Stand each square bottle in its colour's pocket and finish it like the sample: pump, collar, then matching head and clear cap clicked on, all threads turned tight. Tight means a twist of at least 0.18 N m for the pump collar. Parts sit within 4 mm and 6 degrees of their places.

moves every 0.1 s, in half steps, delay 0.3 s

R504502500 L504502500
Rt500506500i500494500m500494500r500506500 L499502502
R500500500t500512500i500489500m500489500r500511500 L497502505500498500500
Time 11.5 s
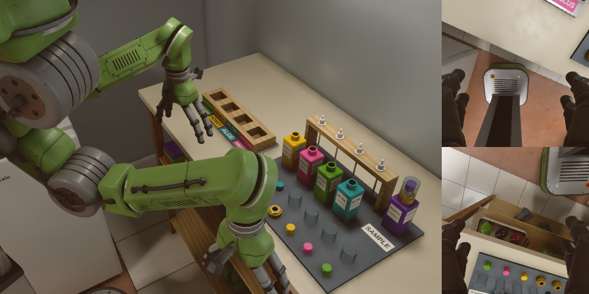C540 R505665352500600500420500560126t518426647i518574647m482574647r482426647e437626375 L470665466500600500580500440126t518574647i518426647m482426647r482574647e398619446

Rt500511500i500489500m500489500r500511500 L494502513500496500500
Rt500509499i500490499m500490499r500510499 L492502521501494498500
Rt500506500i500489500m500489500r500511500 L487504529502492497500
Rt500505500i500489500m500489500r500511500 L484504535500490496500
Rt500505500i500488500m500488500r500512500 L479504539500490496500
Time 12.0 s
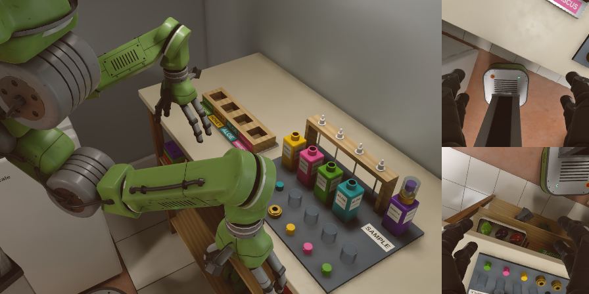C540 R505665352500600500420500560106t518439647i518561647m482561647r482439647e436625375 L468666469501600500581499442126t518574647i518426647m482426647r482574647e396620447

Rt500507500i500489500m500489500r500511500 L474506543503488495500
Rt500508500i500489500m500489500r500511500 L470506545503486495500
Rt500508500i500489500m500489500r500511500 L466506547503486495500
Rt500508500i500495500m500495500r500505500 L463506550503484495500
Rt500509500i500495500m500495500r500505500 L460508551503484495500
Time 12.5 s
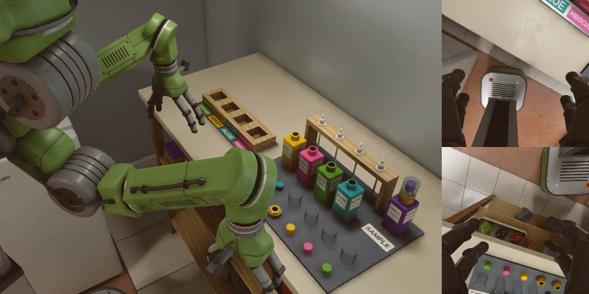C540 R505665352500600500420500560079t518449647i518544647m482544647r482456647e437625375 L461666479506600502587496450126t518574647i518426647m482426647r482574647e390623449

Rt500509500 L458506550505484496500
Rt500501500i500495500m500495500r500505500 L457506548506482494500
Rt500506499i500487498m500487498r500513498 L456506546506482494500
Rt500501500i500499500m500499500r500501500 L454506545505484496500
Rt500509499i500493499m500493499r500507499 L455504540505484496500
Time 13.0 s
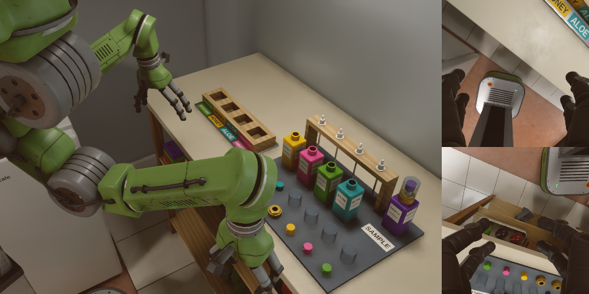C540 R506665352500600500420500560059t518461647i518536647m482536647r482464647e437626375 L450667492511599507593492464126t518574647i518426647m482426647r482574647e382627449

Rt500501501i500506501m500506501r500494501 L456504539505484496500
L456504534505484496500
Rt500498500 L460504532505486496500
Ri500503500m500503500r500497500 L463504527505488496500
L468504522504488498500
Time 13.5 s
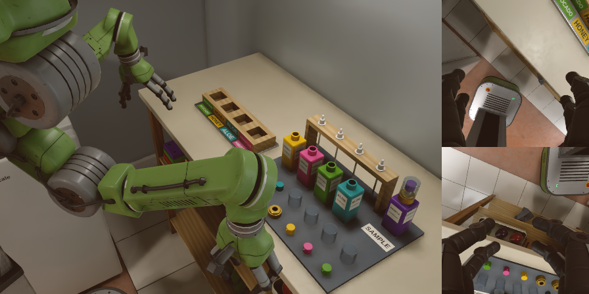C540 R506665352500600500420500560052t518465647i518533647m482533647r482467647e437626375 L438668503515598513597488477126t518574647i518426647m482426647r482574647e374630448

L472504518504490498500
L476504516503492499500
L483502513503494499500
L489502507
L496502502500498500500
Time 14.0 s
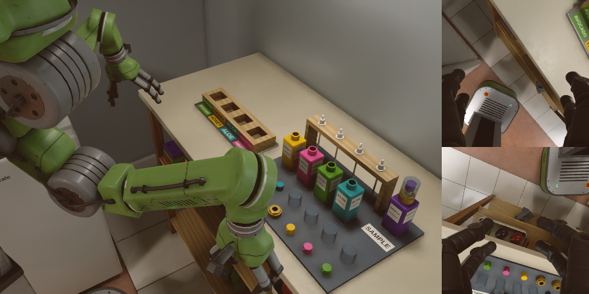C540 R506665352500600500420500560055t518464646i518536647m482536647r482464647e437626375 L429669509517597517598485486126t518574647i518426647m482426647r482574647e369632446

hold
hold
hold
hold
hold
R506504501 L506502501
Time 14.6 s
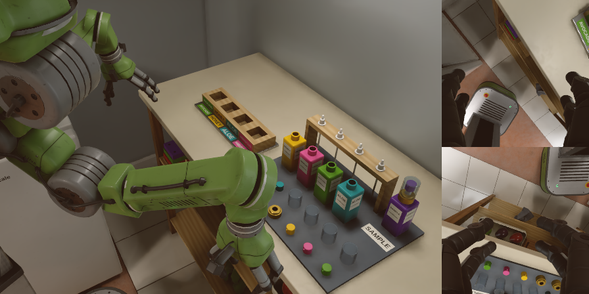C540 R506665352500600500420500560055t518464646i518536647m482536647r482464647e437626375 L427669510517597518598485488126t518574647i518426647m482426647r482574647e368632445

hold
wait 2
B501500499
B508503491
B519508477
B533513461
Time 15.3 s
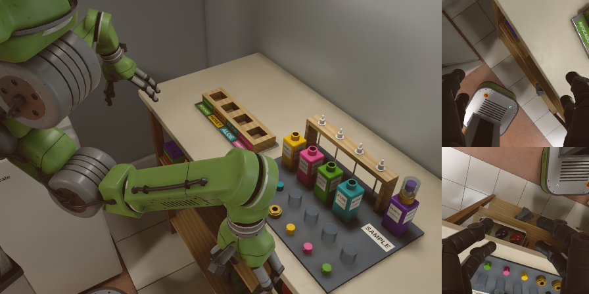C540 R506665352500600500420500560055t518464646i518536647m482536647r482464647e437626375 L427669510517597518598485488126t518574647i518426647m482426647r482574647e368632445

B544517449
B554518438
B560516428
B561516426
B557516430
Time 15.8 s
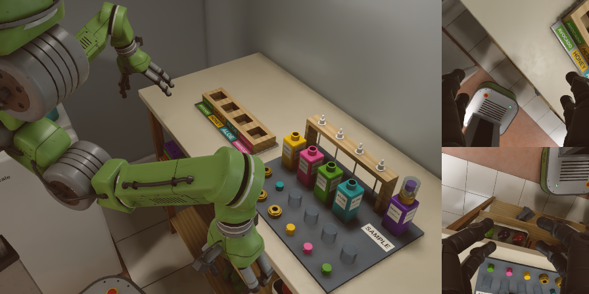C540 R500663353501600500429501570055t518464646i518536647m482536647r482464647e441626385 L444667519520597516596484475126t518574647i518426647m482426647r482574647e383632467

R511514486 L510504495 B551515437
L499510509 B538514451
B524512467
R494496517 B511509484
L499508506
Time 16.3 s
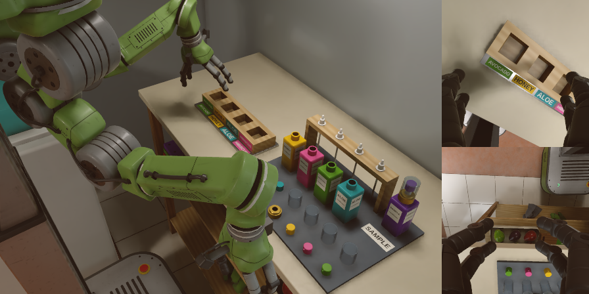C540 R506666351500600501447499585055t518464646i518536647m482536647r482464647e450627399 L489668526521597512587486453126t518574647i518426647m482426647r482574647e415632493

hold
L509504489
hold
hold
hold
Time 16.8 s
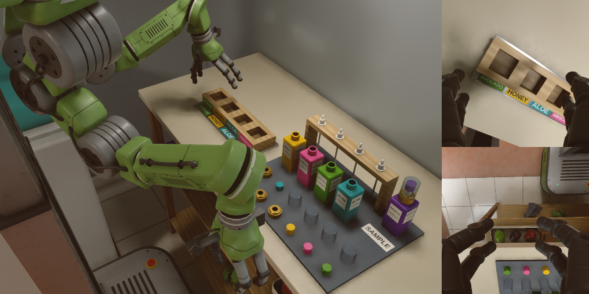C540 R502665354501600500450500586055t518464646i518536647m482536647r482464647e451627401 L491668529523597510586485451126t518574647i518426647m482426647r482574647e418632496

L505514510
hold
hold
hold
R521504508500494500500 L502506508500498500500
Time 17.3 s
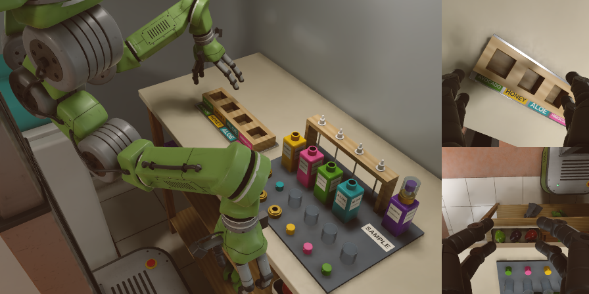C540 R503665355500600500450500586055t518464646i518536647m482536647r482464647e451627401 L492669530522597510586485451126t518574647i518426647m482426647r482574647e418632497

R541502525500484500500e495496504 L495508520500494500500
R565498547500470500500e504494498 L484510537500490500500
R582494566500460500500 L473512549499486502500
R589490585500454500500 L460512558499482502500
R583490598502452501500e507486504 L449512565500478500500e439500473
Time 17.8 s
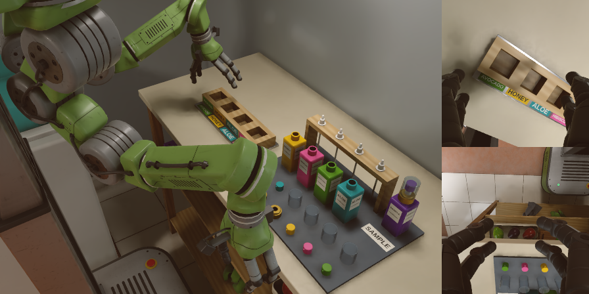C540 R510664359500600500440501580055t518464646i518536647m482536647r482464647e454628399 L489668533522597511588485454126t518574647i518426647m482426647r482574647e417633497

R575488608503452499500e500486507 L438510572500476500500e426498467
R568490616503454499500e493484512 L429510574500474500500e429500464
R560490621501454498500e489482514 L420510573502472501500
R558484624502454497500 L414514572502470501500
R556478628502456497500 L413510566502468501500
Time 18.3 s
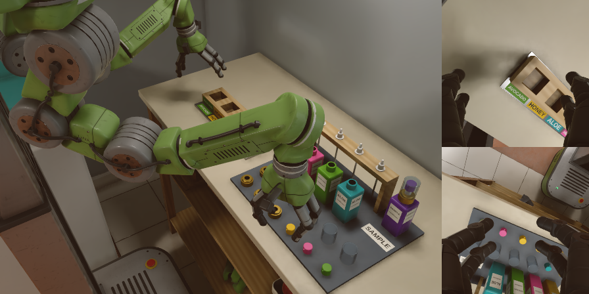C540 R529660386500600499413500549055t518464646i518536647m482536647r482464647e465625400 L474669549520597515595484473126t518574647i518426647m482426647r482574647e412633498

R555476629503456495500 L410510560499470502500
R553474633502454492500 L410510553499470502500
R551472636503452490500 L413510548502472501500
R546474640504450493500 L418510539501474503500
R540484642503450495500 L425510531501476503500
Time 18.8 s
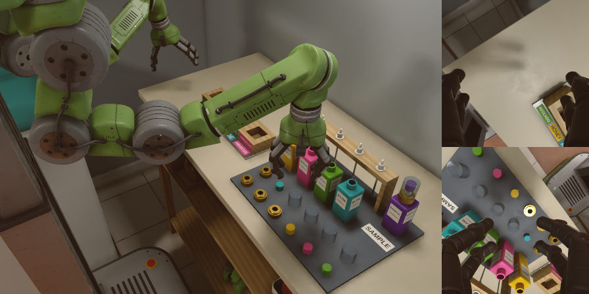C540 R539656419500600499400500509055t518464646i518536647m482536647r482464647e476621408 L450669565516597519599484499126t518574647i518426647m482426647r482574647e406634497

R534496637503446495500 L436510524499480502500
R530500628506446494500 L446508519499484502500
R526500600506454494500 L461506514500488500500
R522504567505466496500 L476508509502492501500
R521502539 L490508505
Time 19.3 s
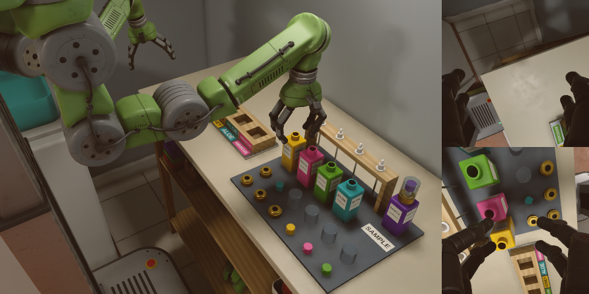C540 R541656451499600498407498463055t518464646i518536647m482536647r482464647e485618422 L431670572511597522597484519126t518574647i518426647m482426647r482574647e402634495

R521500520504494498500 L500506504499498502500
hold
R518504509501500498500
hold
hold
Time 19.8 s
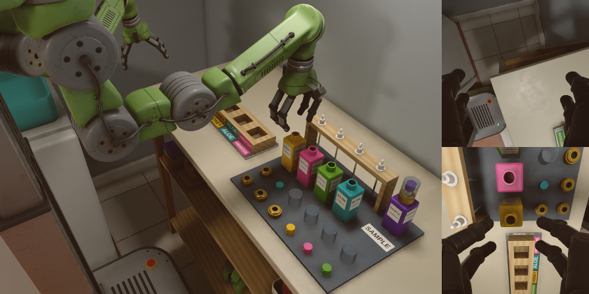C540 R542656459500600500414500449055t518464646i518536647m482536647r482464647e487618425 L427670573510597523596485522126t518574647i518426647m482426647r482574647e402634494

R515508509 L501508505
R515510509 L500510507
hold
hold
R515510509 L501506505
R521516508501500498500e457498474
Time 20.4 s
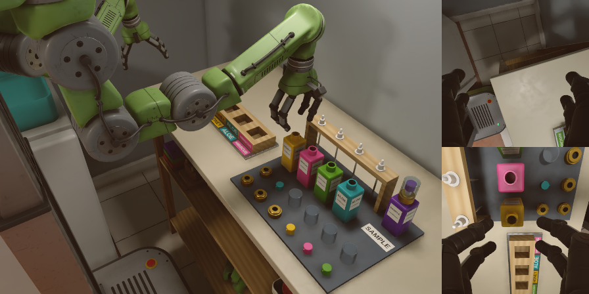C540 R542656460500600500414500449055t518464646i518536647m482536647r482464647e487618425 L427670573510597523596485522126t518574647i518426647m482426647r482574647e402634495

R525528508e460500473
R527544509501502498500e457512471
R527560509502502497500
R523568509
R522562511t500502500i500497500m500497500r500503500
R519544511t500505500i500495500m500495500r500505500
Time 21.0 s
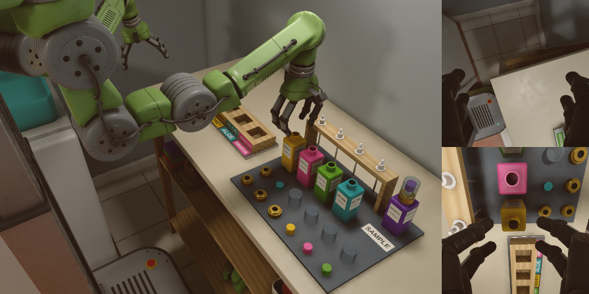C540 R543664459500600500413500450055t518464646i518536647m482536647r482464647e487621425 L427670573510597523596485522126t518574647i518426647m482426647r482574647e402635495

R517530510i500495500m500495500r500505500
R517514510t500505500i500495500m500495500r500505500
R516506508501500498500t500505500i500495500m500495500r500505500
Rt500505500i500495500m500495500r500505500
Rt500505499i500491498m500491498r500509498
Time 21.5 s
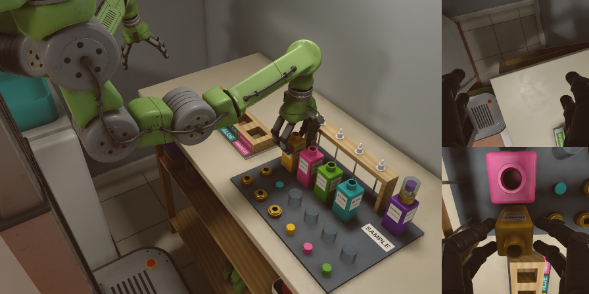C540 R544677459501600500413501450047t518469646i518532647m482532647r482468647e486627424 L427670573510597523596485522126t518574647i518426647m482426647r482574647e402635495

Rt500511496i500481494m500481494r500518494
Rt500517495i500473491m500474491r500526491
R514498508i500475491
R515484509t500516495
R512466514r500524492
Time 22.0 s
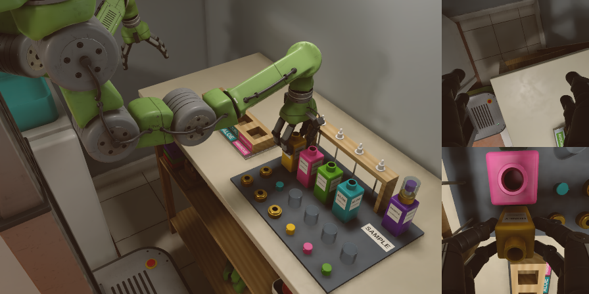C540 R544677459501600500413501450040t518472646i518528646m482528646r482472646e486627424 L427670573510597523596485522126t518574647i518426647m482426647r482574647e402635495

R493446538504498498500
R469438566507498497500
R449452588508500498500
R433476602508500498500
R427494608510500499500
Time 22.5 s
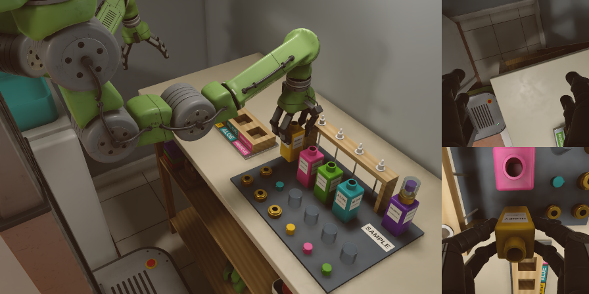C540 R540666466502600503414503450040t518472646i518528646m482528646r482472646e485623426 L427670573510597523596485522126t518574647i518426647m482426647r482574647e402635495

R426504607510498499500
R427504608511498497500
R426502610513498498500
R426504610513500498500
R428508606510500499500
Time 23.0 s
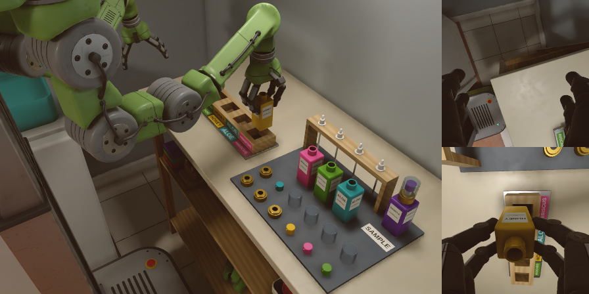C540 R520662492504599511414509450040t518472646i518528646m482528646r482472646e477625434 L427670573510597523596485522126t518574647i518426647m482426647r482574647e402635495

R438514594508500498500
R452522576
R475532545
R496536518502498501500e462518470
R503528507e466516463
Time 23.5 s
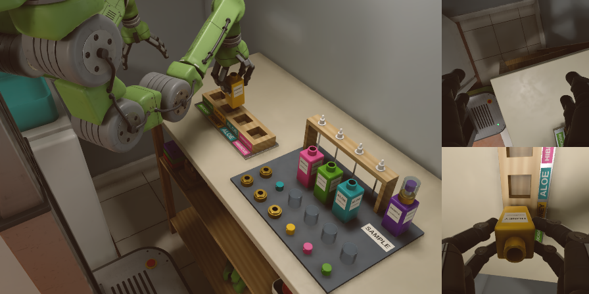C540 R502662516506598518414514451040t518472646i518528646m482528646r482472646e471627444 L427671574510597523596485522126t518574647i518426647m482426647r482574647e402635495

R505516503e467512466 L503506502
Re466512468
hold
R503510507500500500500
R504516505501500498500
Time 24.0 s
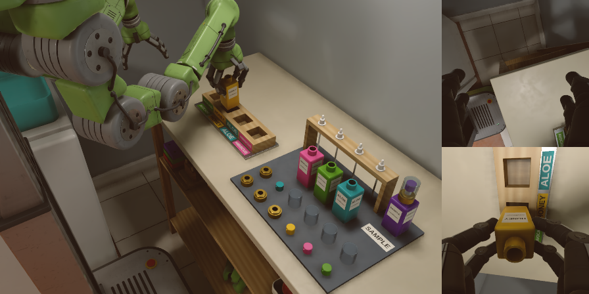C540 R500666518505598519414514450040t518472646i518528646m482528646r482472646e471628444 L427670573510597523596485522126t518574647i518426647m482426647r482574647e402634495

R504522500
R504520498
R502514497
R503512499498500499500
R504514505496500500500
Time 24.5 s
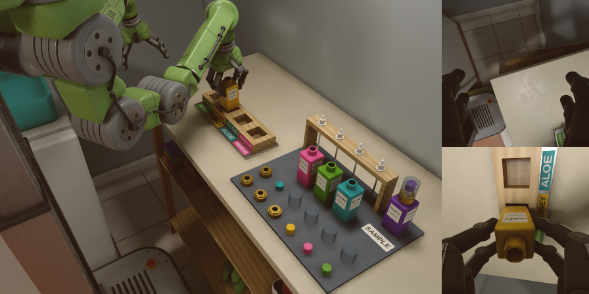C540 R500668517506598520414515451040t518472646i518528646m482528646r482472646e470630443 L427671574510597523596485522126t518574647i518426647m482426647r482574647e402634495

R506522513489500503500
R509528520484500504500
R512532523481500505500
R510534525481500505500
R510536522484500504500
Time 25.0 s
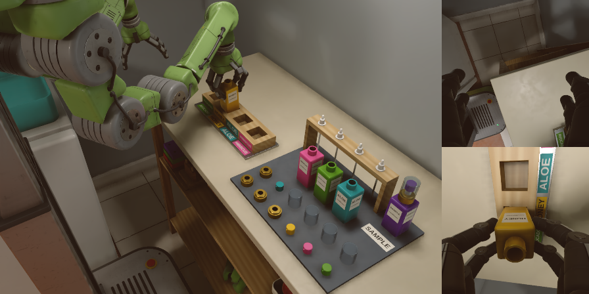C540 R500671518505599514414511450040t518472646i518528646m482528646r482472646e471628446 L427671574510597523596485522126t518574647i518426647m482426647r482574647e402634495

R509532520486498503500
R508524514
hold
R505512508
hold
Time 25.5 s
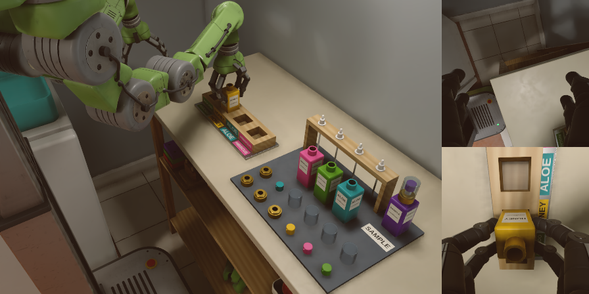C540 R501676521501600501414502449040t518472646i518528646m482528646r482472646e475622455 L427671574510597523596485522126t518574647i518426647m482426647r482574647e402634495

Rt500512497i500482495m500482495r500519495
Rt500504499i500494499m500494499r500507499
Rt500499500i500501500m500501500r500499500
Rt500499500i500501500m500501500r500499500
Rt500498500i500501500m500501500r500498500
Rt500498500i500502500m500502500r500498500
Rt500495500i500506500m500506500r500495500
Rt500495500r500495500
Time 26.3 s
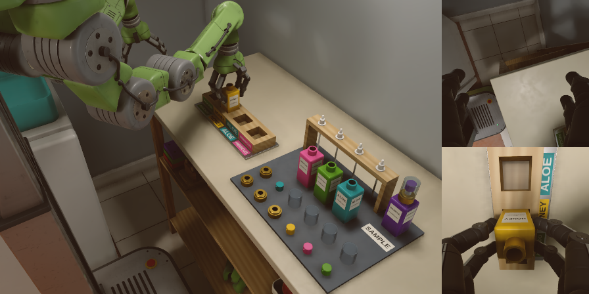C540 R501676521502600501414502449044t518470646i518530646m482530646r482470647e475622455 L427671573510597523596485522126t518574647i518426647m482426647r482574647e402634495

hold
hold
R506506509
R506494509
R509478505
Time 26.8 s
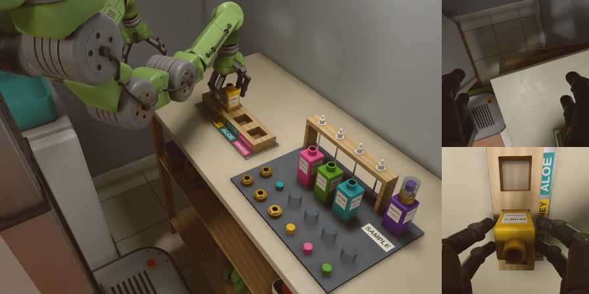C540 R501677521502600501414502449055t518464646i518535646m482535646r482464647e475622455 L427671574510597523596485522126t518574647i518426647m482426647r482574647e402634495

R518462490
R533454469
R552462441497502501500
R567476417
R575488403
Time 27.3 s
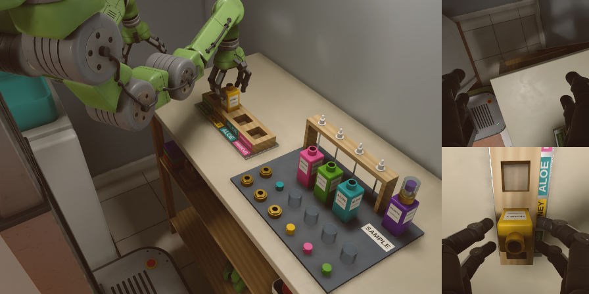C540 R503669518502600502414502449056t518464646i518536646m482536646r482464647e475620453 L427671574510597523596485522126t518574647i518426647m482426647r482574647e402634495

R578492402
R581490404
R583490405500500500500
R583492405
R583494403e476482424 Le483498459
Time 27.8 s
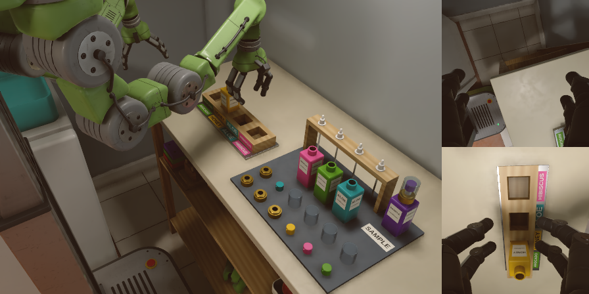C540 R519662494501600501414502450056t518464646i518536646m482536646r482464647e480620438 L427670573510597523596485522126t518574647i518426647m482426647r482574647e402634495

R583492403
R587492403498502499500
R587494403
R587498408497500498500
R576504422
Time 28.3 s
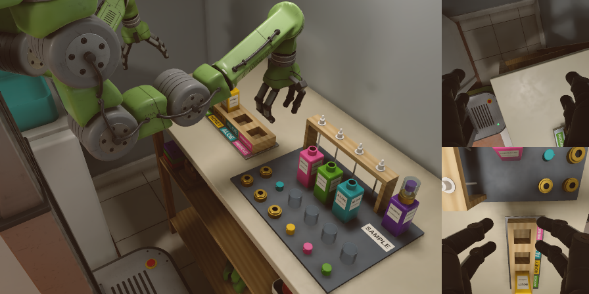C540 R538658467500600502413501450056t518464646i518536646m482536646r482464647e485617426 L427670573510597523596485522126t518574647i518426647m482426647r482574647e402635495

R563512442
R543520472
R528524496
R521514508
hold
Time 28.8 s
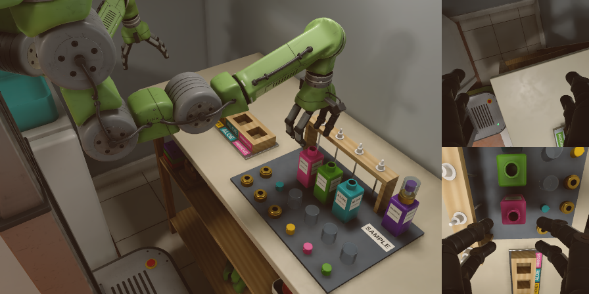C540 R552659445500600500413500450056t518464646i518536646m482536646r482464647e491616420 L427670573510597523596485522126t518574647i518426647m482426647r482574647e402635495

hold
hold
hold
hold
hold
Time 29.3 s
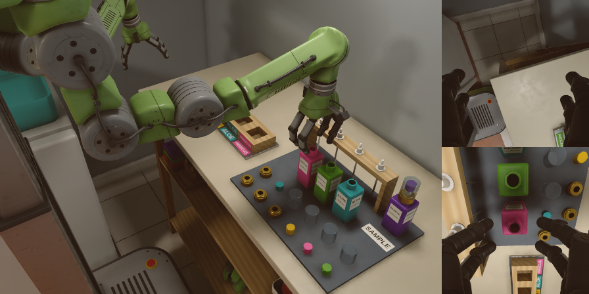C540 R553662444500600500413500450056t518464646i518536646m482536646r482464647e491617420 L427670573510597523596485522126t518574647i518426647m482426647r482574647e402635495

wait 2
R521510508502500497500
R521526508
R522548506
R522560506t500502500i500497500m500497500r500503500
R521552508t500508500i500492500m500495500r500505500
R521532508502500497500t500510500i500495500r500505500
R521514508t500504500i500495500m500495500r500505500
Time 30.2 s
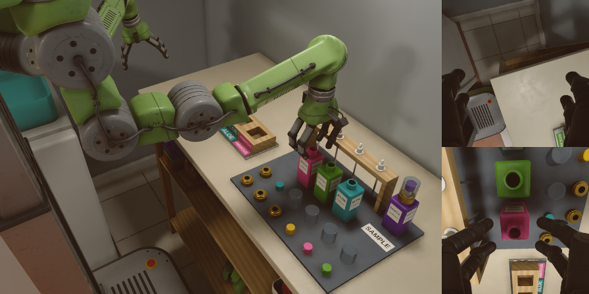C540 R553670444500600500413500450056t518464646i518536646m482536646r482464647e490622419 L427670573510597523596485522126t518574647i518426647m482426647r482574647e402635495

Rt500499500i500499500m500495500r500505500
Ri500500501m500495500r500505500
Rt500505499i500495499m500496499r500505499
Rt500512497i500484496m500486496r500515495
Rt500518495i500475492m500476492r500524492
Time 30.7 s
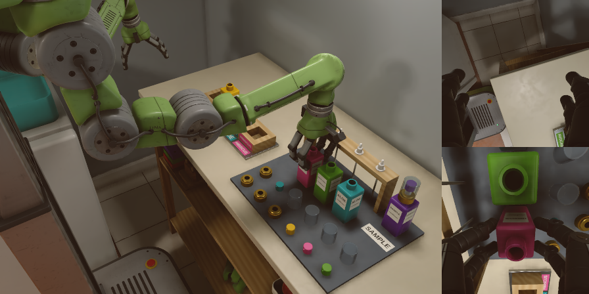C540 R553677444500600500413501450045t518470646i518531647m482530647r482470647e490625419 L427670573510597523596485522126t518574647i518426647m482426647r482574647e402635495

Rt500518495i500475492m500475492r500525492
Rt500517495
R515500507
hold
hold
hold
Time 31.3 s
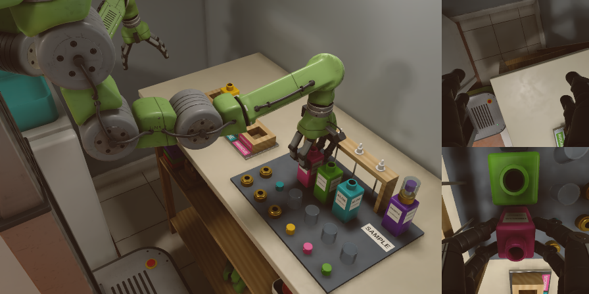C540 R553677444500600501413501450040t518473646i518529646m482529646r482472646e490625419 L427670573510597523596485522126t518574647i518426647m482426647r482574647e402635495

R517488506
R514474511
R500466528504500498500
R479466550507500497500
R458466573509500496500
R442472589512498496500
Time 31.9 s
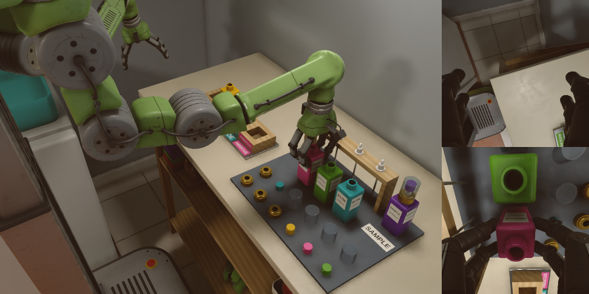C540 R553673445501600501413501450040t518473646i518529646m482529646r482472646e489623420 L427670573510597523596485522126t518574647i518426647m482426647r482574647e402635495

R433478595512498496500
R430482596514498497500
R430488593514498497500
R430494588513498498500
R443504575509498501500
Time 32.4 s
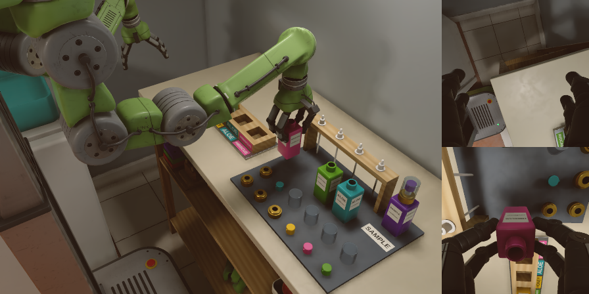C540 R536665465505599510414509450040t518473646i518529646m482529646r482472646e478625423 L427670573510597523596485522126t518574647i518426647m482426647r482574647e402635495

R459514557506500501500
R480526532
R496532514
R504528505
hold
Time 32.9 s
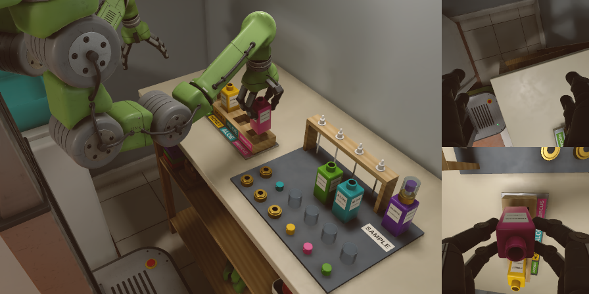C540 R520663483506598518414514450040t518473646i518529646m482529646r482472646e472629425 L427671573510597523596485522126t518574647i518426647m482426647r482574647e402635495

hold
hold
R507516504501498498500
R505522503
R504522498
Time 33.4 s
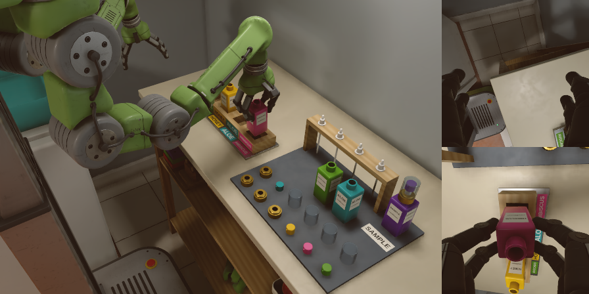C540 R520666484506598518414514451040t518473646i518529646m482529646r482472646e472630425 L427670573510597523596485522126t518574647i518426647m482426647r482574647e402635495

R505516496
R504514498
R505516503497500501500
R507522511489500503500
R510526518484500504500
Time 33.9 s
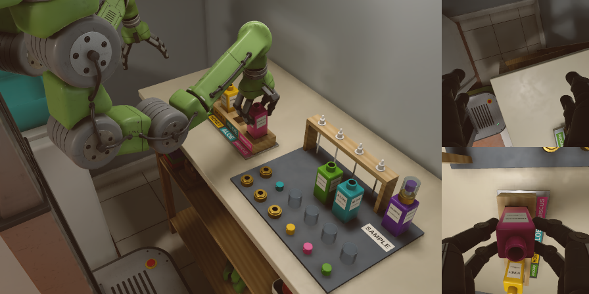C540 R520668483506598519415515450040t518473646i518529646m482529646r482472646e471632424 L427670573510597523596485522126t518574647i518426647m482426647r482574647e402635495

R510532522481500505500
R512536523481500505500
R511536521484500504500
R510532518486500503500
R507524511
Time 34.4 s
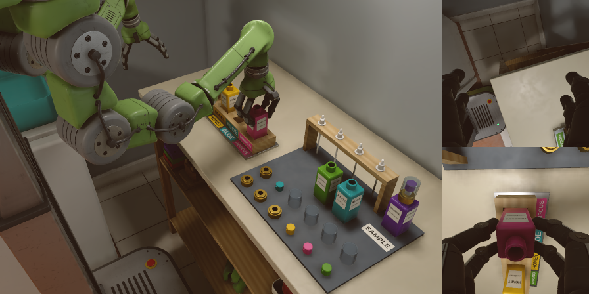C540 R521673486503600506414506449040t518473646i518529646m482528646r482472646e475629431 L427671574510597523596485522126t518574647i518426647m482426647r482574647e402635495

hold
hold
R506512506t500513496i500481495m500481495r500518495
Rt500504499i500493499m500494499r500506499
Rt500499500i500501500m500501500r500499500
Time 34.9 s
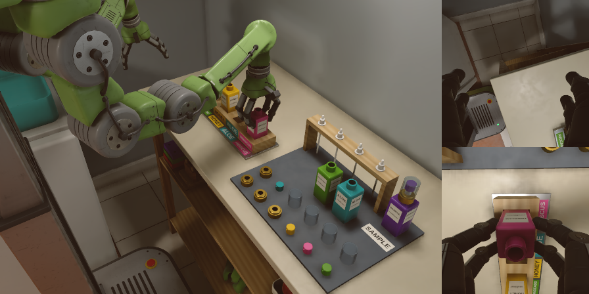C540 R521676487501600500414501449040t518473646i518529646m482528646r482472646e477627434 L427670573510597523596485522126t518574647i518426647m482426647r482574647e402635495

Rt500499500m500501500r500499500
Rt500499500i500502500m500502500r500499500
Rt500498500i500502500m500502500r500498500
Rt500494500i500505500m500505500r500494500
Rt500494500i500505500m500505500
Ri500503500
hold
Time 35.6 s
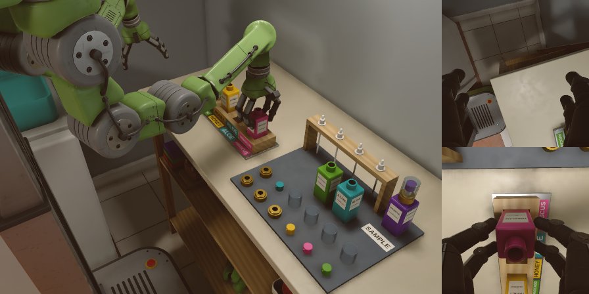C540 R521676487501600500414501449048t518469646i518533646m482532646r482468646e477627434 L427671573510597523596485522126t518574647i518426647m482426647r482574647e402635495

R506506506
R506492506
R510476503
R520468491
R535466472
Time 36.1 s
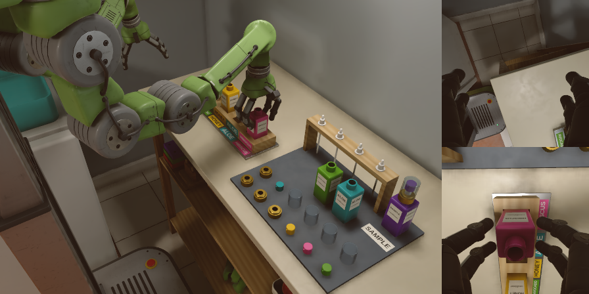C540 R521675487502600500414502449055t518464646i518536646m482536646r482464646e477627434 L427670573510597523596485522126t518574647i518426647m482426647r482574647e402635495

R558468444500500500500
R577472416501500498500
R588474401
R592474399501502498500
R595474398
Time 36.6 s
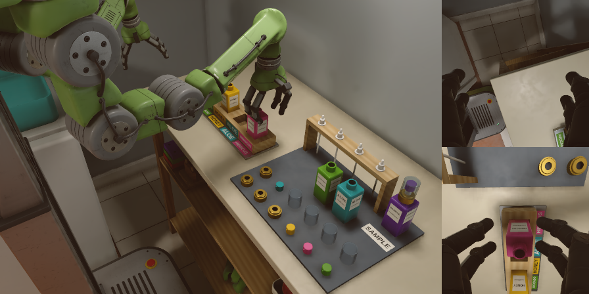C540 R531664475502600501414502449055t518464646i518536646m482536646r482464646e481622429 L427671574510597523596485522126t518574647i518426647m482426647r482574647e402635495

R595478398498502499500
R595482398
R592488399498500499500
R580498411498500499500
R569508429498500499500
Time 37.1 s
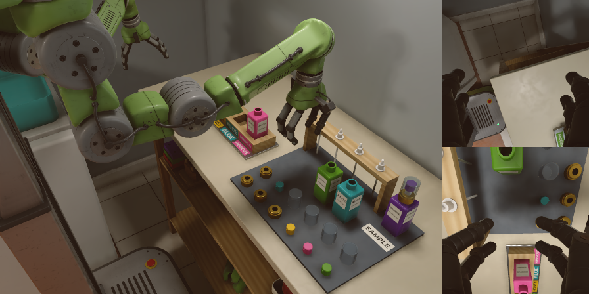C540 R550659445500600501413500450055t518464646i518536646m482536646r482464646e489617420 L427670573510597523596485522126t518574647i518426647m482426647r482574647e402635495

R547522461
R528528489
R518524501
hold
hold
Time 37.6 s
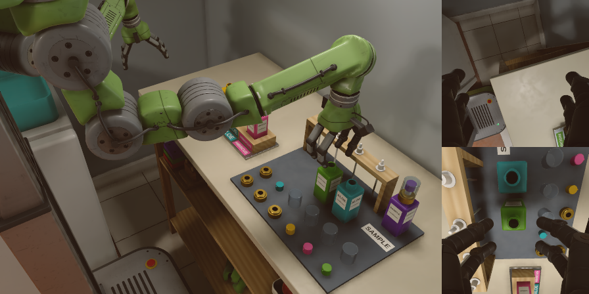C540 R561661429499600500414500450055t518464646i518536646m482536646r482464646e496616415 L427670573510597523596485522126t518574647i518426647m482426647r482574647e402635495

R516506505
hold
hold
R517520503501500498500
R520536503
R520552503499500497500e448518478 Le483498459
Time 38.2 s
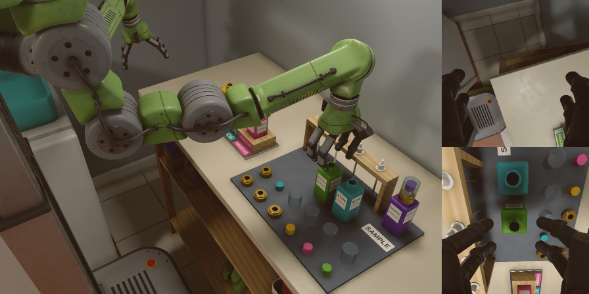C540 R561662429500600500413500450055t518464646i518536646m482536646r482464646e496616415 L427670573510597523596485522126t518574647i518426647m482426647r482574647e402635495

R521560504t500502500i500498500m500498500r500503500
R520554505t500508500i500495500m500492500r500505500
R523534505502500497500t500504500m500490500
R523514505t500504500i500495500m500495500r500505500
Rt500504500i500495500m500496500r500505500
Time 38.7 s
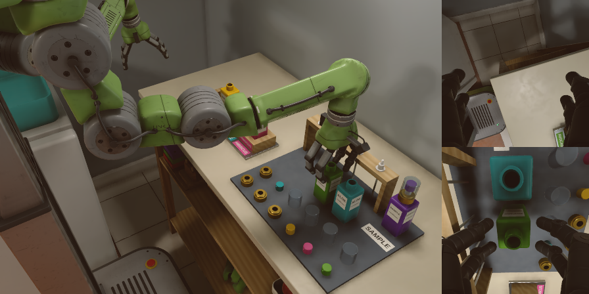C540 R561675429500600500413499450051t518467646i518534646m482534646r482466646e495621414 L427670573510597523596485522126t518574647i518426647m482426647r482574647e402635495

Rm500501500r500499500
Rt500502499i500496499m500496499r500504499
Rt500508498i500486497m500485497r500514497
Rt500515496i500477493m500476493r500524493
R518498504t500517495i500475492m500475492r500526492
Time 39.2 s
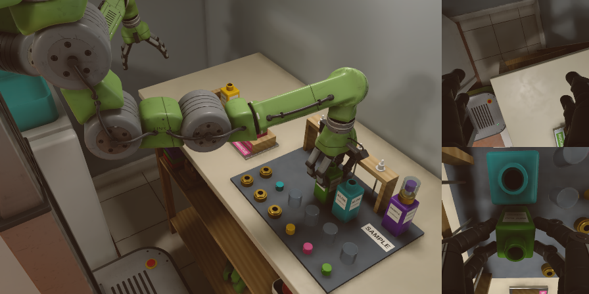C540 R562677429500600500414500450043t518471646i518530647m482529646r482469647e495622414 L427670573510597523596485522126t518574647i518426647m482426647r482574647e402635495

R518484504
R516464505
R508436514501500498500
R497418528503500499500
R479414553
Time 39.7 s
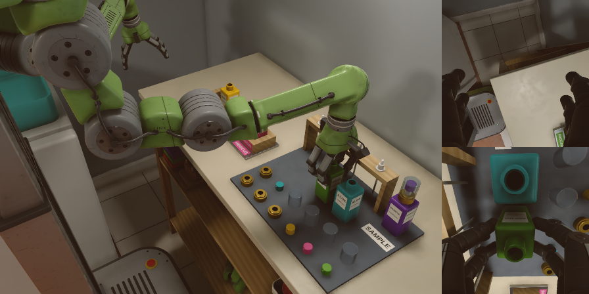C540 R562673429501600500414501450040t518472646i518528646m482527646r482471646e495621414 L427670573510597523596485522126t518574647i518426647m482426647r482574647e402635495

R463426576503498502500
R450446594503498502500
R446466605504500500500
R442480610504500500500
R441484612504498500500
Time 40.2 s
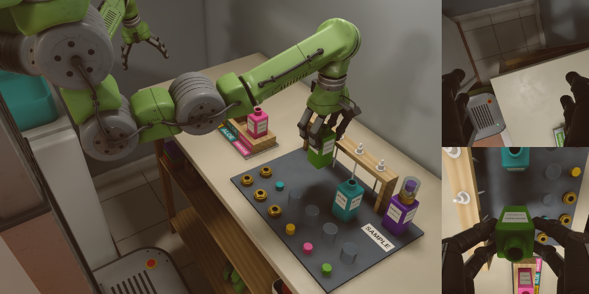C540 R553652443502600503414503449040t518472646i518528646m482527646r482471646e491613419 L427670573510597523596485522126t518574647i518426647m482426647r482574647e402635495

R442486615506498501500
R442484615507500500500
R442486615507500500500
R440486614
R439488613504498500500
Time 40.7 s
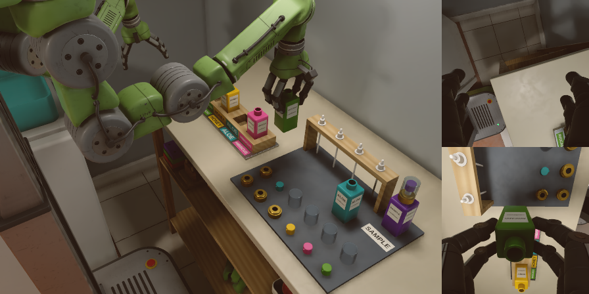C540 R533646471502600507414506449040t518472646i518528646m482527646r482471646e482613428 L427670573510597523596485522126t518574647i518426647m482426647r482574647e402635495

R437492611504498500500
R435498610506498501500
R435494610506498501500
R437490611505500499500
R437494611505500499500
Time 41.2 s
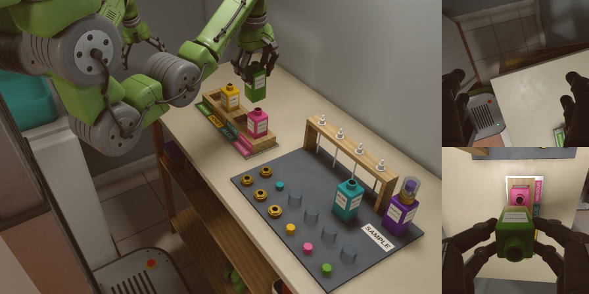C540 R515640498503599511415508448040t518472646i518528646m482527646r482471646e478612440 L427671573510597523596485522126t518574647i518426647m482426647r482574647e402635495

R434516609504498500500
R437540604504498500500
R450580587503498499500
R464610567503498499500
R480620544505500499500
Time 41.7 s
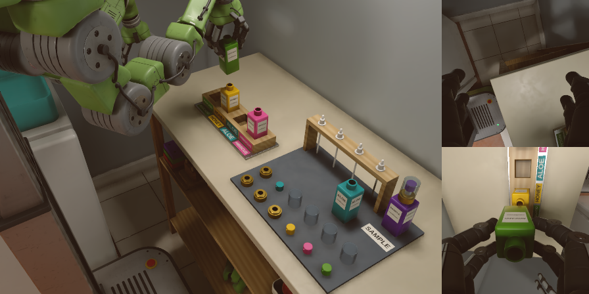C540 R497637525505599517415513448040t518472646i518528646m482527646r482471646e474611456 L427671574510597523596485522126t518574647i518426647m482426647r482574647e402635495

R492618525
R501594510503498499500
R505564508
R506536506
hold
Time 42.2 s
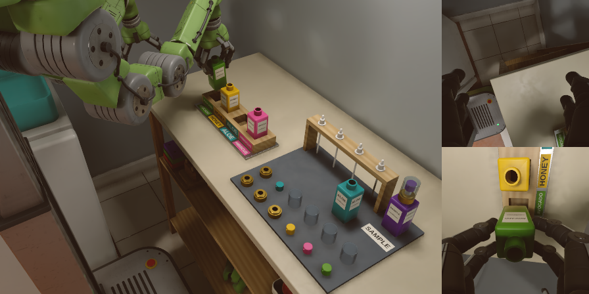C540 R490662535505598519416514448040t518472646i518528646m482527646r482471646e469623457 L427671573510597523596485522126t518574647i518426647m482426647r482574647e402635495

hold
R505508508500500500500
hold
R506510506
R504516505500500500500
R504522505
R503520502
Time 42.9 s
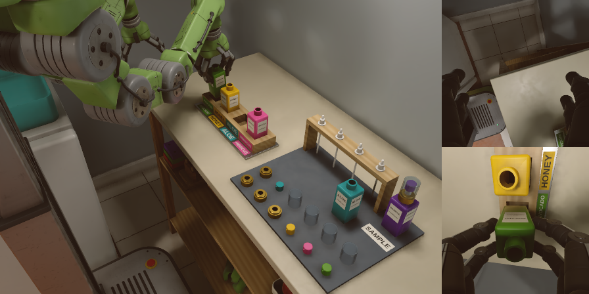C540 R490666535505598520416515448040t518472646i518528646m482527646r482471646e469625456 L427671574510597523596485522126t518574647i518426647m482426647r482574647e402635495

R503514499
R503512499
R504514505497500501500
R508520514490500501500
R508526521484500504500
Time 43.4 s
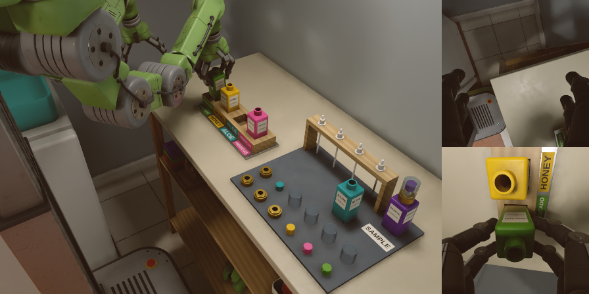C540 R490668533505598520416515449040t518472646i518528646m482527646r482471646e469627455 L427671574510597523596485522126t518574647i518426647m482426647r482574647e402635495

R509532527481500505500
R510536530481498505500
R511536528482498503500
R510532525486500503500
R509524520492500502500
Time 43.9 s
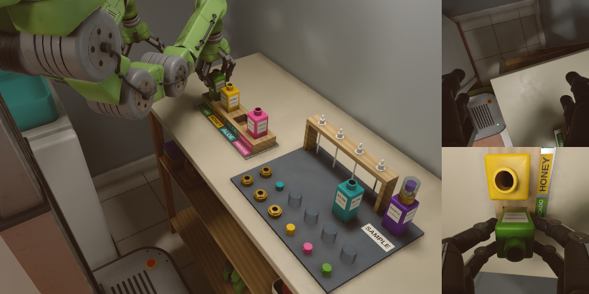C540 R491672536502600510415507448040t518472646i518528646m482527646r482471646e471619463 L427671574510597523596485522126t518574647i518426647m482426647r482574647e402635495

hold
R506512513
hold
Rt500512497i500482495m500482495r500519495
Rt500504499i500494499m500494499r500507499
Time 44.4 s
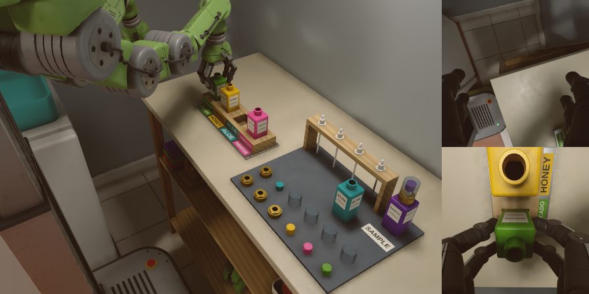C540 R491676538500600501415501448040t518472646i518528646m482527646r482471646e473614469 L427671573510597523596485522126t518574647i518426647m482426647r482574647e402635495

Rt500499500i500501500m500501500r500499500
Rt500499500i500501500m500501500r500499500
Rt500499500i500502500m500502500r500499500
Rt500498500i500502500m500502500r500498500
Rt500495500i500505500m500506500r500495500
Rt500494500i500505500m500506500
Rt500496500r500497500
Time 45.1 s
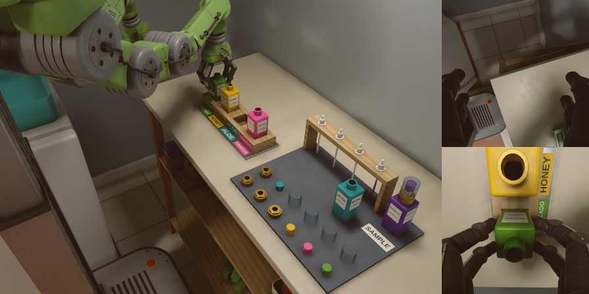C540 R491676537500600501415501448045t518470646i518531646m482530646r482468647e473614469 L427671574510597523596485522126t518574647i518426647m482426647r482574647e402635495

hold
R508506514
R508492514
R511474509
R523460488
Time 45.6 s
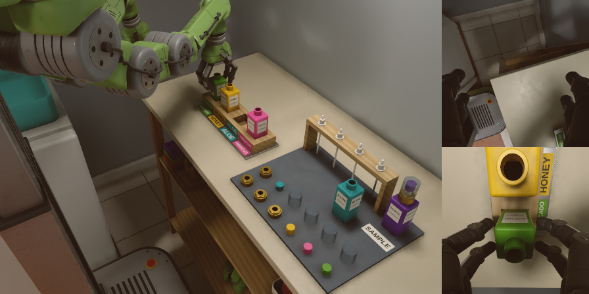C540 R491676537500600501415501448055t518464646i518535646m482535646r482464647e473614469 L427671574510597523596485522126t518574647i518426647m482426647r482574647e402635495

R539456458
R558466428
R573480404497500501500
R579494393
R580500392
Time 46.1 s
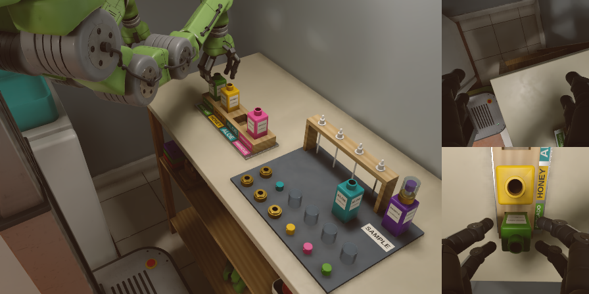C540 R496666530500600502415501447055t518464646i518536646m482536646r482464647e475617461 L427671574510597523596485522126t518574647i518426647m482426647r482574647e402635495

R581502390496502500500
R580504392
R583500394
R586498393497500501500
R587498391
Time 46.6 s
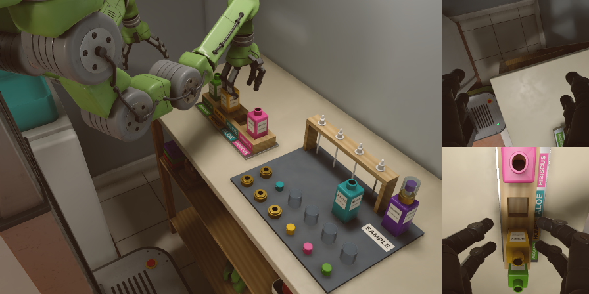C540 R515662501501600502414501448055t518464646i518536646m482536646r482464647e479622442 L427670573510597523596485522126t518574647i518426647m482426647r482574647e402635495

R585502390498500499500
R585502390498502499500
R587500391
R589496392
R590498391497500498500
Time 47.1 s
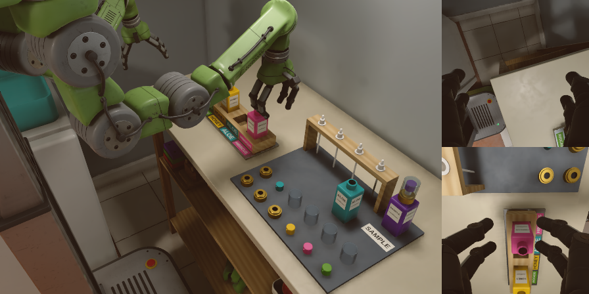C540 R534659471501600502414502449055t518464646i518536646m482536646r482464647e484621428 L427671573510597523596485522126t518574647i518426647m482426647r482574647e402635495

R590500391
R588502390498502499500
R586506389497502501500
R583512391
R575520403497500501500
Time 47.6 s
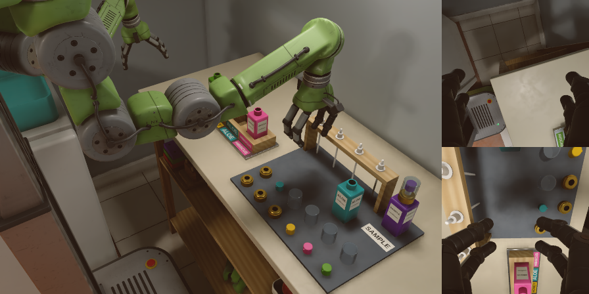C540 R553658440500600501414500449055t518464646i518536646m482536646r482464647e492617417 L427670573510597523596485522126t518574647i518426647m482426647r482574647e402635495

R562530421
R543538456
R524542484
R514534499
R511522502500500500500
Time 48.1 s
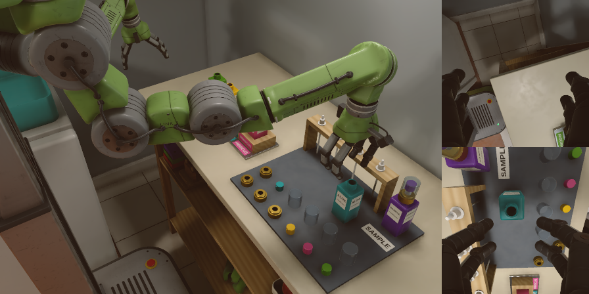C540 R568659415499600500413499450055t518464646i518536646m482536646r482464647e502615409 L427670573510597523596485522126t518574647i518426647m482426647r482574647e402635495

hold
hold
R511530502
R513546501499498502500e454518484
R516562500500498500500e449524481
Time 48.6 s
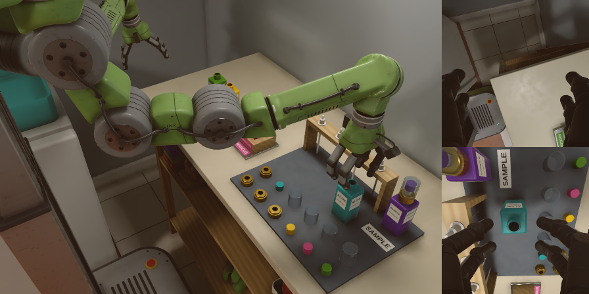C540 R570662414500600500413500450055t518464646i518536646m482536646r482464647e502616409 L427670573510597523596485522126t518574647i518426647m482426647r482574647e402635495

R516572500t500502500i500498500m500498500r500503500e449534481 Le483496459
R513566501t500508500i500495500m500495500r500505500
R513544501t500506500
R516522500t500504500i500495500m500495500r500505500
Rt500504500i500495500m500495500r500505500
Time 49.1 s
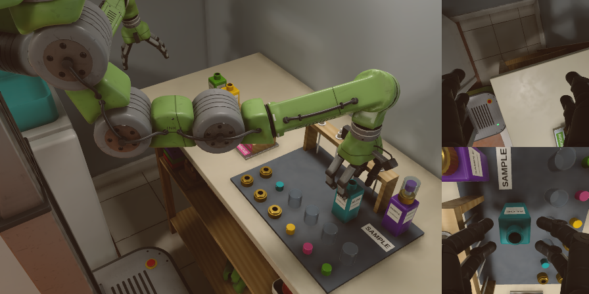C540 R570674414500600500414500449054t518465646i518535646m482535646r482465647e502621409 L427670573510597523596485522126t518574647i518426647m482426647r482574647e402635495

Rr500505500
Rt500502499i500496499m500496499r500505499
R512508503t500508498i500486497m500486497r500514497
Rt500515496i500477493m500477493r500523493
Rt500517495i500475492m500475492r500525491
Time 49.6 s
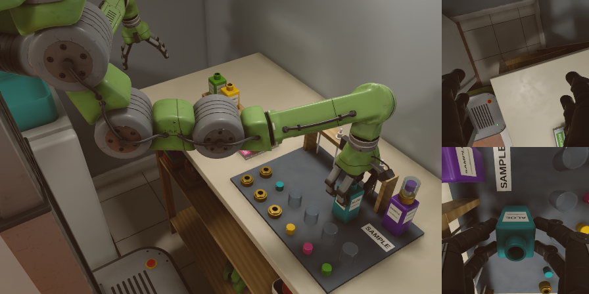C540 R570677414500600500414500449043t518471646i518530646m482530646r482471647e502622409 L427670573510597523596485522126t518574647i518426647m482426647r482574647e402635495

Rr500525491
hold
R512506503
Rr500524492
hold
R512510500
hold
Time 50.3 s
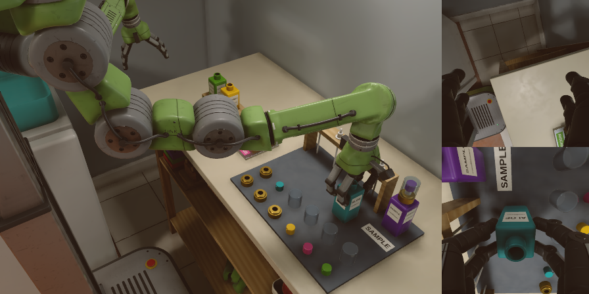C540 R570677414500600500414500449040t518473646i518529646m482528646r482472646e502621409 L427670573510597523596485522126t518574647i518426647m482426647r482574647e402635495

R512502500
R512488503
R502474515
R485466540
R467462566503500499500
R453458589504500498500
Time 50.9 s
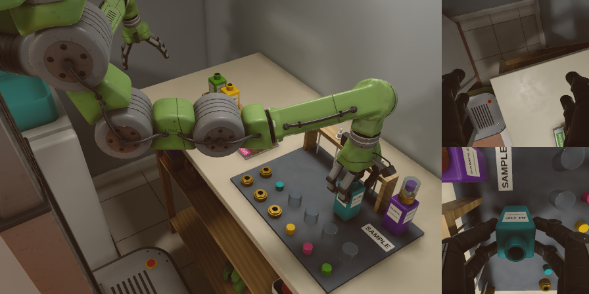C540 R570673415501600501414501449040t518473646i518529646m482528646r482472646e501620409 L427670573510597523596485522126t518574647i518426647m482426647r482574647e402635495

R444456600505498499500
R442456603505498499500
R444458604507500500500
R444460604507500500500
R446458605507500500500
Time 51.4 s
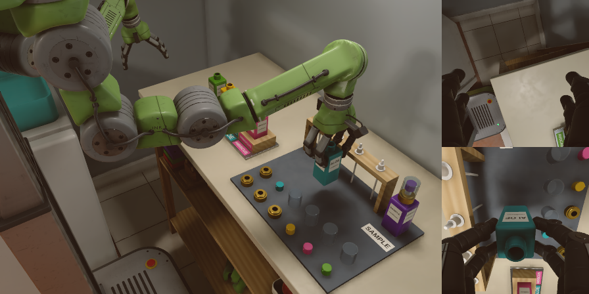C540 R556659437503600504414505449040t518473646i518529646m482528646r482472646e491620416 L427670573510597523596485522126t518574647i518426647m482426647r482574647e402635495

R445456607507500500500
R446454608508500498500
R445456609508498498500
R443458608510498499500
R443460608
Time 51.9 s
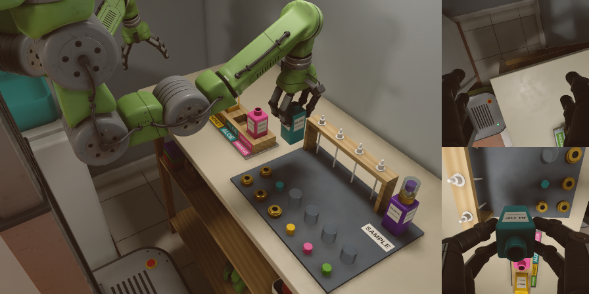C540 R537649462504600509414508449040t518473646i518529646m482528646r482472646e482617423 L427670573510597523596485522126t518574647i518426647m482426647r482574647e402635495

R441472609507500500500
R438490610507500500500
R443522598507500500500e441516501 Le483494459
R455566582507500500500
R471600560e439552473 Le483494459
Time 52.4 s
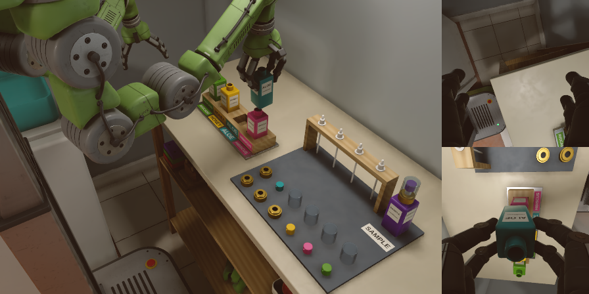C540 R518640488504599514414511449040t518473646i518529646m482528646r482472646e478615434 L427670573510597523596485522126t518574647i518426647m482426647r482574647e402635495

R487610537505498499500
R495606516505498499500
R501580505
R505548503
R507524504
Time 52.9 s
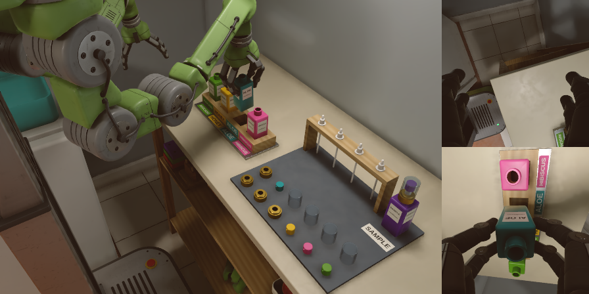C540 R510661501505598518415513449040t518473646i518529646m482528646r482472646e473627435 L427671574510597523596485522126t518574647i518426647m482426647r482574647e402634495

R504514505
hold
hold
hold
hold
R507510504
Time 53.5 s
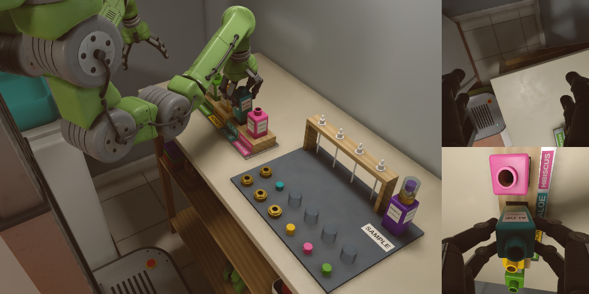C540 R510666501505598519415514449040t518473646i518529646m482528646r482472646e472630434 L427671573510597523596485522126t518574647i518426647m482426647r482574647e402634495

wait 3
R505516503
R506522501
R505520499
R504516498
R504514498
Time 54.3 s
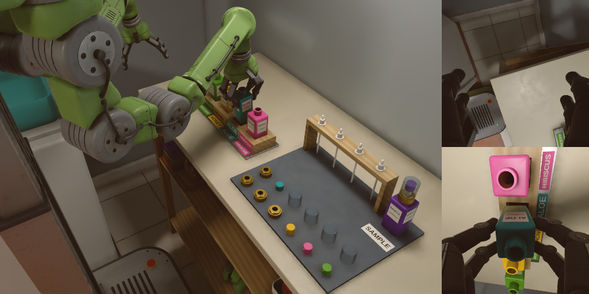C540 R510667501505598519415514449040t518473646i518529646m482528646r482472646e472631433 L427671573510597523596485522126t518574647i518426647m482426647r482574647e402634495

R503516502496500500500
R507522511489500503500
R509530520484500504500
R510534522481500505500
R512536523479500504500
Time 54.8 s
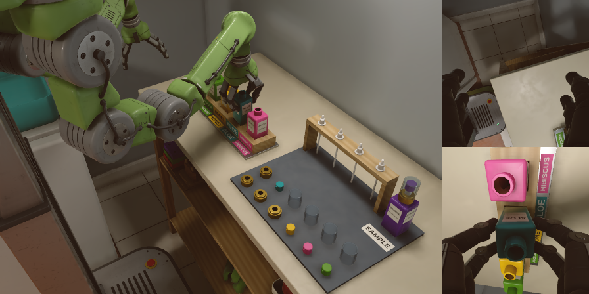C540 R510669500504599516415512449040t518472646i518529646m482528646r482472646e472630434 L427670573510597523596485522126t518574647i518426647m482426647r482574647e402634495

R511536521482500503500
R508534517486500503500
R507526511492500502500
hold
hold
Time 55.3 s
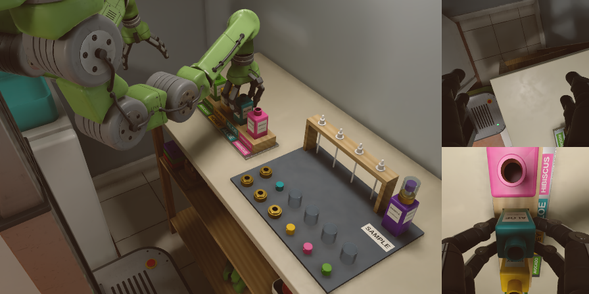C540 R511676504500600501414501449040t518473646i518529646m482528646r482472646e476626444 L427671574510597523596485522126t518574647i518426647m482426647r482574647e402634495

hold
Rt500512497i500481495m500482495r500518495
Rt500504499i500494499m500494499r500506499
Rt500499500i500501500m500501500r500499500
Rt500499500i500501500m500501500r500499500
Rt500498500i500502500m500501500r500499500
Rt500498500i500502500m500502500r500498500
Rt500494500i500505500m500505500r500494500
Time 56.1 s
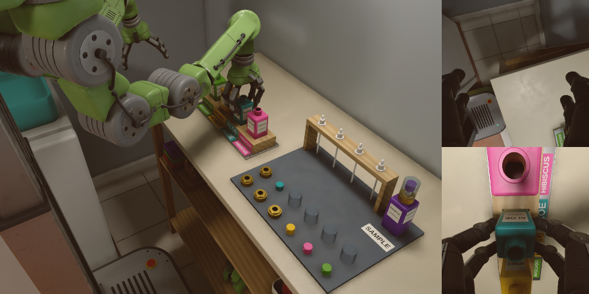C540 R511676504500600500414500449044t518471646i518531646m482530646r482470647e477626445 L427671574510597523596485522126t518574647i518426647m482426647r482574647e402634495

Rm500506500
Rm500504500
hold
R508506507
R508494507
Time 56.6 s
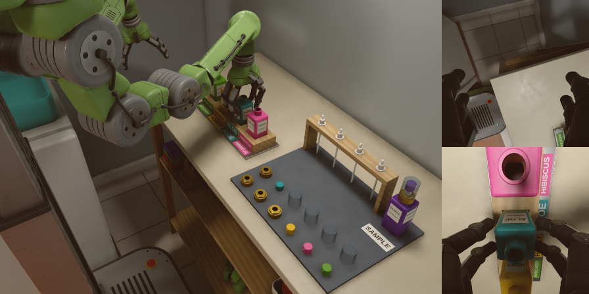C540 R511677504500600500414500449054t518465646i518535646m482535646r482465647e477626444 L427671573510597523596485522126t518574647i518426647m482426647r482574647e402634495

R509478505500502500500
R522452495503520502500
R540434480505540503500t500502500i500498500m500498500r500503500
R565440462510562503500t500508500i500492500m500492500r500508500
R586458447512578503500t500511500i500488500m500488500r500512500
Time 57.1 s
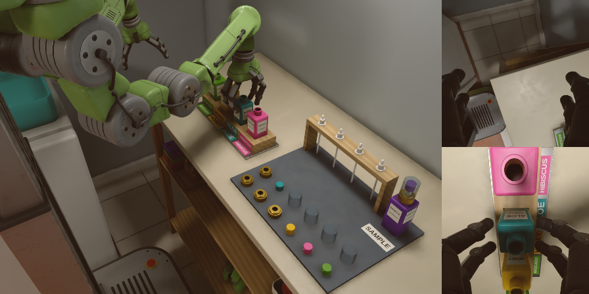C540 R513670503500600501412501453055t518464646i518536646m482535646r482464647e478624444 L427671574510597523596485522126t518574647i518426647m482426647r482574647e402634495

R596476439515586502500t500511500i500488500m500489500r500512500
R596486439515590502500t500505500i500496500m500496500r500505500
R595492440513590498500t500505499i500493498m500493498r500507498
R595492440513590494500t500501500i500498500m500499500r500502500
R596494439511588490500t500504500i500496500m500496500r500504500e475520445
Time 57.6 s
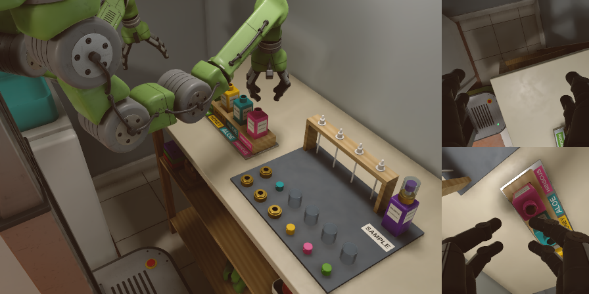C540 R532657489503599513402500521031t518477646i518524646m482524646r482476647e485624436 L427670573510597523596485522126t518574647i518426647m482426647r482574647e402634495

R596496439509582489500t500503501i500498501m500498501
R586506447505564491500t500504499i500494498m500493498r500507498
R569516460504544493500t500501500i500499500m500500501r500501500
R542528481502522497500t500504499i500495499m500496499r500505499
R519534495t500508498i500489497m500489497r500511497
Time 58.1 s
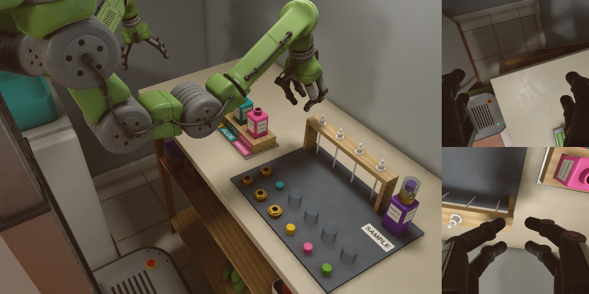C540 R555653472521597515442500581022t518481646i518519646m482519646r482481646e491627429 L427670573510597523596485522126t518574647i518426647m482426647r482574647e402634495

R510528503498502499500t500499501i500501501m500500501r500498501
R507516504m500504502
hold
hold
R511530502m500501500
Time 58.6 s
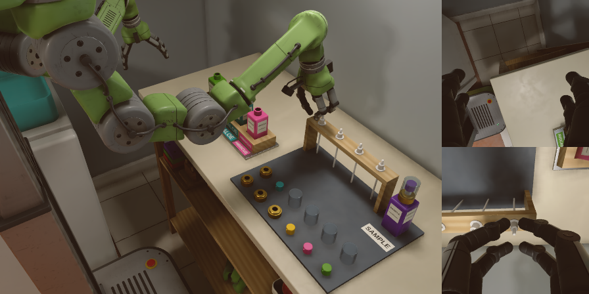C540 R559657469524596514451500587016t518483646i518515646m482516646r482484646e491629428 L427670573510597523596485522126t518574647i518426647m482426647r482574647e402634495

R513550498t500503500i500498500m500497500r500503500
R510560499t500506500i500496500m500495500r500505500
R509552501i500495500m500495500
R508536502t500506500i500495500m500494500r500505500
Rt500505500i500495500m500494500r500505500
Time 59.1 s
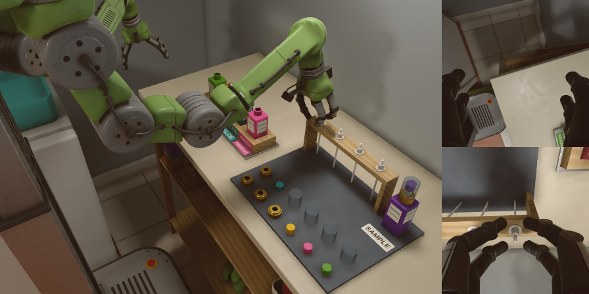C540 R560663468524596514451500587016t518484647i518517646m482517647r482483647e490632427 L427670573510597523596485522126t518574647i518426647m482426647r482574647e402634495

Rt500505500i500495500m500499500r500505500
Rt500505500i500495500r500500499
Rt500505500i500495500m500500499r500500499
Ri500495500
Rt500502499i500498499m500495498r500504499
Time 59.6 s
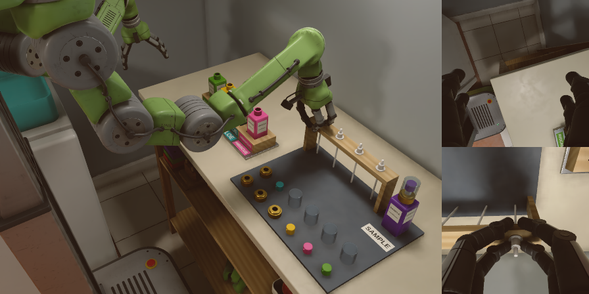C540 R560667468524596514451500587001t518492647i518510647m482514648r482487647e489633426 L427670573510597523596485522126t518574647i518426647m482426647r482574647e402634495

Rt500503497i500495497m500492497r500507498
Rt500503498m500493498r500506498
Ri500496498
hold
R509498505
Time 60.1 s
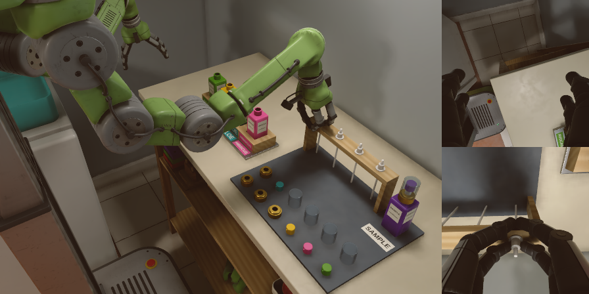C540 R560667468524596514450500587000t518494646i518507646m482513647r482487646e489633426 L427670573510597523596485522126t518574647i518426647m482426647r482574647e402634495

R509482505
R510450503
R508418502
R510402503
R509408505
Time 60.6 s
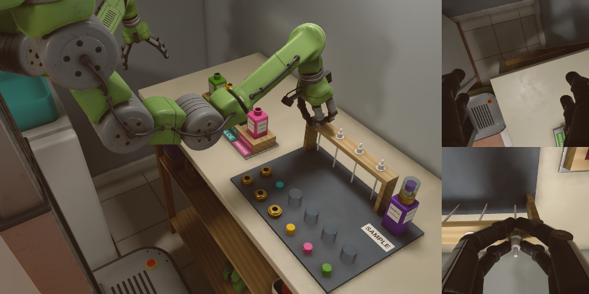C540 R560661468524596514450500587000t518495646i518507646m482513647r482487646e491631427 L427670573510597523596485522126t518574647i518426647m482426647r482574647e402634495

R497440512498498503500
R485470524
R462490547498500503500e437480492 Le483498459
R436502571
R419504584496500502500
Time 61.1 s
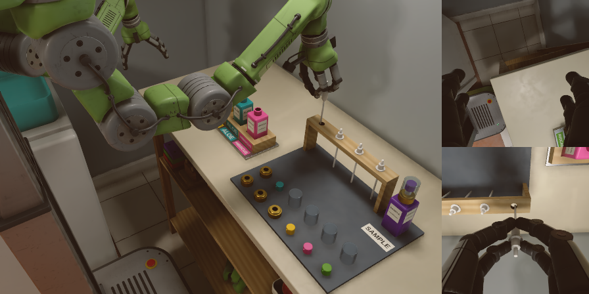C540 R558638470524596514450500587000t518495646i518507646m482513647r482487646e494620431 L427670573510597523596485522126t518574647i518426647m482426647r482574647e402634495

R413510590
R411518593
R411520593i500497499
R412522591t500502499
R412526591
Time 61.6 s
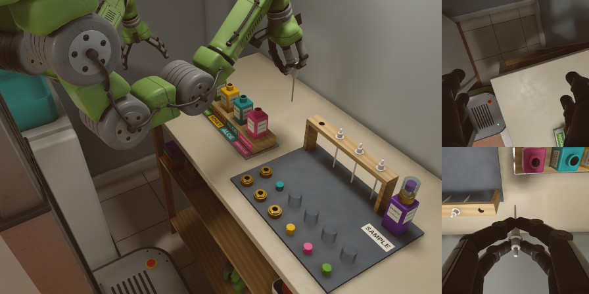C540 R536632491525596514450500587000t518495646i518507646m482513647r482487646e484617439 L427671573510597523596485522126t518574647i518426647m482426647r482574647e402634495

R409528592
R409528592
R409530592
R411530593
R417532587496498502500
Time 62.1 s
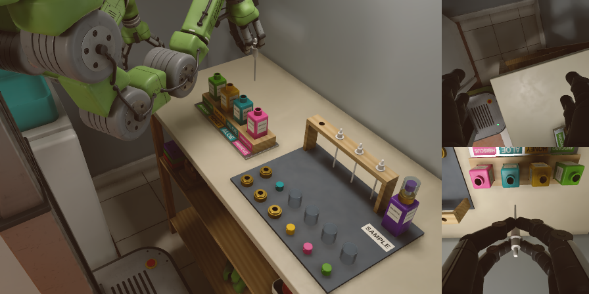C540 R511629514525596515450500587000t518494646i518508646m482513647r482487646e474614452 L427671573510597523596485522126t518574647i518426647m482426647r482574647e402634495

R423536580
R445544560
R471546536
R494540517
R504526509
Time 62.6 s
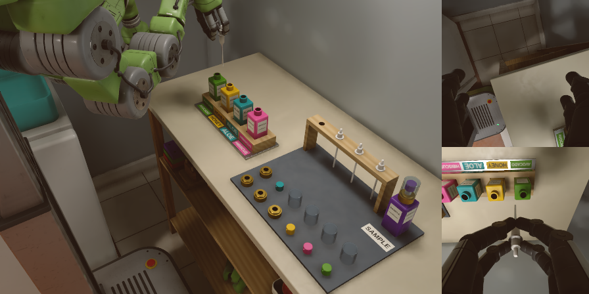C540 R489630534524596514450500587000t518494646i518508646m482513647r482487646e466611464 L427671574510597523596485522126t518574647i518426647m482426647r482574647e402634495

hold
R505514508
hold
R504524509
R505538510t500503499i500496498e463512475
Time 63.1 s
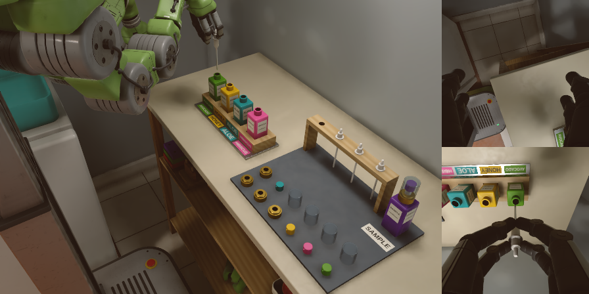C540 R488634535523596514450500586000t518494646i518508646m482513647r482487646e465613465 L427670573510597523596485522126t518574647i518426647m482426647r482574647e402634495

R505558510e463522468
R506578509
R505594508
R503598507i500497499
R503588507
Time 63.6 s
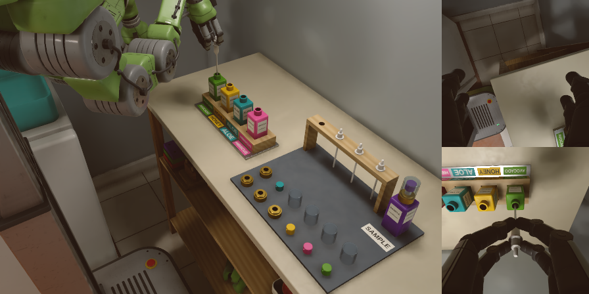C540 R488643535523596514450500586000t518495646i518507646m482513647r482487646e464617463 L427671574510597523596485522126t518574647i518426647m482426647r482574647e402635495

R503570507t500502499
R505552508
R505542508
R506534506t500501499i500498499m500495498
Rt500495500i500503500m500499499r500501499
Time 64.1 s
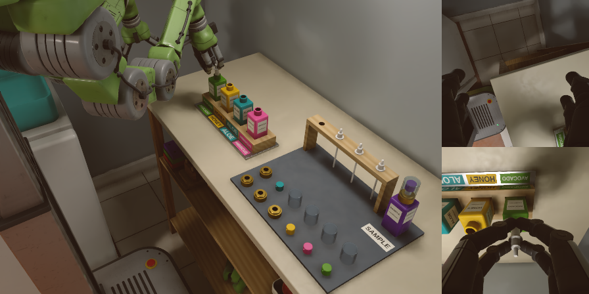C540 R488662535523596513450500587000t518495646i518508646m482513647r482487646e463626459 L427671574510597523596485522126t518574647i518426647m482426647r482574647e402635495

Rt500489500i500509500m500504500r500496500
Rt500488500i500511500m500506500r500494500
Rm500506500r500494500
Rm500504500
hold
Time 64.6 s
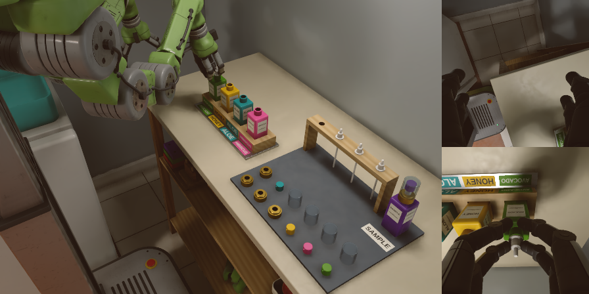C540 R488665535523596514450500586013t518485646i518514646m482516647r482485646e463628459 L427671573510597523596485522126t518574647i518426647m482426647r482574647e402635495

hold
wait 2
R505490508
R507470504
R523442488
R544430466
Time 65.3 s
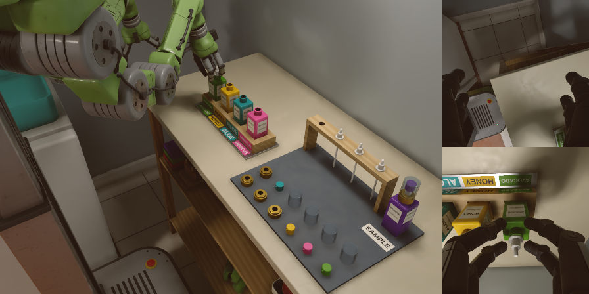C540 R488664535523596514450500586021t518481646i518519646m482519647r482481646e463627459 L427671574510597523596485522126t518574647i518426647m482426647r482574647e402635495

R569444441
R589470423
R600494413
R601506411
R601516411
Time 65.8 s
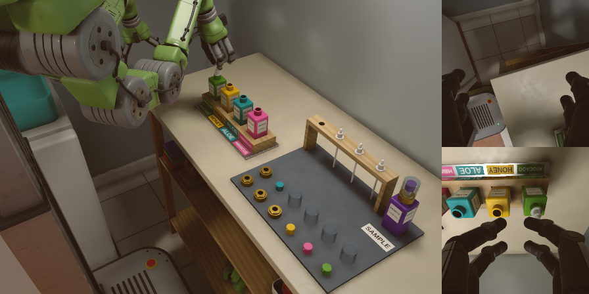C540 R500649523523596514449499586021t518481646i518519646m482520647r482481646e469625453 L427671574510597523596485522126t518574647i518426647m482426647r482574647e402635495

R601516411
R602516410
R600516409498502499500
R600516409
R602516410e494502433
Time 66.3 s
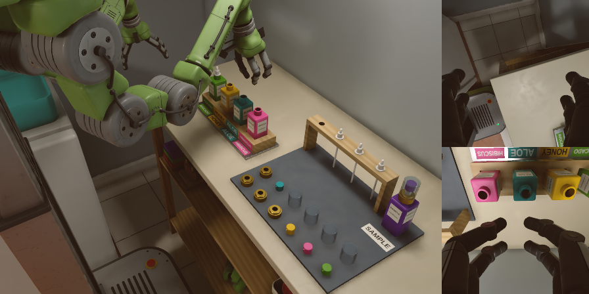C540 R525649498523596514450499586021t518481646i518519646m482520647r482481646e478629440 L427671574510597523596485522126t518574647i518426647m482426647r482574647e402635495

R602516410e496500437
R602516410e499502441
R602518410e502504443
R599518410e501502444
R590522421e496504449
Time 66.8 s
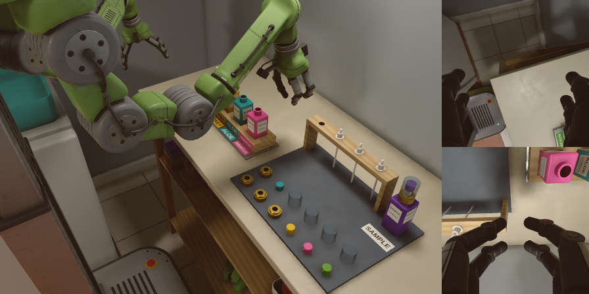C540 R549650473523596514450499587021t518481646i518519646m482520647r482481646e487629429 L427671573510597523596485522126t518574647i518426647m482426647r482574647e402634495

R573530437
R544538466
R523538488
R511528502
hold
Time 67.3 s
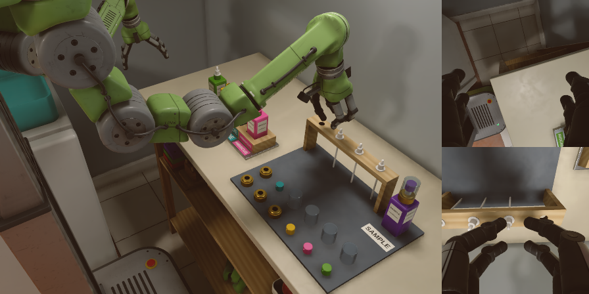C540 R568655454523596514450499587021t518481646i518519646m482520647r482481646e496627422 L427670573510597523596485522126t518574647i518426647m482426647r482574647e402635495

hold
hold
R512530500
R513550498t500502500i500498500m500497500r500502500
R512558500t500504500i500496500m500495500r500504500
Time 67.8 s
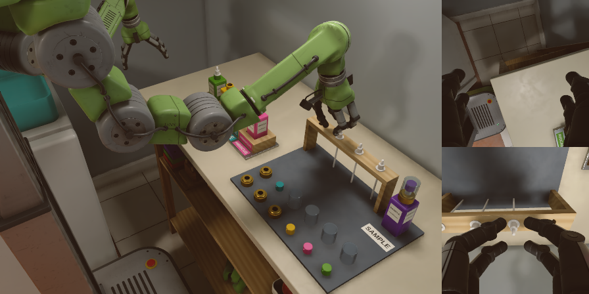C540 R568657454524596514450500587021t518481646i518519646m482520647r482481646e495629422 L427670573510597523596485522126t518574647i518426647m482426647r482574647e402635495

R511550502m500495500r500504500
R508536502t500504500i500496500m500495500r500504500
Rt500504500i500496500m500495500r500504500
Rt500504500i500496500m500495500r500504500
Rt500504500i500496500m500495500r500504500
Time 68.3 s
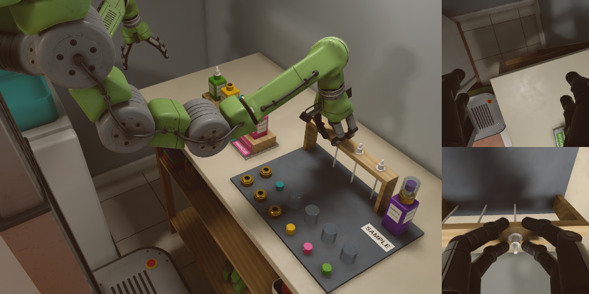C540 R568667453523596514450500587013t518486646i518515646m482515647r482484646e493632421 L427670573510597523596485522126t518574647i518426647m482426647r482574647e402635495

Rt500504500i500496500m500500499r500499500
Rt500504500i500496500m500500499
Rt500504500i500496500
R510498503t500504501i500496501
R510482503t500503500i500496500r500501500
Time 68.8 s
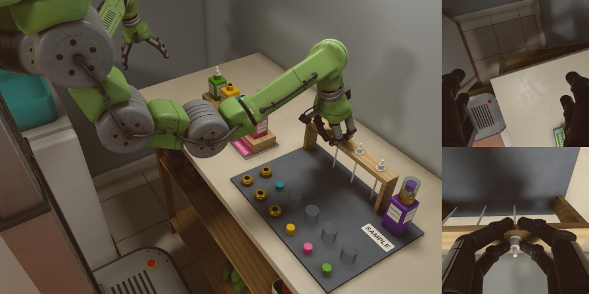C540 R568667453524596514450500587001t518492646i518510646m482513647r482485647e493632421 L427670573510597523596485522126t518574647i518426647m482426647r482574647e402635495

R511450502t500502498i500496498m500495498r500505498
R509420501t500505496i500491495m500490496r500511496
R510404503t500502498i500496497m500495498r500505498
R509406505
R501434510
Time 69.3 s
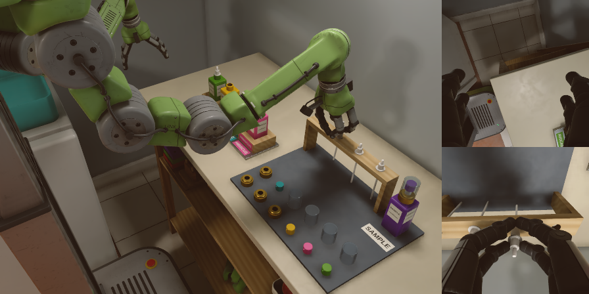C540 R568655453524596514450500587000t518494646i518507646m482512646r482486646e496628422 L427670573510597523596485522126t518574647i518426647m482426647r482574647e402635495

R488468521498500503500
R464488544e434484493 Le483498459
R441496567
R424500583499500502500
R417502590
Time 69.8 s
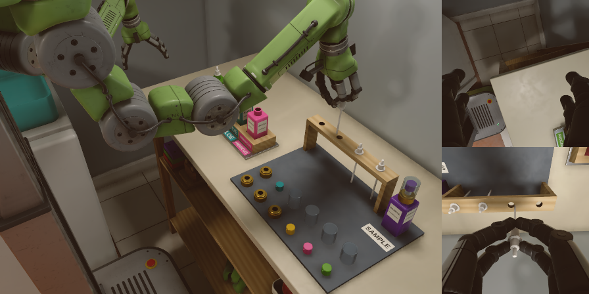C540 R564637458524596514450500587000t518494646i518507646m482512646r482486646e497619425 L427670573510597523596485522126t518574647i518426647m482426647r482574647e402635495

R412510591
R413514590
R413522590
R413526590
R413530590497498505500
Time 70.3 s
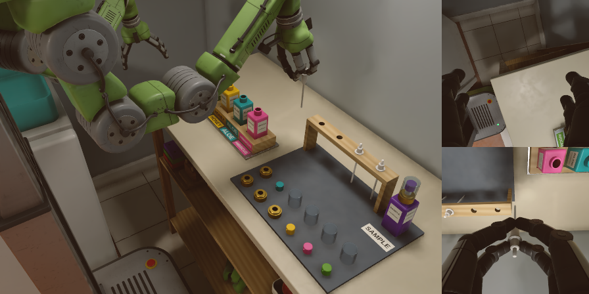C540 R540631480525596515450500587000t518494646i518507646m482512646r482486646e485618433 L427671573510597523596485522126t518574647i518426647m482426647r482574647e402635495

R412528591
R411524593
R409526592
R416536585
R423544577
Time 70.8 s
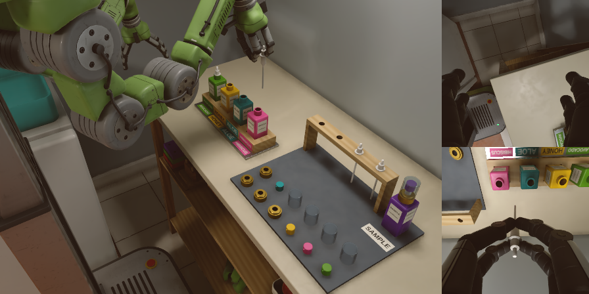C540 R516628502525596516450499587000t518494646i518507646m482512646r482486646e475616444 L427670573510597523596485522126t518574647i518426647m482426647r482574647e402635495

R447552557
R473558533
R493554515
hold
hold
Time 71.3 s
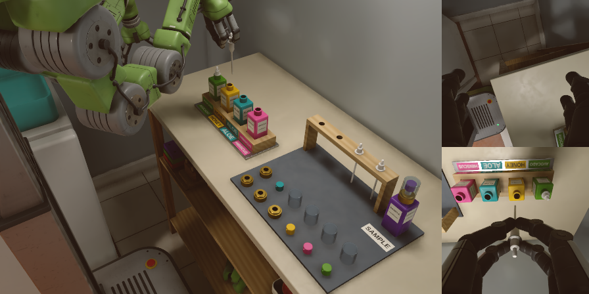C540 R498630519524596516450499587000t518494646i518507646m482512646r482486646e469616453 L427671574510597523596485522126t518574647i518426647m482426647r482574647e402635495

R504534505
hold
R503558502490500505500
hold
R505546503492500502500
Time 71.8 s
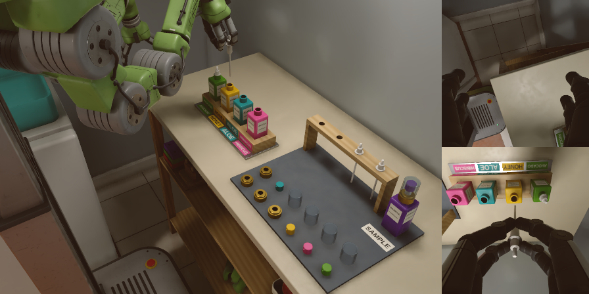C540 R498631519524596516450498586000t518494646i518507646m482512646r482486646e468617453 L427671573510597523596485522126t518574647i518426647m482426647r482574647e402635495

hold
hold
hold
hold
R504534505
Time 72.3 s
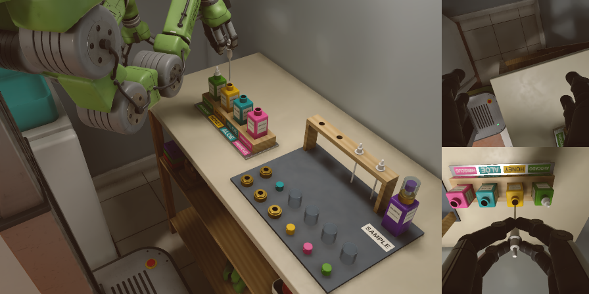C540 R498635519523596514450500586000t518494646i518507646m482512646r482486646e468618453 L427671573510597523596485522126t518574647i518426647m482426647r482574647e402635495

R504536505
R504538505
hold
Ri500497499
hold
R503540502 Le483508462
R504544505
R503552507
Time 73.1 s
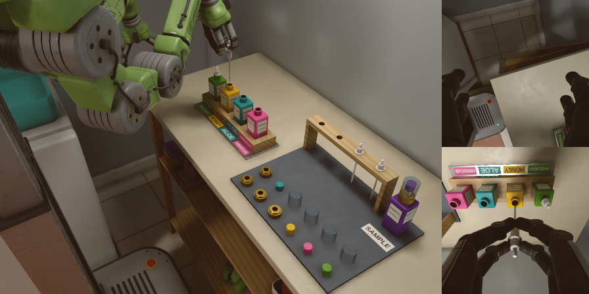C540 R498635519523596514450500586000t518494646i518507646m482512646r482486646e468619453 L427671574510597523596485522126t518574647i518426647m482426647r482574647e402635495

R504558509497500501500e460512462 Le483496462
R505588508e456530452
R504602505e457546451 Le483492459
R504594505
R504580505
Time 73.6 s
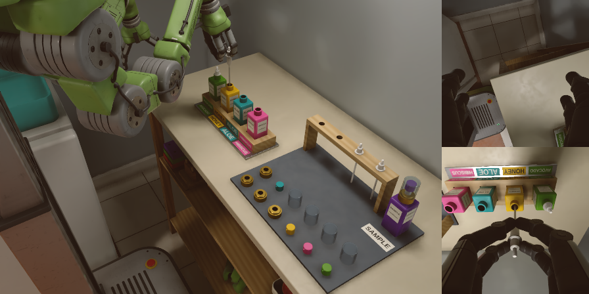C540 R497646519523597512450501587000t518494646i518507646m482512646r482486646e467623451 L427671574510597523596485522126t518574647i518426647m482426647r482574647e402637495

R504566505
R505550508
R505540508
R503528507t500500499i500498499m500497499r500503499
R504518505t500494501i500504500m500501500r500500499
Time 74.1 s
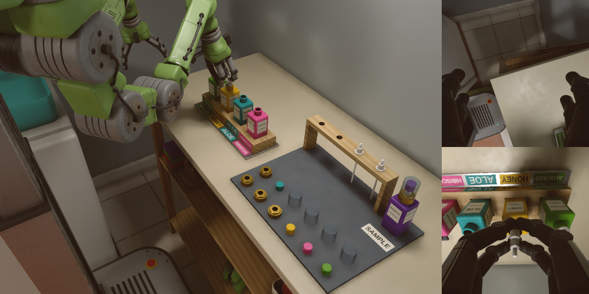C540 R497663519523597512450501587000t518494646i518507646m482512646r482486646e466632447 L427671574510597523596485522126t518574647i518426647m482426647r482574647e402636495

Rt500489501i500510501m500506501r500496501
R504510505t500489501i500511501m500507501r500495501
Rm500507500
Rm500504500
Ri500502500r500499500
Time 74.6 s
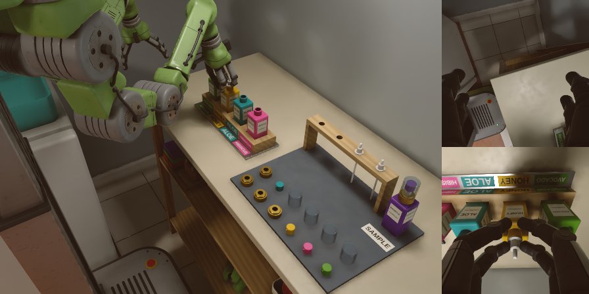C540 R497666519523597513450500587014t518484647i518515647m482516647r482483647e466633447 L427671573510597523596485522126t518574647i518426647m482426647r482574647e402636495

hold
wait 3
R504506505
R504504505
R504504505
hold
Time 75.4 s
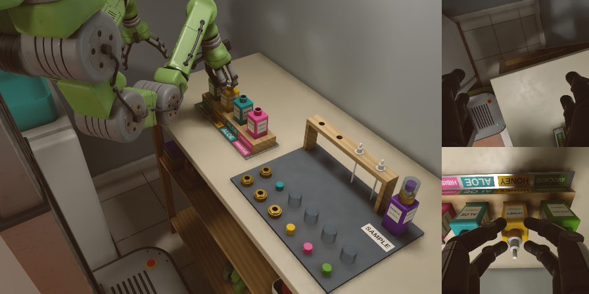C540 R497666519523597513450500587021t518481647i518519647m482519647r482481647e466633447 L427671574510597523596485522126t518574647i518426647m482426647r482574647e402636495

hold
R506506506
R506492506
R508472502
R522446487
R543432468
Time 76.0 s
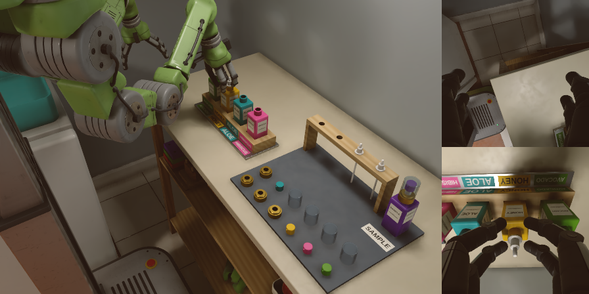C540 R497665519523597513450500587021t518481647i518519647m482519647r482481647e466632447 L427671574510597523596485522126t518574647i518426647m482426647r482574647e402636495

R568444443
R587470422
R598494412
R599508410498500499500
R599514410
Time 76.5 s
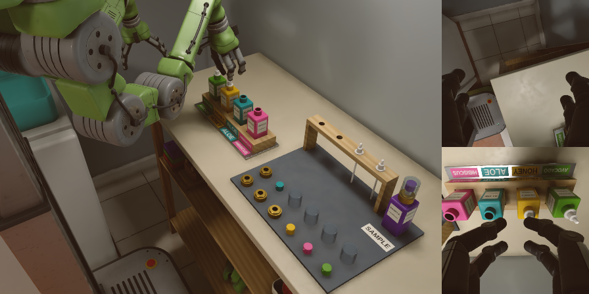C540 R507649509523596513450500586021t518481647i518519647m482519647r482481647e471628443 L427671574510597523596485522126t518574647i518426647m482426647r482574647e402636495

R598516412
R601514411
R599516410
R599516410
R602514410
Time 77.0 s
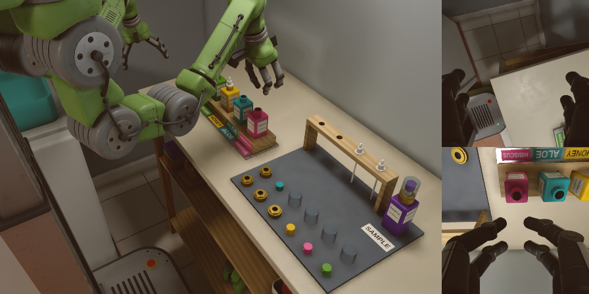C540 R531649484523596514450500586021t518481647i518519647m482519647r482481647e479629431 L427670573510597523596485522126t518574647i518426647m482426647r482574647e402636495

R602514410
R601516407501502498500
R601518407
R599520410
R587524422498500499500
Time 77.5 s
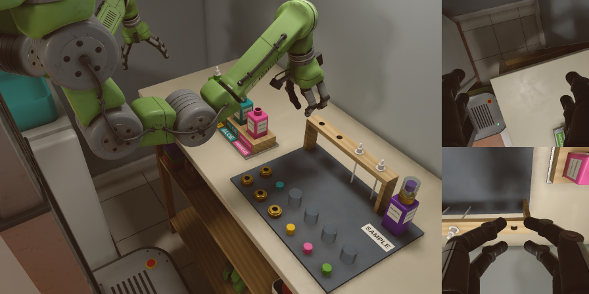C540 R556650460523596513450500586021t518481647i518519647m482519647r482481647e490628423 L427670573510597523596485522126t518574647i518426647m482426647r482574647e402636495

R571528440
R544536466
R523538488
R512528500
R508514502
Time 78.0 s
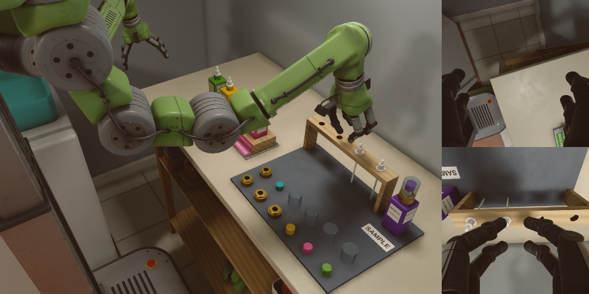C540 R576653439523596514450499587021t518481647i518519647m482519647r482481647e500626416 L427670573510597523596485522126t518574647i518426647m482426647r482574647e402636495

R508510502
hold
hold
hold
R512530500
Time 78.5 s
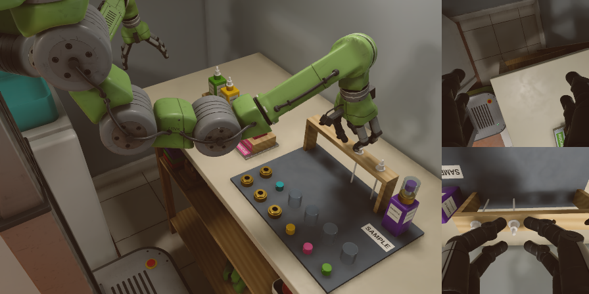C540 R577657439524596514450500587021t518481647i518519647m482519647r482481647e500627416 L427670573510597523596485522126t518574647i518426647m482426647r482574647e402636495

R513550498t500503500i500497500m500497500r500503500
R513558498t500505500i500495500m500495500r500506500
R512550500t500505500i500495500m500495500
R509536501t500505500i500495500m500495500r500506500
Rt500505500i500495500m500495500r500506500
Rt500505500i500495500m500495500r500506500
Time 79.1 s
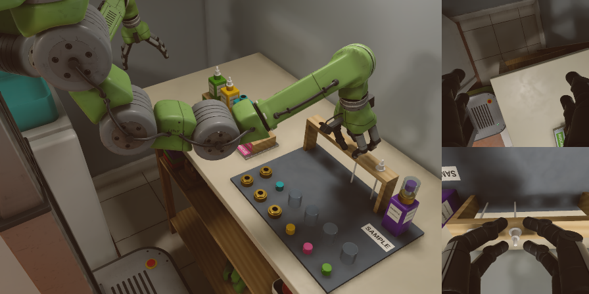C540 R577665438524596514450500587015t518485647i518516647m482516647r482484647e499630415 L427670573510597523596485522126t518574647i518426647m482426647r482574647e402636495

Rt500505500i500494500m500500499r500501500
Rt500505500i500494500m500500499r500500499
Rt500502500i500497500m500497499r500503499
Rt500503498i500494497m500490497r500511496
Rt500508495i500487493m500483494r500518493
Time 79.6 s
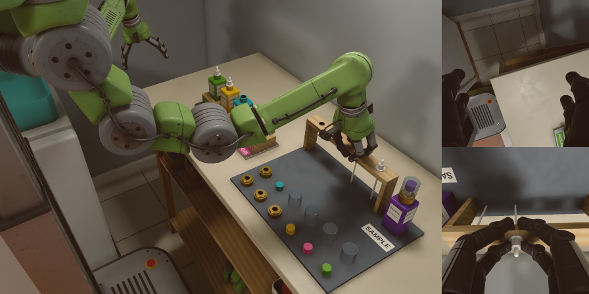C540 R577667438524596514450500587000t518493647i518509647m482514647r482488648e498631415 L427670573510597523596485522126t518574647i518426647m482426647r482574647e402636495

R509500501t500514492i500480488m500475488r500525487
R509486501t500508496i500489494m500484493r500517493
R511458502t500501500i500498499m500493498r500508497
R511426502t500500499i500499499
R510406503t500500499
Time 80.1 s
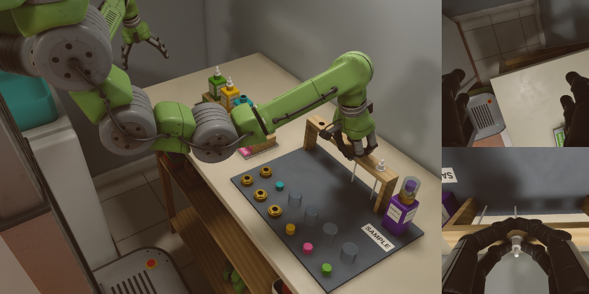C540 R577665438524596514450500587000t518495646i518505646m482513647r482489647e498630415 L427670573510597523596485522126t518574647i518426647m482426647r482574647e402636495

R510404503
R505424508m500492497e475456487 Le482498461
R495456516498500503500
R472484534
R446494558
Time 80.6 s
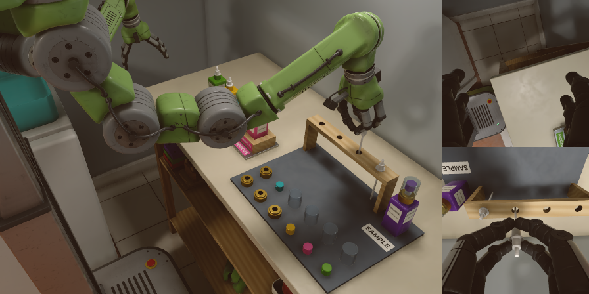C540 R577641438524596514450500587000t518493645i518507645m482514647r482489647e503619417 L427670573510597523596485522126t518574647i518426647m482426647r482574647e402636495

R427498577
R419498587499500502500t500503500i500497499
R417500590499500502500
R414508591
R414518591500500504500t500502499
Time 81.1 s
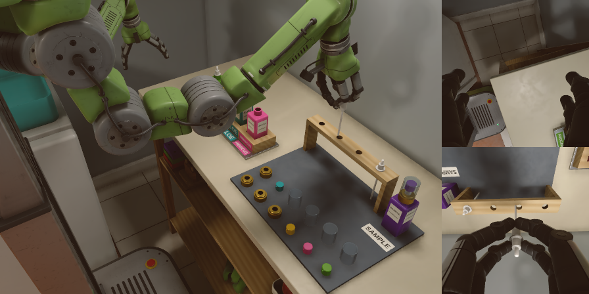C540 R561633453526596514450501587000t518493646i518507645m482514647r482489647e494618423 L427670573510597523596485522126t518574647i518426647m482426647r482574647e402636495

R415522589
R417522590499498506500
R416518592
R413520592
R412522591497500505500
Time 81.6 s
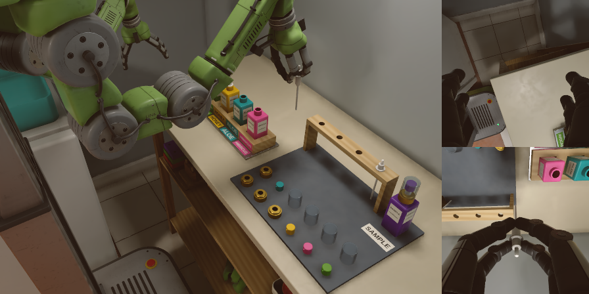C540 R536630476526596515450500587000t518494646i518507646m482514647r482489647e481619431 L427670573510597523596485522126t518574647i518426647m482426647r482574647e402636495

R417524587
R425528581
R445534563
R470542538
R490544517
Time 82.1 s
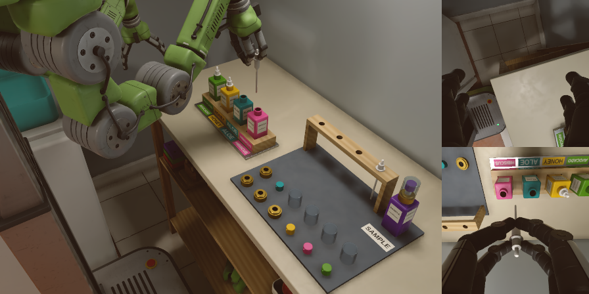C540 R512630497524596514450500587000t518494646i518507646m482514647r482489647e472617439 L427671574510597523596485522126t518574647i518426647m482426647r482574647e402636495

R500538507
hold
hold
hold
R502542504493500503500
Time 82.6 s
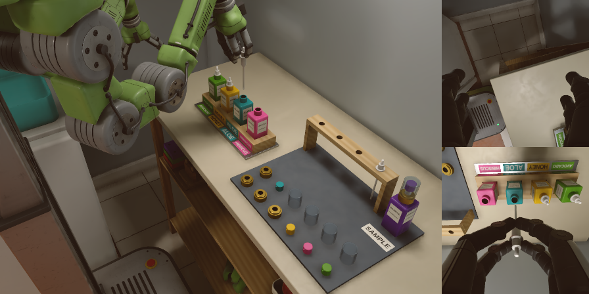C540 R508632502524596515450499587000t518494646i518507646m482514647r482489647e471619442 L427670573510597523596485522126t518574647i518426647m482426647r482574647e402636495

Re461502460
R504536505496500502500
hold
hold
R505522503
hold
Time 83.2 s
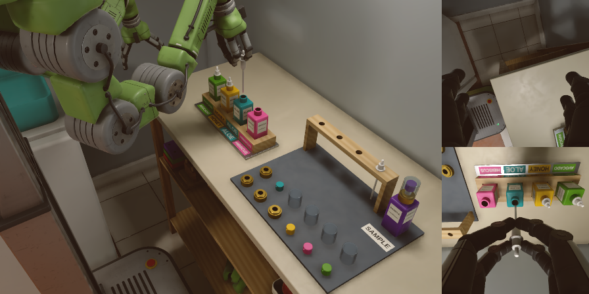C540 R507635502523596514450500587000t518494646i518507646m482514647r482489647e470620441 L427671574510597523596485522126t518574647i518426647m482426647r482574647e402636495

hold
R504524505
hold
hold
R504524505
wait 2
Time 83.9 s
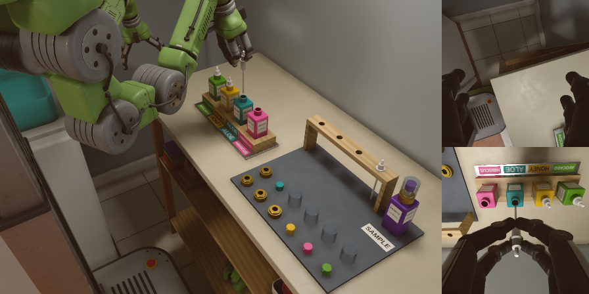C540 R507635502523596514450500587000t518494646i518507646m482514647r482489647e470620441 L427671574510597523596485522126t518574647i518426647m482426647r482574647e402636495

R505536503 Le483508462
R505550503e460516457
R504580500e456524445
R505590503e454530441
R504598505e456522452 Le483494459
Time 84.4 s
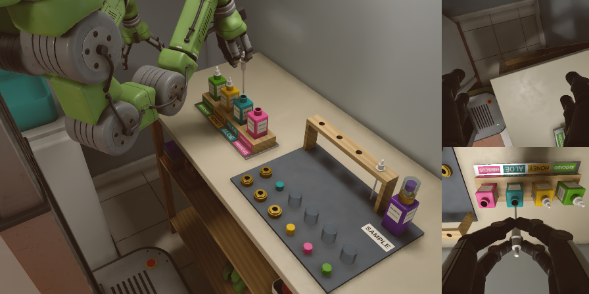C540 R507639501523596513450500587000t518494646i518507646m482514647r482489647e470623441 L427671573510597523596485522126t518574647i518426647m482426647r482574647e402637495

R504592505
R502574504
R503560502
R504544505
R504536505
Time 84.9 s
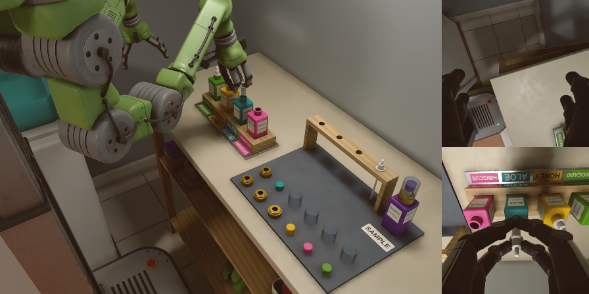C540 R508660501523597513450500587000t518494646i518507646m482514647r482489647e467630435 L427671573510597523596485522126t518574647i518426647m482426647r482574647e402637495

R504524505t500498500i500501500m500496498r500504498
Rt500492501i500507501m500501499r500497499e469524467
Rt500488501i500511501m500505500r500493500
Ri500511501m500505500r500492500
Ri500507500m500505500r500494500
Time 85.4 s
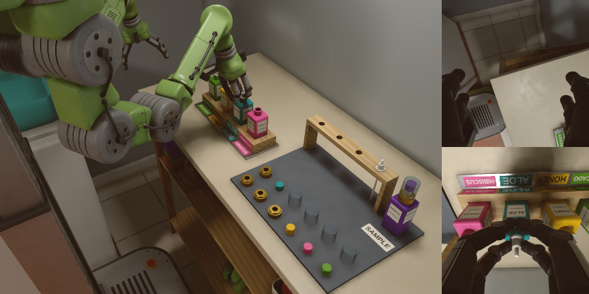C540 R507665501523596513450500587001t518491646i518508646m482514647r482488647e466634434 L427670573510597523596485522126t518574647i518426647m482426647r482574647e402637495

Rm500502500
Rr500499500
hold
hold
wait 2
R504506505
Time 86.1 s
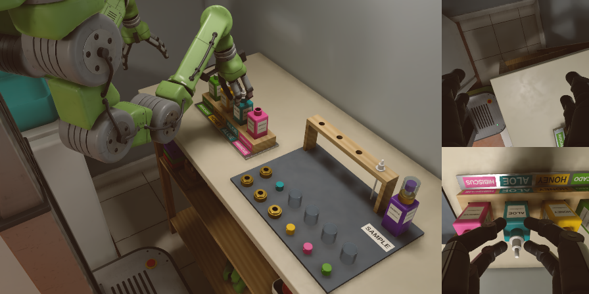C540 R508666501523597513450500587022t518481647i518519647m482519647r482480647e466634434 L427671573510597523596485522126t518574647i518426647m482426647r482574647e402637495

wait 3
R504492505
R508472502
R522446490
R539434470
R564444445
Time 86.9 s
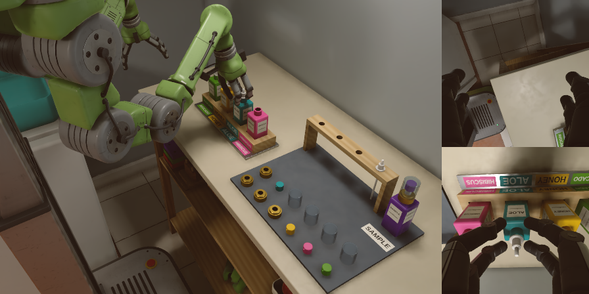C540 R508663501523596513450500587022t518481647i518519647m482519647r482480647e467632435 L427671573510597523596485522126t518574647i518426647m482426647r482574647e402637495

R585468425500500500500
R596492415
R598506412
R599514410
R598514412
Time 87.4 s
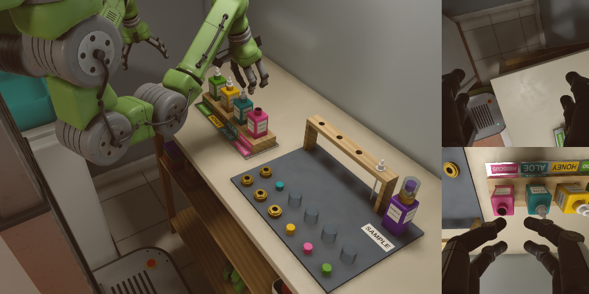C540 R522648487523596514450499587022t518481647i518519647m482519647r482480647e473627430 L427671573510597523596485522126t518574647i518426647m482426647r482574647e402637495

R598514412
R598514412
R598514412499500497500
R601514411
R601514411
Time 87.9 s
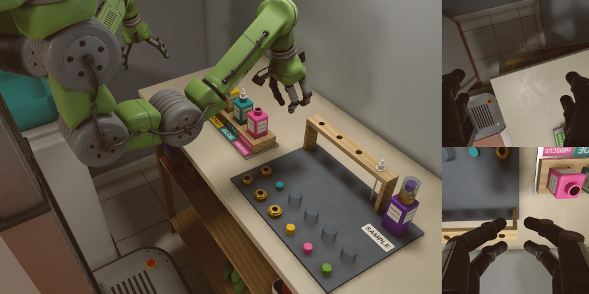C540 R546649463522597514450499587022t518481647i518519647m482519647r482480647e483626422 L427670573510597523596485522126t518574647i518426647m482426647r482574647e402637495

R602514410
R602516410
R599518410
R587522422
R570528439499502497500
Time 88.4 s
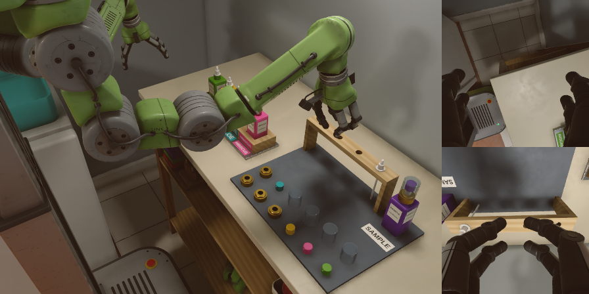C540 R570650439523596514450499586022t518481647i518519647m482519647r482480647e497622415 L427670573510597523596485522126t518574647i518426647m482426647r482574647e402637495

R544536466
R522538490
R511528502
hold
hold
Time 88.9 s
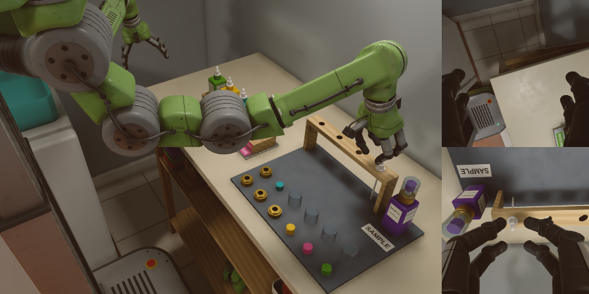C540 R585655423523596514450499587022t518481647i518519647m482519647r482480647e505621410 L427670573510597523596485522126t518574647i518426647m482426647r482574647e402637495

hold
R514530499
R515550498t500504500i500497500m500497500r500503500
R513558498t500506500i500495500m500495500r500506500
R512550500t500506500m500495500
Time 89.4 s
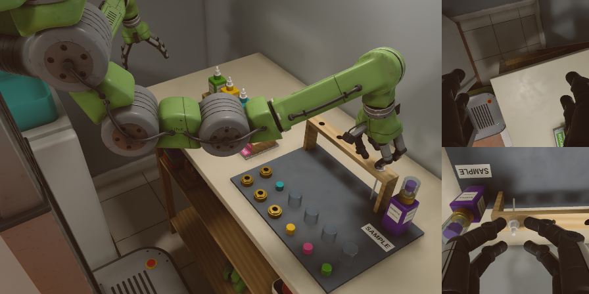C540 R585657423524596514450500587022t518481647i518519647m482519647r482480647e504622410 L427670573510597523596485522126t518574647i518426647m482426647r482574647e402637495

R512534500t500506500i500495500m500494500r500506500
R509518501t500506500i500495500m500494500r500506500
Rt500506500i500495500m500494500r500506500
R511510502t500506499i500495500m500500499r500501499
Rt500504500i500495500m500500499
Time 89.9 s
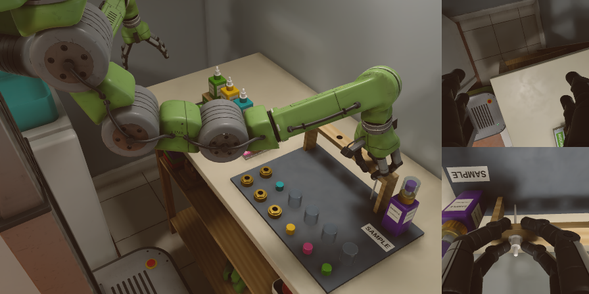C540 R586667423524596514450500587008t518489647i518514647m482514647r482486647e504625409 L427670573510597523596485522126t518574647i518426647m482426647r482574647e402637495

Rt500502500i500495500
R511506502t500501499i500498499m500496499r500504499
R509492501t500506497i500491496m500488496r500512496
R509470501t500504498i500495497m500493498r500507498
R512436500i500496498
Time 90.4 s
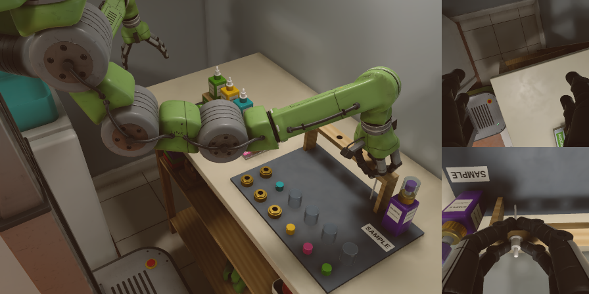C540 R586667423524596514450500587000t518495647i518508647m482514647r482487647e504625409 L427670573510597523596485522126t518574647i518426647m482426647r482574647e402637495

R512406500
R511394502499500502500
R506402506
R482430526
R455460550500500504500
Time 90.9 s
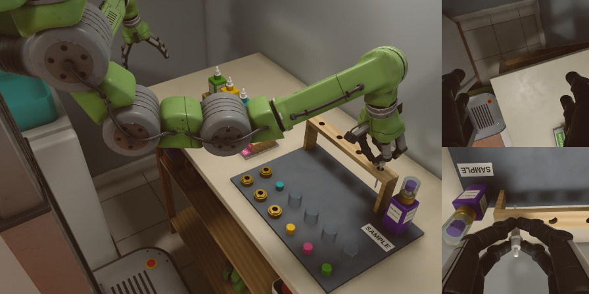C540 R586650423525596514451500587000t518495646i518508646m482513647r482488647e507617410 L427670573510597523596485522126t518574647i518426647m482426647r482574647e402637495

R430482572t500502499i500496498
R418492586e393502510 Le482498461
R411504593498498503500
R412502594499498502500
R412502594
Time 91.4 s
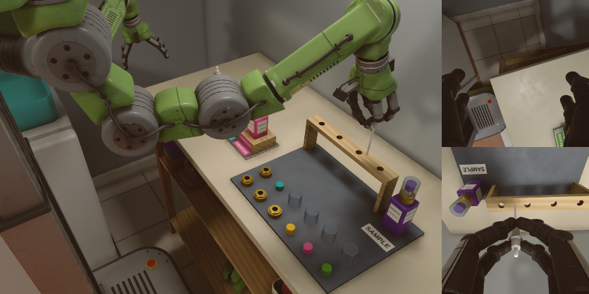C540 R574633434524596514451500587000t518495646i518508646m482513647r482488647e499614415 L427670573510597523596485522126t518574647i518426647m482426647r482574647e402637495

R413504592501500503500
R412504594502500501500
R413502597
R413500597
R413500597
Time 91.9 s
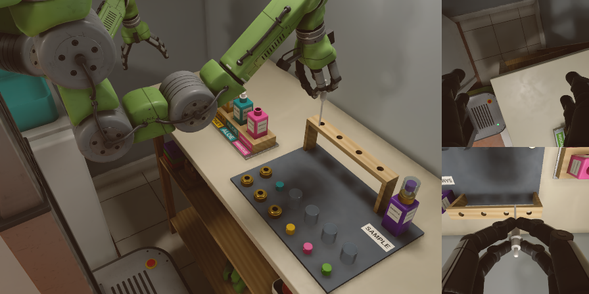C540 R548630458525596514450500587000t518495646i518508646m482513647r482488647e483616423 L427670573510597523596485522126t518574647i518426647m482426647r482574647e402637495

R418504593
R430512581502498501500
R456516557
R481520535
R500514519
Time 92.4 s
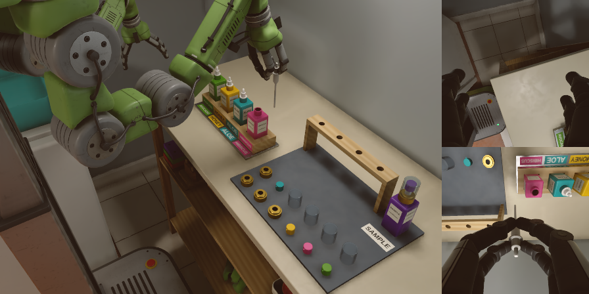C540 R523631480524596513450501587000t518495646i518508646m482513647r482488647e473618430 L427670573510597523596485522126t518574647i518426647m482426647r482574647e402637495

Ri500497499
hold
hold
hold
Ri500497498
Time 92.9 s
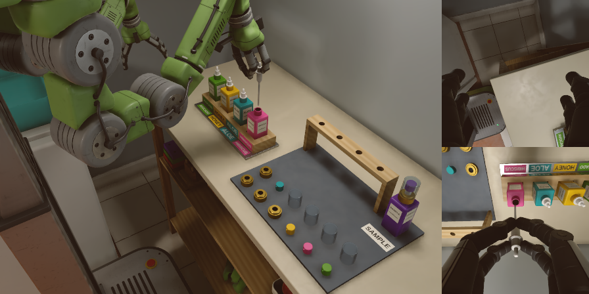C540 R517635485524596514450500586000t518495646i518508646m482513647r482488647e471620431 L427670573510597523596485522126t518574647i518426647m482426647r482574647e402637495

R508510510
R506526509
R506554506502500501500e454524456
R504582505e448536447 Le483498462
R504596505i500496499
R504594505
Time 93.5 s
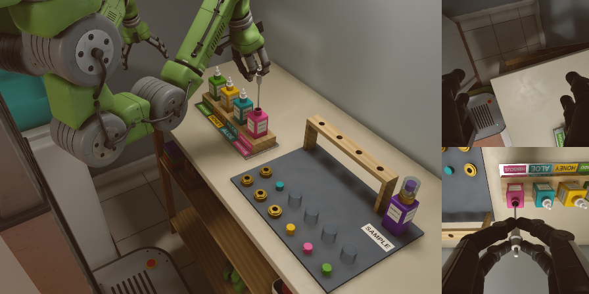C540 R517640485523596514450499586000t518495646i518508646m482513647r482488647e471624430 L427670574510597523596485522126t518574647i518426647m482426647r482574647e402637496

R503588502
R503570502
R505552503
R504542505
R502532504t500500499i500498499m500495498r500505498
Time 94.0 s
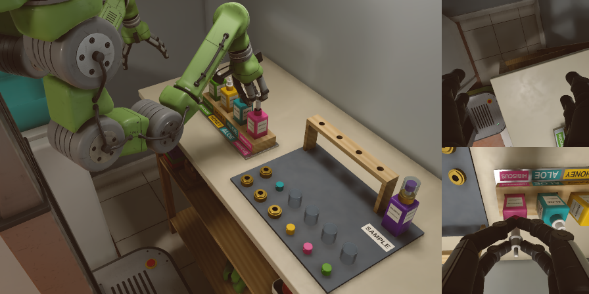C540 R517660485523596515450499586000t518495646i518508646m482513647r482488647e467635425 L427671573510597523596485522126t518574647i518426647m482426647r482574647e402637496

Rt500494500i500503500m500499499r500501499
Rt500488500i500509500m500504499r500495499
Rt500487501i500511501m500506500r500494500
Rt500491500m500506500r500493500
Ri500504500m500504500r500496500
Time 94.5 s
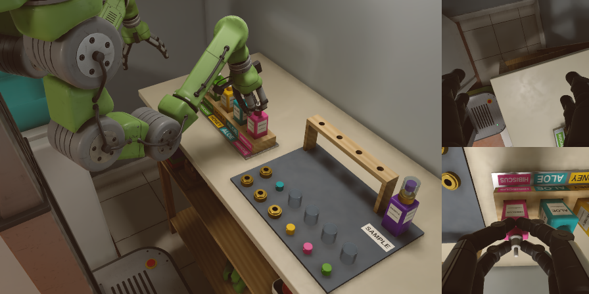C540 R517665485523596515450499586005t518490646i518511646m482514647r482486647e466637424 L427670573510597523596485522126t518574647i518426647m482426647r482574647e402637496

Rt500499500m500501500
R505510503
hold
hold
R504508505
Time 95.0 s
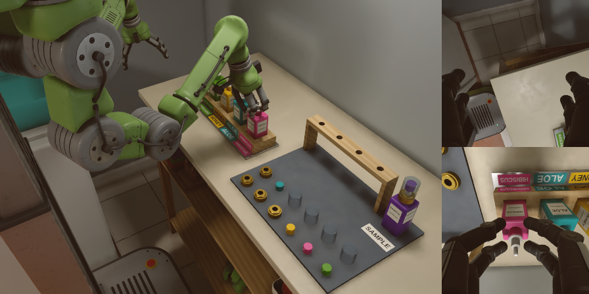C540 R517665485523596515450499586022t518481647i518519646m482519647r482481646e466637424 L427670573510597523596485522126t518574647i518426647m482426647r482574647e402637496

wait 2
R505494503
R504478500499494502500
R507460485498480503500
R507456465494462506500t500498500i500502500m500502500r500498500
R511480432491442506500
R512516407490426508500
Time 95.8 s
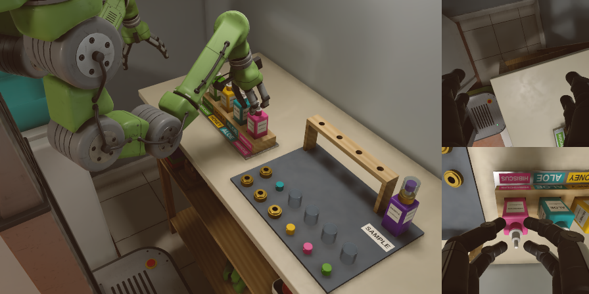C540 R517659483521596515445499583022t518481647i518519646m482519647r482481646e467635424 L427671574510597523596485522126t518574647i518426647m482426647r482574647e402637496

R515544399488416509500
R517554403487412506500
R517560407484410504500
R516562409483410501500
R517564407483414497500e428500449 Le483494459
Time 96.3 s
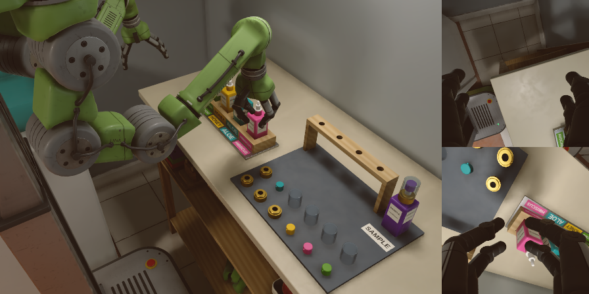C540 R519661460504599516405499532026t518479647i518521646m482521647r482479646e465629414 L427670573510597523596485522126t518574647i518426647m482426647r482574647e402637496

R517566407485420493500e422512451
R514564419487434494500e419514456 Le483494459
R510562438490450497500
R509550466495472497500
R511540490
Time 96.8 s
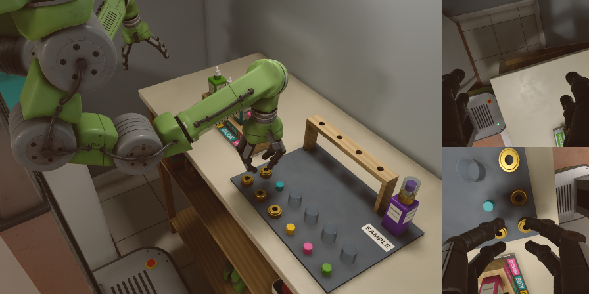C540 R519678434497600502408498461026t518479647i518521646m482521647r482479646e459630407 L427670573510597523596485522126t518574647i518426647m482426647r482574647e402637496

R511526502
hold
hold
hold
R506528501501500498500
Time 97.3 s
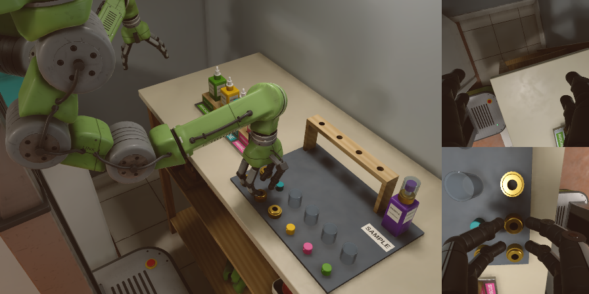C540 R519685430498600499413498450026t518479647i518521646m482521647r482479646e457633406 L427670573510597523596485522126t518574647i518426647m482426647r482574647e402637496

R508548502502500497500t500503500i500498500m500497500r500502500
R506556501t500505500i500495500m500495500r500504500
R506550501t500505500m500495500r500504500
R504534500t500505500i500495500m500495500r500504500
R504518500t500505500i500495500m500495500r500504500
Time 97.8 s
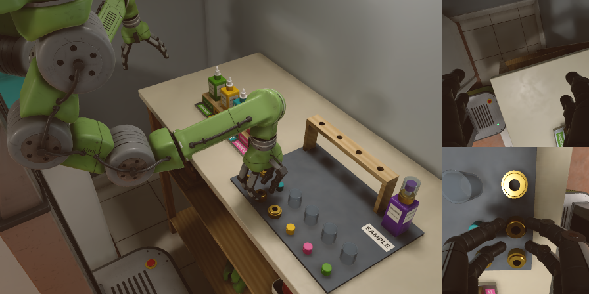C540 R520691430500600500413500450021t518481647i518519646m482519647r482480646e456636405 L427670573510597523596485522126t518574647i518426647m482426647r482574647e402637495

Rt500505500i500495500m500495500r500504500
Rt500500499i500498500m500500499r500504500
Rt500502499m500498499r500501500
Rt500506498i500493497m500493497r500505498
Rt500510497i500488495m500487496r500510496
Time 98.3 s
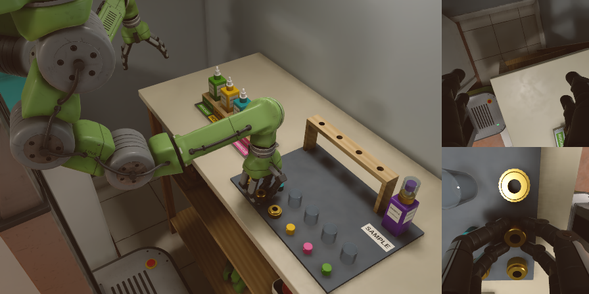C540 R520694430500600500413500450012t518486647i518514647m482514647r482485647e456637405 L427670573510597523596485522126t518574647i518426647m482426647r482574647e402637495

Rt500511496i500486494m500485494r500513495
R506510501
Rm500487495r500512495
Rt499506498i500491497m500492497r500508497
hold
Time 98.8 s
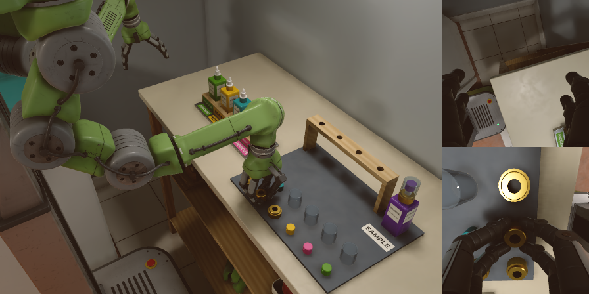C540 R520694430500600500413500450008t519488646i518513646m482512646r482486646e456637405 L427670573510597523596485522126t518574647i518426647m482426647r482574647e402637496

hold
R503494502500498500500m500491497
R504472505500492500500
R502440524500478500500
R498418550500464500500
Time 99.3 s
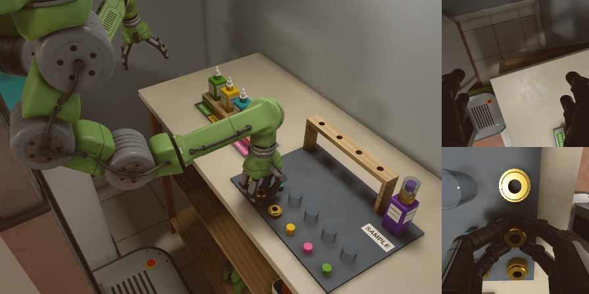C540 R520693430500600500413500450009t519488647i518513646m482512646r482486646e456637405 L427670573510597523596485522126t518574647i518426647m482426647r482574647e402637495

R491418584500450500500
R484432607500442500500t500508496i500489495m500489495r500510496
R481448624500434500500t500509496i500487495m500487495r500511496
R485454636502430497500r500512495
R485458641504426498500
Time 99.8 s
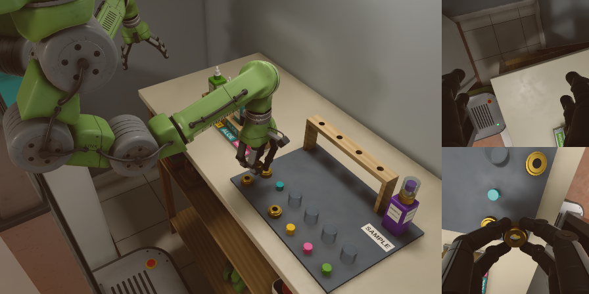C540 R515674444500600500436500423009t519488647i518513646m482513646r482486646e459628409 L427670573510597523596485522126t518574647i518426647m482426647r482574647e402637495

R484456645505424499500
R483454647507422497500
R483454647507420497500
R482456646507422497500
R479460646505422499500
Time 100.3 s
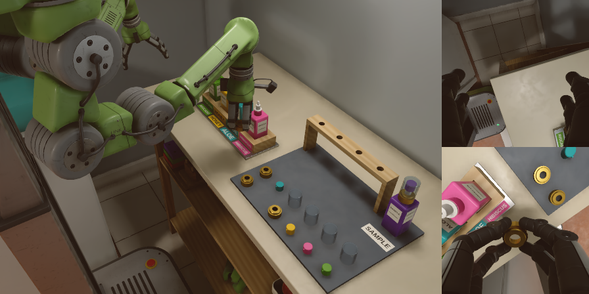C540 R506665476499600498498498400008t519488646i518513646m482512646r482486646e467620424 L427670573510597523596485522126t518574647i518426647m482426647r482574647e402637495

R481458647505424499500
R479464646504428500500
R477476643504434500500
R472498635501438503500
R474526620496448502500
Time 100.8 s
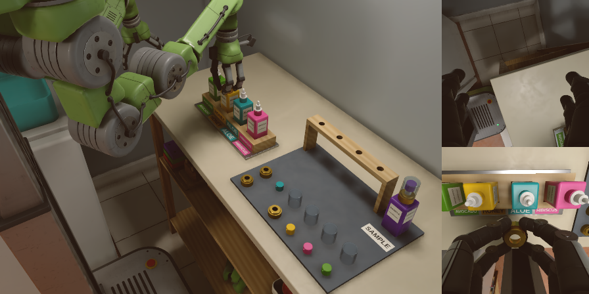C540 R498655510500600498562499421008t519488646i518513646m482512646r482486646e472608448 L427671574510597523596485522126t518574647i518426647m482426647r482574647e402637495

R478554599493460503500
R486578557493476503500
R496588521493488503500
R502582501
R503564495t499506498i501491497m501492497r501508497
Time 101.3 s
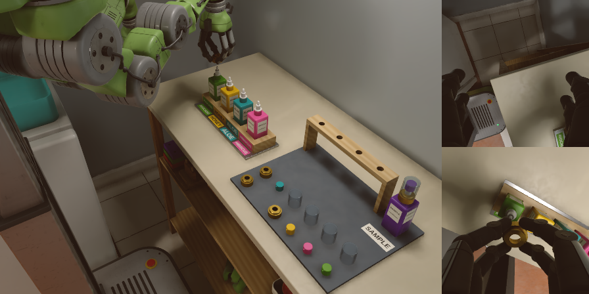C540 R491652537501600500588499453008t519488646i518513646m482512646r482486646e473596469 L427671574510597523596485522126t518574647i518426647m482426647r482574647e402637495

Ri501491496m501492497r501508497
Ri501491496m501492497r501508497
R501550498i501491496m501492497r501508497
R502564497
R501576494490500505500
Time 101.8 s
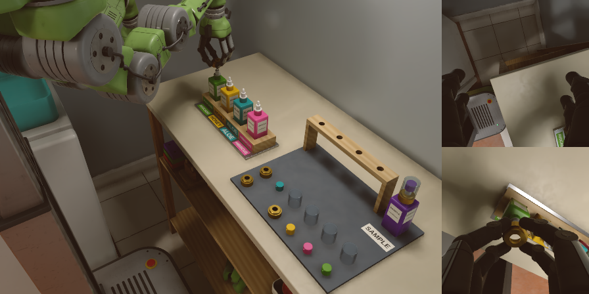C540 R492656537501600501589500454009t519488647i518513646m482512646r482486646e473598469 L427670573510597523596485522126t518574647i518426647m482426647r482574647e402637495

R501582494
R503582495
R502580497492500502500
R502572497492508502500
R499560497492546502500
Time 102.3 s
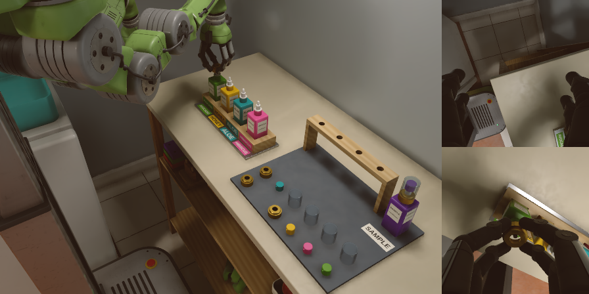C540 R492663537500600501589500454009t519488647i518513646m482512646r482486646e474601469 L427671573510597523596485522126t518574647i518426647m482426647r482574647e402637495

R501546498492586502500
R503538499495608501500t499507497i501491497m501491497r501509497
R503534502495614501500t499508497i501490496m501490496r501510496
R505530503495614501500t499509496i501488495m501488495r501512495
R506526506495616501500i501488495m501488495r501512495
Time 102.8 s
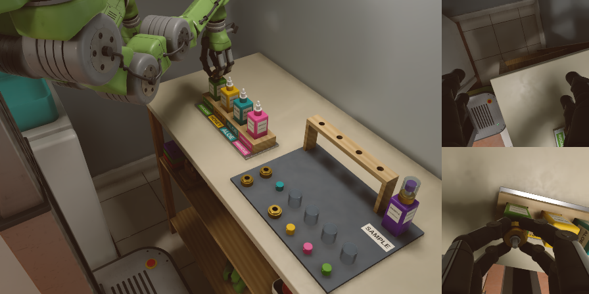C540 R492666537500600501554501416009t519488647i518512646m482512646r482486646e473606469 L427671574510597523596485522126t518574647i518426647m482426647r482574647e402637495

R506524509497614501500i501488495m501488495r501512495
R505520510497614501500i501488495m501488495r501512495
R505518510497614501500i501488495m501488495r501512495
R507514511497616501500
R507514511499614502500
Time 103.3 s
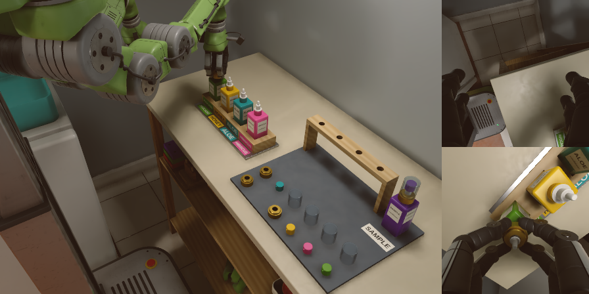C540 R492667537500600501456501410008t518488646i518512646m482512646r482487646e473610469 L427671574510597523596485522126t518574647i518426647m482426647r482574647e402637495

R507514511499614502500
R507514511497614501500
R507514511497614501500
R507516511498614499500
R509516512498614499500
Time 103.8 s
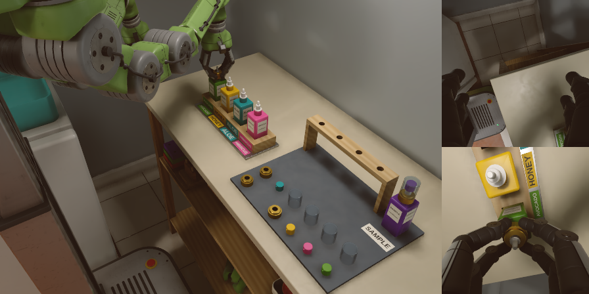C540 R491667537500600501400500493008t518488646i518512646m482512646r482487646e473613469 L427671573510597523596485522126t518574647i518426647m482426647r482574647e402637495

R509514512497614501500
R510514511497614501500
R509516512498614499500
R509516512498614499500
R507516511500614500500
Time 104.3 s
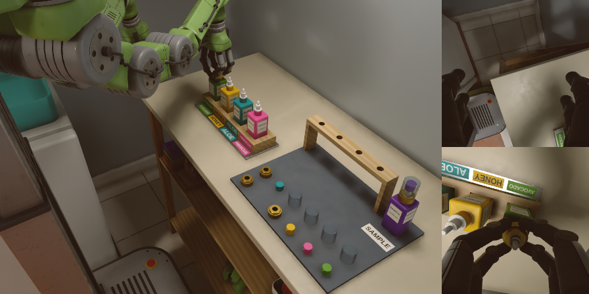C540 R492667537500600500443500582008t518488646i518512646m482512646r482487645e474615470 L427671573510597523596485522126t518574647i518426647m482426647r482574647e402637495

R510516511499606502500
R510514511497568501500
R509514512498526499500
R509516512498504499500
hold
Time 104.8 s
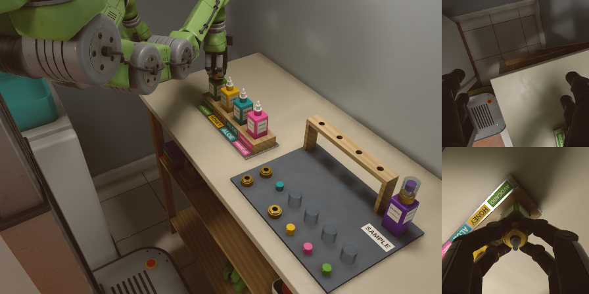C540 R492667537500600501530500596008t518488646i518512646m482512646r482487645e474617469 L427671573510597523596485522126t518574647i518426647m482426647r482574647e402637495

Rt500507498i501491497m501491497r501509497
R509514512t500502499i500497499m500497499r500503499
Rt500499500i500501500m500501500r500499500
Rt500499500i500501500m500501500r500499500
Rt500498500i500501500m500502500r500498500
Rt500497500i500502500m500502500r500498500
Rt500493500i500505500m500506500r500494500
Rt500493500i500506500m500506500r500493500
Rt500496500r500496500
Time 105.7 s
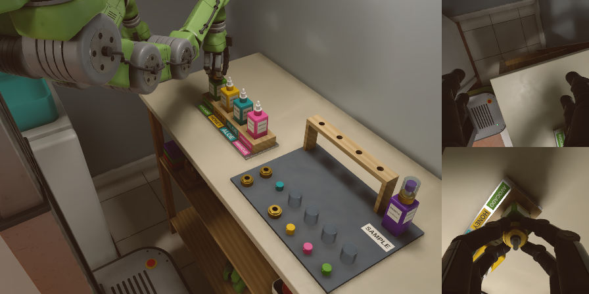C540 R491667537500600501532499595012t519486646i518515646m482515646r482485646e474617469 L427671574510597523596485522126t518574647i518426647m482426647r482574647e402637495

Rm500502500
R509508512498490499500i500501500
R509508512498452499500r500501501
R508510514498412499500
R508510514498390499500
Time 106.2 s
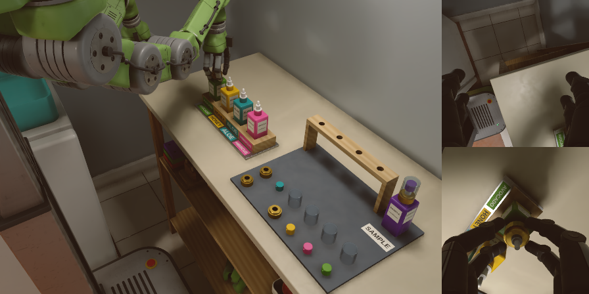C540 R492667537500600500531500595025t519479646i518521646m482521646r482479646e474617469 L427671574510597523596485522126t518574647i518426647m482426647r482574647e402637495

R506510513497384501500
R506510513497384501500
R509510512498384499500
R509510512500384500500
R508508514500384500500
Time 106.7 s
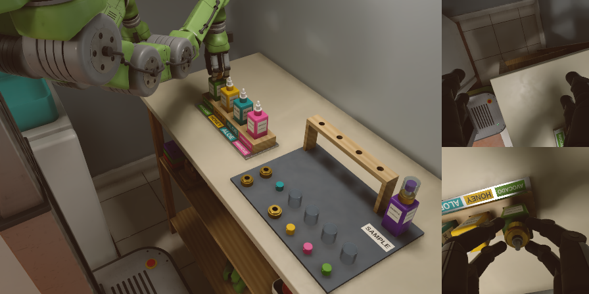C540 R491667537500600500451500587025t519479646i518521646m482521646r482480647e473616469 L427671574510597523596485522126t518574647i518426647m482426647r482574647e402637495

R506510513498384499500
R506510513498384499500
R506510513498384499500
R509510512500386500500
R507510511500386500500
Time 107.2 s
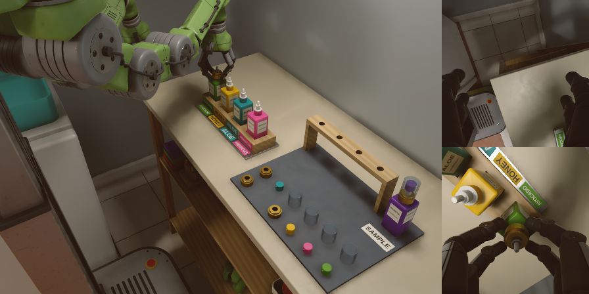C540 R491667537500600500400500502025t519479646i518521646m482521646r482480647e473614469 L427671573510597523596485522126t518574647i518426647m482426647r482574647e402637495

R507510511498384499500
R507512511498384499500
R505516510497384501500
R505518510497384501500
R505522508497384501500
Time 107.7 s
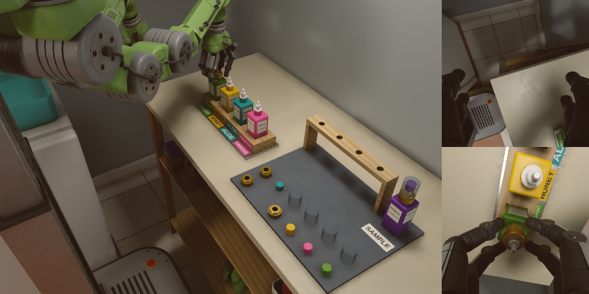C540 R492667537500600500447500415025t519479646i518521646m482521646r482480647e473611469 L427671573510597523596485522126t518574647i518426647m482426647r482574647e402637495

R504526505496386502500
R505528503496386502500t500502500i500498500m500498500r500503500
R505530503495384504500t500505500i500496500m500496500r500506500
R502536501493392503500m500496500
R503534502493432503500t500505500i500496500m500496500r500506499
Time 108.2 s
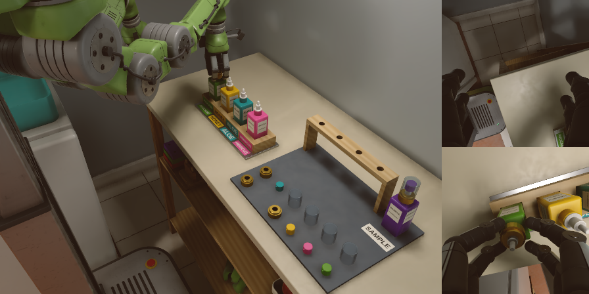C540 R491667537500600500546500411025t519479646i518521646m482521646r482480647e473608469 L427671574510597523596485522126t518574647i518426647m482426647r482574647e402637495

R502538501493474503500t500505500i500496500m500496500r500506499
Rt500505500i500496500m500496500r500505500
Rt499500500i500499500m500499500r500501500
Rt500503498i500495498m500494498r500505498
R504538500495506501500t500507497i500490496m500489496r500510495
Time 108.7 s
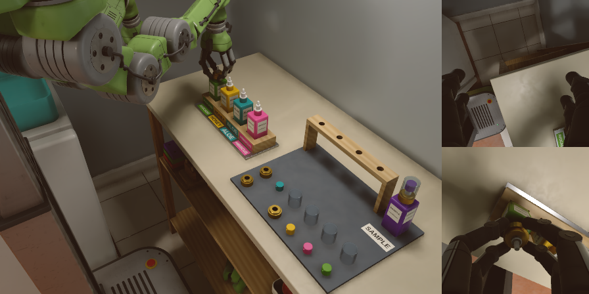C540 R492667537500600500589500454014t519486647i518516647m482516647r482487647e473606469 L427671574510597523596485522126t518574647i518426647m482426647r482574647e402637495

R503534502495544501500t500509496i500487495m500486494r500513494
R505530503495588501500i500489496m500488495
R506526506495610501500
R505522508496614500500i500490496
R504518509496614500500
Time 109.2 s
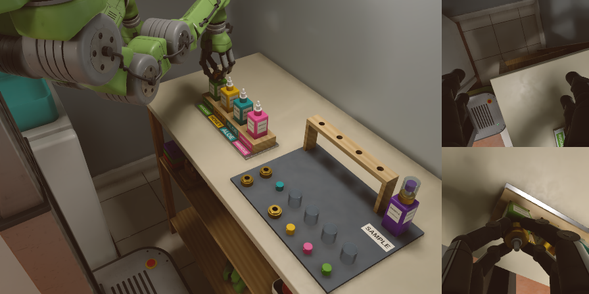C540 R491668537500600500577500436009t519488646i518513645m482513646r482489646e473607469 L427671574510597523596485522126t518574647i518426647m482426647r482574647e402637495

R505516510497614501500
R507512511498614499500
R509510512498614499500
R508510514500614500500
R508510514500614500500
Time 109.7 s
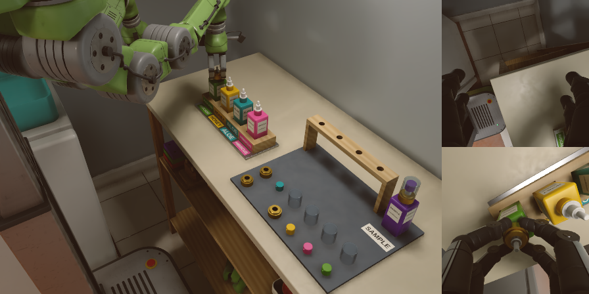C540 R491668537500600500485500401009t519488646i518513645m482513646r482489645e473611469 L427671574510597523596485522126t518574647i518426647m482426647r482574647e402637495

R508510514498614499500
R508508514498614499500
R507510511497614501500
R507510511499614502500
R509510512498614499500
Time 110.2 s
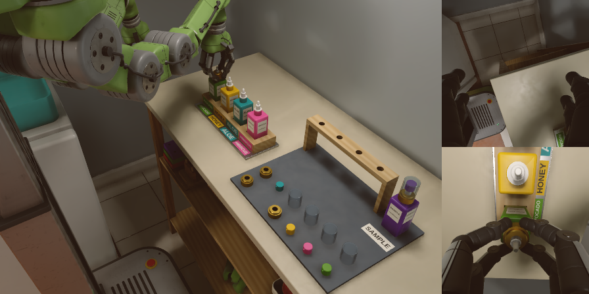C540 R492668537500600500407500463009t519488646i518513645m482513645r482489645e473614469 L427671574510597523596485522126t518574647i518426647m482426647r482574647e402637495

R509510512498614499500
R508510514498614499500
R508510514497614501500
R508510514497612501500
R509510512498614499500
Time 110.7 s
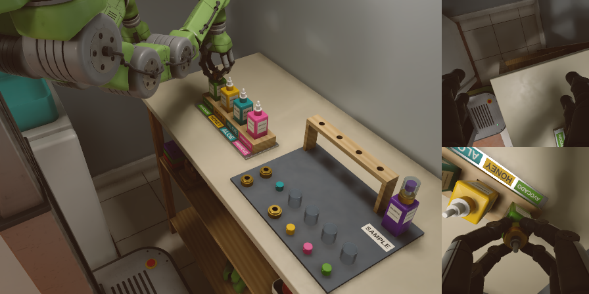C540 R492668537500600501421500561008t519488646i518513645m482513645r482489645e473617469 L427671574510597523596485522126t518574647i518426647m482426647r482574647e402637495

R509510512498614499500
R509510512498606499500
R509510512498568499500
hold
hold
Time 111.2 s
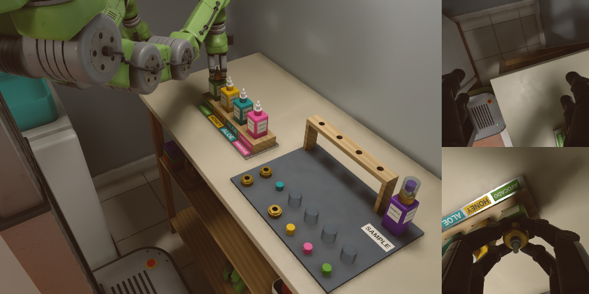C540 R492668537500600500512500599008t519488646i518513645m482513645r482489645e474618469 L427671574510597523596485522126t518574647i518426647m482426647r482574647e402637495

hold
hold
hold
R508508514
hold
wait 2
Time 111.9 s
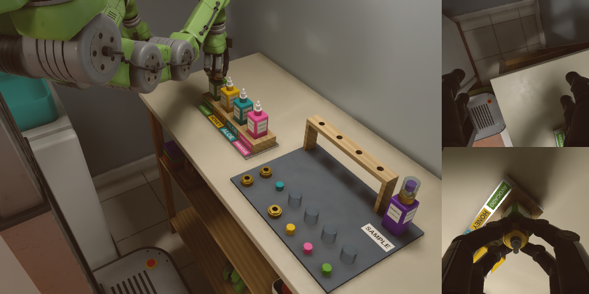C540 R492668537500600500531500595008t519488646i518513645m482513645r482489645e473618469 L427671574510597523596485522126t518574647i518426647m482426647r482574647e402637495

R509508512t499506498i500492497m500491497r500509497
Rt499500499i500498499m500498499r500502499
Rt499494501i500505501m500505501r500493501
Rt500492501i500507501m500507501r500491501
Rt500492501i500508502m500508501r500491501
Rt500496500i500507501m500506500
Rm500504500r500498500
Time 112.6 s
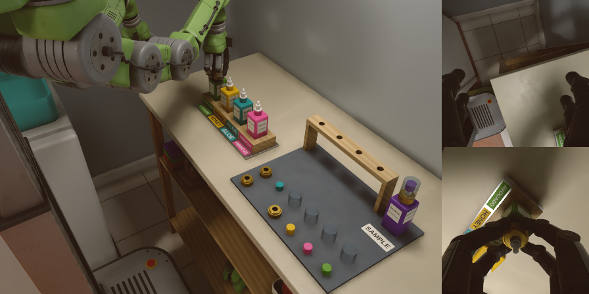C540 R492668537500600500531500595014t518485646i518515646m482515646r482486646e473618469 L427671574510597523596485522126t518574647i518426647m482426647r482574647e402637495

Ri500501500m500501500
R508510514498476499500i500499500m500499500
R508510514498432499500i500498500
R507510511497398501500
R507510511497386501500e470518480
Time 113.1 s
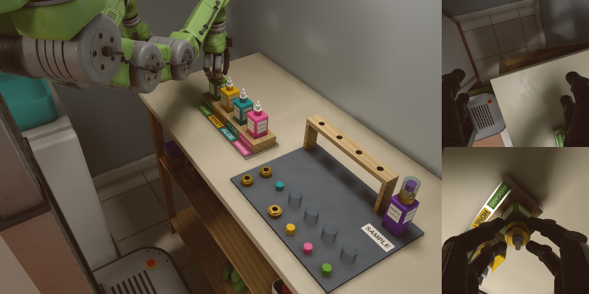C540 R492667537500600500530500595027t518479646i518522647m482522646r482479647e473618469 L427671574510597523596485522126t518574647i518426647m482426647r482574647e402637495

R509510512500384500500
R510508515500384500500
R506512513498384499500
R508510514498386499500
R509512512498386499500
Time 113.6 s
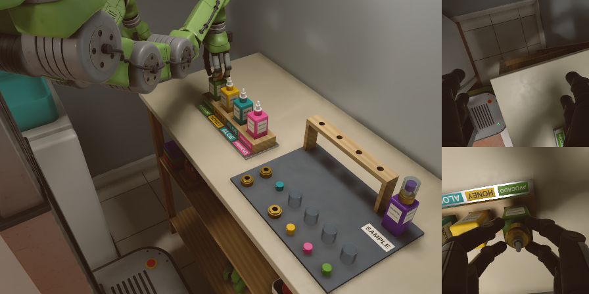C540 R492667537500600501443499582025t518479646i518521647m482521646r482479647e473616469 L427671574510597523596485522126t518574647i518426647m482426647r482574647e402636495

R508508514498386499500
R506508513498384499500
R506510513500384500500
R509510512500386500500
R509510512498386499500
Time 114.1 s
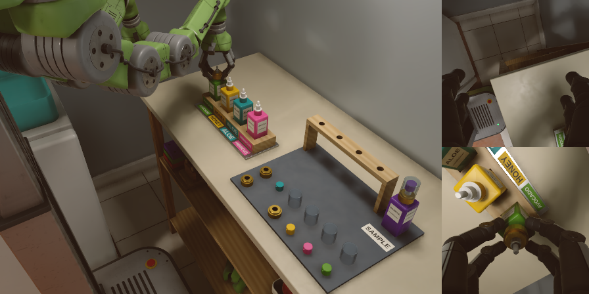C540 R491667537500600500400500494025t518479646i518521647m482521646r482479647e473614469 L427671574510597523596485522126t518574647i518426647m482426647r482574647e402636495

R506510513498386499500
R506514513498386499500
R505516510497386501500
R506516509499384502500
R506516509499384502500
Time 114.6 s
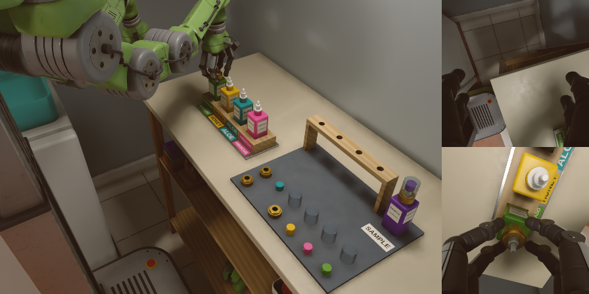C540 R491668537500600500454500411025t518479646i518521647m482521646r482479647e473612469 L427671574510597523596485522126t518574647i518426647m482426647r482574647e402636495

R506518509499384502500
R505520508497386501500t500505500i500494500m500496500r500505500
R505524508496386502500t500499500
R503526507496410502500t500499500i500499499m500495500r500506500
R501528505496452502500i500496498m500495500r500500499e466512472 Le483498462
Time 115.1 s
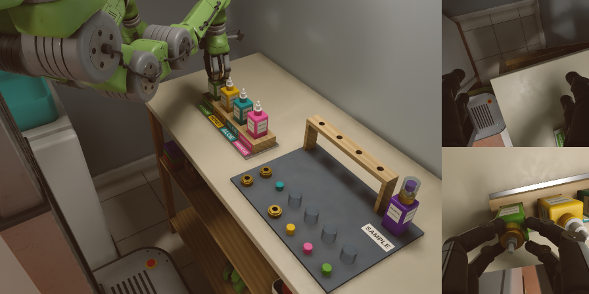C540 R491668536500600500553500415025t518479646i518521647m482521646r482479647e473609469 L427671573510597523596485522126t518574647i518426647m482426647r482574647e402636495

Rm500495500
R504528505m500495500
Rm500495500r500499500
Rm500495500
R504528505495524501500m500495500
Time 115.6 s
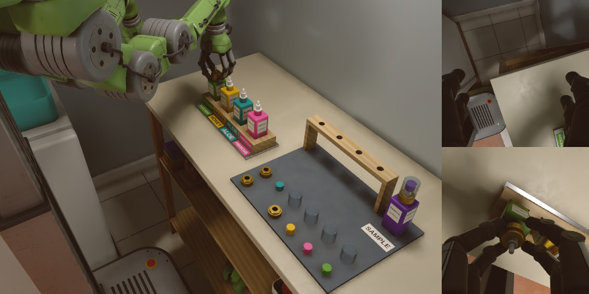C540 R491668537500600500588500452025t519479646i518520647m482514646r482482646e473606469 L427671574510597523596485522126t518574647i518426647m482426647r482574647e402636495

R506526506495568501500m500495500
R505524508496600502500m500497500
R505522508497612501500t500504499i500494498m500495497r500505498
R505518508496614500500t500508498i500489497m500491495r500510497
R507512511498614499500t500510497i500486496m500488494r500513496
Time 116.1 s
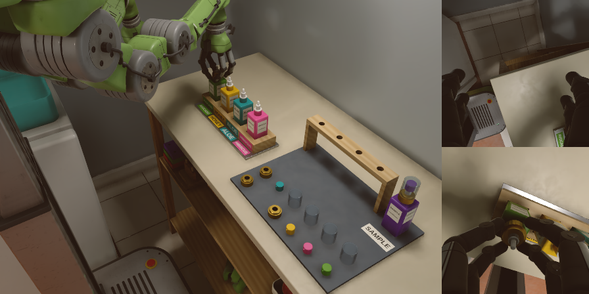C540 R492668537500600500568500427025t519479647i518520647m482508647r482481646e473608469 L427671573510597523596485522126t518574647i518426647m482426647r482574647e402636495

R508508514498614499500i500490497
R508508514498614499500t500510497i500490497
R508506517500612500500
R507506516500612500500
R508506514498614499500i500490496
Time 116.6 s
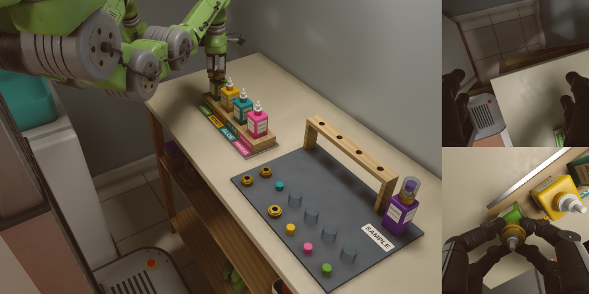C540 R491668537500600500472500404017t519480646i518514645m482504645r482490644e473611469 L427671574510597523596485522126t518574647i518426647m482426647r482574647e402636495

R509508512498614499500
R509510512498612499500
R509510512499612502500m500492497
R507510511499614502500
R507510511498614499500
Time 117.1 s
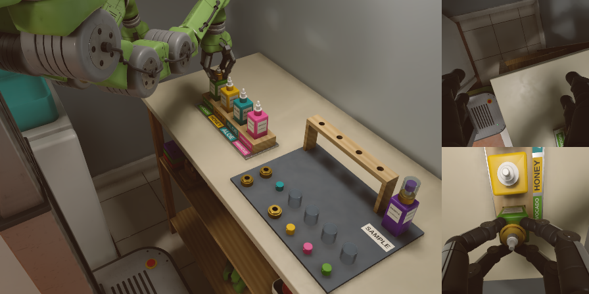C540 R491668537500600500403500474017t519481646i518514645m482504645r482490644e473614469 L427671574510597523596485522126t518574647i518426647m482426647r482574647e402636495

R507512511498614499500
R507512511497612501500
R509510512497612501500
R509510512497614501500t499509497i500493497m500495498r500504499
R509510512498614499500t499508497i500494498m500496499r500502499
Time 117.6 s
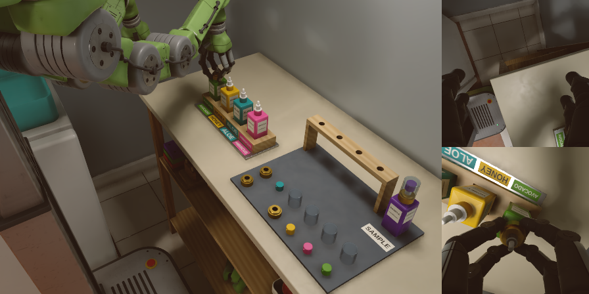C540 R491668537500600501428499569017t519481647i518514645m482504645r482489644e473616469 L427671574510597523596485522126t518574647i518426647m482426647r482574647e402636495

R507510511498614499500t499509496i500493497m500495498r500504498
R506510513497588501500t500510496i500491497m500493497r500505498
R506510513497546501500i500493497m500494497r500504498
Rt500508497i500495498m500496499r500502499
Ri500494498
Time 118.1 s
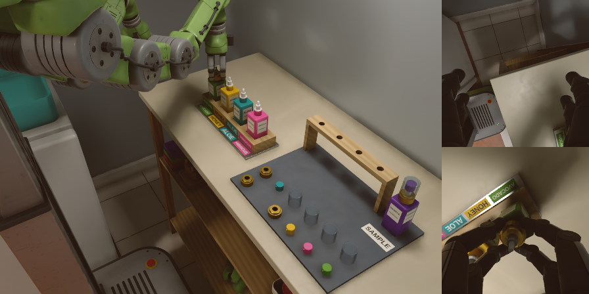C540 R492668537500600501521499598017t518480647i518514645m482504645r482489644e473617469 L427671574510597523596485522126t518574647i518426647m482426647r482574647e402636495

Rt499509497i500493497m500494498r500504498
R508510514497516501500t499513495i500486495m500489495r500510496
R508510514497548501500t500515494i500484493m500487493r500512494
R508508514500554500500t500516493i500484493m500486493r500512494
R508508514500530500500t500512496i500491497m500492497r500506498
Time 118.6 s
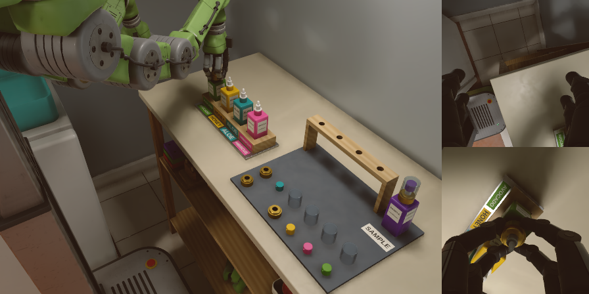C540 R492668537500600500533500594017t519480647i518514645m482504645r482489644e473616469 L427671574510597523596485522126t518574647i518426647m482426647r482574647e402636495

Ri500490496m500491497r500506498
R507510511497500501500t499513495i500488495m500489495r500509496
Rt499514495i500485494m500487494r500511495
R508510514t499515494i500484493m500486493r500512494
hold
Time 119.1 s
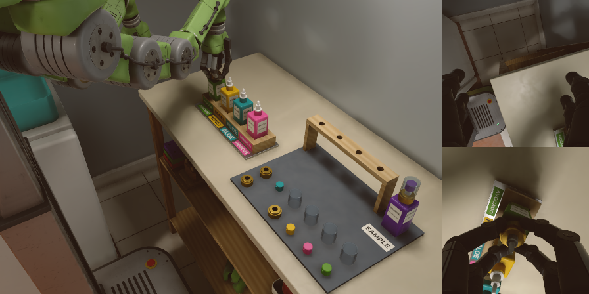C540 R492668537500600501558500581015t519482646i518513645m482504645r482490644e473617469 L427671574510597523596485522126t518574647i518426647m482426647r482574647e402636495

hold
R509510512498522499500t499516493i501482492m501484492r501513494
R509510512498540499500r501514493
R508510514498532499500t499517492m501483491
Rt500517493
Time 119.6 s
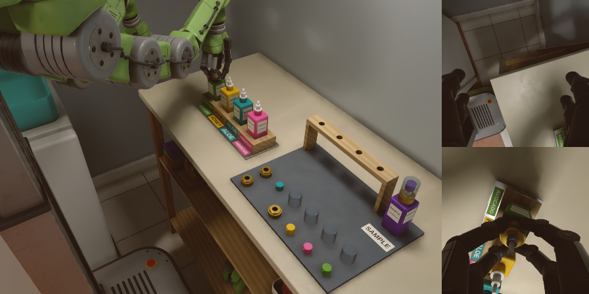C540 R492668537500600500559500581015t519482646i518513645m482504645r482491644e473617469 L427671574510597523596485522126t518574647i518426647m482426647r482574647e402636495

hold
hold
Rt499508497i500491496m500492496r500507497
R509508512t499500500i500499500m500499500r500501500
Rt500499500i500501500m500501500r500499500
Rt500499500i500501500m500501500r500498500
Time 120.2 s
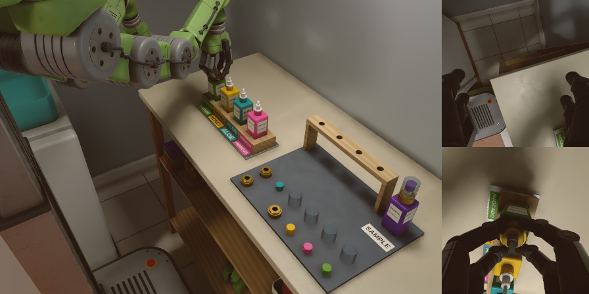C540 R492668537500600500573500568014t519483646i518512645m482504645r482492644e473617469 L427671574510597523596485522126t518574647i518426647m482426647r482574647e402636495

Rt500499500i500502500m500502500r500498500
Rt500498500i500503500m500503500r500497500
Rt499498499i500503500m500503500r500497500
R508510514t499498499m500503500r500496500
Rm500503500r500498500
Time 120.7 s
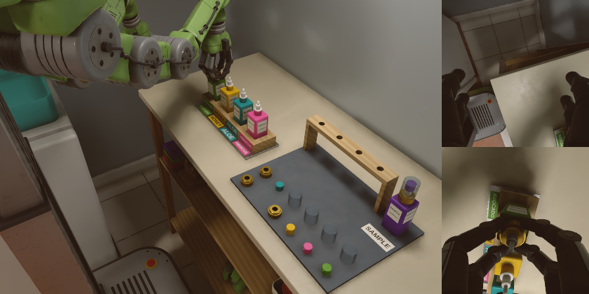C540 R492668537500600500573500568020t519479647i518515645m482506645r482490644e473617469 L427671574510597523596485522126t518574647i518426647m482426647r482574647e402636495

Rm500501500
R509510512497474501500t500502500r500501500
R509510512497432501500t500503500i500499500m500499500
R508510514500402500500t500504500
R508510514500390500500
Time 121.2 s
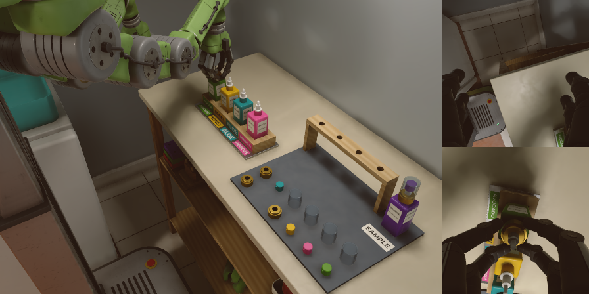C540 R491668537500600500569500572024t518477646i518518645m482509645r482487644e473617469 L427671574510597523596485522126t518574647i518426647m482426647r482574647e402636495

R508510514498388499500
R509510512498388499500i500499499
R507512511498388499500t500498501i500502501m500502502r500500503
R509510512498388499500m500503501r500500502
R508510514498412499500r500501502
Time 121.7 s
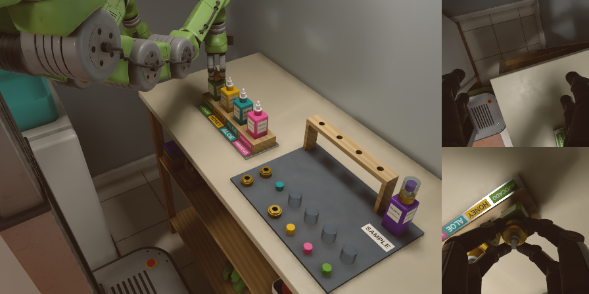C540 R491668537500600501482499598021t518481646i518518646m482508645r482487644e473616469 L427671574510597523596485522126t518574647i518426647m482426647r482574647e402636495

R508510514497454501500m500501500r500504500
Rr500505500
R509512512498498499500r500505500
Rr500505500
Rt500501500i500498500m500499500r500501500
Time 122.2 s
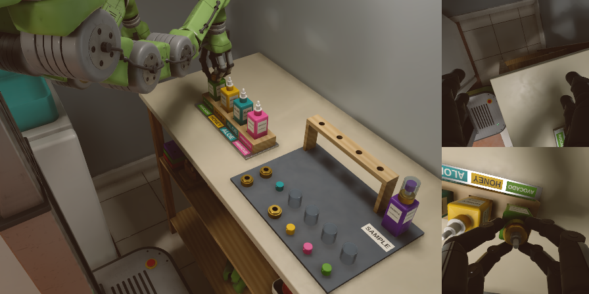C540 R491668537499600500430500571025t518479647i518520647m482510646r482490647e474615469 L427671574510597523596485522126t518574647i518426647m482426647r482574647e402636495

R506510513498512499500t500508497i500488496m500490496r500509495
R506512513498532499500t500515495i500479492m500480491r500518490
R508510514498536499500t500515494i500478490m500479489r500520489
R508510514499520502500t500510496i500485494m500485492r500515492
Rt500512495i500483493m500488494r500514493
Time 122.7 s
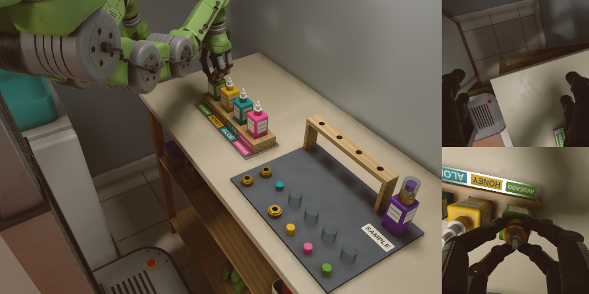C540 R491668537500600500438500578017t518483646i518516646m482507645r482495645e473616469 L427671574510597523596485522126t518574647i518426647m482426647r482574647e402636495

R509508512498500499500t500513495i500482493m500484492r500517491
Rt500515494i500479491m500482490r500519489
Rt500516493i500478490m500481489r500520488
R508510514498502499500t500517493i500476489m500479488r500521487
R508508514498522499500i500475488m500478486r500522486
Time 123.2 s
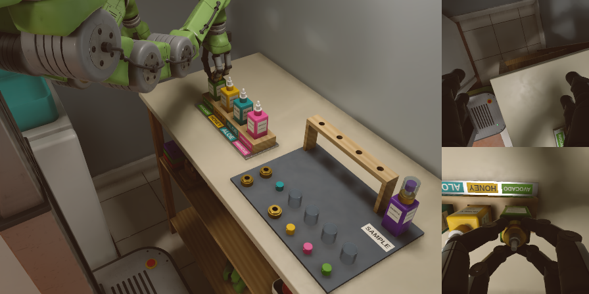C540 R491668537500600500445500584015t518484645i518515645m482504644r482498644e473616469 L427671574510597523596485522126t518574647i518426647m482426647r482574647e402636495

R508508514500538500500t500517492
R508508514500530500500
hold
R509508512498504499500
hold
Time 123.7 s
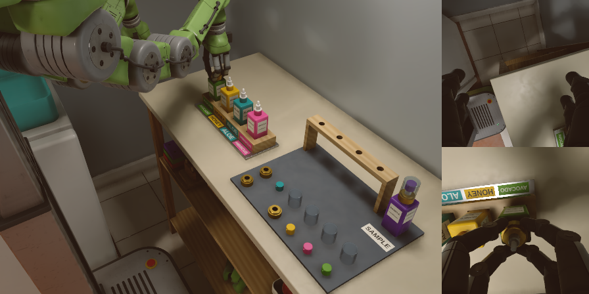C540 R492668537500600500461499592013t519484646i518513645m482504644r482498644e473616469 L427671574510597523596485522126t518574647i518426647m482426647r482574647e402636495

hold
R506510513
Ri500477489
Rt500509496i500488495m500488494r500512494
R509508512t500499500i500499500m500499500r500500501
Ri500501500m500501500r500499500
Rt500499500i500501500m500502500r500498500
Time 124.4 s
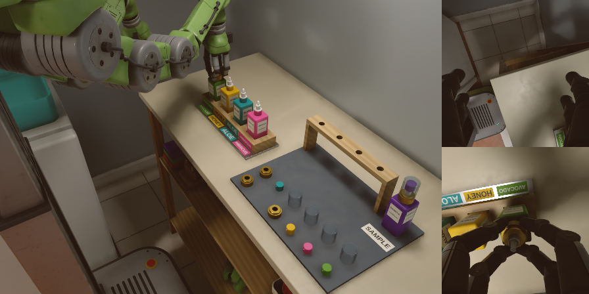C540 R491668537500600500463500593014t519484646i518514645m482504644r482498644e473616469 L427671574510597523596485522126t518574647i518426647m482426647r482574647e402636495

Rt500499500i500502500m500502500r500498500
Rt500498500i500503500m500503500r500497500
Rt500495500i500506500m500512501r500487501
Rt500494500i500507500m500516501r500479501
Rt499495500i500505501m500512501r500478501
Rt499499500i500501501r500486501
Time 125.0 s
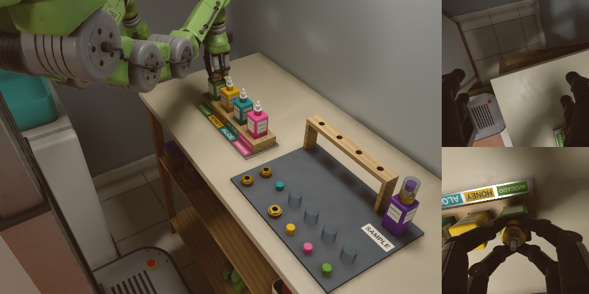C540 R492668537500600500463500593022t519479646i518517646m482508645r482495645e473616469 L427671574510597523596485522126t518574647i518426647m482426647r482574647e402636495

R508500514t500502501m500502501r500498501
R508484514t500504501m500500501r500504501
R509456505497496501500t500504500i500499500
R511436490496492500500
R515454460493488503500
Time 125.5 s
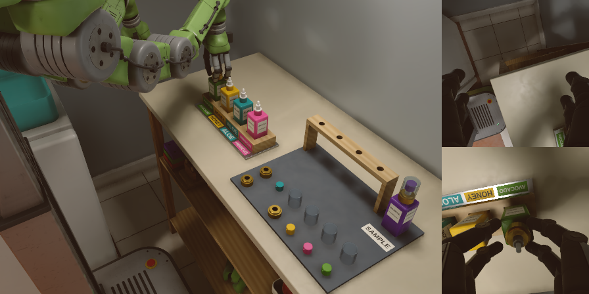C540 R492666537500600500464500593030t518476647i518522646m482521646r482475646e473615469 L427671574510597523596485522126t518574647i518426647m482426647r482574647e402636495

R520490425492484505500
R528512404495482504500
R531534388496478502500
R533550380496476502500
R532568374493474503500
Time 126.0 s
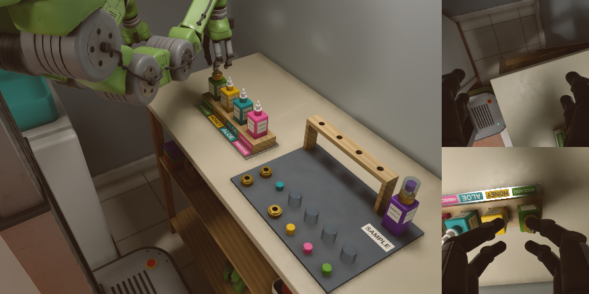C540 R494651525500600501455499589026t518479646i518521646m482521647r482479647e474618460 L427671574510597523596485522126t518574647i518426647m482426647r482574647e402636495

R530576373491472504500 L502506504
R530574373491470504500
R533562377493470503500
R536552379497472501500
R536550379497472501500
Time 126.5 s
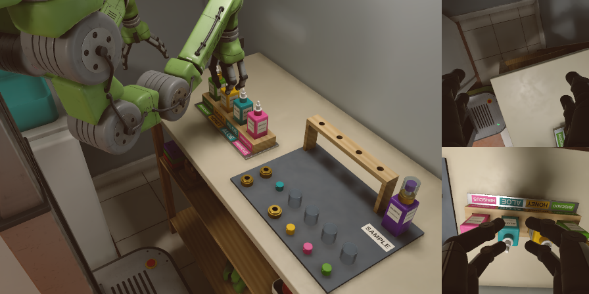C540 R501658493499600502436498577026t518479646i518521646m482521647r482479647e470627433 L427670573510597523596485522126t518574647i518426647m482426647r482574647e402636495

R531556376497474501500
R530562378496476500500
R525572386495480501500
R520576405496482502500
R514570446497488501500
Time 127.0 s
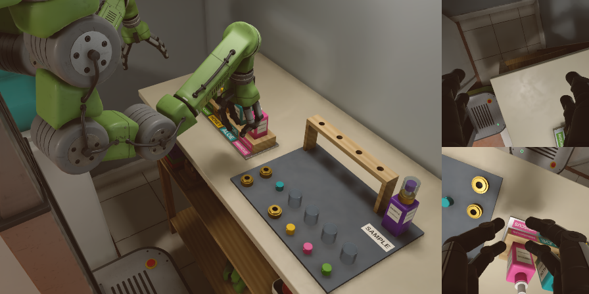C540 R509670460498600501419498559026t518479646i518521646m482521647r482479647e462633413 L427670573510597523596485522126t518574647i518426647m482426647r482574647e402636495

R509556482
R505534499
hold
hold
R502510501
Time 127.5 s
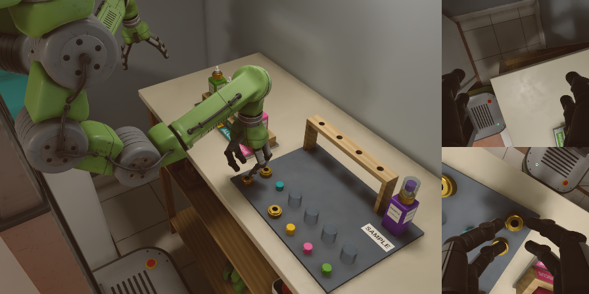C540 R512685444498600499413498550026t518479646i518521646m482521647r482479647e457639408 L427670573510597523596485522126t518574647i518426647m482426647r482574647e402636495

R502528501501500498500
R503546499502500497500t500502500i500498500m500497500r500503500
R504554500502500497500t500504500i500495500m500495500r500505500
R504548500t500504500m500495500r500505500
R503532502t500504500i500495500m500494500r500505500
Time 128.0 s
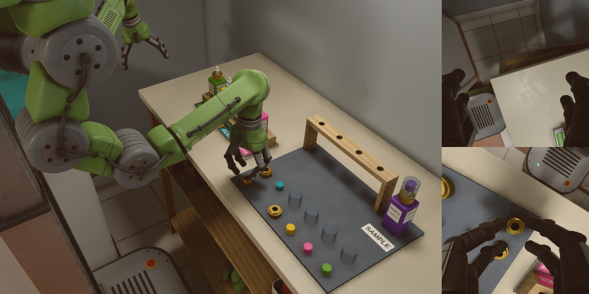C540 R511688443499600499413499550026t518479646i518521646m482521647r482479647e456641407 L427670573510597523596485522126t518574647i518426647m482426647r482574647e402636495

R503518502t500504500i500495500m500494500r500505500
Rt500504500i500495500m500494500r500505500
Rt500499500i500498500m500499500r500501500
Rt500503499i500495498m500494498r500506498
Rt500507497i500491496m500489495r500511495
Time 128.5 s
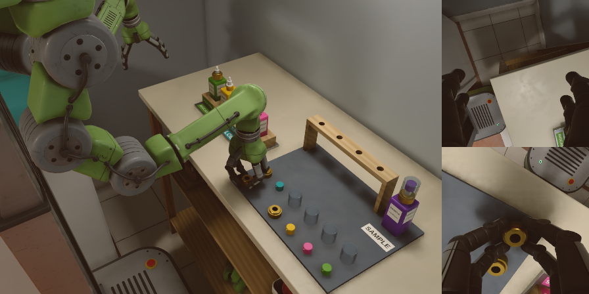C540 R511694443500600500413500550014t518485647i518515647m482514647r482485647e455643406 L427670573510597523596485522126t518574647i518426647m482426647r482574647e402636495

Rt500510496i500488494m500486493r500514493
Ri500488495m500487494r500514494
R505510503r500513495
Rr500512495
R505510503
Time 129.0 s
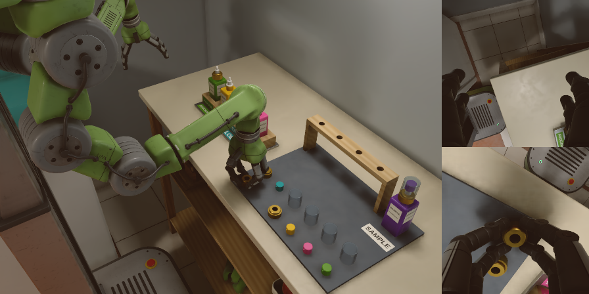C540 R511694443500600500413500550010t518486646i518513646m482512646r482487646e455643406 L427670573510597523596485522126t518574647i518426647m482426647r482574647e402636495

hold
hold
R505494503500498500500
R504472505500490500500
R503440514500464500500
R501418529500436500500
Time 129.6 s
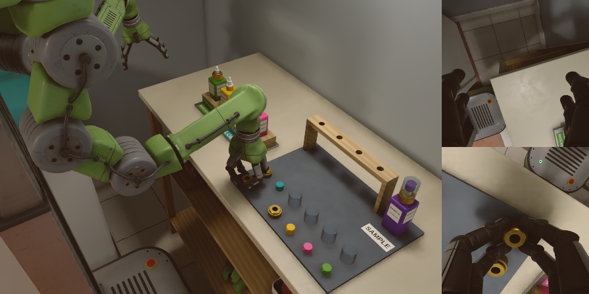C540 R511694443500600500413500550010t519486646i518513646m482511646r482487646e455643406 L427670573510597523596485522126t518574647i518426647m482426647r482574647e402636495

R500414549500418500500
R498424569500408500500
R500438584500404500500
R501450592501404498500
R501462594501404498500
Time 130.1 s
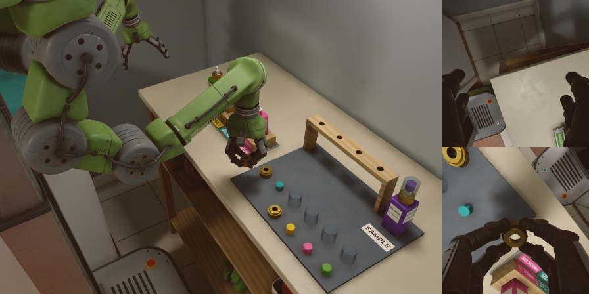C540 R511675450501600500400501504010t519486646i518513646m482511646r482487646e459632411 L427670573510597523596485522126t518574647i518426647m482426647r482574647e402636495

R501464599502402497500e489470514
R503466600504404498500e490476520
R503466600504404498500e489478522
R501468599504404498500
R500470600504404498500
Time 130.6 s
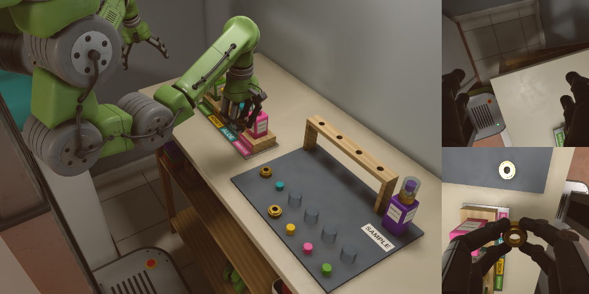C540 R507663472500600499433499426010t519486646i518513646m482511646r482487646e467623423 L427670573510597523596485522126t518574647i518426647m482426647r482574647e402636495

R498468604504402498500
R497470606503402499500
R495476612504404500500
R495486616503406502500
R495502612502416501500
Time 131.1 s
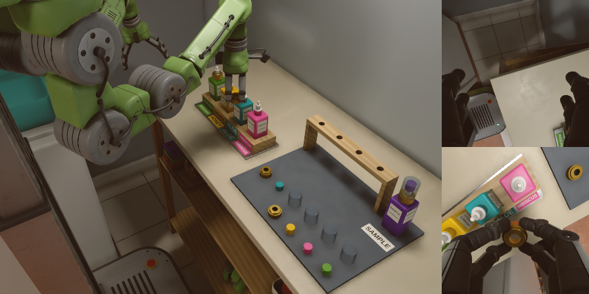C540 R504657494500600498514498401010t519486646i518513646m482511646r482487646e472613439 L427670573510597523596485522126t518574647i518426647m482426647r482574647e402636495

R496526596499432502500
R499548560499460502500
R501556526499482502500
R504552505
hold
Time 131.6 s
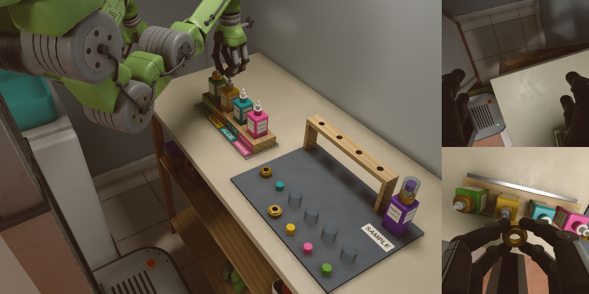C540 R502653519500600499576499435010t519486646i518513646m482511646r482487646e476603457 L427671574510597523596485522126t518574647i518426647m482426647r482574647e402636495

hold
hold
hold
hold
R503526502
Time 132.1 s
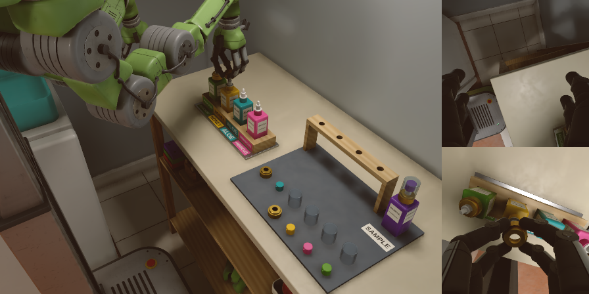C540 R502657520500600500579500438010t519486646i518513646m482511646r482487646e476605456 L427670573510597523596485522126t518574647i518426647m482426647r482574647e402636495

R503522502i501489496m501489496r501512495
hold
hold
hold
R503538507
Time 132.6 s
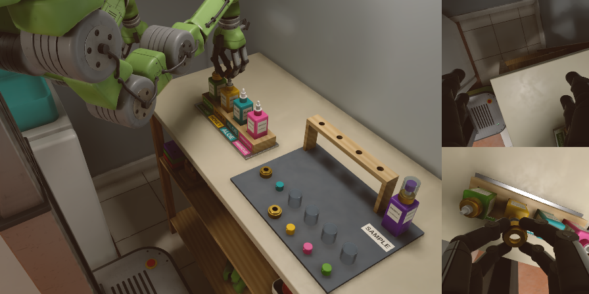C540 R502656520500600500579500438010t519486646i518513646m482512646r482487646e476605456 L427670573510597523596485522126t518574647i518426647m482426647r482574647e402636495

R503552507
R503562507497500501500
R502562504
R503556502
R504546505499506502500
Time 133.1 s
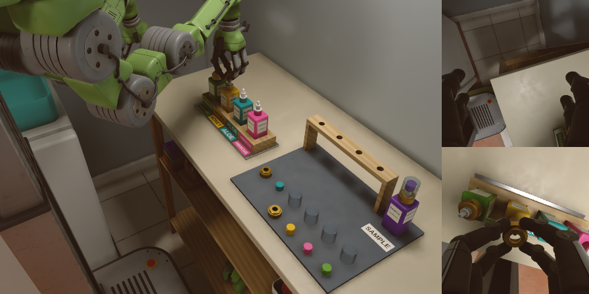C540 R502661521500600500579500438010t519487646i518513646m482512646r482487646e476607457 L427671574510597523596485522126t518574647i518426647m482426647r482574647e402636495

R506532506499544502500
R506522506497588501500
R506514509497610501500
R506512509500614500500
R506510509500616500500i501489495m501488495r501512495
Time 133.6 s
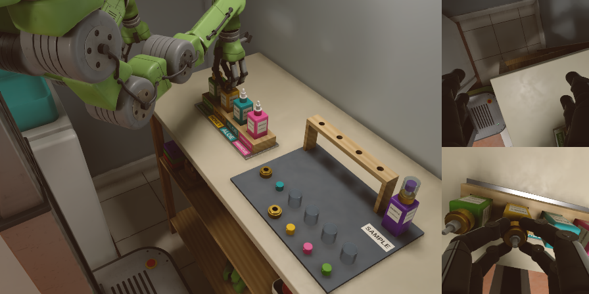C540 R501666521500600500556500417010t519487646i518513646m482512646r482487646e476612456 L427670573510597523596485522126t518574647i518426647m482426647r482574647e402636495

R506510509500616500500
R508510510500614500500
R506510509500614500500i501489496m501488495r501512496
R506510509499614502500
R506510509499614502500i501489496m501488495r501512495
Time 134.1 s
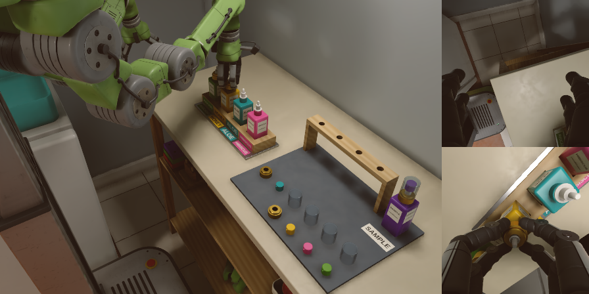C540 R501666521500600501457501410010t519486646i518513646m482512646r482487646e476616456 L427670573510597523596485522126t518574647i518426647m482426647r482574647e402636495

R508510510498616499500
R508510510498616499500i501489496m501488495r501512495
R506510509499614502500i501489496m501488495r501512495
R506512509499614502500i501489496m501488495r501512495
R506512509500614500500i501489496m501488495r501512495
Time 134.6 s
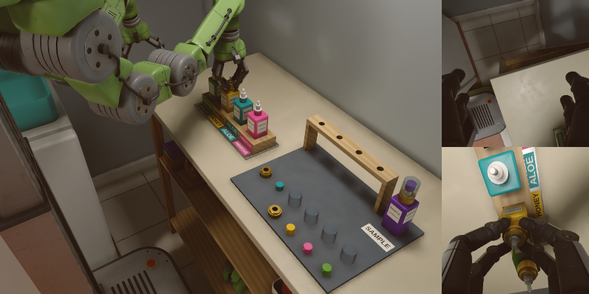C540 R501666521501600500400501491010t519487646i518513646m482512646r482487646e476620457 L427670573510597523596485522126t518574647i518426647m482426647r482574647e402636495

R508510510498614499500i501489495m501488495r501512495
R508512510498614499500i501489495m501488495r501512495
R507512511500614500500i501489495m501488495r501512495
R507512511500614500500t499508497i501489496m501488495r501512495
R508512510499614502500i501489496m501488495r501512495
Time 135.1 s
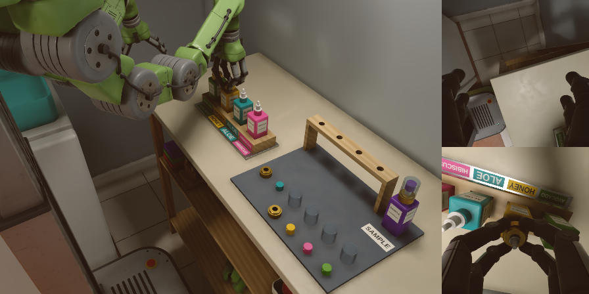C540 R502666521500600500441500581010t519487646i518513646m482512646r482487646e476624458 L427670573510597523596485522126t518574647i518426647m482426647r482574647e402636495

R508512510497614501500i501489496m501488495r501512495
R508514510498606499500i501489496m501488495r501512495
R507514511498568499500i501489496m501488495r501512495
Ri501489496m501488495r501512495
Ri501489496m501488495r501512495
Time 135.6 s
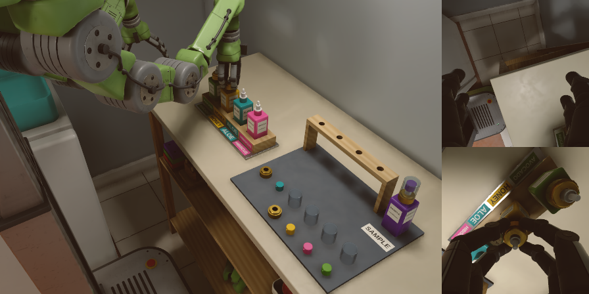C540 R501667521500600500538500593010t518486646i518513646m482512646r482487646e476626458 L427670573510597523596485522126t518574647i518426647m482426647r482574647e402636495

Ri501489496m501488495r501512495
R508514510500500500500i501489495m501488495r501512495
Ri501489495m501488495r501512495
Rt500504499i501494498m501494498r501506498
Rt500501500i500500501m500499500r500501500
R508512510t500499500i500501500m500501500r500499500
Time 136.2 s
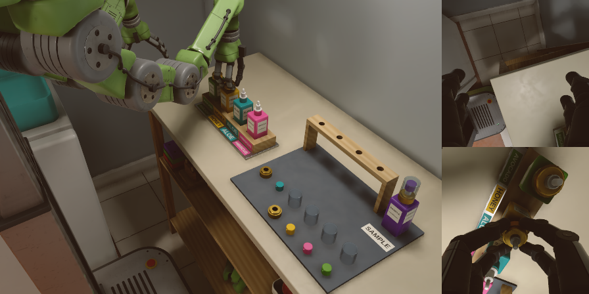C540 R501667521500600501549499587010t518486646i518513646m482512646r482487646e476627458 L427671573510597523596485522126t518574647i518426647m482426647r482574647e402636495

Rt500498500i500502500m500501500r500499500
Rt500498499i500502499m500502499r500498499
Rt500497500i500503500m500502500r500497500
Rt500496500i500504500m500504500r500496500
Rt500497500m500503500
Rt500499500m500504500r500497500
Rm500503500r500498500
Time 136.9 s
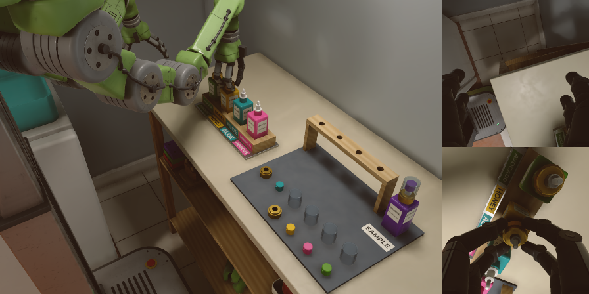C540 R501666521500600501549499587019t518482646i518517646m482516647r482483646e476627458 L427670573510597523596485522126t518574647i518426647m482426647r482574647e402636495

R509512512497474501500t500499500i500501500r500498500
R507512511497430501500
R508512510498398499500m500501500
R508514510498388499500i500501500
R508514510498384499500t500500501
R506512509498384499500
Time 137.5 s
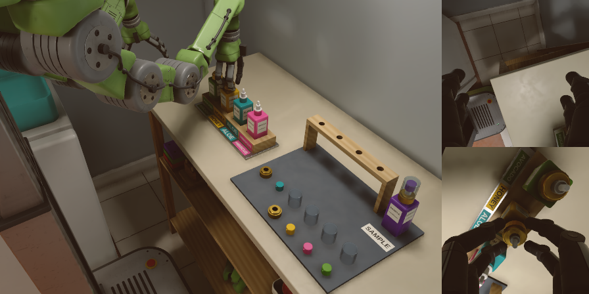C540 R501666521500600500519500598024t518480646i518520646m482520647r482480647e476626458 L427671573510597523596485522126t518574647i518426647m482426647r482574647e402636495

R506512509498384499500
R505510510500386500500
R506512509498386499500
R508510510498384499500
R506510509497384501500
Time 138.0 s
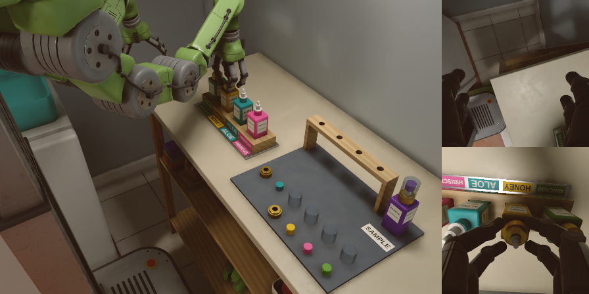C540 R501666521500600501425500567025t518480647i518520646m482520647r482480647e476624457 L427670573510597523596485522126t518574647i518426647m482426647r482574647e402636495

R506510509498384499500
R506510509500384500500
R506510509500386500500
R506510509498386499500
R506510509498384499500
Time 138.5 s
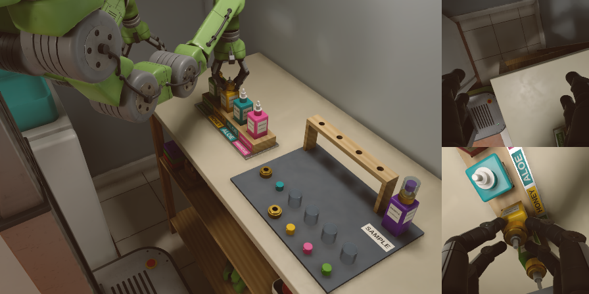C540 R501666521500600500405501470025t518480647i518520646m482520647r482480647e476620457 L427671573510597523596485522126t518574647i518426647m482426647r482574647e402636495

R506510509500384500500
R506510509500386500500
R506510509500384500500
R506512509498384499500
R505514508498386499500t500506500i500496500m500495500r500505500
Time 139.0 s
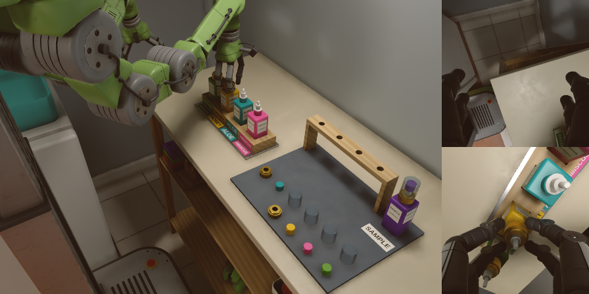C540 R501667521500600500477500403025t518480647i518520646m482520647r482480647e476616456 L427671573510597523596485522126t518574647i518426647m482426647r482574647e402636495

R505516508499386502500
R506514506499410502500t500506500i500496500m500495500r500505500
R506512506499452502500t500506500i500496500m500495500r500505500e464492467 Le482498461
R505514508t500501500i500496500m500499500r500505500
Ri500496501r500505500
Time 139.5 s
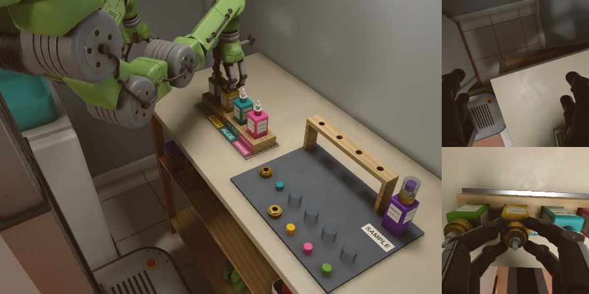C540 R501667521500600500571500430017t518485647i518517646m482517647r482483647e476612456 L427671573510597523596485522126t518574647i518426647m482426647r482574647e402636495

Rt500503499i500499500m500497499r500502499
R504520505t500507497i500494497m500491497r500507497
R504518505498526499500t500510496i500489495m500486495r500512495
R506514506498568499500t500511495i500487494m500484493r500514494
R506512509500600500500i500488495m500486494
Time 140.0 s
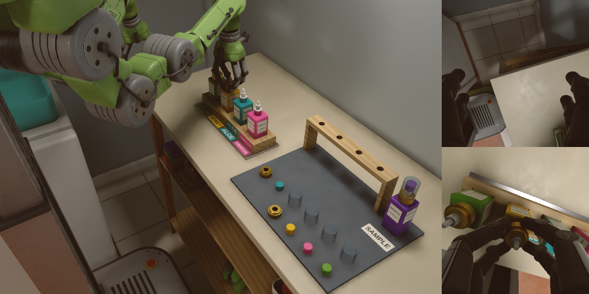C540 R501667521500600500579500439012t519487647i518515647m482516647r482486647e476610456 L427670573510597523596485522126t518574647i518426647m482426647r482574647e402636495

R506508509500612500500r500512495
R506508509500614500500t499509497
R507506511500616500500
R505508510499614502500
R506510509499614502500
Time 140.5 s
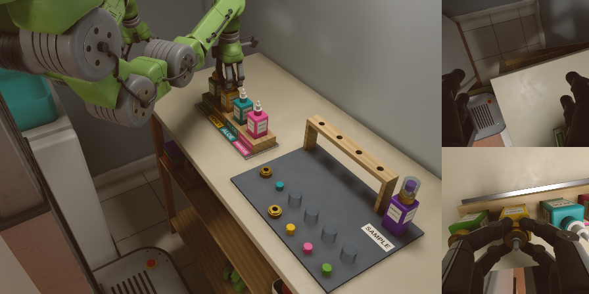C540 R501667521500600500518500402007t519490646i518513646m482513646r482489646e475615456 L427670573510597523596485522126t518574647i518426647m482426647r482574647e402636495

R506510509500614500500
R506510509500614500500
R506510509499614502500
R506510509499614502500
R506510509497614501500
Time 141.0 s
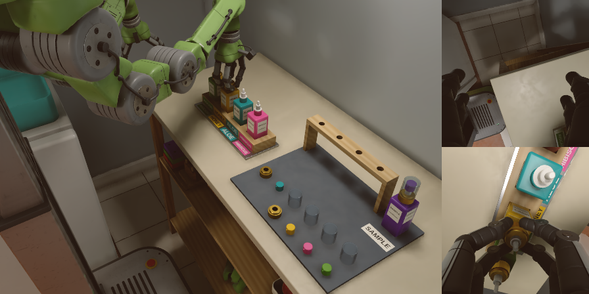C540 R502667521500600501424501435006t519490646i518513646m482513646r482489646e476619456 L427671573510597523596485522126t518574647i518426647m482426647r482574647e402636495

R505510510498614499500
R507510511500614500500
R506510509500614500500
R509512508500614500500
R508512510500614500500
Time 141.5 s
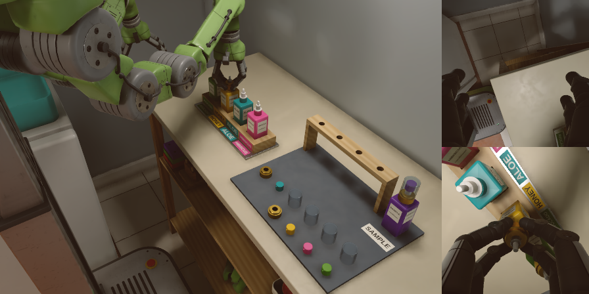C540 R501667521501600500405500532006t519490646i518513646m482513646r482489646e476622457 L427671573510597523596485522126t518574647i518426647m482426647r482574647e402636495

R507512511499614502500
R507512511497614501500
R508512510498614499500
R508512510498614499500
R508514510500590500500
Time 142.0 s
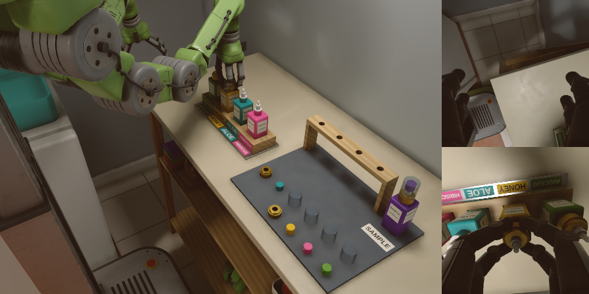C540 R501667521500600500479500598006t519490646i518513646m482513646r482489646e476625458 L427670573510597523596485522126t518574647i518426647m482426647r482574647e402636495

R508514510500546500500
R508512510498512499500
hold
hold
Rt499508496i500490496m500488495r500511495
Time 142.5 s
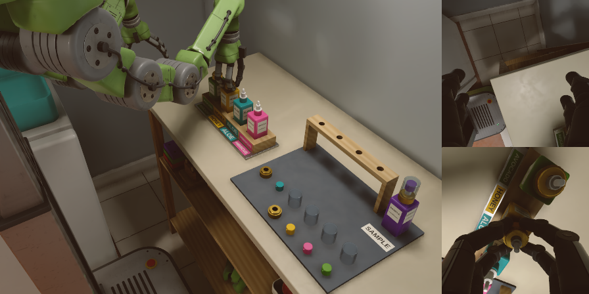C540 R501667521500600500549500587006t519490646i518513646m482513646r482489646e476626458 L427670573510597523596485522126t518574647i518426647m482426647r482574647e402636495

Rt499502498i500495498m500493497r500505497
Rt499494500i500503500m500502500r500496500
Rt499490501i500507501m500507501r500492501
Rt500490501i500508501m500508501r500492501
Rt500492500i500507501m500507500r500493500
Rt500495500i500503500m500503500r500495500
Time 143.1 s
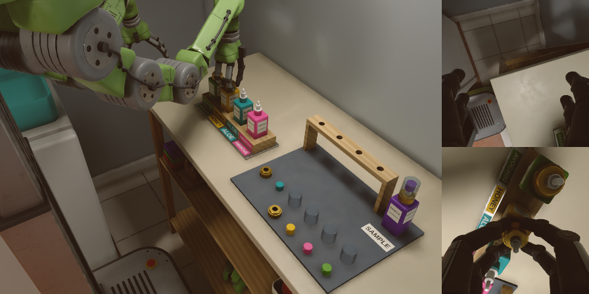C540 R501667521500600500549500587014t519485646i518515646m482515646r482485646e476626458 L427670573510597523596485522126t518574647i518426647m482426647r482574647e402636495

hold
R508512510498486499500t500501500m500499500r500499500
R508512510498444499500t500502500r500502500
R508514510497406501500
R508512510497388501500t500502500
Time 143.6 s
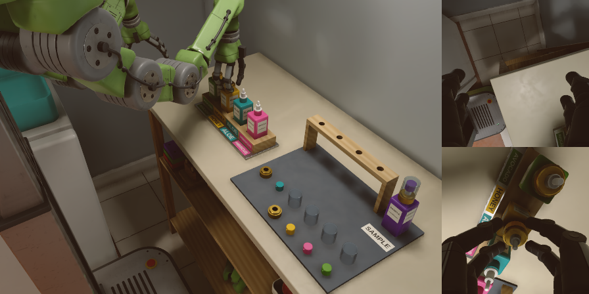C540 R501667521500600500546500589028t519477647i518521646m482521647r482477647e476626458 L427670573510597523596485522126t518574647i518426647m482426647r482574647e402636495

R508512510500384500500t500501500
R508512510500384500500
R506512509498384499500
R506510509498384499500
R506510509498384499500
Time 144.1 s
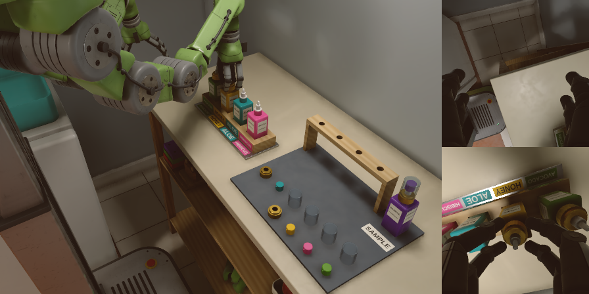C540 R501667521500600501455499589025t519480647i518521646m482520647r482479646e476624457 L427671573510597523596485522126t518574647i518426647m482426647r482574647e402636495

R506510509498384499500
R506510509498384499500
R506512509498386499500
R507510511500386500500
R505510510500384500500
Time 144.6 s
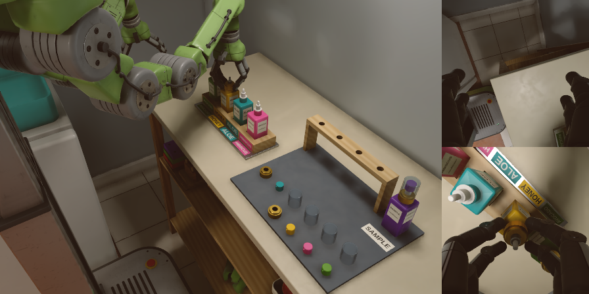C540 R501667521500600500400500506025t519480647i518521646m482520647r482479646e476622457 L427671573510597523596485522126t518574647i518426647m482426647r482574647e402636495

R506510509498384499500
R506510509498386499500
R506508509498386499500
R506510509500384500500
R506510509500384500500
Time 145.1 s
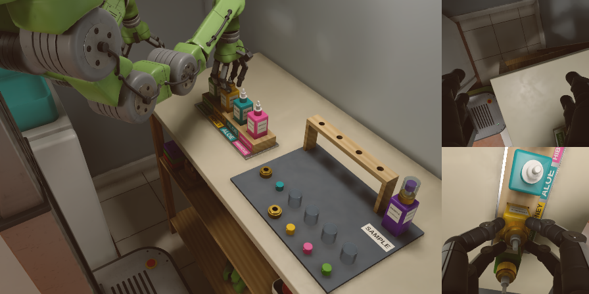C540 R501667521500600500443500418025t519480647i518521646m482520647r482479646e476618457 L427670573510597523596485522126t518574647i518426647m482426647r482574647e402636495

R508512507500384500500
R505514508498386499500t500504500i500497500m500496500r500504500
R505516508498386499500t500505500i500496500m500495500r500505500
R505514508499398502500t500505500m500495500
R505512508499440502500t500505500i500496500m500495500r500505500
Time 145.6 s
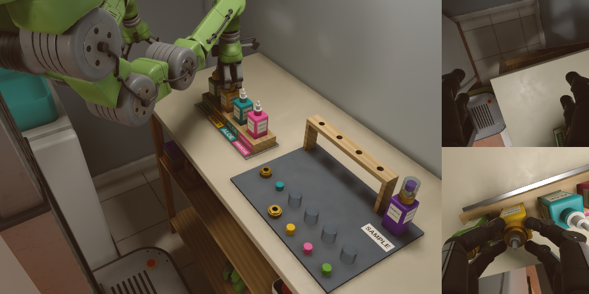C540 R501668521500600500542500409024t519480647i518520646m482520647r482480646e476615456 L427670573510597523596485522126t518574647i518426647m482426647r482574647e402636495

R506510509500478500500t500505500i500496500m500495500r500505500
Rt500505500i500496500m500498500r500505500
Rt500499500i500499501m500500499r500500499
Rt500504498i500495498m500494497r500505497
R506512509497514501500t500507497i500490496m500488496r500510496
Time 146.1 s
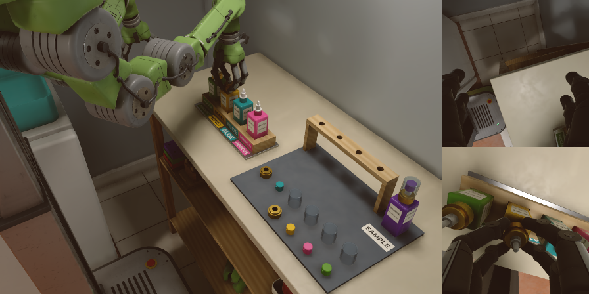C540 R501668521500600500579500439012t519487647i518516647m482515647r482486647e475613456 L427670573510597523596485522126t518574647i518426647m482426647r482574647e402636495

R508510510498552499500t500510496i500487495m500485495r500514495
R507508511500590500500i500488495
R505508510500608500500
R506504509500610500500m500488495
R506506509500608500500
R508508510500608500500
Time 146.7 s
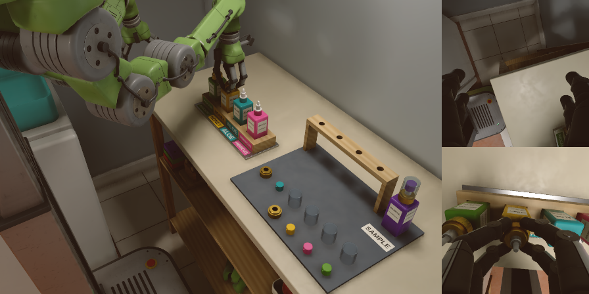C540 R501668521500600500545500410009t519488646i518514646m482512646r482487646e476615456 L427671574510597523596485522126t518574647i518426647m482426647r482574647e402636495

R508508510500610500500
R506508509498610499500
R505510510497610501500
R505510510500610500500
R506510509500610500500
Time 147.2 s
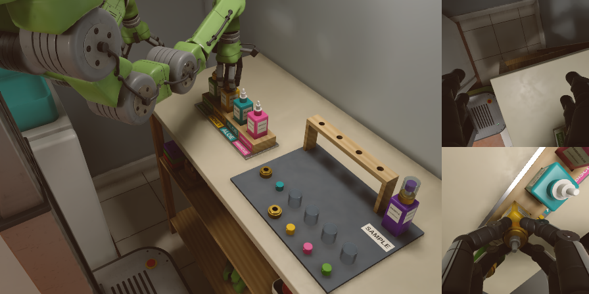C540 R502667521500600501450501414009t519488646i518514646m482512646r482488646e476619457 L427670573510597523596485522126t518574647i518426647m482426647r482574647e402636495

R506510509500610500500
R508510510497610501500
R506510509499610502500
R506510509500610500500
R506512509498610499500
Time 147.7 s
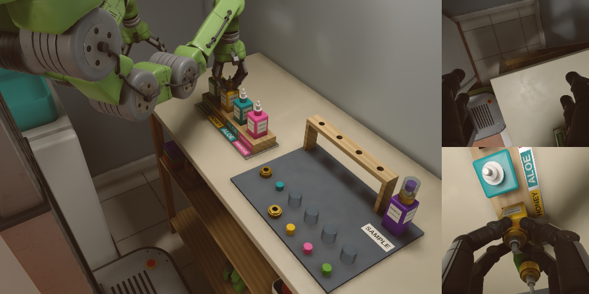C540 R501667521500600501400500495009t519489646i518513646m482512646r482488646e476622457 L427670573510597523596485522126t518574647i518426647m482426647r482574647e402636495

R508512510497608501500
R508512510499608502500
R508512510500610500500
R508512510498610499500
R508512510498608499500
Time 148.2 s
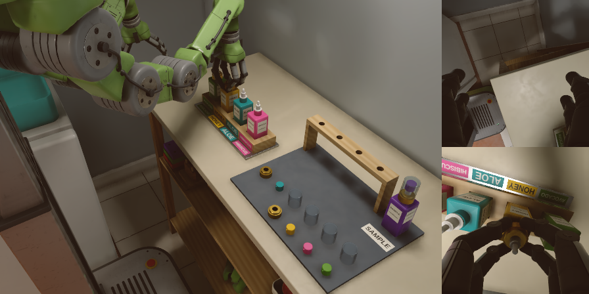C540 R501667521500600500441500581009t519489646i518513646m482512646r482488646e476625458 L427670573510597523596485522126t518574647i518426647m482426647r482574647e402636495

R508514510498610499500
R507514511500610500500t499509496m501488495r501509496
R509514512500610500500r500509496
R510514511497610501500
R510514511497598501500
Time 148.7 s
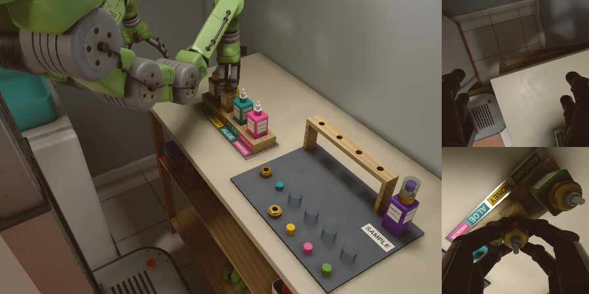C540 R501667521500600500536500593007t519488646i518511645m482512646r482490645e476627458 L427670573510597523596485522126t518574647i518426647m482426647r482574647e402636495

R510514511498562499500
Ri500494497m500488495r500506497
hold
hold
hold
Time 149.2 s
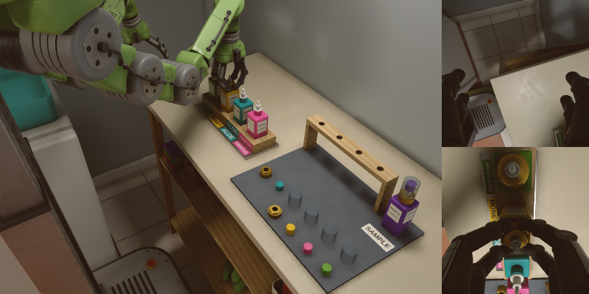C540 R501668521500600500588500547007t518487646i518510645m482512646r482492645e476627458 L427670573510597523596485522126t518574647i518426647m482426647r482574647e402636495

Rt500509497m500489495r500505497
Rt500504499i500497499m500495498r500502499
Rt500499500i500501500m500501500r500499500
hold
Rt500498500i500502500m500501500r500498500
Rt500498500i500504500m500502500r500497500
Rt500496500i500506500m500504500r500494500
R510512511t500492500i500511501m500508500r500487501
Rt500491501i500514502m500509501r500484502
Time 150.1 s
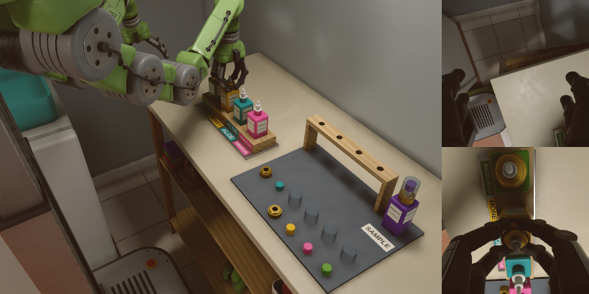C540 R501668521500600500589500546008t518485646i518510644m482514646r482492645e476627458 L427671574510597523596485522126t518574647i518426647m482426647r482574647e402636495

Rt500491502i500517503m500510502r500481502
Rt500495501i500511502m500506502r500484502
R507504511t500501501i500501501m500500501r500497501
R509490512t500503500i500497500m500498500r500504500
R508488498495492501500i500496500
R509490482492482505500i500497500
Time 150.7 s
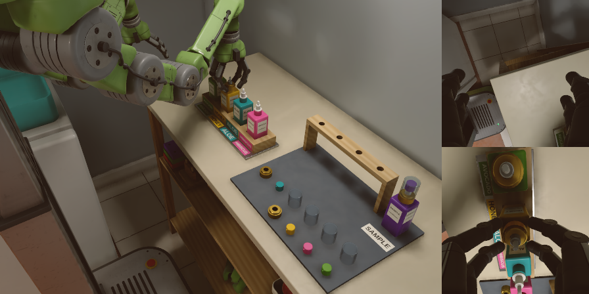C540 R501667521500600500590500544034t518475647i518525647m482524647r482473647e476627458 L427670573510597523596485522126t518574647i518426647m482426647r482574647e402636495

R520488456494460506500m500499500
R531502418492438505500
R537516394492420505500
R539516393493410503500
R540518400495406501500
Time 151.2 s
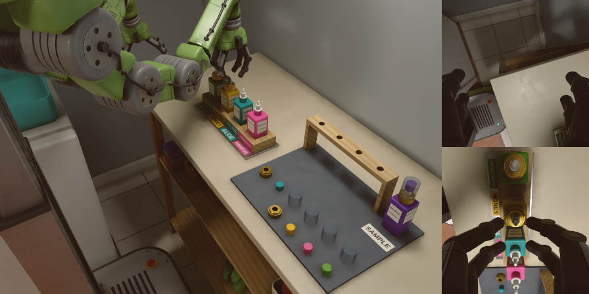C540 R504654515501600502579498561027t518478647i518521647m482522647r482478646e477622452 L427671574510597523596485522126t518574647i518426647m482426647r482574647e402636495

R539520409493406500500
R540520414493406500500
R542516416494404499500
R544510417495404497500
R545506418498406496500e447492418
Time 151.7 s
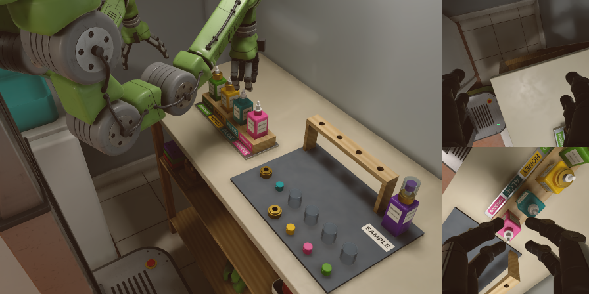C540 R514649488502600503512496599026t518478647i518521647m482521647r482478646e475617434 L427670573510597523596485522126t518574647i518426647m482426647r482574647e402636495

R547514423499406495500e450516428 Le483500462
R548534429499406495500
R542560439498406496500
R536584452500406496500
R531598472500412496500
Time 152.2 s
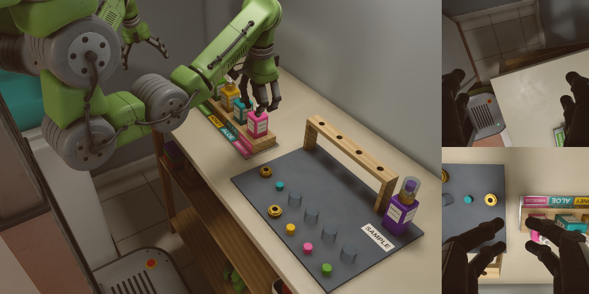C540 R521654464501600501433500574026t518478647i518521647m482521647r482478646e472620420 L427670573510597523596485522126t518574647i518426647m482426647r482574647e402637495

R526602488500424496500
R521586501502448497500
R519560507503474495500
R519530511503490495500
R517512510
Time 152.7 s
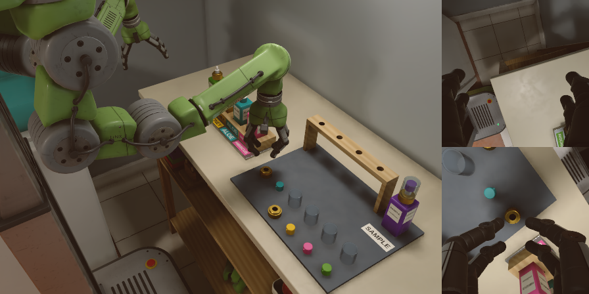C540 R524680451498600499400498507026t518478647i518521647m482521647r482478646e468629415 L427670573510597523596485522126t518574647i518426647m482426647r482574647e402637495

hold
hold
hold
R514502508
hold
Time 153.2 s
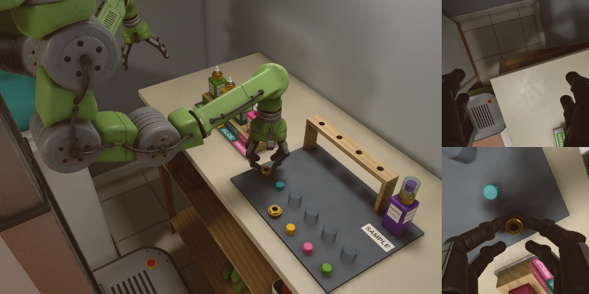C540 R524685451500600500400500500026t518478647i518521647m482521647r482478646e468631414 L427670573510597523596485522126t518574647i518426647m482426647r482574647e402637495

R517500510
R519498511
hold
R514502508
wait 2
R512514507
R510536503t500501500i500499500m500499500
R510548503t500506500i500495500m500494500r500505500
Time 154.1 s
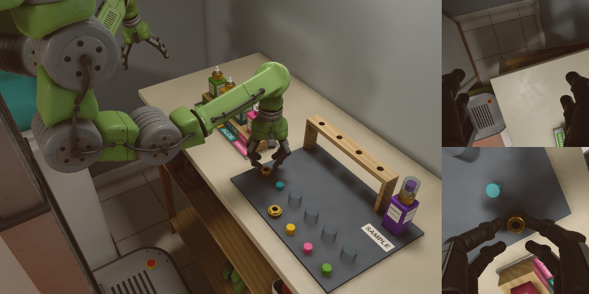C540 R525685452500600500400500500026t518478647i518521647m482521647r482478646e468631415 L427670573510597523596485522126t518574647i518426647m482426647r482574647e402637495

R511546505
R512534507t500506500i500495500m500494500
Rt500506500i500495500m500494500r500505500
Rt500505500i500495500m500494500r500505500
Rt500500499i500497500m500499500
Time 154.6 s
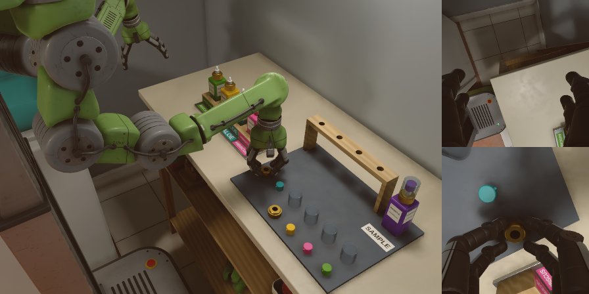C540 R525693451500600500400500500017t518484647i518517647m482517647r482482646e468634414 L427670573510597523596485522126t518574647i518426647m482426647r482574647e402637495

Rt500503499m500497499r500501500
Rt500506498i500493497m500492497r500506498
Rt500510497i500488495m500486495r500510496
Rt500511495i500485493m500484493r500514494
R508510502i500486494
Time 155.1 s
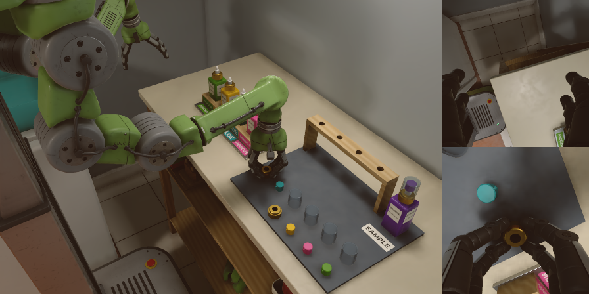C540 R525694452500600500400500500012t519486647i518515647m482514648r482485647e468634414 L427670573510597523596485522126t518574647i518426647m482426647r482574647e402637495

R506512501t499510496m500487494
R503512502
R505510503r500512495
hold
hold
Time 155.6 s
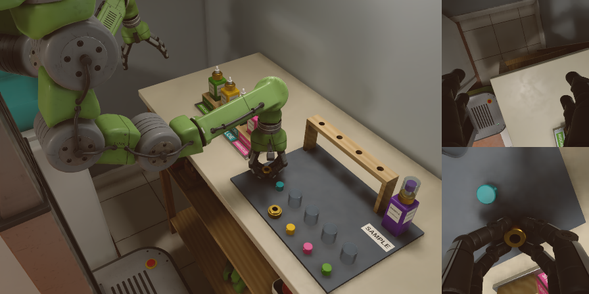C540 R525694451500600501400500500008t519488646i518513646m482511646r482487646e467635414 L427670573510597523596485522126t518574647i518426647m482426647r482574647e402637495

R507492504500496500500e449504469 Le482494461
R509470505500488500500
R511430513501460498500
R511400521499432497500
R509386536499412497500
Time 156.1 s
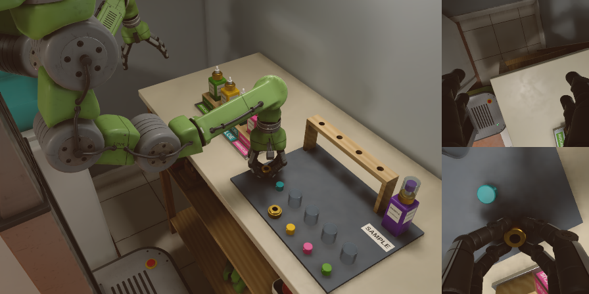C540 R525690451501600501400501496008t519488647i518513646m482511646r482487646e468634414 L427670573510597523596485522126t518574647i518426647m482426647r482574647e402637495

R504394547499402497500
R502406562499398497500
R504412578502398497500
R505422592503398495500
R504432601506398494500
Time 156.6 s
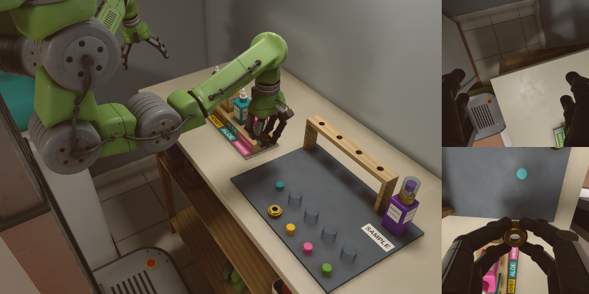C540 R522666458500600500431500428008t519488647i518513646m482511646r482487646e470620418 L427670573510597523596485522126t518574647i518426647m482426647r482574647e402637495

R500446608505398496500
R495458612505398496500
R489472615504400498500
R487480618503400499500
R488494617503410499500
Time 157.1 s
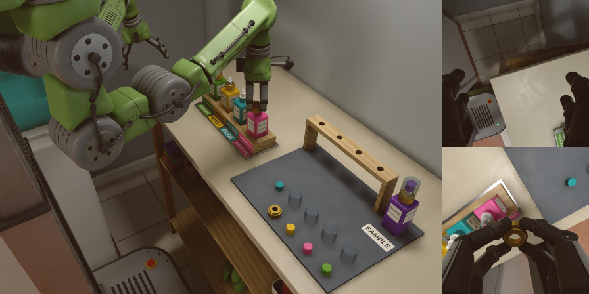C540 R517655479499600499515499401008t519488647i518513646m482511646r482487646e475612430 L427670573510597523596485522126t518574647i518426647m482426647r482574647e402637495

R487516607503424499500
R494534571503452499500
R504542535503478499500
R511536513
R509524508
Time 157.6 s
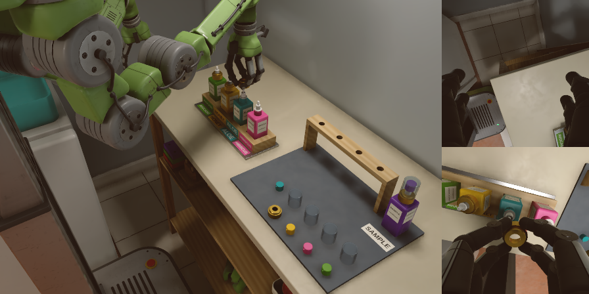C540 R511654503500600499577499436008t519488647i518513646m482511646r482487646e477606445 L427671574510597523596485522126t518574647i518426647m482426647r482574647e402637495

hold
hold
hold
hold
hold
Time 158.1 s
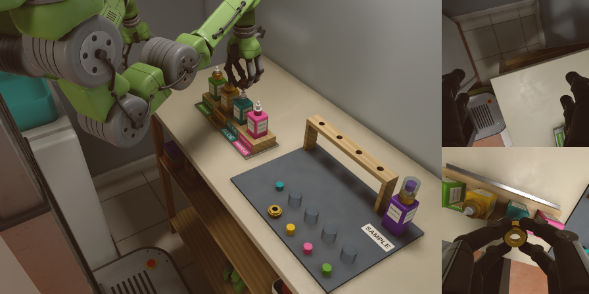C540 R511656504500600501578500438008t519488647i518513646m482511646r482487646e477607445 L427670573510597523596485522126t518574647i518426647m482426647r482574647e402637495

R503522502
hold
Ri501487495m501488495r501512495
hold
hold
R504536505
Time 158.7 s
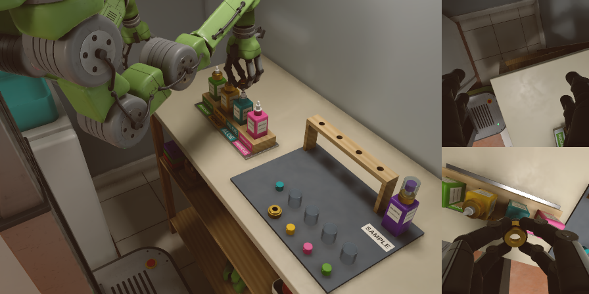C540 R511656504501600501578500437008t519488647i518513646m482511646r482487646e477607445 L427670573510597523596485522126t518574647i518426647m482426647r482574647e402637495

R505548503
R505554503i501487495m501488495r501512495
R508548507i501487495m501488495r501512495
R508542510i501487495m501488495r501512495
R507534511500506500500i501487495m501488495r501512495
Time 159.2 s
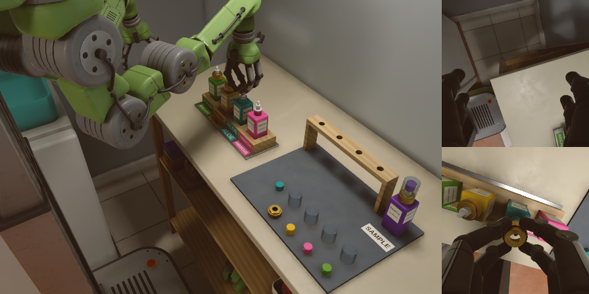C540 R511661504500600500578500437008t519488646i518513646m482511646r482487646e477610444 L427670573510597523596485522126t518574647i518426647m482426647r482574647e402637495

R507522511500544500500i501487495m501488495r501512495
R506512509500586500500i501487495m501488495r501512495
R506510509500610500500i501487495m501488495r501512495
R508512507500616500500i501487495m501488495r501512495
R508514507500616500500i502487495m502488495r501512495
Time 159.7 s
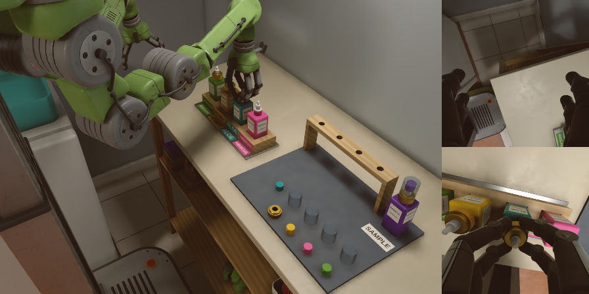C540 R511666504500600500556500417008t519488646i518513646m482511646r482487646e477614445 L427670573510597523596485522126t518574647i518426647m482426647r482574647e402637495

R506514506500616500500i502487495m502488495r502512495
R506514506500616500500i502487495m502488495r502512495
R506514506499616502500i502487495m502488495r502512495
R506514506499616502500i502487495m502488495r502512495
R506514506497616501500i502487495m502488495r502512495
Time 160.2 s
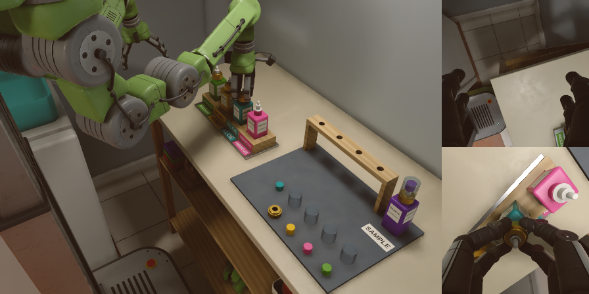C540 R511666504500600501457501410008t519488646i518513646m482511646r482487646e477620445 L427670573510597523596485522126t518574647i518426647m482426647r482574647e402637495

R506514506497616501500i502487495m502488495r502512495
R508514507499614502500i502487495m502488495r502512495
R509514505500616500500i502487495m502488495r502512495
R507514504498616499500i502487495m502488495r502512495e464520471
R506514506499616502500i502487495m502488495r502512495e464512471
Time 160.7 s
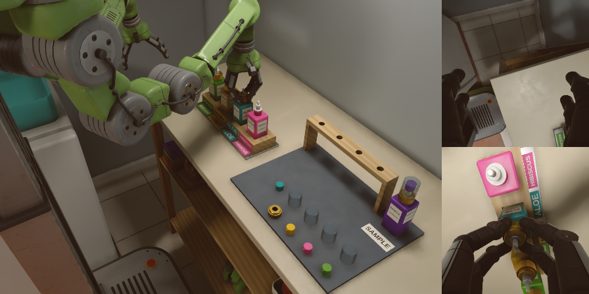C540 R511666504500600500400500491008t519488646i518513646m482511646r482487646e478624446 L427671573510597523596485522126t518574647i518426647m482426647r482574647e402637495

R506516506499616502500i502487495m502488495r502512495e465510469
R508516507498614499500i502487494m502488495r502512495e464510471
R506514506498614499500i502487495m502488495r502512496e462508470
R507514504500616500500i502487495m502487495r502512496e465508469
R507514504499616502500i502487495m502488495r502512495e465508469
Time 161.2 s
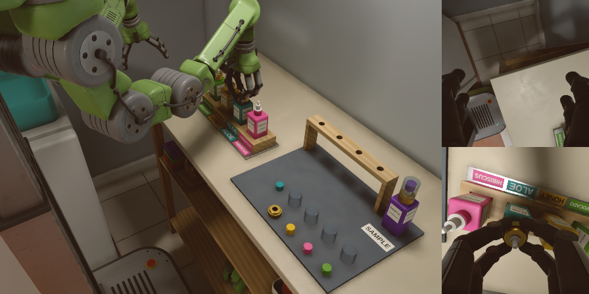C540 R511667504500600500442500581008t519489646i518513646m482512646r482487646e478626446 L427670573510597523596485522126t518574647i518426647m482426647r482574647e402637495

R506516506499616502500i502487495m502488495r502512495e465508469
R506516506500608500500i502487495m502488495r502512495e465508469
R506514506498570499500i502487495m502487495r502511495
Ri502487495m502487495r502511495
Rt498509496i502487495m502487495r502511495
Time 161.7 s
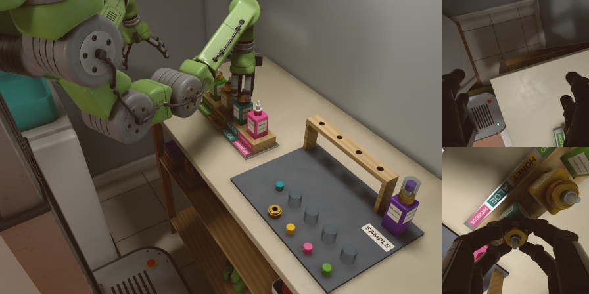C540 R511667504500600500538500592008t519489646i518513646m482512646r482488646e478626446 L427670573510597523596485522126t518574647i518426647m482426647r482574647e402637495

Ri502487495m502488495r502511496
Rt499507497i502490496m502491496r502509496
Rt500502499i501496499m501497499r501503499
Rt500499500i500501500m500501500r500499500
Rt500499500i500501500r500499500
R506514506499500502500t500498500i500502500m500501500r500498500
Rt500498500i500502500m500502500r500498500
Rt500493500i500505500m500507500r500494500
R508512507t500492500i500507500m500508500r500493501
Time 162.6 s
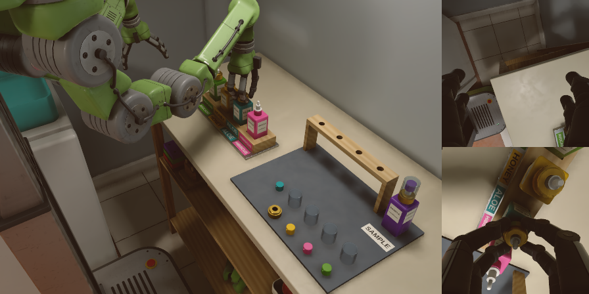C540 R511667504500600500550500587012t519487647i518515647m482514647r482485646e478626446 L427670573510597523596485522126t518574647i518426647m482426647r482574647e402637495

Rt499494500i500505500m500507500r500495501
Rt499498500i500501500m500502500r500499500
R506510506500492500500
R506510506500454500500t500501500
R508510507500412500500
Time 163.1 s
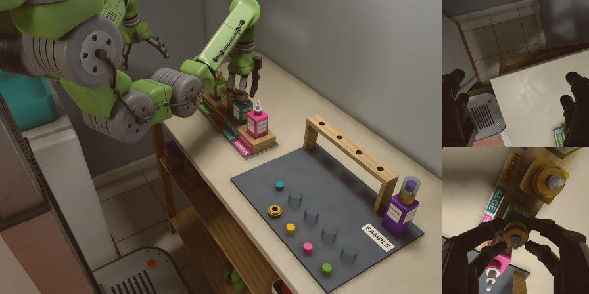C540 R511667504499600500550500587027t518479647i518522647m482522647r482479647e478626446 L427670573510597523596485522126t518574647i518426647m482426647r482574647e402637495

R508512507500390500500
R508510507500386500500
R506510506500384500500
R506510506500384500500
R505510508500386500500
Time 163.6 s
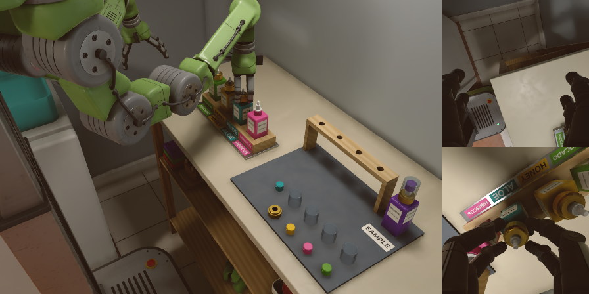C540 R511667504500600500479500598025t518480647i518520647m482521647r482480646e478623445 L427670573510597523596485522126t518574647i518426647m482426647r482574647e402637495

R505510508500386500500
R505510508500384500500
R508510507500384500500e459482463 Le482498461
R508508507500386500500
R508508507501386498500
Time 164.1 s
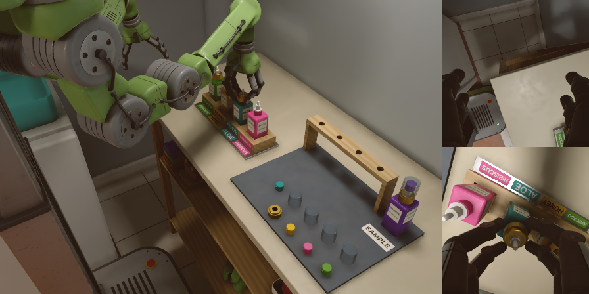C540 R511667504499600500405499532025t518480647i518520647m482521647r482480646e477619445 L427670573510597523596485522126t518574647i518426647m482426647r482574647e402637495

R506510509501386498500
R508508510500386500500
R508508510500386500500
R508508510500384500500
R506510509500384500500
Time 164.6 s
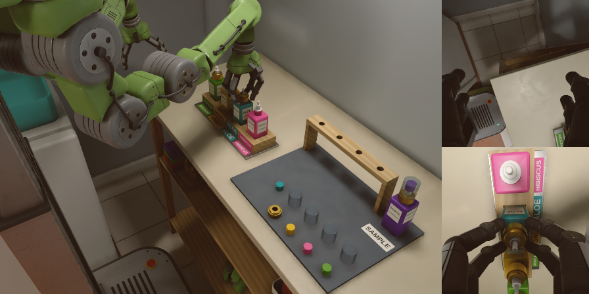C540 R511667504499600500424499435025t518480647i518520647m482521647r482480646e477614444 L427670573510597523596485522126t518574647i518426647m482426647r482574647e402637495

R508508510500384500500
R508510510500386500500e461500464
R508508510500386500500t500503500i500497500m500497500r500502500e462508465
R506512509500384500500t500505500i500495500m500495500r500504500e462512465
R508512510500392500500t500505500i500495500m500495500e462508465
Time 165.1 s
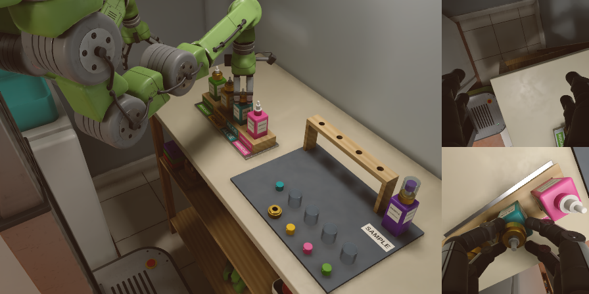C540 R511667504500600500518500402025t518480647i518520647m482521647r482480646e477610444 L427670573510597523596485522126t518574647i518426647m482426647r482574647e402637495

R508512510499432502500t500505500i500495500m500495500r500504500
R508510510499474502500t500505500i500495500m500495500r500504500
Rt500499500i500495500m500499500r500504500
R508514507t500499500i500495500r500500501
Rt500504498i500496498m500494498r500503499
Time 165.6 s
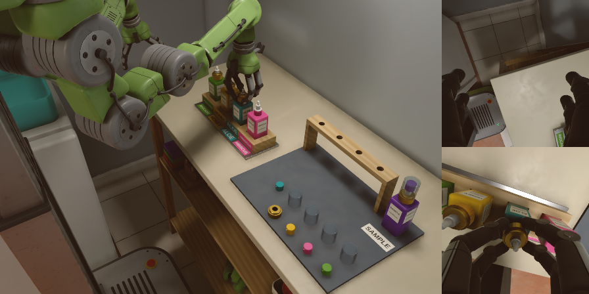C540 R511667504500600500578500438012t518486647i518514647m482516647r482484646e477610444 L427670573510597523596485522126t518574647i518426647m482426647r482574647e402637496

R506514509500508500500t500509497i500493496m500489496r500509496
R506512509500546500500t500511496i500491495m500487495r500512495
R506510509500586500500t500509497i500490496
R506508509500610500500i500490496
R506508509500614500500t500508497i500489496m500487495r500512496
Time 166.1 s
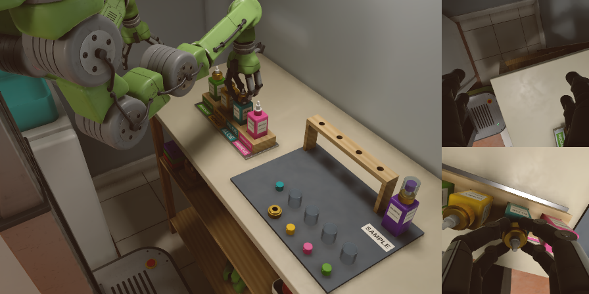C540 R511667504500600500569500428007t519488646i518511646m482514646r482486646e477611444 L427670573510597523596485522126t518574647i518426647m482426647r482574647e402637496

R506506509500614500500m500486495e464516467
R508506507500614500500e464510467
R508510507499614502500i500489495r500512495e464518467 Le482496461
R506512506499614502500
R506510506498616499500
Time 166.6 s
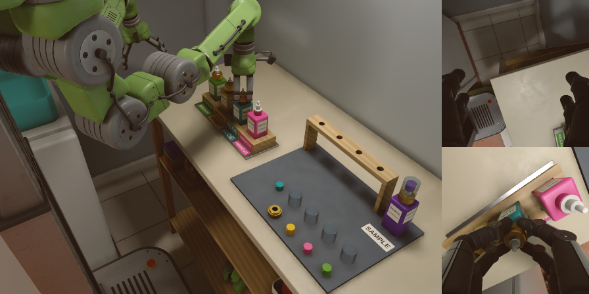C540 R511667504500600500476500403004t519489646i518510646m482513646r482486646e477615444 L427670573510597523596485522126t518574647i518426647m482426647r482574647e402637496

R508510507498616499500
R508510507500614500500
R506510506499614502500
R506510506497614501500
R506510506497616501500
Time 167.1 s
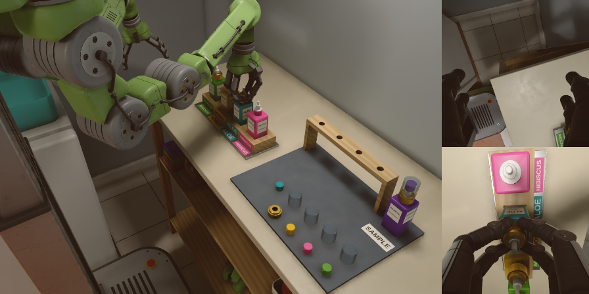C540 R511667504500600500404500471004t519490646i518510646m482513646r482486646e477621445 L427671573510597523596485522126t518574647i518426647m482426647r482574647e402637495

R506512506498614499500
R508512507500614500500
R505512508500614500500
R506512506497616501500e466514472
R506512506497614501500e466508472
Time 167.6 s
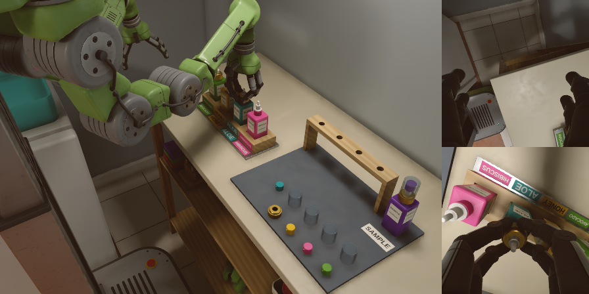C540 R511668504500600500426500568004t519490646i518510645m482513646r482486646e478626445 L427671573510597523596485522126t518574647i518426647m482426647r482574647e402637495

R508512507498614499500e464506471
R508512507500614500500e463506468
R506512506500606500500e463506468
R506512506499568502500e465508469
R506510506499528502500e464508471
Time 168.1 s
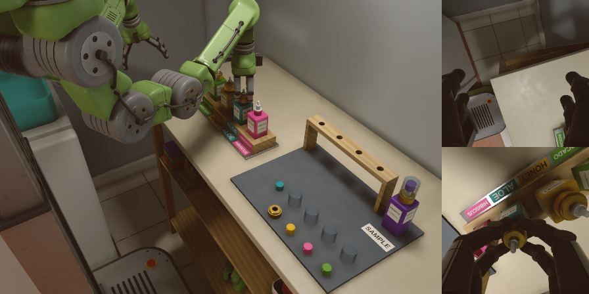C540 R511668504500600500521500598004t519490646i518510645m482513646r482486646e478627446 L427670573510597523596485522126t518574647i518426647m482426647r482574647e402637495

R508510507e464508471
hold
Rt499507497i500490496m500488495
Rt499503498i500495497m500492496r500508497
Rt499496500i500504500m500501499r500500499
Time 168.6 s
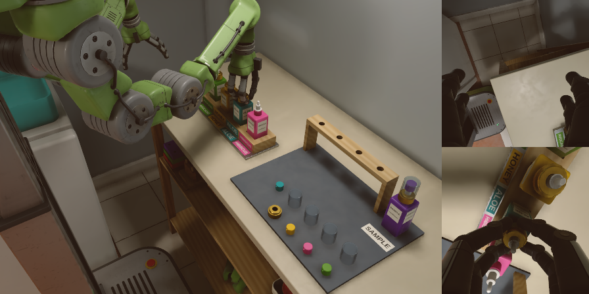C540 R511668504499600500550500587004t519490646i518510645m482513646r482486646e478627446 L427671573510597523596485522126t518574647i518426647m482426647r482574647e402637495

Rt499491501i500510501m500507500r500494500
Rt499491501i500510502m500507501r500494501
Rt499491501i500509501m500507501r500494501
Ri500504500m500503500
Rt500498500i500501500m500501500
R506510506498492499500t500501500r500501500
R506510506500454500500t500502500
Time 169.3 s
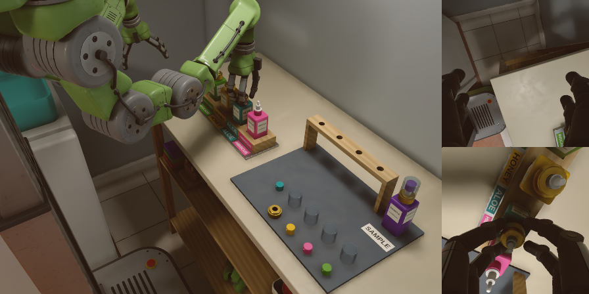C540 R511667504499600500550500587026t518479647i518521647m482520647r482479647e478627446 L427670573510597523596485522126t518574647i518426647m482426647r482574647e402637495

R505512508500412500500
R508512507500390500500
R508510507500384500500
R506510506500384500500
R506510506500384500500
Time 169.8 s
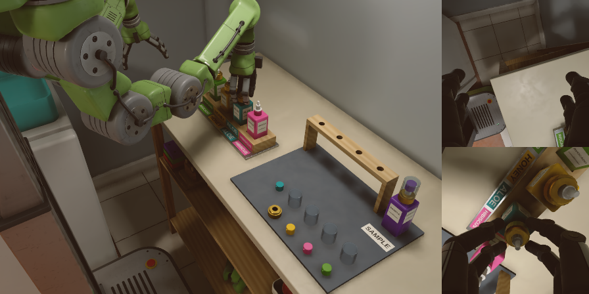C540 R511668504500600500510500599025t518479647i518521647m482521647r482480647e478625445 L427670573510597523596485522126t518574647i518426647m482426647r482574647e402637495

R506508509500386500500
R508510507498386499500
R506510506500386500500
R506510506500384500500
R505508508500384500500e459482463 Le482498461
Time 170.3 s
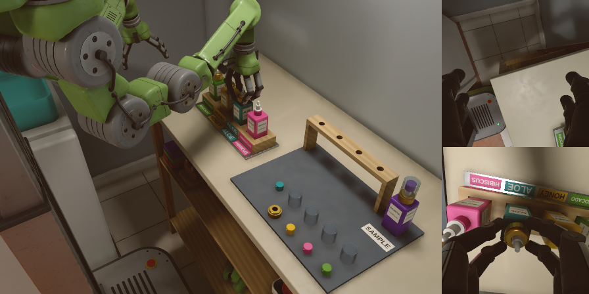C540 R511667504500600500420500560025t518479647i518521647m482521647r482480647e477621445 L427670573510597523596485522126t518574647i518426647m482426647r482574647e402637495

R506508509500384500500e461480464 Le482500461
R506508509500386500500
R508510510500386500500
R508508510501386498500
R508508510501386498500
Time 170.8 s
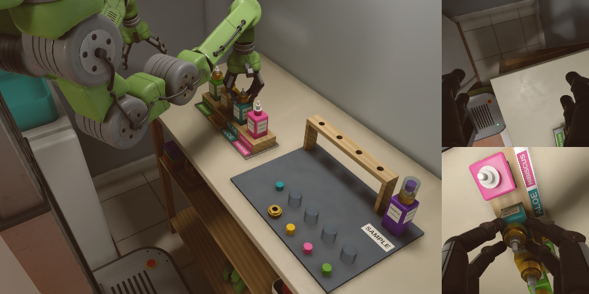C540 R511668504499600500408499461025t518479647i518521647m482521647r482480647e477615444 L427670573510597523596485522126t518574647i518426647m482426647r482574647e402638496

R506510509500384500500
R508506510500384500500
R508506510500386500500
R508510510500386500500t500503500i500497500m500497500r500503500e462502465
R508510510499384502500t500506500i500495500m500495500r500506500e464510467
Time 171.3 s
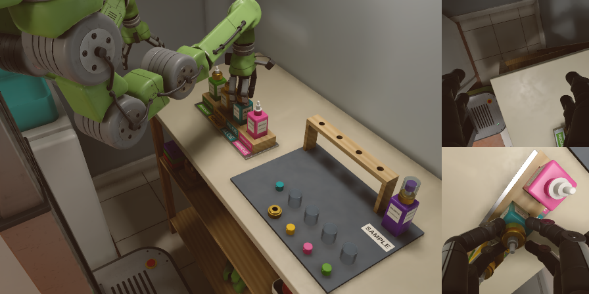C540 R511668503500600500487500401025t518479647i518521647m482521647r482480647e477611444 L427670573510597523596485522126t518574647i518426647m482426647r482574647e402638496

R508512510499392502500i500495500m500495500e464510467
R508512510500432500500t500506500i500495500m500495500r500506500e462508465 Le482484456
R506514509500474500500t500506500i500495500m500495500r500506500
Rt500501500i500498500m500499500r500501500
Rt500503498i500494497m500495497r500506497
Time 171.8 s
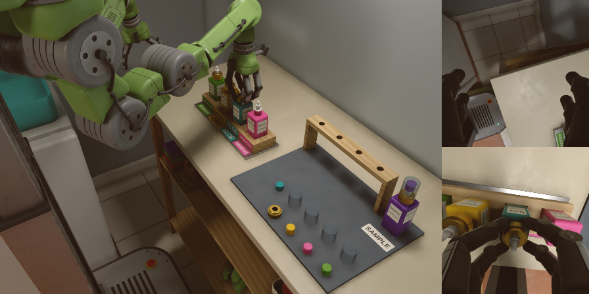C540 R511667504500600500575500434015t518485647i518516647m482516647r482484647e477611444 L427670574510597523596485522126t518574647i518426647m482426647r482574647e402637496

Rt500506496i500489495m500490495r500510495
R508510510499506502500i500490496m500491496
R508508510500546500500t500506498
R508508510500588500500
R508508507500610500500i500491497m500491497r500509497
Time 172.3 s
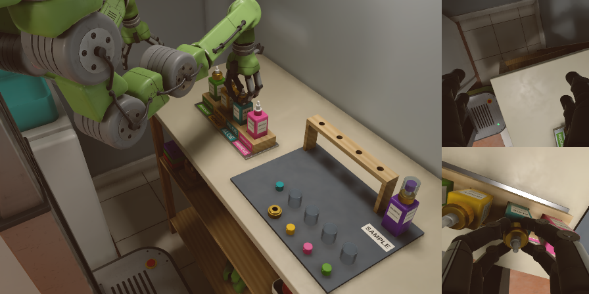C540 R511668504500600500578500437010t518488646i518514646m482514646r482487646e477611444 L427671573510597523596485522126t518574647i518426647m482426647r482574647e402637495

R509504508500614500500t500507497i500490496m500490496r500510496
R506506509500616500500i500488495m500489496r500512495e462518465
R506508509500616500500t500508497m500489496e462514465
R504512505499614502500
R506512506497614501500
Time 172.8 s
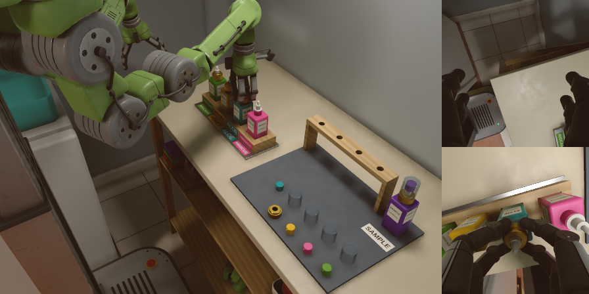C540 R511668504500600500506500400009t519488646i518513646m482513645r482488646e477615444 L427670573510597523596485522126t518574647i518426647m482426647r482574647e402637495

R506510506497616501500m500489496r500512495
R506510506500616500500
R506510506500614500500
R506510506499614502500
R508510507499616502500
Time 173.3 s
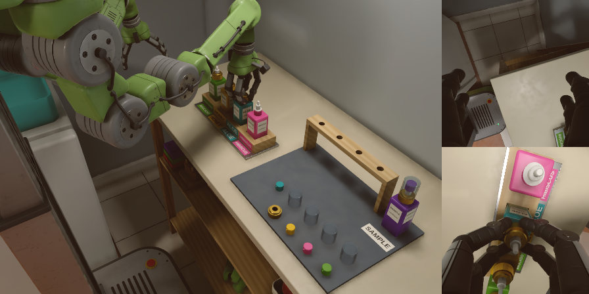C540 R511668504500600500417500444008t519489646i518513646m482513645r482488646e477619444 L427671573510597523596485522126t518574647i518426647m482426647r482574647e402637495

R508510507498616499500
R506510506498614499500
R505510508499614502500
R506512506499616502500
R508512507498614499500
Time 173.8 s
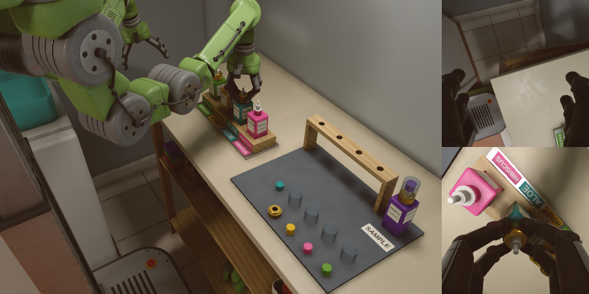C540 R511668504500600500410500543008t519489646i518513646m482513646r482488646e477625445 L427670573510597523596485522126t518574647i518426647m482426647r482574647e402637495

R508512507498614499500e467516473
R508512507500616500500e467510473
R506512506499616502500t499506498i501490497m501491497r501510497e467508470
R506512506499616502500t499505498i501492497m501492497r501508497e466508472
R508512507498616499500t499507497i501491497m501489496r501508497e466508472
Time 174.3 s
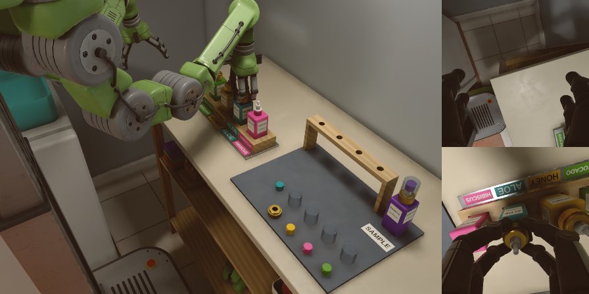C540 R511668504500600500491500600008t519489646i518513646m482513646r482488646e478628446 L427670573510597523596485522126t518574647i518426647m482426647r482574647e402637495

R508512507498608499500t500508497i500491496m500488496r500509496e464510471
R508512507500570500500i500491496m500488495r500509496
R509512505500530500500t500509496i500491496m500487495r500509496
hold
hold
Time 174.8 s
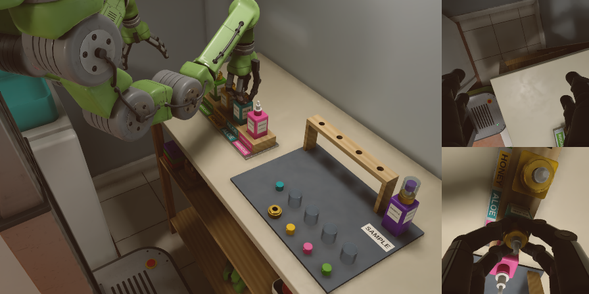C540 R511668504500600500577500564005t518488646i518510645m482513646r482491645e478628446 L427671573510597523596485522126t518574647i518426647m482426647r482574647e402637495

Rt500507497i500494497m500490496r500507497
Rt500502499i500498499m500497499r500502499
Rt500499500i500501500m500501500r500499500
R508510507t500498500i500502500m500501500
Rt500498500i500502500m500502500r500498500
Rt500498500i500503500m500502500r500497500
Rt500494500i500508500m500506500r500491500
Rt500492500i500511501m500508500r500487501
Rt500492501i500513502m500508501r500486502
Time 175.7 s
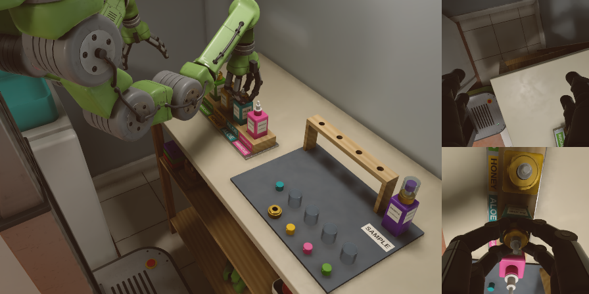C540 R511668504500600500580500560008t519486646i518510645m482515646r482491645e478628446 L427671573510597523596485522126t518574647i518426647m482426647r482574647e402637495

Ri500511502r500487502
R506510506t500499501i500503501m500500501r500497501
R506498506t500502500i500499500m500498500r500502500
R505482503497498501500i500497500
R505458491496490502500
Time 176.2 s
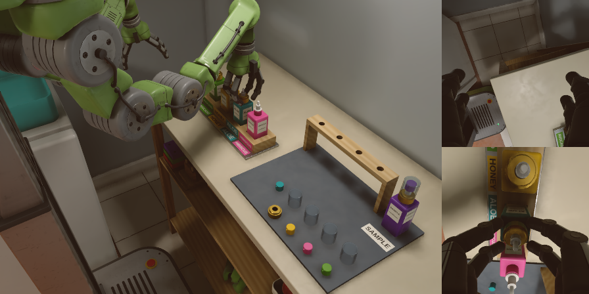C540 R511667504500600500581500558031t519477647i518524647m482523647r482475647e478628446 L427670573510597523596485522126t518574647i518426647m482426647r482574647e402637495

R508446475495480504500
R517462438496468502500
R525492405497456501500
R532526386497448501500
R534550383496442500500e430500380 Le482498461
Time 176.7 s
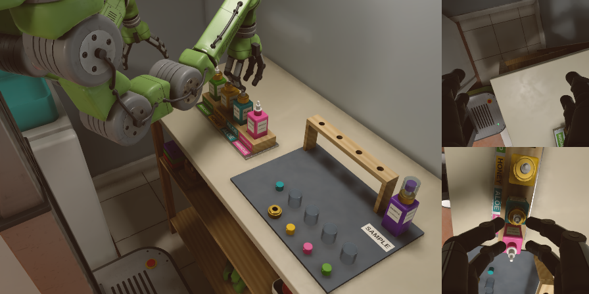C540 R513650498501600502573498569026t519479647i518521647m482521647r482479647e478619443 L427671574510597523596485522126t518574647i518426647m482426647r482574647e402637495

R532564381496438500500e427516385
R534554387497436498500e425524396 Le481494458
R535550388497434498500e424528405
R536548386498434496500e420518412
R536550384499434497500e419518421 Le482498461
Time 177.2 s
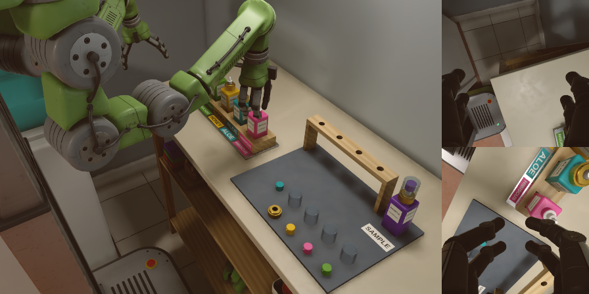C540 R519660466501600502529498596026t519479647i518521647m482521647r482479646e471623421 L427671573510597523596485522126t518574647i518426647m482426647r482574647e402638496

R534550383498436499500
R532554381498442499500
R532556386498448499500
R528556400498456499500
R524554421498466496500
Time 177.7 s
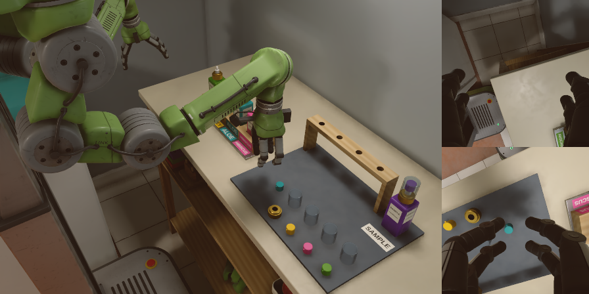C540 R524673433499600501474499596026t519479647i518521647m482521647r482479646e463629408 L427670573510597523596485522126t518574647i518426647m482426647r482574647e402637496

R521548454498480496500
R515542483
R508530498
R506516501500500500500
R506510501
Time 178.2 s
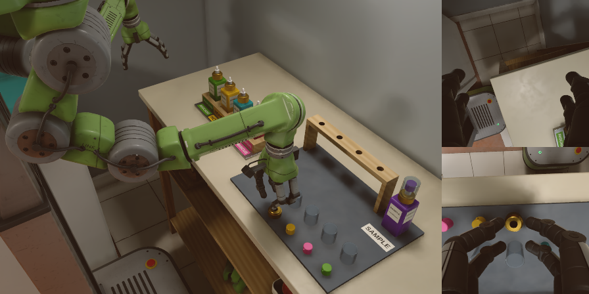C540 R527684416500600500450500587026t519479647i518521647m482521647r482479647e460632405 L427670573510597523596485522126t518574647i518426647m482426647r482574647e402637496

hold
R504514500
R506530501
R506546501t500503500i500497500m500497500r500503500
R505554499t500505500i500495500m500495500r500505500
R505550499t500505500m500495500
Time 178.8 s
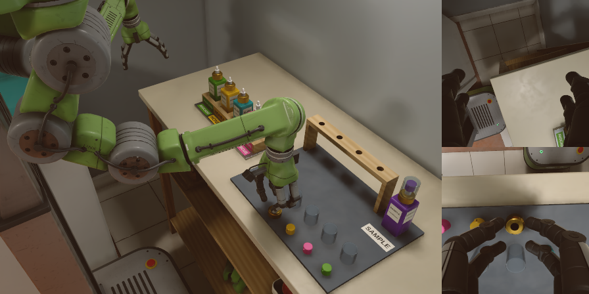C540 R527687416500600500450500587026t519479647i518521647m482521647r482479646e460633405 L427670573510597523596485522126t518574647i518426647m482426647r482574647e402637496

R505534499t500505500i500495500m500495500r500505500
R504518500t500505500i500495500m500495500r500505500
Rt500505500i500495500m500495500r500505500
Rt500501500i500499500m500499500r500501500
Rt500504498i500494498m500494498r500505498
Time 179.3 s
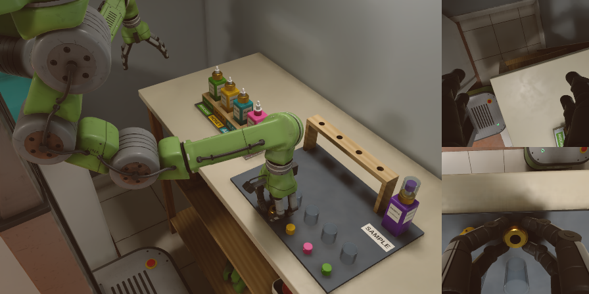C540 R527694416500600500450500587013t519486647i518515647m482515647r482485647e460636404 L427670573510597523596485522126t518574647i518426647m482426647r482574647e402637496

Rt500507496i500489495m500489495r500510495
R506508501t500509496i500486494m500486494r500514494
R506492501500496500500
R507474504500488500500t499508497i500488495r500512495
R504454521500460500500m500488495
R505440543500432500500
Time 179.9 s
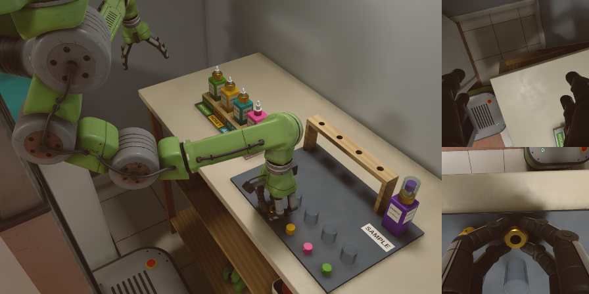C540 R527694416500600500450500587008t519488646i518513646m482513646r482487646e460636404 L427670573510597523596485522126t518574647i518426647m482426647r482574647e402637496

R507438562498412499500e461464495
R506448571498406499500e465476495
R506458574500404500500e467484496
R511462574501404498500e470486496
R513464576502402497500e472486497
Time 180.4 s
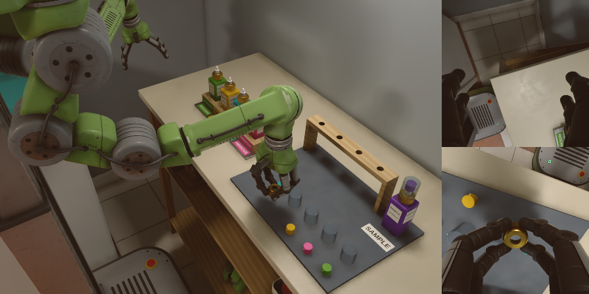C540 R527679425501600500413501550008t519488646i518513646m482513646r482487646e462629407 L427670573510597523596485522126t518574647i518426647m482426647r482574647e402637496

R513466576502402497500e473488498
R513464576502404497500e475488499
R515464575502404497500e477484500
R514462577503402495500e478482501
R515462579503404495500e480484502
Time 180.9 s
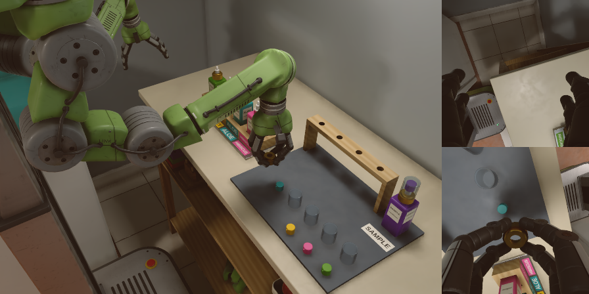C540 R525670443500600499406500466008t519488646i518513646m482513646r482487646e467627413 L427670573510597523596485522126t518574647i518426647m482426647r482574647e402637495

R516460582503404495500e482478506
R516458582503404495500e481472507 Le483496459
R514456585503402495500
R510456591505402496500e483468513
R510454595505404496500
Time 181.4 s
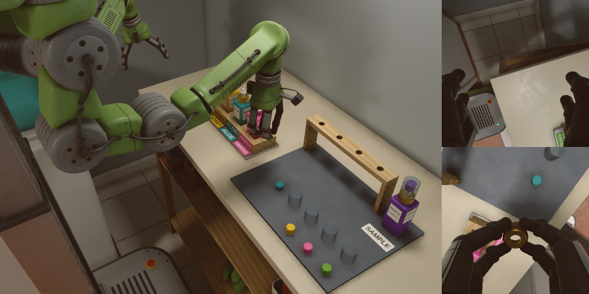C540 R523662460500600499466500406008t519488646i518513646m482513646r482487646e473623421 L427670573510597523596485522126t518574647i518426647m482426647r482574647e402636495

R508462598504408498500
R506476590501422498500
R509488578504442498500
R511506551504466498500
R514518527
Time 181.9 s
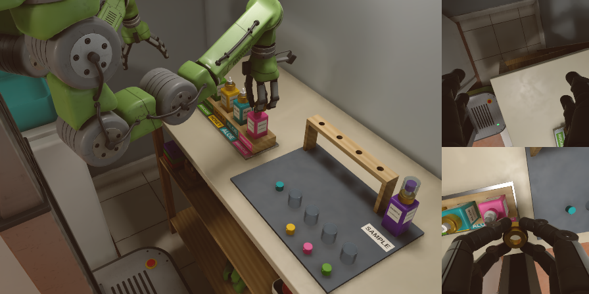C540 R521655480499600499549499413008t519488646i518513646m482513646r482487646e478614433 L427670573510597523596485522126t518574647i518426647m482426647r482574647e402637495

R512514514
R512506512
hold
hold
R512504512
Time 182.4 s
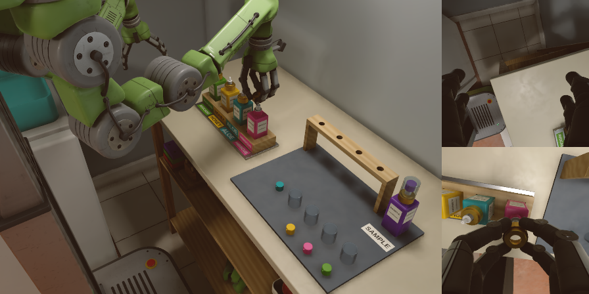C540 R521656487500600500566500425008t519488646i518513646m482513646r482487646e479614436 L427670573510597523596485522126t518574647i518426647m482426647r482574647e402637495

hold
R512512512503500499500
R511524509
R511534509
R513540510501498498500
R512538512
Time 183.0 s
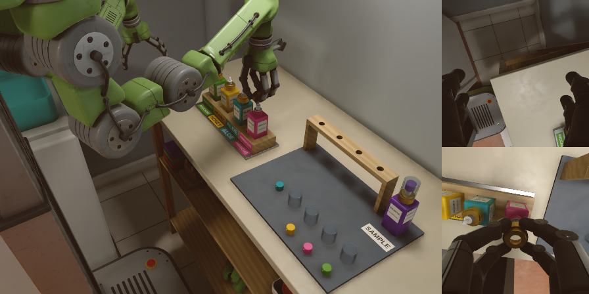C540 R521657488500600501566500425008t519488646i518513646m482513646r482487646e479616436 L427670573510597523596485522126t518574647i518426647m482426647r482574647e402637495

R512532512
R512520512501526498500
R510512511503568499500
R508508510502600501500
R509510508500614500500
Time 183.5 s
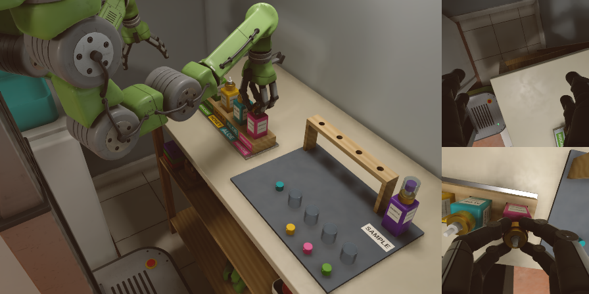C540 R521666487500600500565500424008t519488646i518513646m482513646r482487646e478620435 L427670573510597523596485522126t518574647i518426647m482426647r482574647e402637495

R509512508500616500500
R508512507500614500500
R506514506499614502500
R506514506499616502500e462516470
R506514506499616502500e461510467
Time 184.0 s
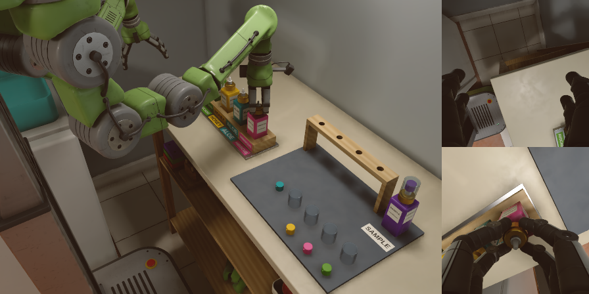C540 R521667487501600501479501402008t519488646i518512646m482513646r482487646e479626436 L427670573510597523596485522126t518574647i518426647m482426647r482574647e402637495

R506514506500614500500e461506467
R506514506500614500500e461506467
R506514506499614502500e460504466
R508514507501614503500e461504467
R508514507500614500500e460506466
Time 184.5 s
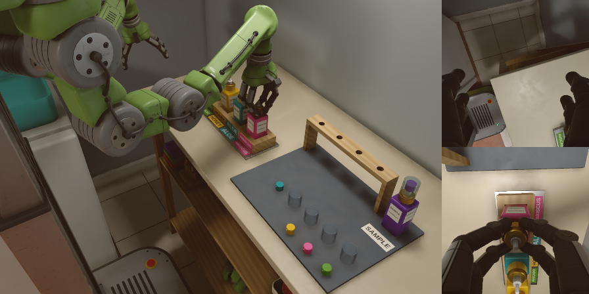C540 R521667487501600501405501468008t519488646i518512646m482513646r482487646e479627436 L427670573510597523596485522126t518574647i518426647m482426647r482574647e402637495

R506514506500614500500e459506468
R506514506499616502500e460506466
R509514505501616503500e461506467
R509514505500614500500e461508467
R508514507500614500500e459508468
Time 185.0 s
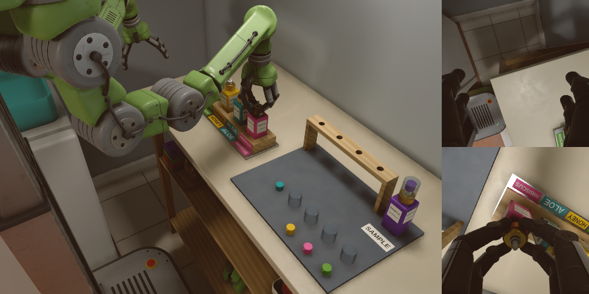C540 R521667487500600500424500565008t519488646i518512646m482513646r482487646e479627436 L427670573510597523596485522126t518574647i518426647m482426647r482574647e402637495

R506514506500614500500e459506468
R509514505500616500500e460506466
R509514505500614500500e460506466
R508514507500590500500e460506466
R508514507500546500500e460506466
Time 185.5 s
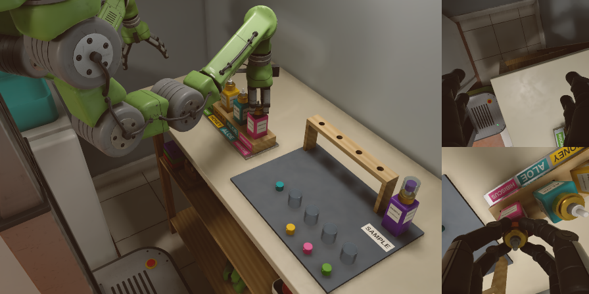C540 R521667487500600500518500598008t519488646i518512646m482513646r482487646e479627436 L427670573510597523596485522126t518574647i518426647m482426647r482574647e402637496

Re460506466
hold
hold
Rt500504498i500495498m500494498r500506498
R507512504499500502500t500499500i500499500m500499500r500501500
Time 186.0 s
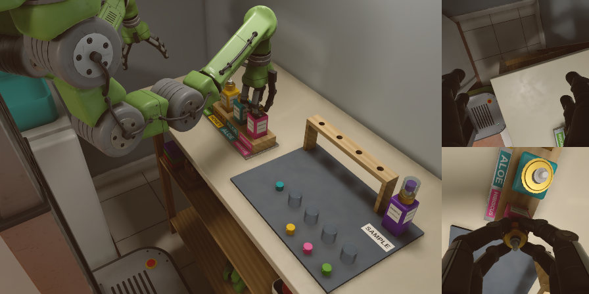C540 R521667487501600500564499577008t519488646i518512646m482513646r482487646e479627436 L427670573510597523596485522126t518574647i518426647m482426647r482574647e402637496

Ri500501500m500501500r500499500
Rt500499500i500501500m500502500r500499500
R508512507500498500500t500498500i500502500m500502500r500498500
Rt500497500i500503500m500503500r500497500
Rt500494500i500506500m500506500r500494500
Rt499494500i500506500m500504500r500493500
Rt499496500r500496500
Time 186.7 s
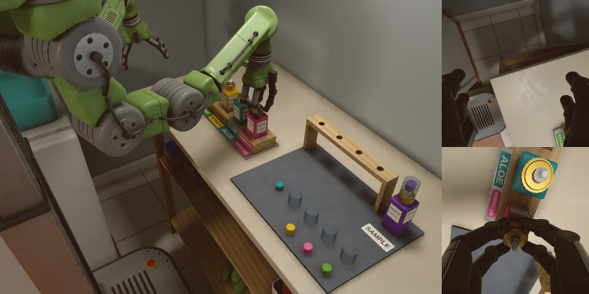C540 R521667487500600500564500576013t519485646i518514646m482516646r482485646e479627436 L427670573510597523596485522126t518574647i518426647m482426647r482574647e402637495

Rt500499500r500499500
R507512504500474500500
R507510504500430500500
R508510507500398500500
R508508507498388499500
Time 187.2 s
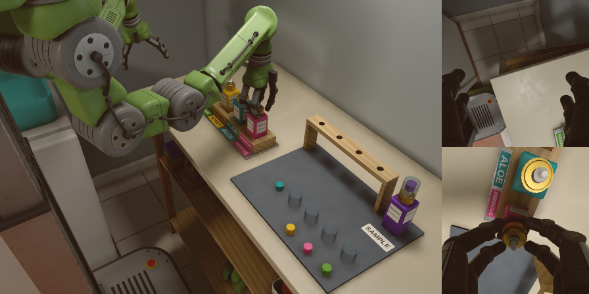C540 R521667487500600500563500578025t518479646i518521646m482520646r482479646e479627436 L427670573510597523596485522126t518574647i518426647m482426647r482574647e402637495

R508508507499386497500
R508506510501384498500
R508504510501384498500
R511502509501386498500
R513502510499386497500
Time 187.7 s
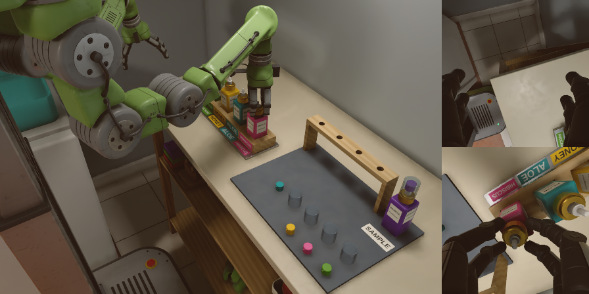C540 R521667487500600501476499597025t519479646i518521646m482520646r482479646e479623435 L427670573510597523596485522126t518574647i518426647m482426647r482574647e402637495

R512500512499386497500
R512498514502386497500e456476464 Le482498461
R514496516502386497500
R515496514502386497500
R514492516502384497500e460494466
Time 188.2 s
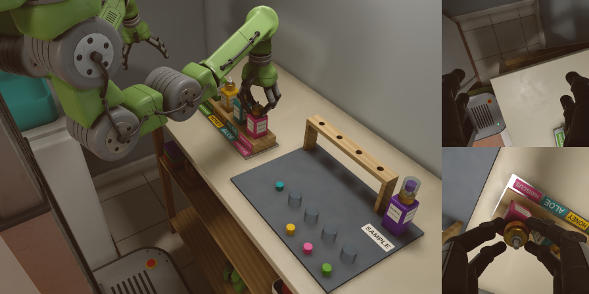C540 R521667487500600500404500529025t519479646i518521646m482520646r482479646e478618435 L427670573510597523596485522126t518574647i518426647m482426647r482574647e402637496

R516492517503384495500e460504469
R516492517503386495500e460506469 Le481492458
R515494514502386497500e460500469
R515492514500384496500e460500469
R514494516500386496500e460498469
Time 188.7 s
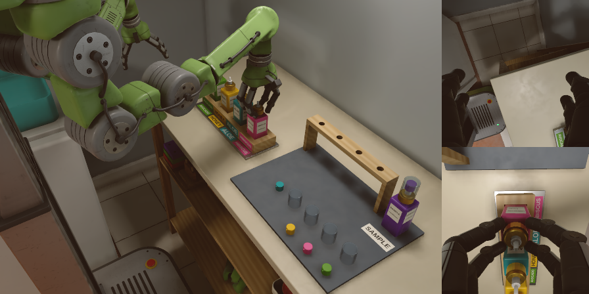C540 R521668487500600501426501432025t519479646i518521646m482520646r482479646e478616434 L427670573510597523596485522126t518574647i518426647m482426647r482574647e402637496

R514494516502386497500e460500469
R514494516502384497500t500504500i500496500m500496500r500504500e461500467
R515496514502384497500e460500466
R516494517502410497500t500504500m500496500
R514496516502454497500t500504500i500496500m500496500r500504500
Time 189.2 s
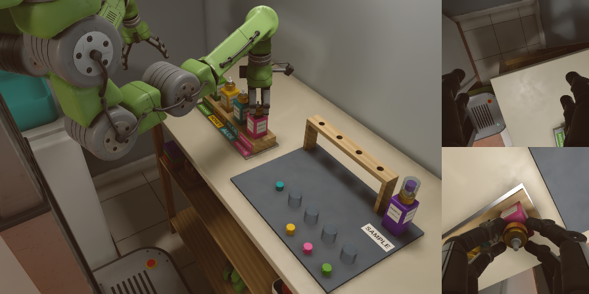C540 R521667487500600500521500402025t519480646i518521646m482520646r482479646e478616434 L427671573510597523596485522126t518574647i518426647m482426647r482574647e402637495

Rt500504500i500496500m500496500
Rt500504500m500501500r500504500
Rt500499500i500496500m500501500r500504500
R517496515i500501500r500504500
R515496514503526499500t500503499i500497499m500494498r500502499
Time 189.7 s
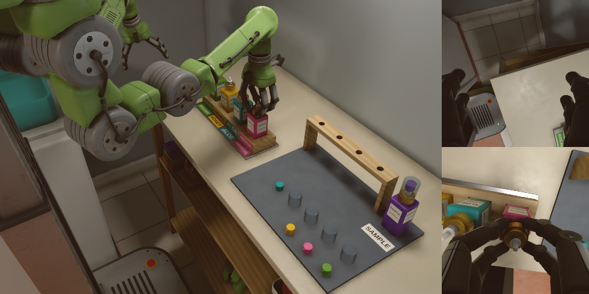C540 R521667487501600501566500425013t519485647i518515646m482515647r482484646e478616434 L427670573510597523596485522126t518574647i518426647m482426647r482574647e402637495

R513498513503568499500t500508498i500492497m500489497r500507497
R513498513503602499500t500507498i500493497m500491497r500506497
R513500513503614499500i500493497m500492497r500507497e462514470
R512502512502614501500t499506498i500492497m500491497r500508497e462510470
R510504511500614500500t499507497i500491496m500490496r500509496
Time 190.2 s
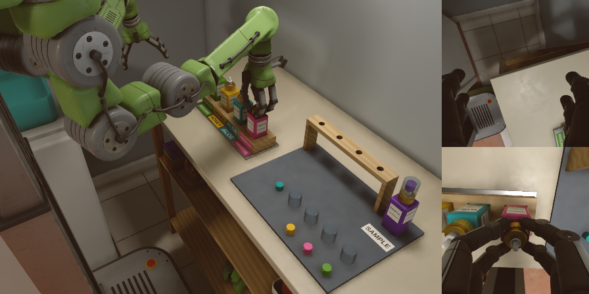C540 R521667487500600501540501408009t519488646i518513646m482513646r482487646e478618434 L427670573510597523596485522126t518574647i518426647m482426647r482574647e402637495

R509504508500614500500t499508497i500490496m500489496r500510496
R509506508500614500500i500489496r500511496
R508508507502614501500
R506510506502616501500
R506512506499616502500
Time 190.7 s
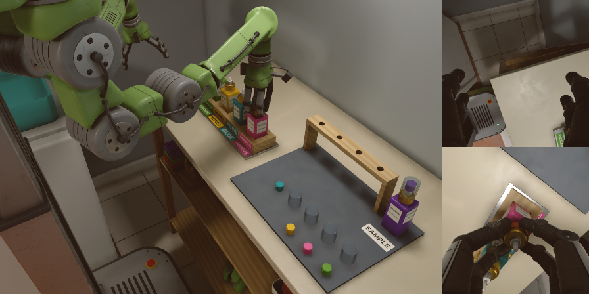C540 R521667487500600500441501419007t519489646i518512645m482513646r482487645e478622435 L427670573510597523596485522126t518574647i518426647m482426647r482574647e402637495

R506514506499614502500
R504514505499614502500
R504514505499614502500e462516470
R506512506499614502500e460508469
R506512506499614502500e460504469
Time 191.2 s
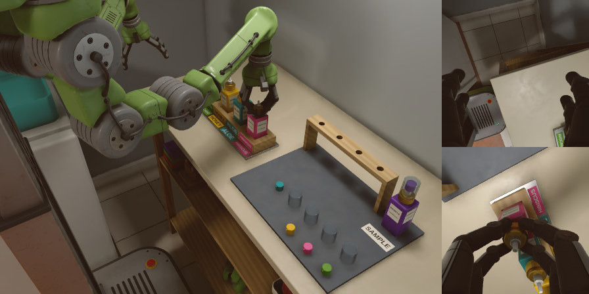C540 R521668487500600501400500509007t519489646i518512645m482513646r482488646e479628436 L427670573510597523596485522126t518574647i518426647m482426647r482574647e402637495

R509512505500614500500e461504467
R509512505500614500500e460504466
R506512506500614500500e460506466
R506512506499616502500e460506466
R506512506499616502500e461506467
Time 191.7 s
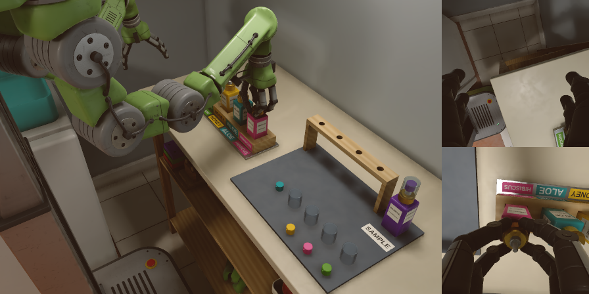C540 R521668487500600500457500590007t519489646i518512645m482513646r482488646e479628436 L427670573510597523596485522126t518574647i518426647m482426647r482574647e402637495

R509512505500614500500e458506465
R509512505500588500500e460506466
R506512506500546500500
R506512506
hold
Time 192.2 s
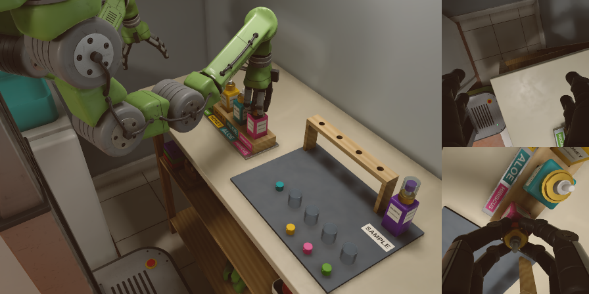C540 R521668487500600500555500584007t519489646i518512645m482513646r482488646e479628436 L427670573510597523596485522126t518574647i518426647m482426647r482574647e402637496

hold
Rt500504499i500495498m500494498r500505498
Rt500499500i500499500m500499500r500501500
Ri500501500m500501500r500499500
Rt500499500i500502500m500502500r500499500
Rt500498500i500502500m500502500r500498500
Rt500497500i500503500m500503500r500497500
Rt499493500i500507500m500506500r500493500
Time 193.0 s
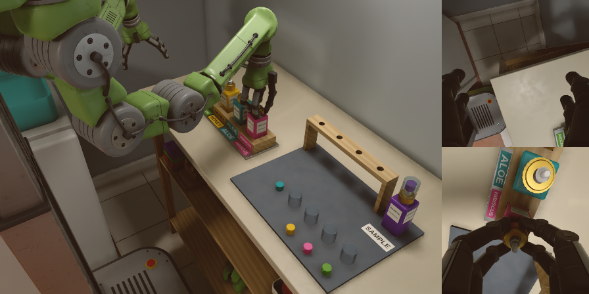C540 R521668487500600500564500577011t519487646i518514646m482515646r482486646e479628436 L427670573510597523596485522126t518574647i518426647m482426647r482574647e402637496

Rt499492500i500508500m500506500r500492500
Ri500506501m500503500
R506510506t500499500i500502501r500499501
R506510506500476500500
R506510506500432500500i500499500
R509510505500398500500i500499500r500501500
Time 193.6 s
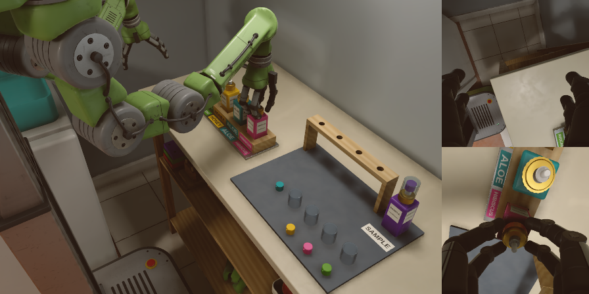C540 R521668487500600500564500577027t518478646i518522646m482520646r482478646e479628436 L427670573510597523596485522126t518574647i518426647m482426647r482574647e402637495

R509508505498386499500
R508508507498386499500
R506506509501386498500
R508506510501384498500
R511504509501384498500e456476464 Le482498461
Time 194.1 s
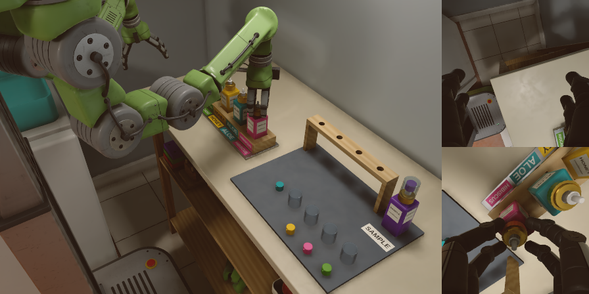C540 R521668487500600500497500600025t518480646i518521647m482520646r482479647e479624435 L427670573510597523596485522126t518574647i518426647m482426647r482574647e402637495

R513502510499386497500
R512498512502386497500
R512498514502384497500
R515494514502386497500
R514494516500386496500
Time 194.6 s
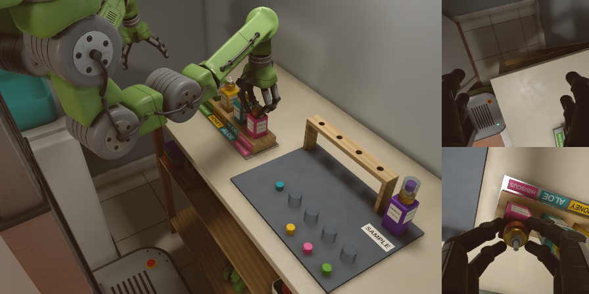C540 R521668487500600500412500548025t518480646i518521647m482520646r482479647e478619435 L427670573510597523596485522126t518574647i518426647m482426647r482574647e402637496

R516494517500386496500
R514494516502384497500e460498469
R516492517502384497500e461506467 Le481492458
R516494517502386497500e461506467
R516492517502386497500e461500467
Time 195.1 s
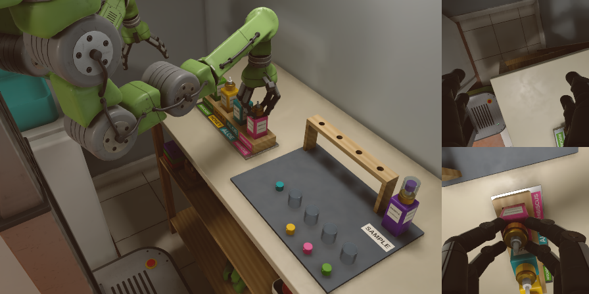C540 R521668487500600500414500449025t518480646i518521647m482520646r482479647e478616434 L427670573510597523596485522126t518574647i518426647m482426647r482574647e402638496

R515496514502386497500e460500466
R515494514502384497500e460500466
R514494516502384497500t500504500i500495500m500496500r500506500e460496466
R514494516502386497500e460498466
R514494516502410497500t500505500i500495500m500496500e460500466
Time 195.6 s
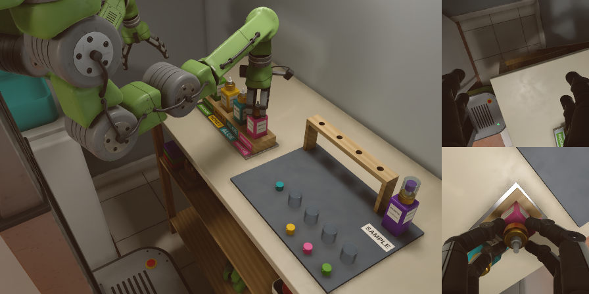C540 R521668487500600500500500400025t518480646i518521647m482520646r482479647e478616434 L427670573510597523596485522126t518574647i518426647m482426647r482574647e402637495

R515496514502454497500t500504500i500495500m500496500r500506500e460502466
Rt500504500i500495500m500496500r500506500e461500467
Rt500504500i500495500m500495500r500501499
Rt500501500i500498499m500499500r500504499
Rt500504498i500493496m500494497r500509496
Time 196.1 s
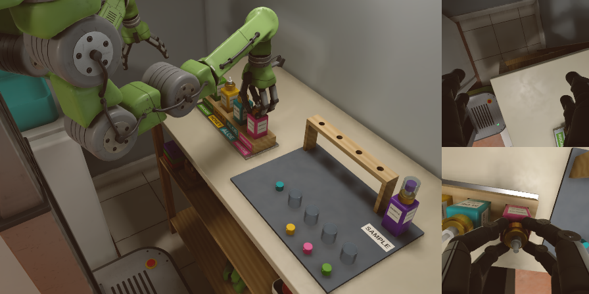C540 R521668487500600501566500425014t518485646i518515647m482516646r482485647e478616434 L427670573510597523596485522126t518574647i518426647m482426647r482574647e402637495

R514498516503524499500t500507496i500488494m500489495r500515494
R512498514503566499500t500506497i500490496m500491496r500512495
R513498513503598499500t500505498m500492497e460510469
R513500513503610499500m500491497e460510469
R512502512502610501500t500506498i500489496m500490496r500512495
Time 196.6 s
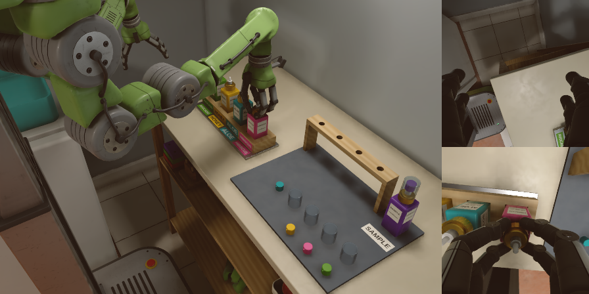C540 R521668487500600501549501413009t518487646i518513646m482514646r482487646e478618434 L427670573510597523596485522126t518574647i518426647m482426647r482574647e402637495

R510502511500610500500t500507498i500488496m500488496r500513495
R511504509500610500500t500508497m500488495r500514494
R509506508500610500500
R508508507500610500500t500507497i500488495
R505510508500612500500
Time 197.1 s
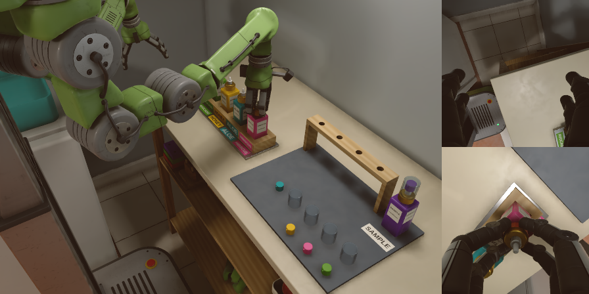C540 R521668487500600501453501411009t519488646i518513646m482513646r482487646e478621435 L427670573510597523596485522126t518574647i518426647m482426647r482574647e402637496

R506510506499612502500
R505512503499610502500
R506514506499610502500
R506514506500612500500
R506512506500610500500e461512467
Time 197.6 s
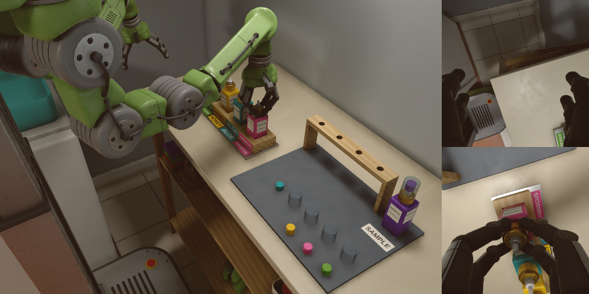C540 R521668487500600500400500492008t519488646i518512646m482513646r482487646e479626436 L427670573510597523596485522126t518574647i518426647m482426647r482574647e402637496

R506512506499610502500e461506467
R507512504499610502500e463504468
R507512504500610500500e461506467
R508510507500610500500e460504466
R508510507500612500500e461504467
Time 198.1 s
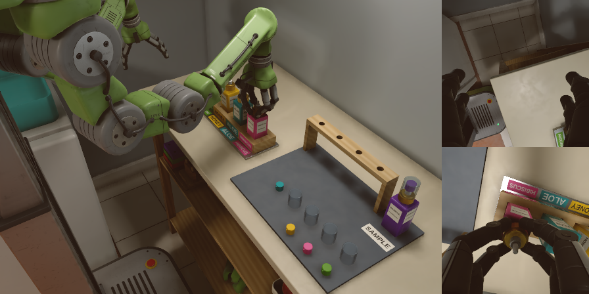C540 R521668487500600500439500579008t519488646i518512646m482513646r482487646e479629436 L427671573510597523596485522126t518574647i518426647m482426647r482574647e402637495

R506512506500612500500e461506467
R507512504500612500500e460508466
R507512504500610500500t500504498i500492497m500492497r500510496e460506466
R507510504500610500500t499505498i500492497m500491497r500510496e461504467
R506510506500588500500t499506498i500492497m500490497r500511496e460506469
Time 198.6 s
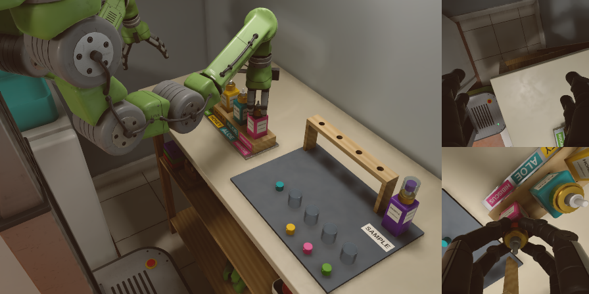C540 R521668487500600500534500594006t519488646i518511645m482513646r482489646e479629436 L427670573510597523596485522126t518574647i518426647m482426647r482574647e402637495

R508510507500548500500t499507497i500491496m500489496
Rt500508497
Ri500491496m500488495
Rr500510495
Rt500504498i500496498m500494498r500505498
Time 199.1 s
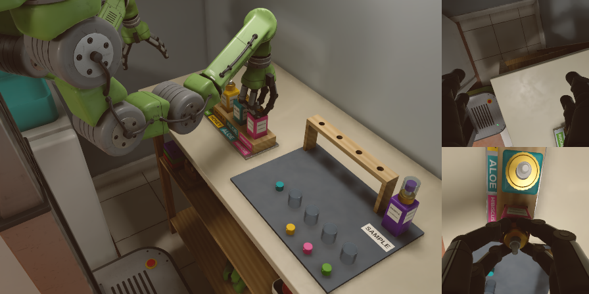C540 R521669487500600500580500560005t518488646i518509645m482513646r482491646e479629436 L427670573510597523596485522126t518574647i518426647m482426647r482574647e402637496

Rt499500500i500501500m500500501r500501500
Rt500499500m500501500r500499500
Rt500498500i500502500m500502500r500498500
Rt500498500i500502500m500502500r500498500
Rt500498500i500504500m500503500r500497500
Rt500494500i500510501m500506500r500489500
Rt500492500i500513501r500487500
Rt499492501i500515502r500486501
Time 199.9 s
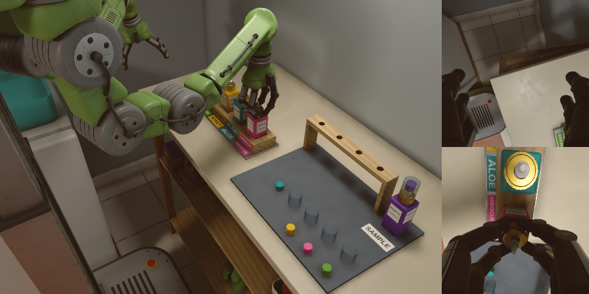C540 R521668487500600500580500560010t519484646i518510645m482515646r482489646e479629436 L427670573510597523596485522126t518574647i518426647m482426647r482574647e402637496

Rt499497501i500507501m500503501r500492501
R507502504t500501500i500501500r500500501
R506482506t500503500i500498500
R501462517500492500500i500497500r500503500
R492452533499478502500
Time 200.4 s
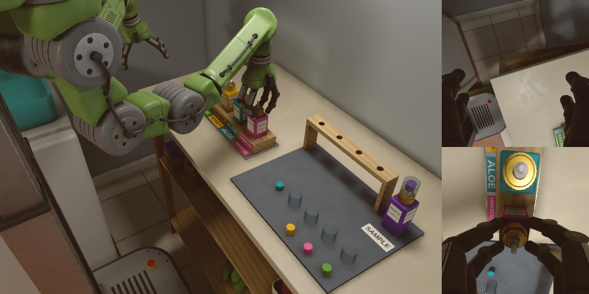C540 R521668487500600501581499558031t518477647i518524646m482521647r482476647e479629436 L427670573510597523596485522126t518574647i518426647m482426647r482574647e402637495

R474460559496456502500r500501500
R451486588495430504500
R439508608495410504500
R438520614493402503500
R438526617493400503500
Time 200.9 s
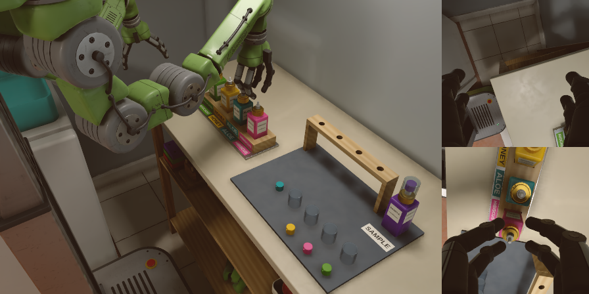C540 R515653498501600501560499580026t518479647i518521646m482521647r482479647e479618444 L427670573510597523596485522126t518574647i518426647m482426647r482574647e402637495

R437534616495400504500
R438546610494406506500
R443562601492418505500
R459576576493442503500
R480586537495470501500
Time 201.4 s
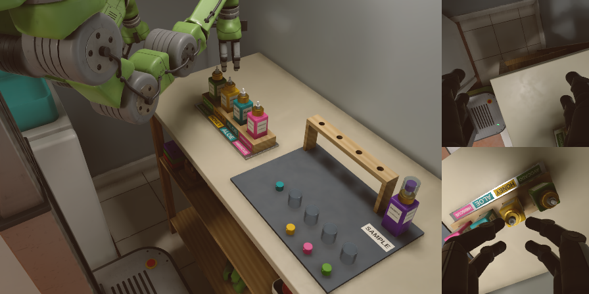C540 R498651528500600500477500597025t518479647i518521646m482521647r482479647e476606463 L427671574510597523596485522126t518574647i518426647m482426647r482574647e402637495

R497578510495488504500
hold
R506538501
R506530506496500500500
hold
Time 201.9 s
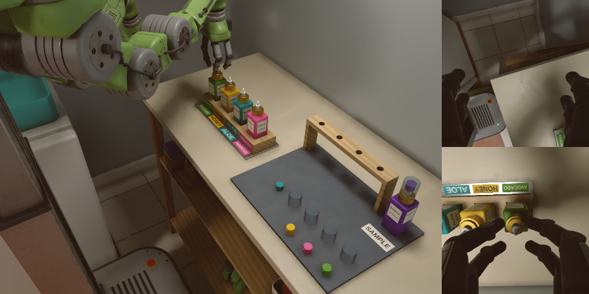C540 R492660537499600499450501587025t518479647i518521646m482521647r482479647e474605470 L427671573510597523596485522126t518574647i518426647m482426647r482574647e402637495

hold
R505518510497500501500
R505520508
hold
R504528505
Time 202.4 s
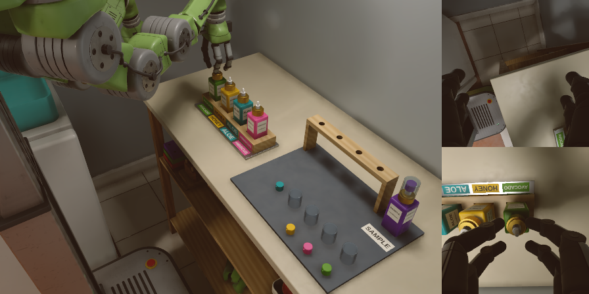C540 R492660538500600500451500587025t518479647i518521646m482521647r482479647e474605470 L427671574510597523596485522126t518574647i518426647m482426647r482574647e402637495

hold
hold
hold
hold
R506524506
R505520508
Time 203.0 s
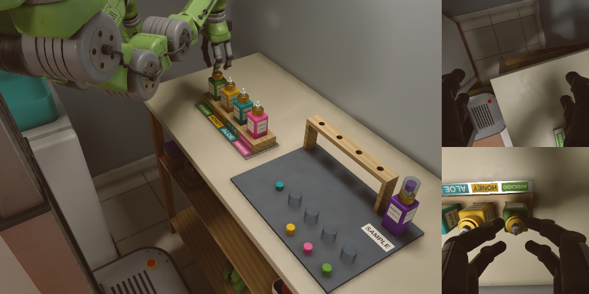C540 R492659538500600500451500587025t518479647i518521646m482521647r482479647e474606470 L427671574510597523596485522126t518574647i518426647m482426647r482574647e402637495

hold
hold
R506526506
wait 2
R504540505
R503556507t500502500i500499500m500498500r500502500
R503566507t500505500i500495500m500494500r500505500
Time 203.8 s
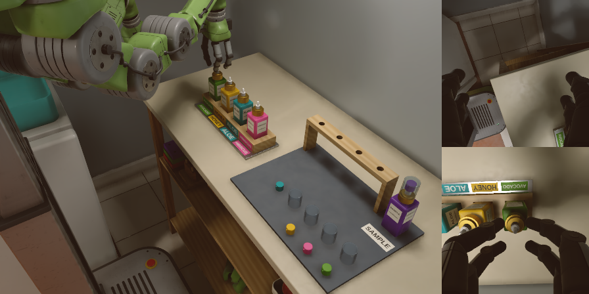C540 R492659538500600500451500587025t518479647i518521646m482521647r482479647e474605470 L427671573510597523596485522126t518574647i518426647m482426647r482574647e402637495

R505564508497498501500t500505500r500505500
R505552508t500505500i500495500m500494500r500505500
R505536508t500505500i500495500m500494500r500505500
Rt501500500i500495500m500494500r500505500
Rt500499500i500501500m500499500r500506500
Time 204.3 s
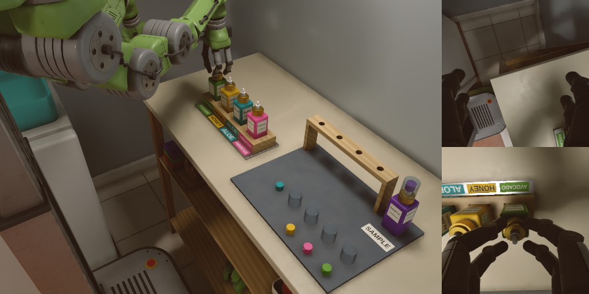C540 R492667538500600500450500587017t518484647i518517646m482516647r482483647e473609470 L427671573510597523596485522126t518574647i518426647m482426647r482574647e402637495

Rt500504499i500497499m500496498r500504499
R506520509497502501500t500508497i500492497m500491496r500508496
R506518509497518501500t500511496i500486495m500485494r500513494
R507516511497538501500i500486494m500485494r500513494
R506514513498552499500
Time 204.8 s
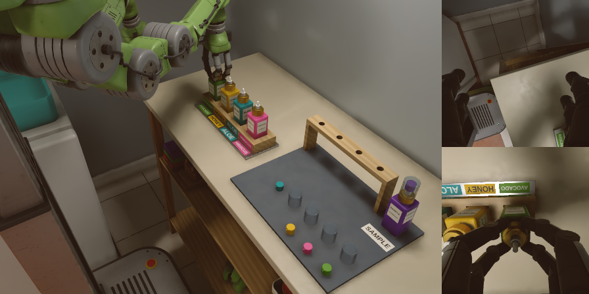C540 R491668538500600500450500587013t518486647i518515647m482514647r482487647e473609470 L427671573510597523596485522126t518574647i518426647m482426647r482574647e402637495

R506512513498556499500
R507510511500540500500i500490496
R509510512500518500500
hold
hold
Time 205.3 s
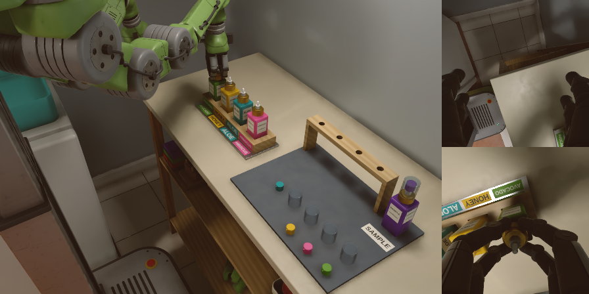C540 R491668538500600500486500599006t519488646i518510645m482512646r482490645e473611470 L427671574510597523596485522126t518574647i518426647m482426647r482574647e402637495

hold
R508508514
Rt500505498i500494498m500492497r500506498
Rt500501500i500499500m500499500r500501500
Rt500499500i500501500m500501500r500499500
Rt500498500i500502500m500501500r500498500
Ri500502500m500502500r500498500
Rt500498500i500503500m500502500r500497500
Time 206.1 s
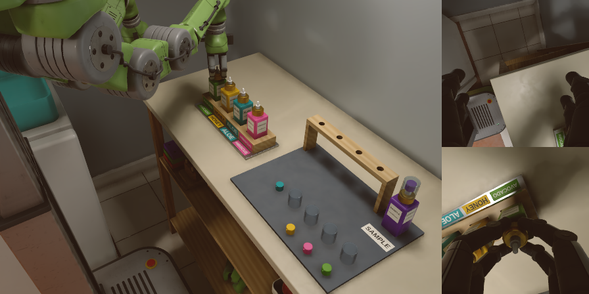C540 R491668538500600500489500599009t519486646i518511645m482514647r482489645e473611470 L427671573510597523596485522126t518574647i518426647m482426647r482574647e402637495

Rt499493500i500509501m500507500r500491501
Rt499492500i500512501m500508500r500488501
Ri500514502r500487501
Rt500498500i500508501m500502500
R506504513i500501500r500499500
R506490513497500501500t500501500i500497500r500502500
R508468507497498501500
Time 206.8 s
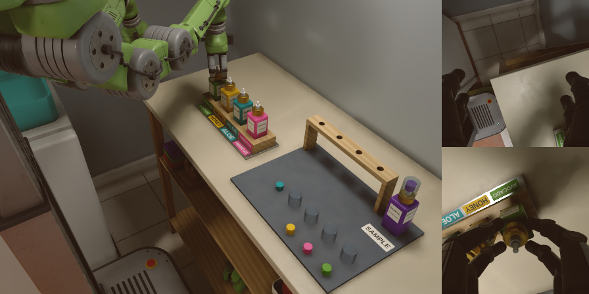C540 R492668538500600500490500599030t518478646i518524647m482522647r482477646e473611470 L427670573510597523596485522126t518574647i518426647m482426647r482574647e402637495

R511442497497492501500
R520434475496486500500
R536444440496482500500
R550470411497478501500
R555496393497474501500
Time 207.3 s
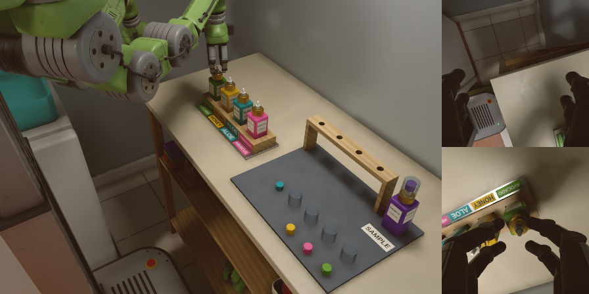C540 R493655534500600500485500599026t518479646i518521647m482521647r482479646e474608468 L427671574510597523596485522126t518574647i518426647m482426647r482574647e402637495

R559512388497470501500
R559522388496468500500
R558524390497466498500
R561520392498466496500
R563518393499466497500
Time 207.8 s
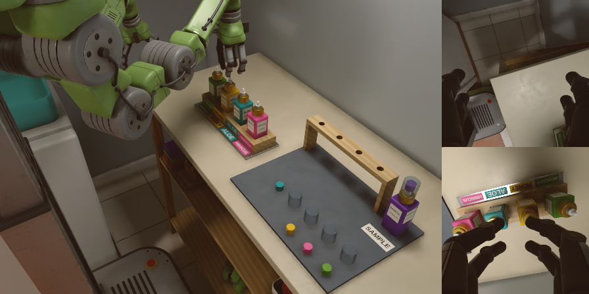C540 R506649507502600502462499593026t518479646i518521647m482521647r482479646e475612447 L427670573510597523596485522126t518574647i518426647m482426647r482574647e402637495

R565518392499464497500e458522400 Le482494461
R566518391498464496500
R568514392499466495500
R568514392501466494500
R568524396501468494500
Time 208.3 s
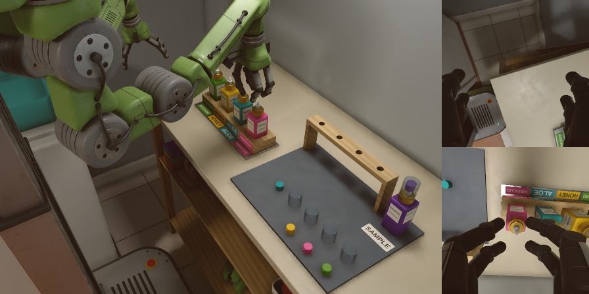C540 R520652477504600504436499577026t518479646i518521647m482521647r482479646e474618428 L427671573510597523596485522126t518574647i518426647m482426647r482574647e402637496

R565540404501470494500
R559566419500472496500
R550588437500474496500
R537604462500478496500
R528594484501484494500
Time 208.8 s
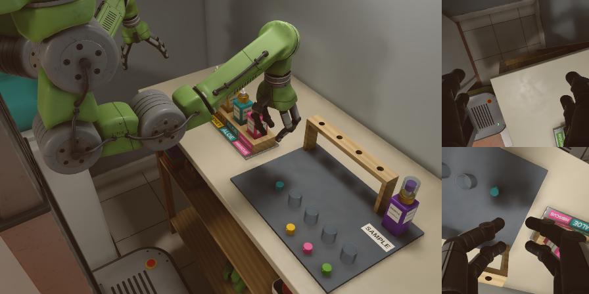C540 R531664448502600505417499556026t518479646i518521647m482521647r482479646e472623414 L427670573510597523596485522126t518574647i518426647m482426647r482574647e402637496

R522568499503490495500
R520540505
R515520507
R513508506499500497500
hold
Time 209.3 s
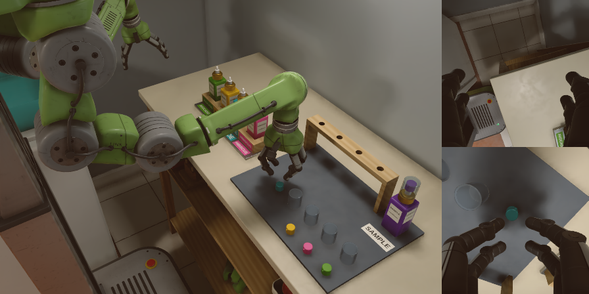C540 R534685441502600506411499545026t518479646i518521647m482521647r482479646e470632411 L427670573510597523596485522126t518574647i518426647m482426647r482574647e402637495

hold
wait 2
R513506506
R514506504
hold
R511506505
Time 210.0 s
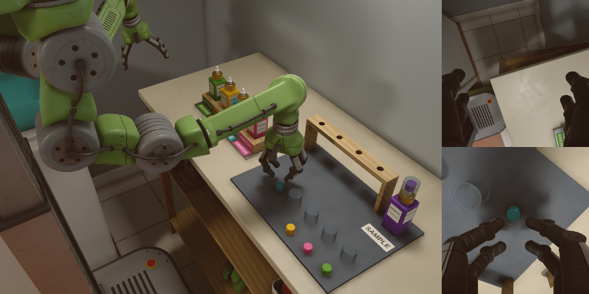C540 R534685442503600506411500545026t518479646i518521647m482521647r482479646e470633411 L427670573510597523596485522126t518574647i518426647m482426647r482574647e402637495

hold
R513506506501500498500
R512518503
R511536502
R509546501
R510544503
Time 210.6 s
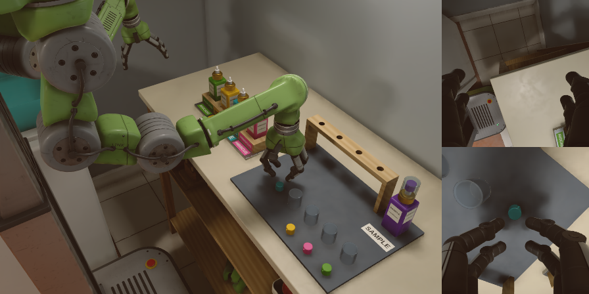C540 R535686442503600506411500545026t518479646i518521647m482521647r482479646e470633412 L427670573510597523596485522126t518574647i518426647m482426647r482574647e402637495

R510534503
hold
hold
hold
hold
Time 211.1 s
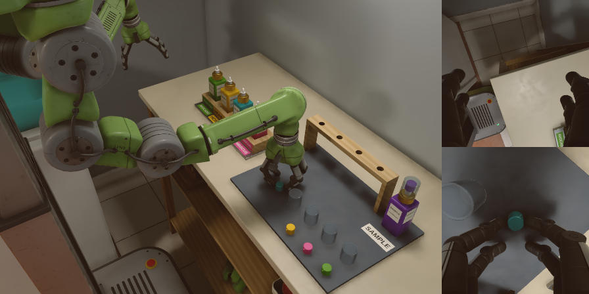C540 R535693442503600506411500545026t518479646i518521647m482521647r482479646e470636411 L427670573510597523596485522126t518574647i518426647m482426647r482574647e402637495

hold
R504512500
R502514501
R500514500
hold
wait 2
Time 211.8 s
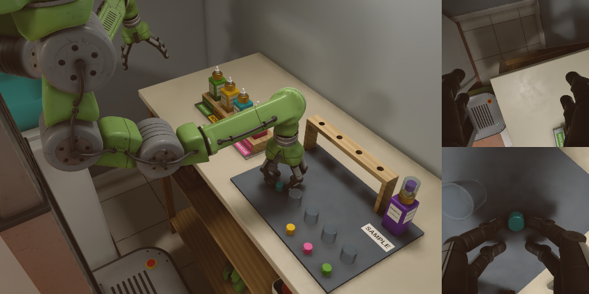C540 R535694441504600507411500545026t518479646i518521647m482521647r482479646e469636411 L427670573510597523596485522126t518574647i518426647m482426647r482574647e402637495

Rt500503500i500496500m500496500r500503500
Rt500505500i500495500m500495500r500504500
Ri500495500m500495500
Rt500504500i500495500m500495500r500504500
Rt500499500i500499500m500495500r500504500
Rt500499500m500495500
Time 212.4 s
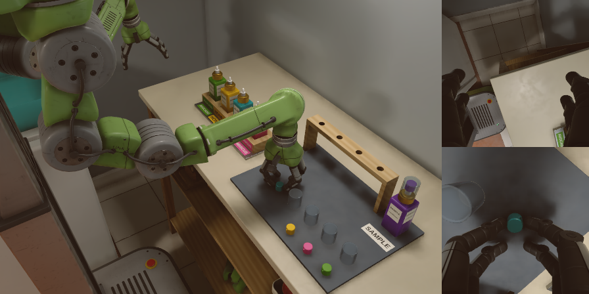C540 R535694441504600507411500545019t518483647i518518647m482517647r482482646e469636411 L427670573510597523596485522126t518574647i518426647m482426647r482574647e402637495

Rm500495500r500504501
Rm500495500r500504501
Rm500495500r500505500
Rm500494500r500506500
Rr500506500
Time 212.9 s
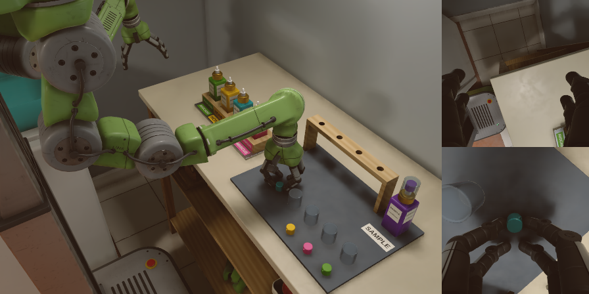C540 R535694441504600507411500545019t518482647i518517647m482510647r482487647e469636411 L427670573510597523596485522126t518574647i518426647m482426647r482574647e402637495

Rr500506500
Rt500511496i500484494m500485492r500515493
Rt500526487i500464479m500466475r500534476
Rt500537476i500451462m500453456r500546457
Rt500538474i500450459m500453454r500546455
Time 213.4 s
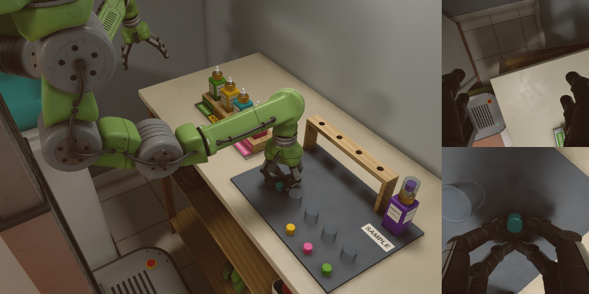C540 R535694441504600507411500545017t518483646i518516647m482505647r482493647e469636411 L427670573510597523596485522126t518574647i518426647m482426647r482574647e402637495

R506506501t500537475m500453455r500546456
R506490501t500536476i500450460
R507464504500498500500
R509426512500496500500
R507396523501494498500
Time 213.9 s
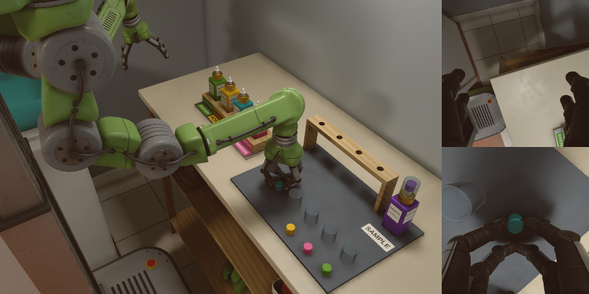C540 R535692441504600506411500545013t518485645i518515646m482504645r482495645e469636411 L427670573510597523596485522126t518574647i518426647m482426647r482574647e402637495

R502382543501492498500
R491390565500490500500e472458500
R484406591500488500500e478468510
R483424613503488499500
R476450628503488499500
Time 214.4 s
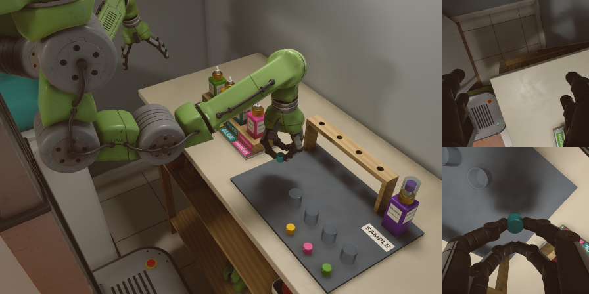C540 R533666449504600507408501539013t518485645i518515646m482504645r482495645e472626414 L427670573510597523596485522126t518574647i518426647m482426647r482574647e402637495

R472466635503488499500
R471474637504488498500
R471478637504488498500e475474537
R466486636503488499500e472474542
R466496629500490500500e471478541
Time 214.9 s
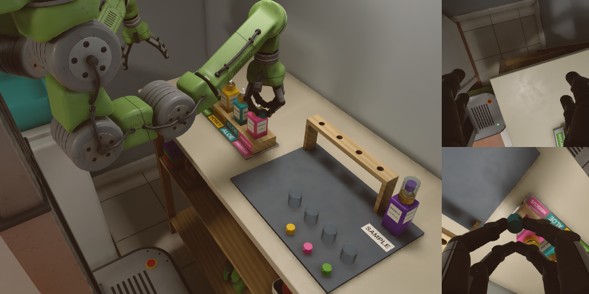C540 R522655478502600506404500529013t518485645i518515646m482504645r482495645e476621429 L427670573510597523596485522126t518574647i518426647m482426647r482574647e402637495

R474504613502492501500
R484510588503494499500
R496524553
R503532523503500499500
R508528507
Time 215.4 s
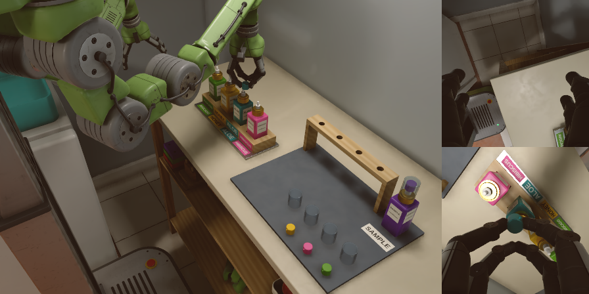C540 R512653506501600505402500521013t518485645i518515646m482504645r482495645e479616446 L427671574510597523596485522126t518574647i518426647m482426647r482574647e402637495

hold
R508508507
hold
hold
R506516509
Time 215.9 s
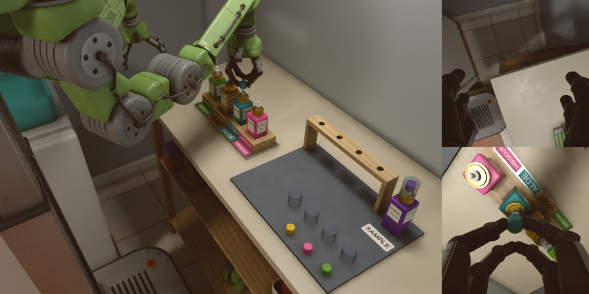C540 R512656508501600507402500522013t518485645i518515646m482504645r482495645e478618447 L427670573510597523596485522126t518574647i518426647m482426647r482574647e402637495

R508520507501500498500
R508522507501506498500
R509524505498512499500
R509530505497520501500
R509538505499524502500
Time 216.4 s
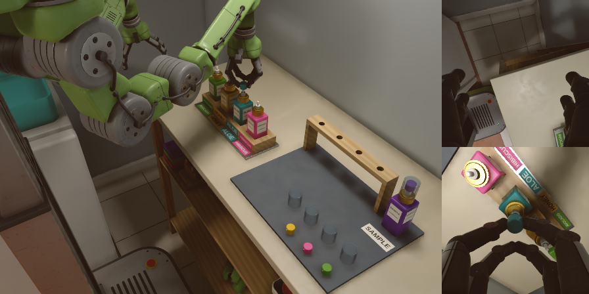C540 R512657508502600508403500523013t518486645i518515646m482504645r482495645e478619446 L427670573510597523596485522126t518574647i518426647m482426647r482574647e402637495

R510542503500526500500
R511542505500524500500t500535478
R509536505499518502500
hold
R509536505497504501500
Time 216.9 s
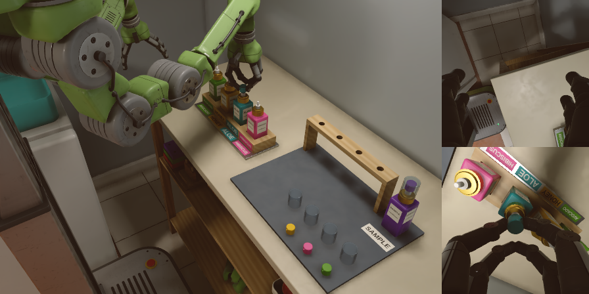C540 R513660508504600507409501542013t518486644i518515645m482504645r482495645e478621446 L427670573510597523596485522126t518574647i518426647m482426647r482574647e402637495

hold
hold
R508534507500500500500
R508530507
R508520507
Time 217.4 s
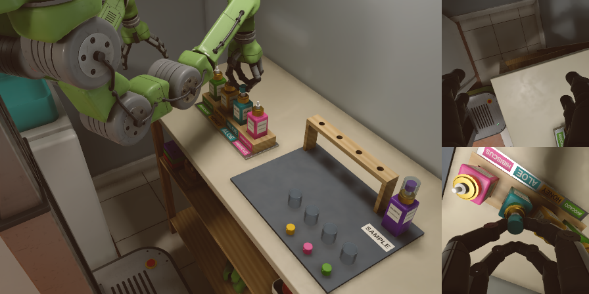C540 R513660508504600506411501546013t518486644i518515645m482504645r482495645e479621447 L427670573510597523596485522126t518574647i518426647m482426647r482574647e402637496

R508510507t501525487i500463478m500465474r500534475
R508510507t500506498i500490497m500490496r500509496
Rt500499500i500500501m500501500r500499500
Ri500501500
Rt500499499m500501499r500500499
Rt500498499i500501499m500501499r500499499
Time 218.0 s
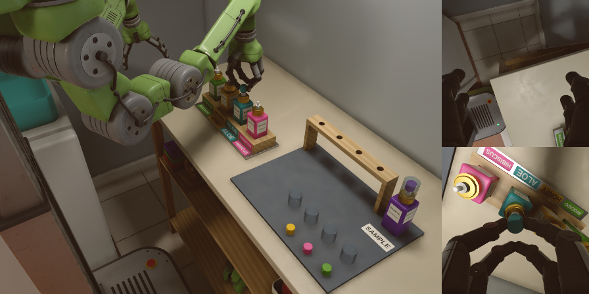C540 R513659508504600506411500546016t518484645i518516646m482505646r482493646e478621447 L427671574510597523596485522126t518574647i518426647m482426647r482574647e402637495

Rt500493500i500505500m500508500r500492500
Rt500491501i500507500m500514500r500487500
Rt500493502m500513501r500488501
Rt500498502i500501501m500509501r500492501
R506504506t500502501
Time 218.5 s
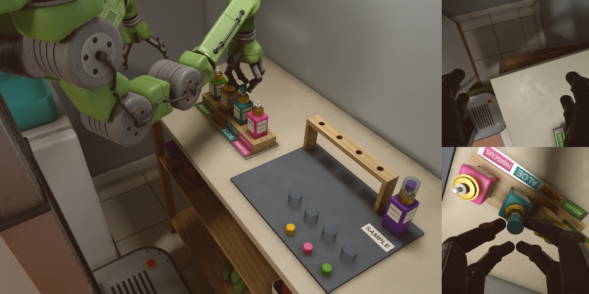C540 R513660508504600506411500546028t518477645i518521646m482512646r482486646e478621446 L427670574510597523596485522126t518574647i518426647m482426647r482574647e402637495

R506490506t500504500
R507478497499494502500i500499500m500501500r500499500
R511472470499482502500m500501500
R517472440499468502500
R525482412501454498500
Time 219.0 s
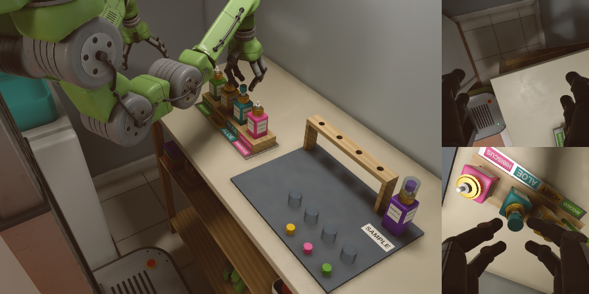C540 R513656507504600506411500545029t518478646i518522647m482521647r482479647e478620446 L427670573510597523596485522126t518574647i518426647m482426647r482574647e402637495

R532506393501444498500
R533528384499438497500
R533538384498432496500e437520396 Le482494461
R534542387497428498500e437528403
R535538388498426496500
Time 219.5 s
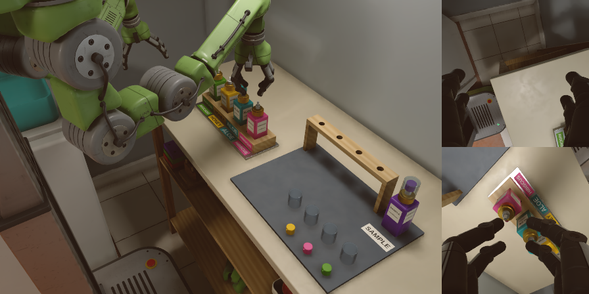C540 R518653483502600509400501505028t518478646i518522647m482522647r482478647e475619429 L427670573510597523596485522126t518574647i518426647m482426647r482574647e402637495

R538538387498424496500
R538534387498424496500
R539534386499424495500
R542530388499426495500
R544532386500428496500
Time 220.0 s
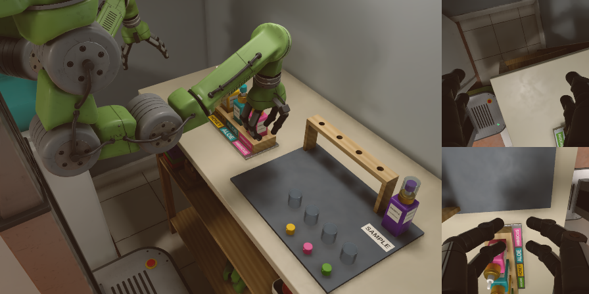C540 R522665450496600506418500442028t518478646i518522647m482522647r482478647e468623413 L427670573510597523596485522126t518574647i518426647m482426647r482574647e402637496

R545534384500432496500
R545536384499436495500
R541538389499442495500
R539540405499454495500
R536538429499468495500
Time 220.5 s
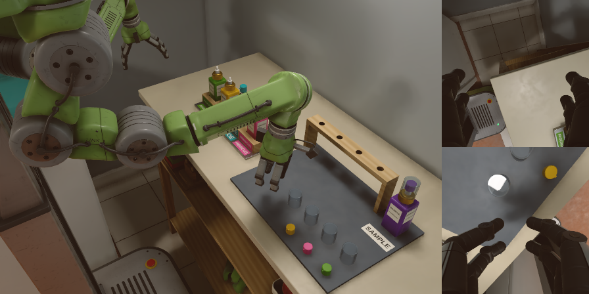C540 R526676418491600503468500405028t518478646i518522647m482522647r482478647e464624405 L427670573510597523596485522126t518574647i518426647m482426647r482574647e402637496

R531534460499484495500
R525526485499494495500
R522514499
hold
R516502500
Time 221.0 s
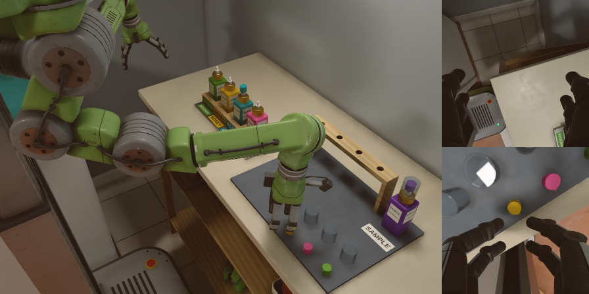C540 R529686402491600501493500400028t518478646i518522647m482522647r482478647e465627403 L427670573510597523596485522126t518574647i518426647m482426647r482574647e402637496

hold
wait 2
R516502500
R519500500
R519498500
hold
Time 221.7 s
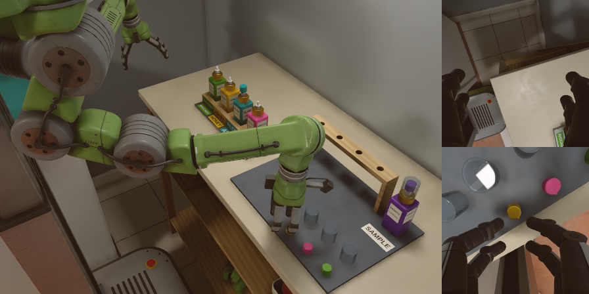C540 R530686402492600501493500400028t518478646i518522647m482522647r482478647e466627403 L427670573510597523596485522126t518574647i518426647m482426647r482574647e402637496

R516502500
hold
hold
R518520501 Le482486456
R516538500
R514546499
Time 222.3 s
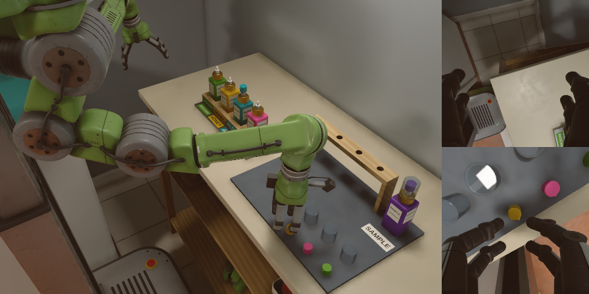C540 R531686402492600501493500400028t518478646i518522647m482522647r482478647e466627403 L427670573510597523596485522126t518574647i518426647m482426647r482574647e402637496

R514540499
R513524501
hold
hold
R507508500
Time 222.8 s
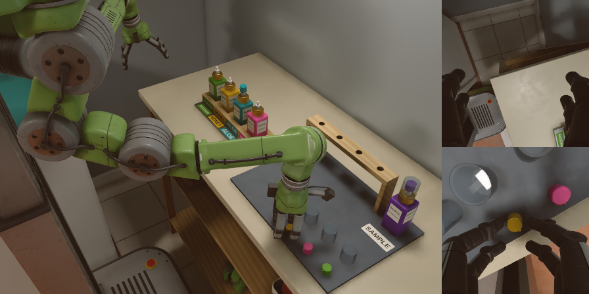C540 R532693402493600501493500400028t518478646i518522647m482522647r482478647e467630403 L427670573510597523596485522126t518574647i518426647m482426647r482574647e402636495

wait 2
R505510499
R503512499
R500512500
R502512501
hold
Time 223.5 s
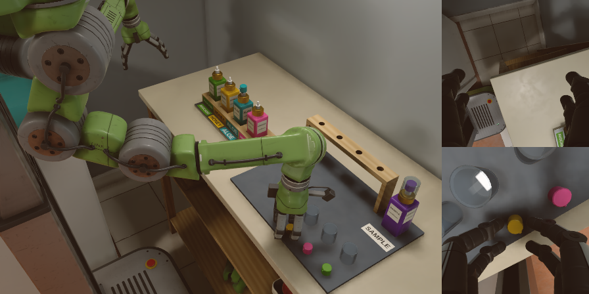C540 R532693402493600501493500400028t518478646i518522647m482522647r482478647e467630403 L427670573510597523596485522126t518574647i518426647m482426647r482574647e402636495

hold
R507510500t500501500i500498500m500498500r500502500
Rt500504500i500495500m500495500r500505500
Ri500495500
Rt500504500i500495500m500495500r500505500
Rt500504500i500494500m500495500r500505500
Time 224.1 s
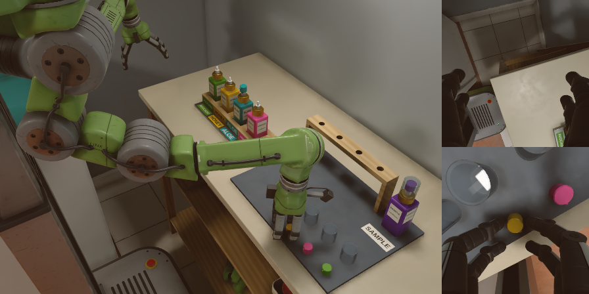C540 R531694402493600501493500400025t518479646i518521647m482520647r482480647e466630403 L427670573510597523596485522126t518574647i518426647m482426647r482574647e402636495

Rt500504500i500494500m500495500r500505500
Rt500499500i500499499m500495500r500505500
Ri500500499m500495500r500505500
Rm500495500r500505500
Rm500495500r500505500
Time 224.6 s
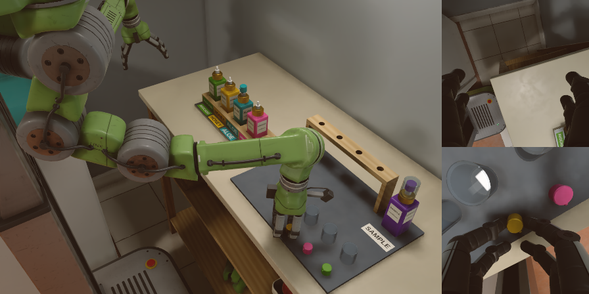C540 R531694402493600501493500400018t518483647i518516648m482513647r482487647e466630403 L427670573510597523596485522126t518574647i518426647m482426647r482574647e402636495

Rm500495500r500505500
Rt500505499i500493498m500494498r500506498
Rt500521491i500471486m500473484r500527484
Rt501534480i500455468m500458465r500542465
Rt501538474i500450458m500453455r500547455
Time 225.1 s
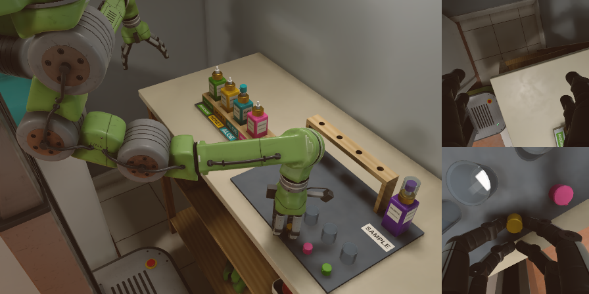C540 R531694402493600501493500400018t518482647i518516647m482507647r482493647e466630403 L427670573510597523596485522126t518574647i518426647m482426647r482574647e402636495

R504496500i500450459m500454456r500546456
R505478503500498500500m500454457r500546457e440494494
R499454525t499536476
R493434554500496500500t499536477
R488430586500494500500
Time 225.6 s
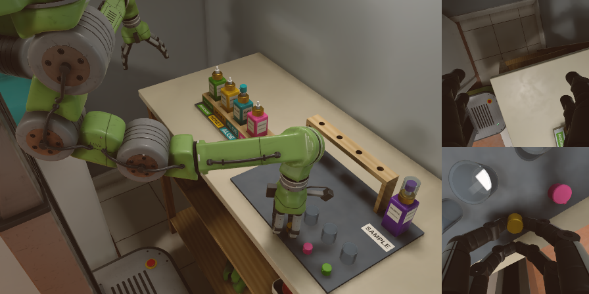C540 R531691402494600501493500400013t519486645i518515646m482504645r482496645e466630403 L427670573510597523596485522126t518574647i518426647m482426647r482574647e402636495

R486440608503494499500
R489446622504494498500
R494446630502494497500
R496446633503492495500
R497446636506492494500
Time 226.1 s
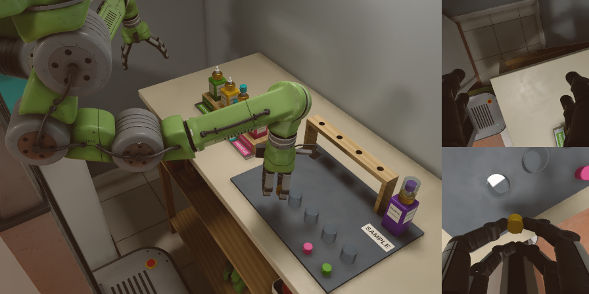C540 R524675424493600500498500400013t518485645i518515646m482504645r482496645e463625406 L427670573510597523596485522126t518574647i518426647m482426647r482574647e402636495

R496444638506492494500
R494440641506492494500
R493440643508492495500
R489440645508492495500
R487444644508492495500
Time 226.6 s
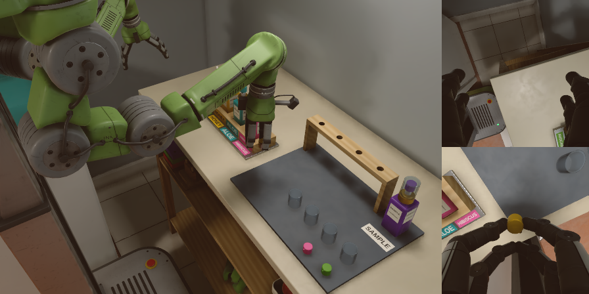C540 R515665455493600498505499400013t518485645i518515646m482504645r482496645e467622416 L427670573510597523596485522126t518574647i518426647m482426647r482574647e402636495

R483456640505492499500
R478466636503492499500
R476472633502494501500
R473478633502494501500
R471490632499494502500e477458556
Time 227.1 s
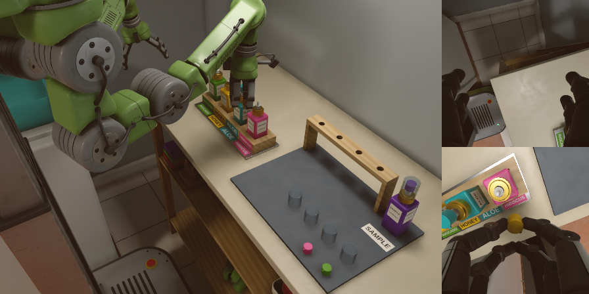C540 R506656486492600496513497401013t518485645i518515646m482504645r482496645e474616434 L427670573510597523596485522126t518574647i518426647m482426647r482574647e402636495

R474516620499494502500e471462548
R480544602500494500500e465484535
R488570565
R497574528
R503562507
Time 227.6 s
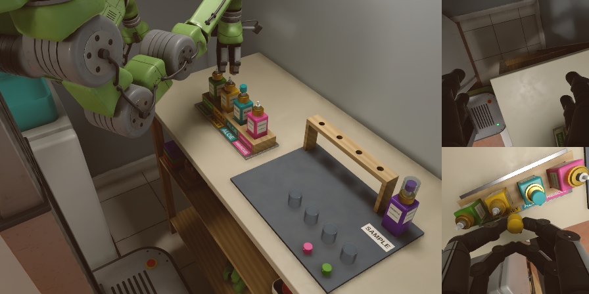C540 R498650517493600498518499402013t518485645i518515646m482504645r482496645e476605455 L427671574510597523596485522126t518574647i518426647m482426647r482574647e402636495

hold
hold
hold
R502532504
R502536504497500501500
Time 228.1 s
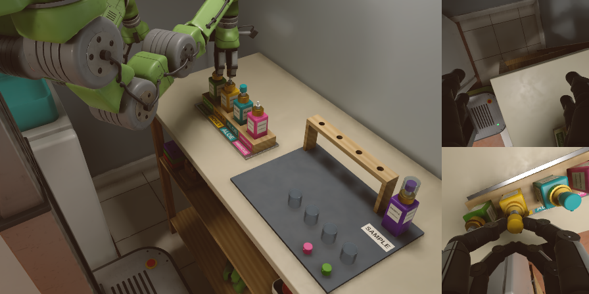C540 R498656520493600498518500402013t518485645i518515646m482504645r482496645e476608457 L427670573510597523596485522126t518574647i518426647m482426647r482574647e402636495

R503538502497504501500
R504536505496510502500i501449458
R503540507496518502500
R504546509499524502500
R504550509499528502500t500535477i501450459
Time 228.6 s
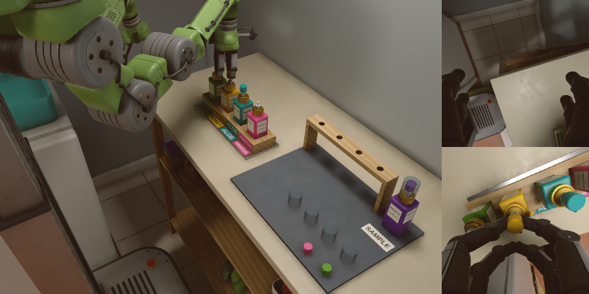C540 R497658520494600499515500401013t518486645i518515646m482504645r482496645e476610457 L427670573510597523596485522126t518574647i518426647m482426647r482574647e402636495

R506548509496526502500t500536476i500450460
R506542509496518502500
R506538506495510504500
R506536506
R506536506497502505500
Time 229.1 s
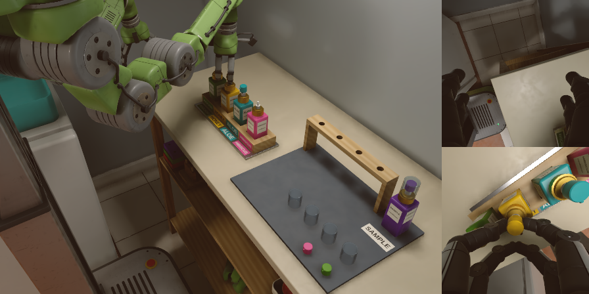C540 R497661521495600502494501400012t517486644i518514645m482504645r482496645e476613457 L427670573510597523596485522126t518574647i518426647m482426647r482574647e402636495

hold
hold
R505528503
R505522503t501528484i500459474m500462470r500538470
R504520505t500510496i500484494m500485493r500515493
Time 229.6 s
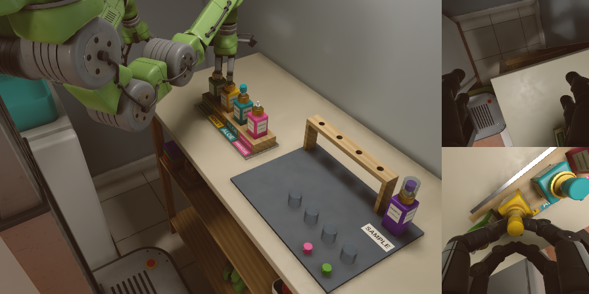C540 R497661521495600502492501400012t517486644i518514645m482504645r482496645e476613457 L427670573510597523596485522126t518574647i518426647m482426647r482574647e402636495

Rt499500500i500500501m500500501r500500501
Rt500499500i500501500m500501500r500499500
Rt500499500i500501500m500501499r500499499
R506518506t500499500i500501500m500501499r500499499
Rt500495500i500505500m500506499r500494499
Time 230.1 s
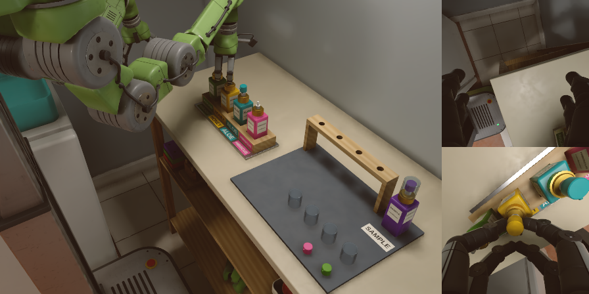C540 R497661521493600501492500400016t517483645i518516646m482507646r482493646e476613457 L427670573510597523596485522126t518574647i518426647m482426647r482574647e402636495

Rt501492501i500507500m500513500r500487500
Rt501492501i500506501m500513501r500487501
Rt501496501i500502501
R505512508t501501501r500495501
R506500506497500501500t500503500
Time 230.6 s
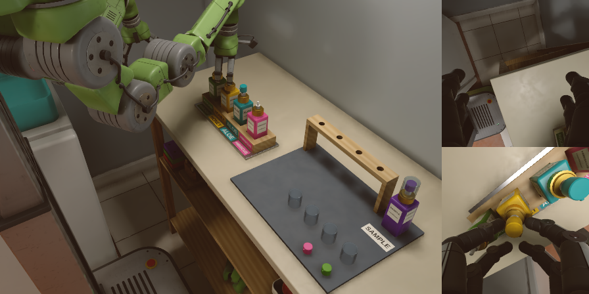C540 R497661521493600501492500400030t518476646i518522646m482517646r482483646e476613456 L427670573510597523596485522126t518574647i518426647m482426647r482574647e402636495

R506484501t500503500m500501500
R511466478495500501500t500502500
R520456451
R531472418
R539500393498500503500
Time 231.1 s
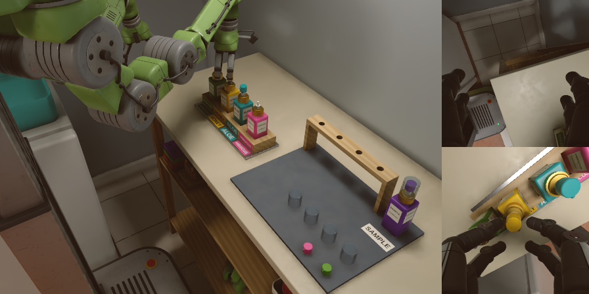C540 R498655519493600501492500400028t518478646i518522647m482521646r482478647e476610455 L427671574510597523596485522126t518574647i518426647m482426647r482574647e402636495

R547520384499500502500
R551524386500498500500
R553528390499498497500
R553528390499500497500
R554530388499500497500
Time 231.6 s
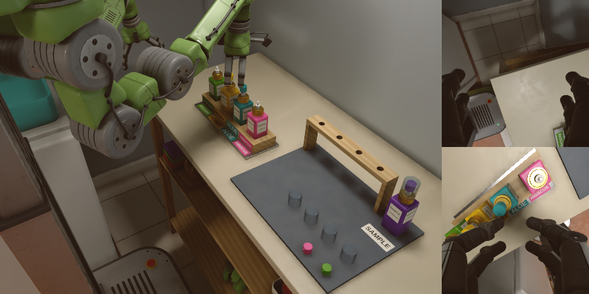C540 R507649492494600503492503400028t518478646i518522647m482521646r482478647e474611436 L427670573510597523596485522126t518574647i518426647m482426647r482574647e402636495

R559528388
R559528388
R561526387
R562526386
R562526386500498493500
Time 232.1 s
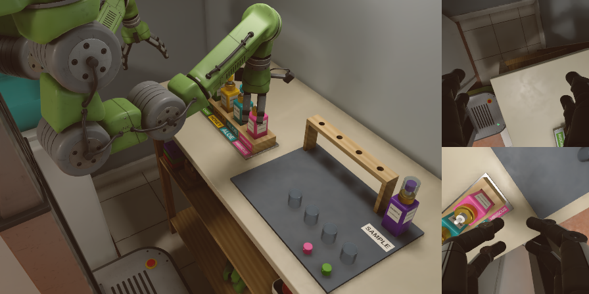C540 R517659459493600502492502400028t518478646i518522647m482521646r482478647e470621418 L427670573510597523596485522126t518574647i518426647m482426647r482574647e402636495

R563528384499498495500
R562528383
R561532380499500495500
R558534378498500496500
R556538377
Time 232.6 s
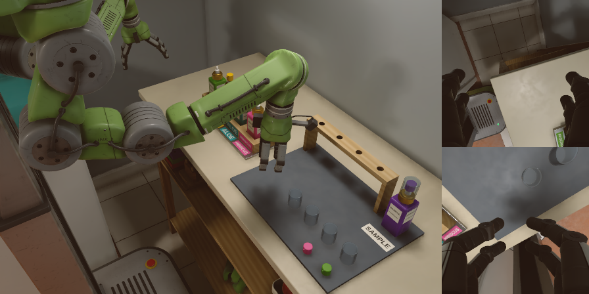C540 R526669426492600502493501400028t518478646i518522647m482521646r482478647e467624408 L427670573510597523596485522126t518574647i518426647m482426647r482574647e402636495

R555540379
R551540393498500496500
R542542411
R528544447
R513544478
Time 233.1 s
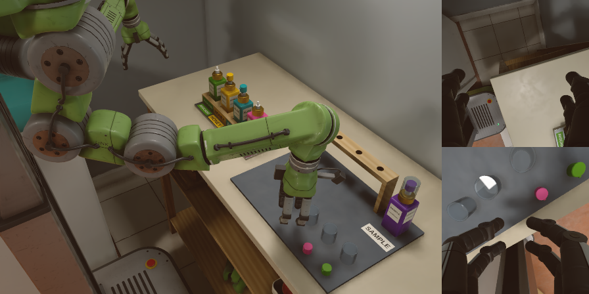C540 R536679395492600502492501400028t518478646i518522647m482521646r482478647e472627401 L427670573510597523596485522126t518574647i518426647m482426647r482574647e402636495

R507532497
R504518500
hold
hold
R507526500
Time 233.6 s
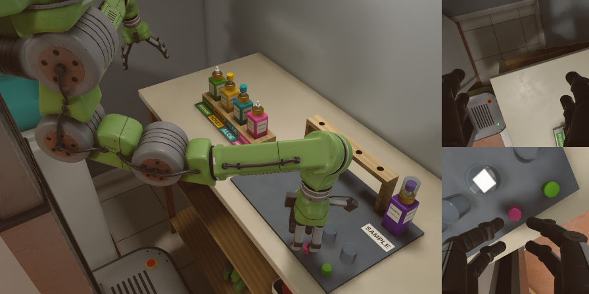C540 R539685388493600501493500400028t518478646i518522647m482522646r482478647e474630400 L427670573510597523596485522126t518574647i518426647m482426647r482574647e402636495

R507544500
R505550499
R505544499
R504530500
hold
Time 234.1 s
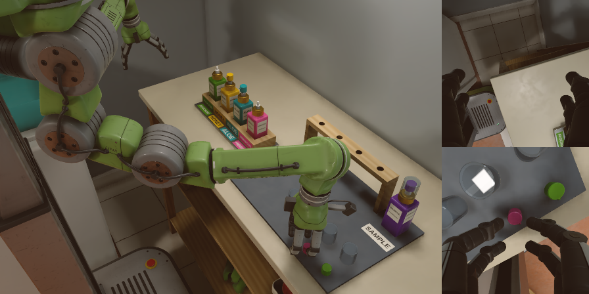C540 R539691388493600501493500400028t518478646i518522647m482522646r482478647e474632400 L427670573510597523596485522126t518574647i518426647m482426647r482574647e402636495

R504510500
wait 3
R507508500
R508508498
hold
hold
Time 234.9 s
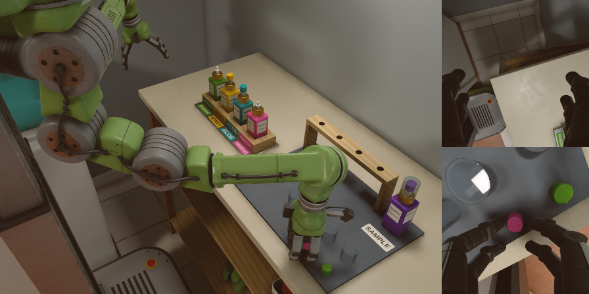C540 R539694388493600501493500400028t518478646i518522647m482522646r482478647e474633400 L427670573510597523596485522126t518574647i518426647m482426647r482574647e402636495

hold
R506508501t500504500i500495500m500496500r500505500
hold
Rt500504500i500495500m500496500r500505500
Rt500504500i500495500m500496500r500505500
Rt500504500i500495500m500496500r500505500
Rt500499500i500499500m500496500r500505500
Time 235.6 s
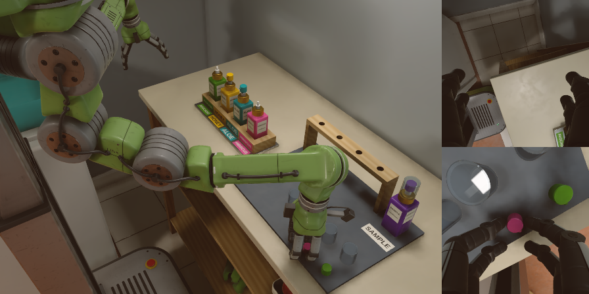C540 R539694388493600501493500400020t518482646i518518647m482519646r482482647e474633400 L427670573510597523596485522126t518574647i518426647m482426647r482574647e402636495

R505510499i500500499m500496500r500505500
Rm500496500r500505500
Rm500496500r500505500
Rm500496500r500505500
Rm500496500r500505500
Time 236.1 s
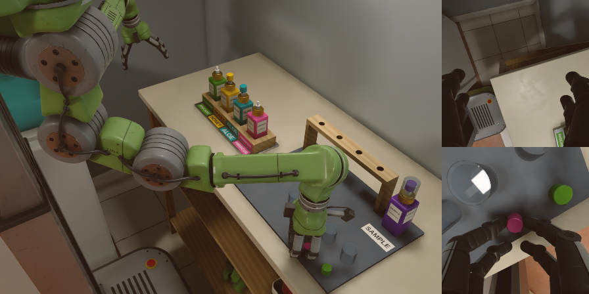C540 R539694388493600501493500400019t518482647i518517647m482513646r482489647e474633400 L427670573510597523596485522126t518574647i518426647m482426647r482574647e402636495

Rm500496500
Rm500495500
Rt500507498i500491497m500491496r500510495
Rt500522490i500469484m500470481r500531479
Rt500535479i500454467m500456462r500546460
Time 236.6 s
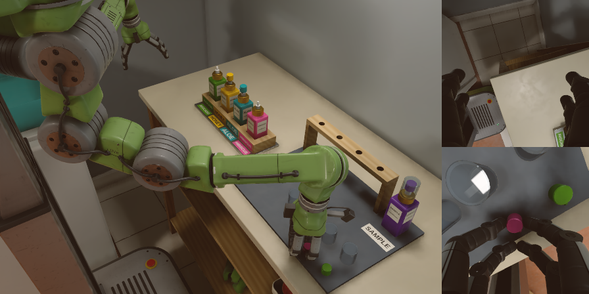C540 R539694388493600501493500400020t518482646i518517646m482508647r482494647e474633400 L427670573510597523596485522126t518574647i518426647m482426647r482574647e402636495

R506498501500498500500t500537475i500451461m500453456r500548453
R505482503r500548454
R499464525e447498503 Le483494459
R491450560500496500500t500535477e438494509
R485446594501494503500
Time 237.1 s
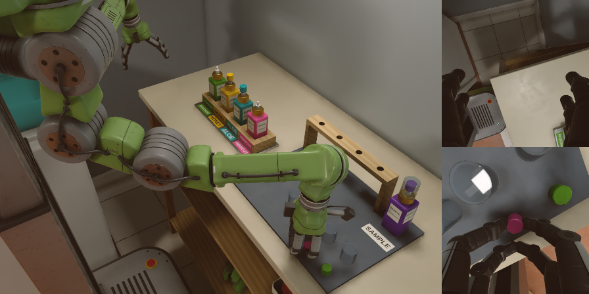C540 R539691389493600501493500400013t518485645i518515645m482506645r482497645e474632400 L427670573510597523596485522126t518574647i518426647m482426647r482574647e402636495

R484448614502492501500
R487452625500492500500
R489450629501490498500
R491452630503490499500
R493448634504490498500
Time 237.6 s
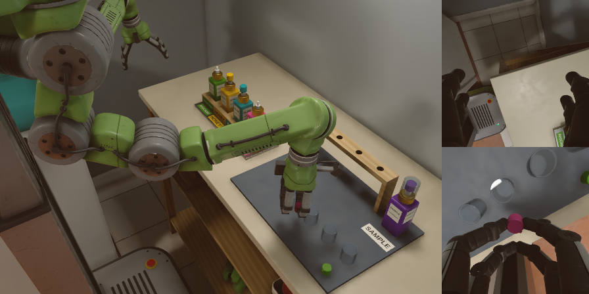C540 R534676412494600500499500400013t518486645i518515645m482506645r482497645e471629406 L427670573510597523596485522126t518574647i518426647m482426647r482574647e402635495

R495446635505490496500e467476515
R498442639505490496500e476476520
R497438643506490494500
R496436645506490494500
R491450642504490498500
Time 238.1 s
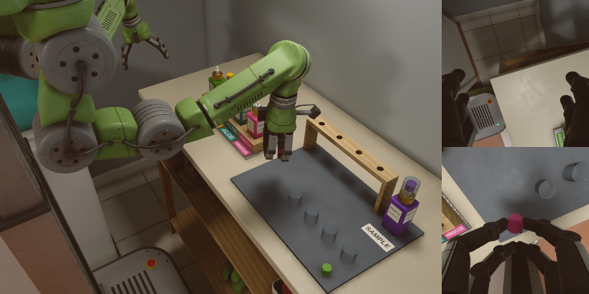C540 R526665445494600499508499400013t518486645i518515645m482506645r482497645e473624415 L427670573510597523596485522126t518574647i518426647m482426647r482574647e402636495

R488462640503492499500
R489472629503492499500
R492488610503494499500
R498508581e473488509
R506526544e464498485
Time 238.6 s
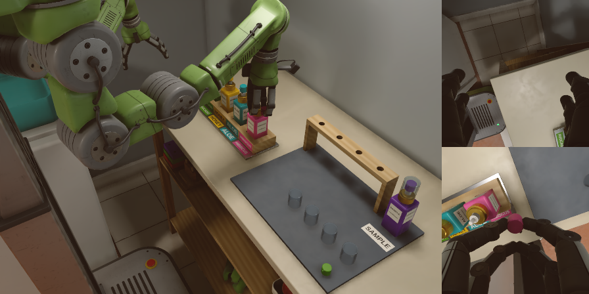C540 R518655477492600497517498401013t518486645i518515645m482506645r482497645e479617431 L427670573510597523596485522126t518574647i518426647m482426647r482574647e402635495

R512530519e459504471
R512524512e460504466
hold
hold
R511514509500500500500
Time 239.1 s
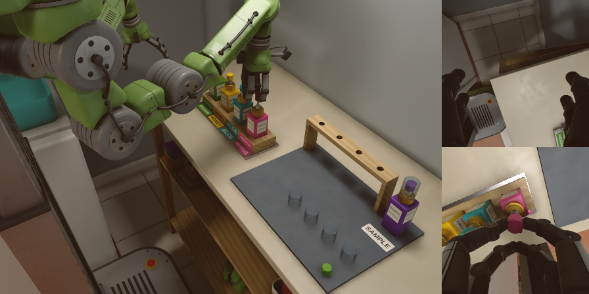C540 R517656486493600498518499402013t518486645i518515645m482506645r482497645e480616436 L427670573510597523596485522126t518574647i518426647m482426647r482574647e402635495

hold
hold
R506520509499498502500
R506524509
R507526511499504502500
R507526511499512502500e459502468
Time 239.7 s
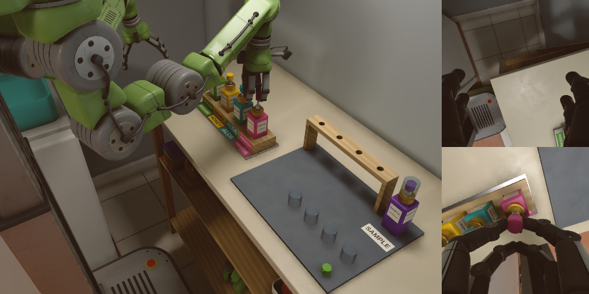C540 R517656486494600499518500402013t518486645i518515645m482506645r482497645e480616436 L427670573510597523596485522126t518574647i518426647m482426647r482574647e402635495

R509528512500520500500e458502465
R511530513500524500500e456506464
R509532512500526500500e458512465
R510532515502526501500i500452465e456512464
R512524514502520501500e458506465
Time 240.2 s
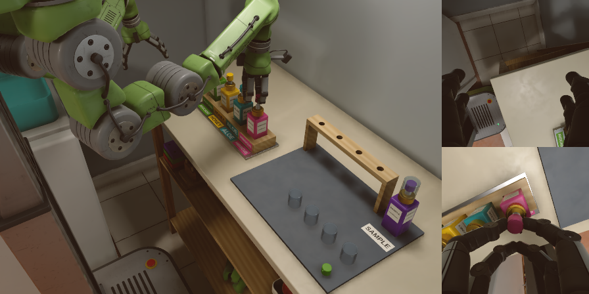C540 R517658487494600500508500400013t518485645i518514644m482506645r482497645e479617436 L427670573510597523596485522126t518574647i518426647m482426647r482574647e402635495

R513522513e460504466
R513516513e460502466
hold
R512516512
hold
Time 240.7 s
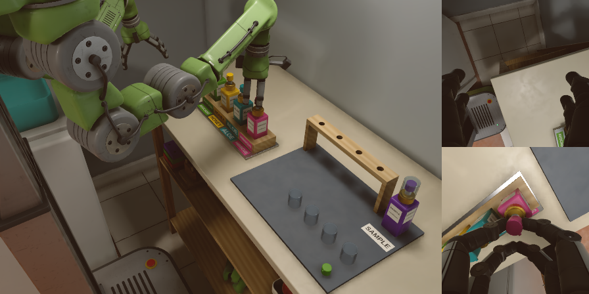C540 R517660487494600501492501400012t518485645i518514644m482506645r482497645e479618436 L427670573510597523596485522126t518574647i518426647m482426647r482574647e402635495

R512516512500502500500
R509516512499502490500
R505520510498500480500
R505520508499498486500
hold
hold
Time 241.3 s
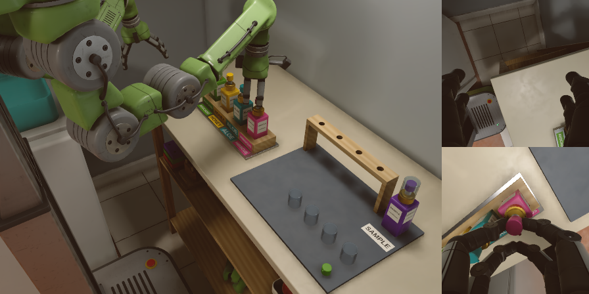C540 R517661488500600501491501400012t518485645i518514644m482506645r482497645e476619435 L427670573510597523596485522126t518574647i518426647m482426647r482574647e402635495

R508518510499500502500
hold
hold
R506520506499500495500
R504522505499500490500
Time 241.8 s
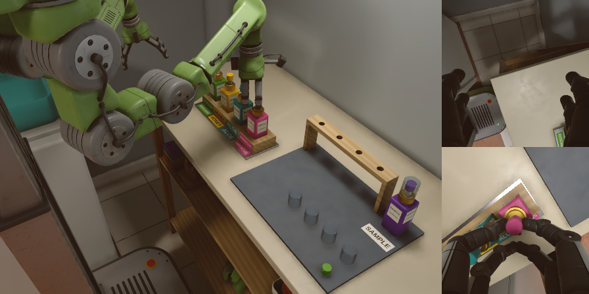C540 R517661488505600501492501400012t518485645i518514644m482506645r482497645e475620434 L427670573510597523596485522126t518574647i518426647m482426647r482574647e402635495

R503522507498500492500
hold
hold
hold
R507520504500498500500
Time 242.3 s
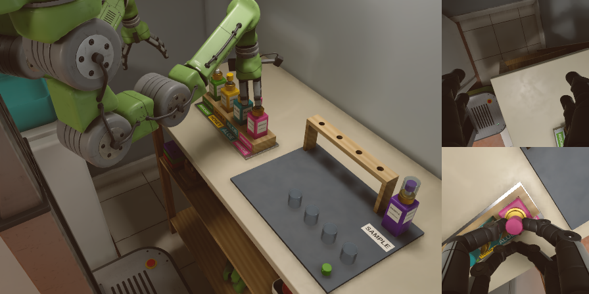C540 R517661488511599500491501400013t518485645i518514644m482506645r482497645e473622433 L427670573510597523596485522126t518574647i518426647m482426647r482574647e402635495

R505522503499498497500
hold
R504520505497500501500
Ri500452463
hold
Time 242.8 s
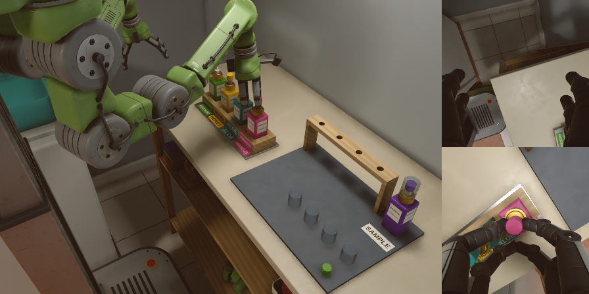C540 R517661488514599501492502400013t518485645i518514644m482506645r482497645e472623433 L427670573510597523596485522126t518574647i518426647m482426647r482574647e402635495

hold
hold
R505522503
hold
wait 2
R507512504499500502500
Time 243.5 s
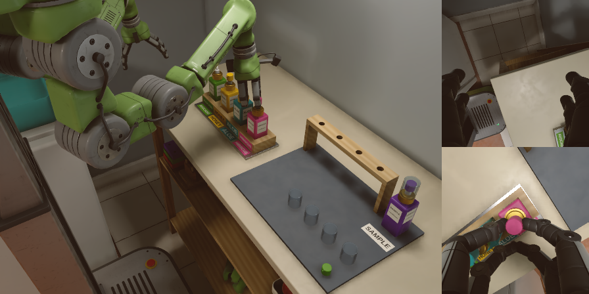C540 R516661487514599500492501400013t518485645i518514644m482506645r482497645e472622433 L427670573510597523596485522126t518574647i518426647m482426647r482574647e402635495

R506504506t500528484i500461475m500461470r500539468
R506504506t500510496i500485494m500485493r500516492
R508504507t500499500i500500501m500500501r500500501
Ri500501500m500501500r500499500
R506506506t500499499m500501499r500499499
Rt500499500i500501500m500501499r500499499
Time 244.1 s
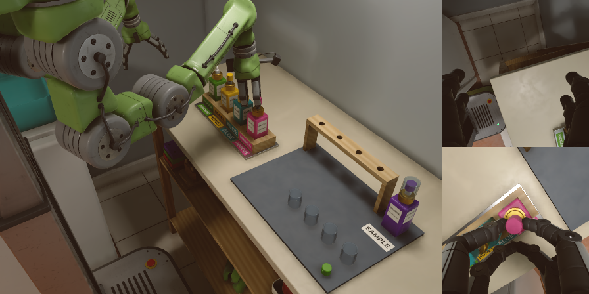C540 R516661487513599500492501400015t518483645i518515645m482507646r482496647e472622433 L427670573510597523596485522126t518574647i518426647m482426647r482574647e402635495

Rt500495500i500505500m500506499r500494499
Rt500493501i500508501m500512500r500488500
Rm500512501r500486501
Rt500498501i500503501r500489501
R508506507t500501501i500499501
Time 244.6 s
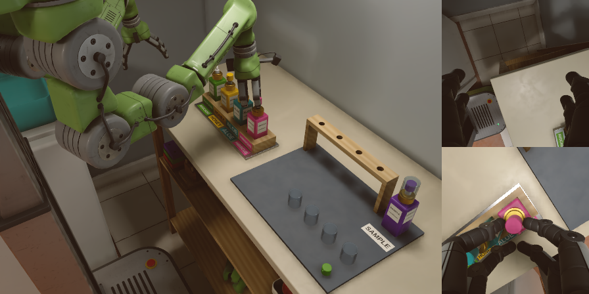C540 R516661487513599500492501400026t518478645i518520645m482513645r482489646e472622433 L427670573510597523596485522126t518574647i518426647m482426647r482574647e402635495

R511500509501500510500t500503500r500497500
R513492510502500520500m500501500
R516490512503498525500
R515498514503498525500t500501500
R513502513501500517500
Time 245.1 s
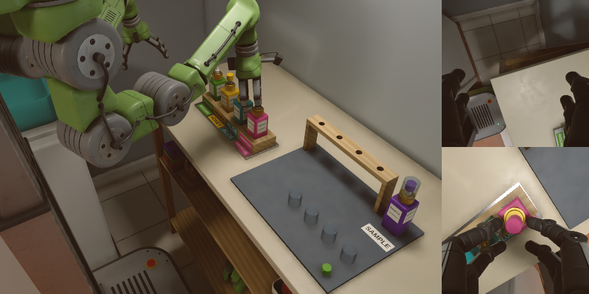C540 R517659487506600500491500400028t518477646i518522647m482521646r482478647e474620434 L427670573510597523596485522126t518574647i518426647m482426647r482574647e402635495

hold
hold
hold
hold
hold
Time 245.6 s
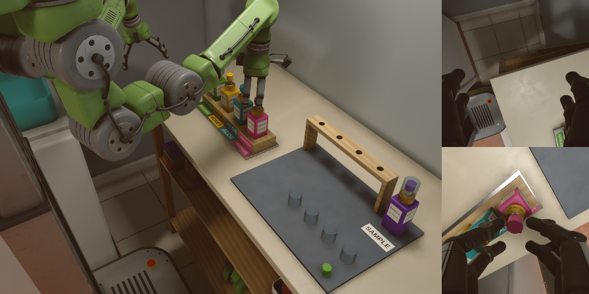C540 R517659488493600501492500400027t518478646i518522647m482522646r482478647e479616436 L427670573510597523596485522126t518574647i518426647m482426647r482574647e402635495

hold
R510504511t500502500i500497500m500498500r500503500
Rt500504500i500495500m500495500r500505500
Ri500495500r500505500
Rt500504500i500495500m500495500r500505500
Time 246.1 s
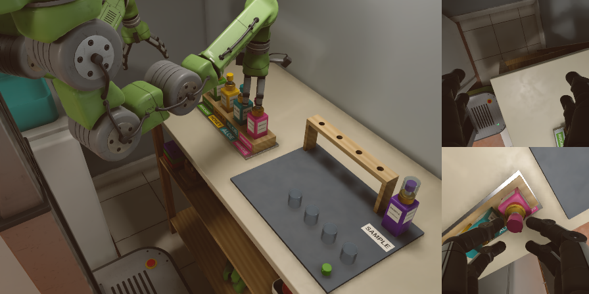C540 R517658487493600501492500400026t518479646i518521647m482521646r482479647e479616436 L427670573510597523596485522126t518574647i518426647m482426647r482574647e402635495

Rt500504500i500495500m500495500r500505500
Rt500499500i500499500m500495500r500505500
Rm500495500r500505500
Rm500495500r500505500
Rm500495500r500505500
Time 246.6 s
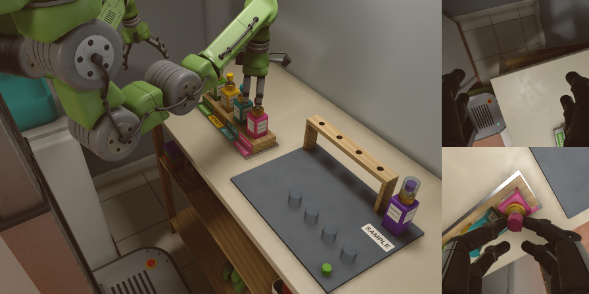C540 R517658487493600501492500400018t518483647i518517647m482514647r482486647e479616436 L427670573510597523596485522126t518574647i518426647m482426647r482574647e402635495

Rm500495500r500505500
Rm500495500r500506500
Rt500506498i500489496m500491496r500510496
Rt500522490i500468483m500471481r500529481
Rt500535480i500453466m500457463r500543462
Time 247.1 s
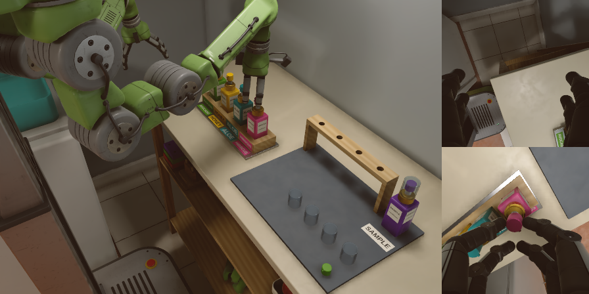C540 R517658487493600501492500400020t518481646i518517647m482508647r482493647e479616436 L427670573510597523596485522126t518574647i518426647m482426647r482574647e402635495

Rt500538475i500451459m500454456r500546455
R513512510501498505500m500454457r500546456
R514520508501498510500i500451460m500454458r500545457
R513524510t500536477
R511526509
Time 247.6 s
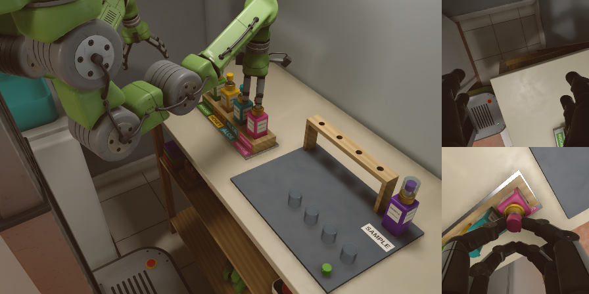C540 R517659487492600501492500400013t518484645i518514646m482505645r482496645e479616436 L427670573510597523596485522126t518574647i518426647m482426647r482574647e402635495

hold
hold
R513516510
R511508509t500528484i500459473m500462471r500538470
Rt500510496i500484494m500485493r500515493
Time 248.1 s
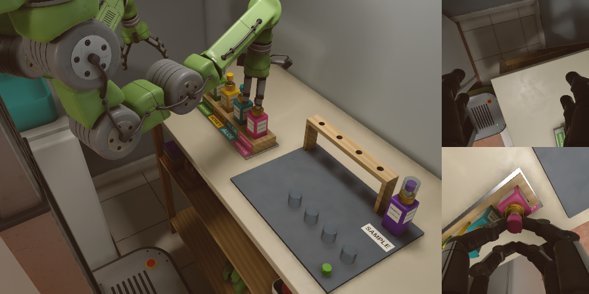C540 R517659487490600501493500400013t518485644i518514645m482505645r482496645e480616436 L427670573510597523596485522126t518574647i518426647m482426647r482574647e402635495

R513510510501502503500t500499500i500500501m500500501r500500501
Rt500499500i500501500m500501500r500499500
Rt500499500m500501499r500499499
Rt500499500i500501500m500501499r500499499
Rt500495500i500504499m500506499r500494499
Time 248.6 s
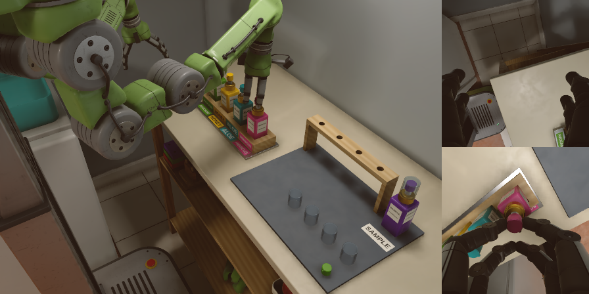C540 R517659487489599501492500400017t518483645i518516646m482507646r482494647e480615436 L427670573510597523596485522126t518574647i518426647m482426647r482574647e402635495

Rt500492501i500506500m500513501r500488500
Rt500492501i500505500r500487501
Rt500497501m500509501r500490501
Rt500501501
Rt500504501
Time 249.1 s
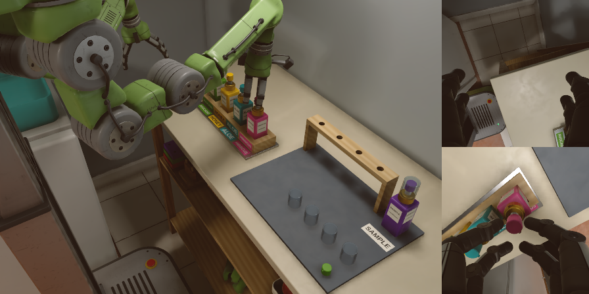C540 R517659487489599501492500400030t518475646i518521646m482517646r482484646e480616436 L427670573510597523596485522126t518574647i518426647m482426647r482574647e402635495

Rm500501500
Rr500499500
hold
R511508509
R509496508
R511482502499500502500
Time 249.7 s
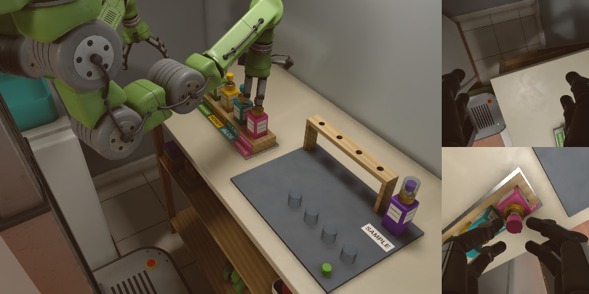C540 R517659487489599501492500400028t518478647i518522646m482521646r482478646e481615436 L427670573510597523596485522126t518574647i518426647m482426647r482574647e402635495

R520478475
R531486442498500499500e453490431
R542504411499498497500e448514417 Le482496461
R551520393502498497500e446526411 Le483494459
R554528383502500497500
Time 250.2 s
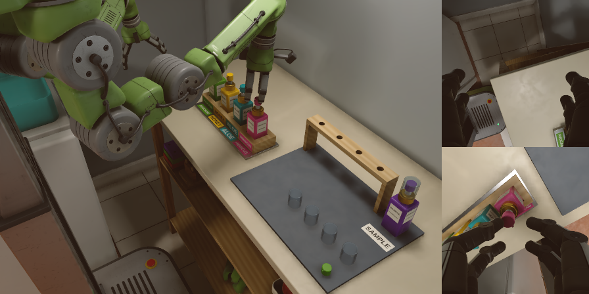C540 R519652480490599502492501400028t518478647i518522646m482521646r482478646e480612432 L427671574510597523596485522126t518574647i518426647m482426647r482574647e402635495

R557524383500500496500
R557522383500500493500
R558524381
R559526379498498492500
R559526379
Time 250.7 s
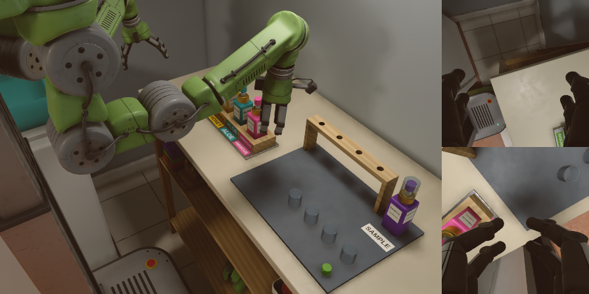C540 R528659448491600503492502400028t518478647i518522646m482521646r482478646e476620416 L427670573510597523596485522126t518574647i518426647m482426647r482574647e402635495

R556528377499500495500
R552532375499500495500
R551536374
R547540372498500496500
R548540370498500496500
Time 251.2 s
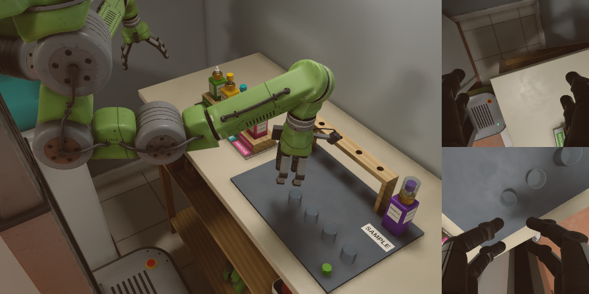C540 R535669414490600502492501400028t518478647i518522646m482521646r482478646e474624406 L427670573510597523596485522126t518574647i518426647m482426647r482574647e402635495

R549540373
R542544388
R530550408
R520550444
R512546477
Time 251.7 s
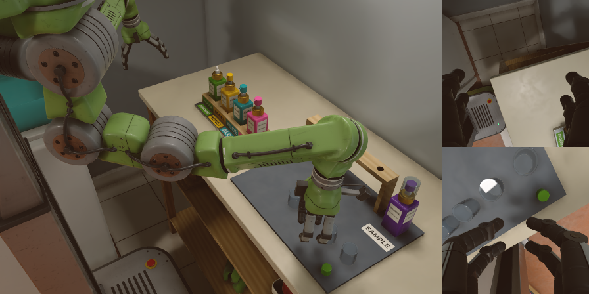C540 R545678382492600502492501400028t518478647i518522646m482521646r482478646e482626397 L427670573510597523596485522126t518574647i518426647m482426647r482574647e402635495

R507530497
R504516500
hold
hold
R509526496498498499500e454498495 Le482484456
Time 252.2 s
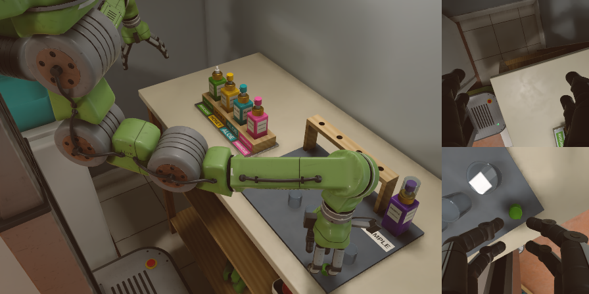C540 R546685375493600501492500400028t518478647i518522646m482521646r482478646e483629395 L427670573510597523596485522126t518574647i518426647m482426647r482574647e402635495

R512544496
R511550497
R507546500
R505530499
hold
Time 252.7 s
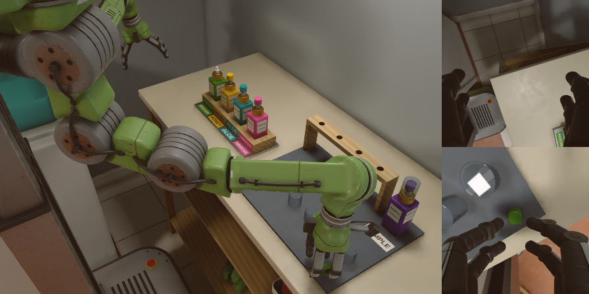C540 R547691375493600500493500400028t518478647i518522646m482521646r482478646e484630395 L427670573510597523596485522126t518574647i518426647m482426647r482574647e402634495

hold
hold
hold
R507508500
Rt500505500i500496501m500496501r500504501
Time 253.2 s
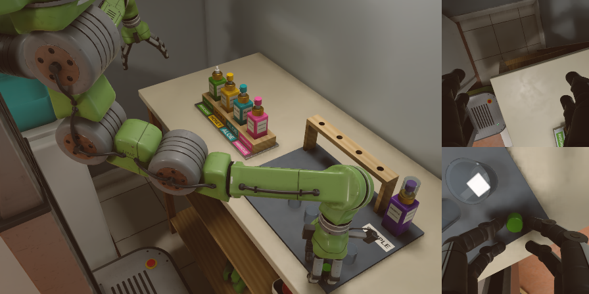C540 R547694374493600500493500400028t518478647i518522646m482521646r482478646e483631395 L427670573510597523596485522126t518574647i518426647m482426647r482574647e402634494

Rr500504501
Rt500505500i500496500m500495500r500505500
Rt500505500i500494500m500494500r500506500
Rt500505500i500494500m500494500r500506500
Rt500501500i500499500m500494500r500506500
Ri500500499m500494499r500506499
Rt500500499m500494499r500506499
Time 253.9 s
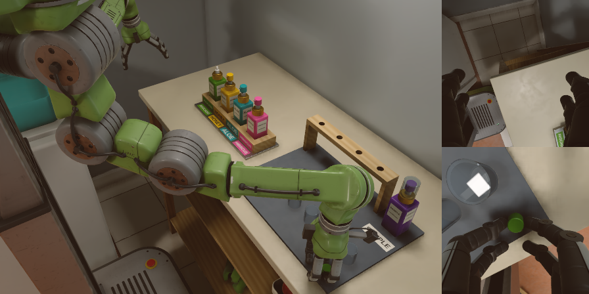C540 R547694374493600500493500400018t518484647i518518647m482516647r482484647e484631395 L427670573510597523596485522126t518574647i518426647m482426647r482574647e402634494

Rm500494500r500506500
Rr500505500
Rt500502500i500498500m500499500r500501500
Rt500517493i500477490m500480488r500521488
Rt500530483i500458474m500462470r500538470
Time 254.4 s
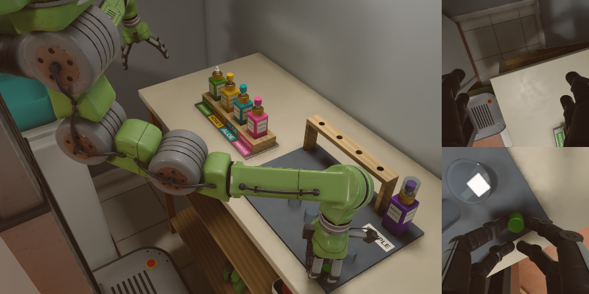C540 R547694374493600500493500400019t518483647i518519647m482507647r482492647e484631395 L427670573510597523596485522126t518574647i518426647m482426647r482574647e402634495

Rt500538473i500449458m500453455r500547455
R505500499t500537474i500449460m500455457r500545457
R504484500m500455458r500545458
R500462516t501535476
R492442544500498500500i500449460
R480438575502496501500
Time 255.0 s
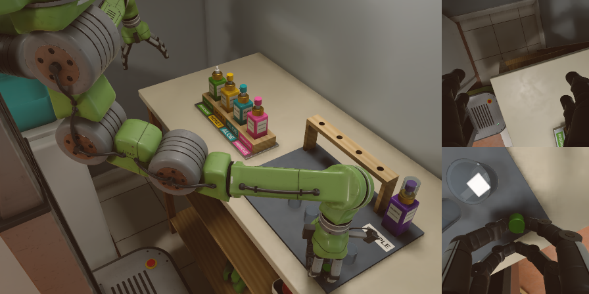C540 R547693374493600500493500400013t518488645i518517646m482504644r482496644e483630395 L427670573510597523596485522126t518574647i518426647m482426647r482574647e402634495

R471446597502496501500
R466462610
R468468619500496500500
R471470621500494500500
R473468622502494501500
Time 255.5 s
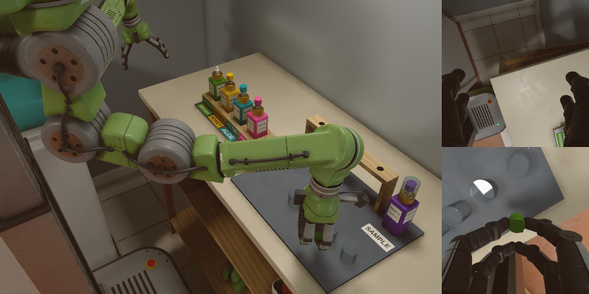C540 R541677391494600500496500400013t519488645i518517646m482504644r482496645e475626401 L427670573510597523596485522126t518574647i518426647m482426647r482574647e402634494

R475468623503496499500
R480462626504496498500
R480458629505494496500
R484456631505494496500 L501508505
R486452634506494494500
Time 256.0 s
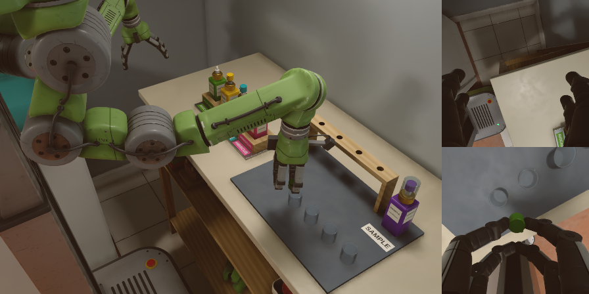C540 R530669422494600499500499400013t519488645i518517646m482504644r482496645e468624408 L427670573510597523596485522126t518574647i518426647m482426647r482574647e402634495

R487448637
R485446641508496495500
R484448642508494495500
R479448642508494495500
R476452640508494495500
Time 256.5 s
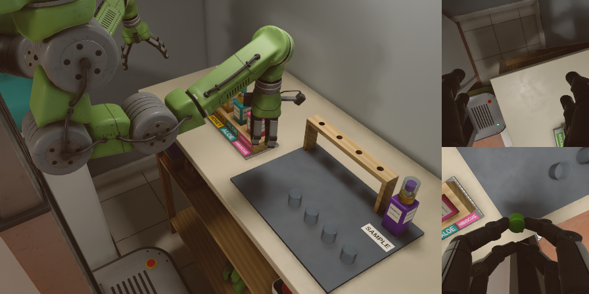C540 R518661453494600498505499400013t519488645i518517646m482504644r482496645e469620417 L427670573510597523596485522126t518574647i518426647m482426647r482574647e402634495

R474464636505494499500
R468474633503494499500t499535476i501449459
R465480631502494501500
R462488629499494502500i501449459e474464547
R463492630499496502500i501449459e470450550 Le483494459
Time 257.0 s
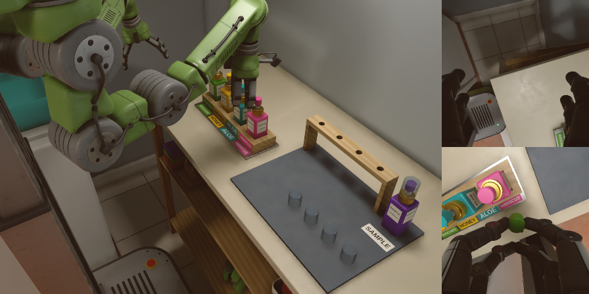C540 R507654483492600497510498401013t519488645i518517646m482504644r482496645e473615434 L427671573510597523596485522126t518574647i518426647m482426647r482574647e402634494

R463492630500496500500i501449459e466444552 Le483498459
R461508626497496501500i501449459e465458558
R460528623493496503500i501449459
R462564608493496503500i501449459
R471600586493496503500i501449459
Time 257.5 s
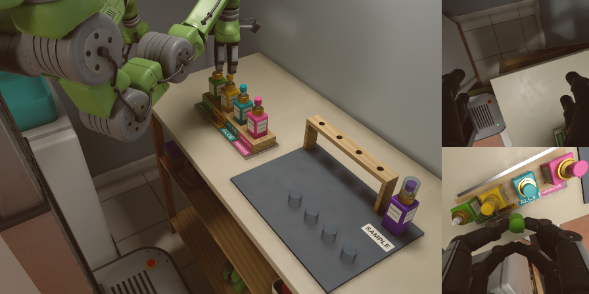C540 R496644515493600498515499401013t518488645i518517646m482504644r482496645e475601456 L427671573510597523596485522126t518574647i518426647m482426647r482574647e402634494

R482618552493496503500i501449459
R494604525i501449459
R501582505t500535477i501449459
R503562499i501449459
Ri501449459
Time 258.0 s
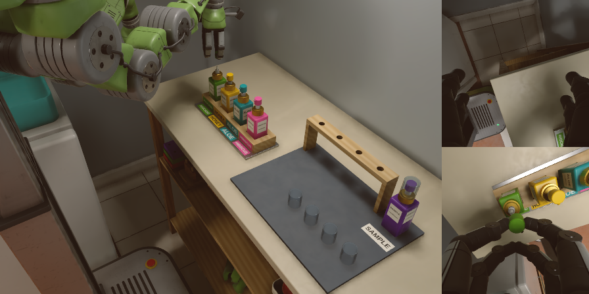C540 R488652537494600498518500402013t518488645i518517646m482504644r482496645e474601471 L427671574510597523596485522126t518574647i518426647m482426647r482574647e402634494

Ri501449459
Ri501449459
R502536504495500501500i501449459
R502536504i501449459
R502536504i501449459
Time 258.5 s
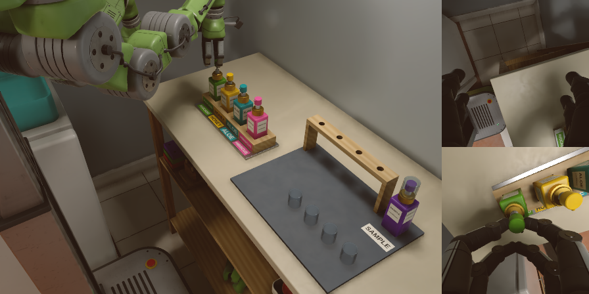C540 R488656537493600499518500402013t518487645i518517646m482504644r482496645e474603470 L427671573510597523596485522126t518574647i518426647m482426647r482574647e402634494

R501534505496498502500i501449459
R501538505496502502500i501449459
R504538505495508501500i501449459
R505542508495514501500i501449459
R505552510495520501500i501449459
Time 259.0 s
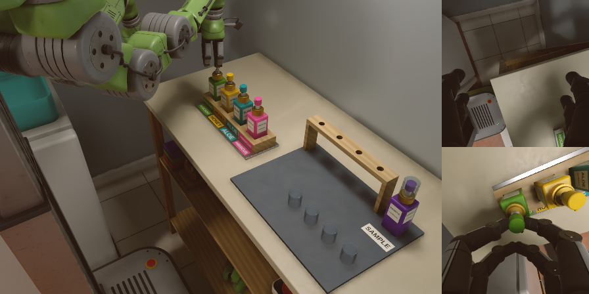C540 R487657537493600499518501402013t518487645i518517646m482504644r482496645e474604470 L427671573510597523596485522126t518574647i518426647m482426647r482574647e402634494

R505558510496526502500i501449460
R507558511496528502500t500536475i500450461
R509552512496522502500
R507546511496514502500i500451463
hold
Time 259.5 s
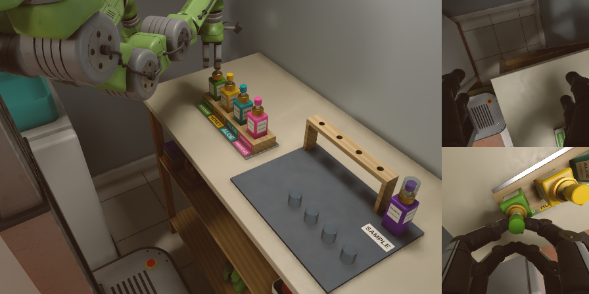C540 R487660538494600501501501400013t518487645i518516645m482504644r482496645e473607470 L427670573510597523596485522126t518574647i518426647m482426647r482574647e402634495

hold
R508534507t502533479i500452467m500457462r500543462
R506526506494502506500t501524487i500464481m500467477r500533477
R508526507t500509497i500486496m500487494r500513494
Rt499500500i500499500m500500501r500500501
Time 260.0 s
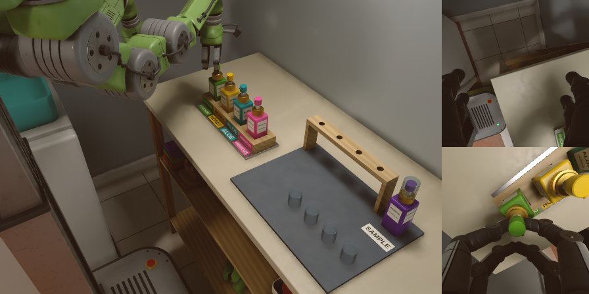C540 R487661539495600502492501400012t517488644i518516644m482504644r482496645e473607470 L427670573510597523596485522126t518574647i518426647m482426647r482574647e402634495

Rt499499500i500500499m500501500r500499500
Rt500499499i500500499m500501499r500499499
Rt500499499i500501500m500501499r500499499
R505522508t501495500i500505501m500506500r500494500
Rt501492501i500508502m500513501r500487501
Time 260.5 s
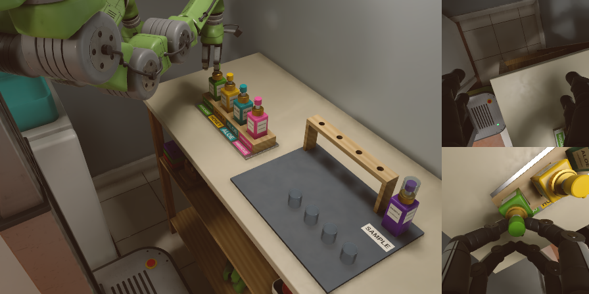C540 R487661538494600501491500400017t517485645i518518645m482507646r482493646e474607470 L427671573510597523596485522126t518574647i518426647m482426647r482574647e402634494

Rt501492502i500508502m500513501
Rt501496502i500503501r500491501
R506516509t501500501i500499501
R506504509i500497500m500502500
R508488502497504501500i500497500
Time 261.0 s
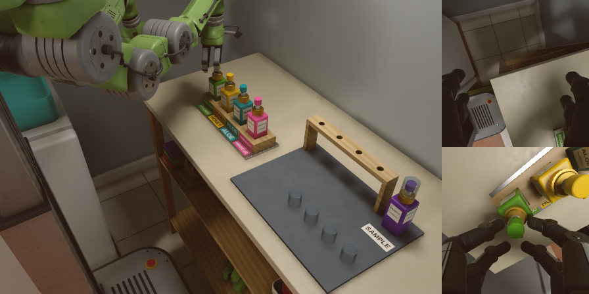C540 R487662538493600501491500400033t518477646i518526646m482519646r482482646e474607470 L427671574510597523596485522126t518574647i518426647m482426647r482574647e402634494

R519468476496524500500r500499500
R533462445496548500500
R546474416496568500500i500499500
R556490396497580501500
R562502390498588499500
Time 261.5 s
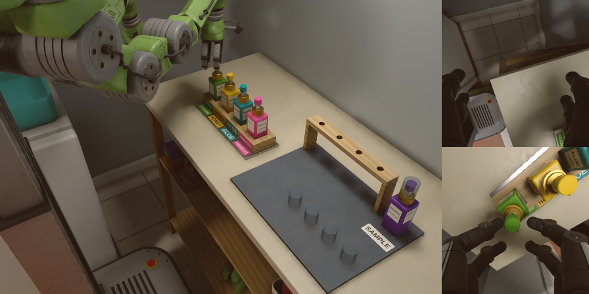C540 R489654534494600501480500402029t519478647i518523647m482521646r482479647e474608465 L427671574510597523596485522126t518574647i518426647m482426647r482574647e402634494

R563510389497594498500
R559520391495598501500
R558524397493600503500
R559528400493600503500
R559532400493600503500
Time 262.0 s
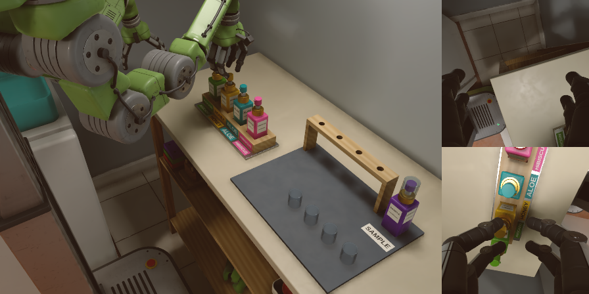C540 R503648506499600507418503443028t519478647i518522647m482522646r482478647e475618443 L427670573510597523596485522126t518574647i518426647m482426647r482574647e402634495

R557534402495600504500
R561526404498600503500e452492413 Le483498459
R564516406499600502500
R566504407500600500500
R570496407501600498500
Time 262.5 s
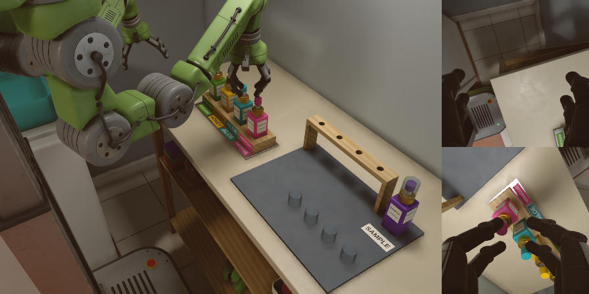C540 R516650478503600506404501529028t519478647i518522647m482522646r482478647e474622427 L427671573510597523596485522126t518574647i518426647m482426647r482574647e402634495

R574496405502600497500
R579498401502598497500
R578506398502596497500
R574530398501592498500e466508449
R564558406501588498500e462520451 Le483496459
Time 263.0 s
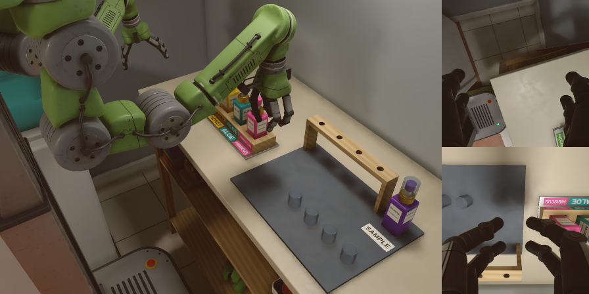C540 R529654449502600501463499593028t519478647i518522647m482522646r482478647e475624416 L427671573510597523596485522126t518574647i518426647m482426647r482574647e402634495

R548586429500578500500
R531600456498564499500e444544466
R523586481499540497500
R514560497499518497500
R511532502
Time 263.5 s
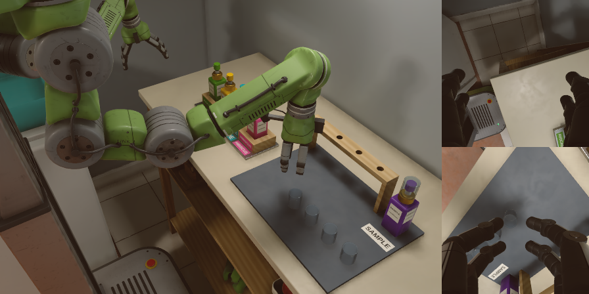C540 R539670425499600500539500592028t519478647i518522647m482522646r482478647e476632409 L427670573510597523596485522126t518574647i518426647m482426647r482574647e402634495

hold
hold
hold
R505530503
R505550503t500503500i500497500m500498500r500503500
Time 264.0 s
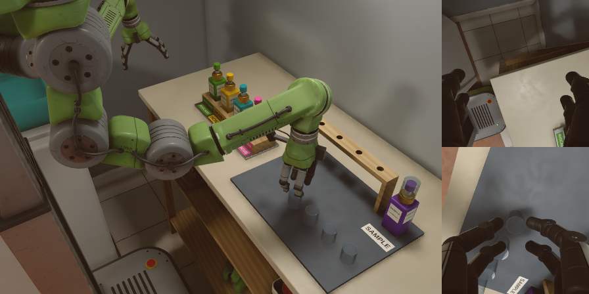C540 R541679423500600500551500586028t519478647i518522647m482522646r482478647e476635409 L427670573510597523596485522126t518574647i518426647m482426647r482574647e402634495

R505560503t500505500i500495500m500496500r500505500
R506552501t500505500i500495500r500505500
R506536501t500505500i500495500m500496500r500505500
Rt500505500i500495500m500496500r500505500
Rt500505500i500495500m500496500r500505500
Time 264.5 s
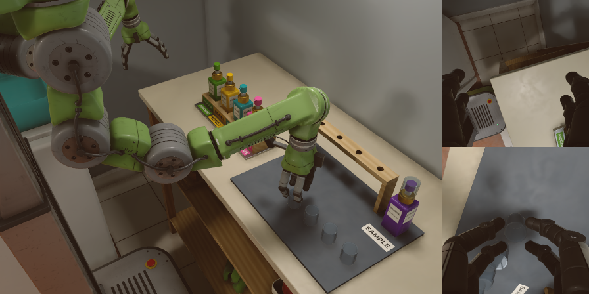C540 R541687424500600500550500586022t519481647i518519647m482519646r482481647e475639409 L427670573510597523596485522126t518574647i518426647m482426647r482574647e402635495

R504510500t500505500i500495500m500496500r500505500
Rt500502499i500496499m500497499r500503499
Rt500505497i500491496m500492497r500508496
Rt500508496i500486494m500487495r500513494
Rt500509496r500513494
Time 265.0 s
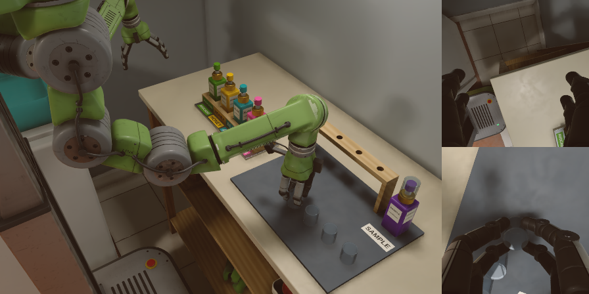C540 R541689424500600500550500586012t519487647i518515647m482516647r482486647e474640409 L427670573510597523596485522126t518574647i518426647m482426647r482574647e402634495

R506500501
R506484501t499504498i500492497m500493497r500508497
R505456503
R505424508501500498500
R502398515501500494500t500505498
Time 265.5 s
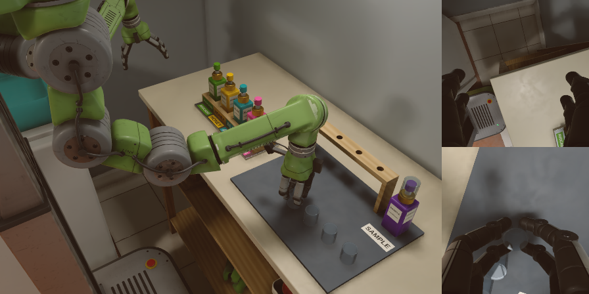C540 R541688423500600500550500586008t519488646i518513646m482514646r482488646e475639409 L427670573510597523596485522126t518574647i518426647m482426647r482574647e402634495

R501382529503500490500t500506498i500490496m500491497r500510496e445438487 Le483498459
R495382551507500485500t500507497i500489495m500490496r500511495
R484394572510500480500t500508497i500488495m500489496r500512495
R473420594510500483500
R469442612508500491500
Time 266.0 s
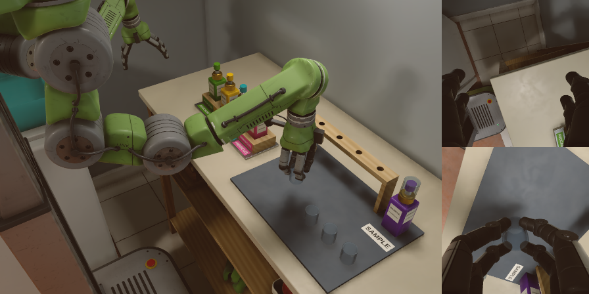C540 R540662428506600502550495586009t519488646i518513646m482514646r482487646e474627410 L427670573510597523596485522126t518574647i518426647m482426647r482574647e402635495

R466468625508500498500
R468480630509500501500
R467486632509498501500
R466488634509498501500
R461488633509500501500
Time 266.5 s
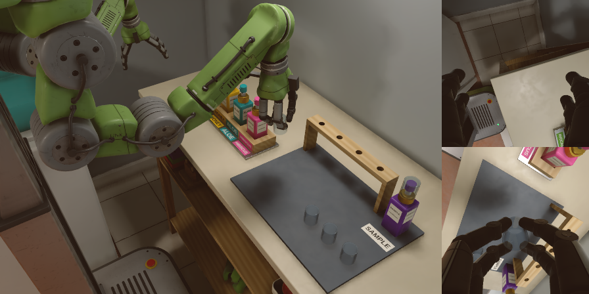C540 R528647453513599507550487586008t519488645i518512646m482513646r482488646e471625418 L427671573510597523596485522126t518574647i518426647m482426647r482574647e402635495

R459492632508500502500
R458498631
R456502630505498503500
R456498630
R458500631505500503500
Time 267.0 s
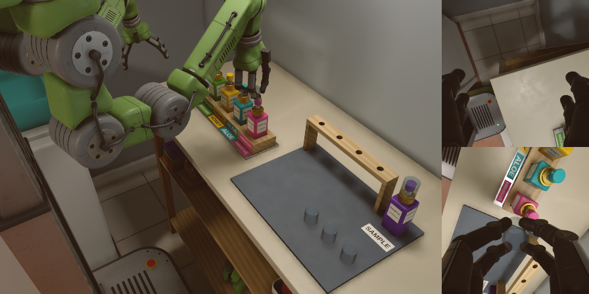C540 R514646484509599510550487586008t519488645i518512646m482513646r482488646e473624433 L427670573510597523596485522126t518574647i518426647m482426647r482574647e402635495

R455510632
R453522628502500504500
R455538620491498506500
R461560607476498513500
R468576584467500515500
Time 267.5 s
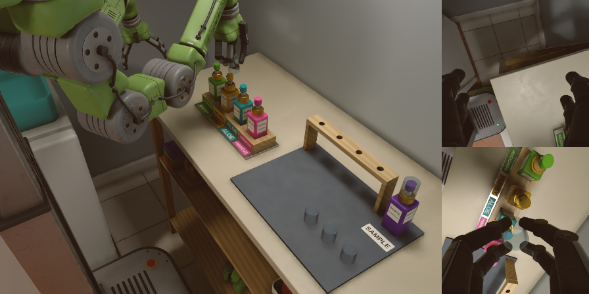C540 R501641517508599514550484585008t519488645i518512646m482513646r482488646e474620455 L427671574510597523596485522126t518574647i518426647m482426647r482574647e402635495

R482586550474500512500
R493582524481498507500
R500566507
hold
Rt499505498i500490496m500492497r500510496
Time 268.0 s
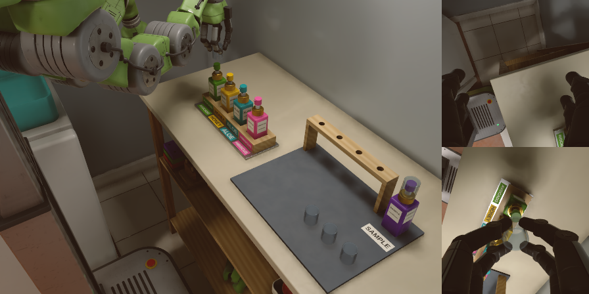C540 R492647537500600500551499586008t519489645i518512646m482513646r482488646e474609472 L427671574510597523596485522126t518574647i518426647m482426647r482574647e402635495

Rt499504499i500493497m500494498r500508497
R511520516496500500500
R510524515i500492497e467508485 Le483498462
Re468514483
hold
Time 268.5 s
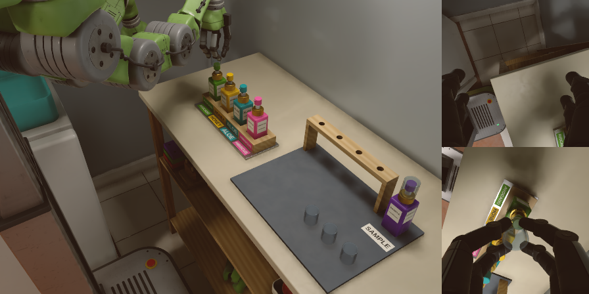C540 R491649537500600499550501586009t519488646i518513646m482514646r482488646e474609472 L427671573510597523596485522126t518574647i518426647m482426647r482574647e402635495

hold
hold
hold
hold
hold
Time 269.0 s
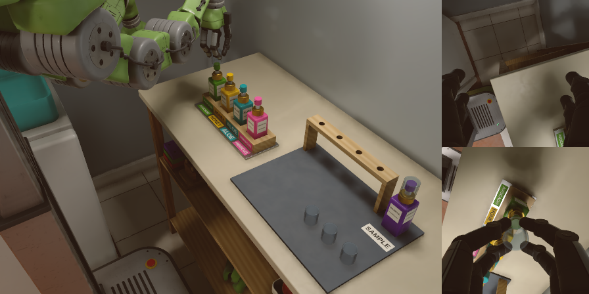C540 R491649537500600499551500586009t519488646i518513646m482514646r482487646e474608472 L427671573510597523596485522126t518574647i518426647m482426647r482574647e402635495

R505528510
R507526511
R507526511
R505526510
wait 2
R508538510497498501500
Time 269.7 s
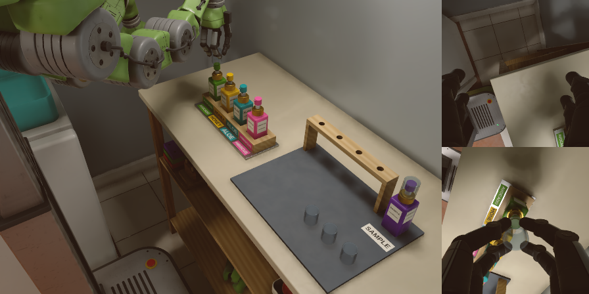C540 R492648538500600499551500586009t519488646i518513646m482514646r482487646e474607472 L427671574510597523596485522126t518574647i518426647m482426647r482574647e402635495

R507546511499498502500
R508554514500498500500
R508554517
R508554514
R508548514
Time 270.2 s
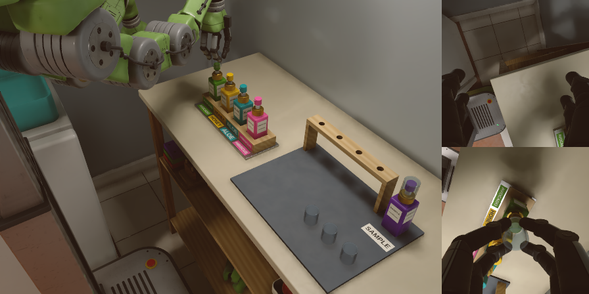C540 R491653538500600500550500587009t519488646i518513646m482514646r482488646e474610471 L427671573510597523596485522126t518574647i518426647m482426647r482574647e402635495

R508544514
R509546512
R509546512t500506498i500491497m500492497r500510497
Rt500506497i500490496m500491496r500511496
Rt499507497i500489496m500490496r500512496
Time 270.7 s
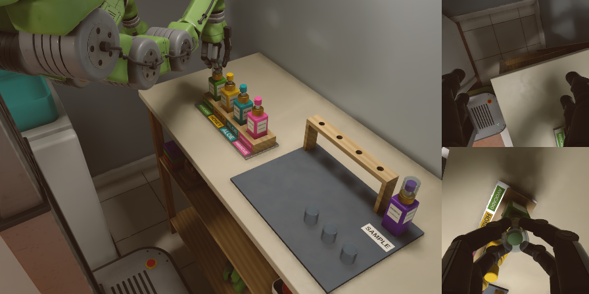C540 R491660538501600502550498587007t519488646i518512645m482513645r482488645e474612471 L427670573510597523596485522126t518574647i518426647m482426647r482574647e402635495

Rm500491497
R506536513i500490497
R506526513
R506514513
R508502514
R508494514
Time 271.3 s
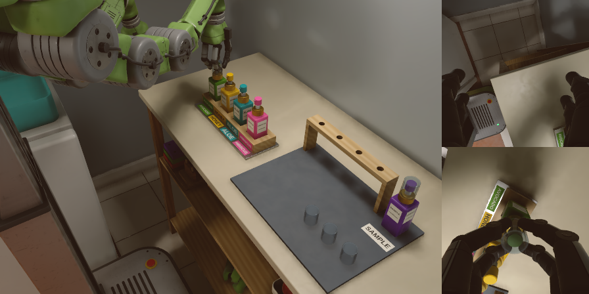C540 R491660538501600501550498587006t519489645i518511644m482512644r482487645e474612471 L427670573510597523596485522126t518574647i518426647m482426647r482574647e402635495

R508494514
Rt499504499i500493498m500494498r500508498
R507506511
hold
hold
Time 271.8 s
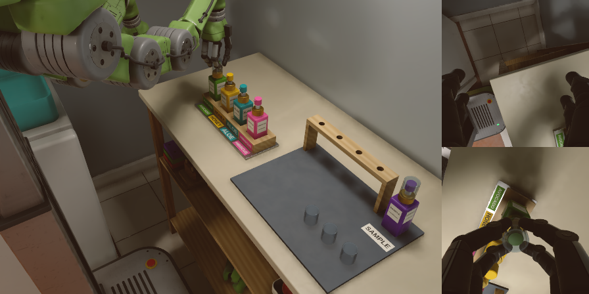C540 R491658538500600501550499587007t519489646i518512645m482513645r482488645e474612471 L427671574510597523596485522126t518574647i518426647m482426647r482574647e402635495

hold
hold
hold
R507518511
R507526511t500503498i500494498m500495498r500506498
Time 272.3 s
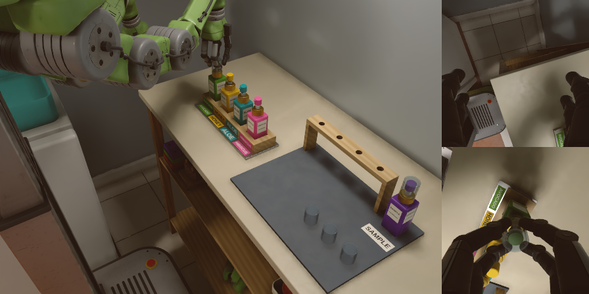C540 R491658538500600501550499587008t519488646i518512646m482513645r482487646e474612471 L427671574510597523596485522126t518574647i518426647m482426647r482574647e402635495

R508524514t500501499i500498499m500498499r500502499
Rt500499500i500501500m500501500r500499500
Rt500499500i500502500m500502500r500499500
Rt500498500i500502500m500502500r500498500
Rt500497500i500503500m500503500r500498500
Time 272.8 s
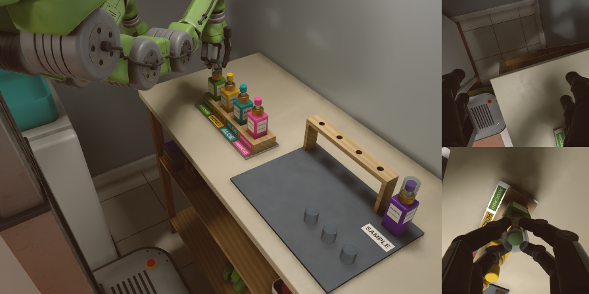C540 R491660538500600501550499587009t519487646i518513646m482513645r482487646e474612471 L427670573510597523596485522126t518574647i518426647m482426647r482574647e402635495

Rt499493500i500507500m500507500r500494500
Rt499491501i500508501m500507501r500493501
Rt499492501i500505501m500504501r500492501
Rt499497500r500496500
R509508512t500501500r500499500
R509494512r500501500
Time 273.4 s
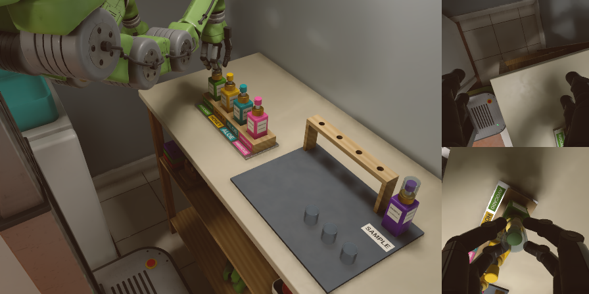C540 R491660538500600501550499587025t519479647i518520646m482521646r482480647e474613471 L427671574510597523596485522126t518574647i518426647m482426647r482574647e402635495

R510476511
R512466491495500501500
R518466466491500504500
R532478440491500504500
R545496418493500503500
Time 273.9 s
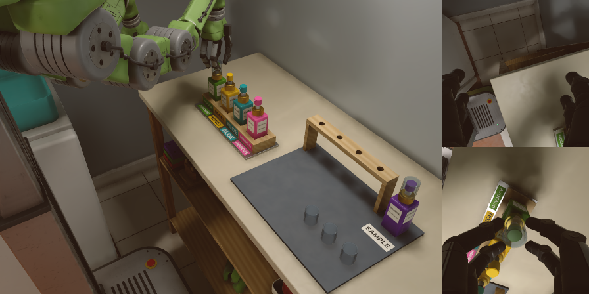C540 R492655537500600501550499587026t519479647i518521647m482521646r482478647e474612470 L427671574510597523596485522126t518574647i518426647m482426647r482574647e402635495

R552530396
R553550385490500505500
R554558383490500505500
R555560386490502505500
R558554390491502504500
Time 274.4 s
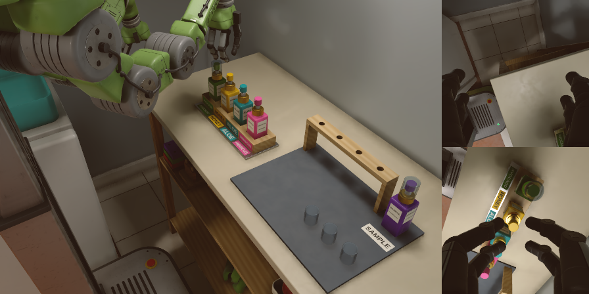C540 R501642517501600503550497587026t519479647i518521647m482521646r482478647e477612454 L427671573510597523596485522126t518574647i518426647m482426647r482574647e402635495

R559550391492500502500
R560548389493500503500
R562542390495500501500
R565530392e452496405 Le483498459
R569524394498500499500
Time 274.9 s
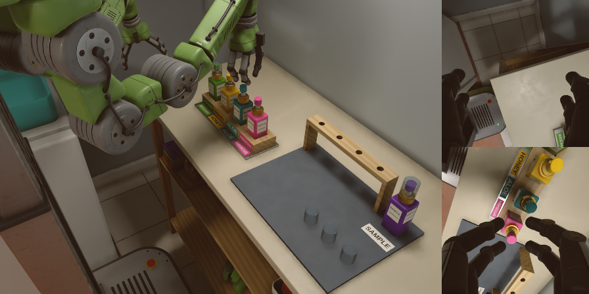C540 R515645488502600503550496586026t519479647i518521647m482521646r482478647e477616434 L427671574510597523596485522126t518574647i518426647m482426647r482574647e402635495

R571518395 L502506504
R575510396501500494500
R577502397500500493500
R576504394
R576506394
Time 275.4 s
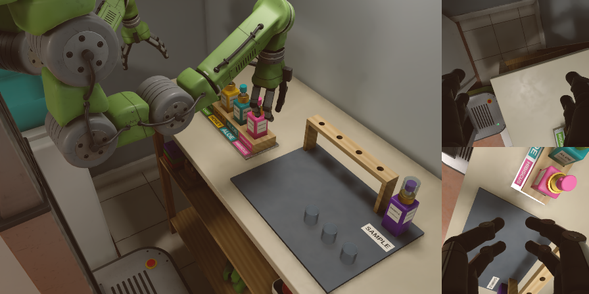C540 R528653456499600501550499586026t519479647i518521647m482521646r482478647e476619419 L427670573510597523596485522126t518574647i518426647m482426647r482574647e402635495

R574512393500500493500
R572526394499500495500
R565544397498500496500
R553568417
R540588442499500497500
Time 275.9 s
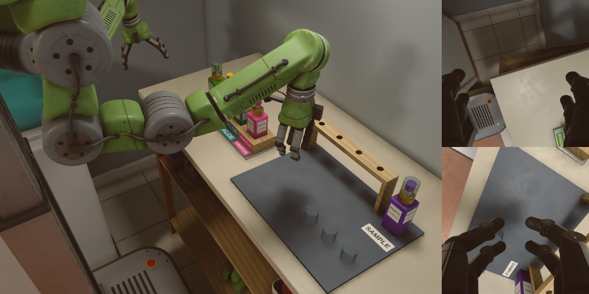C540 R541659426499600501550500586026t519479647i518521647m482521646r482478647e478621410 L427670573510597523596485522126t518574647i518426647m482426647r482574647e402635495

R527580467
R516560489
R509536501
hold
R506512501
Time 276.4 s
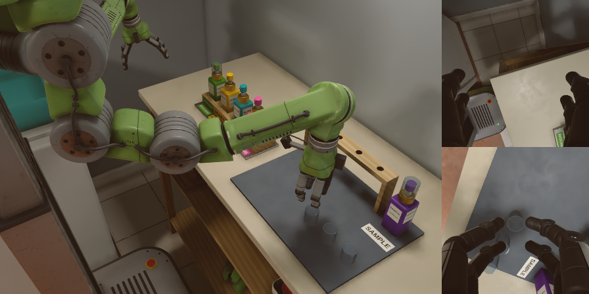C540 R548676409499600501550500586026t519479647i518521647m482521646r482478647e481630406 L427670573510597523596485522126t518574647i518426647m482426647r482574647e402635495

hold
Le483508462
R509526501
R508548502t500502500i500498500m500499500r500502500
R508556502t500505500i500495500m500495500r500505500
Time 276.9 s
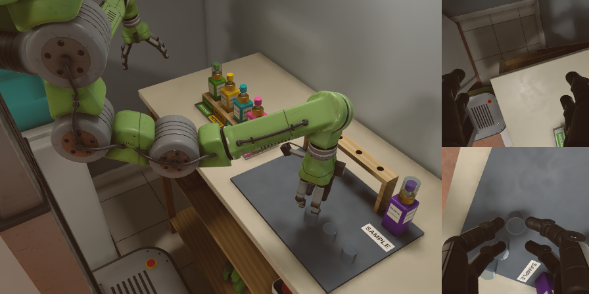C540 R548678410500600500550500586026t519479647i518521647m482521646r482478647e480631406 L427670573510597523596485522126t518574647i518426647m482426647r482574647e402636495

R507554500t500505500r500505500
R507538500t500505500i500495500m500495500r500505500
Rt500505500i500495500m500495500r500505500
R506512501t500505500i500495500m500495500r500505500
Rt500501500i500495500m500501500r500506500
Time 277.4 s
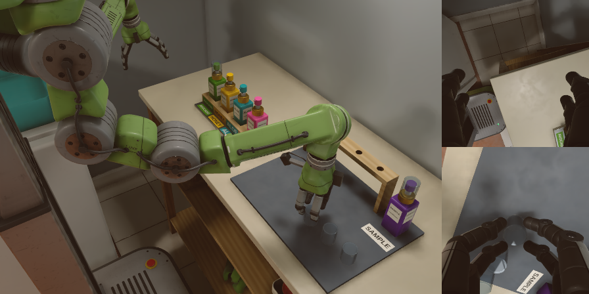C540 R549688410500600500550500586017t519483647i518517647m482517646r482482647e480635406 L427670573510597523596485522126t518574647i518426647m482426647r482574647e402637495

Rt500503498i500496498m500496498r500505498
Rt500506497i500491496m500490496r500509496
Rt500510496i500487494m500484494r500513494
Rm500486495r500513494
R507510500
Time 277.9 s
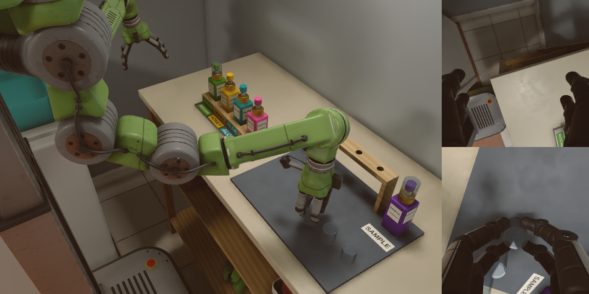C540 R549688410500600500550500586011t519487647i518514647m482516647r482486647e480635406 L427670573510597523596485522126t518574647i518426647m482426647r482574647e402637495

R507512497
R505514496
hold
R505514499499500502500
hold
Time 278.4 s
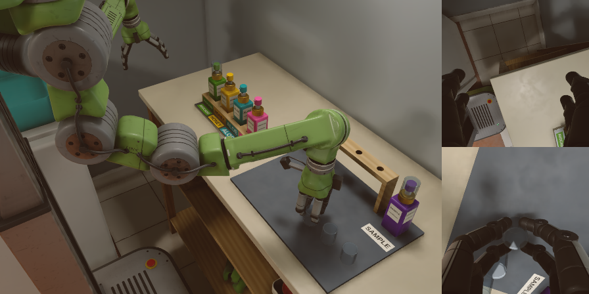C540 R549689409500600500550500586007t519489646i518512646m482513646r482487646e480635405 L427670573510597523596485522126t518574647i518426647m482426647r482574647e402637495

hold
R506502501
R506484501
R502454513
R495426532
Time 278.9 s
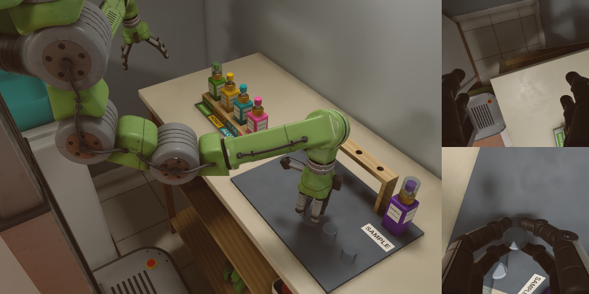C540 R548688409500600500550500586007t519489646i518512646m482513646r482487646e480635406 L427670573510597523596485522126t518574647i518426647m482426647r482574647e402637495

R484414561
R478416587501500498500
R471428609
R470442620501500498500
R468452626
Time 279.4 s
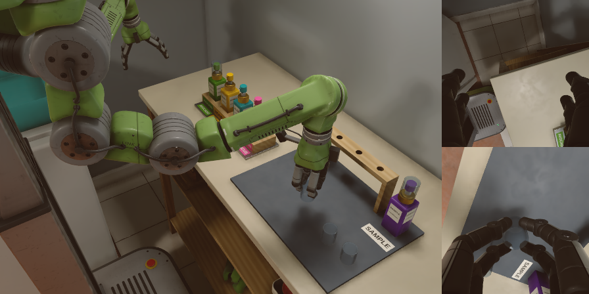C540 R544669421501600500550499586007t519489646i518512646m482513646r482487646e479628409 L427670573510597523596485522126t518574647i518426647m482426647r482574647e402637495

R470450629504500498500
R472446631
R471446632
R468452633
R467456635505500499500
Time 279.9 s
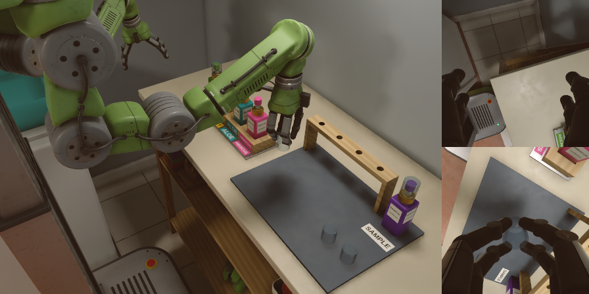C540 R531656451500600499550501586007t519489646i518512646m482513646r482487646e477622419 L427670573510597523596485522126t518574647i518426647m482426647r482574647e402637495

R465464631503500502500
R462472629501500503500
R458484627499500502500
R457494624496500502500
R456506623495500504500e464462544 Le482498461
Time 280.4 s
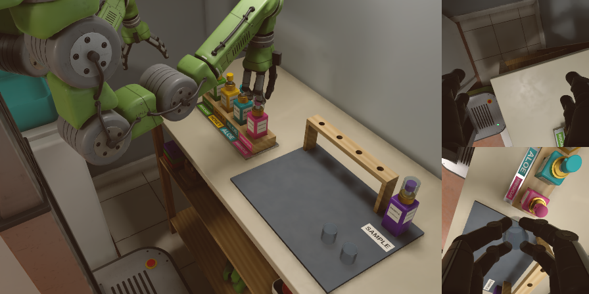C540 R517646481499600498550502586007t519489646i518512646m482513646r482487646e477613433 L427670573510597523596485522126t518574647i518426647m482426647r482574647e402637495

R455510625495500504500e462458547 Le483500462
R457532617e460474543
R465566600496500502500e456496530 Le481492458
R476594567e458524507
R492592533496500502500e458536484
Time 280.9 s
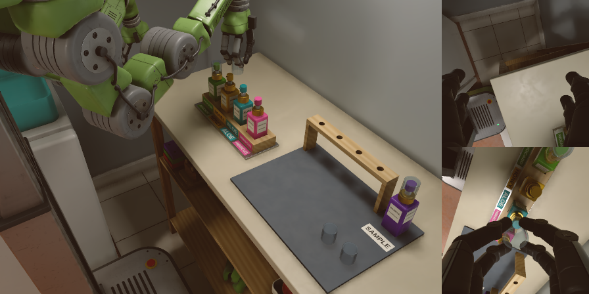C540 R505637512500600499551501586007t519489646i518512646m482513646r482487646e478601453 L427671574510597523596485522126t518574647i518426647m482426647r482574647e402637495

R501578505
R504556498
R504538500
hold
hold
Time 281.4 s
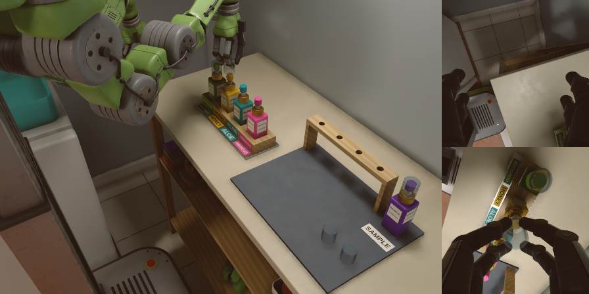C540 R501648521500600499551501586007t519489646i518512646m482513646r482487646e476604458 L427670573510597523596485522126t518574647i518426647m482426647r482574647e402637495

hold
hold
R505530503
hold
hold
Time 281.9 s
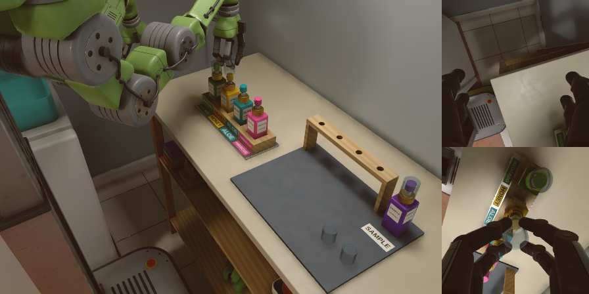C540 R501648521500600500551500586007t519489646i518512646m482513646r482487646e476604458 L427671574510597523596485522126t518574647i518426647m482426647r482574647e402637495

hold
R505546503
R505558503
R505570503496498502500
R505574503
R503570502
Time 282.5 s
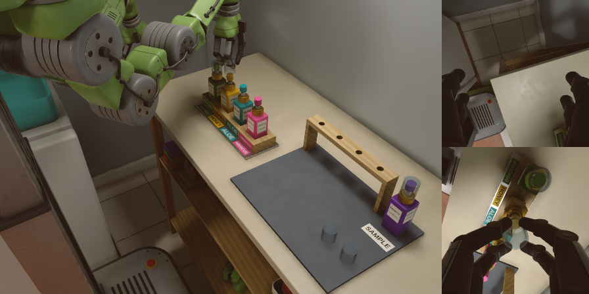C540 R502649521500600500551500586007t519489646i518512646m482513646r482487646e477605458 L427671573510597523596485522126t518574647i518426647m482426647r482574647e402637495

R504560505497500501500
R504552505
R502552504
R506546506
hold
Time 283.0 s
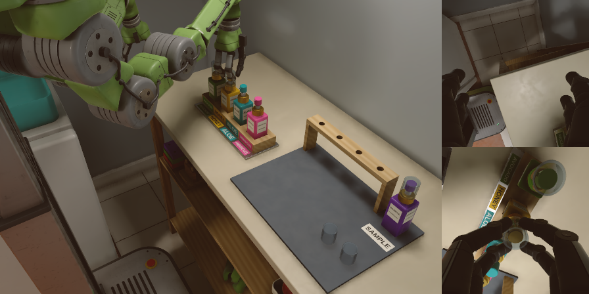C540 R502659521500600500550500586006t519489646i518511645m482513645r482487645e476611457 L427670573510597523596485522126t518574647i518426647m482426647r482574647e402637495

hold
hold
R507534504
R505524503
R505516503
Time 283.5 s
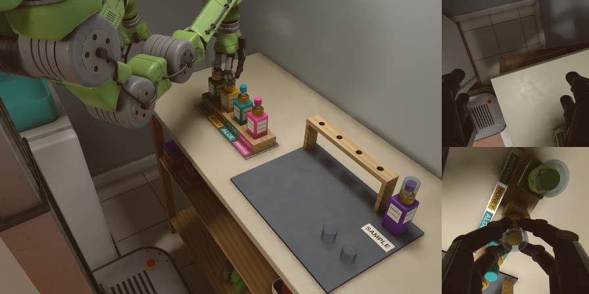C540 R502660521500600501550499586005t520490645i518511644m482511645r482487645e476611457 L427670573510597523596485522126t518574647i518426647m482426647r482574647e402637496

R505510503
R505510503496500502500
R502512504
hold
hold
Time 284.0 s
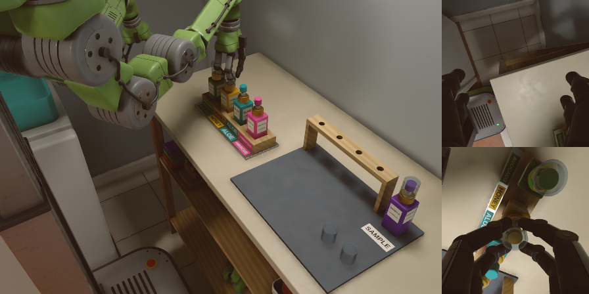C540 R502658521500600500550500586006t520489646i518511645m482512645r482487646e476610457 L427671574510597523596485522126t518574647i518426647m482426647r482574647e402637496

hold
hold
R506518506
hold
hold
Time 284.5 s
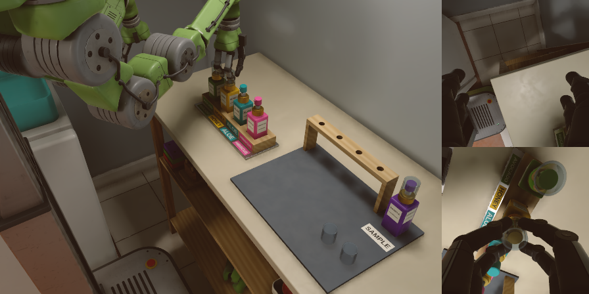C540 R502658521500600500550500586006t520489646i518511645m482512645r482487646e476610457 L427670573510597523596485522126t518574647i518426647m482426647r482574647e402637495

hold
R504528505
R506534506m500490496r500512496
R506532506t499503498i500494497m500494497r500507497
Rt499495500i500503500m500503500r500499500
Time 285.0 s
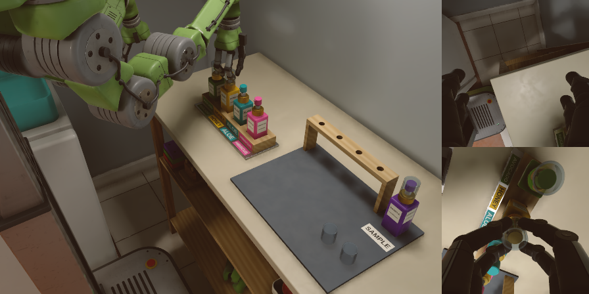C540 R502658521500600500550500586006t520489646i518511645m482512645r482487646e476610457 L427670573510597523596485522126t518574647i518426647m482426647r482574647e402637495

Rt499490501i500509501m500509501r500492501
Rt499490501i500510502m500509502r500492501
Rt499491501i500510502m500508501r500492501
R504522505i500504500m500503500
Rt500499500i500501500m500501500r500499500
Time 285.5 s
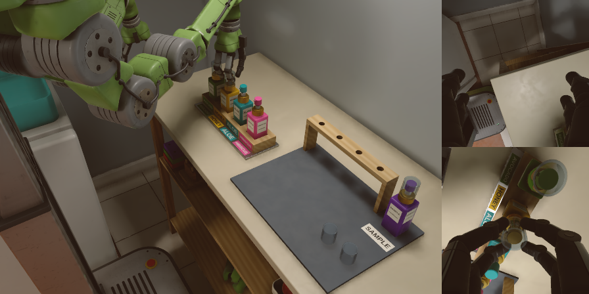C540 R502659521500600500550500586021t519481646i518518646m482519646r482481646e476611457 L427671573510597523596485522126t518574647i518426647m482426647r482574647e402637495

R504518505t500502500
R504504505
R506488501r500501500
R512466484495500501500
R522454460
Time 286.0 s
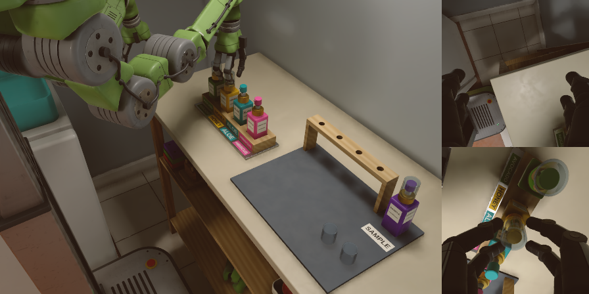C540 R502658521500600500550500586027t518478647i518522647m482522647r482478647e476610457 L427671573510597523596485522126t518574647i518426647m482426647r482574647e402637495

R536470429
R549500401e466494398 Le483498462
R558520390495500504500e465510392
R562526390496500502500e464530394 Le481490458
R564534391497500501500e461538399
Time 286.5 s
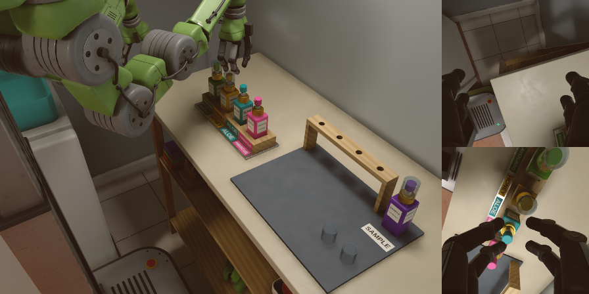C540 R508646507500600500551500586027t518479647i518522647m482522647r482478647e477606448 L427671574510597523596485522126t518574647i518426647m482426647r482574647e402637495

R563536393498500499500e459536402 Le482492461
R562540390e457532406 Le482494461
R564532391498500499500
R567526393499500497500
R573522392
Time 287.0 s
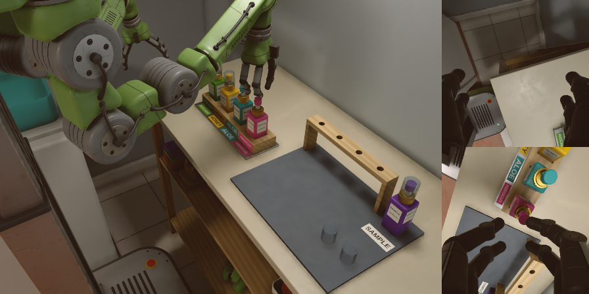C540 R523649476501600502551498586027t518479647i518522647m482522647r482478647e478615430 L427670573510597523596485522126t518574647i518426647m482426647r482574647e402637495

R573520392
R574518393
R574518393
R575520389499500495500
R573520388
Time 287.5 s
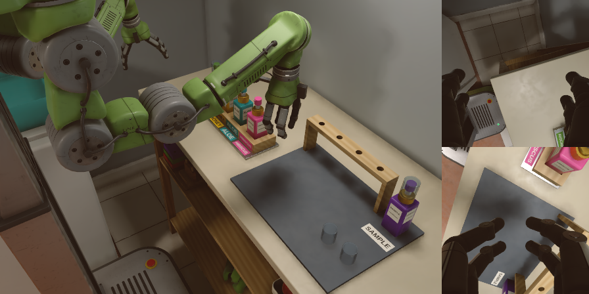C540 R535658445499600501551499586027t518479647i518522647m482522647r482478647e477620416 L427670573510597523596485522126t518574647i518426647m482426647r482574647e402637495

R571522387499500495500
R569530387498500496500
R564538387498500499500
R561548396
R554556411
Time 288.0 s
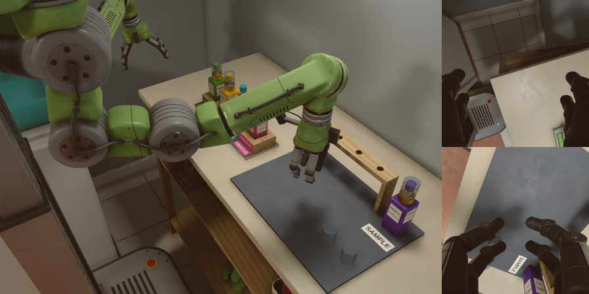C540 R548666414499600501551500586027t518479647i518522647m482522647r482478647e482623407 L427670573510597523596485522126t518574647i518426647m482426647r482574647e402637495

R538556446
R520550479
R508534498499500497500
hold
hold
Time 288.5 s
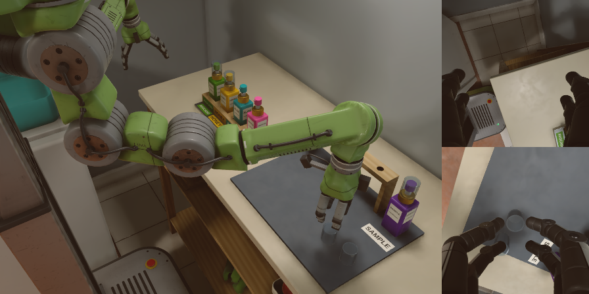C540 R557677396499600501551500586027t518479647i518522647m482522647r482478647e489627401 L427670573510597523596485522126t518574647i518426647m482426647r482574647e402637495

hold
R509530501
R511552502t500503500i500497500m500497500r500503500
R509560501t500505500i500495500m500495500r500505500
R507552500t500505500m500495500r500505500
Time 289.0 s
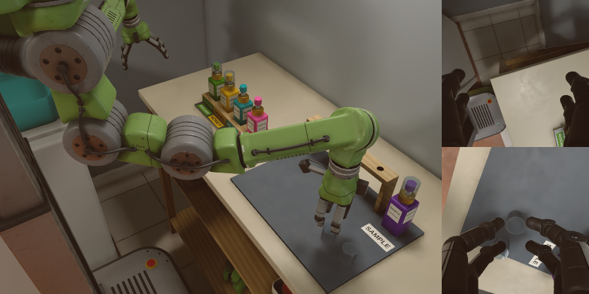C540 R557680396500600500551499586027t518479647i518522647m482522647r482478647e488629401 L427670573510597523596485522126t518574647i518426647m482426647r482574647e402637495

R507536500t500505500i500495500m500495500r500505500
R507518500t500505500i500495500m500495500r500505500
Rt500505500i500495500m500495500r500505500
Rt500500499i500495500m500500499r500506500
Rt500503498i500495498m500494498r500505498
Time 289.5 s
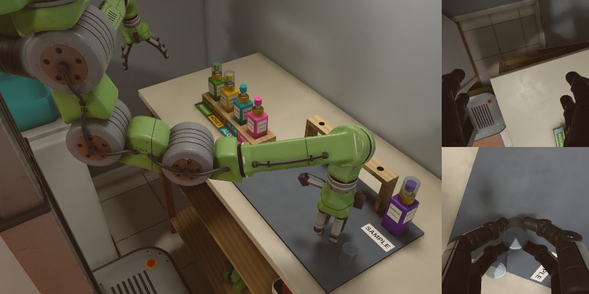C540 R557689396500600500551500586014t518485647i518516647m482516647r482484647e488632401 L427670573510597523596485522126t518574647i518426647m482426647r482574647e402637495

R507510500499500502500t500507497i500491496m500489496r500509496
Rt500511496i500487494m500484494r500513494
Ri500488495m500486494r500513494
hold
hold
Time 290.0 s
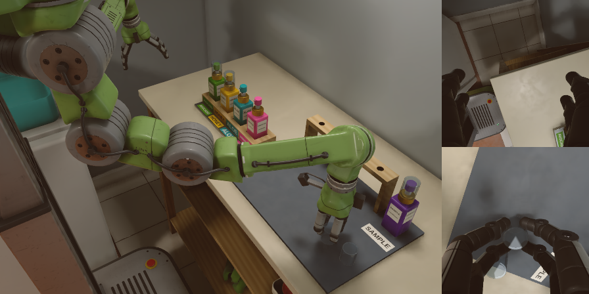C540 R557689396500600500551500586009t519488646i518513646m482514646r482487647e488632402 L427670573510597523596485522126t518574647i518426647m482426647r482574647e402637495

R505510499
R505514499
R505514499
hold
hold
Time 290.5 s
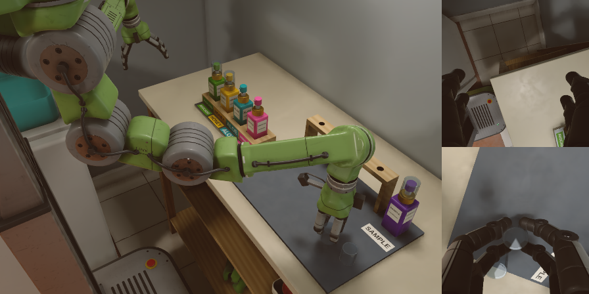C540 R557689396500600500551500586008t519488646i518513646m482513646r482487646e488632402 L427670573510597523596485522126t518574647i518426647m482426647r482574647e402637495

hold
R507496500
R504478505
R497450524
R486436550
R477434577
R470444596500500500500
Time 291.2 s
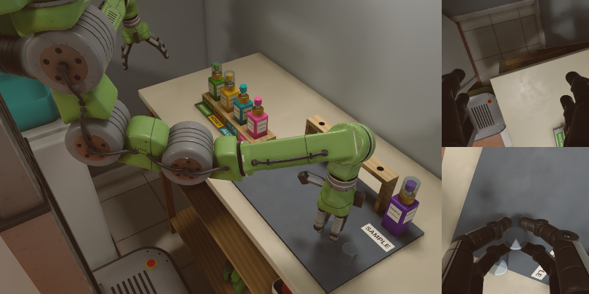C540 R556685396500600500551500586008t519488646i518513646m482513646r482487646e487630402 L427670573510597523596485522126t518574647i518426647m482426647r482574647e402637495

R470450608
R471452613501500498500
R472456616e433474513
R471458618503500499500e437470511 Le481492458
R472454619504500498500
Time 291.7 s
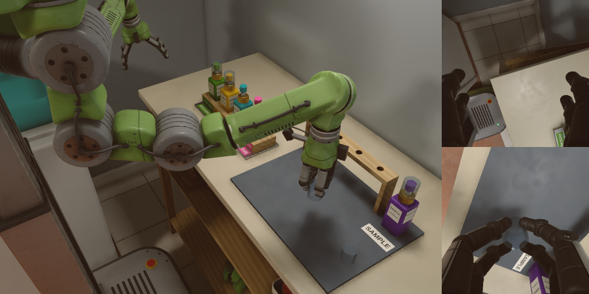C540 R548667419501600499551500586008t519488646i518513646m482513646r482487646e481626410 L427670573510597523596485522126t518574647i518426647m482426647r482574647e402637495

R473452622
R476446624505500496500
R476448624
R474456624504500498500
R472462623503500499500
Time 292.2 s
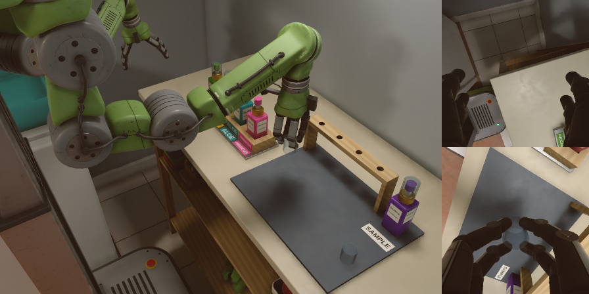C540 R535657448501600499550500586008t519488646i518513646m482513646r482487646e478620419 L427670573510597523596485522126t518574647i518426647m482426647r482574647e402636495

R467468623502500501500
R466478622501500503500
R463492618498500503500
R460508616497500505500
R462528608495500504500e460482527 Le482498461
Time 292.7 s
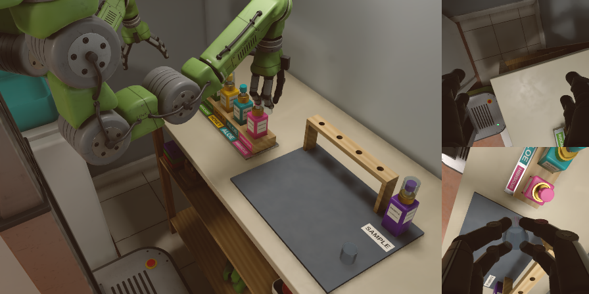C540 R522647476500600499551501586008t519488646i518513646m482513646r482487646e479613433 L427670573510597523596485522126t518574647i518426647m482426647r482574647e402636495

R467550592e458492519
R483562560496498502500e458506496
R497562528499498502500e459516475
R505552508e461516464
Re461514464
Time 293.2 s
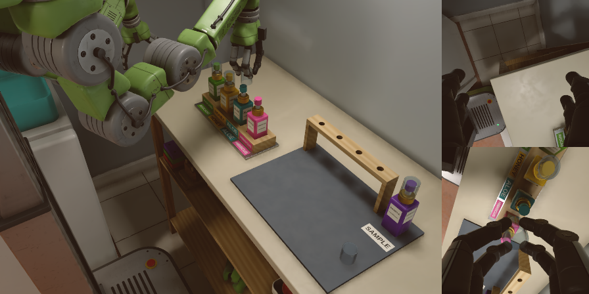C540 R511644502500600498551502586008t519488646i518513646m482513646r482487646e479607447 L427671574510597523596485522126t518574647i518426647m482426647r482574647e402636495

hold
hold
R502534504
hold
R502540501
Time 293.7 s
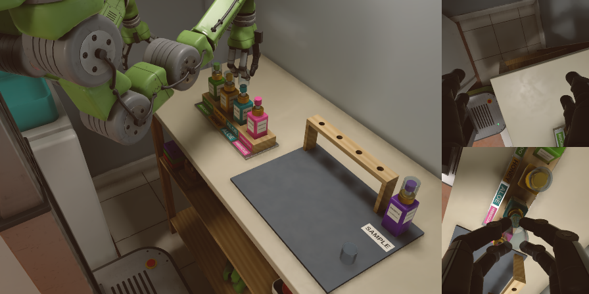C540 R511648504500600500550500587008t519488646i518513646m482513646r482487646e479609447 L427670573510597523596485522126t518574647i518426647m482426647r482574647e402637495

R502550501495500504500
R502562504
R504568505496500502500
R504566505499500502500
R505560503
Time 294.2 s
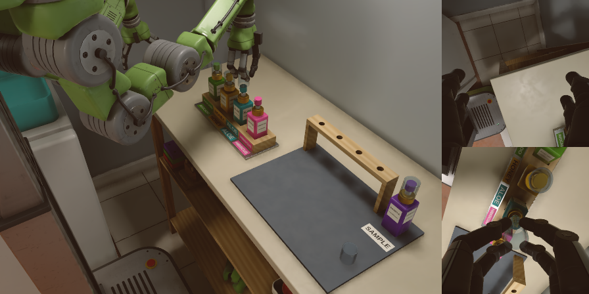C540 R511650504500600500550500586008t519488646i518513646m482513646r482487646e478611447 L427671573510597523596485522126t518574647i518426647m482426647r482574647e402637495

R505550503500500500500
R506540506
R506540506e461516464
Re461514464
R506538509
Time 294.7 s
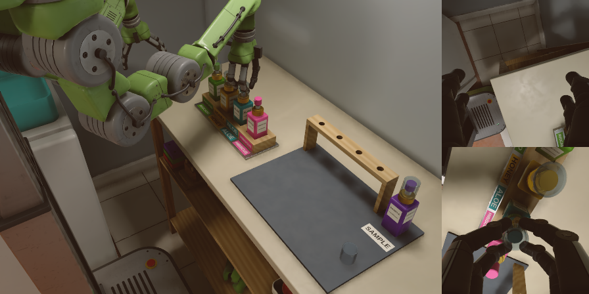C540 R511659504500600501550499586007t519489646i518512645m482513645r482487645e478617446 L427670573510597523596485522126t518574647i518426647m482426647r482574647e402636495

hold
hold
R506528506
R504518505496500502500
R506510506
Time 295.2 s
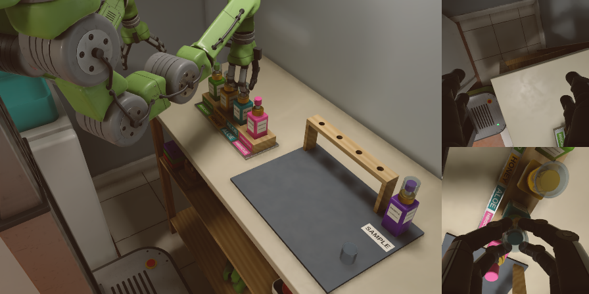C540 R511660504501600501551499586006t519489645i518511644m482512644r482487645e478616446 L427670573510597523596485522126t518574647i518426647m482426647r482574647e402636495

R506504506
hold
R504508505
hold
hold
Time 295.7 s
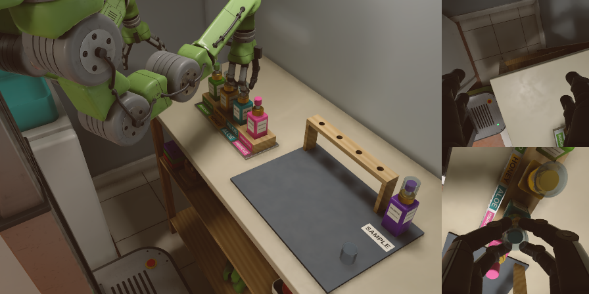C540 R511658504500600500551500586007t519489646i518512645m482512645r482487646e478615446 L427671574510597523596485522126t518574647i518426647m482426647r482574647e402636495

hold
hold
R506514506
R509512505496500502500
hold
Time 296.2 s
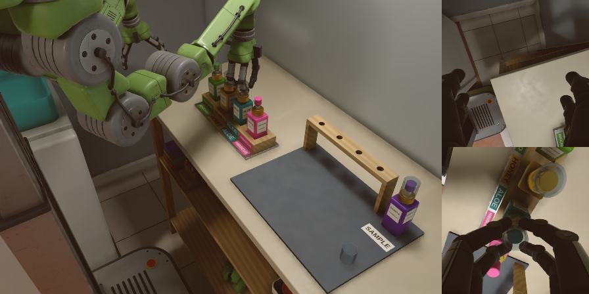C540 R511658504500600500551500586007t519489646i518512645m482512645r482487646e478615446 L427670573510597523596485522126t518574647i518426647m482426647r482574647e402636495

hold
hold
R504524505
R504526505t499507497m500489496
R504526505t499503498i500494497m500494497r500507497
Rt499495500i500503500m500502500r500498500
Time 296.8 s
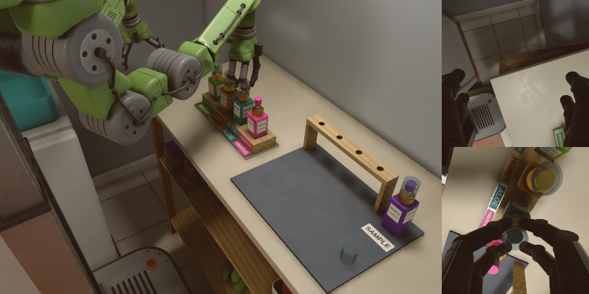C540 R512657504500600500551500586007t519489646i518512645m482512645r482487646e478614446 L427670573510597523596485522126t518574647i518426647m482426647r482574647e402636495

Rt499491501i500509501m500508501r500492501
Rt499491501i500510502m500509502r500492501
Rt499492501i500509502r500492501
Rt499494500i500504500m500504500r500495500
Ri500501500m500501500r500497500
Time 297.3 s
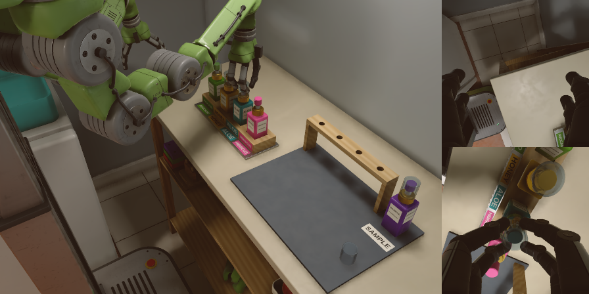C540 R512658504500600500551501586018t519483646i518517646m482517646r482483646e478615446 L427671573510597523596485522126t518574647i518426647m482426647r482574647e402636495

R505514503
R505504503t500501500i500499500r500501500
R505492499497498501500t500503500r500502500
R514478481496494502500
R527472456496488502500
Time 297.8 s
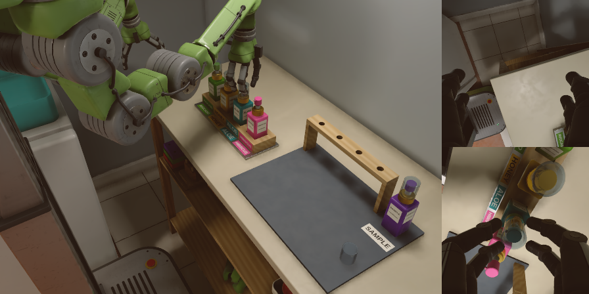C540 R512658504500600500551501586031t518475647i518522647m482522647r482476647e478614446 L427671573510597523596485522126t518574647i518426647m482426647r482574647e402636495

R543482425499482502500r500501500
R555508402499478502500e463506407
R560524394497476501500e458518404
R561534392497472501500e459530410 Le483496462
R564530394498470499500e457526413 Le482492461
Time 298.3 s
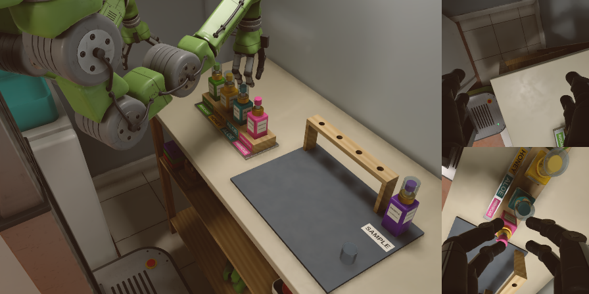C540 R517647492501600501542499591027t518478646i518522647m482522647r482478647e479610437 L427671574510597523596485522126t518574647i518426647m482426647r482574647e402636495

R565528397499470497500
R568522396498468496500
R571520395499468495500
R573518395499468495500
R573516395500466493500
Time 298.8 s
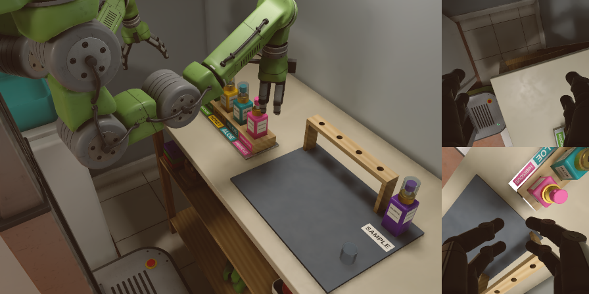C540 R530653462500600501518499598027t518478646i518521647m482522647r482478647e479617422 L427670573510597523596485522126t518574647i518426647m482426647r482574647e402636495

R573516395500466493500
R573516392500468493500
R571518391500470496500
R572520389500470496500
R570522388499470495500
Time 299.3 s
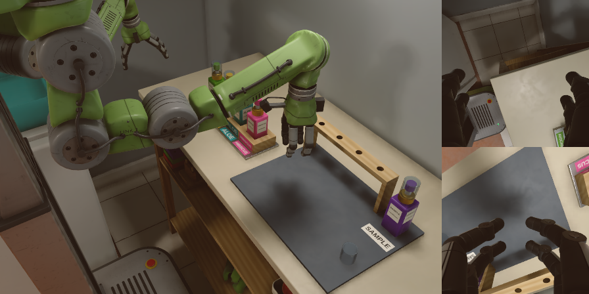C540 R542662431499600500488500599027t518478646i518521647m482522647r482478647e480619411 L427670573510597523596485522126t518574647i518426647m482426647r482574647e402636495

R569524387498472496500
R569526387498474496500
R566528391500478496500
R558532404500482496500
R547536423498488496500
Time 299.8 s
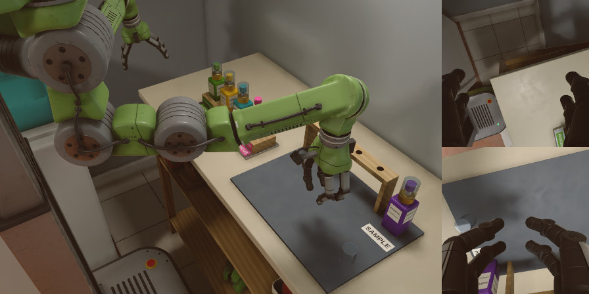C540 R554669401498600500462499593027t518478646i518521647m482522647r482478647e489619402 L427670573510597523596485522126t518574647i518426647m482426647r482574647e402636495

R530542458497492498500
R516542486
R508528498
hold
hold
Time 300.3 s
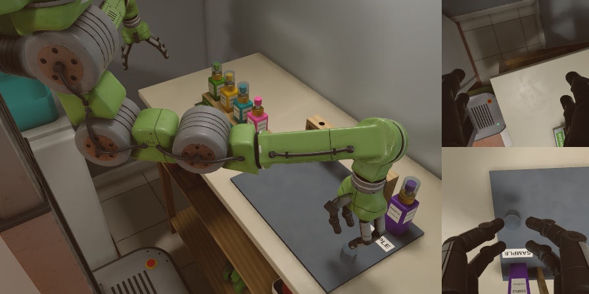C540 R564677383499600500450500587027t518478646i518521647m482522647r482478647e496620396 L427670573510597523596485522126t518574647i518426647m482426647r482574647e402636495

R509510501
R510514499
R513530498
R515548498t501502500i500497500m500497500r500503500
R515556498t501505500i500495500m500494500r500505500
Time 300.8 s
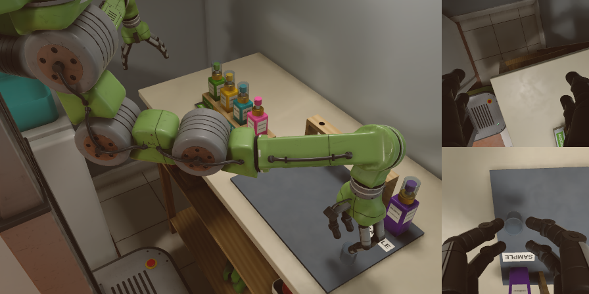C540 R564679382500600500450500587027t518478646i518521647m482522647r482478647e495621396 L427670573510597523596485522126t518574647i518426647m482426647r482574647e402636495

R510554499t500505500i500495500r500505500
R508536498t500505500i500495500m500494500r500505500
R507518500501500498500t500505500i500495500m500494500r500505500
Rt500505500i500495500m500494500r500505500e452524490
Rt500501500i500499500m500498500r500501500e454522491
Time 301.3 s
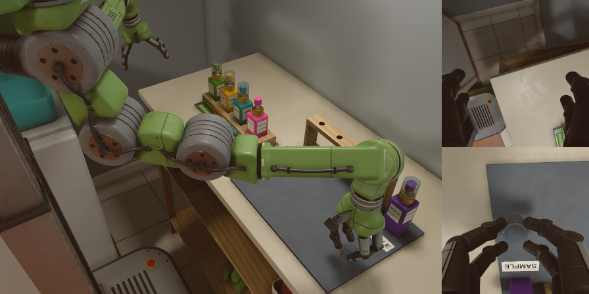C540 R565688382500600500450500587018t519483646i518517647m482517647r482483647e496624396 L427670573510597523596485522126t518574647i518426647m482426647r482574647e402636495

Rt500503498i500494497m500493497r500506497
Rt500507497i500489495m500488495r500511495
Rt500509496i500486494m500486493r500514494
Ri500488495m500487494
R507510500
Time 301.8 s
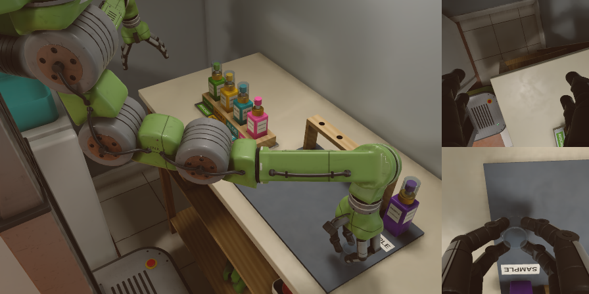C540 R565689382501600500450500587012t519486646i518514646m482513647r482486647e496626396 L427670573510597523596485522126t518574647i518426647m482426647r482574647e402636495

R505512499m500489496
R505512499
hold
hold
R507496500
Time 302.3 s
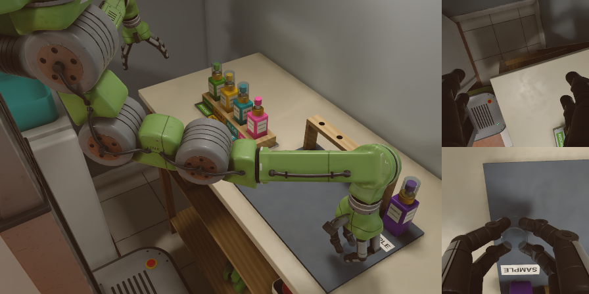C540 R565689382501600500450500587009t519487646i518512646m482512646r482487646e496626396 L427670573510597523596485522126t518574647i518426647m482426647r482574647e402636495

R506480506
R495468532
R480464563
R469460593
R462460608
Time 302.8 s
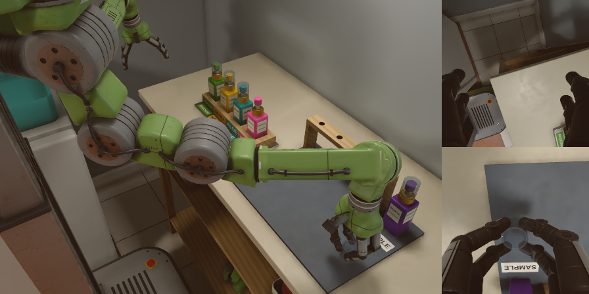C540 R564685383501600500450500587009t519487646i518512646m482512646r482487646e494625397 L427670573510597523596485522126t518574647i518426647m482426647r482574647e402636495

R460462616
R464460621
R468456621502500501500
R468454621503500499500
R467456623
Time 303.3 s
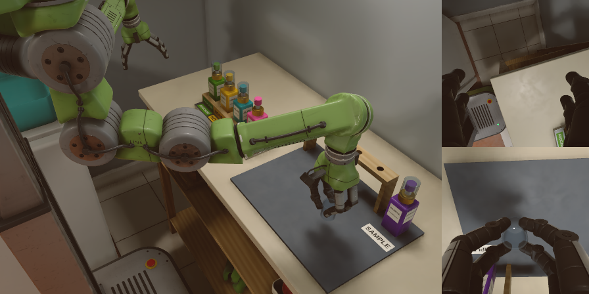C540 R554673409502600500450501587009t519487646i518512646m482512646r482487646e484624407 L427670573510597523596485522126t518574647i518426647m482426647r482574647e402636495

R469452624503500499500
R470448627
R472446628504500498500
R472448631
R472454631504500498500
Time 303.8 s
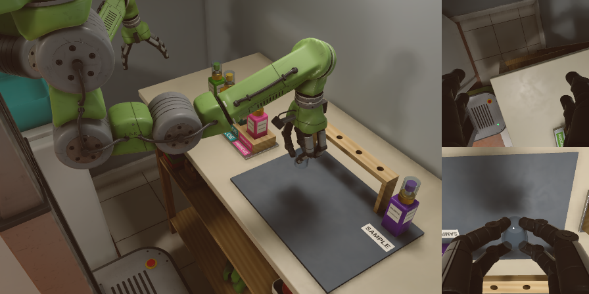C540 R541661440501600499450501587009t519487646i518512646m482512646r482487646e480621417 L427670573510597523596485522126t518574647i518426647m482426647r482574647e402636495

R469458631503500499500
R467466627502500501500
R468480619t499508497i501490496m501489495r501512495
R470498603501500503500
R482516571
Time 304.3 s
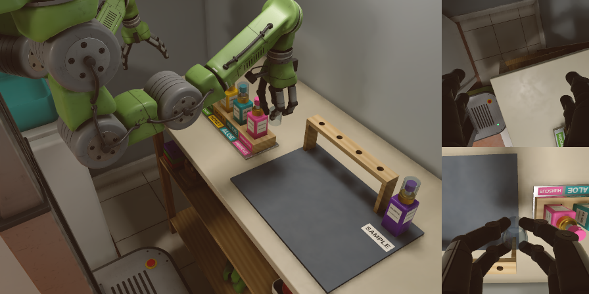C540 R528651470500600499450501587009t519487646i518512646m482512646r482487646e480614430 L427670573510597523596485522126t518574647i518426647m482426647r482574647e402636495

R497530540
R506534518
hold
hold
hold
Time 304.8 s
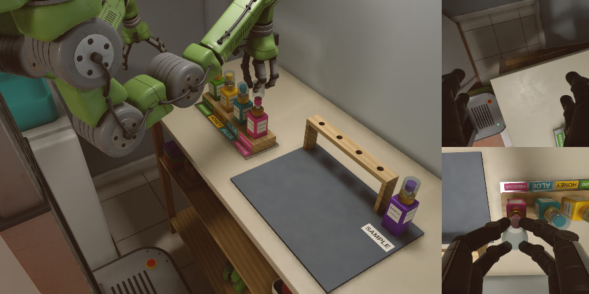C540 R521647488500600500451500587009t519487646i518512646m482512646r482487646e481613438 L427671574510597523596485522126t518574647i518426647m482426647r482574647e402636495

R506530509
hold
R506538506
R507548504e455506466
R507558504496500502500e451508461
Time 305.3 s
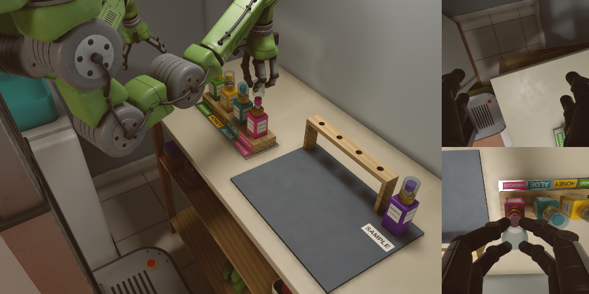C540 R521647488500600501450500587009t519487646i518512646m482512646r482487646e481613438 L427671573510597523596485522126t518574647i518426647m482426647r482574647e402636495

R508560507498500499500e451514461
R510554511e453520462
R512546512501500498500e456518464 Le483498462
R512534512
R512530512
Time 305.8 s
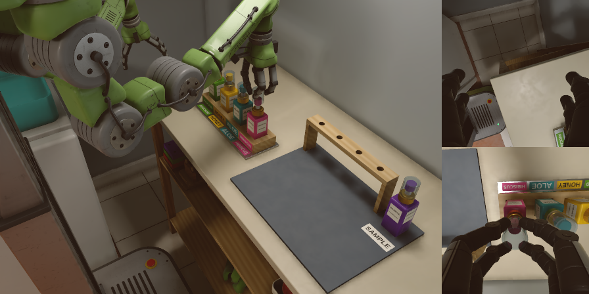C540 R521655487500600499450501587009t519487646i518512646m482512646r482487646e479616437 L427671573510597523596485522126t518574647i518426647m482426647r482574647e402636495

R512532512
R512528512
hold
hold
hold
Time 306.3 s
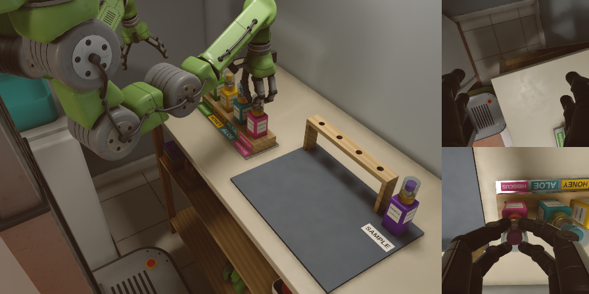C540 R521660487501600500450501587007t519488645i518511645m482511645r482488645e479618436 L427670573510597523596485522126t518574647i518426647m482426647r482574647e402636495

R512514512
R512504512
R513496513
R513490513
hold
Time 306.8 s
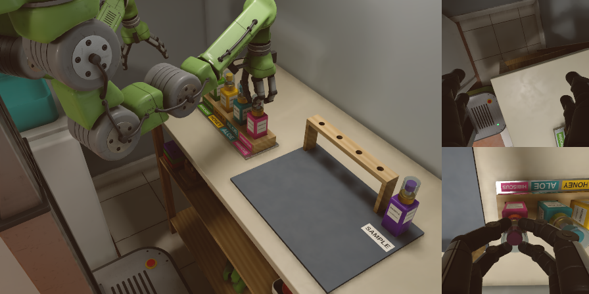C540 R521660487501600499451501587007t519488645i518511645m482511645r482488645e479618436 L427671573510597523596485522126t518574647i518426647m482426647r482574647e402636495

R510494511t499507497i500489496m500488496
R508500510500500500500
R508502510
hold
hold
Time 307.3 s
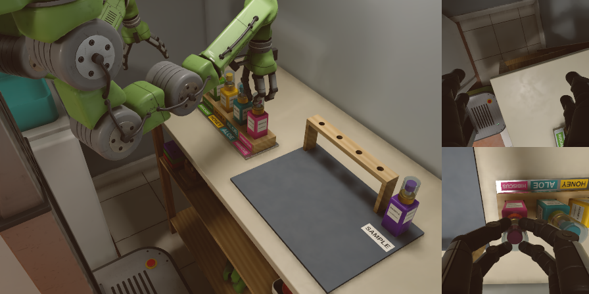C540 R521658488500600500451500587008t519488646i518512645m482511646r482487645e479617436 L427670573510597523596485522126t518574647i518426647m482426647r482574647e402636495

R511508509
R511510509
R509516508
R508518510t500504498i500493497m500492497r500508497
R510516511t500501499i500498499m500498499r500502499
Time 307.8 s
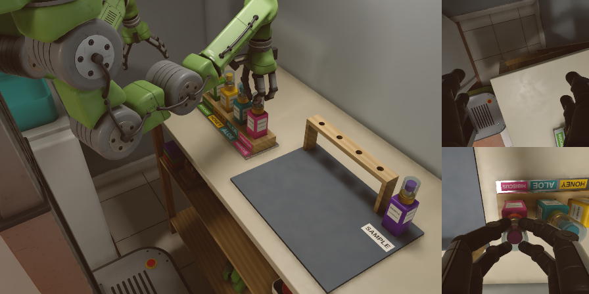C540 R521658488500600500451500587008t519488646i518512645m482511646r482487645e479617436 L427670573510597523596485522126t518574647i518426647m482426647r482574647e402636495

Rt500499500i500501500m500501500r500499500
Rt500499500i500502500m500502500r500499500
Rt500499500i500503500m500503500r500499500
Rt499498500i500503500m500503500r500498500
Rt499494500i500507501m500509501r500494500
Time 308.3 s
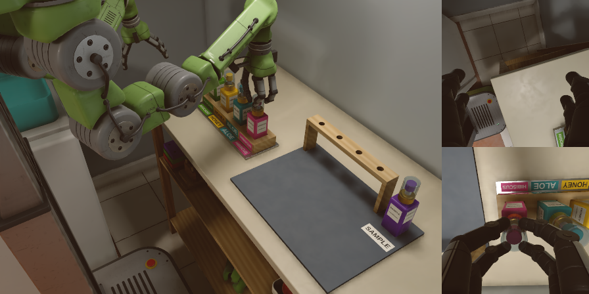C540 R521660487500600499451501587010t519486646i518513645m482512646r482485646e479618436 L427670573510597523596485522126t518574647i518426647m482426647r482574647e402636495

Rt499492501i500509502m500510501r500492501
Rt499492501i500506502m500507501r500492501
Rt500496501i500503501m500502500r500497501
R508498510t500500501
R508488510t500502500r500501500
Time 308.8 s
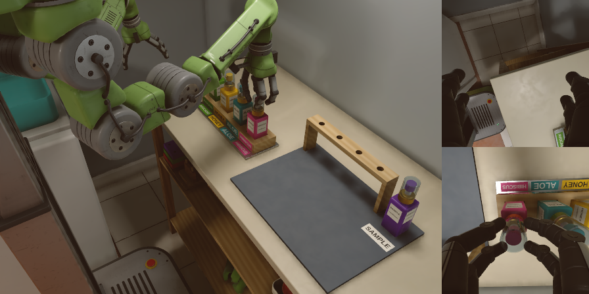C540 R521660488500600499451501587027t518478646i518521646m482522646r482478646e479618436 L427671573510597523596485522126t518574647i518426647m482426647r482574647e402636495

R503474507503500499500r500501500
R489458498508500495500
R468456483513500489500t500496500i500504500m500504500r500497500
R441462466519500484500t500490500i500510500m500509500r500491500
R419472453525500482500t500485500i500515500m500515500r500486500
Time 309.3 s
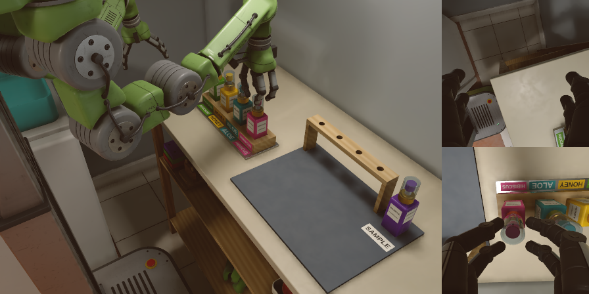C540 R519654487502600502451499587027t518479647i518521647m482522646r482478647e478616435 L427671574510597523596485522126t518574647i518426647m482426647r482574647e402636495

R406482443525500482500t500488500i500513500m500513500r500487500
R409486442524500484500
R434494458516500489500t500497500
R463506475509500496500
R486514492503500499500
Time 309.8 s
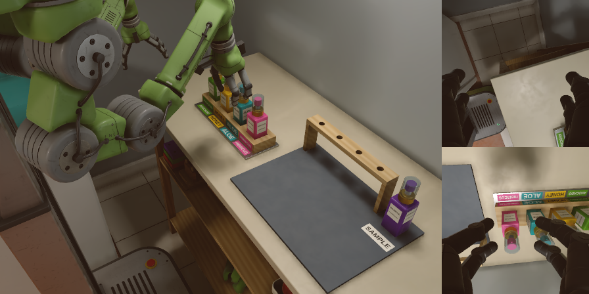C540 R498645475518596523449489586057t518463647i518536647m482536646r482464647e456627412 L427670573510597523596485522126t518574647i518426647m482426647r482574647e402636495

hold
R501510505
hold
hold
hold
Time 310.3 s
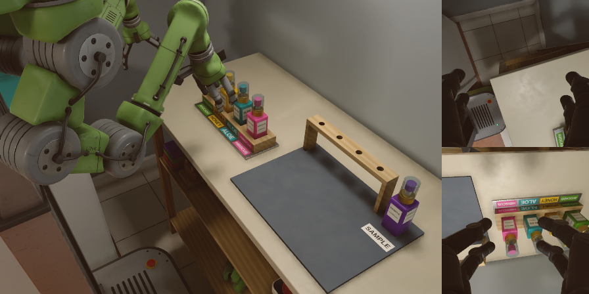C540 R493645471521594528449486585059t518462647i518538647m482538646r482462647e451630405 L427671573510597523596485522126t518574647i518426647m482426647r482574647e402636495

hold
R506510506
hold
hold
hold
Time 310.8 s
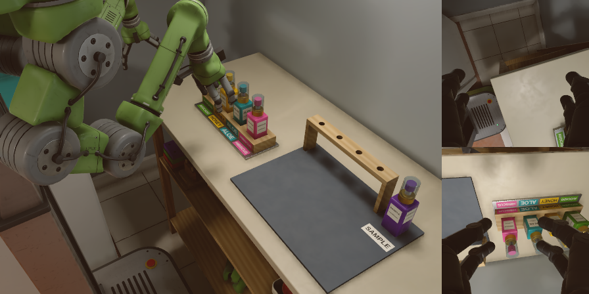C540 R493645471520594527449486585059t518462647i518538647m482538646r482462647e451630405 L427670573510597523596485522126t518574647i518426647m482426647r482574647e402636495

hold
hold
R503508507
hold
hold
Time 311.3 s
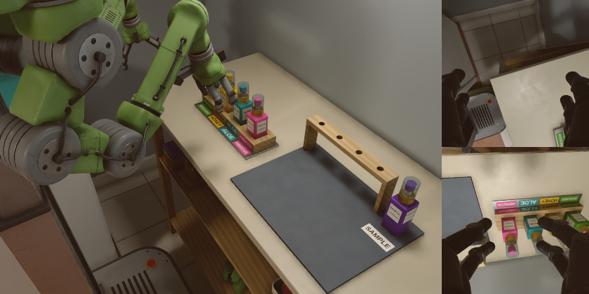C540 R493645471520594527449486585059t518462647i518538647m482538646r482462647e451630405 L427670573510597523596485522126t518574647i518426647m482426647r482574647e402636495

hold
hold
hold
hold
hold
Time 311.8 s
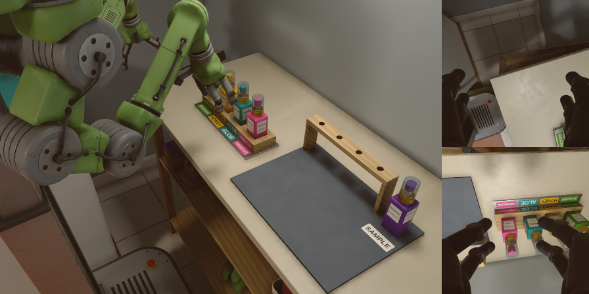C540 R493645471520594527449486585059t518462647i518538647m482538646r482462647e451630405 L427670573510597523596485522126t518574647i518426647m482426647r482574647e402636495

done
